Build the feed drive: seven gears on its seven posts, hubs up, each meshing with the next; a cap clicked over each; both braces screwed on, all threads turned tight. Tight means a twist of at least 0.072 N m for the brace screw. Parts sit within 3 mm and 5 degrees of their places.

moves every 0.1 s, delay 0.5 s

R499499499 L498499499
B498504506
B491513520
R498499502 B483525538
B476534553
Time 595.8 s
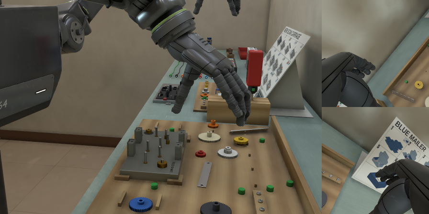C517 R516543377500600500593500463081t513490603i518589604m503590605r489590602l476588586e437488336 L533512489500600500407500536081t513510603i518411604m503410605r489410602l476412586e458488547

R497497509 B473538559
B475536555
L499499498 B481528543
B489516525
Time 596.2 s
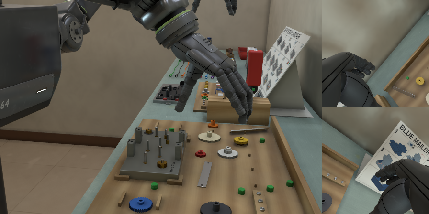C517 R518544381500600501594501466081t513490603i518589604m503590605r489590602l476588586e439488339 L531511492499600501406499534081t513510603i518411604m503410605r489410602l476412586e455488551

hold
hold
hold
hold
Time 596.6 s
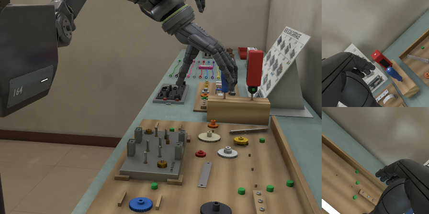C517 R520543421500600499598500481081t513490603i518589604m503590605r489590602l476588586e450488365 L516512534500600500402500519081t513510603i518411604m503410605r489410602l476412586e432488576

hold
hold
hold
hold
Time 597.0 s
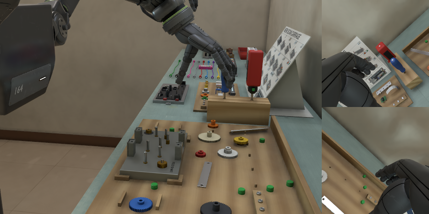C517 R521544428500600500599500485081t513490603i518589604m503590605r489590602l476588586e452489371 L511511541499600501401499514081t513510603i518411604m503410605r489410602l476412586e425487581

hold
Ri499500500m500494500r500499500
Ri498500500m500472495r500483501l501493503
Ri496500500m501453477r501456489l503469505
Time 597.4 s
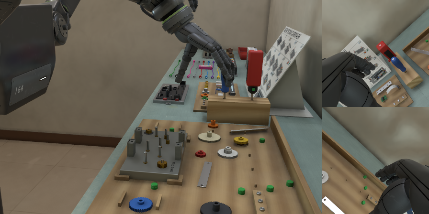C517 R520543430500600500599500485081t513490603i518589604m503590605r489590602l476588586e453488372 L511512543500600500401500514081t513510603i518411604m503410605r489410602l476412586e425488582

Ri496500500m502458464r502448464l506449488
Rm502477467r502466456l505455464
Rm501493482r501488469l504479461
Rm500497493l500497477
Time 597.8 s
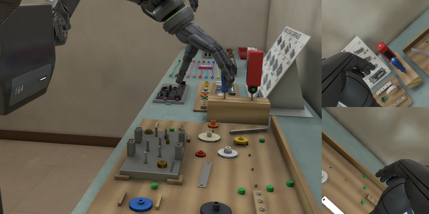C517 R520543430500600500599500485081t513490603i517589604m503585605r489589602l476588586e453488372 L511512542499600500401499514081t513510603i518411604m503410605r489410602l476412586e425488582

Rm500500495r500500498l500500495
R499501498t500502501i500497501r500500497l500500498
R499510489t500508501i500492501
R500521477t500511501i500488501
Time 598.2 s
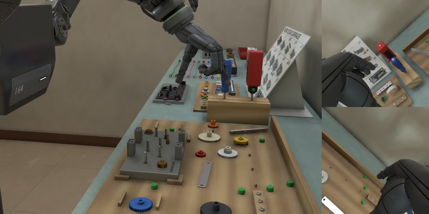C517 R520543430500600500599500485061t513490603i513588604m505537569r491534564l483532565e453488372 L511512542499600500401499514081t513510603i518411604m503410605r489410602l476412586e425488582

R502533464t500511501i500490500
R503541455
R503547451t500504499i500494499
R503549449t500504498i500490499
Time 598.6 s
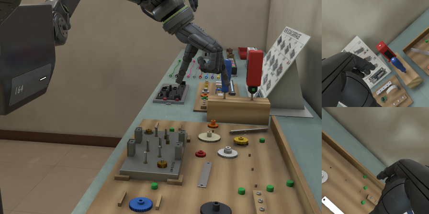C517 R520544430500600500599500485058t513490604i513586605m505537562r491533557l482532551e453488372 L511512542499600500401499514081t513510603i518411604m503410605r489410602l476412586e425488582

R502550449t500508499i500489500
R502550449t500510500i500489500e487528476
R502549450t500511500i500495500e487525479
R502547453t500511500i500496500e489529481
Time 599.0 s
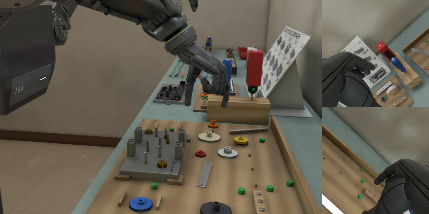C517 R521554419500600500599500485039t513503606i513573606m505537562r491533556l482533550e451494365 L511512542499600500401499514081t513510603i518411604m503410605r489410602l476412586e425488582

R502542463t500506499i500492498r500501499l501500499e491532483
R501535474t499500500i500498500l501500500
R500523484500500499500t499500500
Rt500512498i501491498m500500499r500500499l500500499
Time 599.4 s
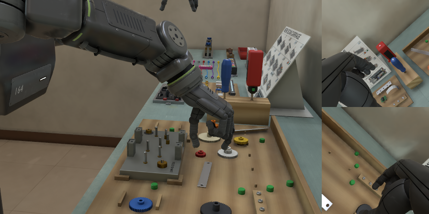C517 R523570403500600500599500485024t513512605i513560605m505537562r491533556l482533550e447503356 L511512542500600500401499514081t513510603i518411604m503410605r489410602l476412586e425488582

Rt500502500i499501500m500500501r500499500l500501500
Rm500500501l500501500
Rt500496501i499506501r500500501l500500501
hold
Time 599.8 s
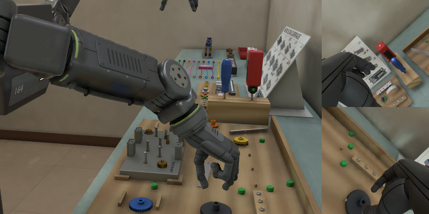C517 R524583392499600500599501485015t513518604i513556605m505537562r492534555l482533550e444512351 L511512542499600500401499514081t513510603i518411604m503410605r489410602l476412586e425488582

hold
hold
hold
R498499500
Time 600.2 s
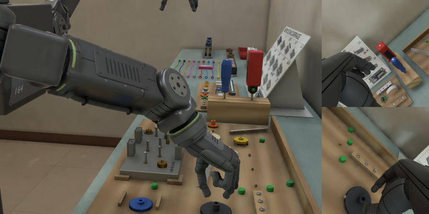C517 R524585391500600500599500485012t512522604i513556605m505537563r492533555l482533550e444515350 L511512542500600500401499514081t513510603i518411604m503410605r489410602l476412586e425488582

hold
hold
R499499500
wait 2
R499500500
R499503501
R499505501
R499507501500499500500
R499507501
R499507501
R499507501
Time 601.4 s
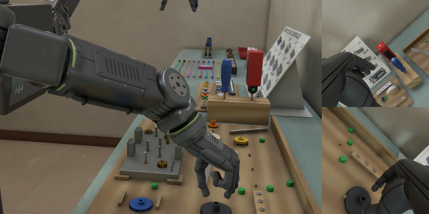C517 R524584391500600500599500485014t512521605i513557605m505537563r492534556l482533551e444514350 L511512542499600500401499514081t513510603i518411604m503410605r489410602l476412586e425488582

R499507500
R499507500
R499507500
R499507500
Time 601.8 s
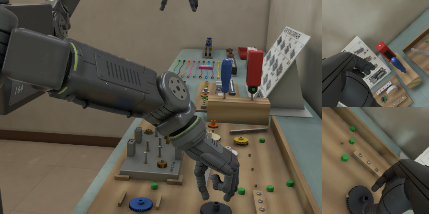C517 R524586391500600500599500486014t512521605i513557605m505537563r492534556l482533551e444515350 L511512542499600500401499514081t513510603i518411604m503410605r489410602l476412586e425488582

R499507500
R499507500
hold
R499499500
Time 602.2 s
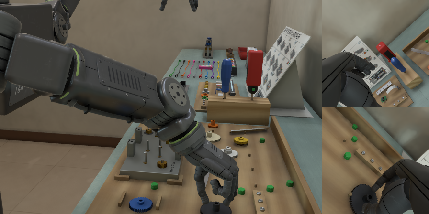C517 R524589391500600500599500486014t512521605i513557605m505537563r492534556l482533551e445517351 L511512542500600500401499514081t513510603i518411604m503410605r489410602l476412586e425488582

hold
hold
hold
hold
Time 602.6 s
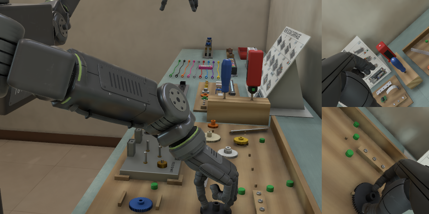C517 R524591391500600500599500486014t512521605i513557605m505537563r492534556l482533551e445518351 L511512542499600500401499514081t513510603i518411604m503410605r489410602l476412586e425488582

hold
Rt500503500i500499500
R499499499t500506500i500496500
hold
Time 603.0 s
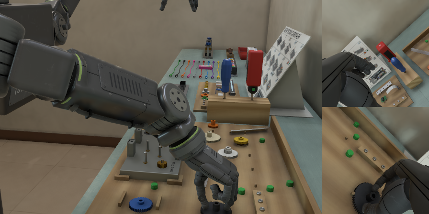C517 R524591391500600500599500486014t512521604i513557605m505537563r492534556l482533551e446518351 L511512542499600500401499514081t513510603i518411604m503410605r489410602l476412586e425488582

Rt500505500i500496500
Rt500504500i500496500
Rt500504500i500496500
Rt500505500i501495500
Rt500503499i500497499
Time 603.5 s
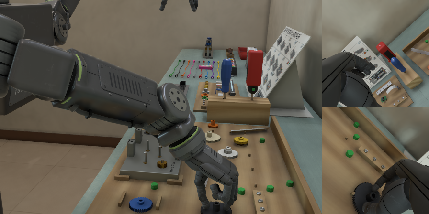C517 R524591391500600500599500486012t513522605i513557605m505537563r492534556l482533551e445518351 L511512542500600500401499514081t513510603i518411604m503410605r489410602l476412586e425488582

Rt501508497i501492497m500500498r500500498l500500498
R499499500t502513495i502487495m500500497
R499495500t502514495i503486495r500500497l501500498
R498490501t501514495m500500497l501501498
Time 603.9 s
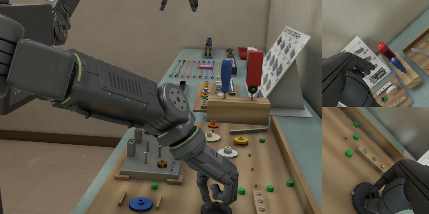C517 R524591391500600500599500486004t513528605i513552605m505537563r492534556l482533551e445518351 L511512542499600500401499514081t513510603i518411604m503410605r489410602l476412586e425488582

R493484509500501500500r500500498
R487480520m500500497r500500498l500500498
R479480535500502500500t503514495r500500498l500500498
R472483547
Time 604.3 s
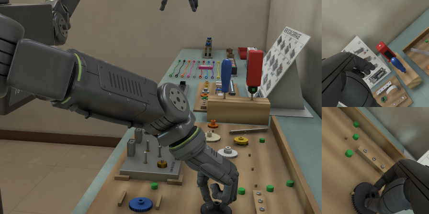C517 R524591391500600500599500486001t513530604i513550605m505537561r492534554l482533549e445518351 L511512542499600500401499514081t513510603i518411604m503410605r489410602l476412586e425488582

R467485555500502500500m500500498r500500498l500500498
R465487558500502501500e520488519
R464487559500503501500m500500498r500501498l500501498e525486526
R464487560e528484531
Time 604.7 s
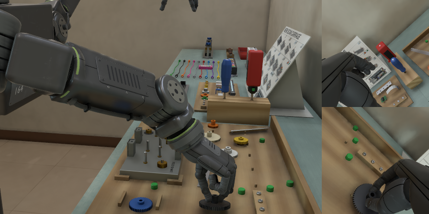C517 R522587393500600500599500486000t512531604i515550605m505537558r492534552l482534547e445516351 L511512542499600500401499514081t513510603i518411604m503410605r489410602l476412586e425488582

R464487560500503500500m500500498r500501498e530475540
R464487560e529463551
R464488559500503500500e526452562
R466490556e521450569
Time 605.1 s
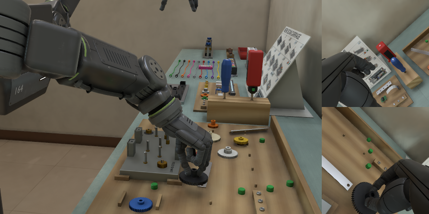C517 R513582409500600500599500483000t513531604i515550605m505537555r492533550l482534545e448513354 L511512542499600500401499514081t513510603i518411604m503410605r489410602l476412586e425488582

R471496546500502501500e514456565
R477503535500502501500t503514495m500501499r500501499e510469554
R485505520e506483535
R492504509e503493519
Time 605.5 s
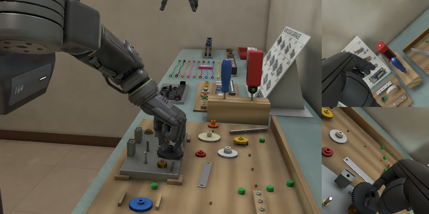C517 R502578428500600500598500480000t513531604i515550605m505537553r492535548l482535543e457506365 L511512542499600500401499514081t513510603i518411604m503410605r489410602l476412586e425488582

hold
hold
hold
hold
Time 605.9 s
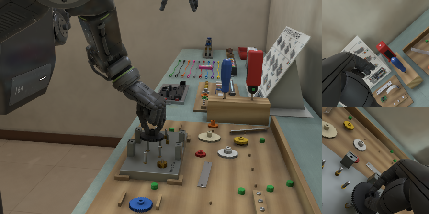C517 R493576444500600500598500478001t513531604i515550605m505537553r492535547l482535543e463492386 L511512542499600500401499514081t513510603i518411604m503410605r489410602l476412586e425488582

R499501499
R499503498
R499505498
R499506498
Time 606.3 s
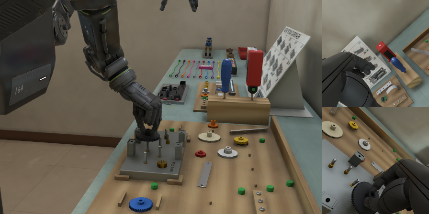C517 R491577447500600500597500477001t514531604i515550605m505538552r492535547l482535543e464490390 L511512542499600500401499514081t513510603i518411604m503410605r489410602l476412586e425488582

R499507499
R499507499
R499507499
R499507499
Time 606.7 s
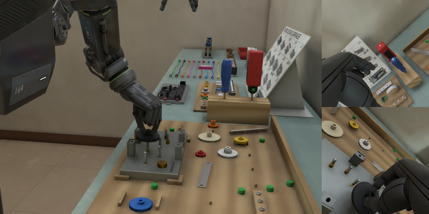C517 R491578447499600500597500477001t514531604i515550605m505538552r492535547l482535543e464490390 L511512542500600500401499514081t513510603i518411604m503410605r489410602l476412586e425488582

R499507499
R498507499
R498507499
R499507500
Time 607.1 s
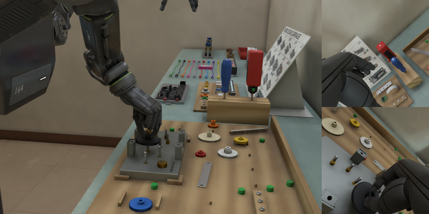C517 R491580447499600500597500477001t514531604i515550605m505538552r492535547l482535543e465491391 L511512542499600500401499514081t513510603i518411604m503410605r489410602l476412586e425488582

R499507500
R499507500
R499506499
hold
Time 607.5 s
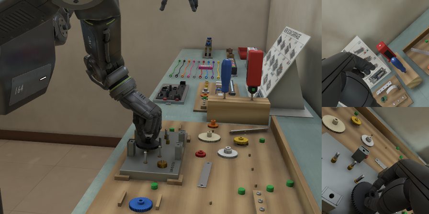C517 R491583447499600500597500477001t514531604i515550605m505538552r492535547l482535543e466493391 L511512542500600500401499514081t513510603i518411604m503410605r489410602l476412586e425488582

Rt503514495r499501500
hold
hold
Rt501507498i500493498
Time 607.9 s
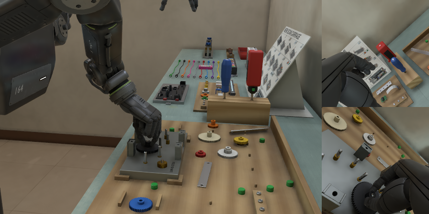C517 R491585447499600500597500477001t514531604i515550605m505538552r492535547l482535543e467495392 L511512542500600500401499514081t513510603i518411604m503410605r489410602l476412586e425488582

Rt499500500i500499500r501500500
Rt500499500i500501500
Rt500499500i500502500
Rt500498500i500502500
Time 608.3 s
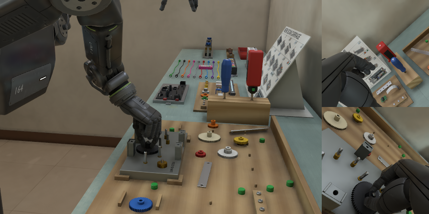C517 R491585447500600500597500477001t515531604i515550605m505538552r491536547l482535543e467495392 L511512542500600500401499514081t513510603i518411604m503410605r489410602l476412586e425488582

Rt500497500i500503500
Rt499490500i499510500m500499504r500498502l500500501
Rt499488500i499512500m500498506r499499503l501498503
Rt499488500i498511500m500499507r500498504l500498504
Rt499492500i498508500m500500505r500499505l500499503
Ri498504500m500500504r500500503
Rt499502500i499500500m500500503r500500504l501500503
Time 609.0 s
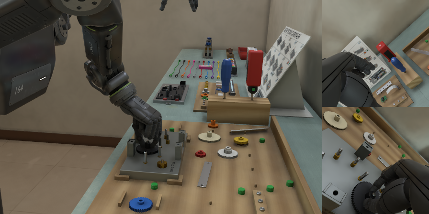C517 R491585447500600500597500477005t514528604i515552605m505538552r492536547l482535543e467495392 L511512542499600500401499514081t513510603i518411604m503410605r489410602l476412586e425488582

R498496499t500504500i500496500
R498490499t500504500i501495500
R504482500t500501500i500499500l500500501
R514476502t501507499i501494499m500500499r500500499l500500499
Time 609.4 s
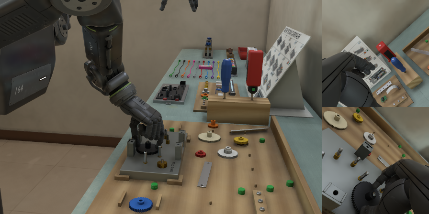C517 R491586447499600500597500477023t513515604i513565605m505536560r492534552l482533547e467495392 L511512542499600500401499514081t513510603i518411604m503410605r489410602l476412586e425488582

R530476504500499500500t500501500i500498500m500501500r499500500l500500501
R547482506500497500500t500503500i500496500l500501500e499496502
R560489508501496499500t500498501i500501501m500500501l500500501e506511502
R567495509501496499500t500498500e513525502
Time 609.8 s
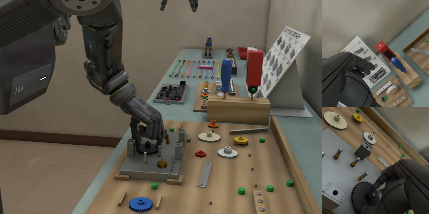C517 R491585447500600500597500477020t513517604i512563605m505536562r492534555l482533550e467495392 L511512542499600500401499514081t513510603i518411604m503410605r489410602l476412586e425488582

R570498509501496499500i500501500e517537502
R571499509500496499500e518538508
R568503508500496499500e517534516
R561508507
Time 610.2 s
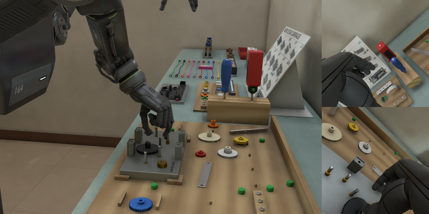C517 R499578448499600499598501478015t513520604i513560605m505537562r491534555l482533550e465492391 L511512542500600500401500514081t513510603i518411604m503410605r489410602l476412586e425488582

R548515506500498499500
R533521504
R519521502
R509515500
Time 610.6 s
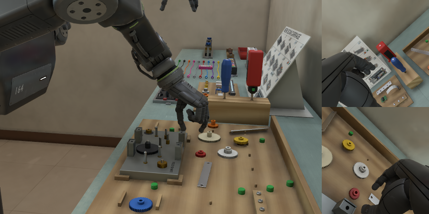C517 R520577451499600500598501483017t513519604i513560605m505536563r491534556l482533551e469500392 L511512542500600500401499514081t513510603i518411604m503410605r489410602l476412586e425488582

hold
hold
hold
hold
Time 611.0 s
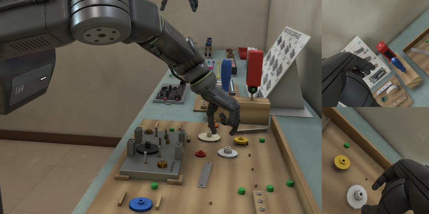C517 R538580454499600500599501485018t513518604i513560605m505536563r491534556l482533551e474509398 L511512542500600500401499514081t513510603i518411604m503410605r489410602l476412586e425488582

hold
hold
hold
R498500499
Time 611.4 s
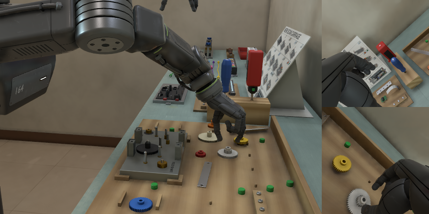C517 R540584454499600500599500486018t513518604i513560605m505536563r491534556l482533551e475512400 L511512542500600500401499514081t513510603i518411604m503410605r489410602l476412586e425488582

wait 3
R499505499
R499511499e502513499
R499516499e502520496
R499518499
R499514499
hold
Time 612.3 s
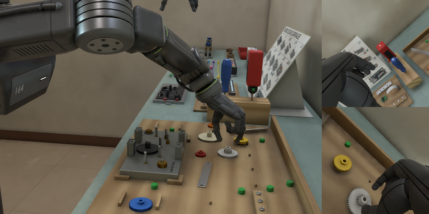C517 R540585454500600500599500486018t513518604i513560605m505536563r491534556l482533551e475512400 L511512542499600500401499514081t513510603i518411604m503410605r489410602l476412586e425488582

hold
hold
hold
Rt500503500i500498500
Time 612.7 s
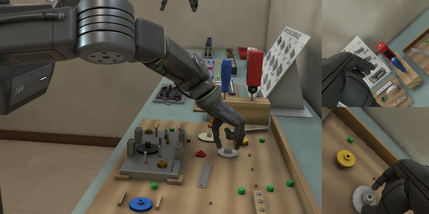C517 R540590454499600500599500486018t513518604i513560605m505536563r491534556l482533551e475516399 L511512542499600500401499514081t513510603i518411604m503410605r489410602l476412586e425488582

Rt500505500i500496500
Ri500496500
Rt500504500i500495500
Rt500504500i500495500
Ri500495500
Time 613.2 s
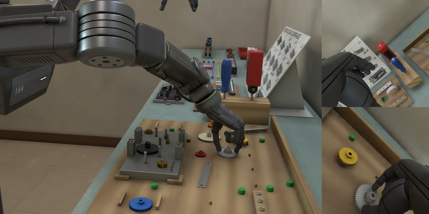C517 R540591454500600500599500486017t513518604i513560605m505536563r491534556l482533551e476518399 L511512542499600500401499514081t513510603i518411604m503410605r489410602l476412586e425488582

Rt500503500i500495500
Rt499504500i500495500
Rt499499500
Rt500505498i501494498m500500499l500500499
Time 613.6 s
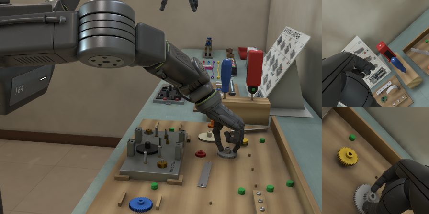C517 R540591454500600500599500486010t513524604i513555605m505536563r491534556l482533551e476518399 L511512542499600500401499514081t513510603i518411604m503410605r489410602l476412586e425488582

Rt502511496i502490496m500500497r500500498l501500498
Rt502517495i502487495
R499498499t502515495m500500497r501500497l501500498
R498494499t502515495i502487495m500500497l501500498
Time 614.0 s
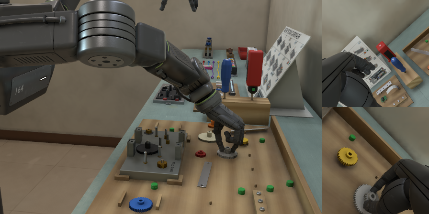C517 R540591454500600500599500486006t513526605i513551606m505536563r491534556l482533551e476518399 L511512542500600500401499514081t513510603i518411604m503410605r489410602l476412586e425488582

R499489499r500500498
R499480499m500500497r500500498l500500498
R497471500500499500500
R488462503500498500500m500500497r500500498l500500498
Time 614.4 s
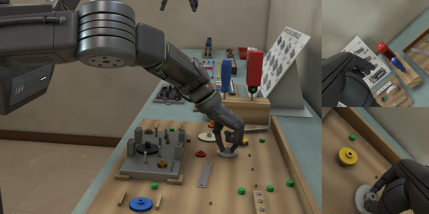C517 R540591454500600500599500486004t513527604i513550605m505537560r491534554l482533549e476518399 L511512542499600500401499514081t513510603i518411604m503410605r489410602l476412586e425488582

R476459508500497500500
R459466515501493500500m500500498r500500498l500501498
R444478520500490500500
R433489524500488500500
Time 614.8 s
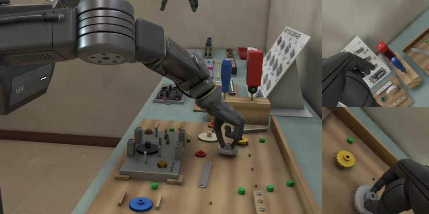C517 R540587454500600500599500486004t513527604i513550605m505537557r492533551l483533546e475517399 L511512542499600500401499514081t513510603i518411604m503410605r489410602l476412586e425488582

R428496526500488500500m500501499r500501499l500501499
R427499526500487501500
R429501526500488501500
R439506522500490501500
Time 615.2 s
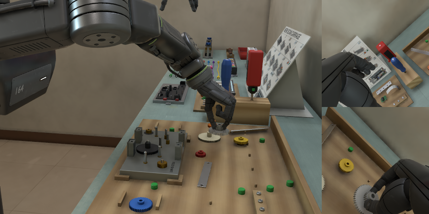C517 R532576457500600500600500490004t513527604i513550605m505537554r492533549l482533544e473509396 L511512542499600500401499514081t513510603i518411604m503410605r489410602l476412586e425488582

R453510516500492501500t502514496r499501499
R471509510
R484506505
hold
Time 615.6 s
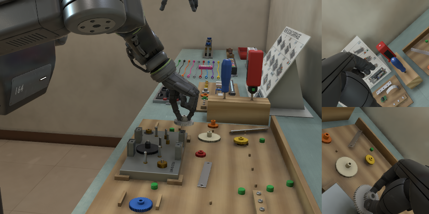C517 R511574465501600500600499503004t513527604i513550605m505538553r492534548l482534543e471504394 L511512542499600500401499514081t513510603i518411604m503410605r489410602l476412586e425488582

hold
R498500499
hold
hold
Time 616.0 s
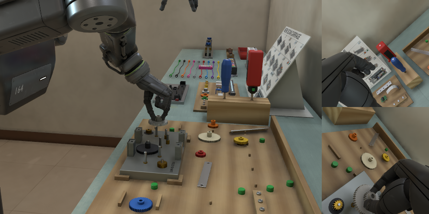C517 R497577470500600500599500512004t513527604i513550605m505538553r491535547l482535543e472503397 L511512542499600500401499514081t513510603i518411604m503410605r489410602l476412586e425488582

R500502499
R500504499
R500506499
R500507499
R500507499
R499507499
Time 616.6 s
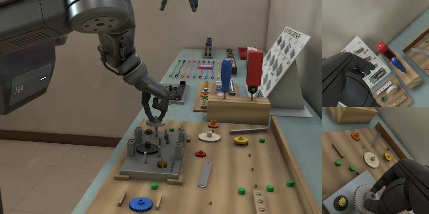C517 R496577470500600500599500512004t513527604i513550605m505538553r491535547l482535543e472503397 L511512542499600500401499514081t513510603i518411604m503410605r489410602l476412586e425488582

R499507500
R499507500
R499507500
R499507499
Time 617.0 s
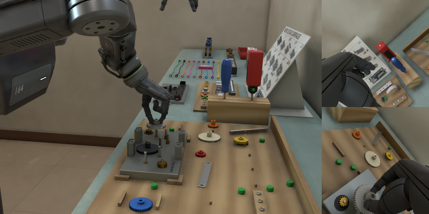C517 R496579470500600500599500512004t513527604i513550605m505538553r491535547l482535543e472505397 L511512542499600500401499514081t513510603i518411604m503410605r489410602l476412586e425488582

R499506499
R499506499
R499507499
R499507499
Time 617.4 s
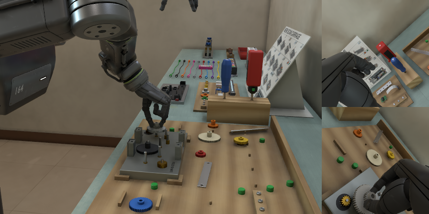C517 R496582470500600500599500512004t513527604i513550605m505538553r491535547l482535543e473506398 L511512542499600500401499514081t513510603i518411604m503410605r489410602l476412586e425488582

hold
hold
hold
Rt501511496i502490496r500501500
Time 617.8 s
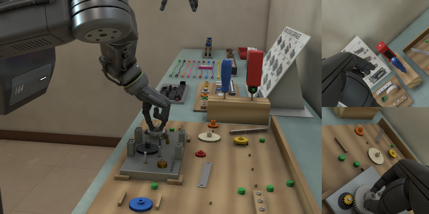C517 R496584470500600500599500512004t513527604i513550605m505538553r491535547l482535543e473508398 L511512542499600500401499514081t513510603i518411604m503410605r489410602l476412586e425488582

Rt500504499i500496499
Rt500499500i500501500r500499500
Rt500499500i500501500r500499500
Rt500498500i500502500
Rt500498500i500502500
Rt500494500i499507500m500500501r500500501l500500501
Rt500488500i499514500m500501503l501498502
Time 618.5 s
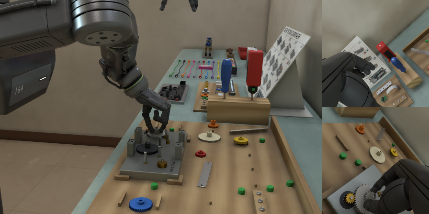C517 R496585470500600500599500512005t513527604i513550605m505538553r491536547l482535543e474509399 L511512542500600500401499514081t513510603i518411604m503410605r489410602l476412586e425488582

Rt500482499i500520499m500499505r500499505l500499504
Rt500483499i501518499m500500505r500499504
Rt499494500i500506500m500500504l500500502
Rt500502501i500498501m500499504r500500502l500500501
Rt500505501i500495501l500500501
Rm500499502r500500502l500500501
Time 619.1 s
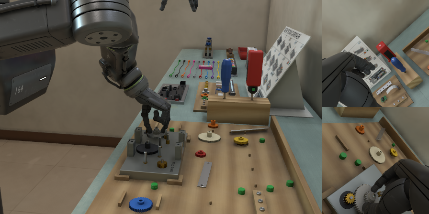C517 R497585470500600500599500512016t513520604i513558605m506538554r492535548l482534544e474509399 L511512542499600500401499514081t513510603i518411604m503410605r489410602l476412586e425488582

Rr500500502l501500501
Rl501500501
Rl500500501
Rr500500501l500500501
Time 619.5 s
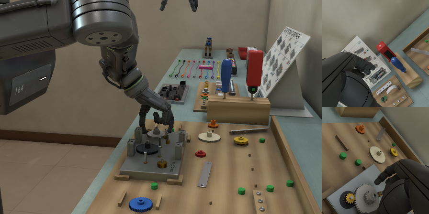C517 R497586470500600500599500512035t512507604i513572605m506537560r492534552l482533547e474509399 L511512542499600500401499514081t513510603i518411604m503410605r489410602l476412586e425488582

R498499499e500498501
R498493499e498492501
R501487499
R512483500500502500500l500500501
R526483499500504500500
R543488499500506500500
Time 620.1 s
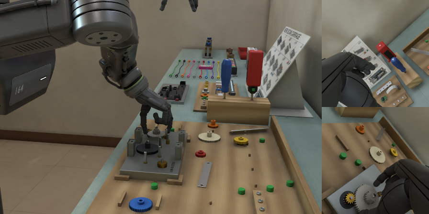C517 R497586470500600500599500512029t513511605i513568606m506536562r492534555l482533549e474509399 L511512542499600500401499514081t513510603i518411604m503410605r489410602l476412586e425488582

R557494499500508500500
R565499499501509500500
R569502498501509499500
R570502498501509499500
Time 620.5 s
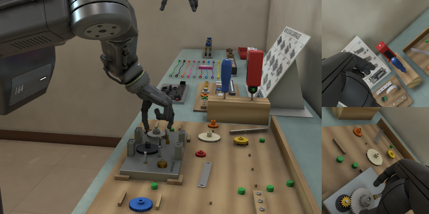C517 R498582470500600500599500511029t513511605i513568606m506536562r492534556l482533550e473506399 L511512542500600500401499514081t513510603i518411604m503410605r489410602l476412586e425488582

R570502498500510498500
R570502499500510498500e508534531
R566504499500510498500e508544535
R555509498500508499500e505548532
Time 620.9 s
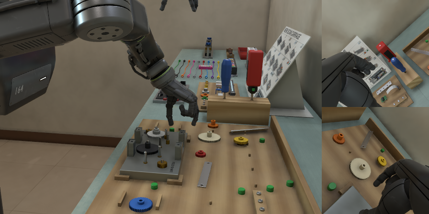C517 R516580471499600500600501503029t513511605i513568606m505536562r492534556l482533550e474507401 L511512542500600500401499514081t513510603i518411604m503410605r489410602l476412586e425488582

R540513497500506499500e502541528
R523512497e500529520
R510508497
R503503498
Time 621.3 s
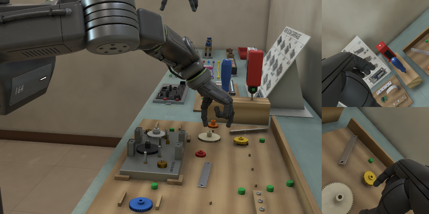C517 R538581471499600500600501493029t513511605i513568606m505536562r492534556l482533550e476514408 L511512542500600500401499514081t513510603i518411604m503410605r489410602l476412586e425488582

hold
hold
hold
R498504500
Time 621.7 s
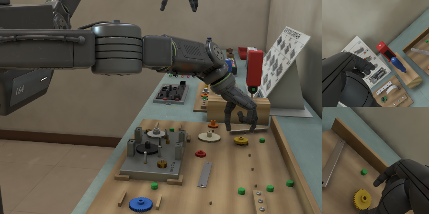C517 R551584470499600500599501487029t513511605i513568606m505536562r492534556l482533550e477527417 L511512542500600500401499514081t513510603i518411604m503410605r489410602l476412586e425488582

R498507499
R498511499e500512503
R498512499e500515503
R498513499e499516502
R498513499e500516504
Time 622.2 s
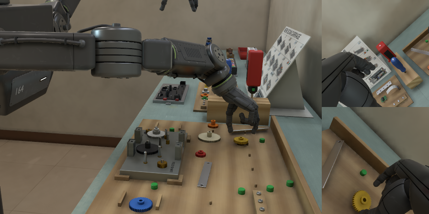C517 R552585470500600500599500486029t513511605i513568606m505536562r492534556l482533550e477528418 L511512542500600500401499514081t513510603i518411604m503410605r489410602l476412586e425488582

R499509499
hold
R499501499
hold
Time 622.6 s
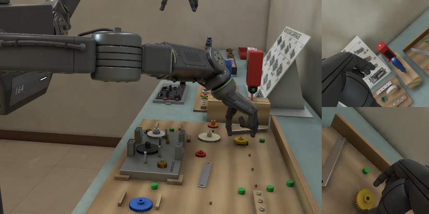C517 R551588470500600500599500486029t513511605i513568606m505536562r492534556l482533550e477531418 L511512542499600500401499514081t513510603i518411604m503410605r489410602l476412586e425488582

hold
Rt500502500i500497500
Rt500504500i500495500
Rt500504500
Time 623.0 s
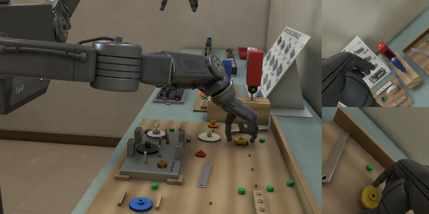C517 R552591470500600500599500486029t513511605i513568606m505536562r492534556l482533550e477535418 L511512542499600500401499514081t513510603i518411604m503410605r489410602l476412586e425488582

Rt500505500i500495500
Rt500505500i500495500
Rt500505500i500495500
Rt500505500i500499500
Rt500503499i500496499
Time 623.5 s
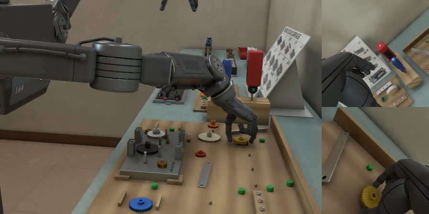C517 R551591470500600500599500486025t513513605i513565606m505536562r492534556l482533550e477535418 L511512542499600500401499514081t513510603i518411604m503410605r489410602l476412586e425488582

Rt500507498i501491498m500500499r500500498l501500499
Rt500511497i501486497m500500497l501500498
Rt500512497r500500497
R498495499t501512497m500500497l500500498
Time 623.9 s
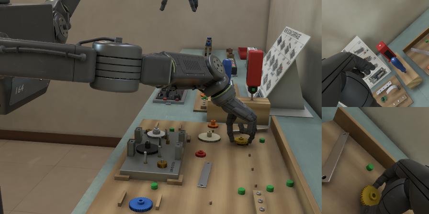C517 R552591470500600500599500486019t513517605i513561606m506536562r492534556l482533550e477535418 L511512542499600500401499514081t513510603i518411604m503410605r489410602l476412586e425488582

R498490499m500500497r500500498l500500498e501500501
R499482499r500500498e501496500
R497475498i502487497m500500497r500500498l501500498e501492496
R488468495500502500500
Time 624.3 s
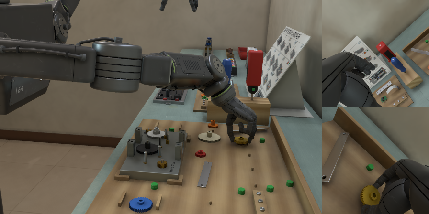C517 R552591470500600500599500486017t513519604i513560605m506536560r492534554l482533549e477535418 L511512542499600500401499514081t513510603i518411604m503410605r489410602l476412586e425488582

R475465491500505500500m500500498r500500498l500500498
R458470486500509500500e500470466 Le501501500
R444479481500513500500m500501498r500501498l500500498e498460465
R435488477500516501500e494451467
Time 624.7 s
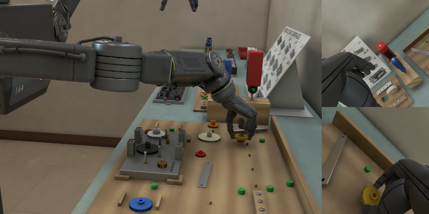C517 R551588470500600500599500486017t513519604i512560605m506537557r492533551l482533547e477534418 L511512542499600500401499514081t513510603i518411604m503410605r489410602l476412586e425488582

R431493475500517501500e491447475
R429496474500517501500e488444483
R429497474499517502500r500501499l500501499e485442491
R429497474499517502500e482441500
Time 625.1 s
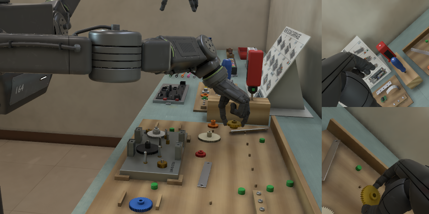C517 R544579468501600500598499481017t513519604i513560605m506537554r492533549l482533545e477528411 L511512542499600500401499514081t513510603i518411604m503410605r489410602l476412586e425488582

R432498475499517502500e480443507
R443503478499514502500e482454512
R456508483499511502500r499501499l500501500e487467515
R473508488e492481512
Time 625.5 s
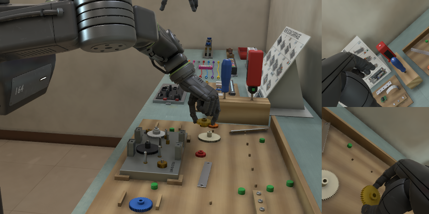C517 R523576461502600501593499464017t513519604i513560605m506538553r492534548l482533543e475513401 L511512542499600500401499514081t513510603i518411604m503410605r489410602l476412586e425488582

R486506493500504501500
hold
hold
hold
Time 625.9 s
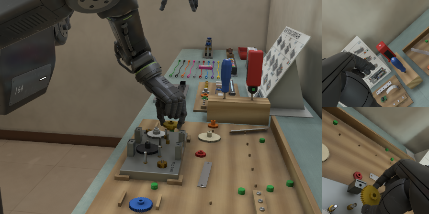C517 R503576454501600501586500450017t513519604i513560605m506538553r492535547l482534543e469495402 L511512542499600500401499514081t513510603i518411604m503410605r489410602l476412586e425488582

hold
hold
R499501500e500499504
R499504500e499497507
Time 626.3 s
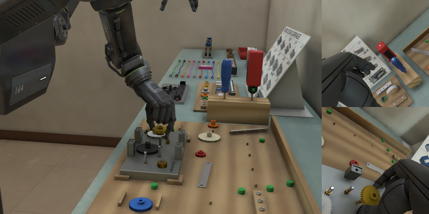C517 R499578452500600500584500446017t513519604i513560605m506538553r491536547l482535543e467490404 L511512542499600500401499514081t513510603i518411604m503410605r489410602l476412586e425488582

R500506500e499496510
R500507499e499496511
R499507499
R499507499
R499507499
R499507499
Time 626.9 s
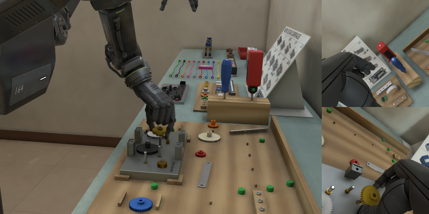C517 R498579452500600500584500445017t513519604i513560605m506538553r491536547l482535543e467490405 L511512542499600500401499514081t513510603i518411604m503410605r489410602l476412586e425488582

R498507499
R498507499
R498507499
R499507500
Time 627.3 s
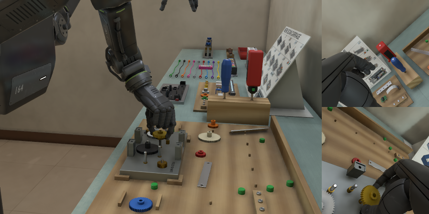C517 R499581452500600500584500445017t513519604i513560605m506538553r491536547l482535543e467489408 L511512542499600500401499514081t513510603i518411604m503410605r489410602l476412586e425488582

R499507500
R499506499
R499504499
hold
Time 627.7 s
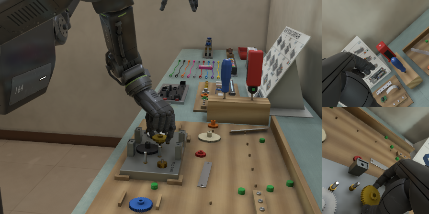C517 R499584452500600500584500445017t513519604i513560605m506538553r491536547l482535543e468490408 L511512542499600500401499514081t513510603i518411604m503410605r489410602l476412586e425488582

hold
R498500499
hold
hold
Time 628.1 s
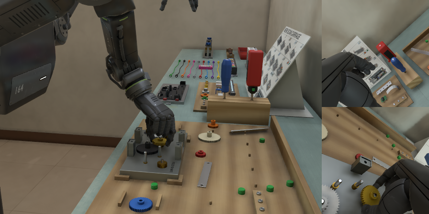C517 R499586452500600500584500445017t513519604i513560605m506538553r491536547l482535543e469492409 L511512542499600500401499514081t513510603i518411604m503410605r489410602l476412586e425488582

hold
L498500501
Rt500511498 L498501505498498500500
L498503512495496499500
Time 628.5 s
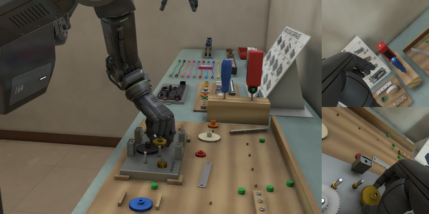C517 R499586452500600500584500445017t513519604i513560605m506538553r491536547l482535543e469492409 L511512542500600500401499514081t513510603i518411604m503410605r489410602l476412586e425488582

L498506519492494499500e493518510
L499510525489492499500e492525513
L500515527486491500500e492533516
L502521526483491501500e497540517
L505528521481492501500e501548517
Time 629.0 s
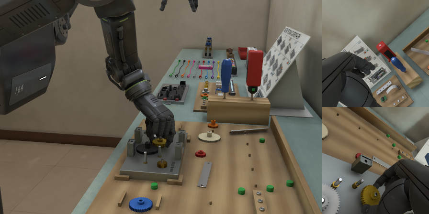C517 R499586452500600500584500445017t513519604i513560605m506538553r491536547l482535543e469492409 L511512543499600500401499514081t513510603i518411604m503410605r489410602l476412586e425488582

L509534512479494502500e508554515
L514538499478496503500e518557511
R499500499 L520539482479500504500e529555506
L526537463481504505500e542554498
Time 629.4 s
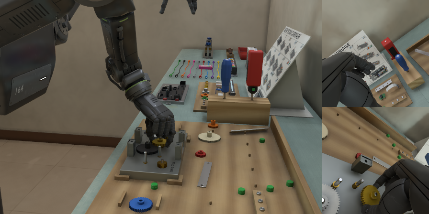C517 R498586452500600500584500445017t513519604i513560605m506538553r491536547l482535543e469492409 L511515549501599489400502506081t513510603i518411604m503410605r489410602l476412586e423496586

Re501502501 L529531444484508505500e553546491
L530523428488512504500e562536484
L529513415494515503500e567520476
Re500501501 L525504405500516501500e569503469
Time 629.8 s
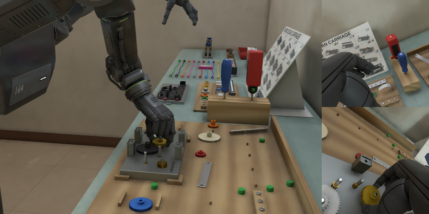C517 R498586452500600500584500445017t513519604i513560605m506538553r491536547l482535543e469492409 L514524555501594467400500498081t513510603i518411604m503410605r489410602l476412586e424512591

Re500500501 L519496402505517500500e567487463
L512490405510516497500e561473459
L507485412515514495500e553460457
L503483423519511493500e544452456
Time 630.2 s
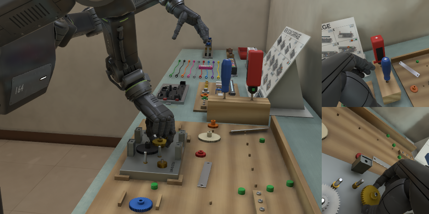C517 R499586452500600500584500445017t513519604i513560605m506538553r491536547l482535543e469492409 L523535541494586449400495504081t513510603i518411604m503410605r489410602l476412586e438527590

L500482435521509491500e533448458
L499483448521506490500e523444459
L499483461521504489500e514447463
L500483472519501489500e507451467
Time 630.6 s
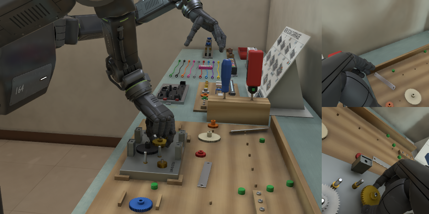C517 R499586452500600500584500445018t513519604i513560605m506538553r491536547l482535543e469492409 L530536511483586453403493523081t513510603i518411604m503410605r489410602l476412586e460526579

L501484481517500490500e502457471
L501486487514499491500e499464476
L501489492511499493500e498473482
L500492496508499495500e498482488
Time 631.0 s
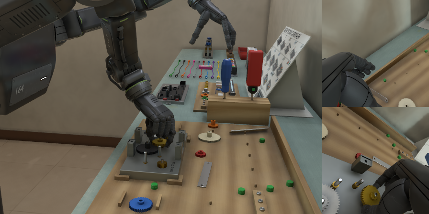C517 R499586452500600500584500445018t513519604i513560605m506538553r491536547l482535543e469492409 L531532490486595474406495532081t513510603i518411604m503410605r489410602l476412586e472511566

hold
hold
L499499499
hold
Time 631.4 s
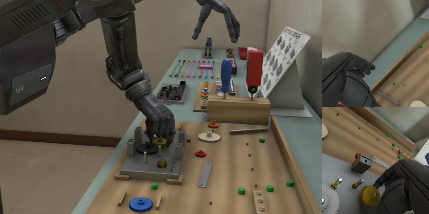C517 R499586452500600500584500445018t513519604i513560605m506538553r491536547l482535543e469492410 L532527483496600493405498533081t513510603i518411604m503410605r489410602l476412586e473496557

hold
hold
hold
L497499498
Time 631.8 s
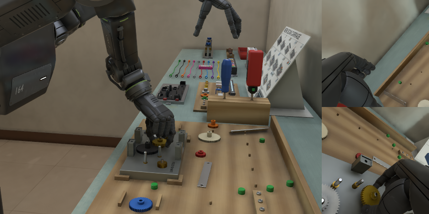C517 R499586452500600500584500445018t513519604i513560605m506538553r491536547l482535543e469492410 L533525482500600500405500532081t513510603i518411604m503410605r489410602l476412586e472492554

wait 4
Lm500501500
Li498500500m500513500r500507501l500501501
Li497500500m500540488r500532497l501517506
Li496500500m501546471r501553476l505544499
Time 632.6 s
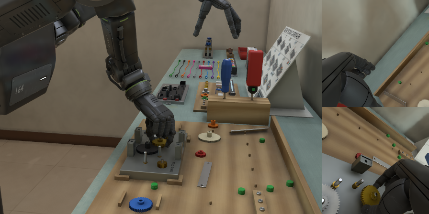C517 R499586452500600500584500445018t513519604i513560605m506538553r491536547l482535543e469492410 L533525482500600500405500532081t513510603i518411604m503410605r489410602l476412586e473492554

Li497500500m502534461r502545460l506552476
Lm502514470r501522459l504534460
Lm501504485r501504477l501510469
Ll500499485
Lr500499497l500500496
Rt500506499i501493499 Lt500495501i500505501r500500498l500500497
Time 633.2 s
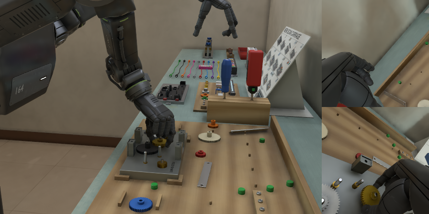C517 R499586452500600500584500445018t513519604i513560605m506538553r491536547l482535543e469492410 L533525482500600500405500532068t513510603i515411604m504449593r490445597l478433592e473492554

Rt500501500i500499500 Lt500489501i500511501r500500499
Rt500499500i500501500 Lt500488501i500512501
Rt500498500i500501500 Lt500488500i500509499
Rt500498500i500502500 Lt500488500i500509499
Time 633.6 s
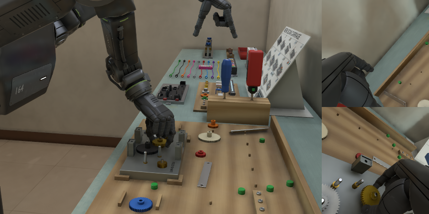C517 R499586452500600500584500445018t513519604i513560605m506538553r491536547l482535543e469492410 L533525482500600500405500532061t513511603i513412604m505463563r492466557l482467553e472492554

Rt500497500i500502500 Lt500488500i500511500
Rt500496500i500505500m500499503r500499503l500499503 Lt500488500i500513500
Ri500504500m500499506 Lt500490500i500511500
Rm500499506r500499506l501498505 Lt500492500i500505500
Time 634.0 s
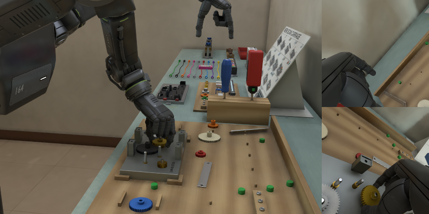C517 R499586452500600500584500445019t513518604i513561605m506538553r491536547l482535543e469492410 L533525482500600500405500532045t513501605i513423606m505463563r492466555l482467550e473492554

Rm500500505r500499504l500500503 Lt500498500i500503500
Rt500499500m500500504r500500503l500500502
Rr500500502l500500501 Lt500494498i500508498m500500499r500500499
Lt500498500i499500500m499500500r501500500
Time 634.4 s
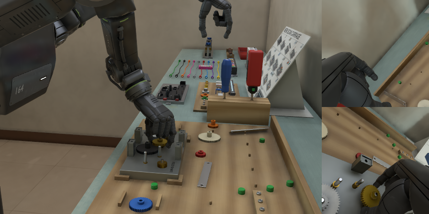C517 R499586452500600500584500445024t513514604i513564605m506537554r491536547l482535543e469492410 L533525482500600500405500532024t513487605i513436605m505463563r492466555l482467550e473492554

Rl501500501 Lt500495499i500504499m500500499r500500499
R499496500r500500501 L498507498t500502501i500497501m500500501r500500501
R499490500 L498521498
R499481495500499500500l500500501 L498539498
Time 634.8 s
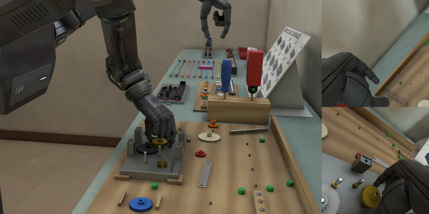C517 R499586452500600500584500445026t512513604i513567605m506536561r491534553l481534548e469492410 L533525482500600500405500532016t513481605i513442605m505463563r492466555l482467550e473492554

R498472486500497500500 L499554498e508519504
R497465473500495500500l500499501 L499563497e509522503
R496461459500492500500 L498568496e510524502
R496459449500490500500 L497570496m500500499e512526499
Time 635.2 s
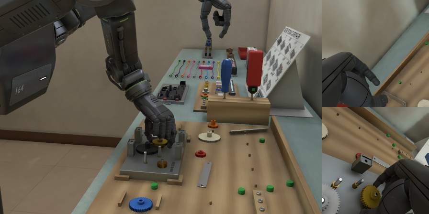C517 R499586452500600500584500445027t512512604i513567605m506536562r491534554l482534549e469492410 L533525482500600500405500532010t513477604i513445605m505463562r492466555l482467550e473492554

R495459444500489500500 L497570496e512527499
R495459442500489500500 L498570497499499500500e513529496
R495459442499489500500 L498571497e513530495
R495459442499489500500e446504428 L498566498
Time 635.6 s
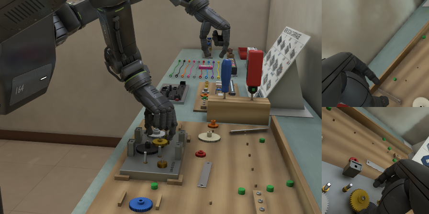C517 R499580450500600500585500447027t512512604i513567605m506536562r491534555l482533550e465487404 L533537482500600500405500532013t513479605i513443605m505463563r492466556l482467550e475497555

R495459442499489500500e445515429 L498556498
R495459442500489500500e445529429 L498541498
R495459441500489500500e444532438 L498524499
R495459441500489500500e445533449
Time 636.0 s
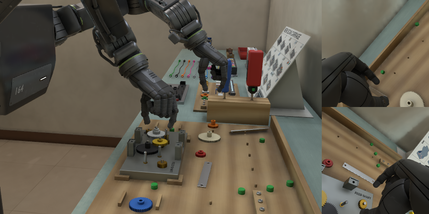C517 R498566433500600501590500457027t512512604i513567605m506536562r491534555l482533550e453479384 L532562480500600500405500531014t513479605i513443605m505463562r492466556l482467550e478505555

R495459442499488500500e449536457
R495466447499489500500e458537466
R496477455499491500500
R497488467499494500500
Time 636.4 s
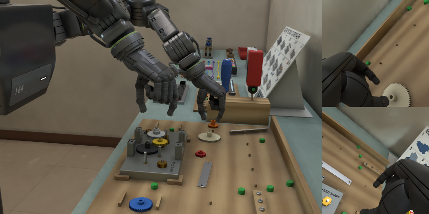C517 R497553414500600500595500469027t512512604i513567605m506536562r491534555l482533550e436482362 L532581480500600500405500531014t513479605i513443605m505463562r492466556l482467550e482513553

R498495481
hold
hold
hold
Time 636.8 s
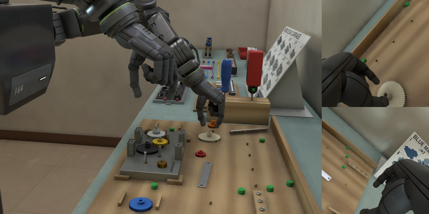C517 R496542398500600501598500479027t512512604i513567605m506536562r491534555l482533550e419493346 L532584480500600500405500531014t513479605i513443605m505463562r492466556l482467550e482515553

hold
hold
hold
R499499502
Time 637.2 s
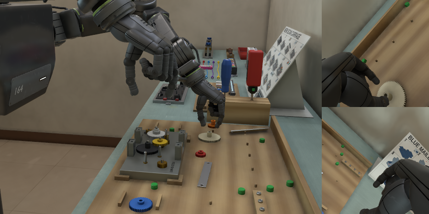C517 R495538388500600501599500486027t512512604i513567605m506536562r491534555l482533550e414499342 L532584479500600500405500531014t513479605i513443605m505463562r492466556l482467550e482515553

L500500502
hold
hold
R499499501
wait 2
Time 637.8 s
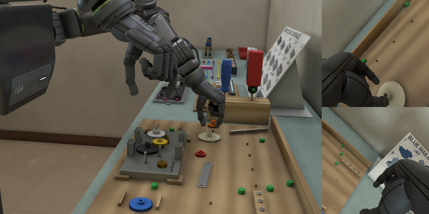C517 R495538388500600500599500486027t512512604i513567605m506536562r491534555l482533550e414499342 L532584480500600500405500531014t513479605i513443605m505463562r492466556l482467550e482515553

L499500501
L499503501
L498505501
L498506501
L498507501
L498507501
L499507502
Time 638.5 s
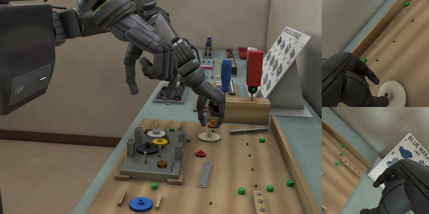C517 R495538388500600500599500486027t512512604i513567605m506536562r491534555l482533550e414499342 L532584480500600500405500531014t513479605i513443605m505463562r492466556l482467550e482515553

L499507501
L499507501
L499507501
L499507501
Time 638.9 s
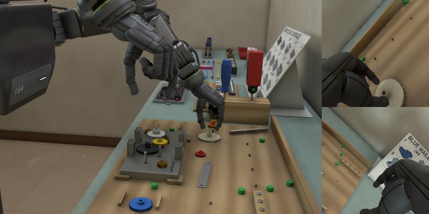C517 R495538388500600500599500486027t512512604i513567605m506536562r491534555l482533550e414499342 L532586480500600500405500531014t513479605i513443605m505463562r492466556l482467550e482516553

L499507501
L498507501
L498505500
L499503500
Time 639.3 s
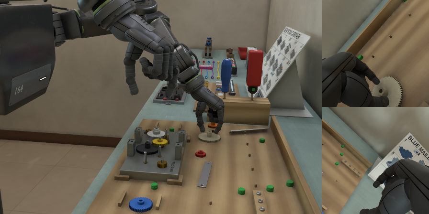C517 R495538388500600500599500486027t512512604i513567605m506536562r491534555l482533550e414499342 L532589480500600500405500531014t513479605i513443605m505463562r492466556l482467550e482517553

L499499500
hold
Li499500500
hold
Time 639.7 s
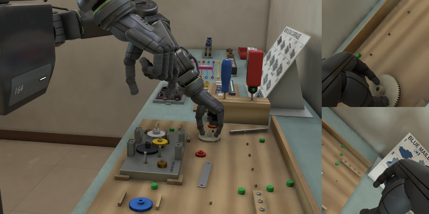C517 R495538388500600500599500486027t512512604i513567605m506536562r491534555l482533550e414499342 L532591480500600500405500531014t513479605i513443605m505463562r492466556l482467550e483519553

hold
hold
Lt500495500i501505500
L499499501t500494500i501506500
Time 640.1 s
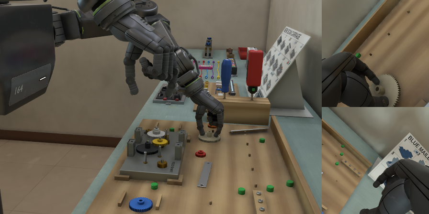C517 R495538388500600500599500486027t512512604i513567605m506536562r491534555l482533550e414499342 L532591480500600500405500531014t513479605i513443605m505463562r492466556l482467550e483519553

Lt500494500i501506500
Lt500495500i501506500
Lt500495500i501506500
Li500502500
Lt500495498i500505498r500500499
Lt501490496i501510496m500500498r500500498l501500498
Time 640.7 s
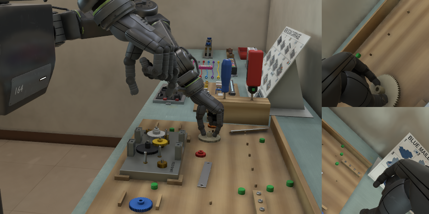C517 R495538388500600500599500486027t512512604i513567605m506536562r491534555l482533550e414499342 L532591480500600500405500531007t513475605i513447606m505463562r492466556l482467550e483519553

Lt501486495i502514494m500500497r500500497
hold
Lt501489497i502510497m500500497r500500498l501500498
Lt501493498i501505499r500500498
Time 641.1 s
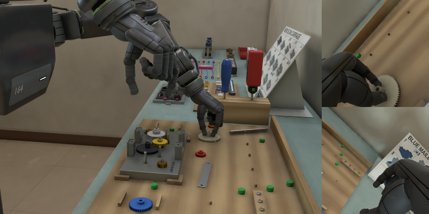C517 R495538388500600500599500486027t512512604i513567605m506536562r491534555l482533550e414499342 L532591480500600500405500531003t513472605i514450606m505463562r492466556l482467550e483519553

Lm500500497r500500498l500500498
Lr500500498l500500498
Li501507497m500500498r500500498
hold
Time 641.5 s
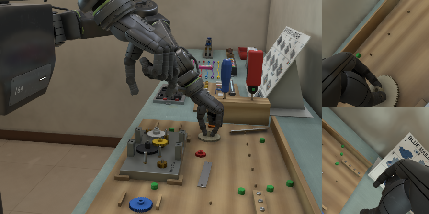C517 R495538388500600500599500486027t512512604i513567605m506536562r491534555l482533550e414499342 L532591480500600500405500531001t512471604i513452605m505463559r492466553l482467548e483519553

hold
hold
L499498501
L499494501
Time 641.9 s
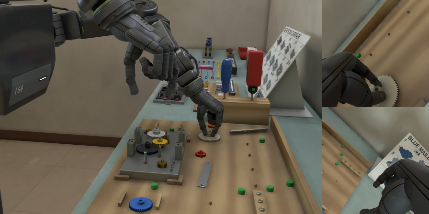C517 R495538388500600500599500486027t512512604i513567605m506536562r491534555l482533550e414499342 L532591480500600500405500531001t513471604i514451606m505463556r492467551l482467545e483519553

L499488501
L499481501
L498473499
L494464494
L487460486e499478494
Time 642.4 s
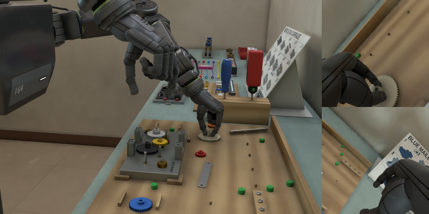C517 R495538388500600500599500486027t512512604i513567605m506536562r491534555l482533550e414499342 L532591480500600500405500531001t512471604i514451605m505463555r492467550l482467545e483519553

L475466472e504479484
L464477459e510484472
L457489450t502493498r500499499l500499500e514488463
L454495446t502491497i501508497m500500499l500499499e516492456
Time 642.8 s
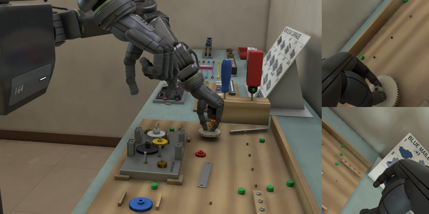C517 R495538388500600500599500486027t512512604i513567605m506536562r491534555l482533550e414499342 L532586480500600500405500531001t512471604i514451605m505463555r492467550l482467545e482517554

L452498446t502490497i501510497m500499498e516494451
L452499446t502488496i502511496r499499499l500499499e514492446
L451499445t502487496i502513496e509483438
L452500445t502486495i502514495m500500499r500499499l500499499e502474431
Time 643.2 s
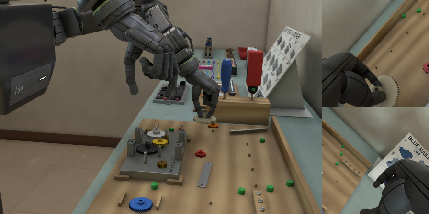C517 R495538388500600500599500486027t512512604i513567605m506536562r491534555l482533550e414499342 L526575473500600500405500531001t512471604i514451605m505463555r492467550l482467545e482511551

L452501446r500499499e497474430
L456502450t501486495i502514494r500499499
L463507460
L473510471
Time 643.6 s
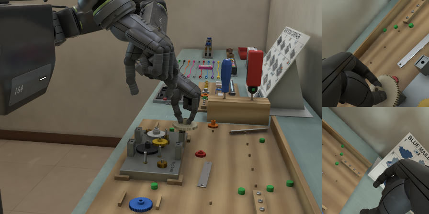C517 R495538388500600500599500486027t512512604i513567605m506536562r491534555l482533550e414499342 L512574456500600500405500530001t513471604i514451605m505462554r492466549l482466544e487508536

L484509484
Lt501487495i502513495
Lt501491497i502508497
Lt500494498i501506498
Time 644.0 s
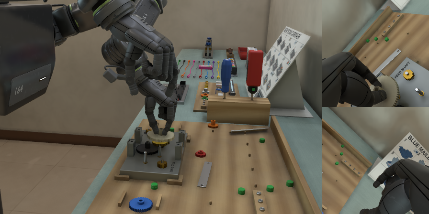C517 R495538388500600500599500486027t512512604i513567605m506536562r491534555l482533550e414499342 L499574440500600500405500531000t514470604i513452605m505462553r492464548l482465543e488501515

Lm500500501l500501501
Lr500500501
L499500501
L499502501
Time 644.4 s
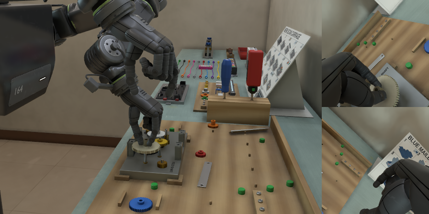C517 R495538388500600500599500486027t512512604i513567605m506536562r491534555l482533550e414499342 L491577431500600500405500531000t513470604i513452605m505462553r492464547l482465543e487502505

L498504501
L498506501
L499507501
L499507501
L499507501
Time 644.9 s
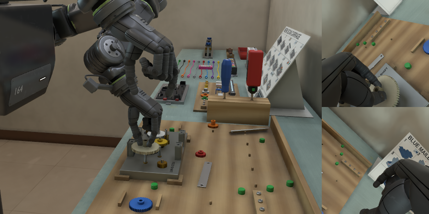C517 R495538388500600500599500486027t512512604i513567605m506536562r491534555l482533550e414499342 L491577431500600500405500531001t513471604i513451605m505462554r492464548l482466544e487502505

L499507501
L499507501
L499507501
L499507501
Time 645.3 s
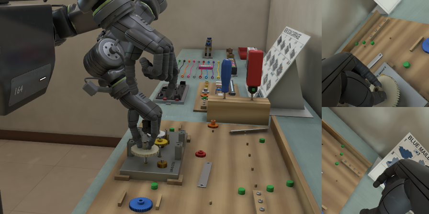C517 R495538388500600500599500486027t512512604i513567605m506536562r491534555l482533550e414499342 L491579431500600500405500531001t513471604i513451605m505462554r492464548l482466544e488503504

L499507501
L499507501
L499507501e500502497
L499506501
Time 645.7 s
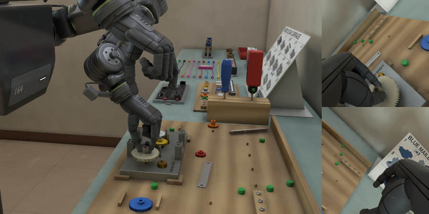C517 R495538388500600500599500486027t512512604i513567605m506536562r491534555l482533550e414499342 L491582431500600500405500531001t513471604i513451605m505462554r492464548l482466544e488505504

hold
hold
Lt502493498m500500501
Li501507498
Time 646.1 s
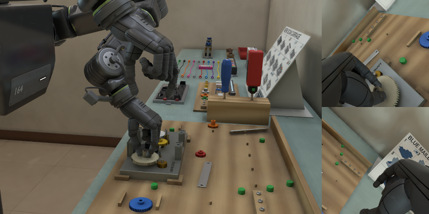C517 R495538388500600500599500486027t512512604i513567605m506536562r491534555l482533550e414499342 L491584431500600500405500531001t513471604i513451605m505462554r492464548l482466544e489507503

Lt502492497i501508497
Lt502490497i502510497m500500499r500500499
Lt501493498i501507498m500500499
Lt500499500i500501500m500500499r500499500
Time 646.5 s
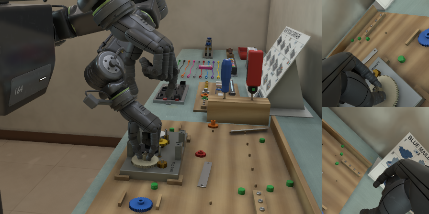C517 R495538388500600500599500486027t512512604i513567605m506536562r491534555l482533550e414499342 L491585431500600500405500531001t512471604i513451605m505462554r492464548l482466544e488507502

Lt500501500i500499500m500500501r500500501
Lt500502500i500498500m500500501
Lt500502500i500498500
Lt500503500i499497500
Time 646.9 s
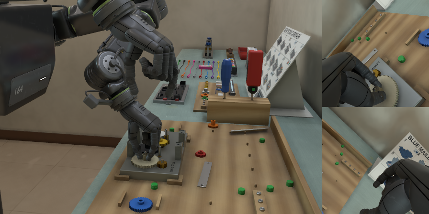C517 R495538388500600500599500486027t512512604i513567605m506536562r491534555l482533550e414499342 L491585431500600500405500531001t513470604i514452605m506462554r492464548l482466544e488507502

Lt500507500i499492500m500500502r500501501l500500501
Lt500508500i499491500m500501504r500502503l500500502
Lt500508500i499491500m500500503l500501503
Lt500506500i499494500m500501505r500501503l500500503
Lr500501502
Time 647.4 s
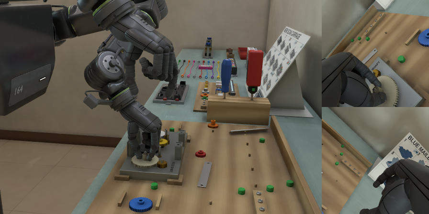C517 R495538388500600500599500486027t512512604i513567605m506536562r491534555l482533550e414499342 L491585431500600500405500531004t512472604i513450605m506462555r492464549l482466544e488507502

Lt500501500i500498500m500500504r500500504l501501503
L499498501t501493499i501506499m500500501r500500502l501501502
L499492501t501487498i502512498m500500498r500499499l501500499
L500484503t501484497i502515497r500500497
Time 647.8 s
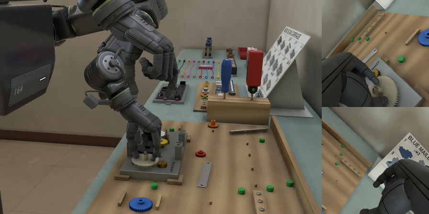C517 R495538388500600500599500486027t512512604i513567605m506536562r491534555l482533550e414499342 L491586431500600500405500531014t512479604i513442605m506463558r492466551l481466546e488507502

L503474507m500500497
L509468515t499508502i499493502m500500502r500500502l500500501
L518471530t499512503m500500502r500500502e498481538
L528478543e498485552
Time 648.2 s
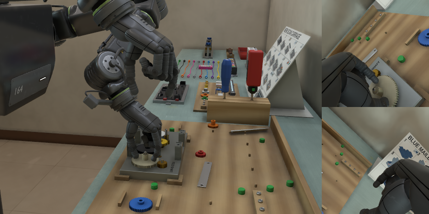C517 R495538388500600500599500486027t512512604i513567605m506536562r491534555l482533550e414499342 L491585431500600500405500531013t513478604i513442605m506463562r492467555l482467549e488507502

L534487554m499500501r500500501l500500501e497491561
L537493559e495499565
L538497561e491500565
L538499561l500501501
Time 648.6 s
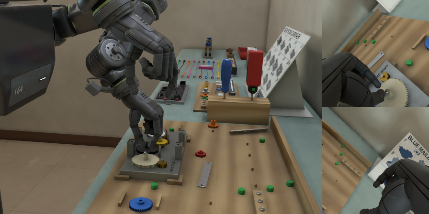C517 R495538388500600500599500486027t512512604i513567605m506536562r491534555l482533550e414499342 L492578433500600500405500531003t513472603i514448604m506464560r492467554l482466548e488503506

L539499561
L539499561
L539500562e480508553
L539500562e479508548
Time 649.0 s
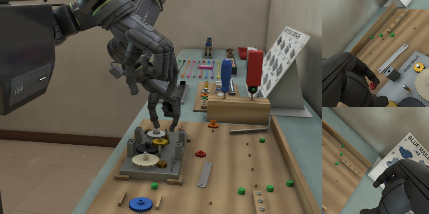C517 R495538388500600500599500486027t512512604i513567605m506536562r491534555l482533550e414499342 L503574449500600499405500531013t512479604i513443605m505464562r492467555l482466549e487500524

L539499561e479511544
L539500561e480519541
L538502560
L536507557
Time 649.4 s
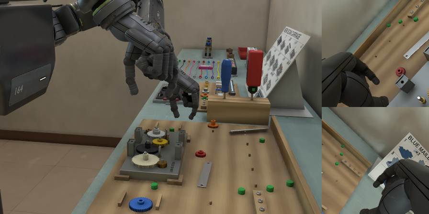C517 R495538388500600500599500486027t512512604i513567605m506536562r491534555l482533550e414499342 L515573468500600499405500531013t512479604i513443605m505464562r492467555l482467550e483501543

L529513547
L521521535e494523515
L513526522
L507527513
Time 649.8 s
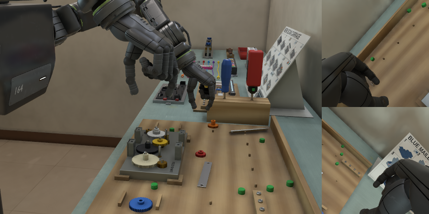C517 R495538388500600500599500486027t512512604i513567605m506536562r491534555l482533550e414499342 L528574487500600499405500531013t512479604i513443605m505464562r492467555l482467550e476505559

L503519506
hold
hold
hold
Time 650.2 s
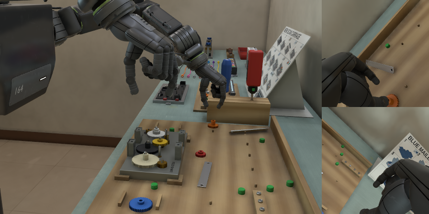C517 R495538388500600500599500486027t512512604i513567605m506536562r491534555l482533550e414499342 L537578502499600499405500531013t512479604i513443605m505464562r492467555l482467550e471511567

hold
L498503501
L498507501
L497511501
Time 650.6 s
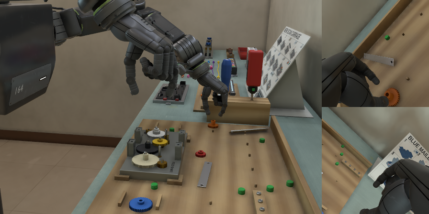C517 R495538388500600500599500486027t512512604i513567605m506536562r491534555l482533550e414499342 L538584504500600500405500531013t512479604i513443605m505464562r492467555l482467550e472516568

L498513501
L498514501
L498513501
L498509500
hold
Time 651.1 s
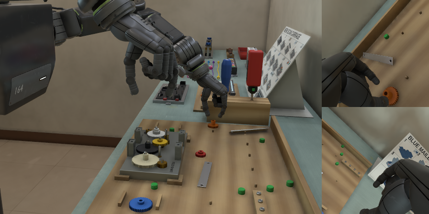C517 R495538388500600500599500486027t512512604i513567605m506536562r491534555l482533550e414499342 L538586504500600500405500531013t512479604i513443605m505464562r492467555l482467550e472516568

hold
hold
hold
Lt500495500i500504500
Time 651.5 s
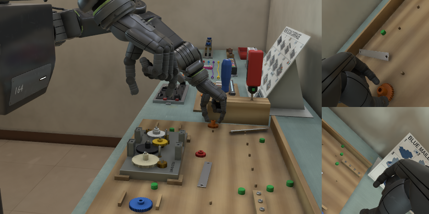C517 R495538388500600500599500486027t512512604i513567605m506536562r491534555l482533550e414499342 L538590504500600500405500531013t512479604i513443605m505464562r492467555l482467550e472518568

hold
Lt500495500i500505500
Lt500496500i500505500
Lt500496500i500505500
Lt500496500i500505500
Lt500499500i500502500
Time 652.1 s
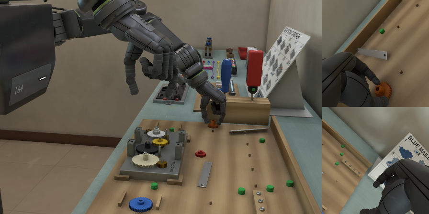C517 R495538388500600500599500486027t512512604i513567605m506536562r491534555l482533550e414499342 L537591504500600500405500531012t513478604i513444605m505464562r492467555l482467550e473519567

Lt500494498i501507498l500500499
Lt501488496i502512495m501500498r500500498l501500498
Lt502485494i503514494m501500497
L499497501r500500497l501500498
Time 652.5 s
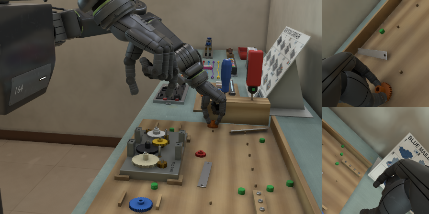C517 R495538388500600500599500486027t512512604i513567605m506536562r491534555l482533550e414499342 L537591504500600500405500531004t513473605i513449606m505464562r492467555l482467550e473519567

L499493501t502485495i502515495m500500497l501500498
L499486500m500500497r500500498l500500498
L499479500i502515494r500500498l500500498
L497471497m500500497r500500498l500500498
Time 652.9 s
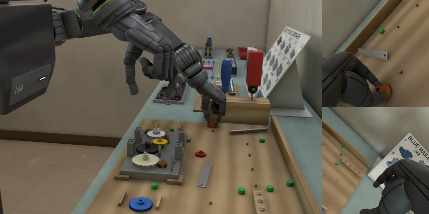C517 R495538388500600500599500486027t512512604i513567605m506536562r491534555l482533550e414499342 L537591504500600500405500531002t512472605i513451606m505464562r492467555l482467550e473519567

L494462492e497482499
L487461480500498500500m500500498r500499498l500499498
L477469464500495500500
L469481451500492500500m500499498
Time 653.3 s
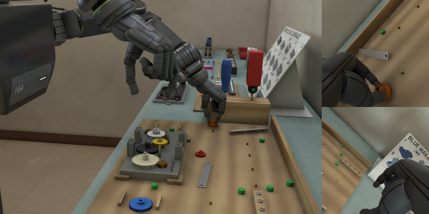C517 R495538388500600500599500486027t512512604i513567605m506536562r491534555l482533550e414499342 L537590504500600500405500531001t513471604i513451606m506464558r492467552l483467547e472518568

L464491443501490500500e524487465
L462496439500490500500r499499499l500499499e527487457
L461498438500490500500e528487450
L461499438500491500500e527489445
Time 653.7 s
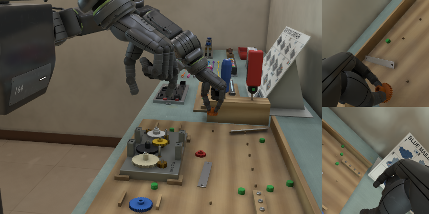C517 R495538388500600500599500486027t512512604i513567605m506536562r491534555l482533550e414499342 L536579502500600499405500530001t512471604i514452605m506463555r492467549l482467545e471514568

L460499439500491500500e524486436
L460500439500491500500e518475427
L460499439499491500500t503485495r500499499e509464418
L461500439499490500500e499459411
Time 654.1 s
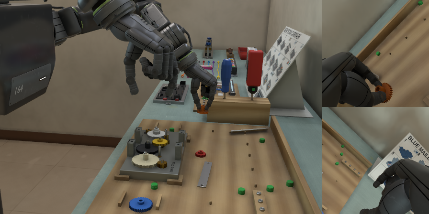C517 R495538388500600500599500486027t512512604i513567605m506536562r491534555l482533550e414499342 L528575488500600500403500522001t512471604i514452605m506463553r492466548l482466544e477509559

L462500441500490500500e493467412
L466504448500491500500e492481424
L472508459500493500500
L481510473
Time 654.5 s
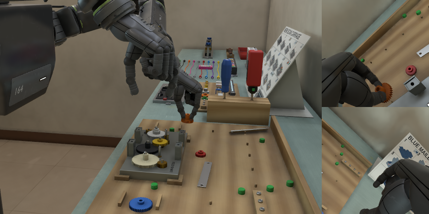C517 R495538388500600500599500486027t512512604i513567605m506536562r491534555l482533550e414499342 L515574466500600500401500511001t512471604i514452605m506462553r491465548l482465543e485505540

L489508486
hold
hold
hold
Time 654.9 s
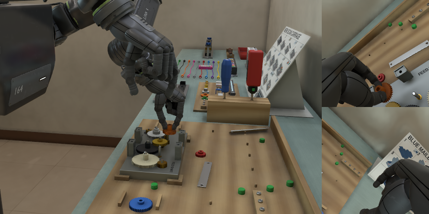C517 R495538388500600500599500486027t512512604i513567605m506536562r491534555l482533550e414499342 L503575447500600500400500501001t513471604i514452605m506462553r491464547l482465543e485494513

hold
L499501501
L500503502
L501505502
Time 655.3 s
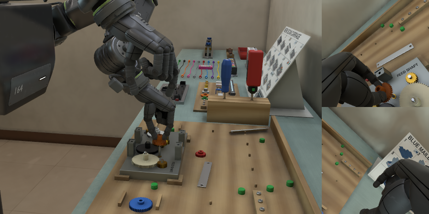C517 R495538388500600500599500486027t512512604i513567605m506536562r491534555l482533550e414498342 L499577440500600500400500497001t513471604i514452605m506462553r491464547l482465543e484495503

L501506502
L501506502
L500506502
L499507501
L499507501
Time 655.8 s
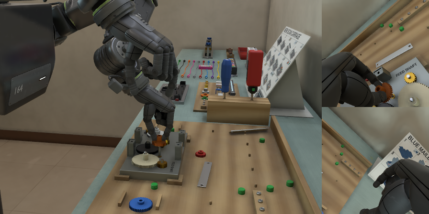C517 R495538388500600500599500486027t512512604i513567605m506536562r491534555l482533550e414499342 L499578439500600500400500497001t513471604i514452605m506462553r491464547l482465543e484495503

L499507501
L499507501
L499507501
L499507501
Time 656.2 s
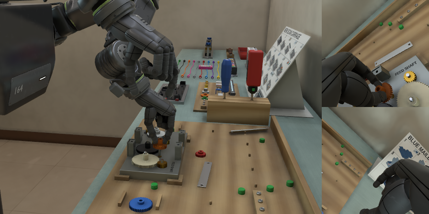C517 R495538388500600500599500486027t512512604i513567605m506536562r491534555l482533550e414499342 L499580440500600500400500497001t513471604i514452605m506462553r491464547l482465543e485496503

L499507501
L499507501
L500506501
Lt504485495
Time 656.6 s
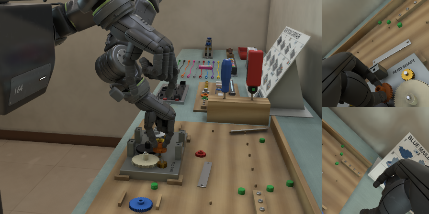C517 R495538388500600500599500486027t512512604i513567605m506536562r491534555l482533550e414499342 L499582440500600500400500497001t513471604i514452605m506462553r491464547l482465543e485498502

hold
L499501502
hold
L499501501
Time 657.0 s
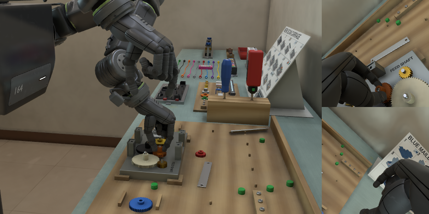C517 R495538388500600500599500486027t512512604i513567605m506536562r491534555l482533550e414499342 L499585440500600500400500497001t513471604i514452605m506462553r491464547l482465543e486499502

L499500501
hold
hold
hold
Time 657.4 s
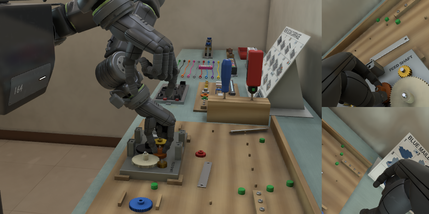C517 R495538388500600500599500486027t512512604i513567605m506536562r491534555l482533550e414499342 L499585440500600500400500497002t514472605i514452605m506462553r491464547l482465543e486500501

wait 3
Rt500498500i500503500
Rt500491501i500511501
Rt500483500i500517500
Rt500481499i500517498
Rt500486498i500511497 Lt502484495i502513495
hold
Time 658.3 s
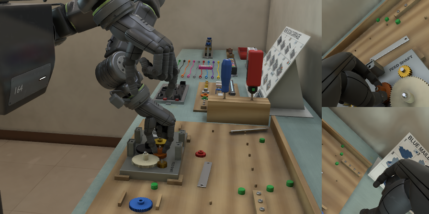C517 R495538388500600500599500486027t512512604i513567605m506536562r491534555l482533550e414499342 L499585440500600500400500497002t514472605i514452605m506462553r491464547l482465543e486500502

hold
hold
Rt500502501i500497501 Lt501488496i500511496
Rt500508501i500492496 Lt500496499i499504499
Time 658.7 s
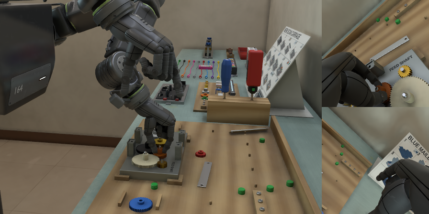C517 R495538388500600500599500486055t512493604i512586605m506536562r491534555l482533550e414499342 L499585440500600500400500497002t514472605i514452605m506462553r491464547l482465543e486500502

Rt500510498i500489491 Lt500501500i500499500
Rt500511494i500490488 Li501499500
Rt501508494i501491490 Lt501502500i501498500
Ri501490494 Lt500502500i500498500
Ri501490497 Lt500505500i500494500m500500502r500501501l500500501
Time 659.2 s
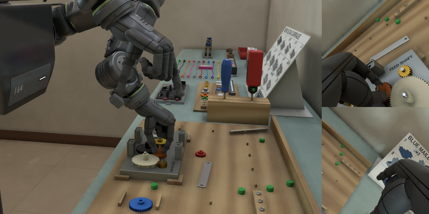C517 R495538388500600500599500486058t512490603i512585605m506536562r491534555l482533550e414499342 L499585440500600500400500497002t514471605i515452606m506462553r491464547l482465543e486500502

Rt499496489i501491499 L499499501t499504500i499493500m500501505r500502503l501502502
Rt499501488i501495500 Li498494500m500500505r500501505l500501504
Rt500508491i501495500 Lt499500500i498498500m500500505l500501503
Rt501511495i500497500 Li498501500m499500505r500500502
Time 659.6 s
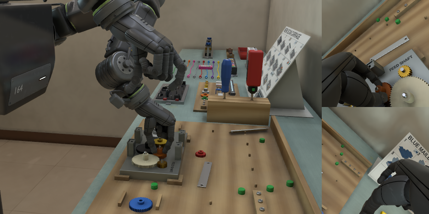C517 R495538388500600500599500486033t516507603i513570594m506536562r491534555l482533550e414499342 L499585440500600500400500497005t514474605i515451606m506462553r491464547l482465543e486500502

Rt501510498 Lr500500502l500500501
Rt501510499 Ll500500501
Rt499499499i500498499 Lm500500501r500500502l500500501
Rt500498500i500500501 Lr500500502l500500501
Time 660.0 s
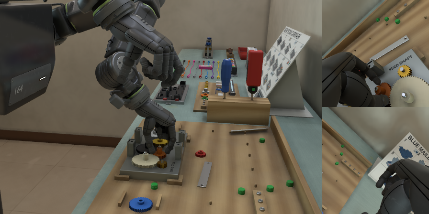C517 R495538388500600500599500486029t513506596i514559591m506536562r491534555l482533550e414499342 L499585440500600500400500497012t513478605i514444606m506463557r492466550l482467545e486500502

Rt500502500i500500501 Ll501500501
Rt501503500i500501500 Lr500500502l501500501
Rt501505500 Lr500500501l500500501
Rt500501499i500498499 Ll500500501
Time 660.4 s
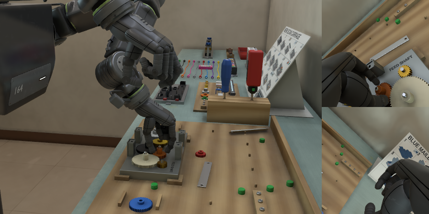C517 R495538388500600500599500486015t514519591i514556591m506536562r491534555l482533550e414499342 L499585440500600500400500497011t513477605i513444606m505463562r492466553l482467547e486500502

Rt500503499i501495499m500500498r500500499l501500498 Ll500500501
R500499504500501500500t499500500i500499500m499500500r500499500l501500500 L499499501
R506500516500505500500t500501501i500502501m500500501 L499493501
R513502532500511500500r500500501l500500501 L500487503
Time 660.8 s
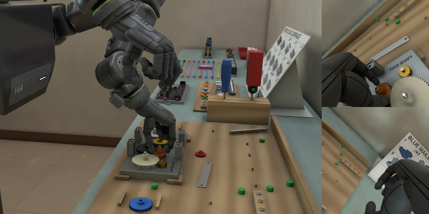C517 R495538388500600500599500486013t514520591i514556592m506536562r491534555l482533550e414499342 L499585440500600500400500497011t513477605i513444606m505463562r492466555l482467549e486500502

R520503549500517500500 L502479512
R525504561500521500500e559454551 L505474525500501500500
R528504568500523500500e563455564 L508473541500502500500
R529505570500524499500e560455577 L510474554500504500500
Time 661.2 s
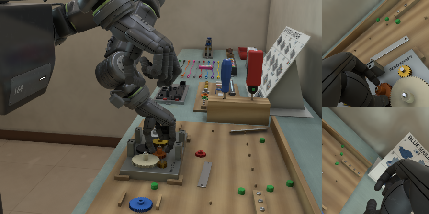C517 R495538388500600500599500486009t514523590i515553591m505536561r491534555l482533549e414498342 L499585440500600500400500497011t513477605i513444606m505463562r492466555l482467550e486500502

R529505570500524499500e553459588 L511476563500504500500
R529505570500524499500e546466596 L511476566500504500500
R529505570500524499500e540475601 L511477567500504500500
R529506570500524499500e537490598 L511477567500504500500
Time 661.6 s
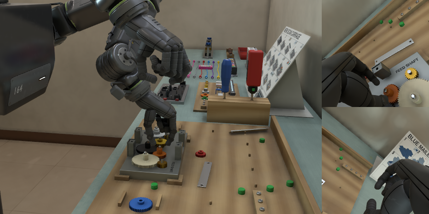C517 R500539400499600500596501471010t514523591i515556592m506536563r491534556l482533550e426488351 L500580442500600500400500497011t513477605i513444606m505463562r492466555l482467550e486497506

R528510567500525499500e536506591 L512477567500505500500
R525516562500524499500e537523576 L512477566500505500500e464513581
R519523548500518499500e533531555 L512477566501505500500e460523579
R513529534e527531535 L512477566501504500500e458535575
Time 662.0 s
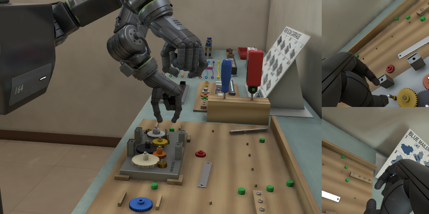C517 R510540421499600500585501447010t514523591i515556592m506536563r491534556l482533550e444474377 L503572460500600500400500501011t513477605i513444606m505463562r492466555l482467550e483491526

R507534519500505499500e522529517 L512478565501504500500e454538567
R503536509e519527506 L511479563501504500500
R500538503e518527499 L509487554501504500500
R499539500e517527497 L506496542e472533530
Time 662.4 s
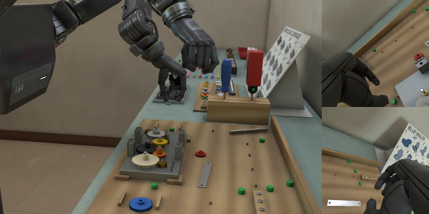C517 R519543442499600500567500426010t514523591i515556592m506536563r491534556l482533550e455473406 L507565481500600499400500507011t513477605i513444606m505463562r492466555l482467550e473490552

R499539499e516527496 L504501525
R499539499e515528496
R499539499e515529497 L500500504
R498539499e514530497
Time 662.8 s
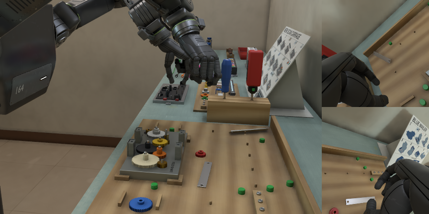C517 R523553451499600499560500420010t514523591i515556592m506536563r491534556l482533550e463483415 L511558502500600499401500511011t513477605i513444606m505463562r492466555l482467550e459501574

R498539499e513531498
R498539500e512532499
R499538500e510530499
R499535499e509529500
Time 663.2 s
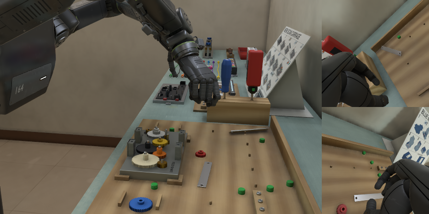C517 R523565452500600500560500420010t514523591i515556592m506536563r491534556l482533550e468491414 L513558513500600499401500514011t513477605i513444606m505463562r492466555l482467550e451509582

R499524499
R498513499
hold
hold
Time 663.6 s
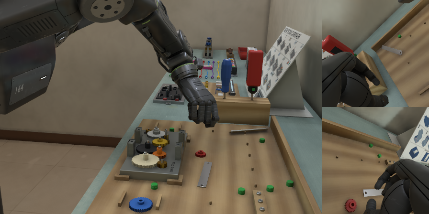C517 R523578452500600499560500420010t514523591i515556592m506536563r491534556l482533550e472500413 L513558514500600500401500514011t513477605i513444606m505463562r492466555l482467550e451509582

R499500499
hold
hold
hold
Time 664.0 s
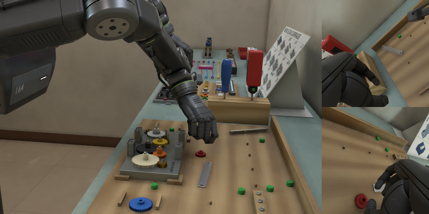C517 R523587452500600500560500420010t514523591i515556592m506536563r491534556l482533550e475507413 L513558514500600500401500514011t513477605i513444606m505463562r492466555l482467550e451509582

hold
R499499498 L499499498
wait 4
R498503499
R498507499
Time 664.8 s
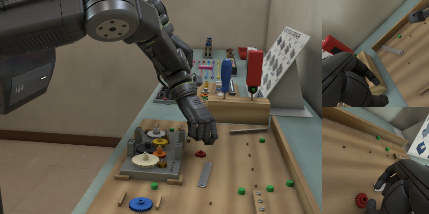C517 R523587452500600500560500420010t514523591i515556592m506536563r491534556l482533550e475508413 L513558513500600500401500514011t513477605i513444606m505463562r492466555l482467550e451509582

R498511499
R499513499e503514499
R499514499
R499513499
R499509499
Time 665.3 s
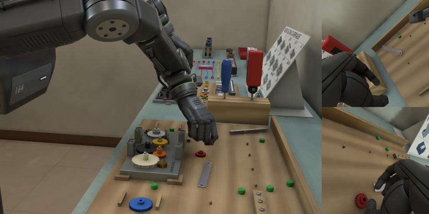C517 R523588451500600500560500420010t514523591i515556592m506536563r491534556l482533550e475508413 L513558513500600500401500514011t513477605i513444606m505463562r492466555l482467550e451509582

hold
hold
R499500499
hold
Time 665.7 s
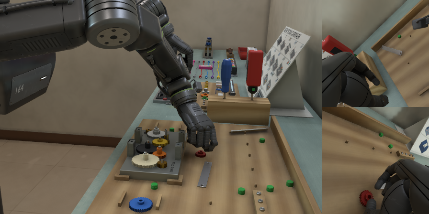C517 R523592451500600500560500420010t514523591i515556592m506536563r491534556l482533550e475511413 L513558513500600500401500514011t513477605i513444606m505463562r492466555l482467550e451509582

hold
Rt500505500i500495500
hold
Ri500495500
Ri501495500
Ri501495500
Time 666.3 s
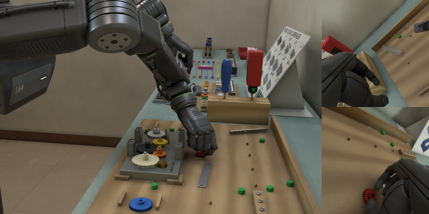C517 R523594451500600500560500420010t514523591i515556592m506536563r491534556l482533550e476513413 L513558513500600500401500514011t513477605i513444606m505463562r492466555l482467550e451509582

Rt500497499i500499499
Rt500501498i500498498m500500499r500500499l500500499
Rt501503498i500497498m500500497r500500497l501500498
R499497499t501504498i501496498
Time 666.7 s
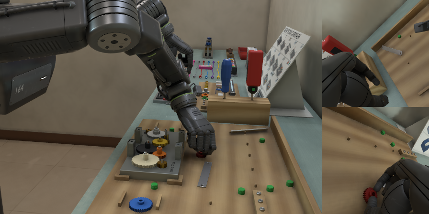C517 R523594451500600500560500420003t514528591i515551592m506536563r491534556l482533550e476513413 L513558513500600500401500514011t513477605i513444606m505463562r492466555l482467550e451509582

R499492499t501503499m500500497l501500498
R499485499i501496499m500500497r500500498l500500498
R499477499t500504499r500500498l500500498e496483499
R494468501i500496498m500500497r500500498l500500498e493473501
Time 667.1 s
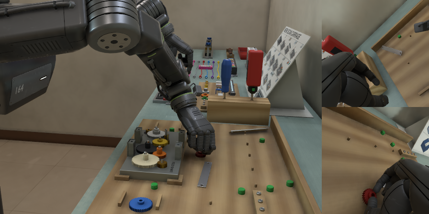C517 R523594451500600500560500420003t514527590i515548591m506536562r491534555l482533550e476513413 L513558513500600500401500514011t513477605i513444606m505463562r492466555l482467550e451509582

R486460504e489462503
R471461508t500505498i500495498m500500498r500501498l500501498e486458505
R454472513e485461508
R446487515e488471511
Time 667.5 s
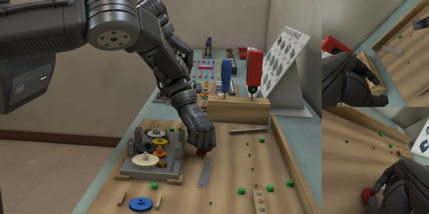C517 R523591451500600500560500420002t515527590i516547591m506536558r492534552l482533547e476512413 L513558513500600500401500514011t513477605i513444606m505463562r492466555l482467550e451509582

R451502513i501495497m500501499r500501499l500501499e493485512
R464508509e497494509
hold
R490504502t501504498i501496498
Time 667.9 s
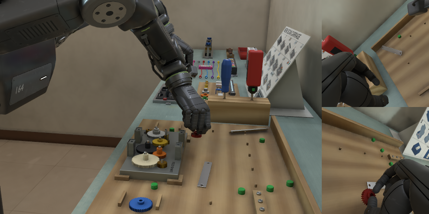C517 R518580453500600500560500420002t514527590i515547592m506536555r492534550l482533545e473501413 L513558513500600500401500514011t513477605i513444606m505463562r492466555l482467550e451509582

Rt501503499i501497499m500500501l500500501
Rm500500502r500500501
Ri500497498l501499502
R499499499501500500500r500500502
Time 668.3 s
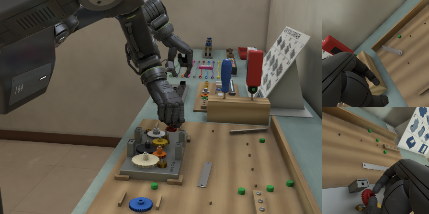C517 R505579457500600500560499420002t514527590i515547592m506537554r492535549l482534544e470494416 L513558513500600500401500514011t513477605i513444606m505463562r492466555l482467550e452509582

hold
hold
hold
R499501499
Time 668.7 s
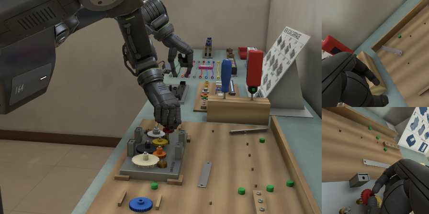C517 R503580457500600500560500420002t515527591i516547592m506537555r492535549l482534544e470494417 L513558513500600500401500514011t513477605i513444606m505463562r492466555l482467550e452509582

R499502498
R499504497
R499505497
R499506498
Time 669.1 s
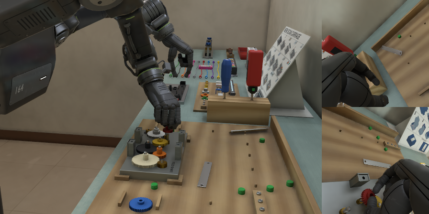C517 R503580457500600500560500420003t515527591i515547592m506537556r492535551l482534546e470494417 L513558513500600500401500514011t513477605i513444606m505463562r492466555l482467550e452509582

R499506499
R499506499e503507501
R499506499e504509499
R499506499
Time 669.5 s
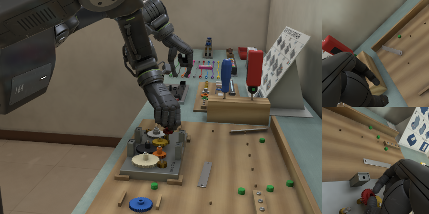C517 R503581457500600500560500420003t515527591i515547592m506537556r492535551l482534546e470494417 L513558513500600500401500514011t513477605i513444606m505463562r492466555l482467550e452509582

R499506499
R499506499
R499506499
R499505499
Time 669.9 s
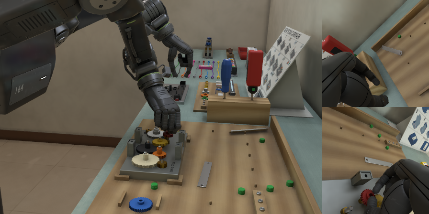C517 R503583457500600500560500420003t515527591i516546592m506537556r492535551l482534546e470496417 L513558513500600500401500514011t513477605i513444606m505463562r492466555l482467550e452509582

hold
R499502499
hold
hold
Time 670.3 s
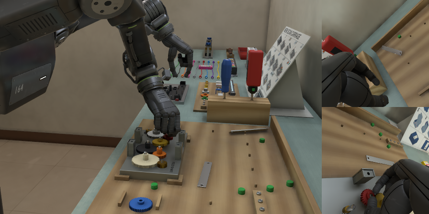C517 R503585457500600500560500420003t514527591i516546591m506537556r492535551l482534546e471498416 L513558513500600500401500514011t513477605i513444606m505463562r492466555l482467550e452509582

R499499499t500504498
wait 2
Rr500500499
R499500499t500503499i500498499
R499501499t500501500i500499500r500500501
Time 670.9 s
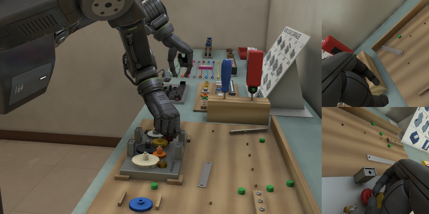C517 R503586457500600500560500420003t514527590i516546591m506537556r492535551l482534546e472499417 L513558513500600500401500514011t513477605i513444606m505463562r492466555l482467550e452509582

Rt500499500i500501500r500500501
Rt500498500i500502500
Rt500497500i499503500
Rt500497500i499503500
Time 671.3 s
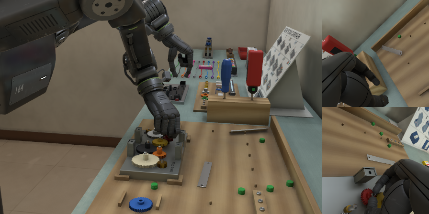C517 R503586457500600500560500420003t514527590i516546591m506537556r492535550l482534546e472498417 L513558513500600500401500514011t513477605i513444606m505463562r492466555l482467550e452509582

Rt500495500i499507500m500500502r500500501l500500501
Rt500498500m500499504r500500502
Rt501500500m500499504l500500502
Ri500502500m500500504l500500502
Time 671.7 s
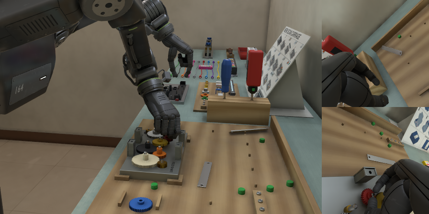C517 R503586457500600500560500420005t514525590i516548591m506537556r492535551l482533546e472499417 L513558513500600500401500514011t513477605i513444606m505463562r492466555l482467550e452509582

Rt500501500r500500502
Rl500500501
R499497499l500500501
R499491499r500499501
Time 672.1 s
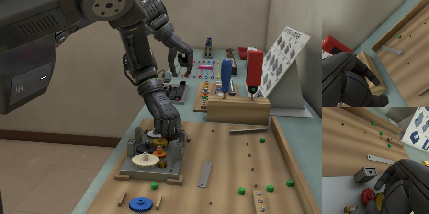C517 R503587457500600500560500420012t514522590i515554591m506537559r492535552l482533547e472499417 L513558513500600500401500514011t513477605i513444606m505463562r492466555l482467550e452509582

R498486495500498500500
R495483484500495500500
R493485470500489500500e489477473
R490491454500484500500e485473461
R487497443500479500500e483478447
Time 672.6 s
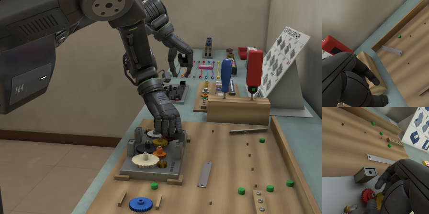C517 R503586457500600500560500420011t514523590i515556591m506537562r492535554l482533549e472499417 L513558513500600500401500514011t513477605i513444606m505463562r492466555l482467550e452509582

R485501436500477500500e481486435
R484503434500476500500
R484504433500476500500e471499424
R484504434500476500500e464512414
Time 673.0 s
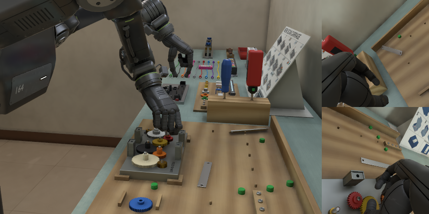C517 R502582452500600500565500424011t514523590i515556591m506537562r492534555l482533549e470494412 L513558513500600500401500514011t513477605i513444606m505463562r492466555l482467550e452509582

R483504434500476501500e453528403
R484505435500475500500e441541401
R484506435500475500500e428550407
R485508440499477499500e424553422
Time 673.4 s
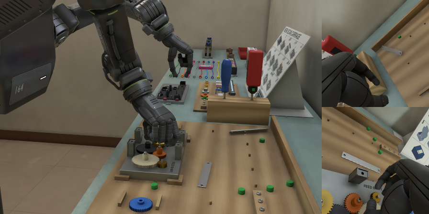C517 R498582432500600500582500442011t514523590i515556591m506537562r492534555l482533549e464488394 L513558513500600500401500514011t513477605i513444606m505463562r492466555l482467550e452509582

R488511452499483499500e435549444
R491512466499489499500e454539466
R495510481e475524483
hold
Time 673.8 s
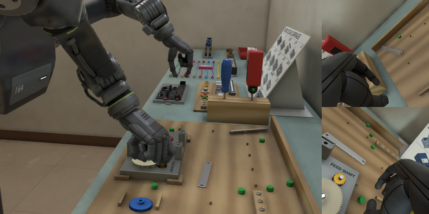C517 R494583411499600501594501467011t514523590i515556591m506537562r492534555l482533549e451494365 L513558513500600500401500514011t513477605i513444606m505463562r492466555l482467550e451509582

hold
hold
hold
R499505501
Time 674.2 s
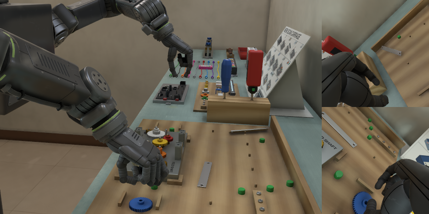C517 R490587396500600500599500485011t514523590i515556591m506537562r492534555l482533549e430509344 L513557513500600500401500514011t513477605i513444606m505463562r492466555l482467550e451509582

R499511501e505509500
R499516501e505515499
R499518500e503520498
R499514500e502515498
Re501510499
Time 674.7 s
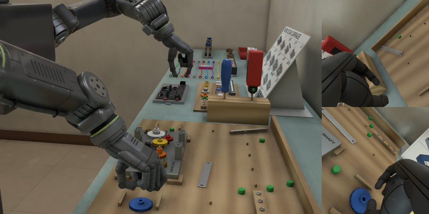C517 R490588395500600500599500486011t514523590i515556591m506537562r492534555l482533549e427512342 L513558513500600500401500514011t513477605i513444606m505463562r492466555l482467550e451509582

hold
hold
hold
hold
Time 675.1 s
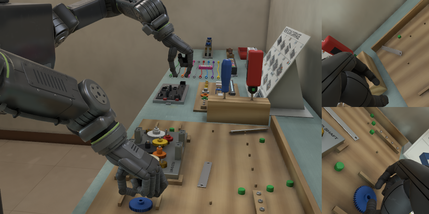C517 R490592395500600500599500486011t514523590i515556591m506537562r492534555l482533549e428516341 L513558513500600500401500514011t513477605i513444606m505463562r492466555l482467550e452509582

hold
Rt500505500i500495500l500499501
hold
Ri500495500
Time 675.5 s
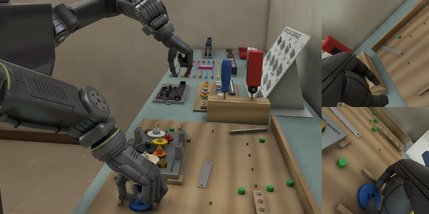C517 R490594395500600500599500486011t514523590i515556591m506537562r492534555l482533549e428518341 L513558513500600500401500514011t513477605i513444606m505463562r492466555l482467550e451509582

Ri500495500
Ri500495500
Rt500501500i500495500
Rt500499499i500499499
Rt501502498i501497497m500500498r500500498l501501498
R499497500t501503498m500500497
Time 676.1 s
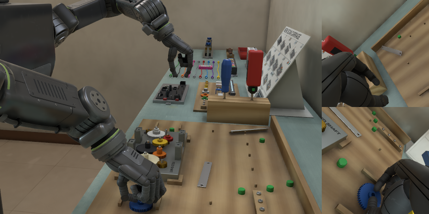C517 R490594395500600500599500486004t514527590i515551592m506537562r492534555l482532550e428518341 L513558513500600500401500514011t513477605i513444606m505463562r492466555l482467550e452509582

R499492500t501505499i501496499r500500497l501500498
R499485500m500500497l500500498e493500497
R499477500r500500498l500500498e489502496
R500470508m500500497r500500498l500500498e495502498
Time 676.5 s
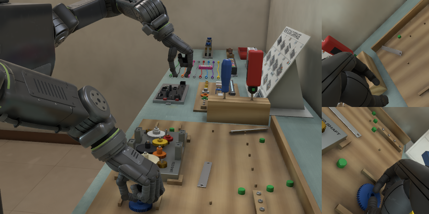C517 R490594395500600500599500486003t514527590i515548592m506537562r492534555l482532550e428518341 L513558513500600500401500514011t513477605i513444606m505463562r492466555l482467550e452509582

R503466521500499500500e510495504
R507469539m500500497r500500498l500500498e532487514
R510478556500498500500e554478529
R511487567500497500500e565476541
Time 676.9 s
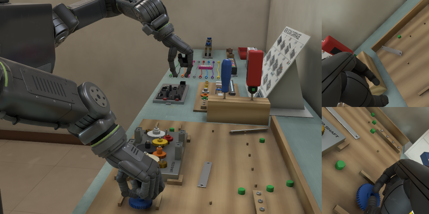C517 R490591395500600500599500485002t515527591i516547592m506537558r492534552l482533547e428518341 L513558513500600500401500514011t513477605i513444606m505463562r492466555l482467550e452509582

R512492573500497500500r499501499l500501499e569478552
R511495574501497500500e565476560
R512496575501497500500e559474566
R511496575501497500500e552472575
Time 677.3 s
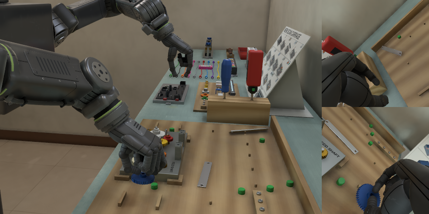C517 R492582402500600500599500486002t515528591i516547592m506537555r492534550l482533545e429517342 L513557513500600500401500514011t513477605i513444606m505463562r492466555l482467550e452509582

R512496574500497500500e543473576
R512496574500497500500e536481576
R512497573e528485575
R510500566501497499500e521490568
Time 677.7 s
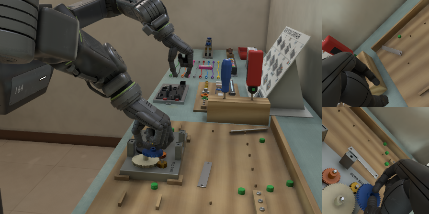C517 R495579422500600499599500489002t515528591i516547592m506537554r491535549l482534544e450510356 L513558513500600500401500514011t513477605i513444606m505463562r492466555l482467550e452509582

R507506553e515498555
R505508535
R502507518
hold
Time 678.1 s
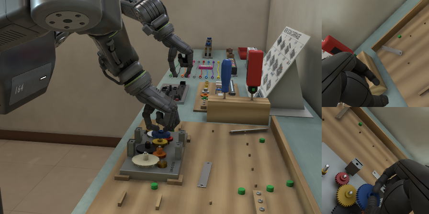C517 R500578448499600499600501492002t515528591i516547592m506537554r491535549l482534544e465501380 L513558513500600500401500514011t513477605i513444606m505463562r492466555l482467550e452509582

hold
R499500500
hold
hold
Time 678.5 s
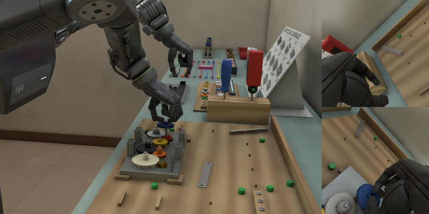C517 R503580465500600500600500494002t515528591i516547592m506537554r491535549l482534544e471499399 L513558513500600500401500514011t513477605i513444606m505463562r492466555l482467550e452509582

R499501499
R499503498
R499505498
R499506499
R499506499
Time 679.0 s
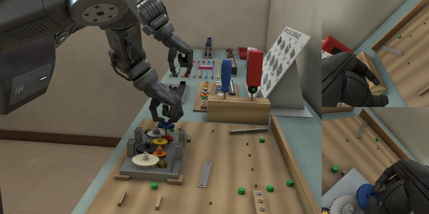C517 R503580466500600500600500494002t515528591i516547592m506537554r491535549l482534544e471500401 L513558513500600500401500514011t513477605i513444606m505463562r492466555l482467550e451509582

R499506500
R499506499
R499507499
R499507499t500505498i500495498r500501499
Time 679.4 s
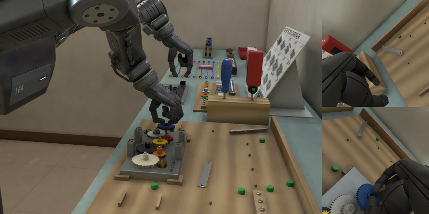C517 R503581466500600500600500494002t515528591i516547592m506537554r491535549l482534544e472501401 L513558513500600500401500514011t513477605i513444606m505463562r492466555l482467550e451509582

R499508499
R499506500
hold
hold
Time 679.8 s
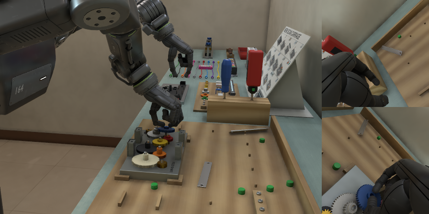C517 R503583466500600500600500494002t515528591i516547592m506537554r491535549l482534544e472502401 L513558513500600500401500514011t513477605i513444606m505463562r492466555l482467550e451509582

hold
Rt501503499i501497499
Rt500499500i500499500
Ri500501500
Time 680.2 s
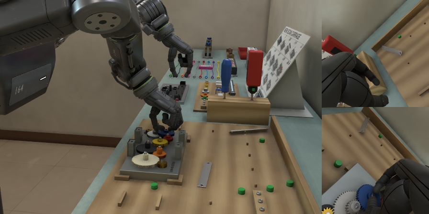C517 R503586466500600500600500494002t514527591i515547592m506537554r491536548l482534544e473504401 L513558513500600500401500514011t513477605i513444606m505463562r492466555l482467550e451509582

Rt500498500i500502500
R499500499t500497500i499503500
Rt500496500i499505500m500500501r500500501l500500501
Rt500495500i499508500m500499504r500500503l500500502
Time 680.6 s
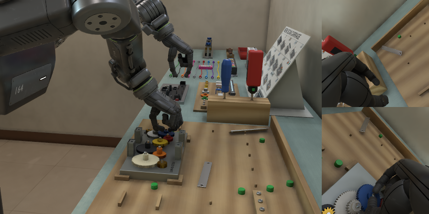C517 R503586466500600500600500494002t514527591i515547592m506537554r491536548l482534544e473504402 L513558513500600500401500514011t513477605i513444606m505463562r492466555l482467550e451509582

Rt500498500i499506499m500500505r500500503l500499503
Rm499500505r500500503
Rm499500504r500498503
Rr500498503l500500501
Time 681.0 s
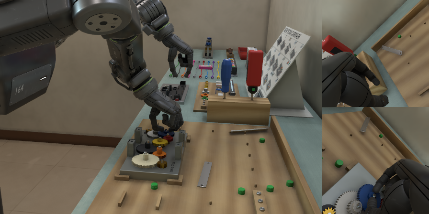C517 R503586466500600500600500494005t514525591i515549592m506537554r491536548l482534544e473504402 L513558513500600500401500514011t513477605i513444606m505463562r492466555l482467550e451509582

Rm500500502r500499503l500500501
R499496499l501500501
R499490499l501500501
R498484493500501500500r500500501l500500501
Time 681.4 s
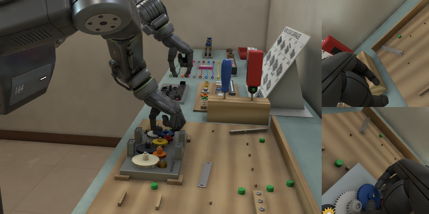C517 R503586466500600500600500494012t514522591i514556592m506537559r491535551l482533547e473504402 L513558513500600500401500514011t513477605i513444606m505463562r492466555l482467550e451509582

R496481482500504500500l500500501
R494484467500507500500l500500501
R493489452500511500500
R491494441500514500500l501500501
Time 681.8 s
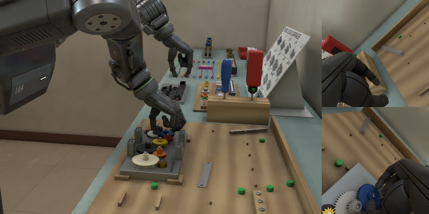C517 R503586466500600500600500494012t514522591i514556592m505536562r492534554l481533548e473504402 L513558513500600500401500514011t513477605i513444606m505463562r492466555l482467550e451509582

R490498436500515500500
R490499433500516500500e478493455
R490500433499516500500e476495455
R490500433499516501500e473497455
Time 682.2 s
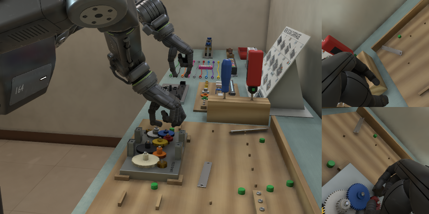C517 R502581462500600500600500491012t514522591i514556592m505536562r492534556l482533549e471500397 L513558513500600500401500514011t513477605i513444606m505463562r492466555l482467550e451509582

R490502434499516501500e472501455
R490506439499515501500e474505460
R492513448500513500500e480510469
R494519462500509500500
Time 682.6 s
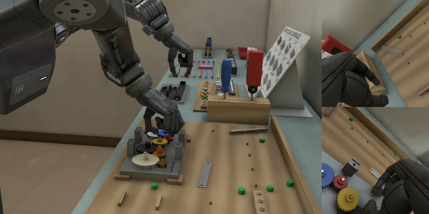C517 R500580443500600501597500476012t514522591i514556592m505536562r492534556l482533550e465498383 L513558513500600500401500514011t513477605i513444606m505463562r492466555l482467550e451509582

R496524476
R497522487
R498515494499501500500
hold
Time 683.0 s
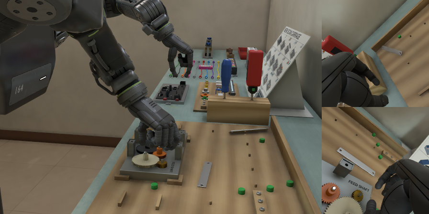C517 R498580422500600500592500460012t514522591i514556592m505536562r492534556l482533550e457498369 L513558513500600500401500514011t513477605i513444606m505463562r492466555l482467550e451509582

hold
hold
hold
R499504500
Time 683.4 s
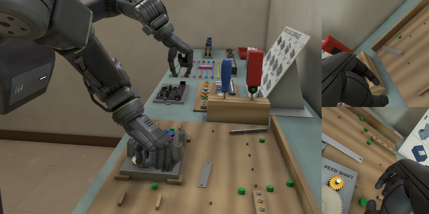C517 R496586413500600501588501453012t514522591i514556592m505536562r492534556l482533550e454502363 L513558513500600500401500514011t513477605i513444606m505463562r492466555l482467550e451509582

R499508500
R499511500
R499512500
R499513500
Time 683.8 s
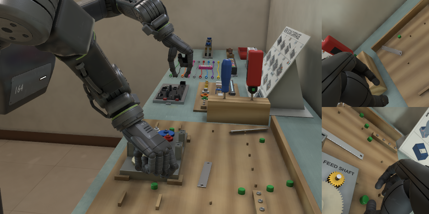C517 R496589412500600500588500453012t514522591i514556592m505536562r492534556l482533550e455503363 L513558513500600500401500514011t513477605i513444606m505463562r492466555l482467550e451509582

R499513500
R499510499
hold
hold
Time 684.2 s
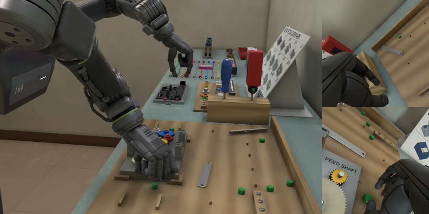C517 R496591412500600500588500453012t514522591i514556592m505536562r492534556l482533550e455505363 L513558513500600500401500514011t513477605i513444606m505463562r492466555l482467550e451509582

hold
hold
Rt500503500i500497500
Rt501505500i501495500
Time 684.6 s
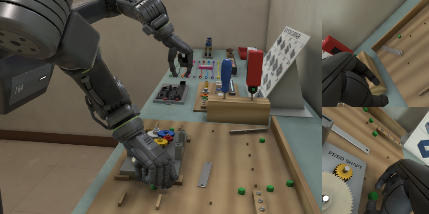C517 R496595412500600500588500453012t514522591i514556592m505536562r492534556l482533550e457507364 L513558513500600500401500514011t513477605i513444606m505463562r492466555l482467550e451509582

hold
Ri500495500
Rt500502500i500495500
Rt500499500i500499500
Rt500500498i501498498m500500499r500500499
Rt500502497i501497497m500500497r500500497l500500498
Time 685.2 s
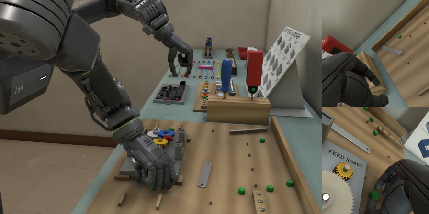C517 R496596412500600500588500453008t514524591i515554592m505536562r492534556l482533550e457508364 L513558513500600500401500514011t513477605i513444606m505463562r492466555l482467550e451509582

R499499500t500503498
R499495500t500504499i500496499m500500497l500500498
R499489500m500500497r500500498l500500498
R498481500r500500498
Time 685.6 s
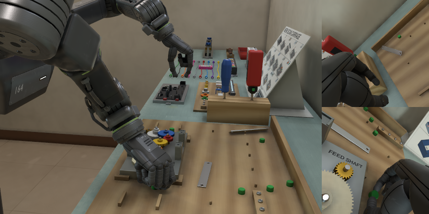C517 R496596412500600500588500453005t515526591i515550592m505536562r492534556l482533550e457508364 L513558513500600500401500514011t513477605i513444606m505463562r492466555l482467550e451509582

R499473502t501504499m500500497r500500498l500500498
R501467512500503500500i501496499r500500498
R503465525500506500500r500501498l500501498e508470526
R506471543500511500500m500501499e522463555
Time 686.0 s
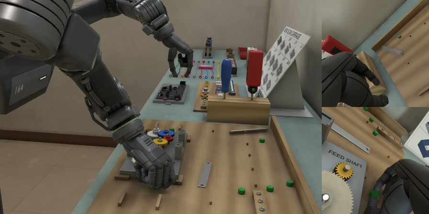C517 R496595412500600500588500453004t515527589i515549591m505536559r492534553l482533548e457508364 L513558513500600500401500514011t513477605i513444606m505463562r492466555l482467550e451509582

R509480557500516500500e530459581
R510487568500519500500e531469593
R511492572500521500500i500496498r500501499e526481595
R510494573500521500500e521496588
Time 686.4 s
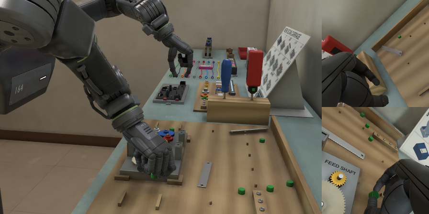C517 R496588413500600500588500452004t515527590i515549591m505537555r492533551l482533546e455503364 L513558513500600500401500514011t513477605i513444606m505463562r492466555l482467550e451509582

R509496571500520499500e518510576
R506502560501516500500e515517561
R504507546501512500500e510517547
R502508528
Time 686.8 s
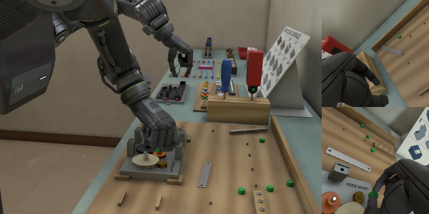C517 R499581425500600500582500442004t515527590i516549592m505537554r492534549l482534544e463492384 L513557513500600500401500514011t513477605i513444606m505463562r492466555l482467550e452509582

hold
hold
hold
hold
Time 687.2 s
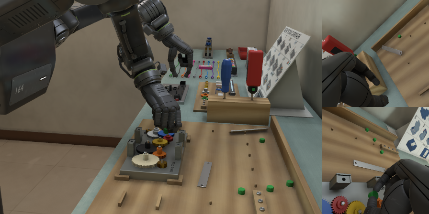C517 R502579450500600499565500424004t515527590i515549592m505537554r492535549l482534544e469492410 L513558513500600500401500514011t513477605i513444606m505463562r492466555l482467550e452509582

hold
hold
R499501499
R499504498
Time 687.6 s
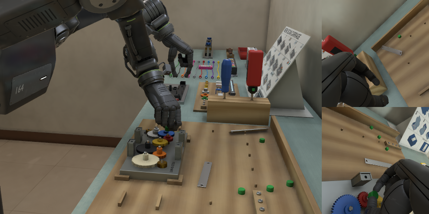C517 R503582458499600500560500420004t515527590i515549592m505537554r492535549l482534544e470495417 L513558513500600500401500514011t513477605i513444606m505463562r492466555l482467550e452509582

R500506498
R500507498
R499507499
R499506500
R498504500
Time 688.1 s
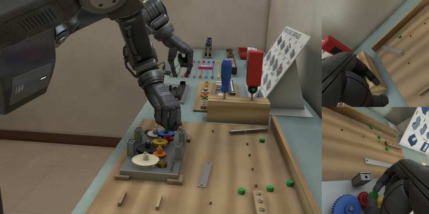C517 R503582458500600500560500420004t515527590i515549592m505537554r492535549l482534544e470495417 L513558513500600500401500514011t513477605i513444606m505463562r492466555l482467550e452509582

hold
R499501499
hold
hold
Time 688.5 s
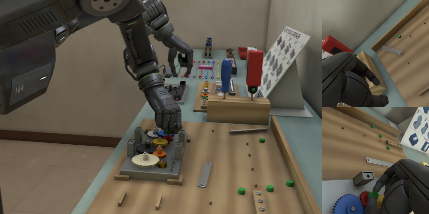C517 R504584457500600500560500420004t515527590i515549592m505537554r492535549l482534544e471497417 L513558513500600500401500514011t513477605i513444606m505463562r492466555l482467550e452509582

Rt500502499i500498499
Rt500500501i500500501
Rt500499500i500501500
Rt500498500i500502500
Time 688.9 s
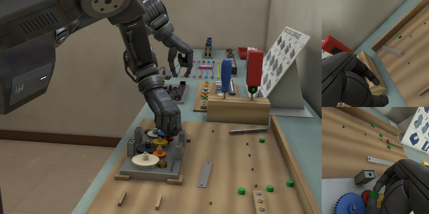C517 R503585458500600500560500420004t515527590i515549592m505537554r492535549l482534544e471497418 L513558513500600500401500514011t513477605i513444606m505463562r492466555l482467550e452509582

Rt500497500i500503500
Rt500497500i499504500
Rt500496500i499507500m500499503r500500502l500500501
Rt499498500m500500505
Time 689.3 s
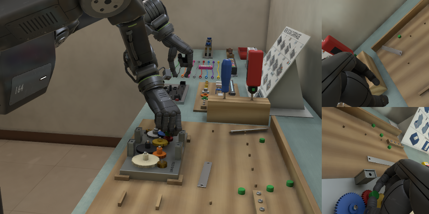C517 R503585458500600500560500420004t515526590i515549591m505537554r492535549l482534544e471497418 L513558513500600500401500514011t513477605i513444606m505463562r492466555l482467550e452509582

Rm500500505r500498503l501498503
Ri500501500m500500504r500498503l501498503
Rm500500503r500499503
hold
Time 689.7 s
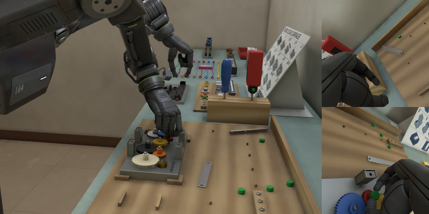C517 R503585458499600500560500420009t515523590i515552592m505537554r492535549l482534544e471497418 L513558513500600500401500514011t513477605i513444606m505463562r492466555l482467550e452509582

R499496499r500500502l500500501
R498490499l500500501
R504485494l500500501
R513483485r500500501l500500501
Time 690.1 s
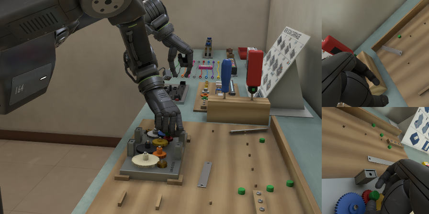C517 R503585458500600500560500420014t514521590i514557592m505537560r492534552l482533547e471497418 L513558513500600500401500514011t513477605i513444606m505463562r492466555l482467550e452509582

R526487473e501501476
R539495462e502504474
R547502454l500501501e503508474
R551506450
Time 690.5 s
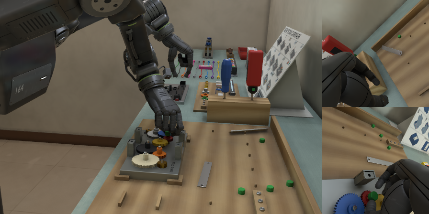C517 R503584458500600500560500420014t514521590i514557592m505537562r492533555l482532549e471497417 L513558513500600500401500514011t513477605i513444606m505463562r492466555l482467550e452509582

R552507449
R552506449
R552507448e506525478
R552507448
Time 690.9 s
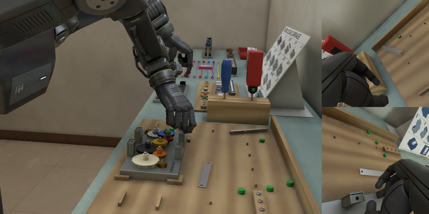C517 R512580450499600500560501420014t514521590i514557592m505537562r492533555l482532549e471496411 L513558513500600500401500514011t513477605i513444606m505463562r492466555l482467550e452509582

R552508448
R552508449e507537488
R546510454e507539492
R536514463e506538496
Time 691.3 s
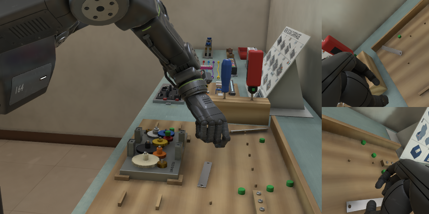C517 R529582434499600501560501420014t514521590i514557592m505537562r492533555l482533550e472500404 L513558513500600500401500514011t513477605i513444606m505463562r492466555l482467550e451509582

R523514474e505531499
R512510486e503520501
hold
hold
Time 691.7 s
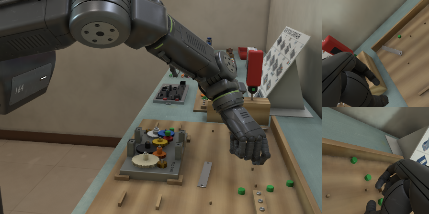C517 R546585419499600501560501420014t514521590i514557592m505537562r492533555l482533550e474508398 L513558513500600500401500514011t513477605i513444606m505463562r492466555l482467550e451509582

R499500499
hold
hold
R499505499t500502500i500498500
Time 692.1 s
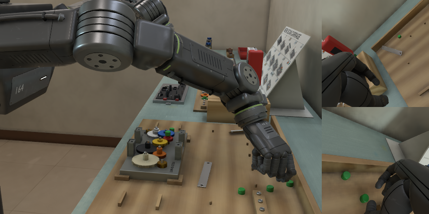C517 R554589411499600500560501420014t514521590i514557592m505537562r492533555l482533550e475518397 L513558513500600500401500514011t513477605i513444606m505463562r492466555l482467550e451509582

R499511499t501504499i501496499m500500499r500501498l500500498
R498517499t500501500i500499500m500500501r500501500l500500499
R499518499l501500500e501520500
R498514500r500500501l500500501
hold
R498503499
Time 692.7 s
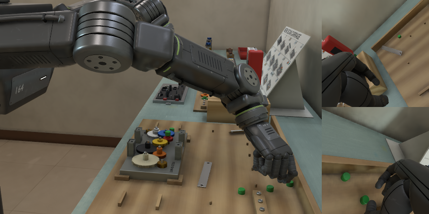C517 R554589411499600500560501420013t514521590i514557592m505537562r492533555l482533550e475519397 L513558513500600500401500514011t513477605i513444606m505463562r492466555l482467550e451509582

R499500499
hold
hold
Rt500503500i500497500
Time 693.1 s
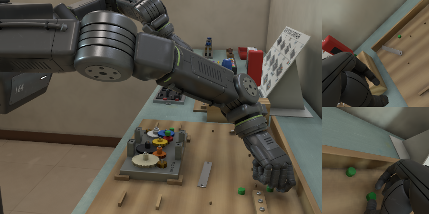C517 R554595411499600500560501420011t514523590i514556591m505537563r492534555l482533550e476524397 L513558513500600500401500514011t513477605i513444606m505463562r492466555l482467550e451509582

Rt501505500i501495500
hold
Ri500495500
Ri500495500
Rt500498499i500499499
Rt500501498i501497498m500500498r500500498l501500498
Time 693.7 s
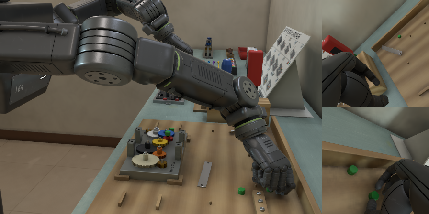C517 R554596411499600500560501420011t514523590i514555592m505537563r492534555l482533550e476525397 L513558513500600500401500514011t513477605i513444606m505463562r492466555l482467550e451509582

Rt500503498m500500497
Rt500504499i500497499r500500497l501500498
R498495499t500504499i500497499m500500497l500500498
R498490499i500496499r500500498l500500498
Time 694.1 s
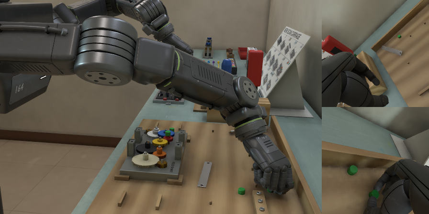C517 R554596411499600500560501420005t515527591i515550592m505537563r492534555l482533550e476525397 L513558513500600500401500514011t513477605i513444606m505463562r492466555l482467550e451509582

R499482499m500500497r500500498l500500498
R498476501t501504499r500500498l500500498
R493469506500499500500i501496498m500500497r500500498
R485465514500497500500l500501499
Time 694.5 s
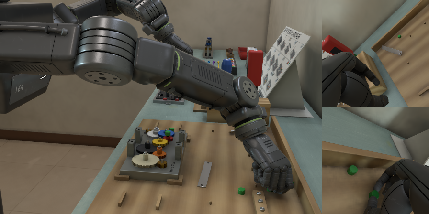C517 R554596411499600500560501420004t515526590i515549591m505537560r492534553l483533548e476525397 L513558513500600500401500514011t513477605i513444606m505463562r492466555l482467550e451509582

R474470526500491500500i501496498r499501499l500501499
R464478537500486500500m500500499
R456487545500482500500r500501499
R452492550500481500500t500505498r500501499
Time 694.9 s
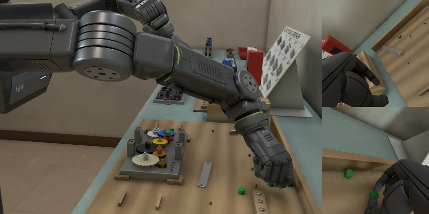C517 R554591411500600500560501420004t514527590i515549592m505537557r492534551l482533546e475522396 L513558513500600500401500514011t513477605i513444606m505463562r492466555l482467550e451509582

R451495551500481500500
R450497552500481501500
R450497552501481501500e498485509
R450497552501481501500
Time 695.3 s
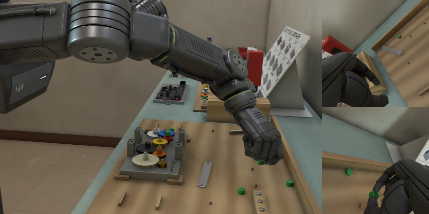C517 R548582417500600500566500425004t515527590i516549592m505537555r491535549l482534544e473513392 L513558513500600500401500514011t513477605i513444606m505463562r492466555l482467550e451509582

R450497553501480501500
R450497553500480501500e499480526
R450498552500480501500e499480530
R452499549500481501500e499483530
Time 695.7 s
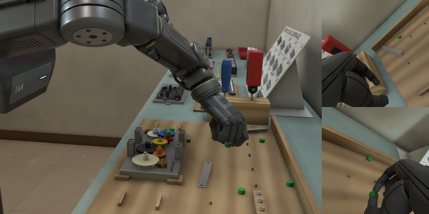C517 R535580431501600500578499438003t514527590i516549592m505537554r492535548l482534544e472507391 L513558513500600500401500514011t513477605i513444606m505463562r492466555l482467550e451509582

R460504541501485501500
R469508530501489500500
R481508517
R490506508t501502499
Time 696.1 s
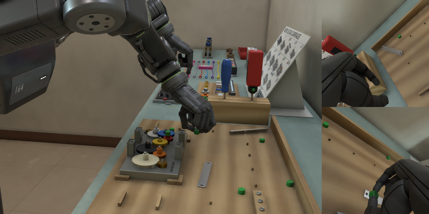C517 R518579450500600500591500458003t514527590i516549592m505537554r492535548l482534544e471502396 L513558513500600500401500514011t513477605i513444606m505463562r492466555l482467550e451509582

Rt501502500i500497499m500500501r500500501l500500501
Rm500500502
Rr500499502
Rm500500502
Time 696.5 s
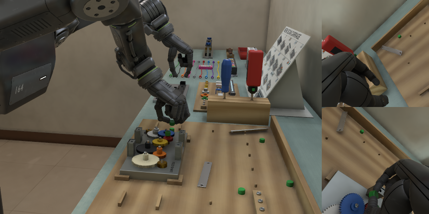C517 R505580464500600500597500474003t514528590i516549592m505537554r492535548l482534544e471498404 L513558513500600500401500514011t513477605i513444606m505463562r492466555l482467550e452509582

hold
R499501499
R499504499
R499506498
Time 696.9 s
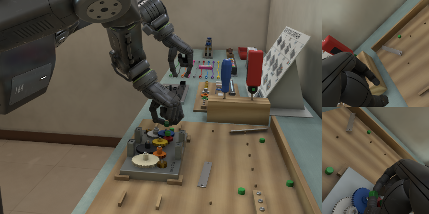C517 R503582466500600500597500477003t515527590i515549592m505537555r492535549l482534545e472499406 L513558513500600500401500514011t513477605i513444606m505463562r492466555l482467550e452509582

R499507498
R499507499
R498506500
R498504500
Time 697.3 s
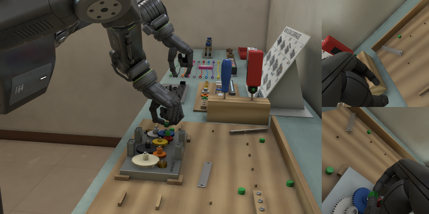C517 R503582466500600500597500477004t515527591i515549592m505537557r492534550l482534545e472499406 L513558513500600500401500514011t513477605i513444606m505463562r492466555l482467550e452509582

hold
R499501499
R499499499t500504499i501496498
Rm500500499
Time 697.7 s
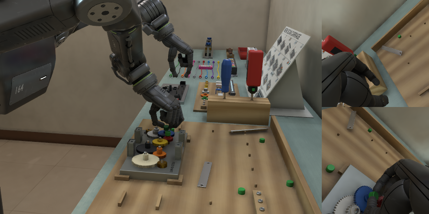C517 R503584466500600500597500477004t515527591i515549592m505537557r492534550l482534545e472501406 L513558513500600500401500514011t513477605i513444606m505463562r492466555l482467550e452509582

Rr500501499
hold
hold
R499500499
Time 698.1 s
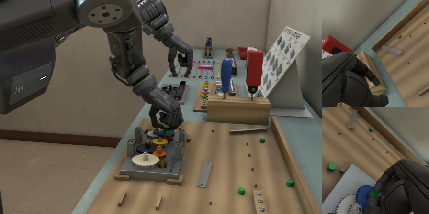C517 R503585466500600500597500477003t515527591i515549592m505537557r492534550l482534545e473501407 L513558513500600500401500514011t513477605i513444606m505463562r492466555l482467550e452509582

hold
Rt500502499i500498499
Rt500499500i500501500
hold
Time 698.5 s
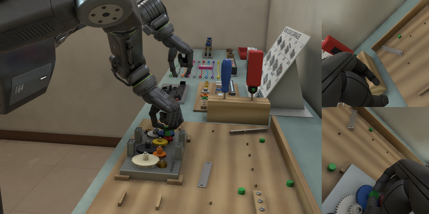C517 R503585466500600500597500477003t515527591i516549592m505537556r492535550l482534545e472501407 L513558513500600500401500514011t513477605i513444606m505463562r492466555l482467550e452509582

Rt500498500i500502500
Rt500497500i500503500
Rt500495501i500505500
R499499499t499496500i499507500m500500503r500500502l500500501
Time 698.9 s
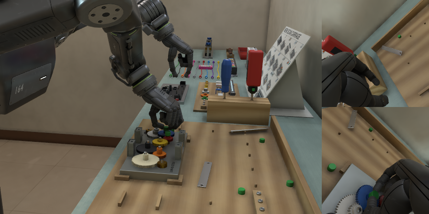C517 R503585466500600500597500477003t515527591i516549592m505537556r492535550l482534545e473501407 L513558513500600500401500514011t513477605i513444606m505463562r492466555l482467550e452509582

Rt499498500i499505500m500500505l500500502
Rl500500502
Rm500500503r500500502
Rm500500502l500500501
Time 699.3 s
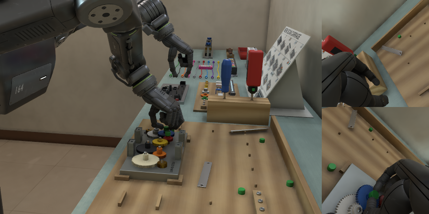C517 R503585466500600500597500477007t515525591i515551592m505537556r492535550l482534545e473501407 L513558513500600500401500514011t513477605i513444606m505463562r492466555l482467550e452509582

Rr500500502l500500501
R499494499l500500501
R499488499500499500500
R504483491500498500500r500499501l500500501
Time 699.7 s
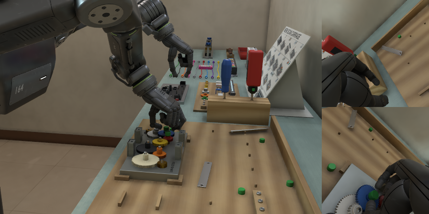C517 R503585466500600500597500477013t514521591i515557592m505537560r492535551l482534547e473501407 L513558513500600500401500514011t513477605i513444606m505463562r492466555l482467550e452509582

R511482481500496500500
R520487466500493500500
R527493454500490500500r500499501l501499501e491507448
R532498446500488500500e489514441
R535501442500488500500
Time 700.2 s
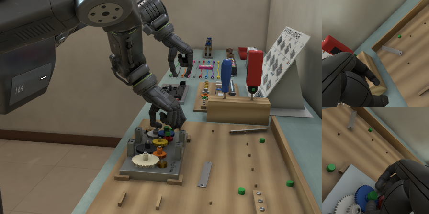C517 R503584466500600500597500477013t514521591i515557592m505537562r492535554l481534548e472500406 L513558513500600500401500514011t513477605i513444606m505463562r492466555l482467550e452509582

R536502440500488500500
R535503440500488499500
R535502441500487499500
R535503441500487499500
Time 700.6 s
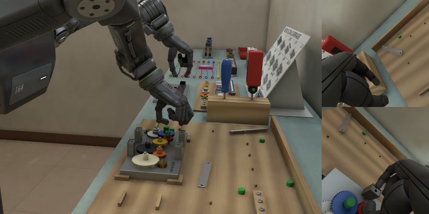C517 R508579458500600500599500483013t514521591i515557592m505537562r492534555l482534549e470498397 L513558513500600500401500514011t513477605i513444606m505463562r492466555l482467550e452509582

R536503441500487499500e485517468
R536504441500487499500e487520472
R532507446500488499500e491521479
R527512453500490499500
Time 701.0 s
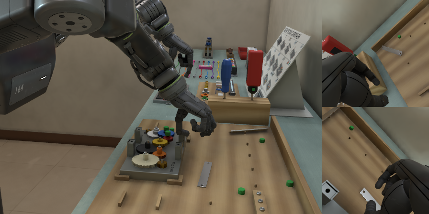C517 R520580440499600500600501497013t514521591i515557592m505537562r492534555l482533550e465502379 L513558513500600500401500514011t513477605i513444606m505463562r492466555l482467550e451509582

R519518466499493499500
R512523478
R506519488
hold
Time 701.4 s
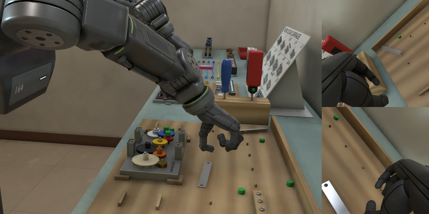C517 R531581422499600500599501511013t514521591i515557592m505537562r492534555l482533550e460507368 L513558513500600500401500514011t513477605i513444606m505463562r492466555l482467550e451509582

hold
R499501500
hold
hold
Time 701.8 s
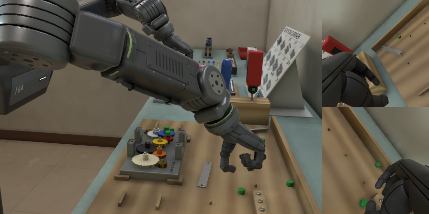C517 R539586409499600500598501520013t514521591i515557592m505537562r492534555l482533550e459513365 L513558513500600500401500514011t513477605i513444606m505463562r492466555l482467550e451509582

hold
hold
hold
hold
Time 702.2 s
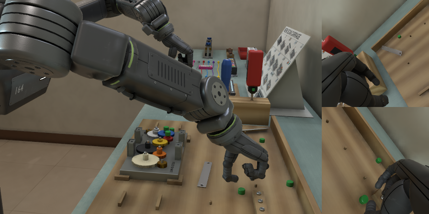C517 R540589408500600500598500520013t514521591i515557592m505537562r492534555l482533550e459514365 L513558513500600500401500514011t513477605i513444606m505463562r492466555l482467550e451509582

R498505501t500501500i500499500
R498511501
R498517501
R499518500
R499514500
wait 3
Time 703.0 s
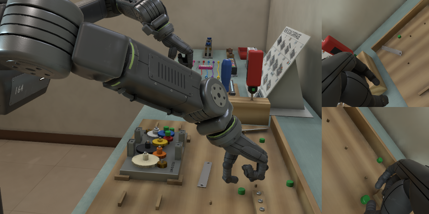C517 R540590408500600500598500520013t514522591i515557592m505537562r492534555l482533550e460515365 L513558513500600500401500514011t513477605i513444606m505463562r492466555l482467550e451509582

hold
Rt500502500i500497500
Rt500505500i500495500
Ri500495500
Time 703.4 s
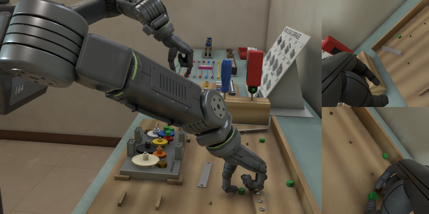C517 R540595408500600500598500520012t514522591i515556592m505537562r492534555l482533550e461518366 L513558513500600500401500514011t513477605i513444606m505463562r492466555l482467550e451509582

Ri501495500
Ri501495500
Rt500499500i500499500
Rt500500498i500498498m500500499r500500499
Rt501502498i500497498m500500497r500500498l500500498
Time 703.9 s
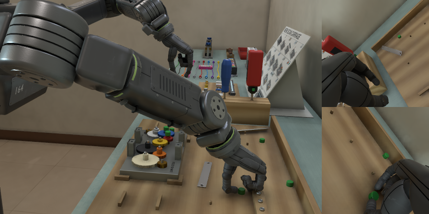C517 R540596408500600500598500520009t514524591i515554592m505537562r492534555l482533550e461518366 L513558513500600500401500514011t513477605i513444606m505463562r492466555l482467550e451509582

R499499499t501504498i501496498r500500497
R499495499m500500497
R499490499m500500497r500500498l501500498
R499483500t500504499i500497499r500500498
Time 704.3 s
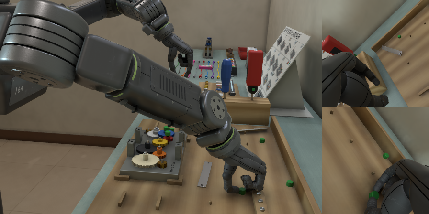C517 R540595408500600500598500520005t514526591i515550592m505537562r492534555l482533550e461518366 L513558513500600500401500514011t513477605i513444606m505463562r492466555l482467550e451509582

R498477501i500496499m500500497r500500498l500500498
R493469508r500500498l500500498
R487465517t501504498m500500498r500501498
R477470531
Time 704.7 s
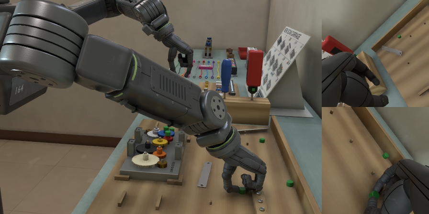C517 R540595408500600500598500520004t515526590i516549591m506537559r492533553l482533548e461518366 L513558513500600500401500514011t513477605i513444606m505463562r492466555l482467550e451509582

R469479544e501480508
R463488552
R460493557
R459495558t500505499i501495498r500501499l500501499
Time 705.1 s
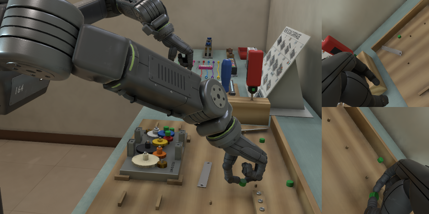C517 R539589409500600500598500520004t514527590i515548592m506537556r492533551l482533546e459515365 L513558513500600500401500514011t513477605i513444606m505463562r492466555l482467550e451509582

R459496558
R458497557
R458497557
R458497557
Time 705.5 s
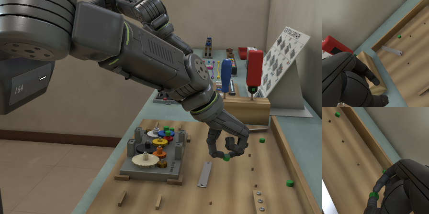C517 R531581420500600499598500520003t515527590i515548592m506537555r492534549l482533545e459508366 L513557513500600500401500514011t513477605i513444606m505463562r492466555l482467550e451509582

R459497557e518494540
R460497557
R461498555
R467503546
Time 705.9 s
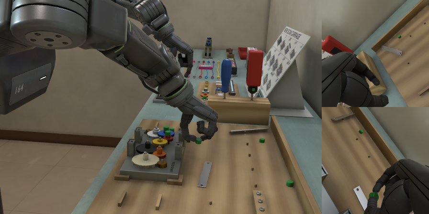C517 R520580436500600499598500520003t514527591i515548592m506537555r492535549l482534544e463506372 L513558513500600500401500514011t513477605i513444606m505463562r492466555l482467550e451509582

R474508534
R484508519
hold
R496502502
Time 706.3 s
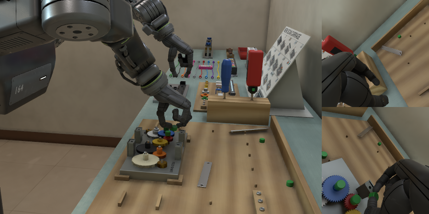C517 R506579457500600499598500520003t514527591i515548592m506537555r492535548l482534544e468504384 L513558513500600500401500514011t513477605i513444606m505463562r492466555l482467550e451509582

hold
hold
hold
hold
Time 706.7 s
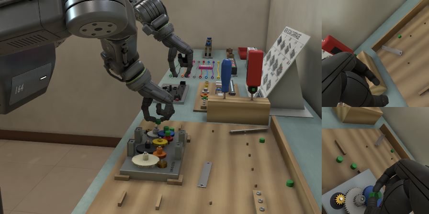C517 R497581470500600499598500520003t514527591i515548592m506537555r492535548l482534544e472505396 L513558513500600500401500514011t513477605i513444606m505463562r492466555l482467550e452509582

R500502500
R500504500
R500506500
R500506500
R499506500
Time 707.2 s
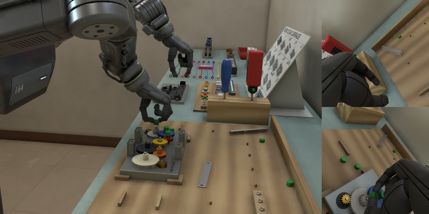C517 R497582470500600500598500520003t514527591i515548592m506537555r492535548l482534544e472506396 L513558513500600500401500514011t513477605i513444606m505463562r492466555l482467550e451509582

R499505499
R499504499
hold
R499499499
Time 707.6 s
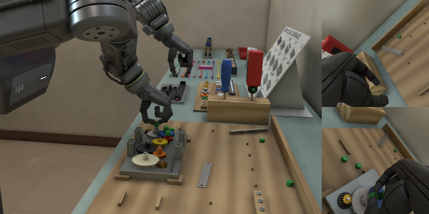C517 R497583471500600500598500520003t514527591i515548592m506537555r492535548l482534544e473507397 L513558513500600500401500514011t513477605i513444606m505463562r492466555l482467550e451509582

hold
hold
hold
hold
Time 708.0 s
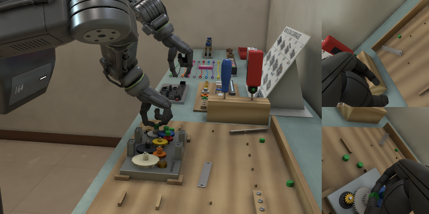C517 R497584471500600500598500520003t515527591i515548592m506537555r492535548l482534544e473508397 L513558513500600500401500514011t513477605i513444606m505463562r492466555l482467550e451509582

hold
Rt501503499i501496498
Rt500501499i500499499
Rt500499500i500501500
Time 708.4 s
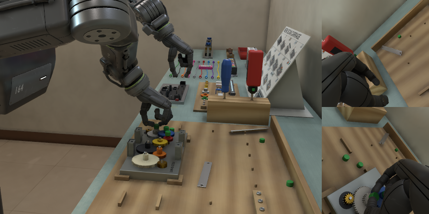C517 R497584471500600500598500520003t515527591i515548592m506537555r492535548l482534544e473508397 L513558513500600500401500514011t513477605i513444606m505463562r492466555l482467550e452509582

Rt500499500i500502500
Rt500498500i500502500
Rt500497500i500503500
Rt499494500i499507500m500500501r500500501l500500501
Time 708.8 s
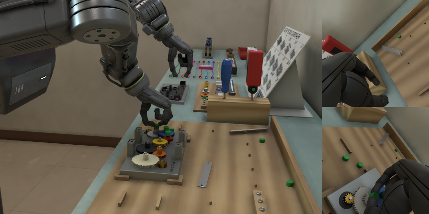C517 R497584471500600500598500520003t515527591i516548592m506537555r492535548l482534544e473508397 L513558513500600500401500514011t513477605i513444606m505463562r492466555l482467550e452509582

Rt499496500i499507500m500500504r500498502l500498502
Rt500499500m500500505r500498503l501498503
Rm500500505r500499505l500499504
Rm500500504r500501503
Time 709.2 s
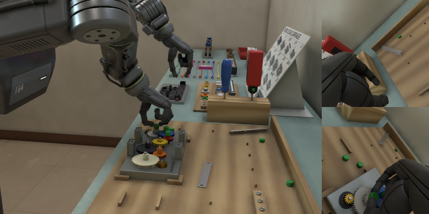C517 R497584471500600500598500520006t515525591i516550592m506537555r492535548l482534544e473508397 L513558513500600500401500514011t513477605i513444606m505463562r492466555l482467550e452509582

Rr500501503l500500502
R499498499r500500502
R499493499l500500501
R500487498501501500500
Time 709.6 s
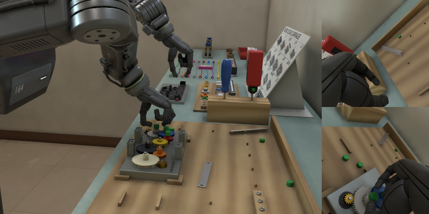C517 R497584471500600500598500520014t514521591i515557592m506537559r492533551l482532546e473508397 L513558513500600500401500514011t513477605i513444606m505463562r492466555l482467550e451509582

R506483493502505499500
R514483486503510498500
R524488477505519496500
R532494470507527494500
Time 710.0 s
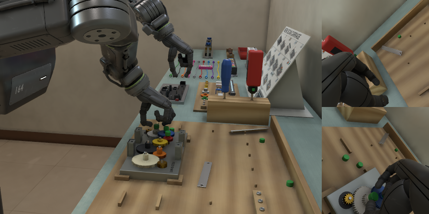C517 R497584471500600500598500520014t515521591i515557592m506537562r492534555l482532549e473508397 L513558513500600500401500514011t513477605i513444606m505463562r492466555l482467550e451509582

R537498465508533492500e498502491
R540501462509535492500e498498495
R542501461509536491500e499498498
R543501460509536491500e499494503
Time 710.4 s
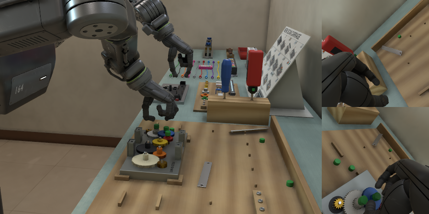C517 R499579469501600502599499514014t515521591i515557592m506537562r492534555l482532550e472505395 L513558513500600500401500514011t513477605i513444606m505463562r492466555l482467550e451509582

R543501460509537491500e501500504
R543501460509537491500e503506504
R543501461509537492500e505513504
R543502460508536492500e505511507
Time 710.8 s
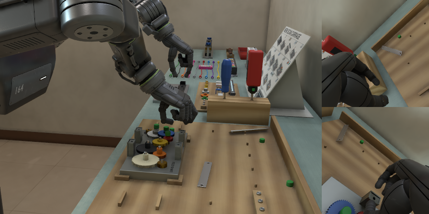C517 R512579458510599509598492480014t515521591i515557592m506537562r492534555l482532550e471506391 L513558513500600500401500514011t513477605i513444606m505463562r492466555l482467550e451509582

R543503460508536492500e506509513
R543502461508537491500e507512516
R543501462509537491500e508517516
R543502462509537491500
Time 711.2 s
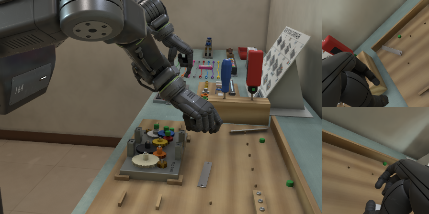C517 R526579446523597512581488442014t515521591i515557592m506537562r492534555l482532550e471506392 L513558513500600500401500514011t513477605i513444606m505463562r492466555l482467550e451509582

R542503463509536491500
R539505465509535491500
R534509470508531492500
R527514475506526494500
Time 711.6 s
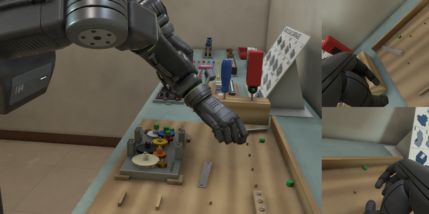C517 R541580434535593509551489415014t515521591i515557592m506537562r492534555l482532550e473509394 L513558513500600500401500514011t513477605i513444606m505463562r492466555l482467550e451509582

R519520482504517496500
R511524488
R505519493
R502512497500501499500
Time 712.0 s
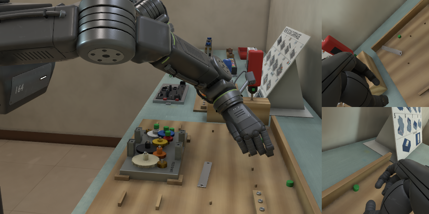C517 R555581422546589502514496401014t515521591i515557592m506537562r492534555l482532550e475516400 L513558513500600500401500514011t513477605i513444606m505463562r492466555l482467550e451509582

hold
hold
hold
R498499499
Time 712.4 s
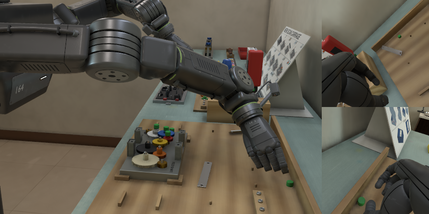C517 R561587417549587497495500400014t515521591i515557592m506537562r492534555l482532550e477526407 L513558513500600500401500514011t513477605i513444606m505463562r492466555l482467550e451509582

hold
hold
R502504499t500501499i500499499
R505509499e499518511
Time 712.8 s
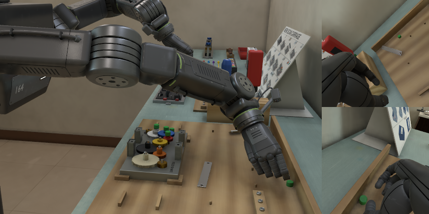C517 R562589416550587497494500400014t515521591i515557592m506537562r492534555l482532550e477529409 L513558513500600500401500514011t513477605i513444606m505463562r492466555l482467550e451509582

R507513499t500501500i500499500e498523515
R506513499e498525515
R506512498
R504511498
R502508498
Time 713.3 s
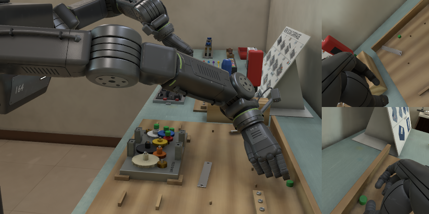C517 R562590416550587497494500400013t515521591i515557592m506537562r492534555l482532550e477529409 L513558513500600500401500514011t513477605i513444606m505463562r492466555l482467550e451509582

hold
hold
hold
R498499499
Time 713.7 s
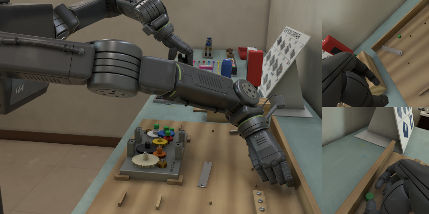C517 R565594416550587497494500400012t515522591i515556592m506537562r492534555l482532550e477536413 L513558513500600500401500514011t513477605i513444606m505463562r492466555l482467550e451509582

hold
hold
Rt500502500i500497500
Rt500504500i501495500
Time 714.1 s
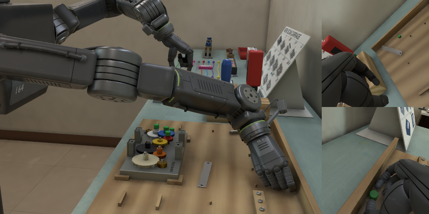C517 R566596416550587497494500400012t515522591i515556592m506537562r492534555l482532550e476539416 L513558513500600500401500514011t513477605i513444606m505463562r492466555l482467550e451509582

Rt500504500i501495500
Rt500503500i501495500
Rt500502500i500495500
Rt500501500i500499500
Rt500500498i500498498
Rt500502497i501496497m500500497r500500498l501501498
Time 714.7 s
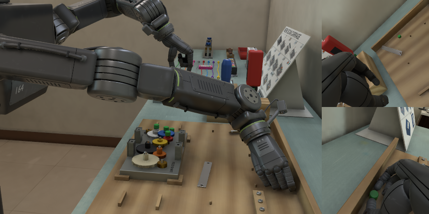C517 R566596416550587497494500400008t515525591i515553592m506537562r492534555l482532550e476539416 L513558513500600500401500514011t513477605i513444606m505463562r492466555l482467550e451509582

R497499499t500503498
R494499498i500498500r500500497
R489498496t500501500m500500497l500500498
R484498495r499500498
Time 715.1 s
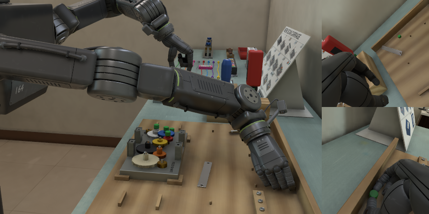C517 R566596416550587497494500400005t515526591i515550592m506537562r492534555l482532550e476539416 L513558513500600500401500514011t513477605i513444606m505463562r492466555l482467550e451509582

R481498494r499501499
R477499494t500503500i501496499
R475499493e500485473
R480500494e499487481
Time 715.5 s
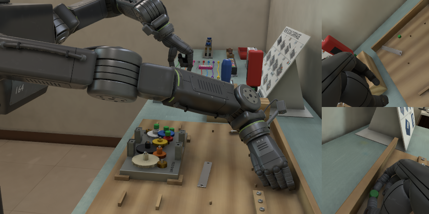C517 R565596416550587497494500400004t515526590i515549592m506537559r492534553l483533548e476538415 L513558513500600500401500514011t513477605i513444606m505463562r492466555l482467550e451509582

Rt500504499i500496498r500501499
Rl500501499
R497499499t500503498i500497498
hold
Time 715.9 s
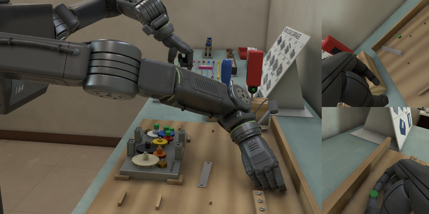C517 R560596414550586497494500400004t515526590i515549592m506537557r491534551l482533546e477534406 L513558513500600500401500514011t513477605i513444606m505463562r492466555l482467550e451509582

hold
Rt501503499
Rt501502500i501498499
Rt500501500i500499500
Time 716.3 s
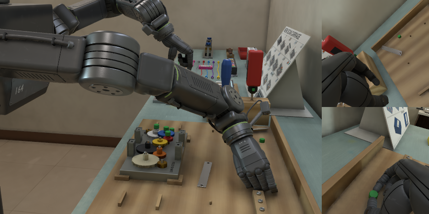C517 R556596413550587497494500400004t514526591i515548592m506537557r491535551l482534546e476530401 L513558513500600500401500514011t513477605i513444606m505463562r492466555l482467550e451509582

Rt499500500i500501500
Rt500499500
Rt500498500i500502500
Rt500497500i500502499
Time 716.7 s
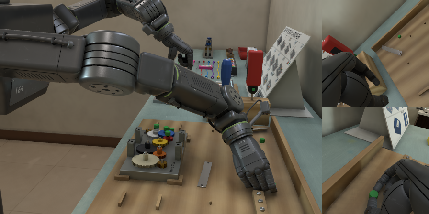C517 R556596413550587497494500400004t514526590i515548592m506537557r491535550l482534545e476530401 L513558513500600500401500514011t513477605i513444606m505463562r492466555l482467550e451509582

Rt499494500i499507500m500500501r500500501l500500501
Rt500497500m500500503r500500502
Rt500499500i499505500m500500504l500500502
Rm500500504r500500502
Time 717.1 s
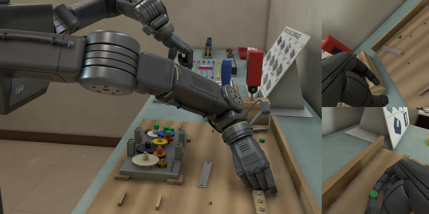C517 R556596413550587497494500400006t514525591i515550592m506537557r491535550l482534545e476530401 L513558513500600500401500514011t513477605i513444606m505463562r492466555l482467550e451509582

Rt500501500
Rr500500502l500500501
R499498499
R499493499l500500501
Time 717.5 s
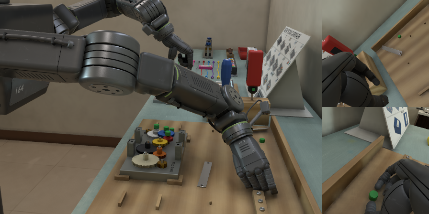C517 R556596413550587497494500400014t514520591i514556592m506537559r492535552l482534546e476530401 L513558513500600500401500514011t513477605i513444606m505463562r492466555l482467550e451509582

R499488499500500501500r500499501e501490503
R500487499501500507500e502491509
R501488499501500514500e503494519
R501491498501501520500l501499501e503498531
R501492499501500523500e503502543
R500492498501499523500e502508551
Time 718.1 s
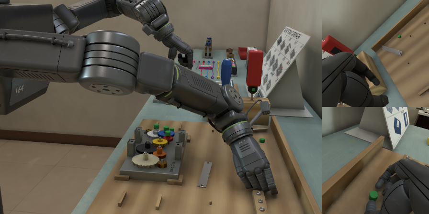C517 R556595413550587497494500400014t514521591i514558592m506537562r492535554l481534548e476530401 L513558513500600500401500514011t513477605i513444606m505463562r492466555l482467550e451509582

R500490500501496520500e499513551
R501489501501490515500
R502491502500484511500
R500495501500479509500
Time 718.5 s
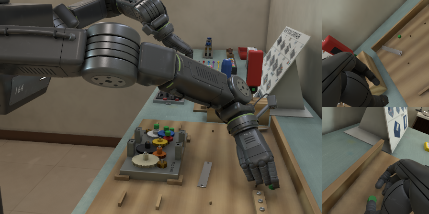C517 R556592413539592497494500400013t514521591i514558592m506537562r492534555l482534549e477527405 L513558513500600500401500514011t513477605i513444606m505463562r492466555l482467550e451509582

R499498499499477508500e500485482
R498498499499477507500
R498498500499477506500e500489476
R498498500499477506500
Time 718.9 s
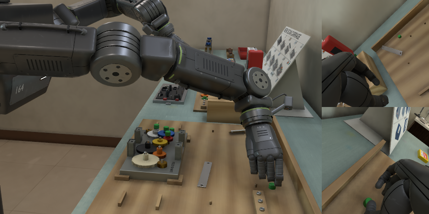C517 R556590413517599499497499400013t514521591i514558592m506537562r492534555l482533550e477529419 L513558513500600500401500514011t513477605i513444606m505463562r492466555l482467550e451509582

R498498499499479506500e499496479
R499498499499485504500
hold
hold
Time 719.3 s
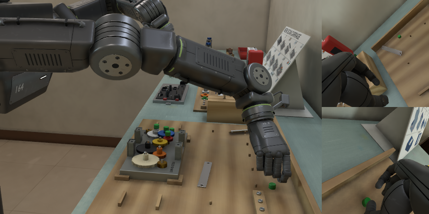C517 R556589413507600501521499402013t514521591i514558592m506537562r492534555l482533550e477525415 L513558513500600500401500514011t513477605i513444606m505463562r492466555l482467550e451508582

hold
hold
hold
hold
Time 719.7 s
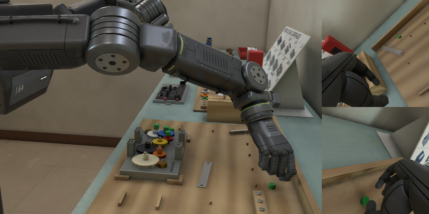C517 R556589413501600500542500409013t514521591i514558592m506537562r492534555l482533550e477522409 L513557513500600500401500514011t513477605i513444606m505463562r492466555l482467550e451509582

hold
R497499498
hold
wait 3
R498503499i500499500
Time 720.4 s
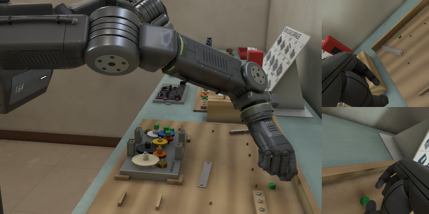C517 R556589413500600500545500411013t514521591i514558592m506537562r492534555l482533550e477522408 L513558513500600500401500514011t513477605i513444606m505463562r492466555l482467550e451509582

R498507500t501503499i501497499m500500499r500500499
R498511500t500501500i500499500m500500501r500500501
R498513500t500501500
R498513499
R498513499
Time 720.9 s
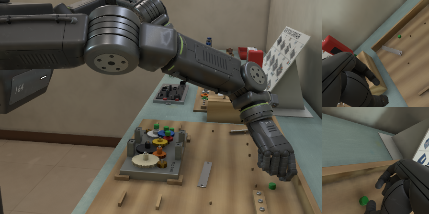C517 R556589413500600500545500411013t514521591i514558592m506537562r492534555l482533550e477521407 L513558513500600500401500514011t513477605i513444606m505463562r492466555l482467550e451509582

R498509499
Rr500500499
hold
hold
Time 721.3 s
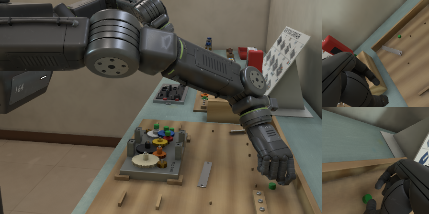C517 R556592413500600500545500411011t514523590i514556592m506537562r492534556l482533550e477523408 L513558513500600500401500514011t513477605i513444606m505463562r492466555l482467550e451509582

hold
Rt501505500i501495500
hold
Rt500504500i500495500
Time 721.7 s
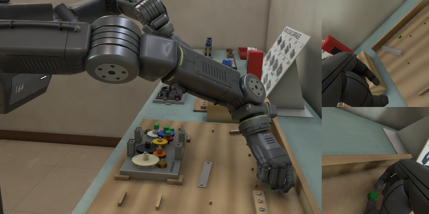C517 R556595413500600500545500411011t514523591i514556592m506537563r492534556l482533550e477526408 L513558513500600500401500514011t513477605i513444606m505463562r492466555l482467550e451509582

Ri501495500
Rt500498500i500499500
Rt500499498i500498498m500500499
R498500499t500502498i500497498m500500497r500500497l500500498
hold
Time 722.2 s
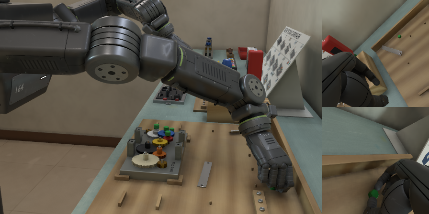C517 R556595413500600500545500411005t515527591i515552592m506537563r492534555l482533550e477526408 L513558513500600500401500514011t513477605i513444606m505463562r492466555l482467550e451509582

R498497499t501504499i501497499m500500497
R498492499i501496499m500500497r500500498l501500498
R499485499r500500498
R499478499t500504499m500500497r500500498l500500498
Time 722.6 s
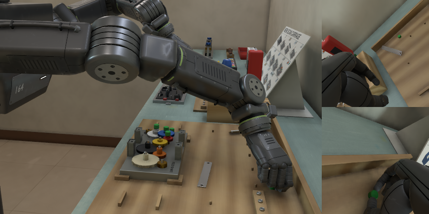C517 R556595413500600500545500411005t515526590i515550591m506537562r492534555l482533550e477526408 L513558513500600500401500514011t513477605i513444606m505463562r492466555l482467550e451509582

R493471503500499500500r500500498l500500498e499482491
R483465509500497500500m500500498
R470466519500494500500i500496498m500501498r500501498l500501499
R456474528501490500500
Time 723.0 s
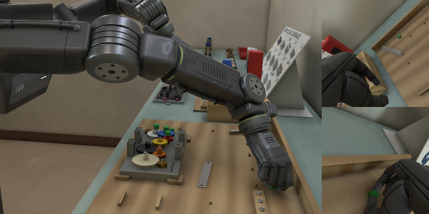C517 R555595413500600500545500411004t515527590i516549591m506537558r492534552l482533547e477525408 L513558513500600500401500514011t513477605i513444606m505463562r492466555l482467550e451509582

R445484535501488501500
R439491539501487501500
R437494541500486501500
R437496541500486501500
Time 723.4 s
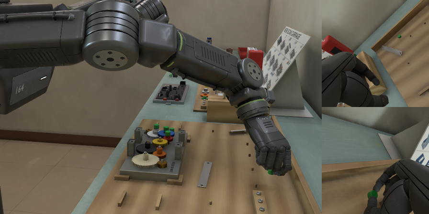C517 R553586415500600500546500411004t515527590i516549592m506537555r492534550l482533545e476519405 L513558513500600500401500514011t513477605i513444606m505463562r492466555l482467550e451509582

R436497541500486501500
R436497541500487501500e492474513
R437497541500487501500e491471521
R437497540500487501500e492473525
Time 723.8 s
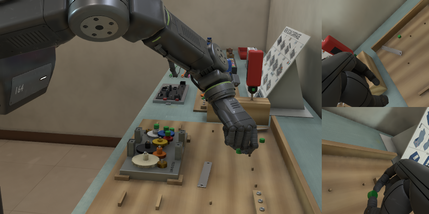C517 R537580425501600500557500418004t515527590i515549592m506538554r492535549l482534544e473506398 L513558513500600500401500514011t513477605i513444606m505463562r492466555l482467550e451509582

R443501536500488501500e494482523
R454507528501490501500e498492520
R468510519e501500515
hold
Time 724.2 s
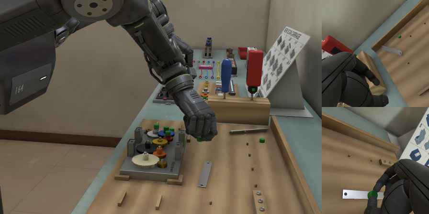C517 R518579439501600500569499427004t515527590i515549592m506538554r492535549l482534544e470498398 L513558513500600500401500514011t513477605i513444606m505463562r492466555l482467550e451509582

R491504504500498501500
hold
R498500500
hold
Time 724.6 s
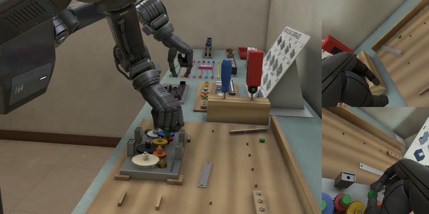C517 R502580450501600500577499437004t515527590i515549592m506538554r492535549l482534544e468491406 L513558513500600500401500514011t513477605i513444606m505463562r492466555l482467550e451509582

hold
hold
hold
R499500500
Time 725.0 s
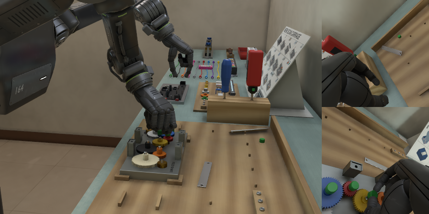C517 R499581451500600500579500438004t515527590i515549592m506538554r492535549l482534544e468491408 L513558513500600500401500514011t513477605i513444606m505463562r492466555l482467550e452509582

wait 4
R500501499
R500504499
R499506499
R499506499t502505498r500501499l500500499
R499506499
R499506499
hold
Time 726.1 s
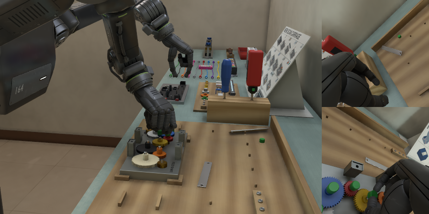C517 R499582452500600500579500438004t515527590i515549592m506538554r492535549l482534544e468491408 L513558513500600500401500514011t513477605i513444606m505463562r492466555l482467550e451509582

hold
Rt500504499
hold
hold
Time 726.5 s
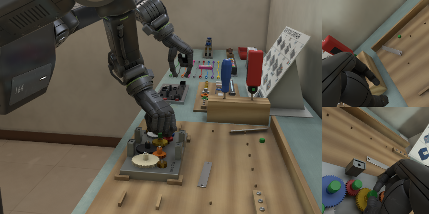C517 R499584452500600500579500438004t516527590i515549592m506538554r492535548l482534544e469492408 L513558513500600500401500514011t513477605i513444606m505463562r492466555l482467550e451509582

R499501499 Lt500501500i500498500
Lt499507501i499490501
Lt499519501i499478501
Lt500528499i500475499
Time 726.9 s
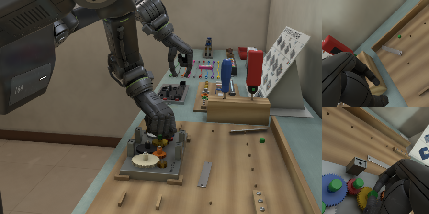C517 R499585452500600500579500438004t516527590i515549591m506538554r492535548l482534543e469493409 L513558513500600500401500514011t513477605i513444606m505463562r492466555l482467550e452509582

Lt501526497i501478497
Li501487497
hold
hold
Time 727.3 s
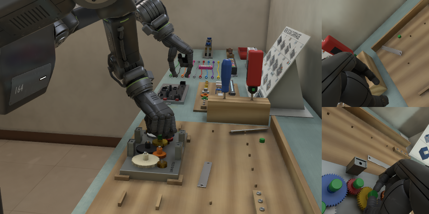C517 R499585452500600500579500438004t516527590i515549591m506538554r492535548l482534543e469493409 L513558513500600500401500514014t513479605i512441606m505463562r492466555l482467550e452509582

hold
hold
hold
Rt500502499i501498499 Lt500491500i500505501
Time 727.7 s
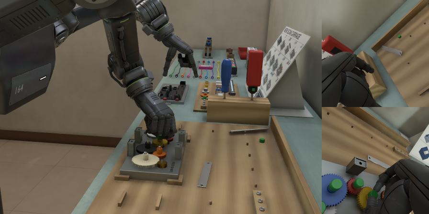C517 R499585452500600500579500438004t516527590i515549591m506538554r492535548l482534543e469493409 L513558513500600500401500514058t513508604i513413604m505463562r492466555l482467550e452509582

Rt500501500i500499500 Lt500487497i500510499
Rt500499500i500501500 Lt500485490i500512493
Rt500498500i499502500 Lt500487488i500510489
Rt500497500i499503500 Lt500489491i500509488
Rt500497501i500503500 Lt501489495i501510493
Rt499495500i499506500m500499503r500500501l500500501 Lt501491498i501510497
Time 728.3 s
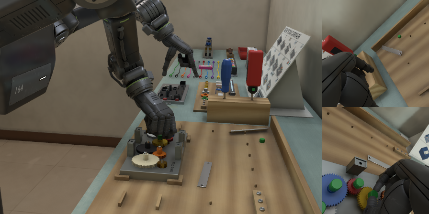C517 R499585452500600500579500438004t516527590i515549591m506538554r492535548l482534543e469493409 L513558513500600500401500514054t513506604i513415605m505463562r492466555l482467550e452509582

Rt499498500m500500505r500499503l500499503 Li501509499
Rm500499506 Lt500498500
Rr500498503l501498503 Lt500501500i501505500
Rm500500503r500499505l501499503 Lt500501500
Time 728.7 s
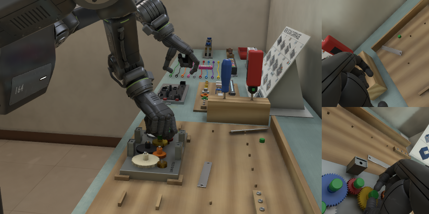C517 R499585452500600500579500438008t515524590i515551591m506538554r492535548l482534543e469493409 L513558513500600500401500514029t513488592i513431593m505463562r492466555l482467550e452509582

Lt500498500i500502500
Lt500496500
Rl500500501 Lt500499499i500502499
Lt500497499i501504499m500500499r500500499l501500499
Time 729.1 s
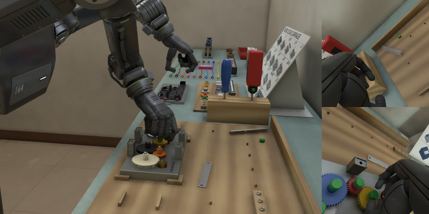C517 R499585452500600500579500438013t515521590i514557591m506537560r492534551l482533546e469493409 L513558513500600500401500514017t514481591i514441592m505463562r492466555l482467550e451509582

Rl500500501 Lt500499500i500501500m500500501r500501500l501500500
Lt500497499i500502499m500500499r500500499
Lt500499500i499498500m500500501r500500501l500500501
R499496499
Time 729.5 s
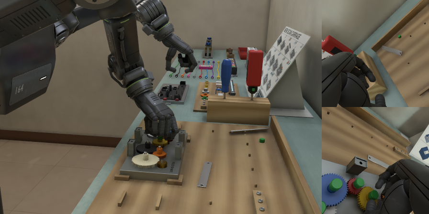C517 R499585452500600500579500438013t514521590i514557592m506537562r492533555l482532549e469493409 L513558513500600500401500514014t514480591i514443592m505463562r492466555l482467550e451509582

R499490499
R499482495
R498474487500498500500
R497467475500495500500 L497505495500502500500
R496462461500491500500e474472454 L495518485500505500500
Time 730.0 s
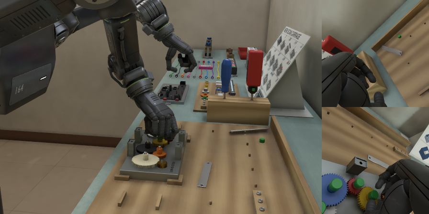C517 R499585452500600500579500438013t514521590i514557592m506537562r492534555l482532550e469493409 L513558513500600500401500514010t514477590i515445591m505463562r492466555l482467550e451509582

R496460451500488500500e464468446 L492533474500509500500e519508491
R495460445500487500500e457470440 L490547465500512500500
R495460443500486500500e452477436 L488555460500515500500
R495460442500486500500e448486434 L488558458500516500500
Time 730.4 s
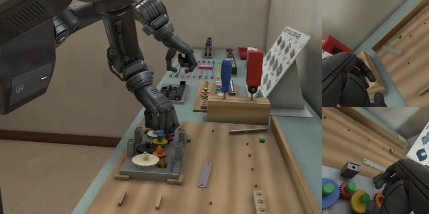C517 R499579450500600500579500439013t514521590i514557592m506537562r492534555l482532550e468490406 L513558513500600500401500514011t514477590i514444591m505463563r492466556l482467550e451509582

R495460442500486500500e444495433 L488555462500515500500
R494460442500487500500e443508432 L490548470499511500500e528523481
R494460443500487500500e443524431 L492537480499507500500e518525488
R494460442499487500500e444532436 L495522489
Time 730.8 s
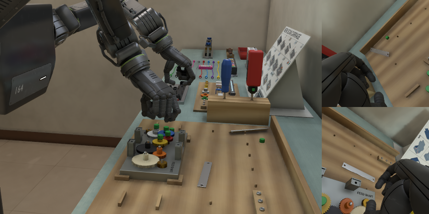C517 R498567435500600500586500449013t514521590i514557592m506537562r492534555l482532550e458481391 L511568506500600500403500523011t514477590i514444591m505463563r492466556l482467550e456510580

R495460442499486500500e445536445
R495460442499486500500e450541453
R495466446499487500500
R496477454499489500500 L499500500
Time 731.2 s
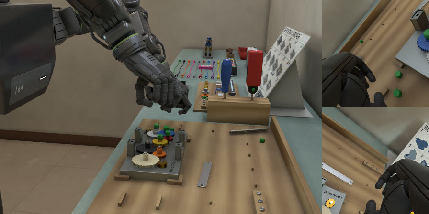C517 R497554417500600501593500463013t514521590i514557592m506537562r492534555l482532550e441478369 L508585495499600501407499537011t514477590i514444591m505463563r492466556l482467550e467514572

R497488466499492500500
R498495481
hold
hold
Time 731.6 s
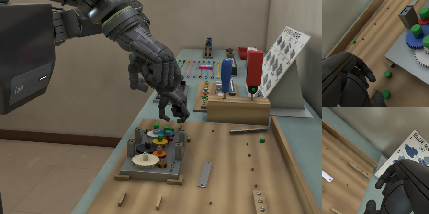C517 R496542399500600501597500477013t514521590i514557592m506537562r492534555l482532550e423488350 L508589493500600500408500539011t514477590i514444591m505463563r492466556l482467550e469519571

hold
hold
hold
hold
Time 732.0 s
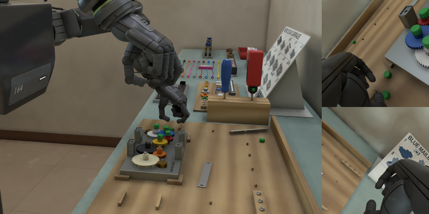C517 R495538388500600500599500486013t514521590i514557592m506537562r492534555l482532550e414498342 L508589492500600500408500539011t514477590i514444591m505463563r492466556l482467550e469519571

hold
R499499501 L500500502
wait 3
L499499500
hold
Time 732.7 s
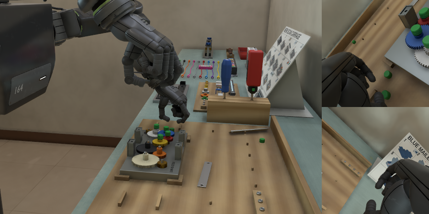C517 R495538388500600500599500486013t514521590i514557592m506537562r492534555l482532550e414498342 L508589493500600500408500539011t514477590i514444591m505463563r492466556l482467550e469519571

hold
L498505501
L498511501
L498517502
L498519501
L498514501
hold
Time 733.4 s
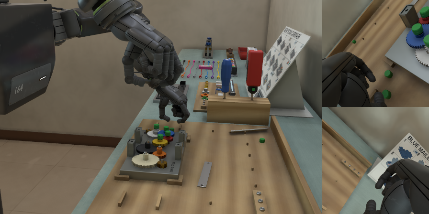C517 R495538388500600500599500486013t514521590i514557592m506537562r492534555l482532550e414498342 L508589493500600500408500539011t514477590i514444591m505463563r492466556l482467550e469519571

L499503500
hold
hold
hold
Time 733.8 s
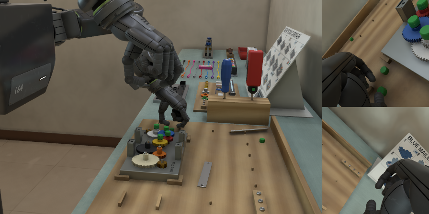C517 R495538388500600500599500486013t514521590i514557592m506537562r492534555l482532550e414498342 L508593493500600500408500539011t514477590i514444591m505463563r492466556l482467550e470521571

Lt500498500i500502500
Lt500496501i500504501
Li500504500
Lt500497500i500505500
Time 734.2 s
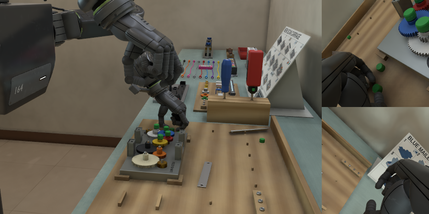C517 R495538388500600500599500486013t514521590i514557592m506537562r492534555l482532550e414498342 L507596493500600500408500539011t514477590i514444591m505463563r492466556l482467550e470522571

Li501505500
Lt500498500i500505500
Lt500501499i500501499r500500499
Lt501498498i501503498m500500498r500500498l500500498
L499499501m500500497r500500497
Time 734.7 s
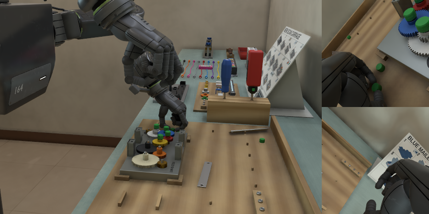C517 R495538388500600500599500486013t514521590i514557592m506537562r492534555l482532550e414498342 L507596493500600500408500539006t514474591i515447592m505463563r492466556l482467550e470522571

L499495501t501496498i501504498
L499490500t500496499m500500497r500500498l501500498
L499484500r500500498
L499478499m500500497r500500498l501500498
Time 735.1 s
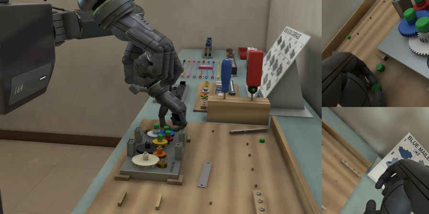C517 R495538388500600500599500486013t514521590i514557592m506537562r492534555l482532550e414498342 L507595493500600500408500539005t514474591i515450592m505463563r492466556l482467550e470522571

L498468497r500500498l500500498
L496460491m500500497r500500498e499479498
L491462476500499500500e512477482
L485471460500498500500e525478467
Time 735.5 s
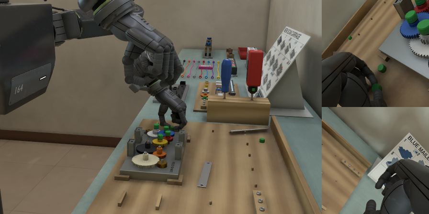C517 R495538388500600500599500486013t514521590i514557592m506537562r492534555l482532550e414498342 L507594493500600500408500539004t515473590i516451591m505463559r492466553l482467548e470522571

L480483446500497500500t501496499i500504499m500499499r500499499l500499499e537484449
L478492439500497500500e540487439
L477497435500496500500e540489430
L476499435e533481420
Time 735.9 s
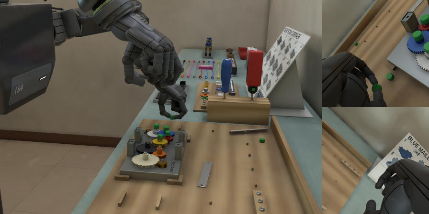C517 R495538388500600500599500486013t514521590i514557592m506537562r492534555l482532550e414498342 L507584492500600500408500539004t514473590i516451591m505463555r492467550l482467545e468518572

L476500436500497500500i501505498r499499499e525473416
L476501439500497500500e515470415
L480506450499497500500e507477426
L485510463e504490446
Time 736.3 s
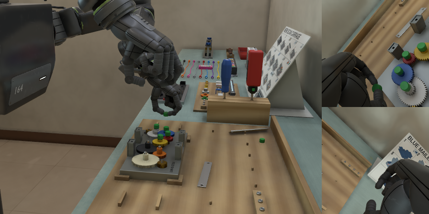C517 R495538388500600500599500486013t514521590i514557592m506537562r492534555l482532550e414498342 L502579475500600500407500536004t515473590i515451592m505463554r492466549l482466544e478512559

L491509479e502498468
hold
hold
L499500500
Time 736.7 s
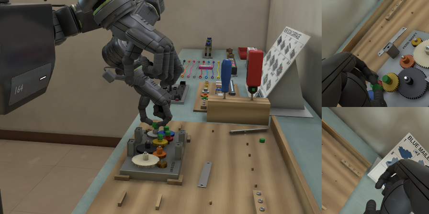C517 R495538388500600500599500486013t514521590i514557592m506537562r492534555l482532550e414498342 L495579455500600501405499532004t515473590i515451592m505462554r491465549l482466544e487505534

hold
hold
L499500501
L500503501
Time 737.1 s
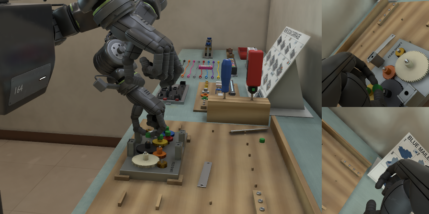C517 R495538388500600500599500486013t514521590i514557592m506537562r492534555l482532550e414498342 L492581448500600500405500531004t515473590i515451592m505462554r491465548l482466544e488502520

L500505501
L500506501
L499507501
L499507501
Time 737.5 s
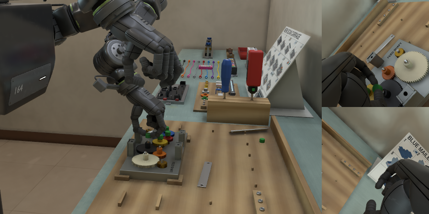C517 R495538388500600500599500486013t514521590i514557592m506537562r492534555l482532550e414498342 L492581447500600500405500531004t515473590i515451592m505462554r491465548l482466544e488502520

L499506501
hold
L499499501
L499499501
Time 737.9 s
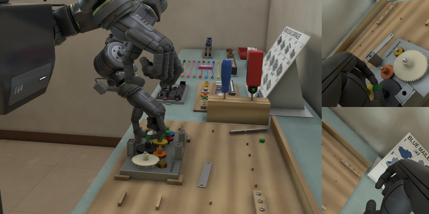C517 R495538388500600500599500486013t514521590i514557592m506537562r492534555l482532550e414498342 L492583447500600500405500531004t515473590i515451592m505462554r491465548l482466544e489503519

hold
hold
hold
hold
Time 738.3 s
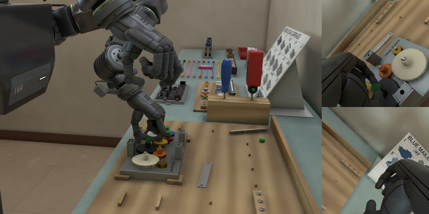C517 R495538388500600500599500486013t514521590i514557592m506537562r492534555l482532550e414498342 L492584447500600500405500531004t515473590i515451592m505462554r491465548l482466544e489504519

hold
L500497501
L500495501
L500492501
L499492501
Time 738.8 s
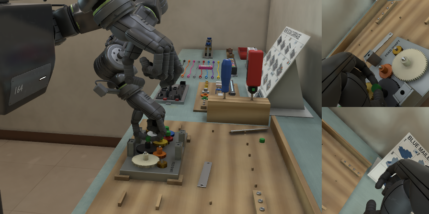C517 R495538388500600500599500486013t514521590i514557592m506537562r492534555l482532550e414498342 L492584447500600500405500531004t515473590i515451592m505462554r491465548l482466544e489504519

hold
L499496501
hold
hold
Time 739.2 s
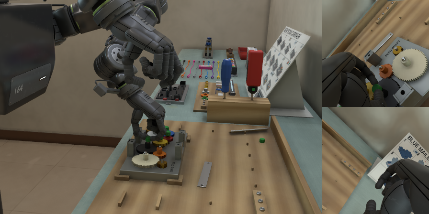C517 R495538388500600500599500486013t514521590i514557592m506537562r492534555l482532550e414498342 L492584447500600500405500531004t515473590i515451592m505462554r491465548l482466544e489504519

hold
hold
L499502502
L499504502
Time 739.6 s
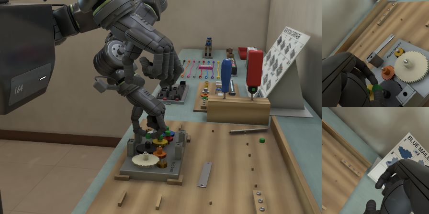C517 R495538388500600500599500486013t514521590i514557592m506537562r492534555l482532550e414498342 L492582447500600500405500531004t515473590i515451592m505462554r491465548l482466544e489503520

L499506502
L499506502t500496499i501505497
L499506501
L499506501
L499505501
hold
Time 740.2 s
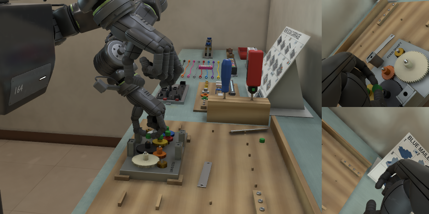C517 R495538388500600500599500486013t514521590i514557592m506537562r492534555l482532550e414498342 L492582447500600500405500531004t515473590i515451592m505462554r491465548l482466544e489503520

hold
hold
Lt500497499i501503498
Lt500499500i500501500
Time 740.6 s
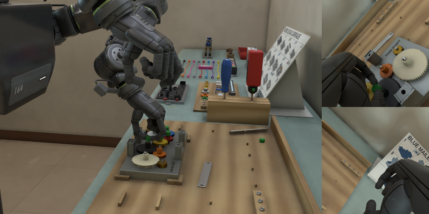C517 R495538388500600500599500486013t514521590i514557592m506537562r492534555l482532550e414498342 L492584448500600500405500531004t515473591i516452592m505462554r491465548l482466544e489504519

Lt500501500i500499500
Lt500501500
Lt500502500i500498500
Lt500503500i500497500
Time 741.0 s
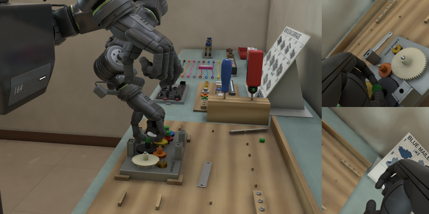C517 R495538388500600500599500486013t514521590i514557592m506537562r492534555l482532550e414498342 L492585448500600500405500531004t515474591i516452591m505462554r491465548l482466544e489505519

Lt499506501i499493500m500500501r500500501l500500501
Lt499504500m500501504r500501504l500501502
Lt500500499m500501506r500500503l501502503
Lt500498499i499498500m500501506r500500503
Lm500500504r500500503l501501502
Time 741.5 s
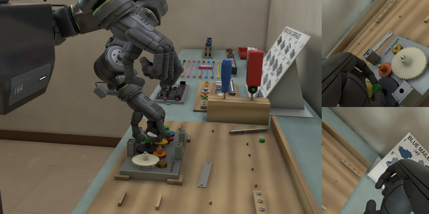C517 R495538388500600500599500486013t514521590i514557592m506537562r492534555l482532550e414498342 L492585448500600500405500531007t515476591i516450591m505462554r491465548l482466544e489505519

Lr500500502
L499498501r500500502l500500501
L499493501m500500501l500500501
L499487503500499500500
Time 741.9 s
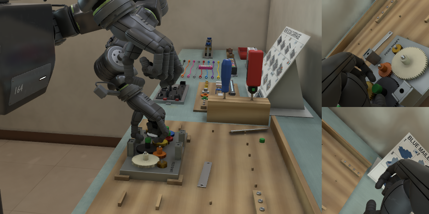C517 R495538388500600500599500486013t514521590i514557592m506537562r492534555l482532550e414498342 L492585448500600500405500531014t514480591i515444591m505464559r491465552l482467547e489505519

L503483510500497499500r500501501l500500501
L509483519500494500500e494487518
L517489533500489500500l500499501e494490529
L524495545500485500500e493495537
L527501553500482500500e493502543
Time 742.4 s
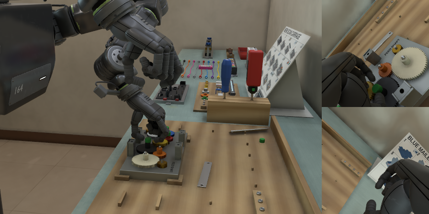C517 R495538388500600500599500486013t514521590i514557592m506537562r492534555l482532550e414498342 L492585448500600500405500531013t514478590i514443591m505464562r491466554l482468549e489505519

L529503557501481500500e491503544
L530504558501481500500e489505543
L529506557501481500500e488505541
L526510551500482499500
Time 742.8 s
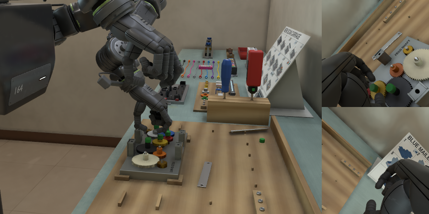C517 R495538388500600500599500486013t514521590i514557592m506537562r492534555l482532550e414498342 L494580451500600500404500528013t514478590i514443591m505464562r491466555l482468550e488501524

L521514542500485499500
L515519530500490499500
L509522519
L504518510
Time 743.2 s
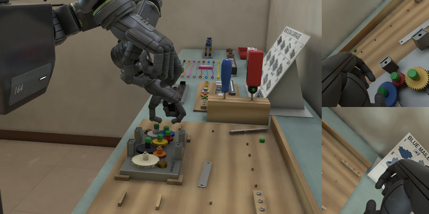C517 R495538388500600500599500486013t514521590i514557592m506537562r492534555l482532550e414498342 L504580469500600500400500507013t514478590i514443591m505464562r491467556l482467550e485502538

hold
hold
hold
hold
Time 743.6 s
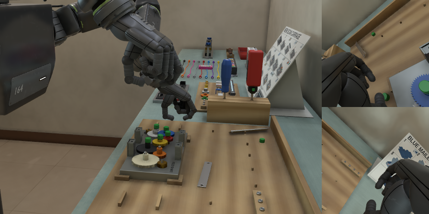C517 R495538388500600500599500486013t514521590i514557592m506537562r492534555l482532550e414498342 L511584483500600499401500489013t514478590i514443591m505464562r491467556l482467550e482505548

L498505500
L498511501t500497499i500503499m500500499r500500499l501500499
L498517501t500499500i500500501m500499500r500499500l501500500e505508494
L498519501t500497499i500502499m500500499r500500499l500500499
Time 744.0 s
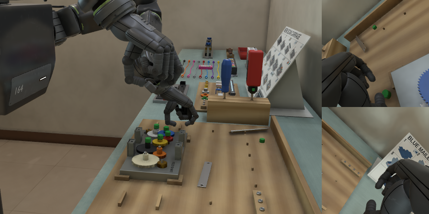C517 R495538388500600500599500486013t514521590i514557592m506537562r492534555l482532550e414498342 L512589486500600500401500488013t514478590i514443591m505464562r491467556l482467550e483508549

L498514501t500501500i500500501m500500501r500500501l500500501
hold
L499503500500500500500t500501501
L499500500
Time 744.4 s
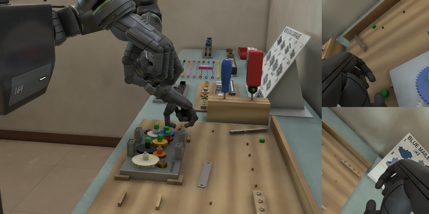C517 R495538388500600500599500486013t514521590i514557592m506537562r492534555l482532550e414498342 L512591486500600500401500488011t514477590i514444591m505464562r491467555l482467550e483509549

Li500500499
Ll500500499
Lt500497500i500504500
Lt500495500i500505500
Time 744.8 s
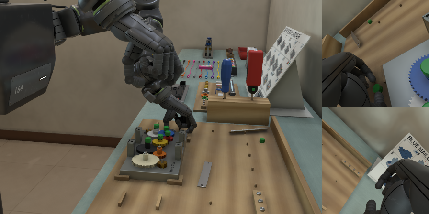C517 R495538388500600500599500486013t514521590i514557592m506537562r492534555l482532550e414498342 L512595486500600500401500488011t514477590i514444592m505464563r492466556l482467551e484511547

hold
Li500505500
Li500505500
Lt500502499i500501499r500500499
Lt501499498i501502498m500500498r500500498l500500499
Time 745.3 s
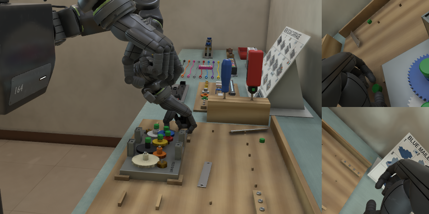C517 R495538388500600500599500486013t514521590i514557592m506537562r492534555l482532550e414498342 L512595486500600500401500488009t514476591i514446592m505464563r492466556l482467550e484512547

Lt501497498i501502498m500500497r500500497l501500498
L499499501t501496499i501504499
L499495501m500500497r500500498l501500498
L499490501t500496499r500500498l500500498
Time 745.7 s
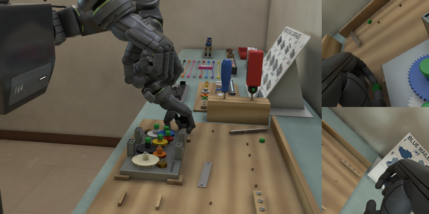C517 R495538388500600500599500486013t514521590i514557592m506537562r492534555l482532550e414498342 L512595486500600500401500488004t514474591i515450592m505464563r492466556l482467550e484512547

L499484501i500504498m500500497r500500498l500500498
L499478500t500495498r500500498l500500498
L498468497m500500497r500500498
L496461491500499500500r500499498l500499499e494476496
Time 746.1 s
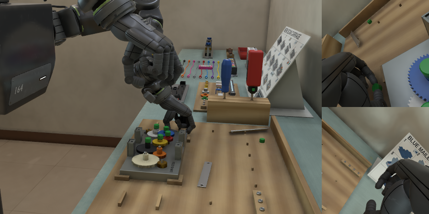C517 R495538388500600500599500486013t514521590i514557592m506537562r492534555l482532550e414498342 L512595486500600500401500488004t515473590i516451591m505463560r492466553l482467548e484512547

L492463476500494500500e501469474
L487471461500489500500e506461445
L483482447500485501500e507459419
L481491440501482501500e501460403
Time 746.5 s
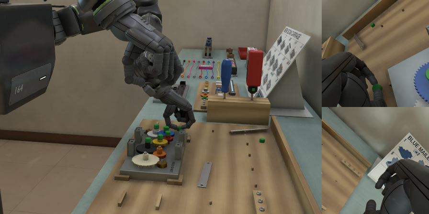C517 R495538388500600500599500486013t514521590i514557592m506537562r492534555l482532550e414498342 L512590486500600500401500488003t515473590i515451592m505463557r492467551l482467545e483509548

L480497436501482500500m500499499r500499499l500499499e496471402
L479499435500481500500e491484406
L479500436500482499500
L480501439499482500500
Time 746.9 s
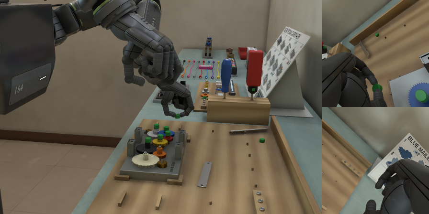C517 R495537388500600500599500486013t514521590i514557592m506537562r492534555l482532550e414498342 L510580478500600499402500481003t515473590i515451592m505463555r492466549l482466545e483501543

L483506450499486500500
L486510463499490500500
L491509478
L495506490
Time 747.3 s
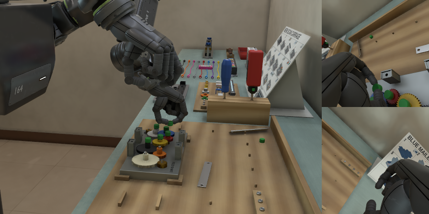C517 R495538387500600500599500486013t514521590i514557592m506537562r492534555l482532550e414498342 L504578458500600501408500462004t515473590i515451592m505462554r492465549l482465544e483490513

hold
hold
hold
hold
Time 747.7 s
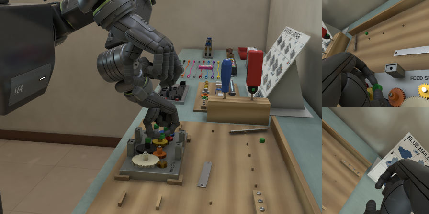C517 R495538388500600500599500486013t514521590i514557592m506537562r492534555l482532550e414498342 L499580442500600500415500448004t515473590i515451592m505462554r492465548l482465544e481494493

L499500501
L500502502
L500504502
L500505502
L500505501
L499505501
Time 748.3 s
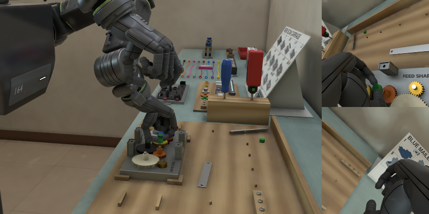C517 R495538388500600500599500486013t514521590i514557592m506537562r492534555l482532550e414498342 L499581440500600500415500447004t515473590i515451592m505462554r492465548l482465544e481496490

L499505501
L499505502
L500505502t500497499i501505498
hold
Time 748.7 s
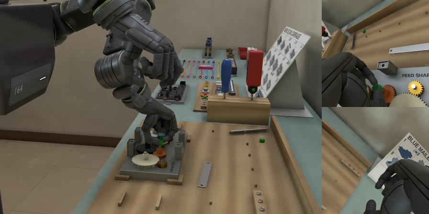C517 R495538388500600500599500486013t514521590i514557592m506537562r492534555l482532550e414498342 L499583440500600500415500447004t515473590i515451592m505462554r492465548l482465544e481496490

hold
L499501501
hold
hold
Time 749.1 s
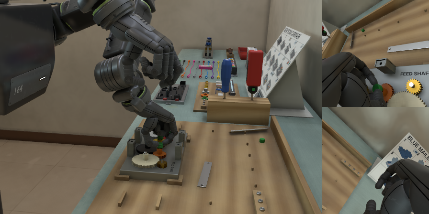C517 R495538388500600500599500486013t514521590i514557592m506537562r492534555l482532550e414498342 L499584440500600500415500447004t515473590i515451591m505462554r492465548l482465544e481498490

L499500501
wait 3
Lt500497500i500502499
Lt500499500i500501500
L499501501t500501500i500499500
Lt500502500i500498500
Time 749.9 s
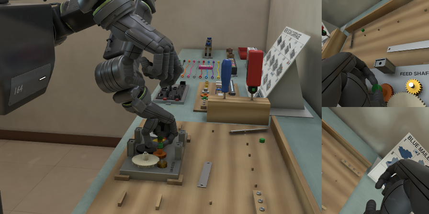C517 R495538388500600500599500486013t514521590i514557592m506537562r492534555l482532550e414498342 L499585440500600500415500447004t515474590i516452591m505462554r492465548l482465544e482498489

Lt500503500i500498500
Lt500503500i500497500
Lt499505500i499493500m500501502r500500502l500500501
Lt500502500i499494500m500500505
Lm500500505r500502503l501502503
Lm500500505r500502503l500501503
Lm500501504r500502503
Lr500500502l500500501
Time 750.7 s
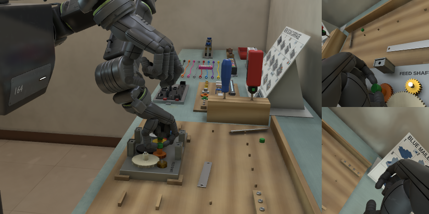C517 R495538388500600500599500486013t514521590i514557592m506537562r492534555l482532550e414498342 L499585440500600500415500447009t514477590i515449592m505462554r492465548l482465544e482498489

L499497501r500499503l501501503
L499491501
L503486504500499500500
L514483509500497500500
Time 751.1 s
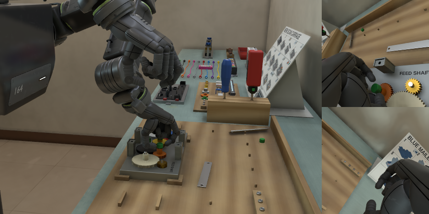C517 R495538388500600500599500486013t514521590i514557592m506537562r492534555l482532550e414498342 L499585440500600500415500447014t514479590i514443592m505463559r492467552l482466547e482498489

L528485516500495500500
L543492523500493500500
L553499529500492500500e510507522
L559504532500492500500e510509519
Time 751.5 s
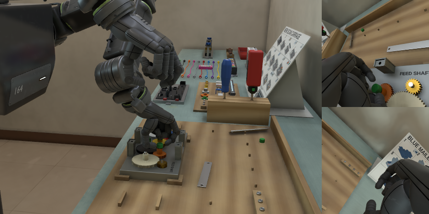C517 R495538388500600500599500486013t514521590i514557592m506537562r492534555l482532550e414498342 L499584440500600500415500447013t514479590i514443592m505464562r492466555l482467550e482498490

L561505533500491499500e509511517
L562506533500491499500e510516515
L562506533500491499500e510520513
L562506533500491499500e510523510
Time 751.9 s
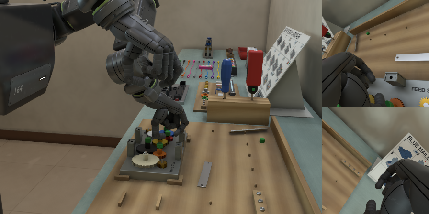C517 R495538388500600500599500486013t514521590i514557592m506537562r492534555l482532550e414498342 L504580443500600500417500445013t514479590i514443592m505464562r492466556l482467550e483496494

L562506533500491499500e510528508
L562506533500491499500
L562506533500491499500
L561507533500491499500
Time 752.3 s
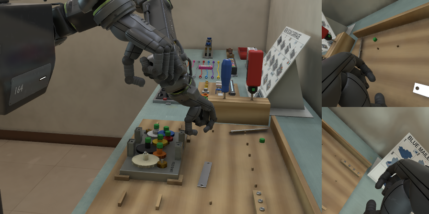C517 R495538388500600500599500486013t514521590i514557592m506537562r492534555l482532550e414498342 L525582454499600500423500436013t514479590i514443592m505464562r492466556l482467550e486499501

L556508530500491499500
L544512524500493498500
L530513517
L516510511
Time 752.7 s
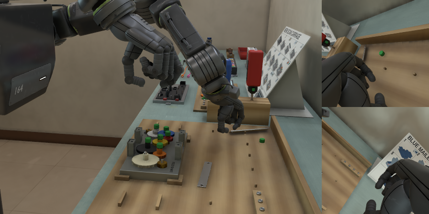C517 R495538388500600500599500486013t514521590i514557592m506537562r492534555l482532550e414498342 L545584464499600500430499429013t514479590i514443592m505464562r492466556l482467550e489507504

L506505506500499499500
hold
L499500501
hold
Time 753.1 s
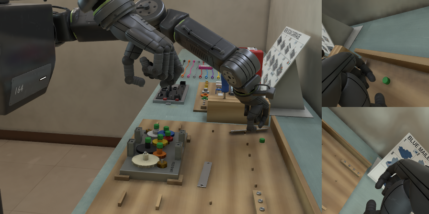C517 R495538388500600500599500486013t514521590i514557592m506537562r492534555l482532550e414498342 L563586473499600500437499422013t514479590i514443592m505464562r492466556l482467550e491520500

hold
hold
hold
hold
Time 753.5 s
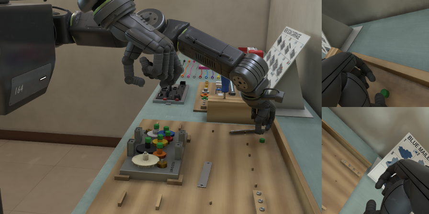C517 R495538388500600500599500486013t514521590i514557592m506537562r492534555l482532550e414498342 L567589476500600500438500421013t514479590i514443592m505464562r492466556l482467550e490526498

L498499502
L497499502
hold
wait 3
L499503503t500499500i500501499
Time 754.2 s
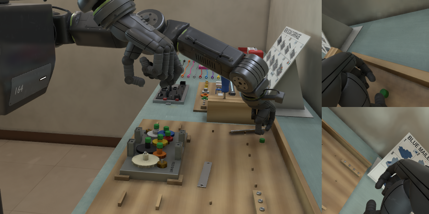C517 R495538388500600500599500486013t514521590i514557592m506537562r492534555l482532550e414498342 L567589475500600500438500421013t514479590i514443592m505464562r492466556l482467550e490526497

L498507504t500496500i501504499m500500499r500500498l500500499
L498510504t500499500i500501500m500499500r499500500l499500500
L498512504t500497499i500503499m500500499r500500499l500500499
L498513503t500501501i500498501m500500501r500500501l500500501
L498513502t500501501
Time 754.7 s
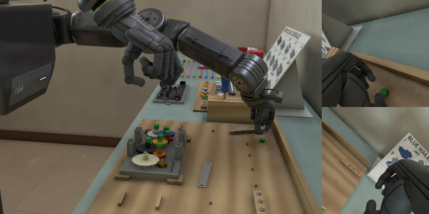C517 R495538388500600500599500486013t514521590i514557592m506537562r492534555l482532550e414498342 L567589475500600500438500421013t514479590i514443592m505464562r492466556l482467550e490525498

L498509502i500498501
hold
hold
hold
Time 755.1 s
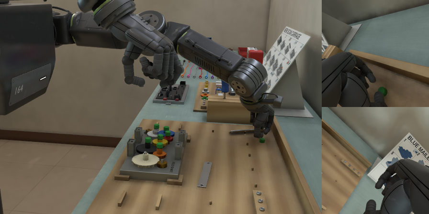C517 R495538388500600500599500486013t514521590i514557592m506537562r492534555l482532550e414498342 L567592476500600500438500421009t514476590i515446591m505464561r492466555l482467550e490527498

L499500501
hold
hold
L498499501
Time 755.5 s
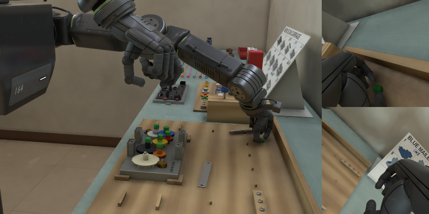C517 R495538388500600500599500486013t514521590i514557592m506537562r492534555l482532550e414498342 L567595477500600500439500421011t514477591i515444592m505464562r492466556l482467550e490529498

hold
hold
hold
Lt500497500i500503500
Lt500495500i500505500
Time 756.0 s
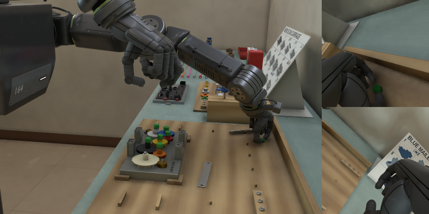C517 R495538388500600500599500486013t514521590i514557592m506537562r492534555l482532550e414498342 L567596476500600500438500421011t514477591i515444592m505464562r492466556l482467551e490530497

Li500505500
Li500505500
Li501505500
Lt500502499i500501499
Lt501499498i501503498m500500498r500500498l500500498
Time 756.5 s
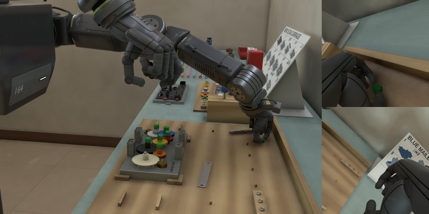C517 R495538388500600500599500486013t514521590i514557592m506537562r492534555l482532550e414498342 L567596476500600500438500421009t514476591i515445592m505464562r492466556l482467551e490529498

Lt501497498m500500497l501500498
Lt501496498i501504498r500500497l501500498
L499495501t500496499i500504499m500500497l501500498
L499490501r500500498
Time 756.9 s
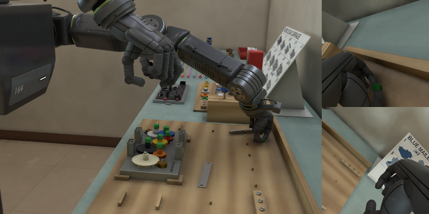C517 R495538388500600500599500486013t514521590i514557592m506537562r492534555l482532550e414498342 L567596476500600500438500421004t514474591i515450592m505464562r492466556l482467551e490529498

L498482502m500500497r500500498l500500498
L497476501t500496498i501504498r500500498l500500498
L490469497500501500500m500500497r500500498
L480465491500503500500
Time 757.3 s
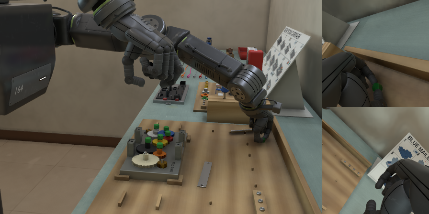C517 R495538388500600500599500486013t514521590i514557592m506537562r492534555l482532550e414498342 L567596476500600500438500421004t515473590i516451591m505464560r492466553l483467548e490529498

L465469482500507500500t501496499i501505498m500499498r500499498l500499499
L451478475500511500500
L442488469500514500500
L438493467500515501500
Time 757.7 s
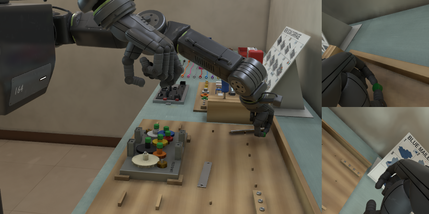C517 R495538388500600500599500486013t514521590i514557592m506537562r492534555l482532550e414498342 L567590476500600500438500421003t515473590i515451592m505464556r492466551l482467546e491526499

L437496466499515501500e494474502
L436497466499515501500e491471491
L436497466500514501500e489472485
L436498466500514501500e489477482
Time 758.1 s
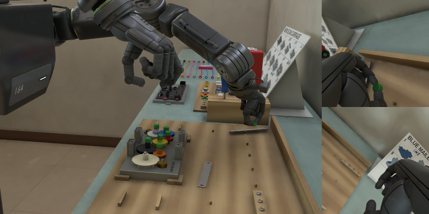C517 R495538388500600500599500486013t514521590i514557592m506537562r492534555l482532550e414498342 L556582470501600500432501426004t515473590i516451592m505463554r492466549l482466545e491515505

L436498466500514501500e487478478
L436498465500514501500
L436498466500514501500e493495480
L436498466500515501500e496502482
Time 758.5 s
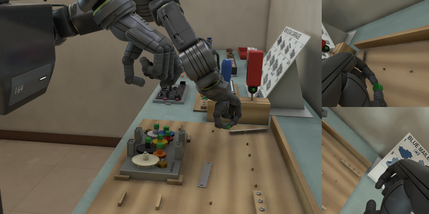C517 R495538388500600500599500486013t514521590i514557592m506537562r492534555l482532550e414498342 L537580459501600500421501438004t515473590i516451592m505463554r492466549l482466545e489505507

L437498466500515501500e495503479
L440499467500514501500e492501474
L450504472500512501500e491501473
L462509479500508501500
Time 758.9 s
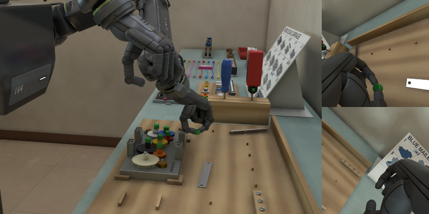C517 R495538388500600500599500486013t514521590i514557592m506537562r492534555l482532550e414498342 L518579448501600500413501451004t515473590i516451592m505463554r492466549l482466545e485497501

L476509488499505501500
hold
hold
hold
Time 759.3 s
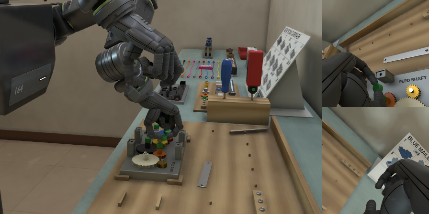C517 R495538388500600500599500486013t514521590i514557592m506537562r492534555l482532550e414498342 L499579437501600500406501465004t515473590i516451592m505463554r492466549l482466545e483497494

L499499501500500500500
hold
hold
L500502501
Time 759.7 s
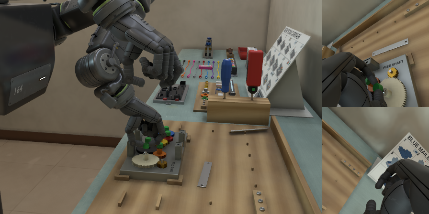C517 R495538388500600500599500486013t514521590i514557592m506537562r492534555l482532550e414498342 L491582432500600500404500471004t515473590i516451592m505463554r492466549l482466545e481498488

L500504501
L499506501
L499506501
L499506501
L499506501
L499505501
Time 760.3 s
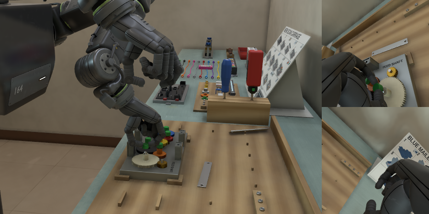C517 R495538388500600500599500486013t514521590i514557592m506537562r492534555l482532550e414498342 L491582432500600500404500471004t515473590i516451592m505463554r492466549l482466545e481498488

hold
hold
hold
Lt500497499i500503498r500499499l500499499
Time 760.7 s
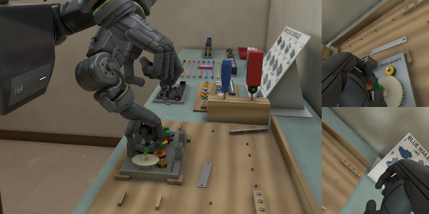C517 R495538388500600500599500486013t514521590i514557592m506537562r492534555l482532550e414498342 L491584432500600500404500471004t515473590i516451592m505463554r492466549l482466545e481499488

Lt500499500i500501500r500499500l500500499
Lt500501500i500499500r500501500l500500501
Lt500501500i500499500r500501500l500501501
Lt500502500i500498500
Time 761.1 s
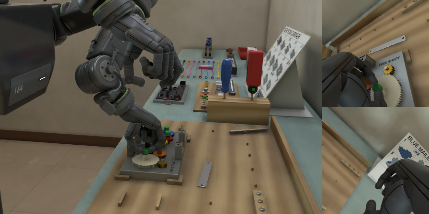C517 R495538388500600500599500486013t514521590i514557592m506537562r492534555l482532550e414498342 L491585432500600500404500471004t515474590i516451592m505463554r492466549l482466545e482500487

Lt500503500i500497500
Lt500506501i500493500m500500501r500500501l500500501
Lt499504500i499494500m500501504r500501502l500500502
Lt500501500m500501506r500499504l500500503
Lt500499500m500500506r500500504
Lm500500504r500501503
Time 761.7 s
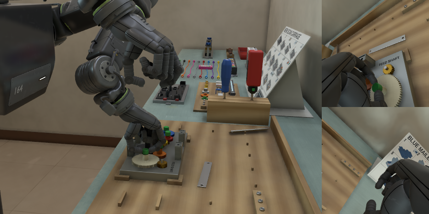C517 R495538388500600500599500486013t514521590i514557592m506537562r492534555l482532550e414498342 L491585432500600500404500471006t515475590i515450592m505463554r492466549l482466545e482500487

Lr500500503l501501502
L499498501m500500501
L499493501m500500501
L499486501l500500501
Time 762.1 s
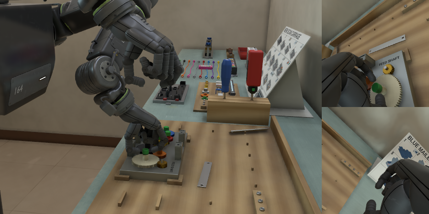C517 R495538388500600500599500486013t514521590i514557592m506537562r492534555l482532550e414498342 L491585432500600500404500471014t514480591i515443592m505463556r492466550l482466546e482500487

L494480501500501500500e495486503
L489476501e491481500
L483479500500502500500e490481499
L482485500500502500500e491485497
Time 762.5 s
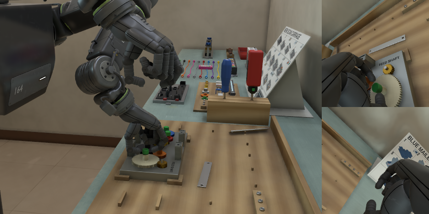C517 R495538388500600500599500486013t514521590i514557592m506537562r492534555l482532550e414498342 L491585432500600500404500471013t515479591i514443592m505464562r492466555l482467549e482500487

L485492500
L492496501
hold
hold
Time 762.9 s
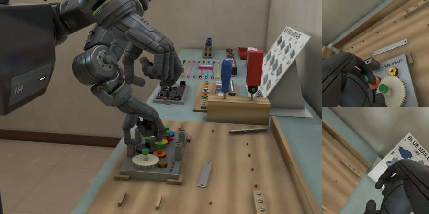C517 R495538388500600500599500486013t514521590i514557592m506537562r492534555l482532550e414498342 L490579432500600500404500471013t515479591i514443592m505464562r492466555l482467550e480496488

hold
L499499501
hold
hold
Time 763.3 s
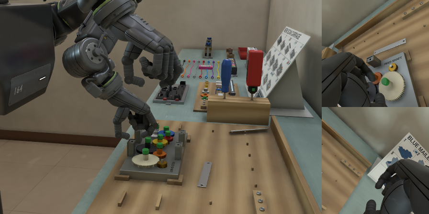C517 R495538388500600500599500486013t514521590i514557592m506537562r492534555l482532550e414498342 L485576432500600500404500473013t515479591i514443592m505464562r492466555l482467550e478493487

L500499501
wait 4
Lt511494502i499493503m500500505r500501501
Lt529481500i500471507m499491526r500502512l500500504
Lt538465491i503451499m497455542r496480539l497493525
Lt530454478i506453490m498418524r493437540l489464537
Lt507452471i507467484m500419495r492413510l483435518
Lt492466478i506487491r497433487l487442498
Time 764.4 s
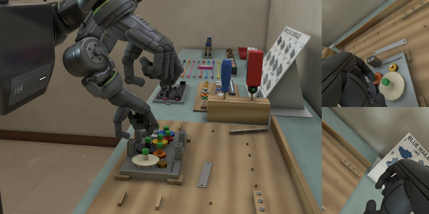C517 R495538388500600500599500486013t514521590i514557592m506537562r492534555l482532550e414498342 L486576432500600500404500473013t515479591i514443592m505464563r492466555l482467550e478492488

Lt494484487i503496496m501490493r501477489l495469489
Lt494497500i502503502m500505504r501498498l500490492
Lt496506509i502507507m500547518r501519511l501502502
Lt489512514i502517513m500582495r504562508l506535511
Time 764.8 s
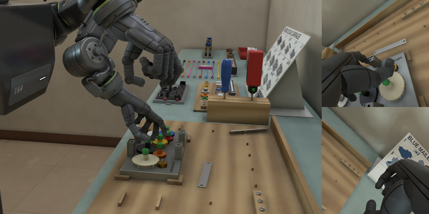C517 R495538388500600500599500486013t514521590i514557592m506537562r492534555l482532550e414498342 L486576432500600500404500473030t559439579i518390591m503402606r486428602l474448585e478492488

Lt482516513i501521514m501578461r506581476l513564494
Lt481513508i501516509m504542449r505559450l513558467
Li500509505m501508469l514528462
Lm499500489l505504476
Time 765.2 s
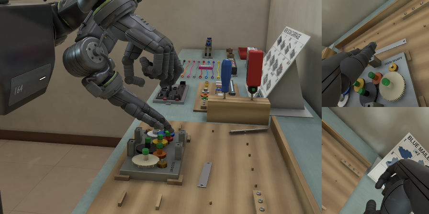C517 R495538388500600500599500486013t514521590i514557592m506537562r492534555l482532550e414498342 L486576432500600500404500473020t551415564i522384586m504381595r486386589l466402576e478492488

Lt499502500m500500496l500500492
R499498499 L497499501500501500500i500501500m500500497
R497494490 L488497500500502500500l500500498
R495489478 L478496500500504500500e493493494
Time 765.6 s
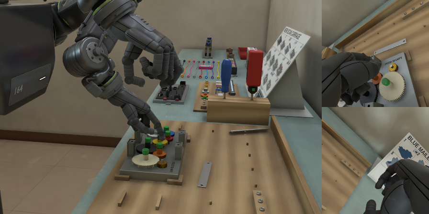C517 R495538388500600500599500486013t514521590i514557592m506537562r492534555l482532550e414498342 L486576432500600500404500473000t530431579i524405601m505467561r492469560l481468561e478492488

R493490463 L473502500500505500500
R491494453 L474509500500505500500
R492502455 L482510500
R494509465 L491507501
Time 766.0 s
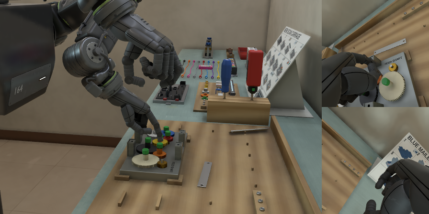C517 R495537387500600500599500486013t514521590i514557592m506537562r492534555l482532550e414498342 L485576432500600500404500473000t528434579i524408602m505466554r492469550l482469547e478492488

R496509479
hold
hold
hold
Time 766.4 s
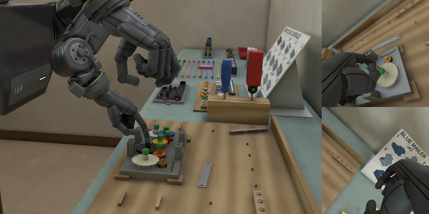C517 R493535376500600500599500486013t514521590i514557592m506537562r492534555l482532550e408504339 L478577431500600500402500478000t528434579i524408602m505466554r492469550l482469546e476491485

hold
hold
L499506501
L499513502e505513496
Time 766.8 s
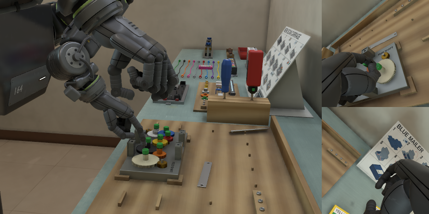C517 R492538369500600500599500486013t514521590i514557592m506537562r492534555l482532550e404511337 L477578431500600500402500479000t528434579i524408602m505466554r492469550l482469546e476492484

L499520502e507518495
L499522502e507520494
L499520502
L500515502
L503503503i499509504
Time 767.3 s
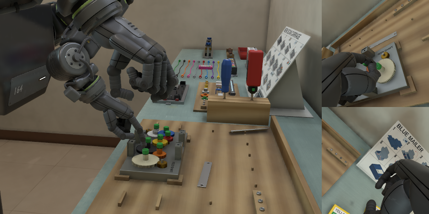C517 R492538368500600500599500486013t514521590i514557592m506537562r492534555l482532550e404511337 L477579431500600500402500479000t528434579i524408602m505466554r492469550l482469546e476492484

L507491505i499511505e502493512
L515484513i499512506e506488524
L520482521e510488533
L521488524i498504502e513495534
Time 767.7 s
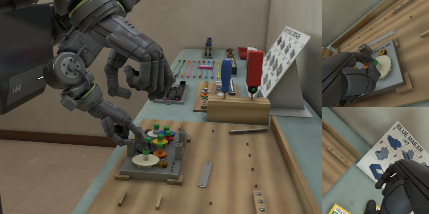C517 R491537369500600500599500486013t514521590i514557592m506537562r492534555l482532550e404511337 L476583431504600500402503479000t528434579i525400598m505466554r492469550l482469546e477496482

L518495522i499499500e512501528
L512500515i500497499
Li501497498
L502501504
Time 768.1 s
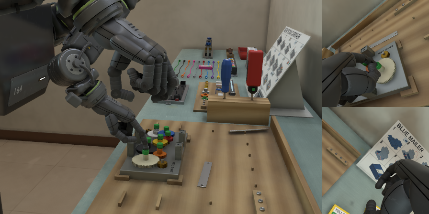C517 R493538368500600500599500486013t514521590i514557592m506537562r492534555l482532550e404511337 L479581433502600500402502479000t528434579i525410603m505466554r492469550l482469546e477494484

hold
Li500499500
hold
L499500501
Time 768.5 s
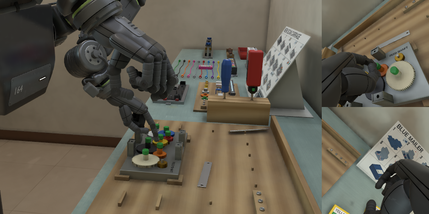C517 R492538369500600500599500486013t514521590i514557592m506537562r492534555l482532550e404511337 L484579439500600500402500479000t528434579i524410603m505466554r492469550l482469546e481493493

L499506501
L499513501
L498519501
L498520501e506517494
L498520502
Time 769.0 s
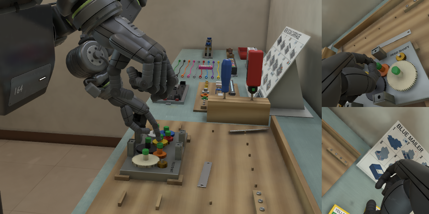C517 R492538368500600500599500486013t514521590i514557592m506537562r492534555l482532550e404511337 L485579440500600500402500479000t528434579i524408602m505466554r492469550l482469546e481494494

L500515502500500502500i499504502
L501503503i499506503
L500491505i499509505e499491509
L493484513i499510505e496483514
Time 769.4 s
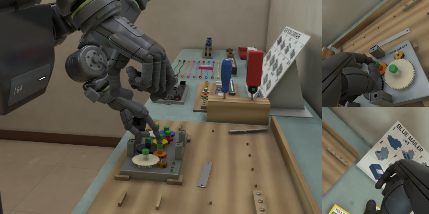C517 R492537368500600500599500486013t514521590i514557592m506537562r492534555l482532550e404511337 L484581440501600500402501479000t528434579i525404600m505466554r492469550l482469546e482495493

L485482520i498510504e494478515
L480487524i498510503e495482513
L480494522i499502501e497489508
L487500515i500498499
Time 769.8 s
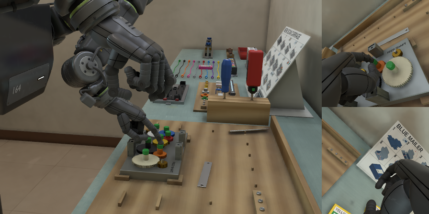C517 R491538368500600500599500486013t514521590i514557592m506537562r492534555l482532550e404511337 L484583440505600500402504479000t528434579i525398597m505466554r492469550l482469546e482497491

L493502508i501496499
hold
hold
hold
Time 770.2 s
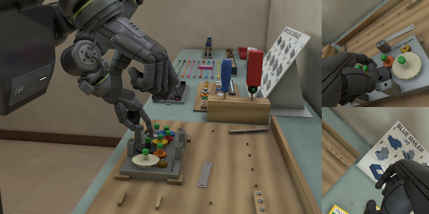C517 R492538368500600500599500486013t514521590i514557592m506537562r492534555l482532550e404511337 L480579445501600500402501479000t528434579i524412603m505466554r492469550l482469546e481491496

hold
L499506501
L499513501
L498519501
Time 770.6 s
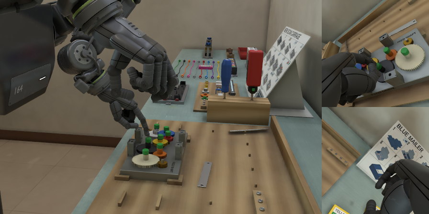C517 R492538368500600500599500486013t514521590i514557592m506537562r492534555l482532550e404511337 L478579448500600500402500479000t528434579i524408602m505466554r492469550l482469546e480490497

L498521502
L498519502i500502500
L500515502i499504502
L503504502i499508504
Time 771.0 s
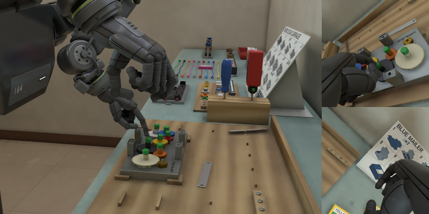C517 R492538368500600500599500486013t514521590i514557592m506537562r492534555l482532550e404511337 L477579448500600500402500479000t528434579i525408602m505466554r492469550l482469546e480490497

L507493504i498511505
L514485509e500486523
L519483514i499508503e494476525
L520487516i499506502e490474520
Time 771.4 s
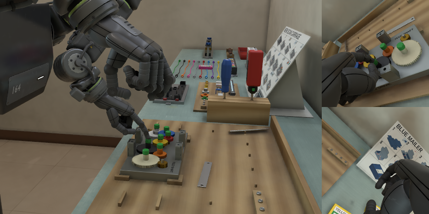C517 R491537368500600500599500486013t514521590i514557592m506537562r492534555l482532550e404511337 L476583447504600500402504479000t528434579i525400598m505466554r492469550l482469546e481493493

L517494515i500501500e492481514
L511499510i500497499
hold
hold
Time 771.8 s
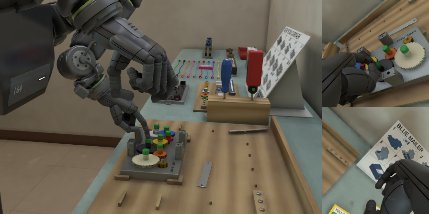C517 R493538368500600500599500486013t514521590i514557592m506537562r492534555l482532550e404511337 L479581449502600500402502479000t528434579i524409602m505466554r492469550l482469546e481492495

hold
hold
hold
L498506502
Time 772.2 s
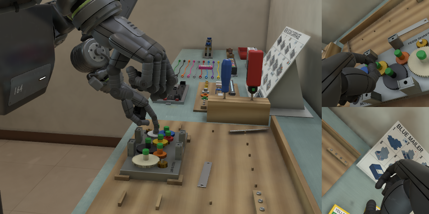C517 R492537368500600500599500486013t514521590i514557592m506537562r492534555l482532550e404511337 L484579453500600500402500479000t528434579i524409602m505466554r492469550l482469546e478485501

L498513502
L498519502
L498521501e510519493
L498519502e510519496
L501514502
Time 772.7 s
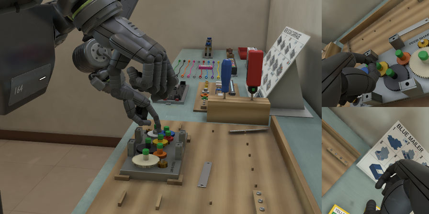C517 R492538368500600500599500486013t514521590i514557592m506537562r492534555l482532550e404511337 L485579453500600500402500479000t528434579i524408602m505466554r492469550l482469546e478485501

L505499505i500508504
L509485508i500510505e495485519
L515484515i500510505e495482526
L517488520e497486528
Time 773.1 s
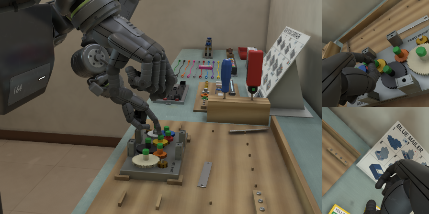C517 R492537368500600500599500486013t514521590i514557592m506537562r492534555l482532550e404511337 L484582453502600500402502479000t528434579i524403600m505466554r492469550l482469546e479487499

L512494518i499500500
Li500498499
Li500497499
Li500498499
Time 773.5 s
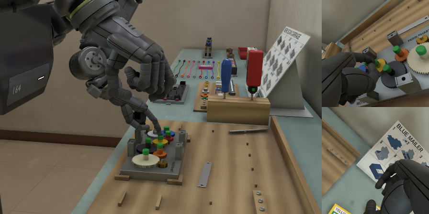C517 R492538368500600500599500486013t514521590i514557592m506537562r492534555l482532550e404511337 L485582454504600500402504479000t528434579i525406601m505466554r492469550l482469546e480488500

hold
hold
L499499502
hold
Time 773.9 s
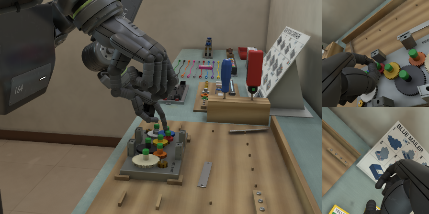C517 R492538369500600500599500486013t514521590i514557592m506537562r492534555l482532550e404511337 L489579458500600500402500479000t528434579i524410603m505466554r492469550l482469546e479484507

L499503501
L499510501
L498516502
L498520502
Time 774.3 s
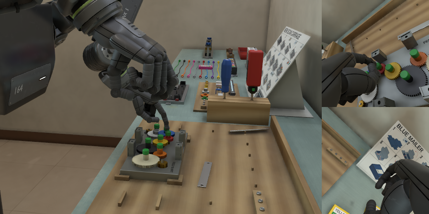C517 R492538368500600500599500486013t514521590i514557592m506537562r492534555l482532550e404511337 L489579459500600500402500479000t528434579i524408602m505466554r492469550l482469546e479484508

L497520502
hold
L500509502i499505502
L502498503i499508504
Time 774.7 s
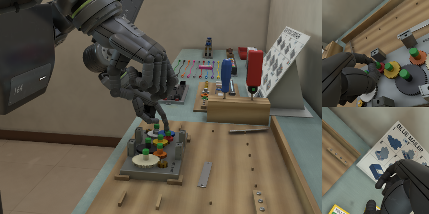C517 R492538368500600500599500486013t514521590i514557592m506537562r492534555l482532550e404511337 L489581459500600500402500479000t528434579i524408602m505466554r492469550l482469546e480485507

L503488508i499510505
L501482517i499510505e493484526
L498483523i498508503e492484528
L496490524i498506502
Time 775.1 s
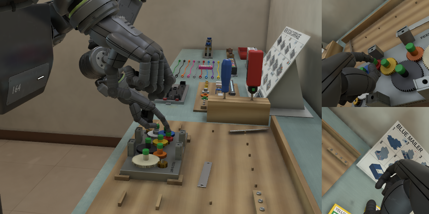C517 R491537368500600500599500486013t514521590i514557592m506537562r492534555l482532550e404511337 L488583459504600500402504479000t528434579i525398597m505466554r492469550l482469546e481488505

L496497520i499500500
Li501497499
hold
hold
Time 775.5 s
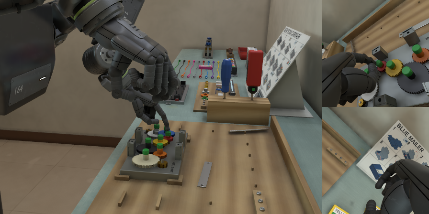C517 R493538368500600500599500486013t514521590i514557592m506537562r492534555l482532550e404511337 L489580461501600500402501479000t528434579i525408602m505466554r492469550l482469546e480486508

Li500499500
hold
hold
L498507501
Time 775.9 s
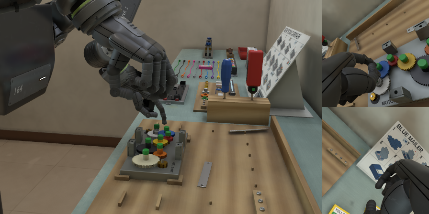C517 R492538368500600500599500486013t514521590i514557592m506537562r492534555l482532550e404511337 L488579467500600500402500479000t528434579i524409602m505466554r492469550l482469546e479483515

L498514501
L498520501
L498521502
L498519502
L499514502
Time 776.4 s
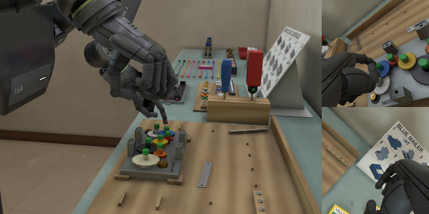C517 R492538368500600500599500486013t514521590i514557592m506537562r492534555l482532550e404511337 L488579467500600500402500479000t528434579i524407602m505466554r492469550l482469546e479483515

L500499504i500505502e498496505
L498485506i500508504e491485514
L490483511i499508504e490483516
L481487515i498508503e492487513
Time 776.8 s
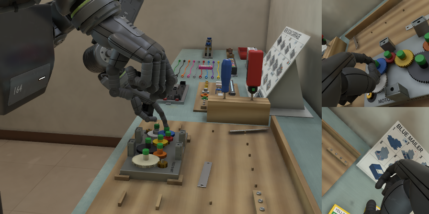C517 R492537368500600500599500486013t514521590i514557592m506537562r492534555l482532550e404511337 L488582467502600500402502479000t528434579i524403600m505466554r492469550l482469546e480486512

L480493513i499504501
L486497508i499500500
Li500498499
hold
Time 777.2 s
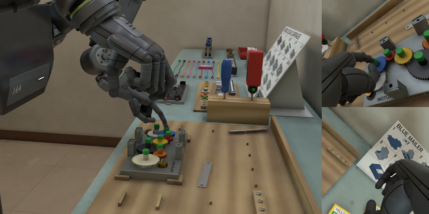C517 R492538368500600500599500486013t514521590i514557592m506537562r492534555l482532550e404511337 L487582467503600500402503479000t528434579i526403600m505466554r492469550l482469546e480485512

hold
hold
hold
L499500501
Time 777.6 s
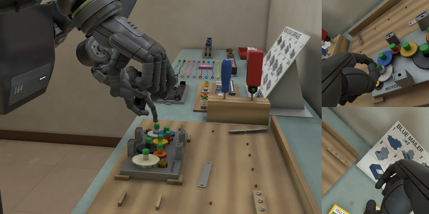C517 R492537368500600500599500486013t514521590i514557592m506537562r492534555l482532550e404511337 L482579471501600500402501479000t528434579i524410602m505466554r492469550l482469546e478482515

L499501501
hold
hold
hold
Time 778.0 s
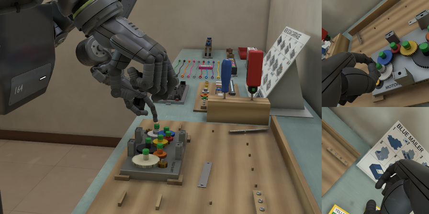C517 R492538368500600500599500486013t514521590i514557592m506537562r492534555l482532550e404511337 L482579471500600500402500479000t528434579i524408602m505466554r492469550l482469546e478482515

L499507501
L499514501
L498520502
L498521502i500501501
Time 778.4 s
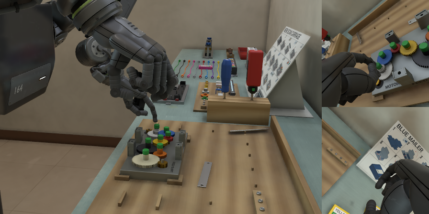C517 R492538368500600500599500486013t514521590i514557592m506537562r492534555l482532550e404511337 L482579471500600500402500479000t528434579i524408602m505466554r492469550l482469546e478482515

L498519502i500501501
L501516502i500505503
L503505502
L504494502i499511505
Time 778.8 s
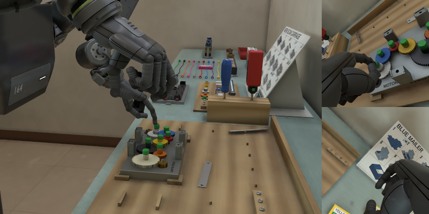C517 R492538368500600500599500486013t514521590i514557592m506537562r492534555l482532550e404511337 L482581471500600500402500479000t528434579i524407601m505466554r492469550l482469546e479483514

L504486502e491486517
L502482501
L500484501i499506503
Li500501501
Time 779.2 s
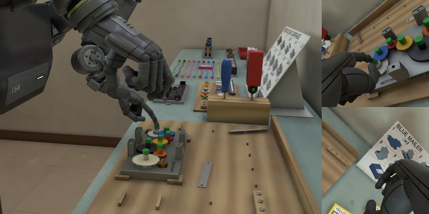C517 R491537368500600500599500486013t514521590i514557592m506537562r492534555l482532550e404511337 L481583471505600500402505479000t528434579i525399598m505466554r492469550l482469546e481486511

Li500498499
hold
hold
hold
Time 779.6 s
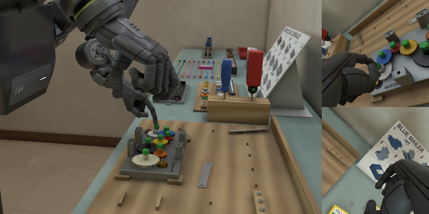C517 R493538368500600500599500486013t514521590i514557592m506537562r492534555l482532550e404511337 L482580471501600500402501479000t528434579i524410603m505466554r492469550l482469546e479483514

Li500499500
L508501503
L524502506500498500500
L543504511500496500500
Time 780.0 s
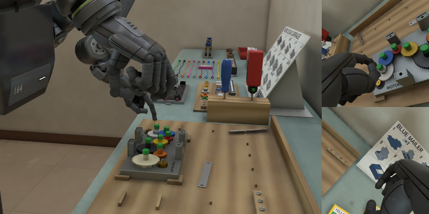C517 R492538368500600500599500486013t514521590i514557592m506537562r492534555l482532550e404511337 L482578471500600500402500479000t528434579i524409602m505466554r492469550l482469546e477481516

L558505515500495500500e505509525
L567506517500495500500e506513525
L572506517500494499500e510522528
L574506517500494499500e513529527
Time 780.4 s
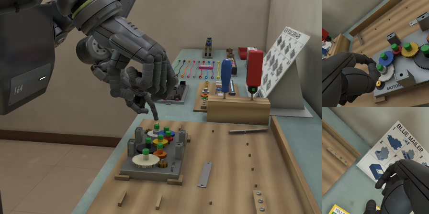C517 R492538368500600500599500486013t514521590i514557592m506537562r492534555l482532550e404511337 L482578471500600500402500479000t528434579i524408602m505466554r492469550l482469546e477481516

L575506518500494499500e515535527
L575506519500494499500e515539524
L574507519500494499500e514539518
L566509518500494499500e513538510
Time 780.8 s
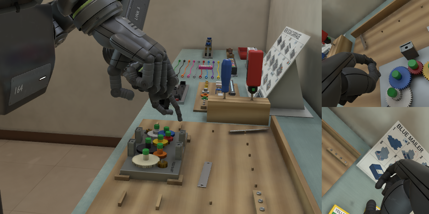C517 R492538368500600500599500486013t514521590i514557592m506537562r492534555l482532550e404511337 L498579475499600500403499475000t528434579i524408602m505466554r492469550l482469546e479484524

L553513514e512536505
L536513510500497498500e509529503
L519510506
hold
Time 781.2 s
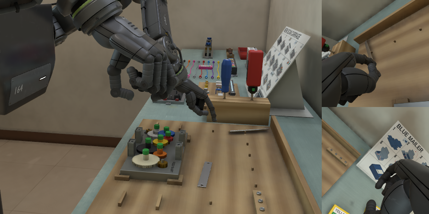C517 R492538368500600500599500486013t514521590i514557592m506537562r492534555l482532550e404511337 L524582480499600500405499468000t528434579i524408602m505466554r492469550l482469546e483493532

hold
L500500501
hold
hold
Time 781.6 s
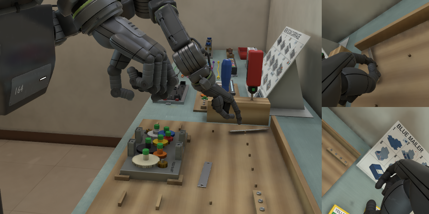C517 R492538368500600500599500486013t514521590i514557592m506537562r492534555l482532550e404511337 L541586484499600500407499463000t528434579i524408602m505466554r492469550l482469546e487504535

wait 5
L499508501
L499516501
L498521501
L499519501e504517500
L499513501
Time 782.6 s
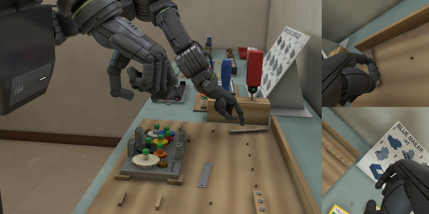C517 R492538368500600500599500486013t514521590i514557592m506537562r492534555l482532550e404511337 L542586485500600500407500463000t528434579i524408602m505466554r492469550l482469546e487507535

L499507502
L497503508e499508510
L496500514
L495500519
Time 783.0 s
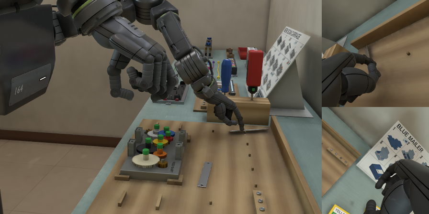C517 R492538368500600500599500486013t514521590i514557592m506537562r492534555l482532550e404511337 L542591485500600500407500463000t528434579i524408602m505466554r492469550l482469546e488509535

L495500521
L496500522
L498499523
L499499523i500499499
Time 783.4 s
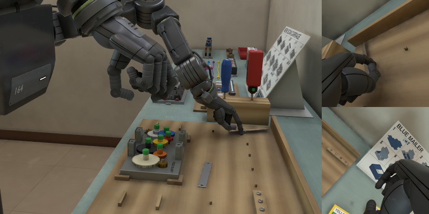C517 R492538368500600500599500486013t514521590i514557592m506537562r492534555l482532550e404511337 L542594486500600500407500463000t528434579i524408602m505466554r492469550l482469546e489512535

L501499522
L502499522i500500499e493509520
L503498520i500501500
L502493514
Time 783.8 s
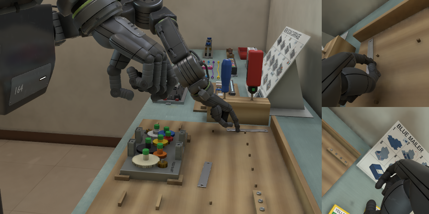C517 R492538368500600500599500486013t514521590i514557592m506537562r492534555l482532550e404511337 L540594492500600500407501463000t528434579i524408602m505466554r492469550l482469546e487513541

L501486507
L502476499
L505471494500499500500
L511472491500494500500e504487486
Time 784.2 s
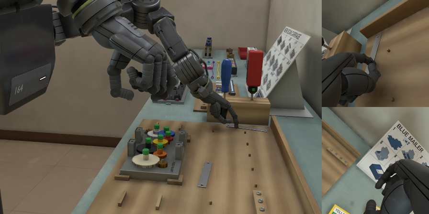C517 R492538368500600500599500486013t514521590i514557592m506537562r492534555l482532550e404511337 L541594499500600500407500463000t528434579i524407601m505466554r492469550l482469546e485514547

L517478490500487500500e509488474
L524484488500482500500e513492464
L529487486500479500500e515497457
L531490485500478500500e515503454
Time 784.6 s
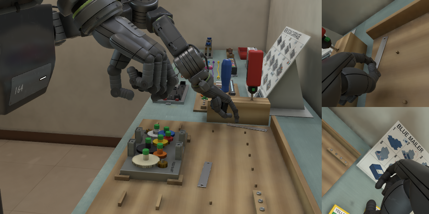C517 R492538369500600500599500486013t514521590i514557592m506537562r492534555l482532550e404511337 L542589501500600500407500463000t528434579i524408602m505466554r492469550l482469546e483514551

L529491485500480500500e513503453
L520493489499486499500
L510495494500492499500
L503498499500497499500
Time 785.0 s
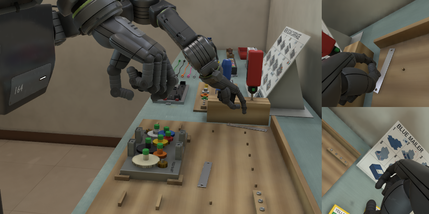C517 R492538369500600500599500486013t514521590i514557592m506537562r492534555l482532550e404511337 L548582498500600500413500451000t528434579i524408602m505466554r492469550l482469546e485510545

L500499501
hold
hold
hold
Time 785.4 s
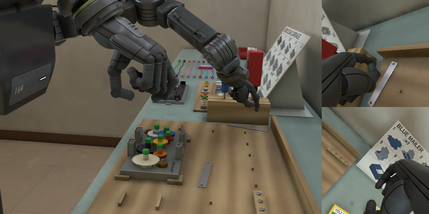C517 R492538368500600500599500486013t514521590i514557592m506537562r492534555l482532550e404511337 L556580493499600500424500435000t528434579i524408602m505466554r492469550l482469546e489510532

Lt500506507i498500501
Lt497524521i494501502m500500503r500499501
Lt492554526i492503502m500499506r500499503l500500501
Lt489561518i492503502l501499502
Lt488551504i494502500m501499504r500498505l501499503
Lt492529497m500498504r500499502
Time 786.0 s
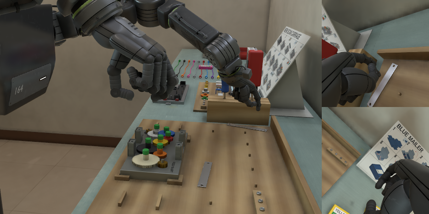C517 R492538368500600500599500486013t514521590i514557592m506537562r492534555l482532550e404511337 L557580493500600500425500433000t528434579i524408602m505466554r492469550l482469546e490510530

Lt496514497r500500501
Lt498506498r500500501
Li500497499l500499501
L500501503500497500500t500493500i500505500
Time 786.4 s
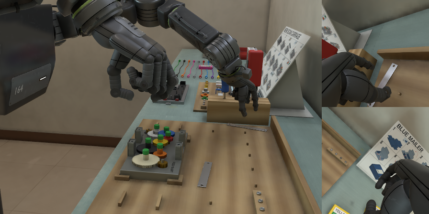C517 R492538368500600500599500486013t514521590i514557592m506537562r492534555l482532550e404511337 L557580493500600500425500433019t523469604i517409603m505466558r492468551l482469546e490510530

L503505509500491500500t500489498i500511494
L507509514500485500500t500486492i500512491e503506487
L510512518500480500500t500487487i500508487e503507482
L510512519500478500500t500490489i500508490e504510480
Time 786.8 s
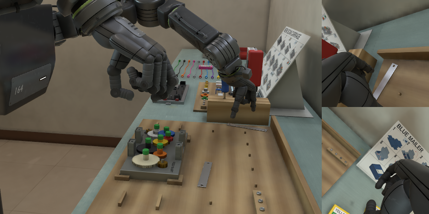C517 R492538368500600500599500486013t514521590i514557592m506537562r492534555l482532550e404511337 L557580493500600500425500433058t513509604i513414605m505463562r492467554l482468549e490510530

L510512518500478500500t500490494i501510495
L508513516500480499500t500490498i501510498
L507516515500485499500t501495499i501506499
L505517512500490499500i501504500
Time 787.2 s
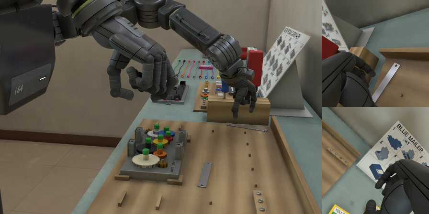C517 R492538368500600500599500486013t514521590i514557592m506537562r492534555l482532550e404511337 L558581495500600500430500428041t513498601i513426601m505463563r492467555l482467550e490512529

L503512508i500502500
Lt500499500
L500502502t500497500
Lt500499500i501503499m500500499
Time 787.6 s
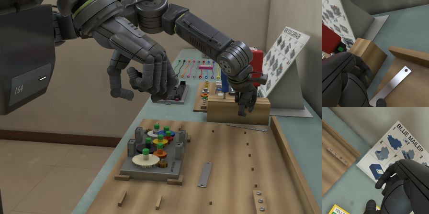C517 R492538368500600500599500486013t514521590i514557592m506537562r492534555l482532550e404511337 L561585500500600500449500414022t513485591i514437592m505463563r492467555l482467550e491515523

L499500501500500500500i500501500m501500500
Lt500499500
Li500499500
Li500499500
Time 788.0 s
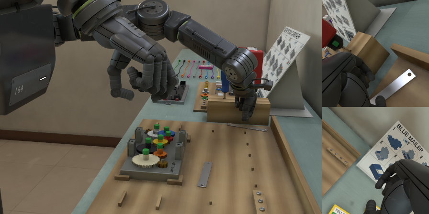C517 R492538368500600500599500486013t514521590i514557592m506537562r492534555l482532550e404511337 L563589503500600500457500410018t514483590i514441592m505463563r492467555l482467550e492519521

hold
hold
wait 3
L499498501
hold
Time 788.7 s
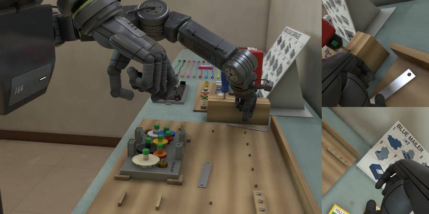C517 R492538368500600500599500486013t514521590i514557592m506537562r492534555l482532550e404511337 L563590503500600500457500410015t514480590i514441591m506463563r492467555l482467550e492520521

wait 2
L498504501
L498508502
L498512502
L499513502
L499513501
L498513501
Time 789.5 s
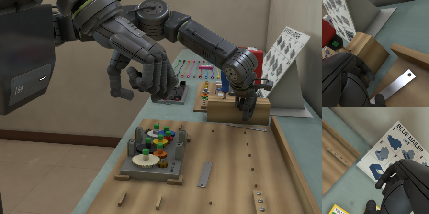C517 R492538368500600500599500486013t514521590i514557592m506537562r492534555l482532550e404511337 L563589503500600500457500410015t514480590i514441591m506463563r492467555l482467550e492520521

L498509501
hold
hold
hold
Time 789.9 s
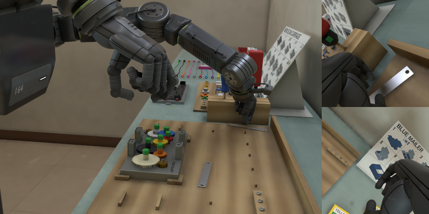C517 R492538368500600500599500486013t514521590i514557592m506537562r492534555l482532550e404511337 L563593503500600500457500410015t514480590i514441591m506463563r492467555l482467550e492521521

L499500501
hold
Lt500498500i500502500
Lt500495500i500505500
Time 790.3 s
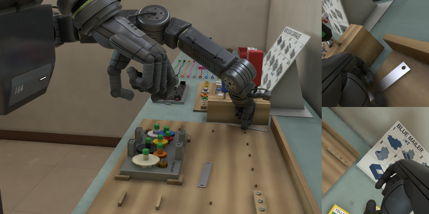C517 R492538368500600500599500486013t514521590i514557592m506537562r492534555l482532550e404511337 L563596503500600500457500410015t514480590i514441591m506463563r492467555l482467550e492524520

hold
Li500505500
Li500505500
Lt500498500i500505500m499500500
Lt500499500i500503500
Lt501499499i501502499m500500499
Lt501496498i501505497m500500497r500500498l500500498
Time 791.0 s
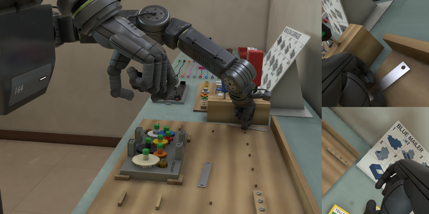C517 R492538368500600500599500486013t514521590i514557592m506537562r492534555l482532550e404511337 L563596503500600500457500410009t514476590i515445591m506463563r492467555l482467550e492524520

Lt501493497i501507496
Lm500500497r500500497l501500498
Lt501492496i501508496m500500497l501500498
Lr500500498
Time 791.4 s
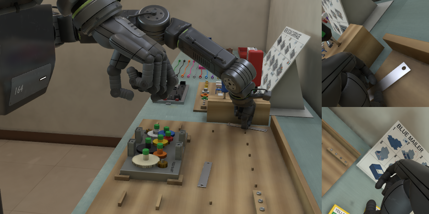C517 R492538368500600500599500486013t514521590i514557592m506537562r492534555l482532550e404511337 L563596503500600500457500410007t514475591i515449592m505463562r492467555l482467550e492524520

Lm500500497r500500498l500500498
hold
Lt501492497m500500498r500500498l500500498
L499499501m500500498r500500498
L499495501
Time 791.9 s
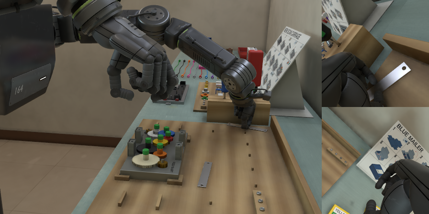C517 R492538368500600500599500486013t514521590i514557592m506537562r492534555l482532550e404511337 L563596503500600500457500410007t514475591i515449592m505463558r492467552l483467547e492524520

L497490500
L489483495500499500500m500499499r499499499l500499499
L478479487500497500500e498477501
L464479477500495500500e496466495
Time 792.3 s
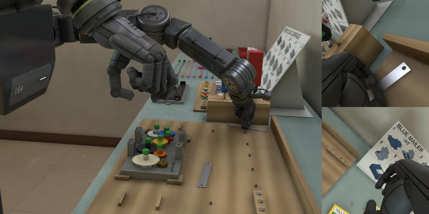C517 R492538368500600500599500486013t514521590i514557592m506537562r492534555l482532550e404511337 L563596503500600500457500410007t514475590i515449592m505463555r492467550l482467545e492524520

L453481469500494500500e494459486
L445483465500492501500m500500499r500499499l500499499e491456480
L441485464500492501500e490458474
L440485464500491501500e488461471
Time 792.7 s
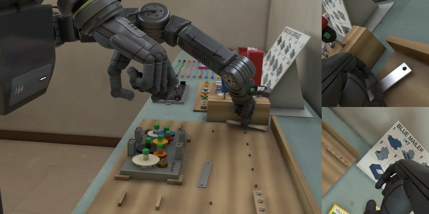C517 R492538368500600500599500486013t514521590i514557592m506537562r492534555l482532550e404511337 L562594503500600500457500410007t514475591i515449592m505463554r492467549l482467544e492522521

L439485464500491501500e486464468
L439485463500491501500e484467466
L439485463500491501500e483470464
L440485462500491501500e481473463
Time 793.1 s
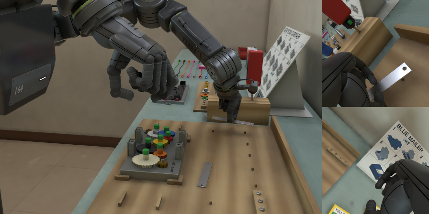C517 R492538368500600500599500486013t514521590i514557592m506537562r492534555l482532550e404511337 L548587492501600500463500407007t514475591i515449592m505462553r491465548l482465543e491510519

L440485463500491501500e479475463
L440486463500491501500e478478463
L442487464500492501500e477481463
L451494469500493501500
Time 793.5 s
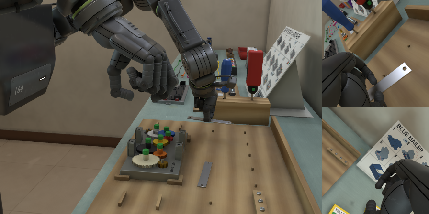C517 R492538368500600500599500486013t514521590i514557592m506537562r492534555l482532550e404511337 L529583480501600500472500404007t514475591i515449592m505462552r492465547l482465543e486498510

L462501477500495501500
L476504486
hold
L495501498
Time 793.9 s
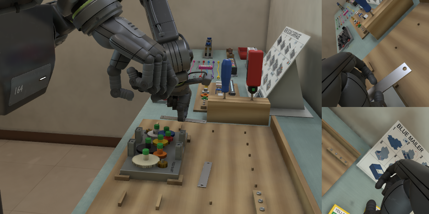C517 R492538368500600500599500486013t514521590i514557592m506537562r492534555l482532550e404511337 L511578468501600500481500402007t514475591i515449592m505462552r492465547l482465543e480489499

hold
hold
hold
L498504499500498501500
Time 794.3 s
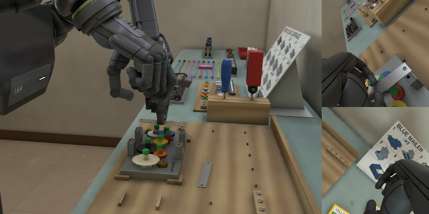C517 R492538368500600500599500486013t514521590i514557592m506537562r492534555l482532550e404511337 L500578461500600500486500401007t514475591i515449592m505462552r492465547l482465543e475486490

L497507499501497502500e501507493
L497508500501497503500
L498507501
L499505503500499501500
L500504504
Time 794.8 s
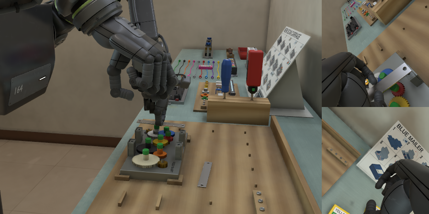C517 R492538368500600500599500486013t514521590i514557592m506537562r492534555l482532550e404511337 L499578460500600500486500401007t514475591i515449592m505462552r492465547l482465543e475486490

L500503503
L501503501
hold
L500502501
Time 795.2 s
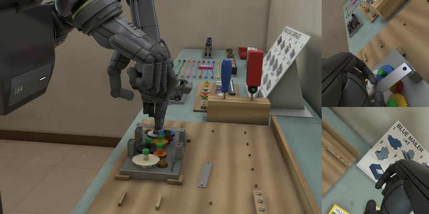C517 R492538368500600500599500486013t514521590i514557592m506537562r492534555l482532550e404511337 L498581460497600501489501401007t514475591i515449592m505462552r492465547l482465543e476488488

hold
L499502501e503504501
Le503504501
hold
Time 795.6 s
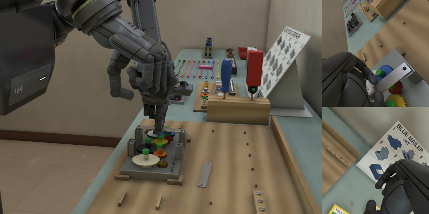C517 R492538368500600500599500486013t514521590i514557592m506537562r492534555l482532550e404511337 L499582460497600501489500401007t514475591i515449592m505462552r492465547l482465543e476489488

hold
hold
Rt500499500i500502500 Lt501496498i501504498r500499500
Lt500500501i500501500r500500499
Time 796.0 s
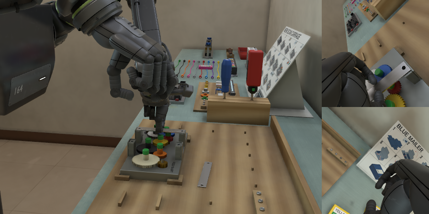C517 R492538368500600500599500486013t514521590i514557592m506537562r492534555l482532550e404511337 L499582460497600501489501401007t514475591i515449592m505462552r492465547l482465543e477490488

Lt500501500i500499500r500501500
Lt500502500i500498500r500501500
Lt500503500i500497500
Lt500504500i500497500r500499500
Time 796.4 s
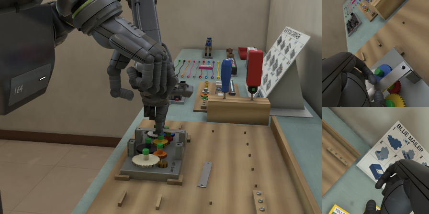C517 R492538368500600500599500486013t514521590i514557592m506537562r492534555l482532550e404511337 L499582460497600501489500401007t514475591i515449592m505462552r492465547l482465543e477490489

Li499495500m500501504r500500503l500501503
Lt500501500m500500505r500501503
Lm500500506r500501505l500502505
Lm500500505l500500503
Lm500500504l500500502
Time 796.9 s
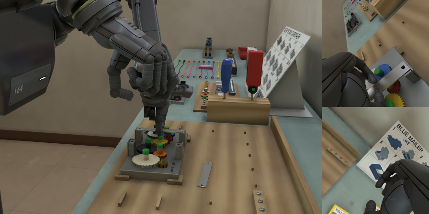C517 R492538368500600500599500486015t514521590i514559592m506537562r492534555l482532550e404511337 L499583460497600501489500401010t514477591i515447592m505462552r492466547l482465543e477490489

Lm500501503r500500502l500500501
L499497502l500500501
L499492502m500500501r500500502
R503504508 L500486505500502500500l501501502
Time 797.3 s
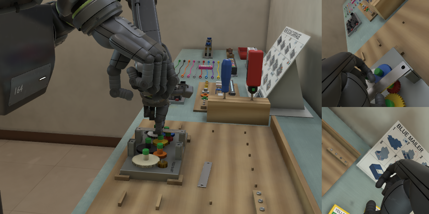C517 R492538368500600500599500486015t514521590i514559592m506537562r492534555l482532550e404511337 L499583460497600501489500401014t514480591i514442592m505463557r492466551l482466546e477490489

R509513519500501500500 L502480511500506500500
R516525532 L504478519500514500500
R522534544500502500500 L507478528499524499500e496477533
R525540551e547482513 L509479535499531499500e493473540
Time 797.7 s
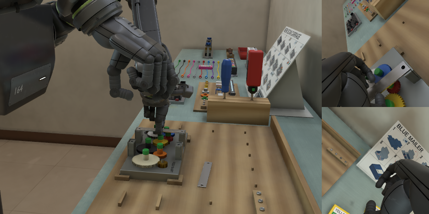C517 R492538368500600500599500486015t514521590i514559592m506537562r492534555l482532550e404511337 L499583460497600501489501401014t514479591i514442592m505463561r492467554l481467548e477490489

R527543555500502499500e555486517 L510480540499535499500e491472546
R528544556500502499500 L510480542500537500500e491476553
R528544556501502499500 L510481543500538500500e490480560
R528544557501502499500 L510481544500538500500
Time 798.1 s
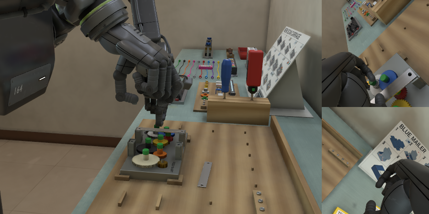C517 R495541372500600500599500485015t514521590i514559592m506537562r492534555l482532550e407508338 L499578462497600501483501401014t514479591i514442592m505463562r492467555l482467550e476486492

R528544557501502499500 L511481544500538500500
R528544557501502499500 L510481544500538500500e481494576
R528545556501502499500 L510481544500538499500e481508587
R528545556500502499500 L510481544499537499500e479523597
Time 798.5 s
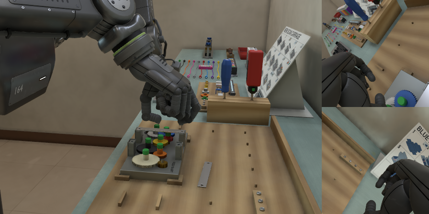C517 R503554388499600499598500483015t514521590i514559592m506537562r492534555l482532550e423503343 L503571474498600500450500413014t514479591i514442592m505463562r492467555l482468550e473477506

R527544555500503499500 L510481543499537499500e475538601
R524541548 L510482542500537499500e471551597
R518537537 L509484541500538499500e466561589
R511529524 L508488537500534499500e467562572
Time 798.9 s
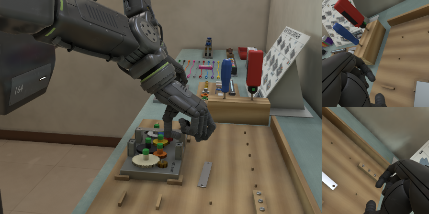C517 R512568405499600499598500480015t514521590i514559592m506537562r492534555l482532550e443501354 L507565487498600501419499441014t514479591i514442592m505463562r492467555l482468550e469472528

L507495531500526499500e473556553
R502508504 L505500521500517499500e483542533
L502502512
R500500499
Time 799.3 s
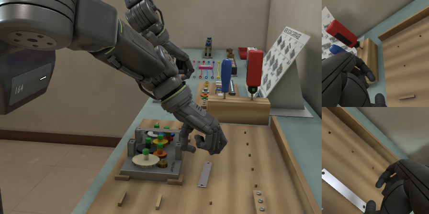C517 R521582422499600499597500478015t514521590i514559592m506537562r492534555l482532550e460507369 L510559501499600500402499478014t514479591i514442592m505463562r492467555l482468550e461481559

hold
L499499500
hold
hold
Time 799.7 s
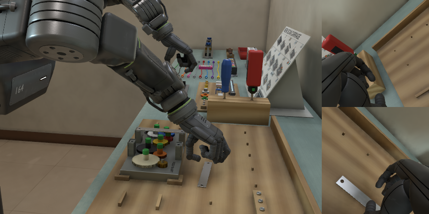C517 R524589428500600499597500477015t514521590i514559592m506537562r492534555l482532550e466512375 L513557511500600500400500510014t514479591i514442592m505463562r492467555l482468550e452499578

hold
hold
R499499498 L499499498500501500500
hold
L499499498
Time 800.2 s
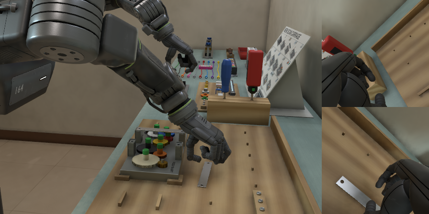C517 R524590428500600499597500477015t514521590i514559592m506537562r492534555l482532550e466512375 L513558513500600500401500513014t514479591i514442592m505463562r492467555l482468550e451502580

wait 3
R499504499500501500500
R498508499
R498511499
R498513499500501500500
R498514499
R499513499
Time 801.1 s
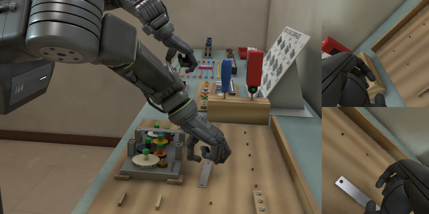C517 R524589428500600499597500477015t514521590i514559592m506537562r492534555l482532550e466512375 L513557512500600500401500514014t514479591i514442592m505463562r492467555l482468550e451502580

R499509499
hold
hold
hold
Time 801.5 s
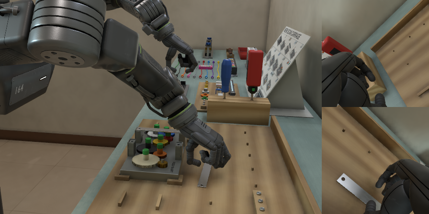C517 R524592428500600499597500476015t514521590i514559592m506537562r492534555l482532550e466513375 L513557512500600500401500514014t514479591i514442592m505463562r492467555l482468550e451502580

hold
Rt500505500i500495500
hold
Ri500495500
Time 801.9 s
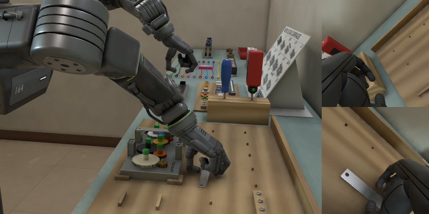C517 R524596427500600499597500476015t514521590i514559592m506537562r492534555l482532550e467516376 L513557512500600500401500514014t514479591i514442592m505463562r492467555l482468550e451502580

Ri500495500
Rt500501500i501495500
Rt500501500i501495500
Rt500500499i500499499
Rt500503498i500497497m500500499r500500499l500501499
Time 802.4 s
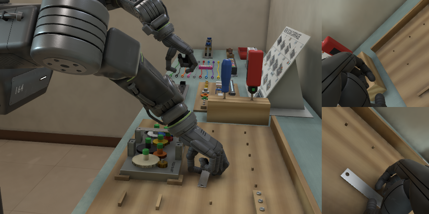C517 R524596427500600499597500476009t514524590i514555592m506537562r492534555l482532550e467516376 L513557512500600500401500514014t514479591i514442592m505463562r492467555l482468550e451502580

R499498500i500497498m500500497r500500498l500500498
R499493500t501505498i501495498r500500497
R499485500t501505498i501494498m500500497l501500498
R499477499t501506498m500500497r500500498l501501498
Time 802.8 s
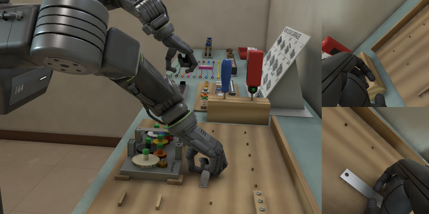C517 R524596427500600499597500476007t514525591i515551592m506537562r492534555l482532550e467516376 L513557512500600500401500514014t514479591i514442592m505463562r492467555l482468550e451502580

R495471501501502500500t500507497i501493497r500500498
R488468504500507500500
R482471506500515500500t501508496i502492496m500500498r500500498l500500498e499480508
R480477508500525500500e504473522
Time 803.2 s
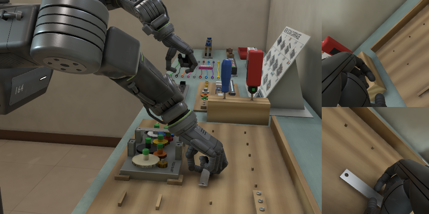C517 R524595428500600499597500476007t515525590i515551592m506537559r492534553l482532548e467515376 L513557512500600500401500514014t514479591i514442592m505463562r492467555l482468550e451502580

R479484508500533501500m500500498r500500498l500500498e508467538
R479489508500538501500e508461549
R477490508500540500500m500501498r499501499l500501499e506461555
R475491509499540500500e503465555
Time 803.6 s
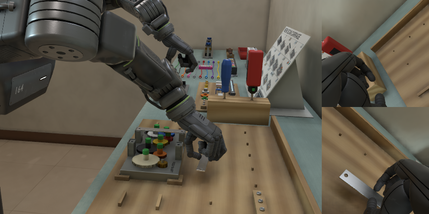C517 R522586428500600500596500472007t514525590i515551592m506537556r492534551l483533546e465511374 L513557512500600500401500514014t514479591i514442592m505463562r492467555l482468550e451502580

R473491509499541500500e499468556
R472492510499541500500r500501499l500501499e497473553
R473491510499541500500e495477550
R473492510500541500500e497486541
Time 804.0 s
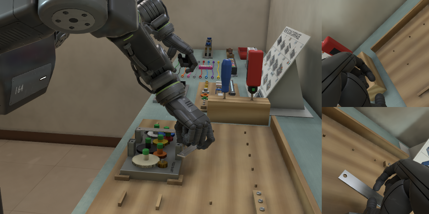C517 R516581431499600501581501442007t515525590i516551592m506537554r492534549l482534544e467502383 L513557512500600500401500514014t514479591i514442592m505463562r492467555l482468550e451502580

R474493509500541500500e498492533
R476495509500541500500e497494530
R478498508500536501500e498496527
R480503508500528501500e499500522
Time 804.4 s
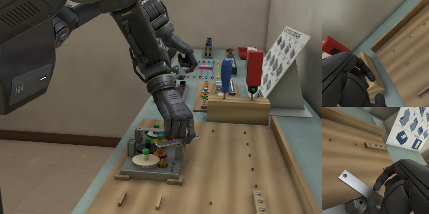C517 R508579434500600500549500413007t515525590i516551592m506538553r491535548l482535543e467491400 L513557512500600500401500514014t514479591i514442592m505463562r492467555l482468550e451502580

R484505506500519501500
R489504503
R494502501500505500500
hold
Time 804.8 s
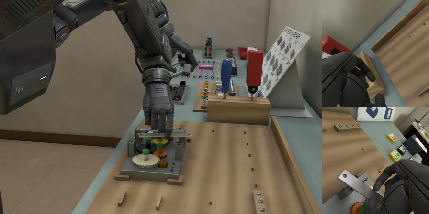C517 R500577437500600500507500400007t515525590i516551592m506538553r492535547l482535543e465486411 L513557512500600500401500514014t514479591i514442592m505463562r492467555l482468550e451502580

hold
R499499499
hold
R499501500500501500500
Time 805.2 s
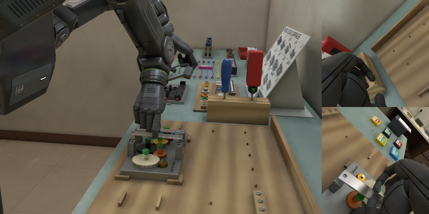C517 R496578439500600500486500401007t515525590i516551592m506538553r492535547l482535543e465486417 L513557512500600500401500514014t514479591i514442592m505463562r492467555l482468550e451502580

R499505501500504501500
R499507502500505501500
R499507500
R499505499
R498504497
R498503497
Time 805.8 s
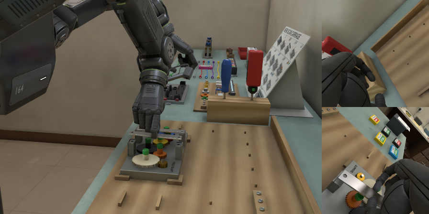C517 R496578439500600500485500401007t515525590i516551592m506538553r492535547l482535543e465486417 L513557512500600500401500514014t514479591i514442592m505463562r492467555l482468550e451502580

R499503498
R500503499
hold
R500502499
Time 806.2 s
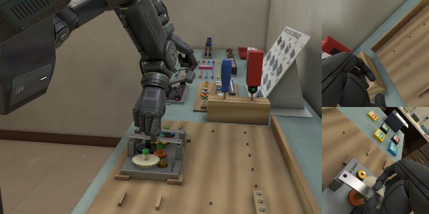C517 R496581440499600500481500402007t515525590i516551592m506538553r492535547l482535543e466488418 L513558512500600500401500514014t514479591i514442592m505463562r492467555l482468550e451502580

R500502499
hold
hold
hold
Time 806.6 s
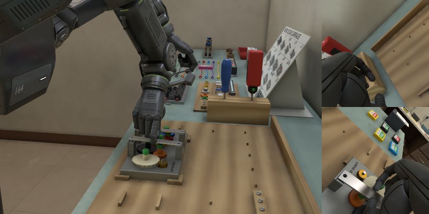C517 R495582439499600500481500402007t515525590i516551592m506538553r492535547l482535543e467489418 L513557512500600500401500514014t514479591i514442592m505463562r492467555l482468550e451502580

hold
Rt501504499i500496498
Rt501500500i500499500
Rt500499500i500501500
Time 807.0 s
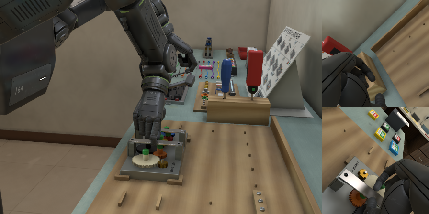C517 R496582439499600500481500402007t515525590i516551592m506538553r492535547l482535543e467490418 L513557512500600500401500514014t514479591i514442592m505463562r492467555l482468550e451502580

Rt500498500i500502500
Rt499497500i500503500
Rt499495500i499507500m500499503r500500502l500499502
Rt500497500m500499506r500499503l500499503
Rt500499500m500498506l501498503
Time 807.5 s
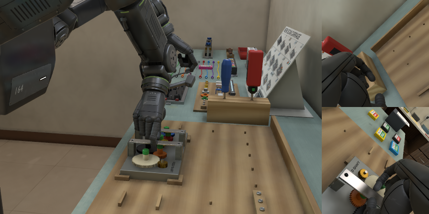C517 R496583439499600500481500402007t515525590i516551592m506538553r492535547l482535543e467490418 L513557512500600500401500514014t514479591i514442592m505463562r492467555l482468550e451502580

Ri499501500m499500505r500499505l500499504
Rm499500504l500500503
hold
Rr500500502l500500501
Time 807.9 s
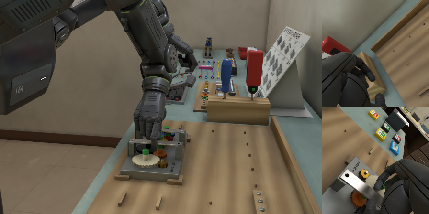C517 R496583439499600500481500402012t514522590i516555592m506538554r492535548l482535543e467490418 L513557512500600500401500514014t514479591i514442592m505463562r492467555l482468550e451502580

R498497499
R498492499l500500501
R503488496500499500500e496493499
R512485489500496500500l501499501e496492497
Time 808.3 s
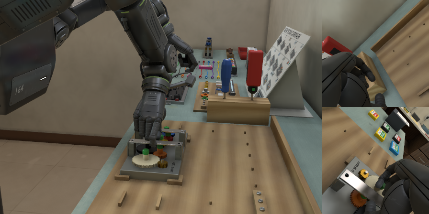C517 R496583439499600500481500402015t514520590i514559592m505537561r492534553l482533548e467490418 L513557512500600500401500514014t514479591i514442592m505463562r492467555l482468550e451502580

R525488480500492500500e499496490
R537494471500488500500e504505481
R546500464500485499500e508514474
R551504459500483499500e509517473
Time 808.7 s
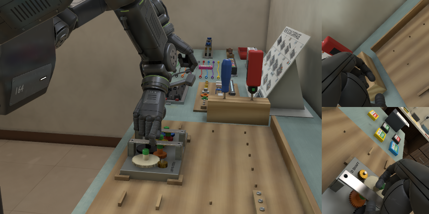C517 R496582439499600500481500402015t514520590i514559592m505537562r492533555l482533549e467489418 L513557512500600500401500514014t514479591i514442592m505463562r492467555l482468550e451502580

R552506457500482499500e509519474
R553506457500481499500e508520475
R553506458500481499500e508522477
R553506458500481499500e508525478
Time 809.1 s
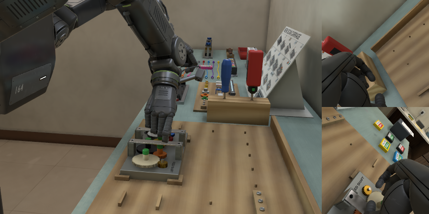C517 R504578433498600500489500401015t514520590i514559592m505537562r492533555l482532550e466488415 L513557513500600500401500514014t514479591i514442592m505463562r492467555l482468550e451502580

R552506458500482498500e508529476
R551507458500481498500e508534474
R545509463500484498500e507536477
R535513470499488498500e507535484
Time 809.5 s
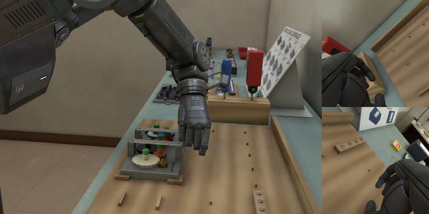C517 R521580421498600500509501400015t514520590i514559592m505537562r492533555l482532550e469493406 L513557512500600500401500514014t514479591i514442592m505463562r492467555l482468550e451502580

R523513480499492498500e505528490
R512509489
R505504494500498499500
R501501498
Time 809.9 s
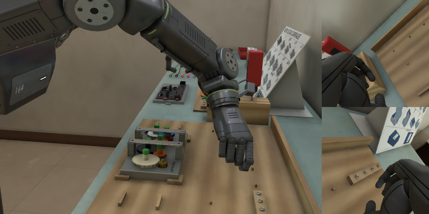C517 R538582408498600500528501404015t514520590i514559592m505537562r492533555l482532550e472501399 L513557512500600500401500514014t514479591i514442592m505463562r492467555l482468550e451502580

hold
hold
hold
R499503500t500505500i500495500
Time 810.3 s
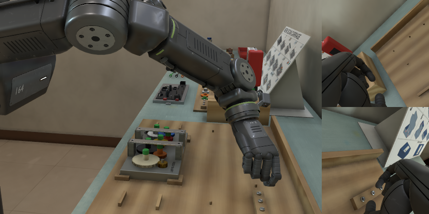C517 R545586402499600500537500407015t514520590i514559592m505537562r492533555l482532550e473510395 L513557512500600500401500514014t514479591i514442592m505463562r492467555l482468550e451502580

R499507500
R499511500i501495500
R499513500e503514500
R499513499t500501500e502515498
R498513499t500498500i500498499e503517497
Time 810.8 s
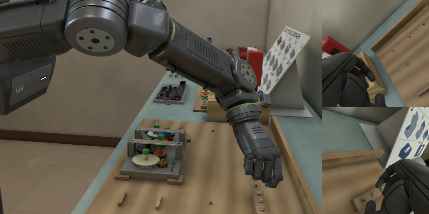C517 R546586402500600500537500407015t514520590i514559592m505537562r492533555l482532550e473511394 L513557512500600500401500514014t514479591i514442592m505463562r492467555l482468550e451502580

R498509499t500501499i500496498m500500499r500500499l500500499e501512497
Rt500499500i500499500m500500501r500500501l500501500e501506500
Rt500503499i500497499m501500500r500501500
Rt500501500i500501500m500500501r500500501l500500501
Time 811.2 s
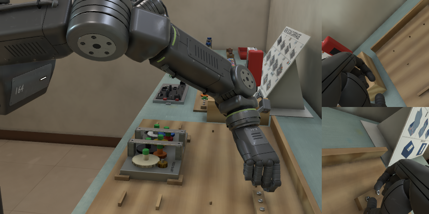C517 R546589402500600500537500407007t514525591i515553592m505537562r492533555l482532550e474513395 L513557512500600500401500514014t514479591i514442592m505463562r492467555l482468550e451502580

Ri500501500
hold
Rt500502501i500498501
Rt500504500i500496500
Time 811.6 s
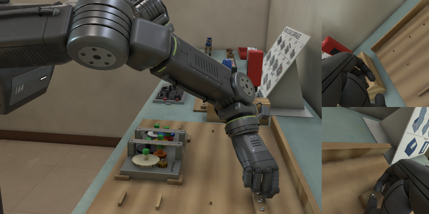C517 R546592402500600500537500407006t514525590i515551591m505536562r492533555l482533550e474517394 L513557512500600500401500514014t514479591i514442592m505463562r492467555l482468550e451502580

Rt500504500i500495500
Rt500504500i501495500
Rt500503500i501495500
R499500499t500498500i500499500
Rt500501498i500497498m500500499r500500499l500500499
Rt501504497i501496497m500500497r500500497l501500498
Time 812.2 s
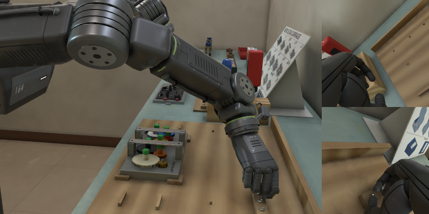C517 R546592402500600500537500407002t514528591i515550592m505536562r492533556l482533550e474516394 L513557512500600500401500514014t514479591i514442592m505463562r492467555l482468550e451502580

R499499500t501504498
R499495500t501505498i501496498m500500497r500500497l501500498
R499489499m500500497l500500498
R499483499r500500498l500500498
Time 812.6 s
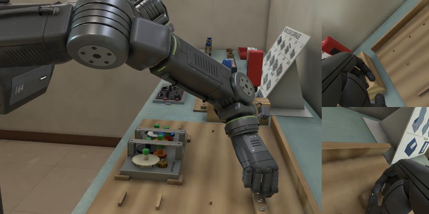C517 R546592402500600500537500407000t514530591i516547593m505536562r492533556l482533550e474516394 L513557512500600500401500514014t514479591i514442592m505463562r492467555l482468550e451502580

R497478501m500500497r500500498l500500498
R488473509500498500500
R478470520500496500500
R464474533500493500500m500501499r500501498l500501499
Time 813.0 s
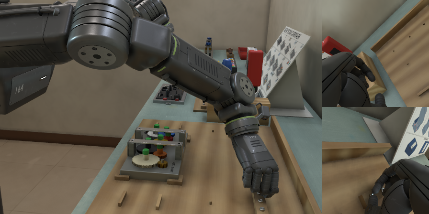C517 R546592402500600500537500407000t515529590i516546592m505536559r492533553l483533548e474516394 L513557512500600500401500514014t514479591i514442592m505463562r492467555l482468550e451502580

R454480543500491500500
R448487549500489501500
R446490551500489501500e491470510
R445492552500489501500r499501499l500501499e492469519
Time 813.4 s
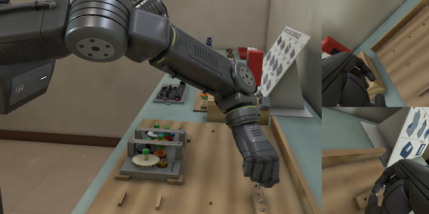C517 R545586403500600500537500407000t515530590i516546592m505536556r492533551l482533546e473512393 L513557512500600500401500514014t514479591i514442592m505463562r492467555l482468550e451502580

R444492552500489501500e492469524
R443493553501489501500e491467532
R443493552501488501500e491471534
R444493552500488501500e490472539
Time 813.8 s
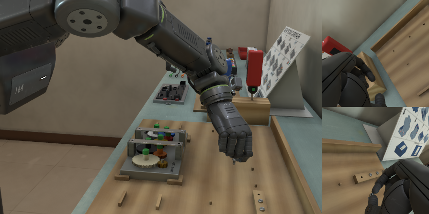C517 R533579415501600499545499411000t515530590i516546592m505537555r492534549l482534545e470502391 L513557512500600500401500514014t514479591i514442592m505463562r492467555l482468550e451502580

R444493552500488501500
R444493552500489501500e498493529
R446495550500489501500e503503524
R454500542501491501500
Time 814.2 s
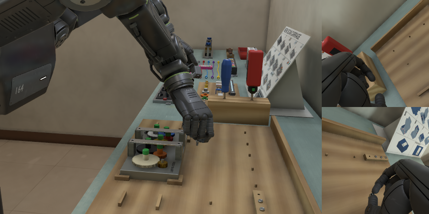C517 R516577431501600499556499417000t515530590i516546592m505537555r491535548l482535544e467492398 L513557512500600500401500514014t514479591i514442592m505463562r492467555l482468550e451502580

R465506532501493501500
R477507520
hold
hold
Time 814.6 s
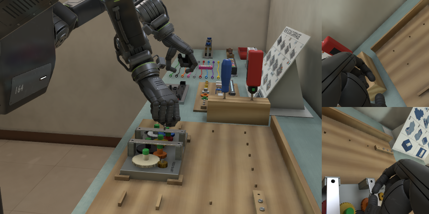C517 R499574448501600499566499425000t515530590i516546592m505537555r491535548l482535544e464485409 L513557512500600500401500514014t514479591i514442592m505463562r492467555l482468550e451502580

hold
hold
R499500500
hold
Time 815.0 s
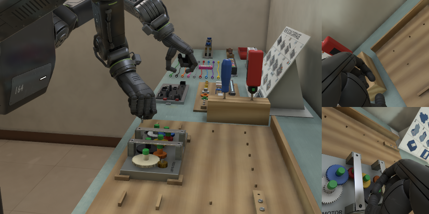C517 R487575459500600500572500431000t515530590i516546592m505537555r491535548l482535544e466487416 L513557512500600500401500514014t514479591i514442592m505463562r492467555l482468550e451502580

R499502500
R499503500
R499504500
R499505500
R499505500
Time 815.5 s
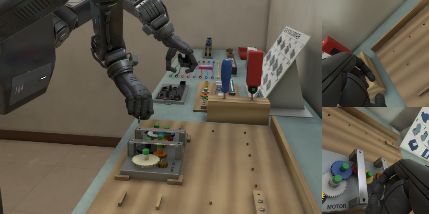C517 R486576460500600500573500431000t515530590i516546592m505537555r491535548l482535544e466487416 L513557512500600500401500514014t514479591i514442592m505463562r492467555l482468550e451502580

R499505500
R499504499
R499503499
R499502498
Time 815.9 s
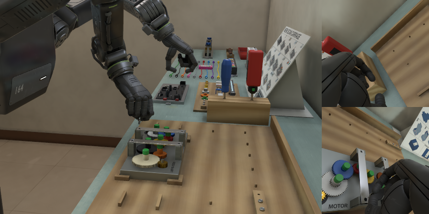C517 R486577461499600500573500431000t515530590i516546592m505537555r491535548l482535544e466488417 L513557512500600500401500514014t514479591i514442592m505463562r492467555l482468550e451502580

R499502498
hold
R499502499
R499502500
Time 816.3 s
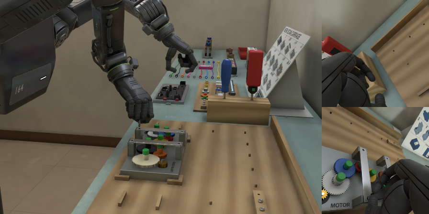C517 R486578461499600500573500431000t515530590i516546592m505537555r491535548l482535544e467489418 L513557512500600500401500514014t514479591i514442592m505463562r492467555l482468550e451502580

R498503499
Re503505499
R498502498
Ri500495497r500501500
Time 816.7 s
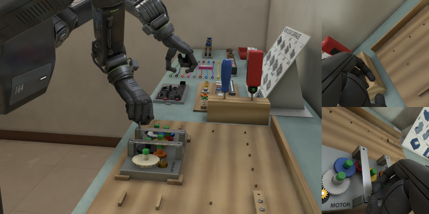C517 R486579461499600500573500431000t515530590i516546592m505537555r491535548l482535544e467489418 L513557512500600500401500514014t514479591i514442592m505463562r492467555l482468550e451502580

R498501499i500496498
Rt500502500
hold
hold
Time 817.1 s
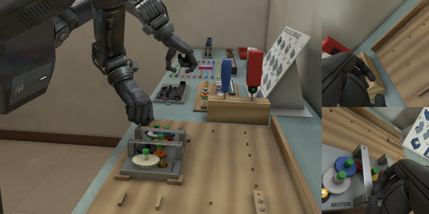C517 R486580461499600500573500431000t515530590i516546592m505537555r491535548l482535544e467490418 L513557512500600500401500514014t514479591i514442592m505463562r492467555l482468550e451502580

hold
Rt500501500i500499500r500500501l500500501
Rt500496501i500505501m500499504l501499503
Rt500492501i499510501r500498505l500499502
Ri499510501m500500507r500499503l500498504
Rt499493501i498508501
Ri499503501r500500502l501499503
Rt500499500i500501500
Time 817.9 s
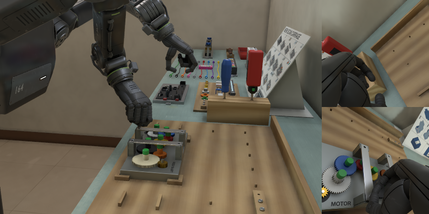C517 R486581460499600500573500431000t515534589i516543590m505537555r491536548l482535544e468491418 L513557512500600500401500514014t514479591i514442592m505463562r492467555l482468550e451502580

hold
R499499499r500500502
hold
hold
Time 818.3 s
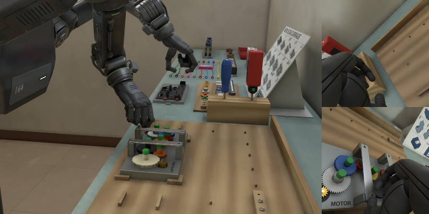C517 R486581460499600500573500431007t515526590i515553592m505537561r491534552l482533548e468491418 L513557512500600500401500514014t514479591i514442592m505463562r492467555l482468550e451502580

hold
R499494499
R499489499
R499487499
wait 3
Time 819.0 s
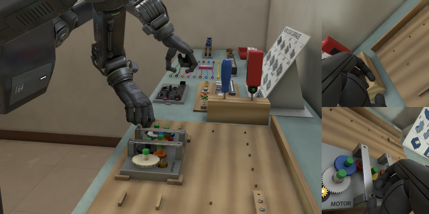C517 R486581460499600500573500431008t515525590i515554592m505537562r492534555l482532550e468491418 L513557512500600500401500514014t514479591i514442592m505463562r492467555l482468550e451502580

hold
R509500489500498500500
R519501477500496500500e498496481
R531503463500493500500e496493469
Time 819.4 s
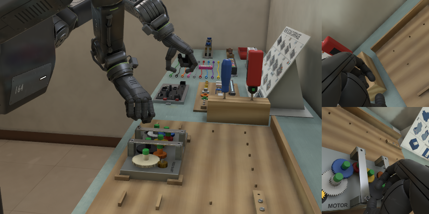C517 R486577460500600500573500431008t515525590i515554592m505537562r492534555l482532550e467489416 L513557512500600500401500514014t514479591i514442592m505463562r492467555l482468550e451502580

R539503454500491500500e494494463
R544503449500490499500e494498457
R545503447500490499500e495504453
R546503447500490499500e497515446
R546503446500490499500e496519446
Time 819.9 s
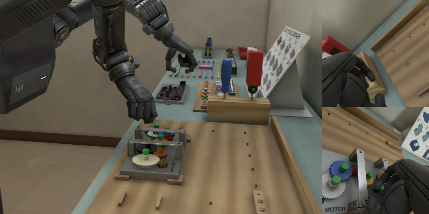C517 R488577458499600500574500432008t515525590i515554592m505537562r492534555l482532550e467488414 L513557513500600500401500514014t514479591i514442592m505463562r492467555l482468550e451502580

R546503446500490499500e495524446
R546503446500490499500e493532444
R546504446500490499500e492537447
R547504445500490499500e491540452
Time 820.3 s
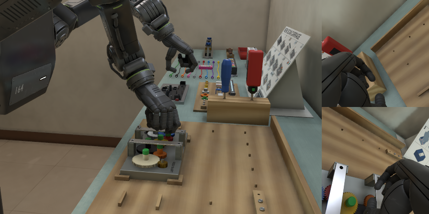C517 R501579444499600500580501440008t515525590i515554592m505537562r492534555l482532550e465487401 L513557512500600500401500514014t514479591i514442592m505463562r492467555l482468550e451502580

R547504444500490499500e491534462
R547504445500490499500e492533469
R545504447500490499500e495532477
R542506451500490498500
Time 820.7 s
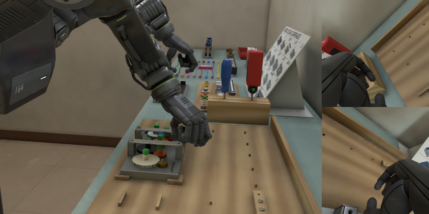C517 R516580427499600500586501449008t515525590i515554592m505537562r492534555l482532550e464494384 L513557512500600500401500514014t514479591i514442592m505463562r492467555l482468550e451502580

R534510459500492498500
R524514470
R514511483
R507507492
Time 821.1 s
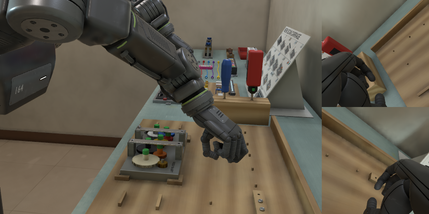C517 R531581411499600500591501459008t515525590i515554592m505537562r492534555l482532550e461505371 L513557512500600500401500514014t514479591i514442592m505463562r492467555l482468550e451502580

hold
hold
hold
hold
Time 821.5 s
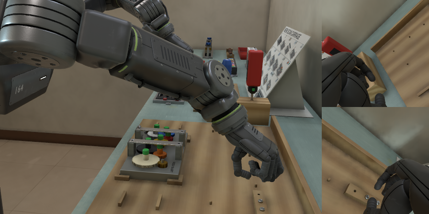C517 R543584397499600500595501468008t515525590i515554592m505537562r492534555l482532550e460513367 L513557512500600500401500514014t514479591i514442592m505463562r492467555l482468550e451502580

hold
hold
R498499501
hold
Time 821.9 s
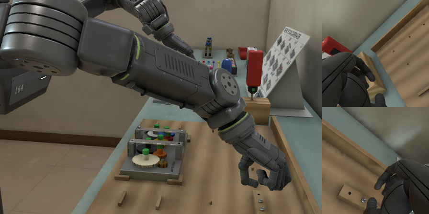C517 R545586395500600500595500469008t515525590i515554592m505537562r492534555l482532550e461514367 L513557512500600500401500514014t514479591i514442592m505463562r492467555l482468550e451502580

hold
R499499500
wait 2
R499505500i500499500
R499511500t500503499i500496499m500500499r500500499l500501499
R499517500t499500500i500499500m500499500r500499500l500501500
R499519500t500503499i500497499m500500499r500500499l500500499
R499515499t500500501i500500501m500500501r500500501l500500501
Rt500501500i500498500m500501500r500501500
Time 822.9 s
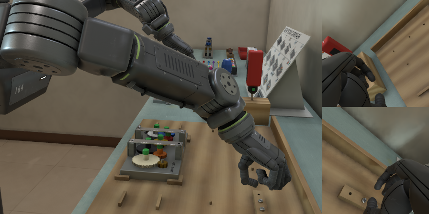C517 R545586395500600500595500468008t515525590i515554592m505537562r492534555l482532550e461514367 L513557512500600500401500514014t514479591i514442592m505463562r492467555l482468550e451502580

Rt500500501i500501501m500500501r500500501
Ri500501500
Ri500501500
hold
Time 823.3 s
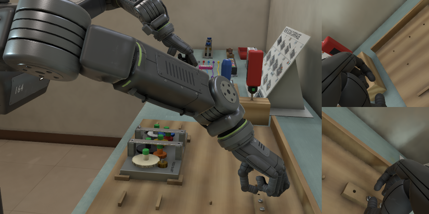C517 R545590396500600500595500469006t514526590i515552591m505536562r492534555l482533549e462517367 L513557512500600500401500514014t514479591i514442592m505463562r492467555l482468550e451502580

Rt500502500i500497500
Rt500505500i500495500
Ri500495500
Rt500504500i501495500
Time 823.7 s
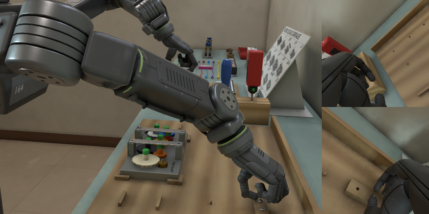C517 R545593395500600500595500468005t514527591i515552592m505536562r492534556l482533550e462518367 L513557512500600500401500514014t514479591i514442592m505463562r492467555l482468550e451502580

Rt500498500i501495500
R499500500t500499499
Rt500502498i500497498m500500499r500500499l500500499
Rt501506497i500498497m500500497r500500497l500500498
R498499500l501500498
R499495500t501506498i501496498m500500497l501500498
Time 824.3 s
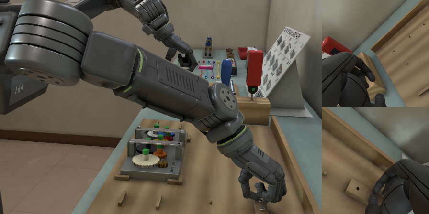C517 R545592395500600500595500469000t514530591i515547592m505536562r492534556l482533550e462518367 L513557512500600500401500514014t514479591i514442592m505463562r492467555l482468550e451502580

R499490500i501495498m500500497r500500498l501500498
R498484502r500500498l500500498
R495480506m500500497r500500498l500500498
R488479521500498500500
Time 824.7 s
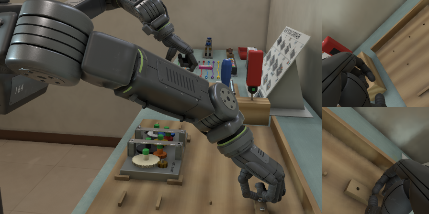C517 R545593396500600500595500469000t514529590i516546592m505536561r492534555l482533549e462518367 L513557512500600500401500514014t514479591i514442592m505463562r492467555l482468550e451502580

R479481537500496500500m500500498r500500498l500501498
R473483550500495500500
R469485557500495500500e505483513
R467486559500495501500
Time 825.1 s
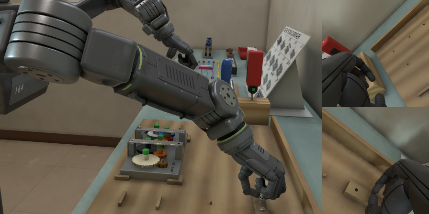C517 R545591396500600500595500469000t515530591i516546592m505537557r492534552l482533547e462517367 L513557512500600500401500514014t514479591i514442592m505463562r492467555l482468550e451502580

R467486560500495501500m500501499r500501499
R466486560500495501500
R467486560500495500500
R467487560500495500500
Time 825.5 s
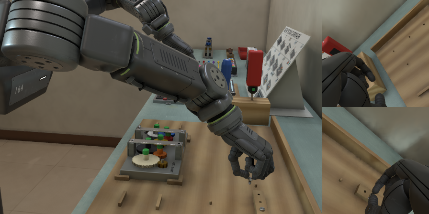C517 R540585405501600500596499471000t515530591i516546592m505537555r492534550l482534545e461513368 L513557512500600500401500514014t514479591i514442592m505463562r492467555l482468550e451502580

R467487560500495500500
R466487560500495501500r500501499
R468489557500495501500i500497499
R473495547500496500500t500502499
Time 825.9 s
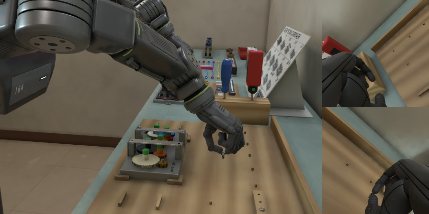C517 R530580424500600500597500477000t515530591i516546592m505537554r492534549l482534544e464507373 L513557512500600500401500514014t514479591i514442592m505463562r492467555l482468550e451502580

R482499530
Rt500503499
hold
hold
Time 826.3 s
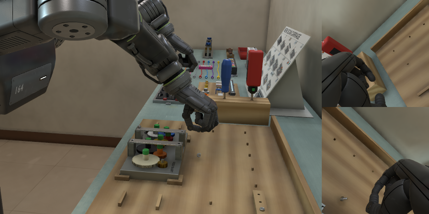C517 R520576443500600500598500482000t515533589i516543591m505537554r492535548l482534544e467504382 L513557512500600500401500514014t514479591i514442592m505463562r492467555l482468550e451502580

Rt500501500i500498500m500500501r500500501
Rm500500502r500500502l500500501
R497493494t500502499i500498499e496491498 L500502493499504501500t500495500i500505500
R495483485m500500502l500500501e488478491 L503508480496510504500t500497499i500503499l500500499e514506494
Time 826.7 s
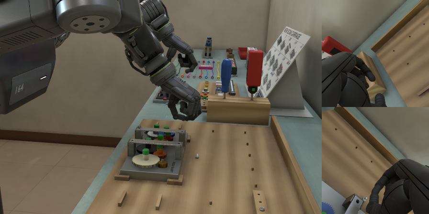C517 R514575455501600499599499485000t515533589i516543591m505537554r492535548l482534544e470503390 L513557513500600500401500514014t514479591i514442592m505463562r492467555l482468550e451502580

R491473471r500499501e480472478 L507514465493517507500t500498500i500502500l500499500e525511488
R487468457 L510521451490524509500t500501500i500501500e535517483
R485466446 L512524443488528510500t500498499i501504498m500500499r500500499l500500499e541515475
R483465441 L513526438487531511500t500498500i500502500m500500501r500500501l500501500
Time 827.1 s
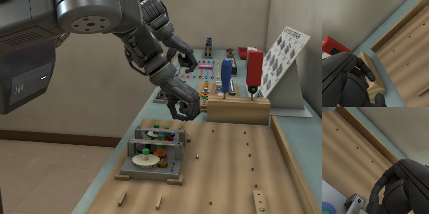C517 R513575455500600500599500485000t515533590i516543592m505537555r492535549l482534545e470503390 L513557512500600500401500514014t514479591i514442592m505463562r492467555l482468550e451502580

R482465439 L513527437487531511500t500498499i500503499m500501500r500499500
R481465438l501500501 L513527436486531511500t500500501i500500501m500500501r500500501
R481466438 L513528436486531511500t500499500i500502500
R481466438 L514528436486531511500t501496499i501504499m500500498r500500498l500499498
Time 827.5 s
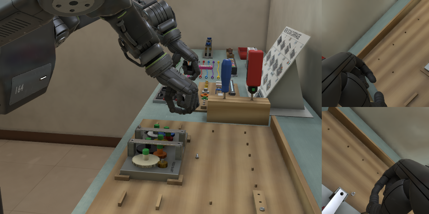C517 R511567446501600500599499485000t515533590i516543591m505537556r492534550l482534545e465496385 L515562502491599494406494532010t514477590i514445592m505463562r492466555l482467550e457504577

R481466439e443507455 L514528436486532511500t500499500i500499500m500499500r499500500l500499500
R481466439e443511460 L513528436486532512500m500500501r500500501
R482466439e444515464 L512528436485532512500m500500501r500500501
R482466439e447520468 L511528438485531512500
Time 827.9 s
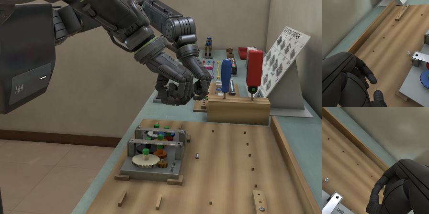C517 R506557427501600500599499485000t515533590i516543591m505537556r492534550l482534546e451491367 L519571483475596487423489563006t514475590i515448591m505464562r492466555l482468550e471508566

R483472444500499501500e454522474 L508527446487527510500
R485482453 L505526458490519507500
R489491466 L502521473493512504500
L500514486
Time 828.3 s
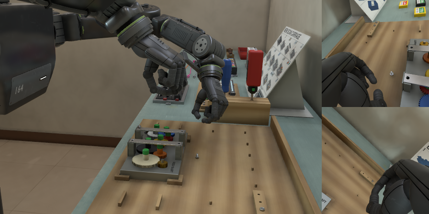C517 R501546408501600500599499485000t515533590i516543591m505537556r492534551l482534546e434493352 L524579463458590486450490586005t515473590i515448591m505463562r492466556l482467550e485522549

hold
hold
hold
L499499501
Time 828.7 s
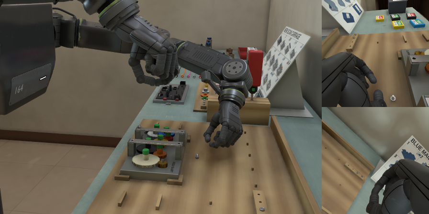C517 R496538392500600501599500486000t515533590i516543591m505537556r492534551l482534546e418499343 L527587448446583489475497597006t514473590i515447591m505464562r492466556l482467550e492537523

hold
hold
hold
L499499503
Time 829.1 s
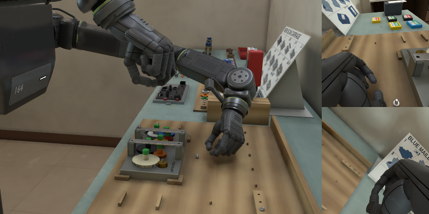C517 R495538388500600501599500486000t515533590i516543591m505537556r492534551l482534546e415502341 L527590444444582489480500598006t514473590i515447591m505464562r492466556l482467550e491541516

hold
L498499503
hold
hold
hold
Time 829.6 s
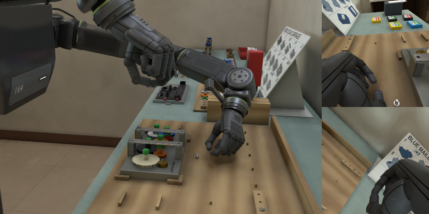C517 R495538388500600501599500486000t515533590i516543591m505537556r492534551l482534546e415502341 L527590444444582489480500598006t514474590i515447591m505464562r492466556l482467550e491541516

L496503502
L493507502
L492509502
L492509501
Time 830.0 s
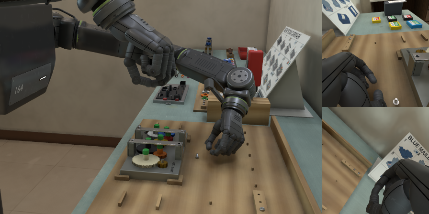C517 R495538388500600501599500486000t515533590i516543591m505537556r492534551l482534546e415502341 L527590445444582489480500598006t514474590i515447591m505464562r492466556l482467550e491541517

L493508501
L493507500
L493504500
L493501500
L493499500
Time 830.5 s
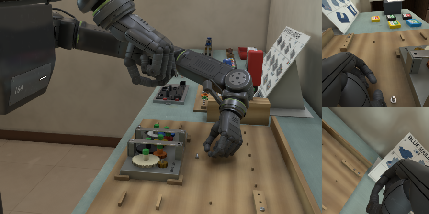C517 R495538388500600501599500486000t515533590i516543591m505537556r492534551l482534546e415502341 L526592445444582489480500598006t514474590i515447591m505464562r492466556l482467550e491542518

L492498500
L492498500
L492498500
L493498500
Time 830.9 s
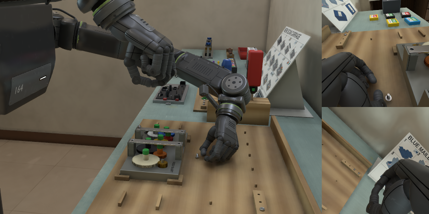C517 R495538388500600501599500486000t515533590i516543591m505537556r492534551l482534546e415502341 L524594445444582489480500598006t514474590i515447591m505464562r492466556l482467550e491543519

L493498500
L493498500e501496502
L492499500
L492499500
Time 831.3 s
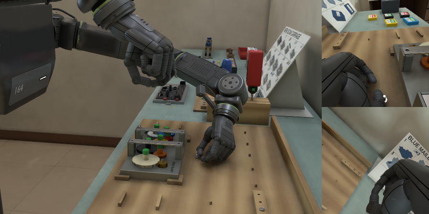C517 R495538388500600501599500486000t515533590i516543591m505537556r492534551l482534546e415502341 L522594444444582489480500598006t514474590i515447591m505464562r492466556l482467550e491543521

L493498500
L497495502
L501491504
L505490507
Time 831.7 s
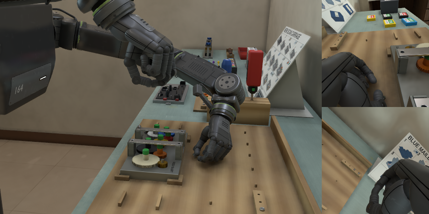C517 R495538388500600501599500486000t515533590i516543591m505537556r492534551l482534546e415502341 L520594444444582489480500598006t514474590i515447591m505464562r492466556l482467550e491543523

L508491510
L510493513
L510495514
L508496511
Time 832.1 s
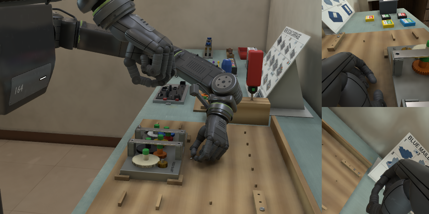C517 R495538388500600501599500486000t515533590i516543591m505537556r492534551l482534546e415502341 L518594444444582489480500598006t514473590i515447591m505464562r492466556l482467550e491541524

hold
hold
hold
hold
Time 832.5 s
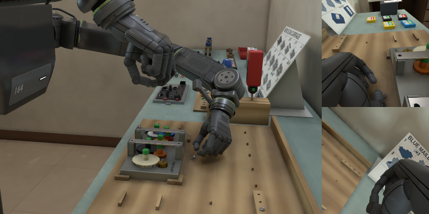C517 R495538388500600501599500486000t515533590i516543591m505537556r492534551l482534546e415502341 L520591446444582489480500598006t514473590i515447591m505464562r492466556l482467550e491540525

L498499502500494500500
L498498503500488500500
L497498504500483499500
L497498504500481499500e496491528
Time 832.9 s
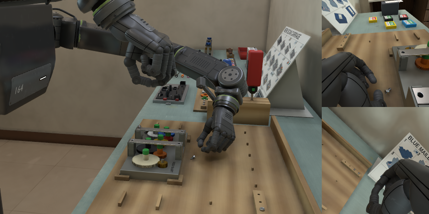C517 R495538388500600501599500486000t515533590i516543591m505537556r492534551l482534546e415502341 L523590449444582489480500598006t514473590i515447591m505464562r492466556l482467550e491540525

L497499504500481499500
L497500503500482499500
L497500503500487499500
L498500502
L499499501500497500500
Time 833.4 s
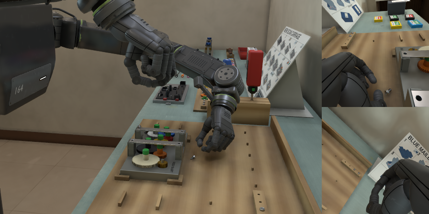C517 R495538388500600501599500486000t515533590i516543591m505537556r492534551l482534546e415502341 L523590449445582484471500596006t514473590i515447591m505464562r492466556l482467550e490540530

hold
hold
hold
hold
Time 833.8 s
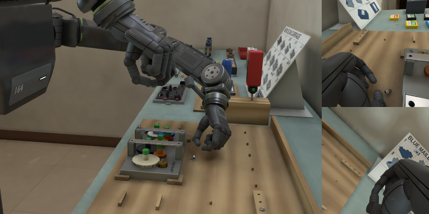C517 R495538388500600501599500486000t515533590i516543591m505537556r492534551l482534546e415502341 L522590449450583474453500588006t514474590i515447591m505464562r492466556l482467550e489536538

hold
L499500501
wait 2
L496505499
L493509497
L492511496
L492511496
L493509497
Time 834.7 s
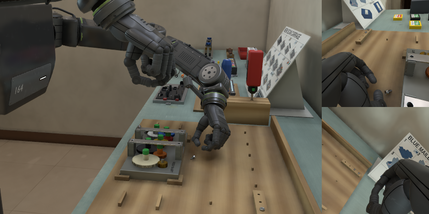C517 R495538388500600500599500486000t515533590i516543591m505537556r492534551l482534546e415502341 L522590450451583472451500587006t514474590i515447591m505464562r492466556l482467550e489536539

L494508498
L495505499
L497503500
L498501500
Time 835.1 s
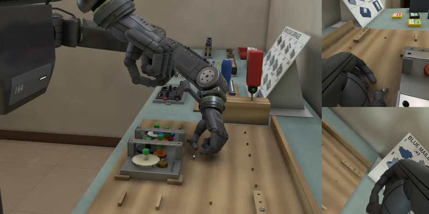C517 R495538388500600501599500486000t515533590i516543591m505537556r492534551l482534546e415502341 L521593448451583472451500587006t514474590i515447591m505464562r492466556l482467550e489537538

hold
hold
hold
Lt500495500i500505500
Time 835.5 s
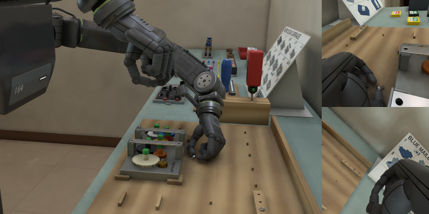C517 R495538388500600501599500486000t515533590i516543591m505537556r492534551l482534546e415502341 L519595448451583472451500587006t514474590i515447591m505464562r492466556l482467550e488539538

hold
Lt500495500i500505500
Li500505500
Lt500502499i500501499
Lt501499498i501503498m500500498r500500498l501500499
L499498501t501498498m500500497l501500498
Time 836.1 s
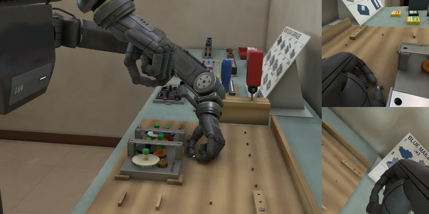C517 R495538388500600501599500486000t515533590i516543591m505537556r492534551l482534546e415502341 L519596447451583472451500587005t514473590i515447591m505464562r492466556l482467550e488539538

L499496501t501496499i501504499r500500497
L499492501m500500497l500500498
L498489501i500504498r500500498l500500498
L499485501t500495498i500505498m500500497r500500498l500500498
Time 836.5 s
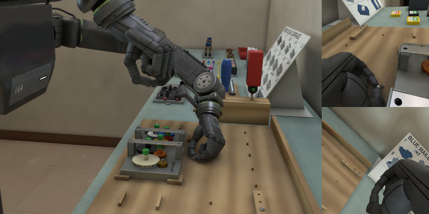C517 R495538388500600501599500486000t515533590i516543591m505537556r492534551l482534546e415502341 L519595447451583472451500587000t514470591i515452592m505464562r492466556l482467550e488539538

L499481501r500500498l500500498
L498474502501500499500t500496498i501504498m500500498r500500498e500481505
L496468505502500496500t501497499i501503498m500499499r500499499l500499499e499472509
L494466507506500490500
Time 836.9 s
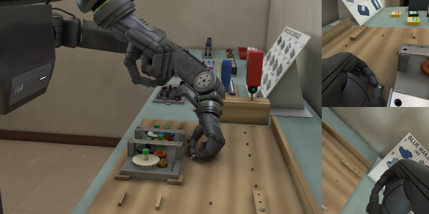C517 R495538388500600501599500486000t515533590i516543591m505537556r492534551l482534546e415502341 L519595447451583472451500587000t515470590i516453592m505464559r492466553l482467548e488538538

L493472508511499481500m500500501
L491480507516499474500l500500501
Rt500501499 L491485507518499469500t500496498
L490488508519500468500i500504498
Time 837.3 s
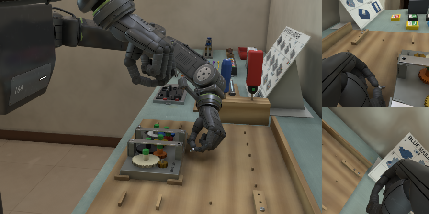C517 R495538388500600501599500486000t515533590i516543591m505537556r492534551l482534546e415502341 L519589448451583473451500587000t514470590i515453592m506463556r492467550l482467545e489535539

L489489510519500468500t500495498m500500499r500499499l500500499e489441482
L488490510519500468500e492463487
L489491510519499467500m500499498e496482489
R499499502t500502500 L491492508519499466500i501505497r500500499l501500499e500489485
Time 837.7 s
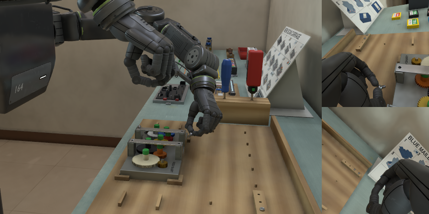C517 R495538388500600500599500486000t515533590i516543591m505537556r492534551l482534546e415502341 L518581450466592481450499586000t515470591i516454592m506463556r492466550l482466545e488521542

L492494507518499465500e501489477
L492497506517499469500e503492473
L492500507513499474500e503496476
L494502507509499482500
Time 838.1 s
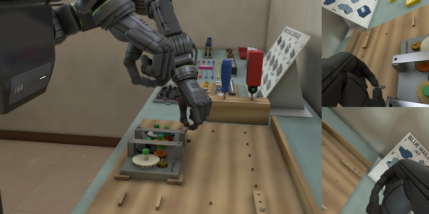C517 R495538387500600501599500486000t514533590i516543591m505537556r492534551l482534546e415502341 L515578453499600502449498586000t514469591i515453592m506463556r492465549l482466545e485501537

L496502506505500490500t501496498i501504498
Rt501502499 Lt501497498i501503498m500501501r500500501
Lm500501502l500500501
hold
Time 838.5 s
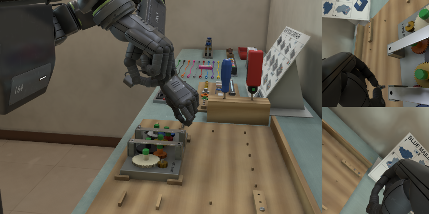C517 R495538388500600500599500486000t514533590i516543591m505537556r492534551l482534546e415502341 L514576456534591522448499585000t514470591i515453592m506462554r492465549l482466544e485498532

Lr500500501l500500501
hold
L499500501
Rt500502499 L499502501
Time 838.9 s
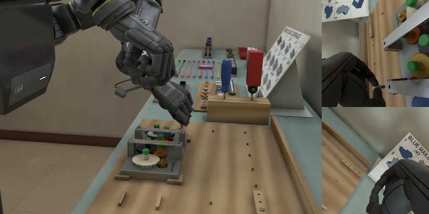C517 R495538388500600501599500486000t514533590i516543591m505537556r492534551l482534546e415502341 L513577458547583529447500585000t514470591i516453592m506462554r492465548l482466544e486498528

L499504501
L499504501
L500504501
L500503501
L500503501
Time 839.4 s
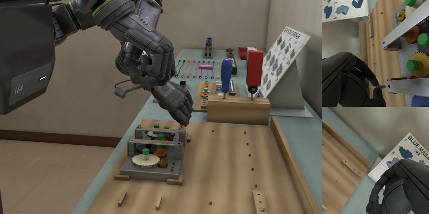C517 R495538388500600501599500486000t515533590i516543591m505537556r492534551l482534546e415502341 L513577458547583530447500585000t515470591i516453592m506463556r492465550l482466545e486498528

L500502501
hold
L500501501
L499502501
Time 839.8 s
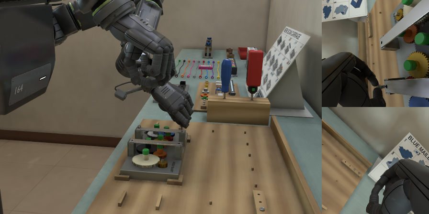C517 R495538388500600501599500486000t515533590i516543591m505537556r492534551l482534546e415502341 L513578458547583530447500585000t515470591i516453592m506463556r492465550l482466545e486499528

L499502501
L499502500
L499502500
L499502500
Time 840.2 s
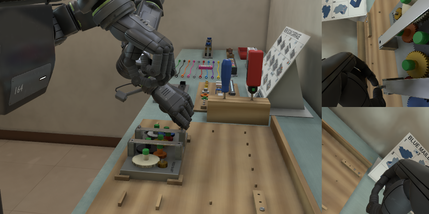C517 R495538388500600501599500486000t515533590i516543591m505537556r492534551l482534546e415502341 L513579458547583530447500585000t515470591i516453592m506463556r492465550l482466545e487499527

hold
hold
R511510501 Lt500498499i500502499m500500501
R523521501t500499500i500501500m500500502r500500501l500499501 Lt500499500i500501500
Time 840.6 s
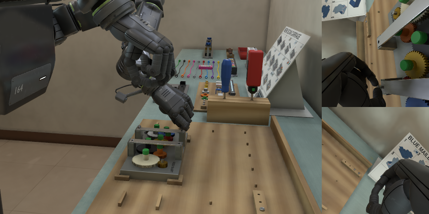C517 R495538388500600501599500486000t515533590i516543591m505537556r492534551l482534546e415502341 L513580458547583530447500585000t515470590i516453592m506463556r492465550l482466545e487500527

R537534502t500495500i499506500r500499502 Lt500501500i500499500m500500499
R545541502t500493500i499509500r500498503l500500502 L500499501i500498500m500500499
R549546502i499508500m500500502l500500502e542499515 L500494501t501503500i500497500
R551548502r500500502 L500488501499500501500t501503500i500497500
R552549502m500500502l500500501 L500485502495500509500t500504500i499495500m500500502r500500501l500500501
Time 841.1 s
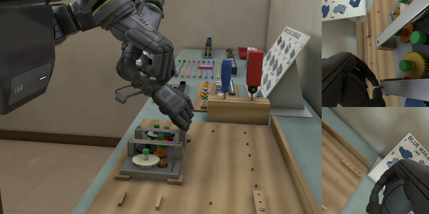C517 R495538388500600501599500486000t515533590i516543591m505537556r492534551l482534546e415502341 L513580458547583530447500585000t514470590i516454592m506463556r492465550l482466545e487500527

R552549502m500500502l500500501 L501486503489500518500m500500504r500501503
R552549502r500501501l500499501 L502487504484500526500i499497500m500500505r500501504l500500501
R552549503 L503487505482499528500r500501504l500500501e489497536
R551548502m500500501 L503480514484494523500m500500502r500500502l500500501e486493535
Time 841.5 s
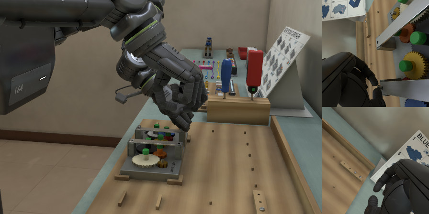C517 R508550388499600501599501486004t515527590i515551591m505537559r492532553l482534548e426502344 L513580458547583530447500585001t514471590i516452592m506463556r492465550l482466545e487500527

R548546502 L502474525487489515500r500500501l500500501e482490536
R538541502 L501472542491481508500m500500501l500501503e477491544
R526535502 L499474556493475505500e472497551
R514523502 L499477565494470504500e469509558
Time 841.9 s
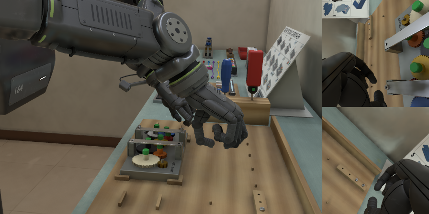C517 R525565388499600501599501486006t514526590i515553591m506537561r492533555l482533550e440504350 L513576458534591523447499585007t514475590i515447592m506463560r492466553l482466546e485498534

R507512501 L499478569495468504500e466515559
L499479571495468504500e462516555
L499479571495468504500e460520552
L499480571495467504500e460525547
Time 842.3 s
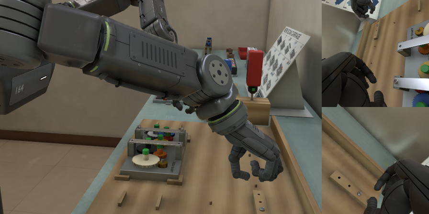C517 R540580389499600501599501486006t514526590i515553591m506537562r492534555l482532550e453511359 L514570464514599510439501579008t514475590i515446592m506464562r492466555l482466548e479496546

L499481568496468504500
L499489559497473504500
L499497546498479503500
L499502528
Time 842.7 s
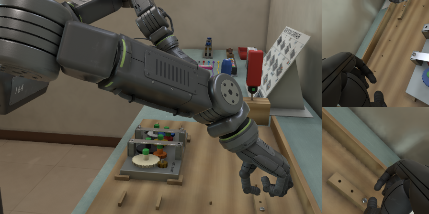C517 R544586389500600500599500486006t514526590i515553591m506537562r492534555l482532550e457515361 L513563485507600506417502556008t514475590i515446592m506464562r492466555l482467550e469499565

hold
L499501505501497500500
hold
hold
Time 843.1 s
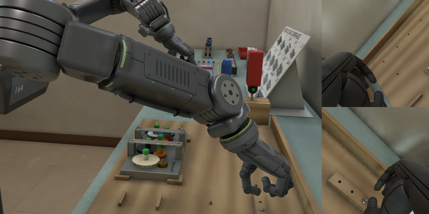C517 R544586389500600500599500486006t514526590i515553591m506537562r492534555l482532550e457515362 L513557506501600501403501525008t514475590i515446592m506464562r492466555l482467550e456506579

hold
L499499500
hold
R498499499
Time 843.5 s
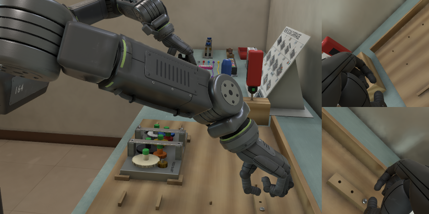C517 R544586389500600500599500486006t514526590i515553591m506537562r492534555l482532550e457515362 L513558512499600500401499514008t514475590i515446592m506464562r492466555l482467550e452510582

L499499499
hold
R499500499
L499499500
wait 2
R499505500
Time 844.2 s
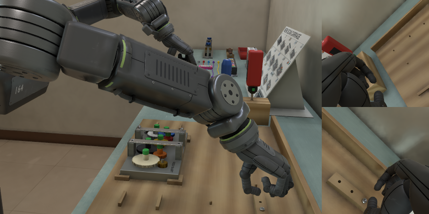C517 R544586389500600500599500486006t514526590i515553591m506537562r492534555l482532550e457515361 L513558513500600500401500514008t514475590i515446592m506464562r492466555l482467550e452510582

R498511500
R499516500
R499518500
R499514500
hold
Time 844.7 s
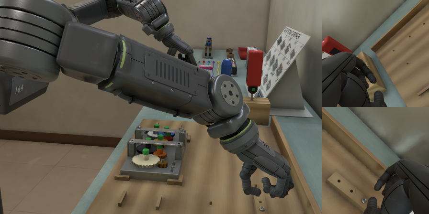C517 R544586389500600500599500486006t514526590i515553591m506537562r492534555l482532550e457515361 L513558513500600500401500514008t514475590i515446592m506464562r492466555l482467550e452510582

hold
hold
hold
Rt500502500i500498500
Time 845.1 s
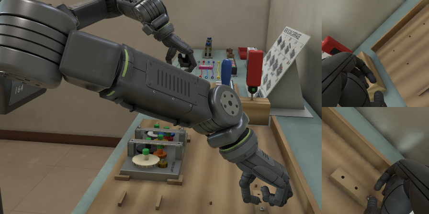C517 R544591389500600500599500486006t514526590i515553591m506537562r492534555l482532550e458517362 L513557513500600500401500514008t514475590i515446592m506464562r492466555l482467550e452510582

Rt500504500i500495500
hold
Rt500503500i501495500
Rt500502500i501495500
Rt500503500i501495500
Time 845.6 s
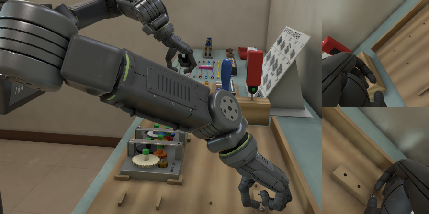C517 R544593389500600500599500486006t514526590i515553591m506537562r492534555l482532550e458518362 L513557513500600500401500514008t514475590i515446592m506464562r492466555l482467550e452510582

Rt500500499i500499499
Rt500503498i500497498m500500499r499500499l500501499
Rt501504497m500500497r500500497l501500498
R498495500t501505498i501496498l501500498
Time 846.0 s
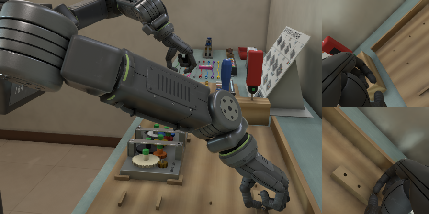C517 R544593389500600500599500486000t515530590i516547592m506537562r492534555l482532550e458518362 L513557513500600500401500514008t514475590i515446592m506464562r492466555l482467550e452510582

R498489501m500500497l501500498
R494482504500501500500m500500497r500500498l500500498
R488478509500502500500r500500498l500500498
R474478522500504500500e492481496
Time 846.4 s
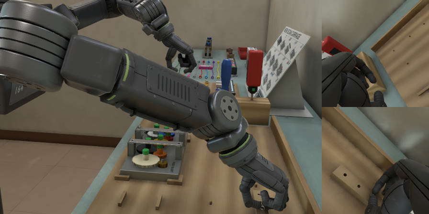C517 R544593389500600500599500486000t514529590i516546592m506537561r492534555l482533549e458518362 L513558513500600500401500514008t514475590i515446592m506464562r492466555l482467550e452510582

R459481534500507500500i500495498m500500498r499500498l500501498
R448484543500509500500
R443486548500509500500
R441487550500509500500m500500499r500501499l500501499
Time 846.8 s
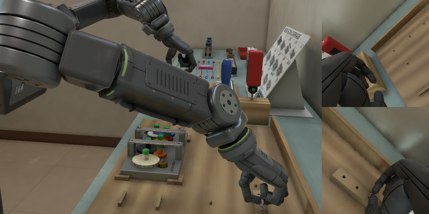C517 R544589389500600500599500485000t515530590i516546592m506537557r492534552l483533547e457517362 L513558513499600500401499514008t514475590i515446592m506464562r492466555l482467550e452510582

R441487550500509500500
R440487550500510501500e509483516
R441486550500510501500e513476524
R440487550500510501500i501495497r500501499e516464537
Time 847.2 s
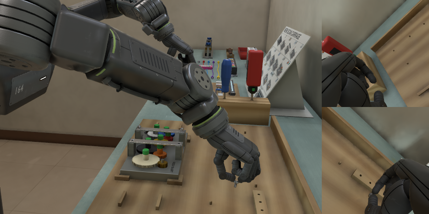C517 R532584400500600500598500478000t515530590i515546592m506537555r491534550l482534545e454511360 L513557513500600500401499514008t514475590i515446592m506464562r492466555l482467550e452510582

R440487550500509501500e516454551
R440488550500509501500e514446564
R442489547500509501500e508445573
R450496539499508501500e506456570
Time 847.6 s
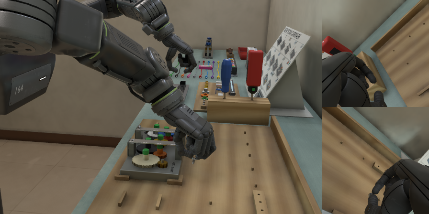C517 R514579415501600500595499468000t515530590i515546592m506537555r492534549l482535544e454507361 L513557513499600500401499514008t514475590i515446592m506464562r492466555l482467550e452510582

R461503530499507501500e506474556
R475505518
R487504508
Rt500503499i501496498
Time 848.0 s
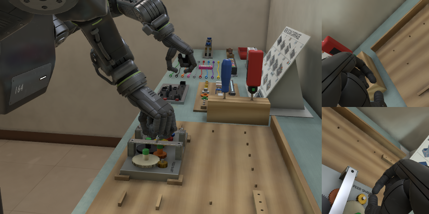C517 R495575431501600501591500459000t515530590i515546592m506537555r492535548l482535544e459494375 L513558513499600500401499514008t514475590i515446592m506464562r492466555l482467550e452509582

Ri501497498m500500501r500500501l500500501
R498500500m500500502r500500502l500499502
hold
hold
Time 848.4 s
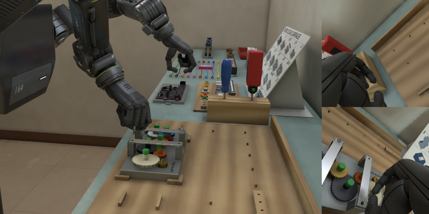C517 R484576441500600500588499453000t515530590i515546592m506537555r492535548l482535544e461483394 L513558513500600500401500514008t514475590i515446592m506464562r492466555l482467550e452510582

hold
R499501498505500496500
R498502497510500493500
R498502497515500490500e496502484
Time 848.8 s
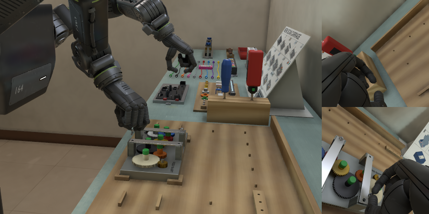C517 R483576441500600500588500453000t515530591i516546592m506537556r492535549l482534545e461483395 L513558513500600500401500514008t514475590i515446592m506464562r492466555l482467550e452510582

R497502497517500489500e495499487
R497502497516500489500
R498502498513500491500
R499502499509500495500
hold
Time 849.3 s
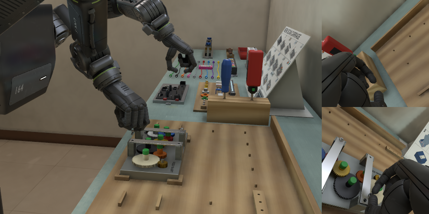C517 R483576441503600503588499453000t515530591i516546592m506537556r492535550l482534546e461484393 L513558513500600500401500514008t514475590i515446592m506464562r492466555l482467550e452510582

hold
hold
hold
hold
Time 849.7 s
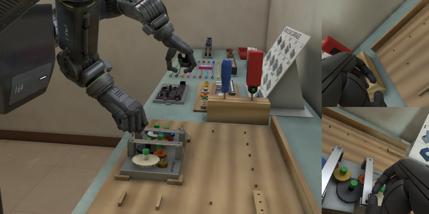C517 R483577441514597520588497453000t515530591i516546592m506537556r492535550l482534546e460484389 L513557513500600500401500514008t514475590i515446592m506464562r492466555l482467550e452509582

R498501499 L499499499
R498503499
R498504499
R498505499
R498504499
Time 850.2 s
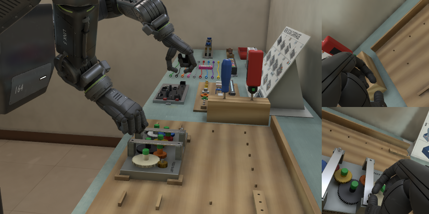C517 R483577441516596524588498452000t515530591i516546592m506537556r492535550l482534546e460486387 L513558513500600500401500514008t514475590i515446592m506464562r492466555l482467550e452509582

R499503498
R499502498
hold
R499502499
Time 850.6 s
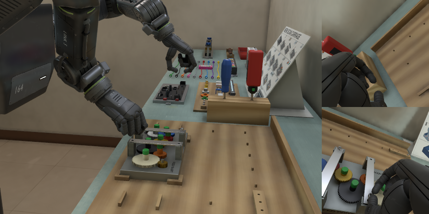C517 R483578441516596524588498452000t515530591i516546592m506537556r492535550l482534546e461486387 L513558513500600500401500514008t514475590i515446592m506464562r492466555l482467550e452509582

R498502499
R498502499
R498502499
R498502499
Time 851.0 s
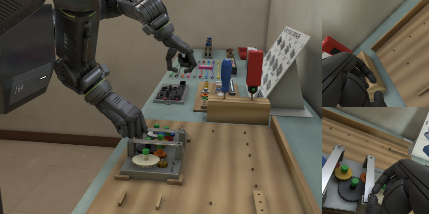C517 R483579441516596524588498452000t515530591i516546592m506537556r492535550l482534546e461487387 L513558513500600500401500514008t514475590i515446592m506464562r492466555l482467550e452509582

R499503499
R499502499
R499500499
R499499499
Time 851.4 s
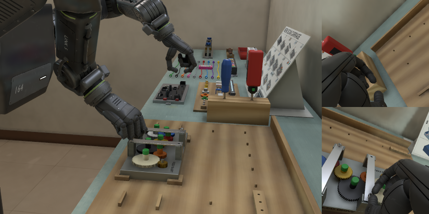C517 R483580441516596524588498452000t515530591i516546592m506537556r492535550l482534546e462488388 L513558513500600500401500514008t514475590i515446592m506464562r492466555l482467550e452509582

hold
hold
hold
hold
Rm500500501r500500501
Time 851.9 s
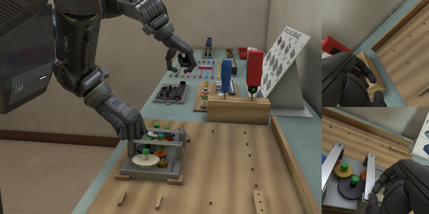C517 R483581441516596524588498452000t514530591i516546592m506537556r492535550l482534546e462489388 L513557513500600500401500514008t514475590i515446592m506464562r492466555l482467550e452509582

Rt500501499i500499499
Rt500499500i500501500m500500499r500500499
Rm500500499r500500499
Rt500498500i500502500
Rt500495500i499507500m500500502r500500502l500500501
Ri499507500m500500504r500499504l501499502
Rt500498500m500500505l501499502
Rr500499503l501499502
hold
Rl500500501
R500495500m499500501r500500501l500500501
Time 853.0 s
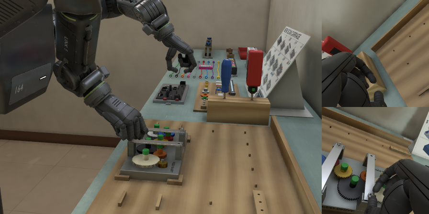C517 R483581440516596524588498452005t514526591i516550592m506537557r492535551l482534546e462488387 L513558513500600500401500514008t514475590i515446592m506464562r492466555l482467550e452509582

R501489501
R501485501495500502500
R500485500489500506500
R500483499486500509500
R501481499486500509500
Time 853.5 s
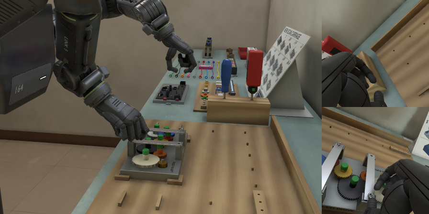C517 R483581440516596524588498452008t514525591i515554592m506537562r492534555l482532549e462488387 L513558513500600500401500514008t514475590i515446592m506464562r492466555l482467550e452509582

R512485488490498507500
R526492473493495505500
R540500460496493503500e489513456
R547505452497492501500e491530442
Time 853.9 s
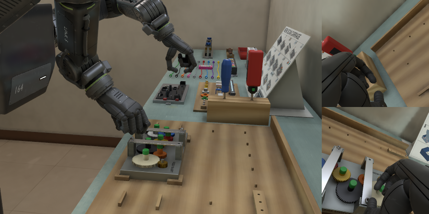C517 R483577440513598518588497453008t514525591i515554592m505537562r492534555l482532549e460485389 L513557513500600500401500514008t514475590i515446592m506464562r492466555l482467550e452509582

R550509449498492500500e492544436
R550510448498492500500e490552437
R550510447498492500500e488555443
R550510447498491500500e487555452
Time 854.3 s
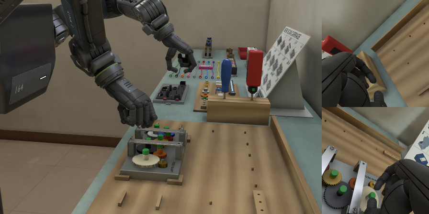C517 R486573438505600508589499454008t514525591i515554592m505537562r492534555l482532550e456479389 L513558513500600500401500514008t514475590i515446592m506464562r492466555l482467550e452509582

R550511446497492500500e488545464
R551511445497492499500e492535477
R551511446497492499500e495531484
R551510447498491499500e500526491
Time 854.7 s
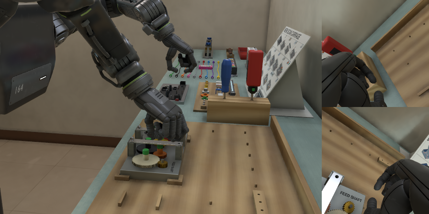C517 R504575421502600505593500464008t514525591i515554592m505537562r492534555l482532550e454490371 L513557513500600500401500514008t514475590i515446592m506464562r492466555l482467550e452509582

R550510448498491500500
R549510450498491500500
R542513457498493499500
R533515467498495499500
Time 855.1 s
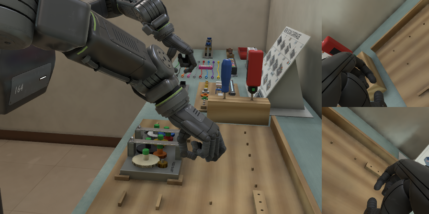C517 R520578405501600503596500473008t514525591i515554592m505537562r492534555l482532550e450505358 L513557512500600500401500514008t514475590i515446592m506464562r492466555l482467550e452509582

R521513479
R511509489
hold
R501501499500500499500
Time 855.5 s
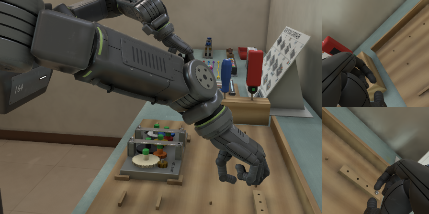C517 R536582389499600501598501482008t514525591i515554592m505537562r492534555l482532550e451512356 L513557512500600500401500514008t514475590i515446592m506464562r492466555l482467550e452509582

hold
R499499500
Ri500499500
R498503500t500502499i500498499
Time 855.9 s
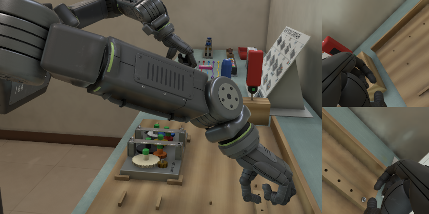C517 R543586382500600500599500485008t514525591i515554592m505537562r492534555l482532550e454516358 L513557512500600500401500514008t514475590i515446592m506464562r492466555l482467550e452509582

R499509501t500500499i499499500
R499516501t500501499i500498499
R499519501t501503499i501496499m500500498r500500498l500501499
R499516500t500500501i500501500m501500500r500500499l500500499
Rt500500501i500501501m500500501r500500501l500500501
hold
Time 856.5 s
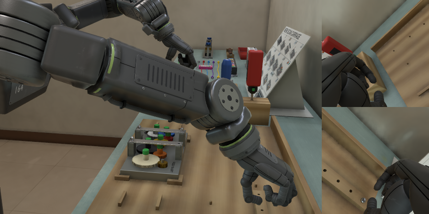C517 R543586382500600500599499485007t514526591i515553592m505537562r492534555l482532550e454516358 L513557512500600500401500514008t514475590i515446592m506464562r492466555l482467550e452509582

hold
hold
R499500500t500504500i500496500
R498500500t500505500i500494500
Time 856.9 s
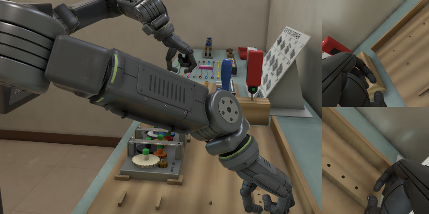C517 R543591382500600500599500485004t515527590i515551591m505537561r492534554l482533549e455519359 L513557512500600500401500514008t514475590i515446592m506464562r492466555l482467550e452509582

hold
Rt500501500i501494499
Rt500498499
Rt500501498i500497498m500500499r500500499l500500499
Rt501504497i501497497m500500497r500500497l501500498
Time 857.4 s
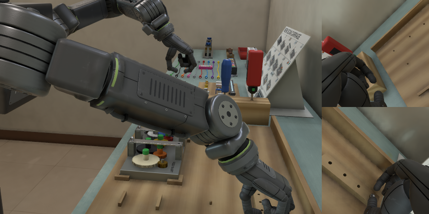C517 R543592382500600500599500485004t515528591i515552592m505537563r492534556l482532550e455519359 L513557513500600500401500514008t514475590i515446592m506464562r492466555l482467550e452509582

Rt501504498
Rt501505498i501496498m500500497l501500498
Rm500500497r500500498l500500498
Rr500500498l500500498
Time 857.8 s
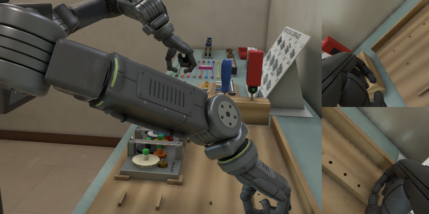C517 R543592382501600500599499485000t514529591i516546592m505537562r492534556l482532550e455519359 L513557513500600500401500514008t514475590i515446592m506464562r492466555l482467550e452509582

Rm500500497r500500498l500500498
hold
Rm500500498r500500498l500501499
R499498500
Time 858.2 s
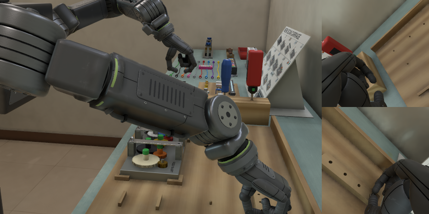C517 R543593382500600500599500485000t515529590i516546591m505537559r492534553l483533548e455519359 L513557512500600500401500514008t514475590i515446592m506464562r492466555l482467550e452509582

R499494500
R498488502
R496482505m500501499r499501499l500501499
R491478513
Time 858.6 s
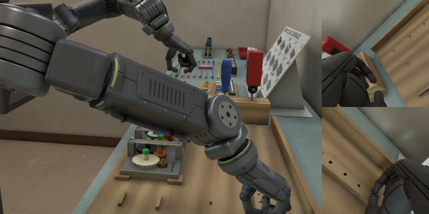C517 R543593382500600500599500485000t515530590i516546592m505537556r492534551l482533546e455519359 L513557512500600500401500514008t514475590i515446592m506464562r492466555l482467550e452509582

R482478528
R472480545e497483501
R465483556e499481504
R462484561
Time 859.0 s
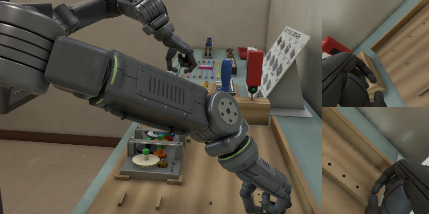C517 R543591382501600500599499486000t515530590i516546592m505537555r492534550l482534545e455519359 L513557512500600500401499514008t514475590i515446592m506464562r492466555l482467550e452509582

R461484562
R461484563
R461485563
R460485563
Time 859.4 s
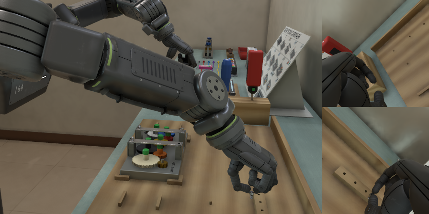C517 R539585389501600500599499485000t515530590i516546592m505538554r491535549l482534544e453514358 L513557512500600500401499514008t514475590i515446592m506464562r492466555l482467550e452509582

R460485563
R463488559
R469495549e518490529
R476502536
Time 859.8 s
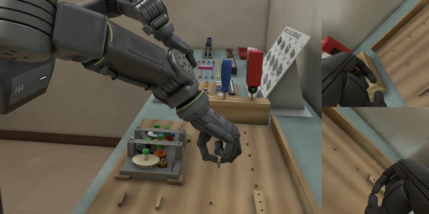C517 R526579411501600500599499485000t515530590i516546592m505538554r491535549l482534544e454509360 L513557513500600500401499514008t514475590i515446592m506464562r492466555l482467550e452509582

R485504521
R492503510
hold
hold
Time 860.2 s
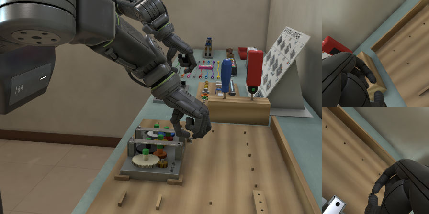C517 R514575430501600500599499485000t515530590i516546592m505538554r491535549l482534544e459505368 L513557513500600500401499514008t514475590i515446592m506464562r492466555l482467550e452509582

hold
hold
R499501500
R499502500
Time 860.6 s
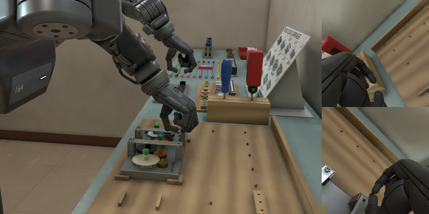C517 R510576437501600500599499485000t515530590i516546592m505538554r491535549l482534544e463504374 L513558513499600500401499514008t514475590i515446592m506464562r492466555l482467550e452509582

R498504500
R498505500
R498505500
R498505500
R499505499
hold
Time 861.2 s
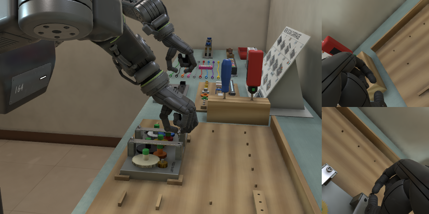C517 R509577438501600500599499485000t515530590i516546592m505538554r491535549l482534544e463504374 L513557513500600500401500514008t514475590i515446592m506464562r492466555l482467550e452509582

R500503498
hold
R500501498
R499501499
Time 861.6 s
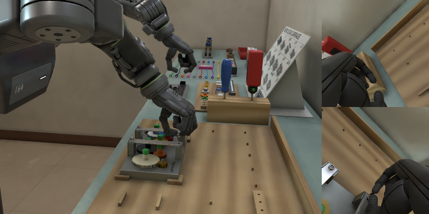C517 R509578438501600500599499485000t515530590i516546592m505538554r491535549l482534544e464505374 L513557513500600500401500514008t514475590i515446592m506464562r492466555l482467550e452509582

R499502499
R498502499
R498503498
hold
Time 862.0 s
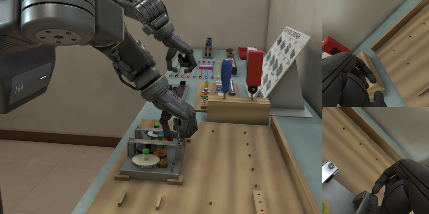C517 R509579438500600500599499485000t515530590i516546592m505538554r491535549l482534544e464506374 L513558513500600500401500514008t514475590i515446592m506464562r492466555l482467550e452509582

R499502498
Ri500498499r500501499
Rt500502500i500498499
hold
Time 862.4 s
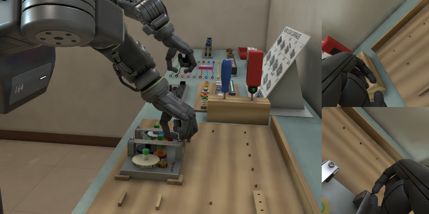C517 R509580437501600500599499485000t515530590i516546592m505538554r491535549l482534544e464506374 L513558513500600500401500514008t514475590i515446592m506464562r492466555l482467550e452509582

hold
hold
Rm500500501
Rt500498501i500503501m500500502r500500501l500500501
Rt500493501i499509501m500499506r500499505l501499505
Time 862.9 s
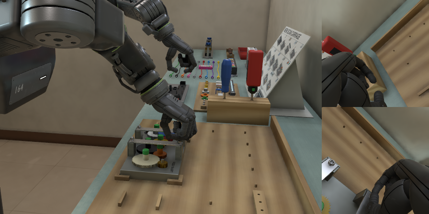C517 R509581437501600500599499485000t515533589i516543590m505538554r491535548l482534544e464507374 L513557513500600500401500514008t514475590i515446592m506464562r492466555l482467550e452509582

Rt499492502i498510501m500499507r500499504l500499503
Rt499492501i498509501
Rt499494501i499504500r500500502l500500501
Rt500498500i500501500m500500501
Rm500500501
Rt500501500r500500502l500500501
Rt500501500
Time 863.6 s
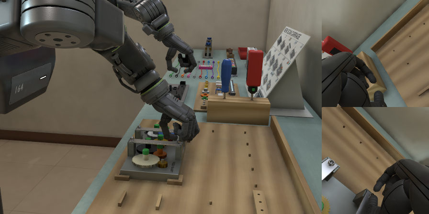C517 R509581437501600500599499485004t515527590i515552591m505537560r491534552l482533547e464507374 L513558513500600500401500514008t514475590i515446592m506464562r492466555l482467550e452509582

hold
Rl501500501
R499496499
R499490499
R499487499
hold
Rl500499500
R499498500
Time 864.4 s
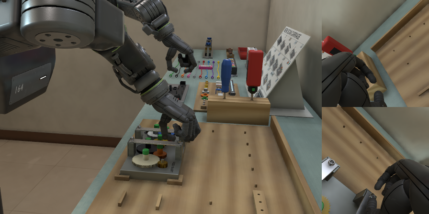C517 R509581437501600500599499485008t514525591i515554591m505536562r491534555l482533549e464507374 L513557513500600500401500514008t514475590i515446592m506464562r492466555l482467550e452509582

hold
hold
Lt500500501i500499502m500500501
Lt501504506i499493508m499500507r500501504l501501501
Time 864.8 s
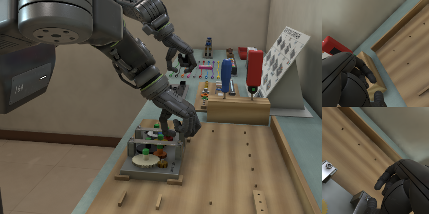C517 R509578437501600500599499485008t514525591i515554591m505536562r492534555l482533550e463505373 L513557513500600500401500514008t514475590i515446592m506464562r492466555l482467550e452509582

Lt500516513i500480513m498490527r499500519l501502511
Lt500526513i501472511m498465540r498480541l500493531
Lt499528506i503477504m499454532r497457542l494467539
Lt498519500i504486498m500461514r499447525l493449525
Lt498510498m500477502r500462506l495456505
Lt499505499m500489500r500484499
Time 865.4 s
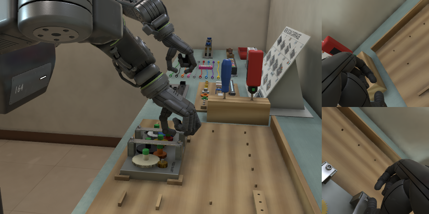C517 R509578437501600500599499485008t514525591i515554591m505536562r492534555l482532550e463505374 L513558513500600500401500514008t514475591i515445593m506464563r492466555l482467550e452509582

Lr500493499l501491496
Ll500494497
hold
R498497498t500499500 L499497499t500497501i500501500m500503500r500502500l500503501
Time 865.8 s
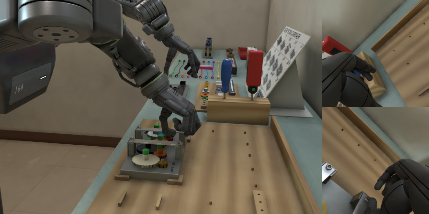C517 R509578437501600500599499485008t514525591i515554591m505536562r492534555l482532550e463505374 L513558513500600500401500514075t514506604i516416606m503421605r489429604l478438592e452509582

R496487492 L499486499t500495501i500503500m500505500r500505500l500504502
R494476483 L500472500i500502499m500505500l500502501
R490466470 L504459500t500495501i500499499m500505500r500504499l500500501
R487460459 L511452501r500503500
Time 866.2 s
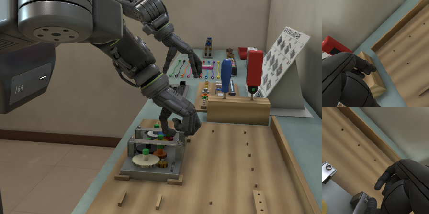C517 R509578437501600500599499485008t514525591i515554591m505536562r492534555l482532550e463505374 L513557513500600500401500514081t513511603i518415606m503411605r490411603l477416588e452509582

R485458452 L526456504t500495501i500498500m500501500
R484457449 L541463508t500491501i500501501m500501500r500501500e513481485
R483457448 L553473511t499500500i500501500e518482481
R483457448 L560481512t500498500i500503500m500502500
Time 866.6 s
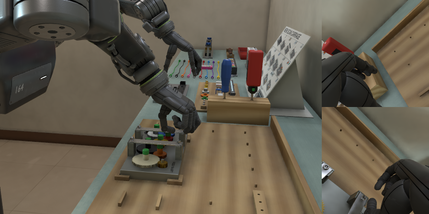C517 R509575435501600500599499485009t514524591i515554591m505536562r492534555l482532550e461503372 L513555513499600500401499514077t513506604i518419607m503415605r490414603l477417588e452509582

R483457447e445500467 L564487513t500497500i500503500m500503500
R483457447 L565490513m500502500
R483458447 L566490514t500504499i500498499m500499500
R484460449 L566491514t500506499m500498500
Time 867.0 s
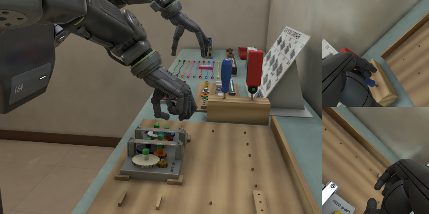C517 R505562422501600500599499485009t514524591i515554591m505536562r492534555l482532550e448499359 L520541514499600500401499514070t513500605i518417606m503418605r490417602l477419589e454504579

R486470456 L565491514
R488481464 L563494513e535501458
R492491477 L552500512
R495496488 L539506509
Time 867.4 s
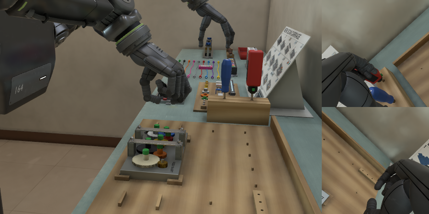C517 R500549406501600500599499486009t514524591i515554591m505536562r492534555l482532550e431498348 L540536518498600500401498514064t513497605i518421606m504420605r490418602l477419589e461499572

L523507506
L511505504
hold
hold
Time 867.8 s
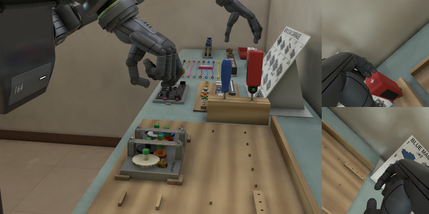C517 R496538391501600500599499486009t514524591i515554591m505536562r492534555l482532550e418503341 L560533523498600500401498514071t512502605i518418605m503419605r490418602l477418589e472499561

hold
hold
L499508500500499500500t500497500i500504500m500503500r500503500l500503501
L498515501t500495500i500506500m500505500r500505500l500505502
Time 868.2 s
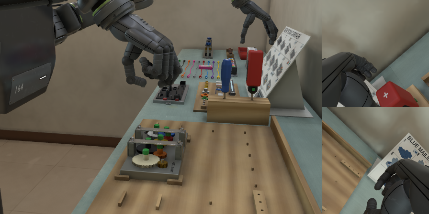C517 R495538388501600500599499486009t514524591i515554591m505536562r492534555l482532550e416504340 L570534525499600500401499514072t512503604i518418605m503419605r490418602l477418589e478501554

L497523501500498500500t500495500i500506500m500505500r500505500l500505502
L497527501t500495500i500505500m500505500r500505500
L497531501m500501500r500504500
L498534501t500492500i500505500m500502500
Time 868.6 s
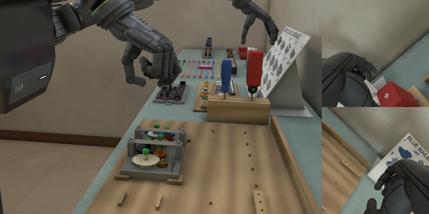C517 R495538388500600500599500486009t514524591i515554591m505536562r492534555l482532550e416504340 L571535525499600500401499514071t512503604i518418605m503419605r490418602l477419589e478501553

L498534500t500499500i500501500m500501500e501511503
L498531501i500499500
L498521500m500501500
hold
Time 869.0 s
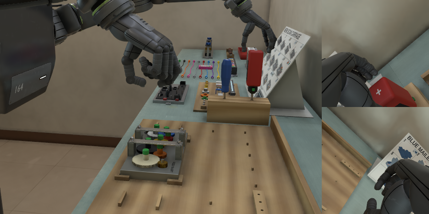C517 R495538388500600500599500486009t514524591i515554591m505536562r492534555l482532550e416504340 L570542525499600500401499512059t513496605i518426605m504425605r490424602l477425592e478503555

L499504500
hold
hold
hold
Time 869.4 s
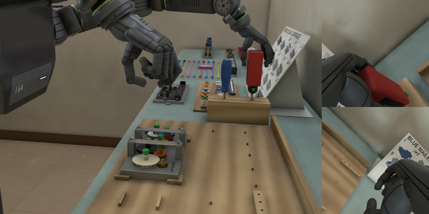C517 R495538388500600500599500485009t514524591i515554591m505536562r492534555l482532550e416504340 L570552525499600500401499512055t513494605i518427605m504426605r490426602l477425592e478506557

Lt500497500i500504500m500503500r500503500l500502500
Lt500495500i500506500m500505500r500505500l500504500
Li500506500m500505500r500505500l499504500
Lt500496500i500505500m500505500r500505500l499501499
Lt500496500i500505500m500505500r500505500l499498498
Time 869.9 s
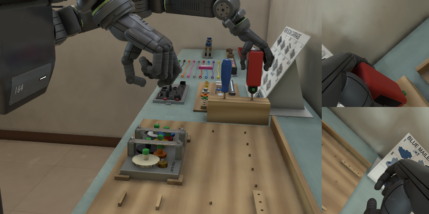C517 R495538388500600500599500486009t514524591i515554591m505536562r492534555l482532550e416504340 L570554525499600500401499512056t512495605i518427605m504426605r490426602l477425592e478507557

Lt500496500i500505500m500505500r500505500
Lt500496500i500505500m500505500r500505500l500493498
Lt500501500i500499500m500505500r500505500
Lt501488498i500505499m500503499r500505500l500501500
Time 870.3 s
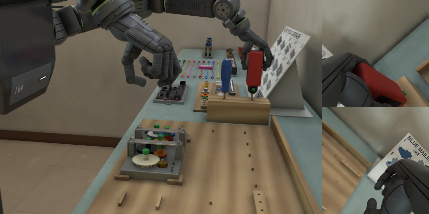C517 R495538388500600500599500486009t514524591i515554591m505536562r492534555l482532550e416504340 L570554525499600500401499512046t513490605i518433605m504431605r490431602l478432593e478507557

Lt502474494i500512497m500505498r500503499l500502501
Lt502469492i500515497m500506498r500504499
Lt501476494i500512498r500503499
L498497500t501475494i499514497m500508498
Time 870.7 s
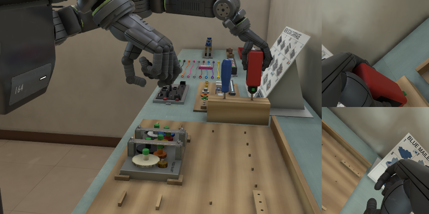C517 R495538388500600500599500486009t514524591i515554591m505536562r492534555l482532550e416504340 L570554525499600500401499512040t513488605i518436605m504436605r490437602l477426592e478507557

L499486500l500499500
L499474500t501474493i499515497
L499462500t501472492i500516497m500509498
L498454500t501469490i500518496r501504499
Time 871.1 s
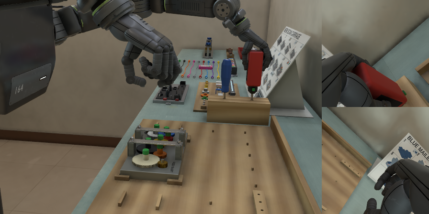C517 R495538388500600500599500486009t514524591i515554591m505536562r492534555l482532550e416504340 L570554525499600500401499512037t513486604i518437605m504436605r490438602l477426592e478507557

L497451500t502466488i500519495m500510497
L494450497e498481491
L481460486500503500500t502467489e491480500
L465472475500505499500
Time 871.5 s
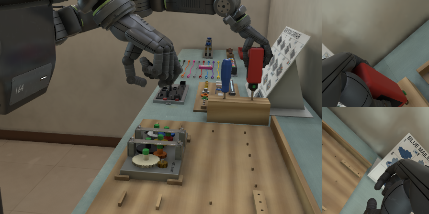C517 R495538388500600500599500485009t514524591i515554591m505536562r492534555l482532550e416504340 L570552525499600500401499512037t513486605i517437605m503436605r489438602l477426592e478507557

L451484465500507500500
L443491460500509500500
L440495457500509500500
L440497456500509500500e484492514
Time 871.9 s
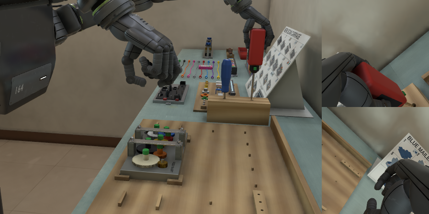C517 R495538388500600500599500485009t514524591i515554591m505536562r492534555l482532550e416504340 L570536525499600500401499512036t513485604i518437605m503436605r490438602l477426592e477502555

L440498456500509501500e486491510
L439498456500510501500e489490506
L439498456500510501500e491490503
L439498456499510501500e493489500
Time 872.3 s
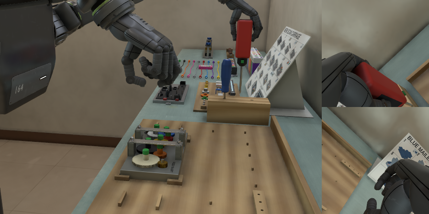C517 R495538388500600500599500486009t514524591i515554591m505536562r492534555l482532550e416504340 L556531514500600500402500519036t513485605i518437605m503436605r490438602l477426592e472497560

L439498455500509501500
L439498455500509501500
L439498455500509501500t501467489m501511497
L439498456499510501500
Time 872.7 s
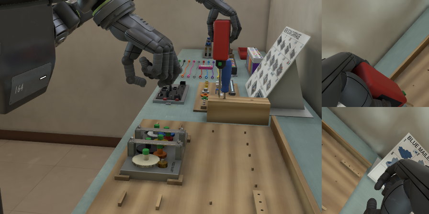C517 R495538388500600500599500486009t514524591i515554591m505536562r492534555l482532550e416504340 L540530502500600501404500528036t513485605i518437605m503436605r490438602l477426592e467494564

L439498456499510501500e500481482
L439498457499510501500
L441500458500510501500
L446504461500510501500
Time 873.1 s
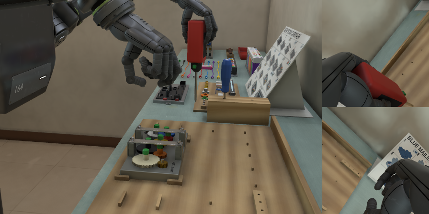C517 R495538388500600500599500486009t514524591i515554591m505536562r492534555l482532550e416504340 L522530488500600501407500537036t513485605i518437605m503436605r490438602l477426592e465490563

L457510469
L469515479
L481513488
hold
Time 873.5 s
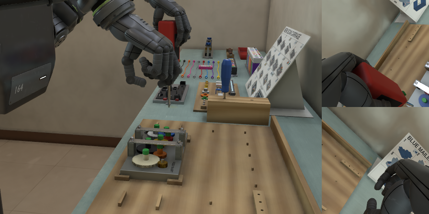C517 R495538388500600500599500485009t514524591i515554591m505536562r492534556l482532550e416504340 L501529472500600500412500548036t513485605i518437605m504436605r490438602l477426592e465485559

hold
hold
hold
L499499501
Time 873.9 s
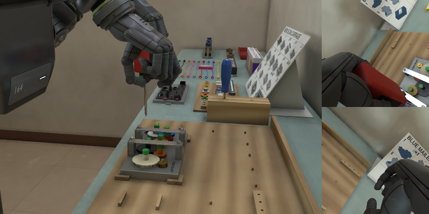C517 R495538388500600500599500485009t514524591i515554591m505536562r492534555l482532550e416504340 L488532462500600501416500554036t513485605i518437605m504436605r490438602l477426592e466480551

hold
hold
L499500502
hold
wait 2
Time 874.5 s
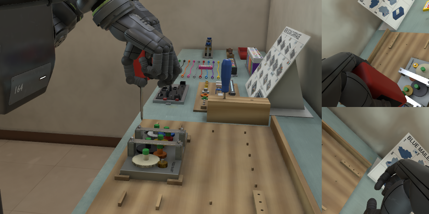C517 R495538388500600500599500486009t514524591i515554591m505536562r492534555l482532550e416504340 L487534461499600500416499554036t513485605i518437605m504436605r490438602l477426592e467480549

hold
L496502499
L494505498e500497496
L494508498
L495509498
L496509499
L498509500
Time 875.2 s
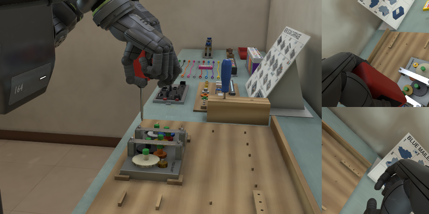C517 R495538388500600500599500486009t514524591i515554591m505536562r492534555l482532550e416504340 L487534462499600500416499554036t513485605i518437605m504436605r490438602l477426592e467480550

L498507501
hold
hold
L500506502
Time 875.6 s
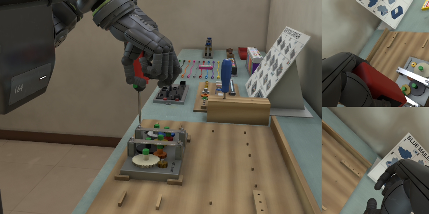C517 R495538388500600500599500485009t514524591i515554591m505536562r492534555l482532550e416504340 L486537461499600500416499554036t513485605i518437605m504436605r490438602l477426592e467480548

hold
L500507502
L500507502501501500500
hold
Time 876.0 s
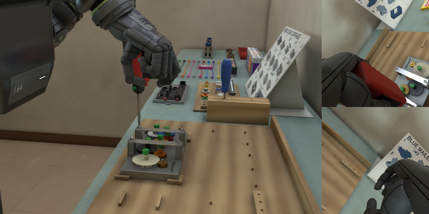C517 R495537388501600500599499486009t514524591i515554591m505536562r492534555l482532550e416504340 L485538460500600500416500554036t513486604i518437605m504437605r490438602l477426592e468480548

hold
L500507502
hold
L499507502
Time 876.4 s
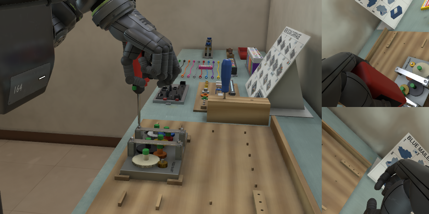C517 R495538388501600500599499485009t514524591i515554591m505536562r492534555l482532550e416504340 L485538460500600500416500554036t513486604i518437605m504437605r490438602l477426592e468480548

L499508502
hold
L500508502500501501500
Lt503466488m500510497
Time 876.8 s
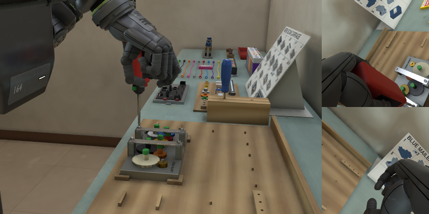C517 R495538388501600500599499486009t514524591i515554591m505536562r492534555l482532550e416504340 L485538460500600501416500555036t513486604i518437605m504437605r490438602l477426592e468480548

L500508502
hold
L499508501
hold
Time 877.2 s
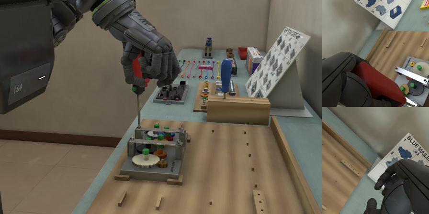C517 R495538388501600500599499486009t514524591i515554591m505536562r492534555l482532550e416504340 L485539460500600501416500555036t513486604i518437605m504437605r490438602l477426592e468480548

L499508502
L499508502
L499508502
hold
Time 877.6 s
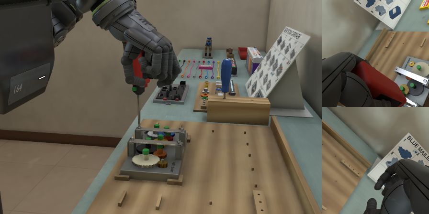C517 R495538388501600500599499486009t514524591i515554591m505536562r492534555l482532550e416504340 L485539460500600500417500555036t513486604i518437605m504437605r490438602l477426592e468481548

L499508501t491468489m500506499r500502500
Lt491468489r499502500
L500508500501503501500
Lm501506499r500502500
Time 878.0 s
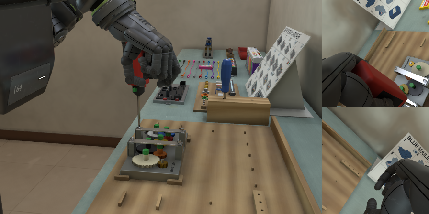C517 R495538388501600500599499486009t514524591i515554591m505536562r492534555l482532550e416504340 L485539460500600500417500555035t519485604i517436605m503438604r490440601l477426592e468481548

hold
L499508501500503501500
Lt491469490r500502500
hold
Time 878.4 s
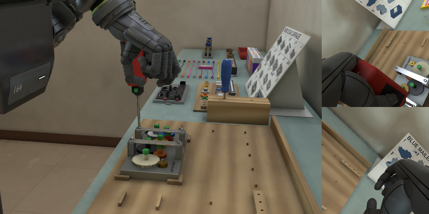C517 R495537388501600500599499486009t514524591i515554591m505536562r492534555l482532550e416504340 L485539461500600500416500554033t526484603i515436605m502440604r490443601l477426592e468480548

L499508502
hold
Lr500499500
hold
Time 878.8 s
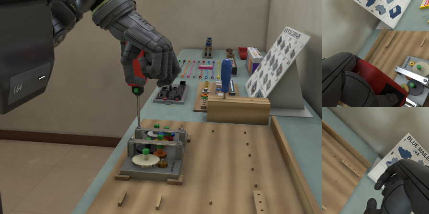C517 R495538388501600500599499486009t514524591i515554591m505536562r492534555l482532550e416504340 L485539460500600501416500555033t527484603i515436605m502441604r490444601l477426592e469481548

hold
L499506502r500502500
L499504502
L499502502
L499500501r500499500
hold
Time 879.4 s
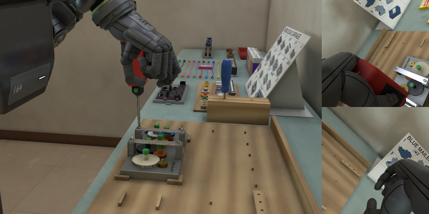C517 R495538388501600500599499485009t514524591i515554591m505536562r492534555l482532550e416504340 L485539460500600500417500556033t527484603i516436605m503441604r490444601l477426592e469481548

hold
L498500501r500502500
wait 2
L499499501500496500500r500499500
L499497501500490500500
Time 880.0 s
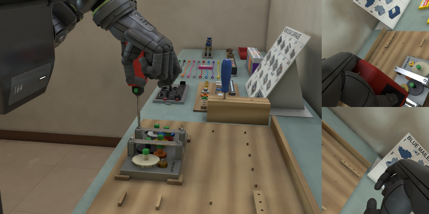C517 R495538388500600500599500486009t514524591i515554591m505536562r492534555l482532550e416504340 L486539461500600501417499556033t527484603i516436605m503440604r490444602l477426592e468481548

L499496501500484500500e496486486
L499497501500480500500r500502499e495484483
L499497501500478500500
L499497500500478500500t497468489m501508497r500505499e490480478
L499497500500477500500e485476475
L499498500500477500500e480472473
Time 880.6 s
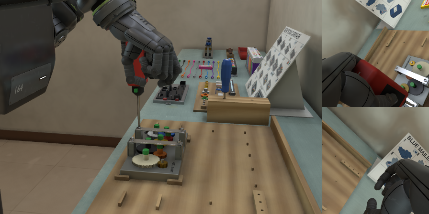C517 R495538388500600500599500485009t514524591i515554591m505536562r492534555l482532550e416504340 L486539461500600501415499553033t526484604i516436605m503440605r490443602l477426592e468480547

L499497501500477500500t500468488m500509497r501504499e479473472
L500497501500477499500
L500497501500477499500t501468488i499520495r501503499
L500498501500479499500
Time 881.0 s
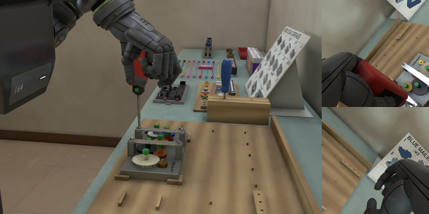C517 R495538388500600500599500485009t514524591i515554591m505536562r492534555l482532550e416504340 L486539461499600501405499532035t521484604i517436605m503438605r489442602l477426592e466475542

L499498501499485500500
hold
L499498501500496500500
hold
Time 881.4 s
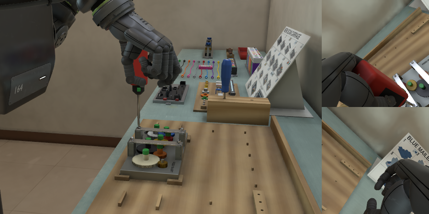C517 R495538388500600500599500485009t514524591i515554591m505536562r492534555l482532550e416504340 L486538460499600501400499508035t522484604i517436605m503438605r489443602l477426592e460466533

hold
L499499501
L499498501e496498499
L499492501e491494499
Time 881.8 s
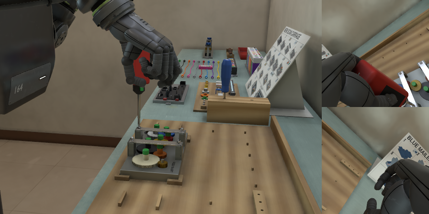C517 R495538388500600500599500485009t514524591i515554591m505536562r492534555l482532550e416504340 L486538460499600500401499489034t525484604i516436605m503439605r490444602l477426592e459464528

L498486499499501500500e489493501
L498485494499507500500t499469489e494496503
L497489488499515500500e500501504
L498493483500521500500
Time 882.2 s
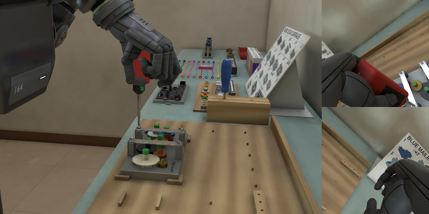C517 R495538388500600500599500486009t514524591i515554591m505536562r492534555l482532550e416504340 L486538460499600501401499487034t525484604i516436605m503439605r490444602l477426592e459464527

L497496480500524499500
L497498478500525499500r499500500
L497498478499525499500
L496499477499525500500
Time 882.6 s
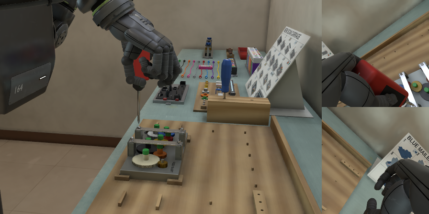C517 R495538388500600500599500486009t514524591i515554591m505536562r492534556l482532550e416504340 L486535460499600500401499489034t526484604i516436605m503439605r490444602l477426592e456462527

L497499478499525500500
L497499479499525500500
L497499481499524500500e513511500
L497500485499519500500
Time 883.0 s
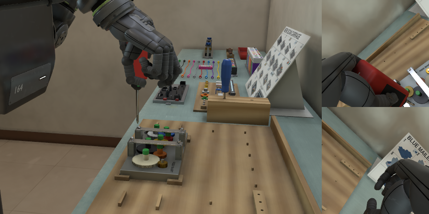C517 R495538388500600500599500485009t514524591i515554591m505536562r492534555l482532550e416504340 L485534453499600501401499513033t527483603i516436605m503440604r490444602l477426592e458464528

L498502490
L498502495500506500500
hold
hold
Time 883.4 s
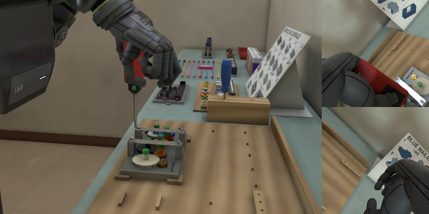C517 R495538388500600500599500485009t514524591i515554591m505536562r492534555l482532550e416504340 L485534446500600501408499539033t527483603i516436605m503440604r489444602l477426592e463467528

hold
hold
L497501503
L495505504
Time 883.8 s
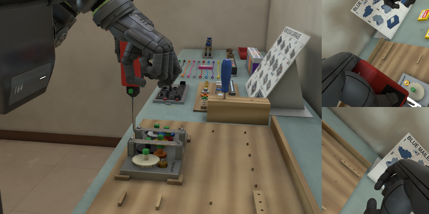C517 R495538388500600500599500486009t514524591i515554591m505536562r492534555l482532550e416504340 L484534442500600500415500553033t527483603i516436605m503440604r489444602l477426592e466469527

L495507504
L496509503
L497509502
L498509501
hold
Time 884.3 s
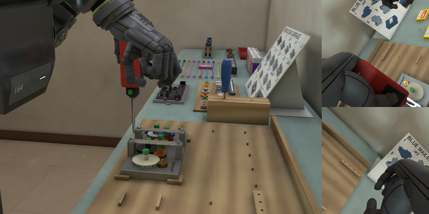C517 R495538388500600500599500486009t514524591i515554591m505536562r492534555l482532550e416504340 L484535441500600501416499555033t527483603i516436605m503440604r489444602l477426592e466469527

L499506501t496469490r501500500
hold
hold
L500506502501501501500
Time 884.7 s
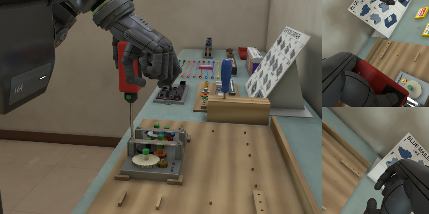C517 R495538388500600500599500486009t514524591i515554591m505536562r492534555l482532550e416504340 L483538442500600500416500555033t527483603i516436605m503440604r489444602l477426592e466470527

L499506502
L499506502
L499506502
hold
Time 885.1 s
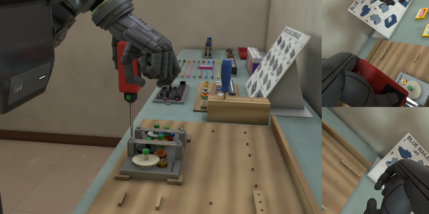C517 R495538388501600500599499485009t514524591i515554591m505536562r492534555l482532550e416504340 L483538442500600500416500555033t527483604i515436605m503440604r490444602l477426592e467470527

hold
L499507502
hold
hold
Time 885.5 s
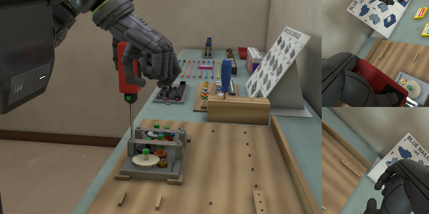C517 R495538388500600500599500485009t514524591i515554591m505536562r492534555l482532550e416504340 L483539442500600501417499555033t527483604i515436605m503440604r490444602l477426592e467470527

L499507502501501500500
hold
L499507502
L499508502
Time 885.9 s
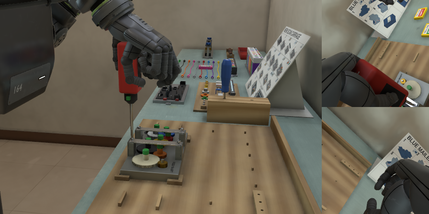C517 R495538388501600500599499486009t514524591i515554591m505536562r492534555l482532550e416504340 L483539442500600500417499555033t527483604i515436605m503440604r490444602l477426592e467470527

hold
hold
Lt490469489m501506498r500501500
L500508502
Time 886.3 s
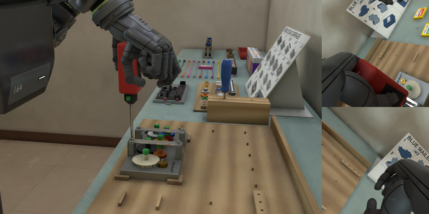C517 R495538388501600500599499485009t514524591i515554591m505536562r492534555l482532550e416504340 L483539442500600501417500556033t527483604i515436605m503440604r490444602l477426592e467470527

hold
L500508502
L499508502501501500500
hold
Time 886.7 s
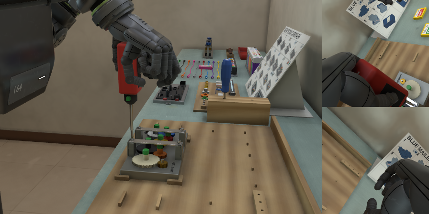C517 R495538388501600500599499486009t514524591i515554591m505536562r492534555l482532550e416504340 L483539442500600500417500556033t527483604i515436605m503440604r490444602l477426592e467470527

hold
L500508501r500499500
L500499500500500500500
hold
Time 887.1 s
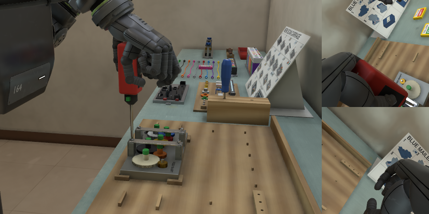C517 R495538388501600500599499486009t514524591i515554591m505536562r492534555l482532550e416504340 L483539442500600500417499556033t525484604i515436605m503439604r489444602l477426592e467471527

hold
Lt490469490m501506499r500501500
hold
hold
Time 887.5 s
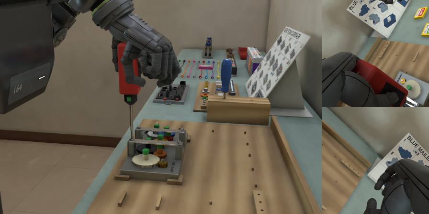C517 R495538388501600500599499486009t514524591i515554591m505536562r492534555l482532550e416504340 L483539442500600500417500555032t528483603i514436605m503441603r490444602l477426592e467470526

L499498501500497500500
L499497501500491500500
L499496501500485500500
L499496502500481499500r500499500
L499496502499479499500
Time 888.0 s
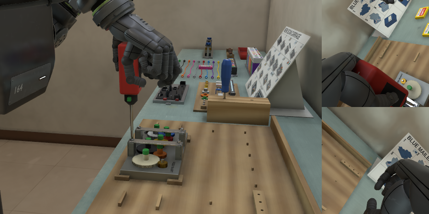C517 R495538388500600500599500486009t514524591i515554591m505536562r492534555l482532550e416504340 L483539442500600500416500554032t528483603i514436605m503441604r490445602l477426592e467470526

L498496502499478499500t495468489i502519496r500503499
L498497501500477499500t498468489r500506498e488489478
L499498501500477499500
L499498501500477500500
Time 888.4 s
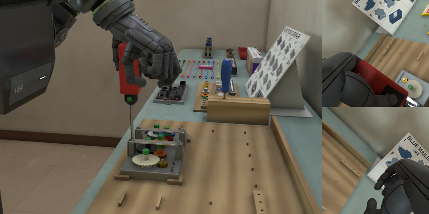C517 R495538388500600500599500485009t514524591i515554591m505536562r492534555l482532550e416504340 L483539442499600501412499547033t526484604i515436605m503440605r490444602l477426592e466469524

L499498501500477500500t500468488i500520495m500509496r501503499
L499498501500477500500
L499498502500478500500
L499498501500483500500
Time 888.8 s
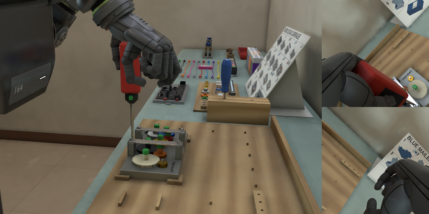C517 R495537388500600500599500485009t514524591i515554591m505536562r492534555l482532550e416504340 L483538442500600500402500522035t522484604i517435605m503438605r489443602l477426592e463466519

hold
Lt499469489i500520495m500508498
hold
hold
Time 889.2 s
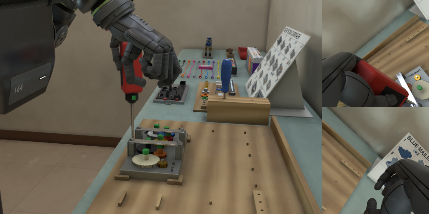C517 R495538388500600500599500485009t514524591i515554591m505536562r492534555l482532550e416504340 L483538442499600500400500497034t525484604i517436605m503439604r489444602l477426592e460464512

L500492502e491494500
L503486501500502499500e490493503
L511485500499509500500e498497510
L520489500499516500500t499469489r500501500e510505518
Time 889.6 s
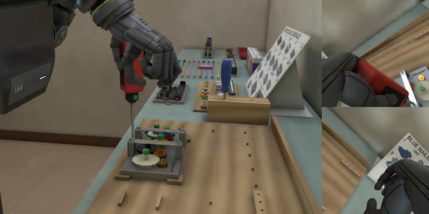C517 R495538388500600500599500485009t514524591i515554591m505536562r492534555l482532550e416504340 L483538442499600500401499485034t526484604i516436605m503439604r490444601l477426592e459463508

L528494499499522500500e519512523
L533497499499525500500e523516524
L534498499498526500500m501508497r500499501e524518524
L534498498498526500500
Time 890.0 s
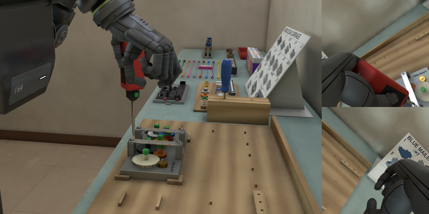C517 R495538388500600500599500486009t514524591i515554591m505536562r492534555l482532550e416504340 L484536442500600500401500486033t527483604i516436605m503440604r490445601l477426592e457462508

L534498499498526500500
L535499499498526500500
L535499499498526500500
L533499499498525499500
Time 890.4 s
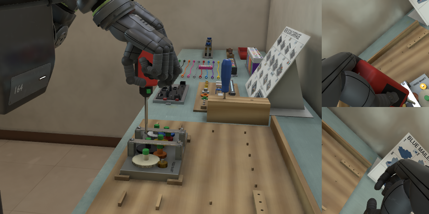C517 R495538388500600500599500486009t514524591i515554591m505536562r492534555l482532550e416504340 L492534441499600500400499509033t528483603i516436605m503440604r490445602l477426592e461464514

L525500499499519499500
L515501500499512499500
L507502500
hold
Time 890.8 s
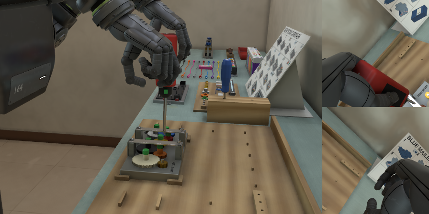C517 R495538388501600500599499486009t514524591i515554591m505536562r492534555l482532550e416504340 L503534440498600499407498537033t528483603i516436605m503440604r490444603l477426592e469471522

hold
hold
L499498502
hold
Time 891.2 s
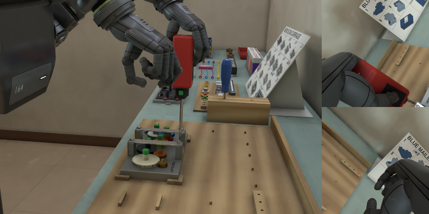C517 R495538388500600500599500486009t514524591i515554591m505536562r492534555l482532550e416504340 L511535439498600498416499555033t528483603i516436605m503440604r490444603l477426592e475478526

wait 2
L498498502
hold
L498498502
hold
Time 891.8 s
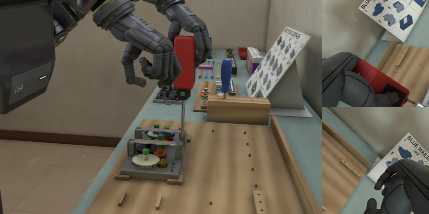C517 R495538388500600500599500486009t514524591i515554591m505536562r492534555l482532550e416504340 L512535439498600498417500556033t529483603i516436605m503440604r490444603l477426592e475479526

hold
L496501503
L493504504e498498502
L493507505e498499502
L494508504e500500501
L496508503500501500500e502502500
L498508502500502500500e503503500
L498506501
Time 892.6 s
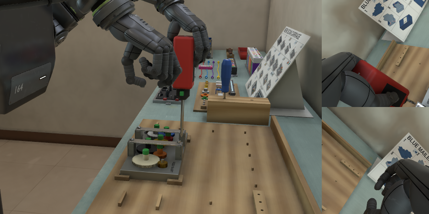C517 R495538388500600500599500486009t514524591i515554591m505536562r492534555l482532550e416504340 L511535440498600498417500556033t529483603i516436605m503440604r490444603l477426592e475479527

L498505502
L499505501500501500500
hold
L499506501
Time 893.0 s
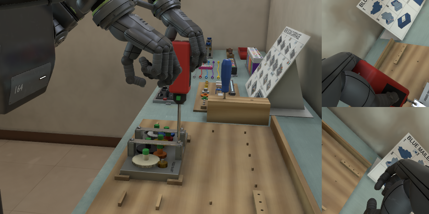C517 R495538388500600500599500486009t514524591i515554591m505536562r492534555l482532550e416504340 L510538441498600498417500556033t529483603i516436605m503440604r490444603l477426592e475479527

hold
hold
L499506501
hold
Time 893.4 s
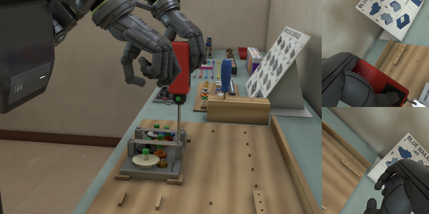C517 R495538388501600500599499485009t514524591i515554591m505536562r492534555l482532550e416504340 L510538441499600497418501557032t529483603i516436605m503440604r490444603l477426592e475479528

hold
L499507501
hold
L499507501501501500500
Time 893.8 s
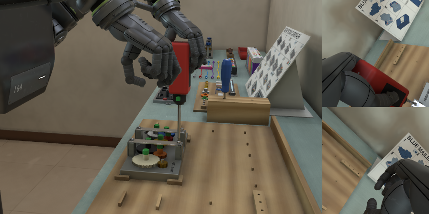C517 R495538388501600500599499485009t514524591i515554591m505536562r492534555l482532550e416504340 L510538441499600497418501557032t529483603i516436605m503440604r490444603l477426592e475479528

hold
L499507501
L499507502
hold
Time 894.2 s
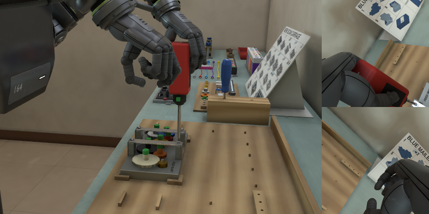C517 R495538388501600500599499485009t514524591i515554591m505536562r492534555l482532550e416504340 L510539441499600497418501557032t529483603i516436605m503440604r490444603l477426592e475479528

hold
L499507501
L500508501500501501500
hold
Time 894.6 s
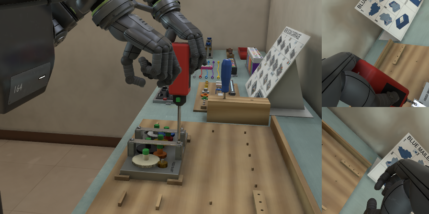C517 R495538388501600500599499485009t514524591i515554591m505536562r492534555l482532550e416504340 L510539440499600498418501558032t529483603i516436605m503440604r490444603l477426592e475479528

hold
L499508501
L499508501
hold
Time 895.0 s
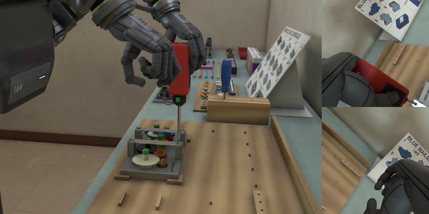C517 R495538388501600500599499485009t514524591i515554591m505536562r492534555l482532550e416504340 L510539441499600497419501558032t529483603i516436605m503440604r490444603l477426592e475479528

L499508501
L499508501501501500500
hold
Lt487470490m500505499r500499500
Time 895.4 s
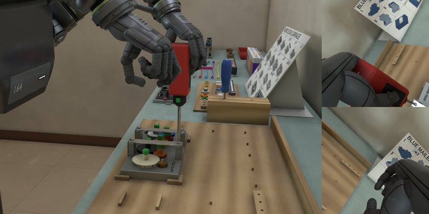C517 R495538388501600500599499486009t514524591i515554591m505536562r492534555l482532550e416504340 L510539441499600497419501559032t529483603i516436605m503440604r490444603l477426592e476480528

L499499500500500500500
hold
hold
Lt488470490r500502499
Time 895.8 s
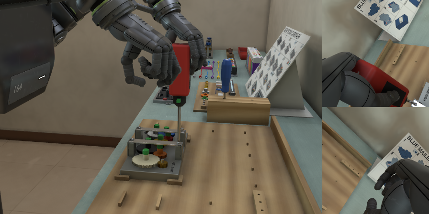C517 R495538388501600500599499486009t514524591i515554591m505536562r492534555l482532550e416504340 L510539441499600497419501558031t532482603i515436605m503441604r490444603l477426592e476480528

hold
L499499501500501500500
L498498501500496499500
L498496502500490499500
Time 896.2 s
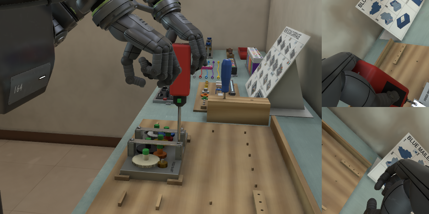C517 R495538388500600500599500486009t514524591i515554591m505536562r492534555l482532550e416504340 L510539441499600497418501557031t530482603i514436605m502441604r490443603l477426592e476480528

L497496502500485499500
L497496502500482499500t491470490m501506498
L497496502500479499500
L497496501500478499500t495469489r500502500e490486480
L497496501500477499500
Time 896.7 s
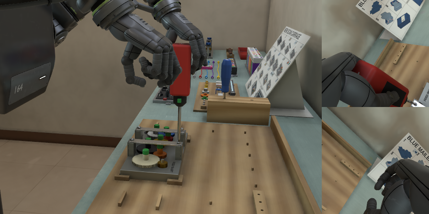C517 R495538388500600500599500485009t514524591i515554591m505536562r492534555l482532550e416504340 L510539440498600497417500555032t529482603i514436605m502441604r490445602l477426592e475479527

L496497501500477499500t498469489
L496498501500477499500
L496498501500477499500t499469489r500501500
L497498501500477500500
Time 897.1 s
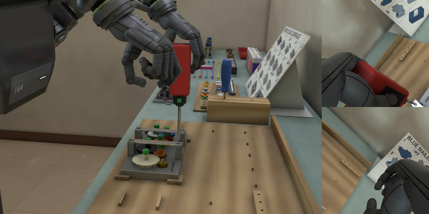C517 R495538388500600500599500485009t514524591i515554591m505536562r492534555l482532550e416504340 L510539441499600497408500539034t525484604i516436605m503439605r489443602l477426592e473476524

L497498501500479500500
L497498501500485500500t498469489r500499500
hold
Lt499469489
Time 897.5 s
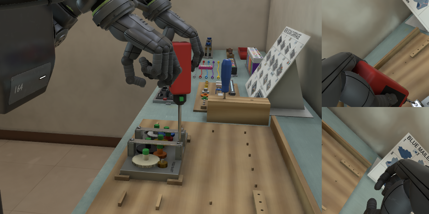C517 R495538388500600500599500485009t514524591i515554591m505536562r492534555l482532550e416504340 L509538441500600497401501515034t526483604i516436605m503439605r489444602l477426592e470472517

Lr500502499
hold
hold
Lt499469489
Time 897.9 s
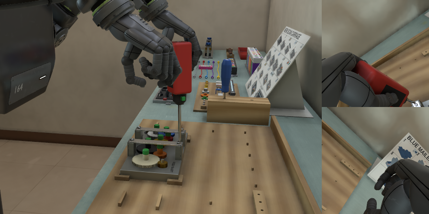C517 R495538388500600500599500485009t514524591i515554591m505536562r492534555l482532550e416504340 L508538440501600497400501492033t527483604i516436605m503439605r489444602l477426592e469471511

hold
hold
L500499501
hold
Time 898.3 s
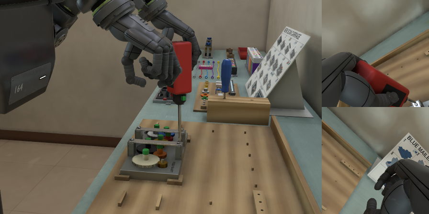C517 R495538388500600500599500486009t514524591i515554591m505536562r492534555l482532550e416504340 L508538441501600498401501489033t528483604i516436605m503440605r489444602l477426592e468471510

hold
Lt499470489
hold
hold
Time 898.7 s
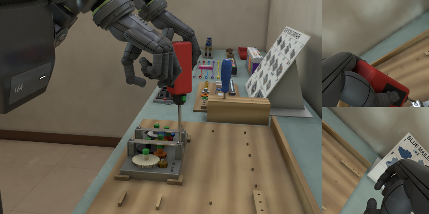C517 R495538388500600500599500486009t514524591i515554591m505536562r492534555l482532550e416504340 L508538440501600498401501489032t530482603i516436605m503440605r489445601l477426592e468471510

L499491503
L500485505500501500500e495495505
L501484510500507500500
L502489514500515500500
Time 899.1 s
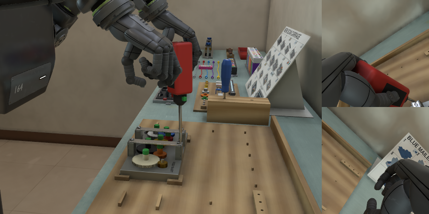C517 R495538388500600500599500486009t514524591i515554591m505536562r492534555l482532550e416504340 L508538440501600498401501489032t530482603i516436605m503440605r489445601l477426592e469471510

L504493519500521500500
L506496523501524500500
L507498524501525500500
L507498525501525500500e506513542
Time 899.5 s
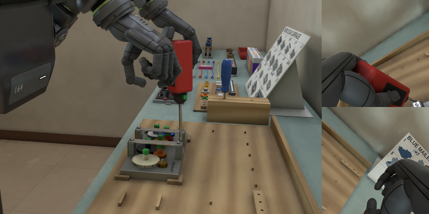C517 R495538388500600500599500486009t514524591i515554591m505536562r492534555l482532550e416504340 L509536441501600498401501490032t531482603i516436605m503440604r489445601l477426592e468470511

L506499524501525499500e505514541
L506498524501525499500e504516540
L506498524501525499500e504519539
L505499522501524500500e504520535
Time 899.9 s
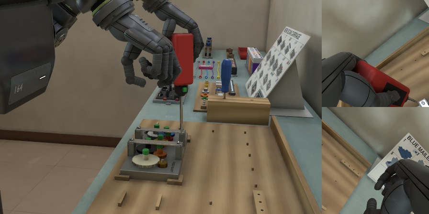C517 R495538388501600500599500486009t514524591i515554591m505536562r492534555l482532550e416504340 L510534445501600498400501508032t531482603i516436605m503440604r489445601l477426592e469471520

L504501518500519500500e503516526
L503502512500512500500e502511517
L501502507
hold
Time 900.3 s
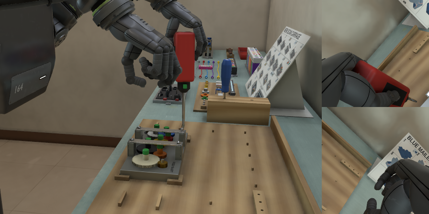C517 R495538388500600500599500486009t514524591i515554591m505536562r492534555l482532550e416504340 L512534453501600499406501535032t531482603i516436605m503440604r489445601l477426592e470475534

hold
hold
hold
L496501504
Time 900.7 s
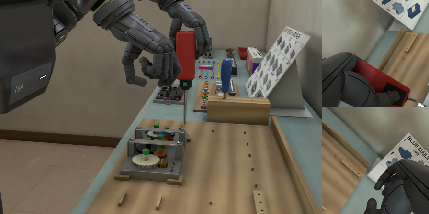C517 R495538388500600500599500486009t514524591i515554591m505536562r492534555l482532550e416504340 L514535459500600500417501555032t531482603i516436605m503440604r489445601l477426592e471480543

L493503506
L493506506
L494507505
L497508503
L498509502500501500500
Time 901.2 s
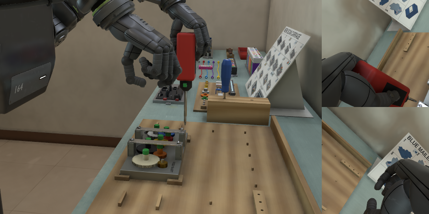C517 R495538388500600500599500486009t514524591i515554591m505536562r492534555l482532550e416504340 L514535459500600500417500556032t531482603i516436605m503440604r489445601l477426592e471481544

hold
L499505501
L499505501
hold
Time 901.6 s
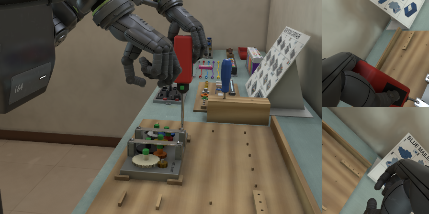C517 R495538388500600500599500486009t514524591i515554591m505536562r492534555l482532550e416504340 L513537461501600500417501556032t531482603i516436605m503440604r489445601l477426592e471481545

hold
L499506501
hold
L499506501
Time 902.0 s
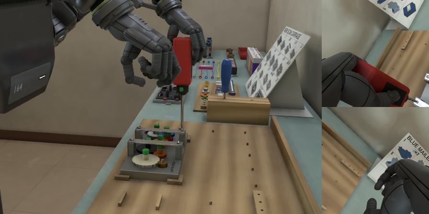C517 R495537388501600500599499486009t514524591i515554591m505536562r492534555l482532550e416504340 L512538461501600500418501557032t531482603i516436605m503440604r489445601l477426592e471482546

L500506501
L500506501501501500500
L500507501
hold
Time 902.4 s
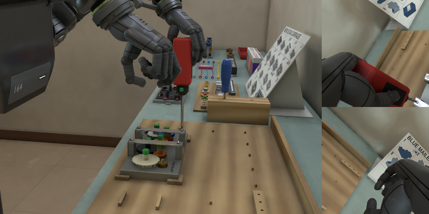C517 R495538388501600500599500485009t514524591i515554591m505536562r492534555l482532550e416504340 L512538461501600499418501557032t531482603i516436605m503440604r489445601l477426592e471482546

Li500519496m500507498
hold
L499507501
hold
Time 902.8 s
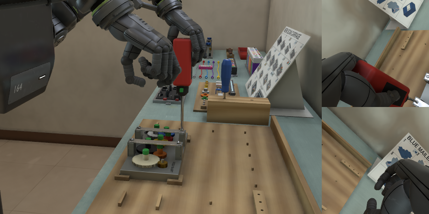C517 R495538388501600500599499485009t514524591i515554591m505536562r492534555l482532550e416504340 L512539461501600500418501557032t531482603i516436605m503441604r489445601l477426592e471482546

hold
L500507502
hold
L500508502501501501500
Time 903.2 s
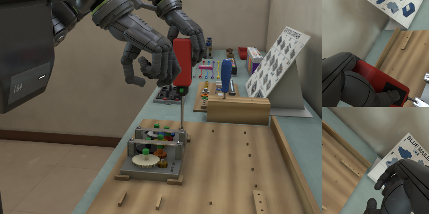C517 R495538388501600500599499485009t514524591i515554591m505536562r492534555l482532550e416504340 L512539461501600500418501558031t531482603i514436605m503441604r489445601l477426592e471482546

hold
hold
L500508501
hold
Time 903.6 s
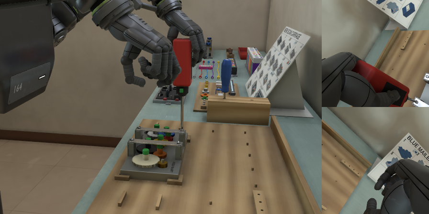C517 R495538388501600500599499485009t514524591i515554591m505536562r492534555l482532550e416504340 L512539461501600500418501558031t531482603i514436605m503441604r489445601l477426592e472482546

hold
L499508501501501500500
hold
hold
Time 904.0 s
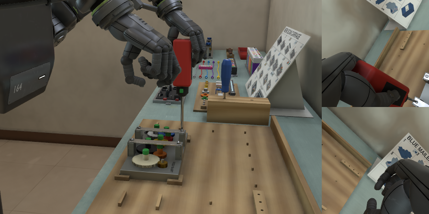C517 R495538388501600500599499486009t514524591i515554591m505536562r492534555l482532550e416504340 L512539461501600499419501558031t531482603i514436605m503441604r489445601l477426592e472483546

L500499501500500500500t485471491i503519496m501504499
hold
hold
hold
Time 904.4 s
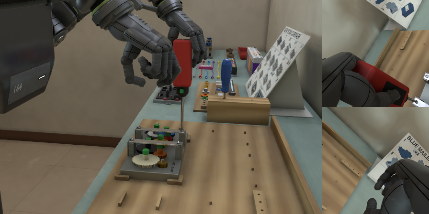C517 R495538388501600500599499486009t514524591i515554591m505536562r492534555l482532550e416504340 L512539461501600499419501558030t533482603i514436605m503442604r489445601l477426592e472483546

hold
L498498501500497499500
L497497501500491499500t489470490
L497496501500485499500
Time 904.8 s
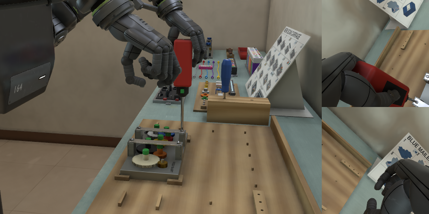C517 R495538388500600500599500486009t514524591i515554591m505536562r492534555l482532550e416504340 L513539461500600499418501557031t531482603i514436605m503441604r489445601l477426592e472483546

L496496501500481500500
L496496500500479499500
L496496500500478499500t495469489m500507497e495484480
L496497500500477499500
L496498501500477499500t498469488r501502500
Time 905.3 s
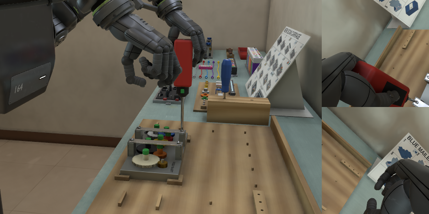C517 R495538388500600500599500485009t514524591i515554591m505536562r492534555l482532550e416504340 L512539461500600499415501553031t530482603i515436605m503441605r489445601l477426592e471482545

L496498500500477500500t499469489
L496498500500477500500
L496498500500477500500t499469488r500499500
L497498500500479500500
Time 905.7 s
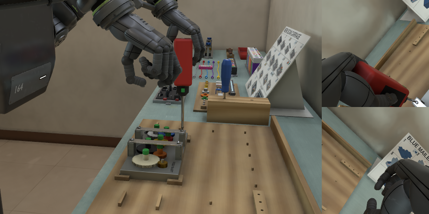C517 R495538388500600500599500485009t514524591i515554591m505536562r492534555l482532550e416504340 L512538460500600499406501534033t526483604i516435605m503439605r489444602l477426592e470478541

L497498501500485500500t499470488m501507498
L498498501t499470489r500502500
hold
hold
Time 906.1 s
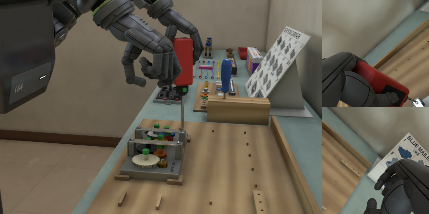C517 R495538388500600500599500485009t514524591i515554591m505536562r492534555l482532550e416504340 L511538460501600499400501509033t528483604i516435605m503440604r490445602l477426592e469474534

Lt499470489r500498500
hold
L499497501e497496496
L499492501i500520495m500506498r500502500e493492496
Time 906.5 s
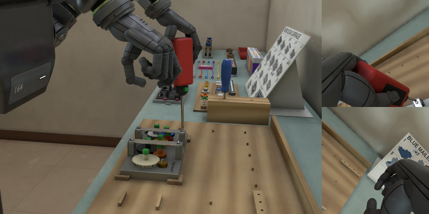C517 R495538388500600500599500486009t514524591i515554591m505536562r492534556l482532550e416504340 L510538460501600500400501490032t530482603i516435605m503440604r490444602l477426592e469472529

L501486503e491491499
L510484513500503500500
L521485526500506500500i502519496r500498500
L534489539501509500500
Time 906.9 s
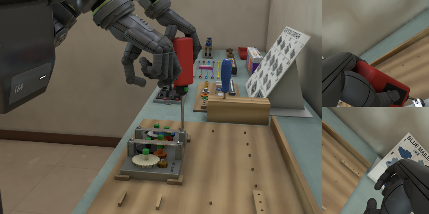C517 R495538388500600500599500486009t514524591i515554591m505536562r492534555l482532550e416504340 L510538460501600500401501489032t531482603i516436605m503440604r490444602l477426592e469472529

L542494548501512500500
L546496552501513500500r500502500e503524544
L548498554501514500500e502526542
L548498554501514500500e502526537
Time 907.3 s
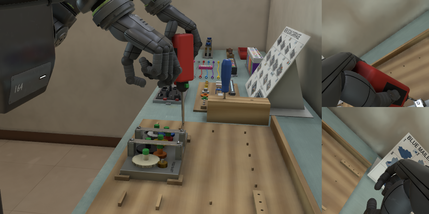C517 R495538388500600500599500486009t514524591i515554591m505536562r492534555l482532550e416504340 L511536460501600500401501490031t532482603i514436605m503441604r490445602l477426592e466470529

L548498554500513499500r500498500e503527533
L548498554500513499500e505528528
L548498554501513499500e506527522
L548498554501514500500r500502500e508526516
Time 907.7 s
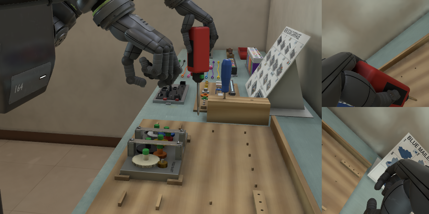C517 R495538388500600500599500486009t514524591i515554591m505536562r492534555l482532550e416504340 L523533474500600501400500502031t532482603i515436605m503441604r490444602l477426592e467475542

L548498554501514500500e511526509
L548498553501514499500e514525503
L548498553501514499500i500519496r500498500e517525496
L547499552501514499500e522525488
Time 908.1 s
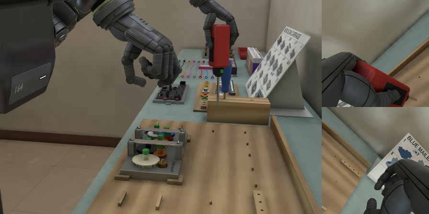C517 R495538388501600500599499486009t514524591i515554591m505536562r492534555l482532550e416504340 L538533490499600501401499516031t532482603i515436605m503441604r490444602l477426592e468484553

L545500550501513499500e526526480
L537505541501511499500i502518496r500502500e524523477
L527509530501508499500
L515509517
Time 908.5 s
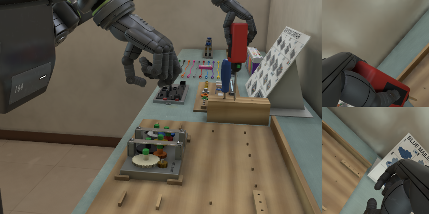C517 R495538388500600500599500486009t514524591i515554591m505536562r492534555l482532550e416504340 L554533507499600502405498531031t532482603i515436605m503441604r490446602l477426592e471492557

Lr500498500
L500501502500501500500
L498498500
L498498500r500501500
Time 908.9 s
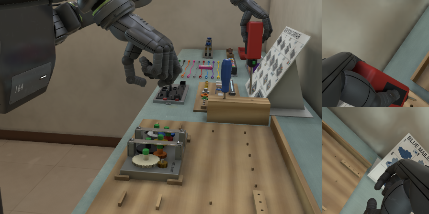C517 R495538388500600500599500486009t514524591i515554591m505536562r492534555l482532550e416504340 L569533524499600503410498544031t532482603i514436605m503441604r490444602l477426592e478500553

Lr500503499
hold
Lr500499500
L495501499
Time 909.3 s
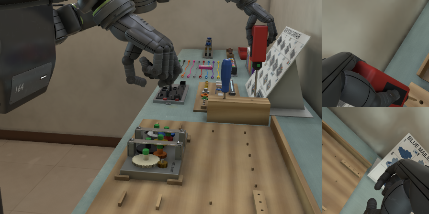C517 R495538388500600500599500486009t514524591i515554591m505536562r492534555l482532550e416504340 L573536528500600504412498548031t532482603i514436605m503441604r490444602l477426592e481503550

L491504498
L491509498r500502500
L492512499
L495516500
L497519500r500498500
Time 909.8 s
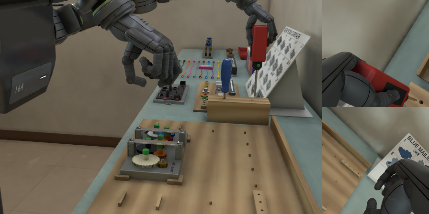C517 R495538388500600500599500485009t514524591i515554591m505536562r492534555l482532550e416504340 L573536528499600503412498548031t532482603i514436605m503441604r490445601l477426592e481503550

L498525499
L498528500
L498526500r500501500
L498522500r500503499e500508502
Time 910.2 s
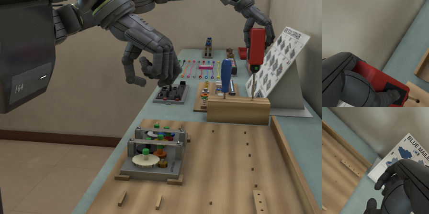C517 R495538388500600500599500486009t514524591i515554591m505536562r492534555l482532550e416504340 L571538528500600503412498548031t532482603i514436605m503441604r490446602l477426592e479503553

L498517500e500506501
L498513500r500499500e502504499
L498508500
hold
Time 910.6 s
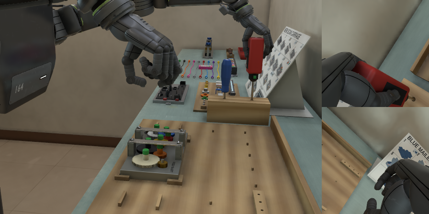C517 R495538388500600500599500486009t514524591i515554591m505536562r492534555l482532550e416504340 L571546528499600503412498548031t532482603i514436605m503441604r490444602l477426592e479506555

Lt498471490i501519496r500501500
hold
hold
hold
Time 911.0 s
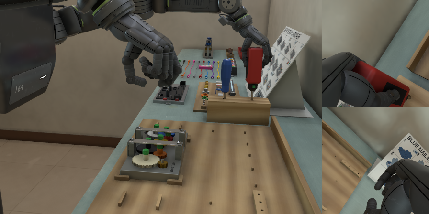C517 R495538388500600500599500486009t514524591i515554591m505536562r492534555l482532550e416504340 L571553528500600503412498548031t532482603i514436605m503441604r490446601l477426592e479509557

Li502518496r500499500
L498498499
hold
Li501519496m500505499r500501500
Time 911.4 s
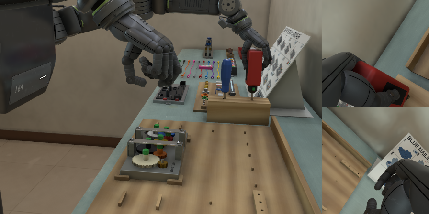C517 R495538388500600500599500485009t514524591i515554591m505536562r492534555l482532550e416504340 L570554528500600503412498548031t532481603i514436605m503440604r490446601l477426592e479509557

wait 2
L498499500t499485496i501509499m500503499
Lt500501500i501500500m501500500r500499500
Li500499500m500499500r500498500l500499500
L498498500t500501500i500499500m500498500r500497500l500498499
Lt500501500i500498500m500498500r500497500l500497499
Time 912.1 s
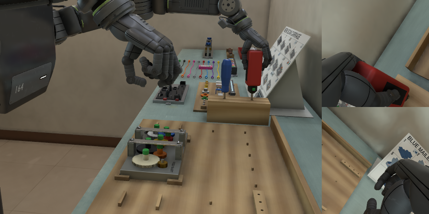C517 R495538388500600500599500486009t514524591i515554591m505536562r492534555l482532550e416504340 L570554527500600503412498548031t532481603i513436605m502440605r490446601l477426592e479509557

Lt500502500i500498500m500497500r500497500l500497499
Lt495510500i501491500m500492500r500489501l500493497
Lt488515501i502484499m501487500r500484501l500490495
Lt488515501i502485499m501486500r500485501
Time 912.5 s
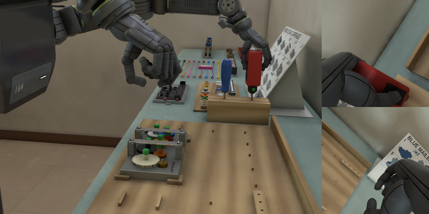C517 R495538388500600500599500486009t514524591i515554591m505536562r492534555l482532550e416504340 L570554527500600503412498548035t532484603i514434605m502439605r490444601l477425592e479509557

Lt488509501i503492500r500487500l500494497
Lt492503500i502500501l499496498
Lt494500500i501504501m500498500l499498499
Li500504500l500501500
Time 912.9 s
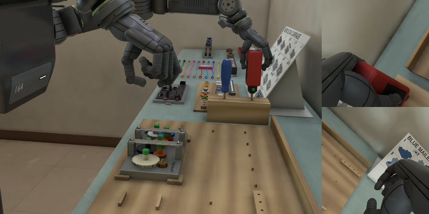C517 R495538388500600500599500485009t514524591i515554591m505536562r492534555l482532550e416504340 L570554527499600503412498548047t529490603i514427605m502433605r490436602l477420590e479509557

Ll500502501
Ll500503501
Ll500503502
L498493500l500503502
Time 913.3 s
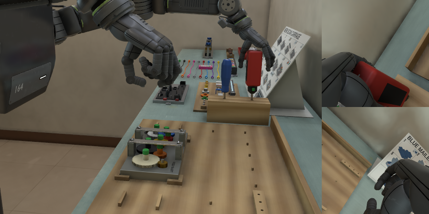C517 R495538388500600500599500485009t514524591i515554591m505536562r492534555l482532550e416504340 L570554527499600503412498548070t515501605i517417605m503421605r490421602l476413586e479509557

L498483500l501503502
L499472500
L499464500
L496460499
L491459498
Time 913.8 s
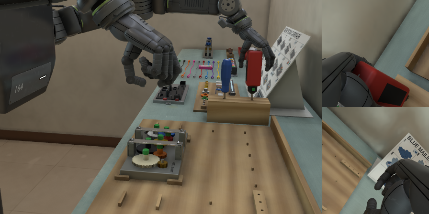C517 R495538388500600500599500486009t514524591i515554591m505536562r492534555l482532550e416504340 L570554527499600503412498548068t513501604i517420605m503420605r490420602l476417588e479509557

L479463495e487480508
L463468491e477479521
L450474488e468480531
L442478486e466485533
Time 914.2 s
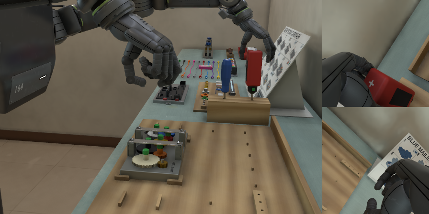C517 R495538388500600500599500486009t514524591i515554591m505536562r492534555l482532550e416504340 L570546527500600503412498548068t513501604i517420605m503420605r490420602l477419589e479507556

L443481486e468489529
L450485488
L464489491
L478493495
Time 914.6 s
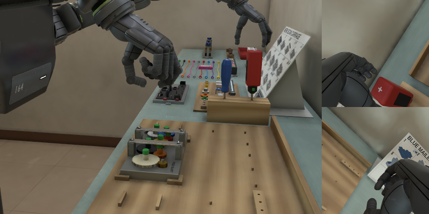C517 R495538388500600500599500486009t514524591i515554591m505536562r492534555l482532550e416504340 L564535525500600503412498548068t513501604i517420605m503420605r490420602l477419589e475501558

hold
hold
hold
hold
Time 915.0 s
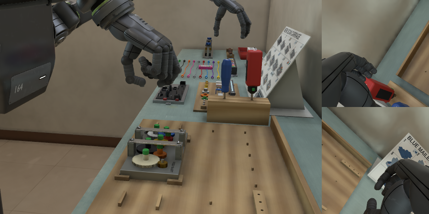C517 R495538388500600500599500486009t514524591i515554591m505536562r492534555l482532550e416504340 L549529522500600503412499548068t513501604i517420605m503420605r490420602l477419589e465497568

hold
hold
hold
hold
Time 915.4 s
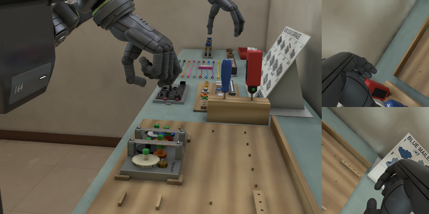C517 R495538388500600500599500485009t514524591i515554591m505536562r492534555l482532550e416504340 L544528520500600503412498548068t513501604i517420605m503420605r490420602l477419589e462496570

hold
hold
hold
hold
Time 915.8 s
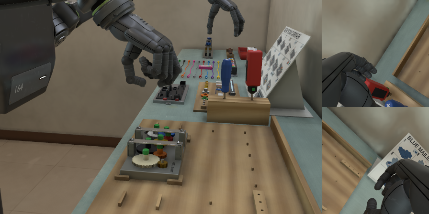C517 R495538388500600500599500486009t514524591i515554591m505536562r492534555l482532550e416504340 L544528520500600503412498548068t513501604i517420605m503420605r490420602l477419589e462496570

hold
hold
hold
hold
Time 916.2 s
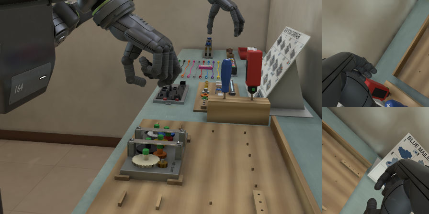C517 R495538388500600500599500486009t514524591i515554591m505536562r492534555l482532550e416504340 L544528520499600503412498548068t513501604i517420605m503420605r490420602l477419589e462496570

done
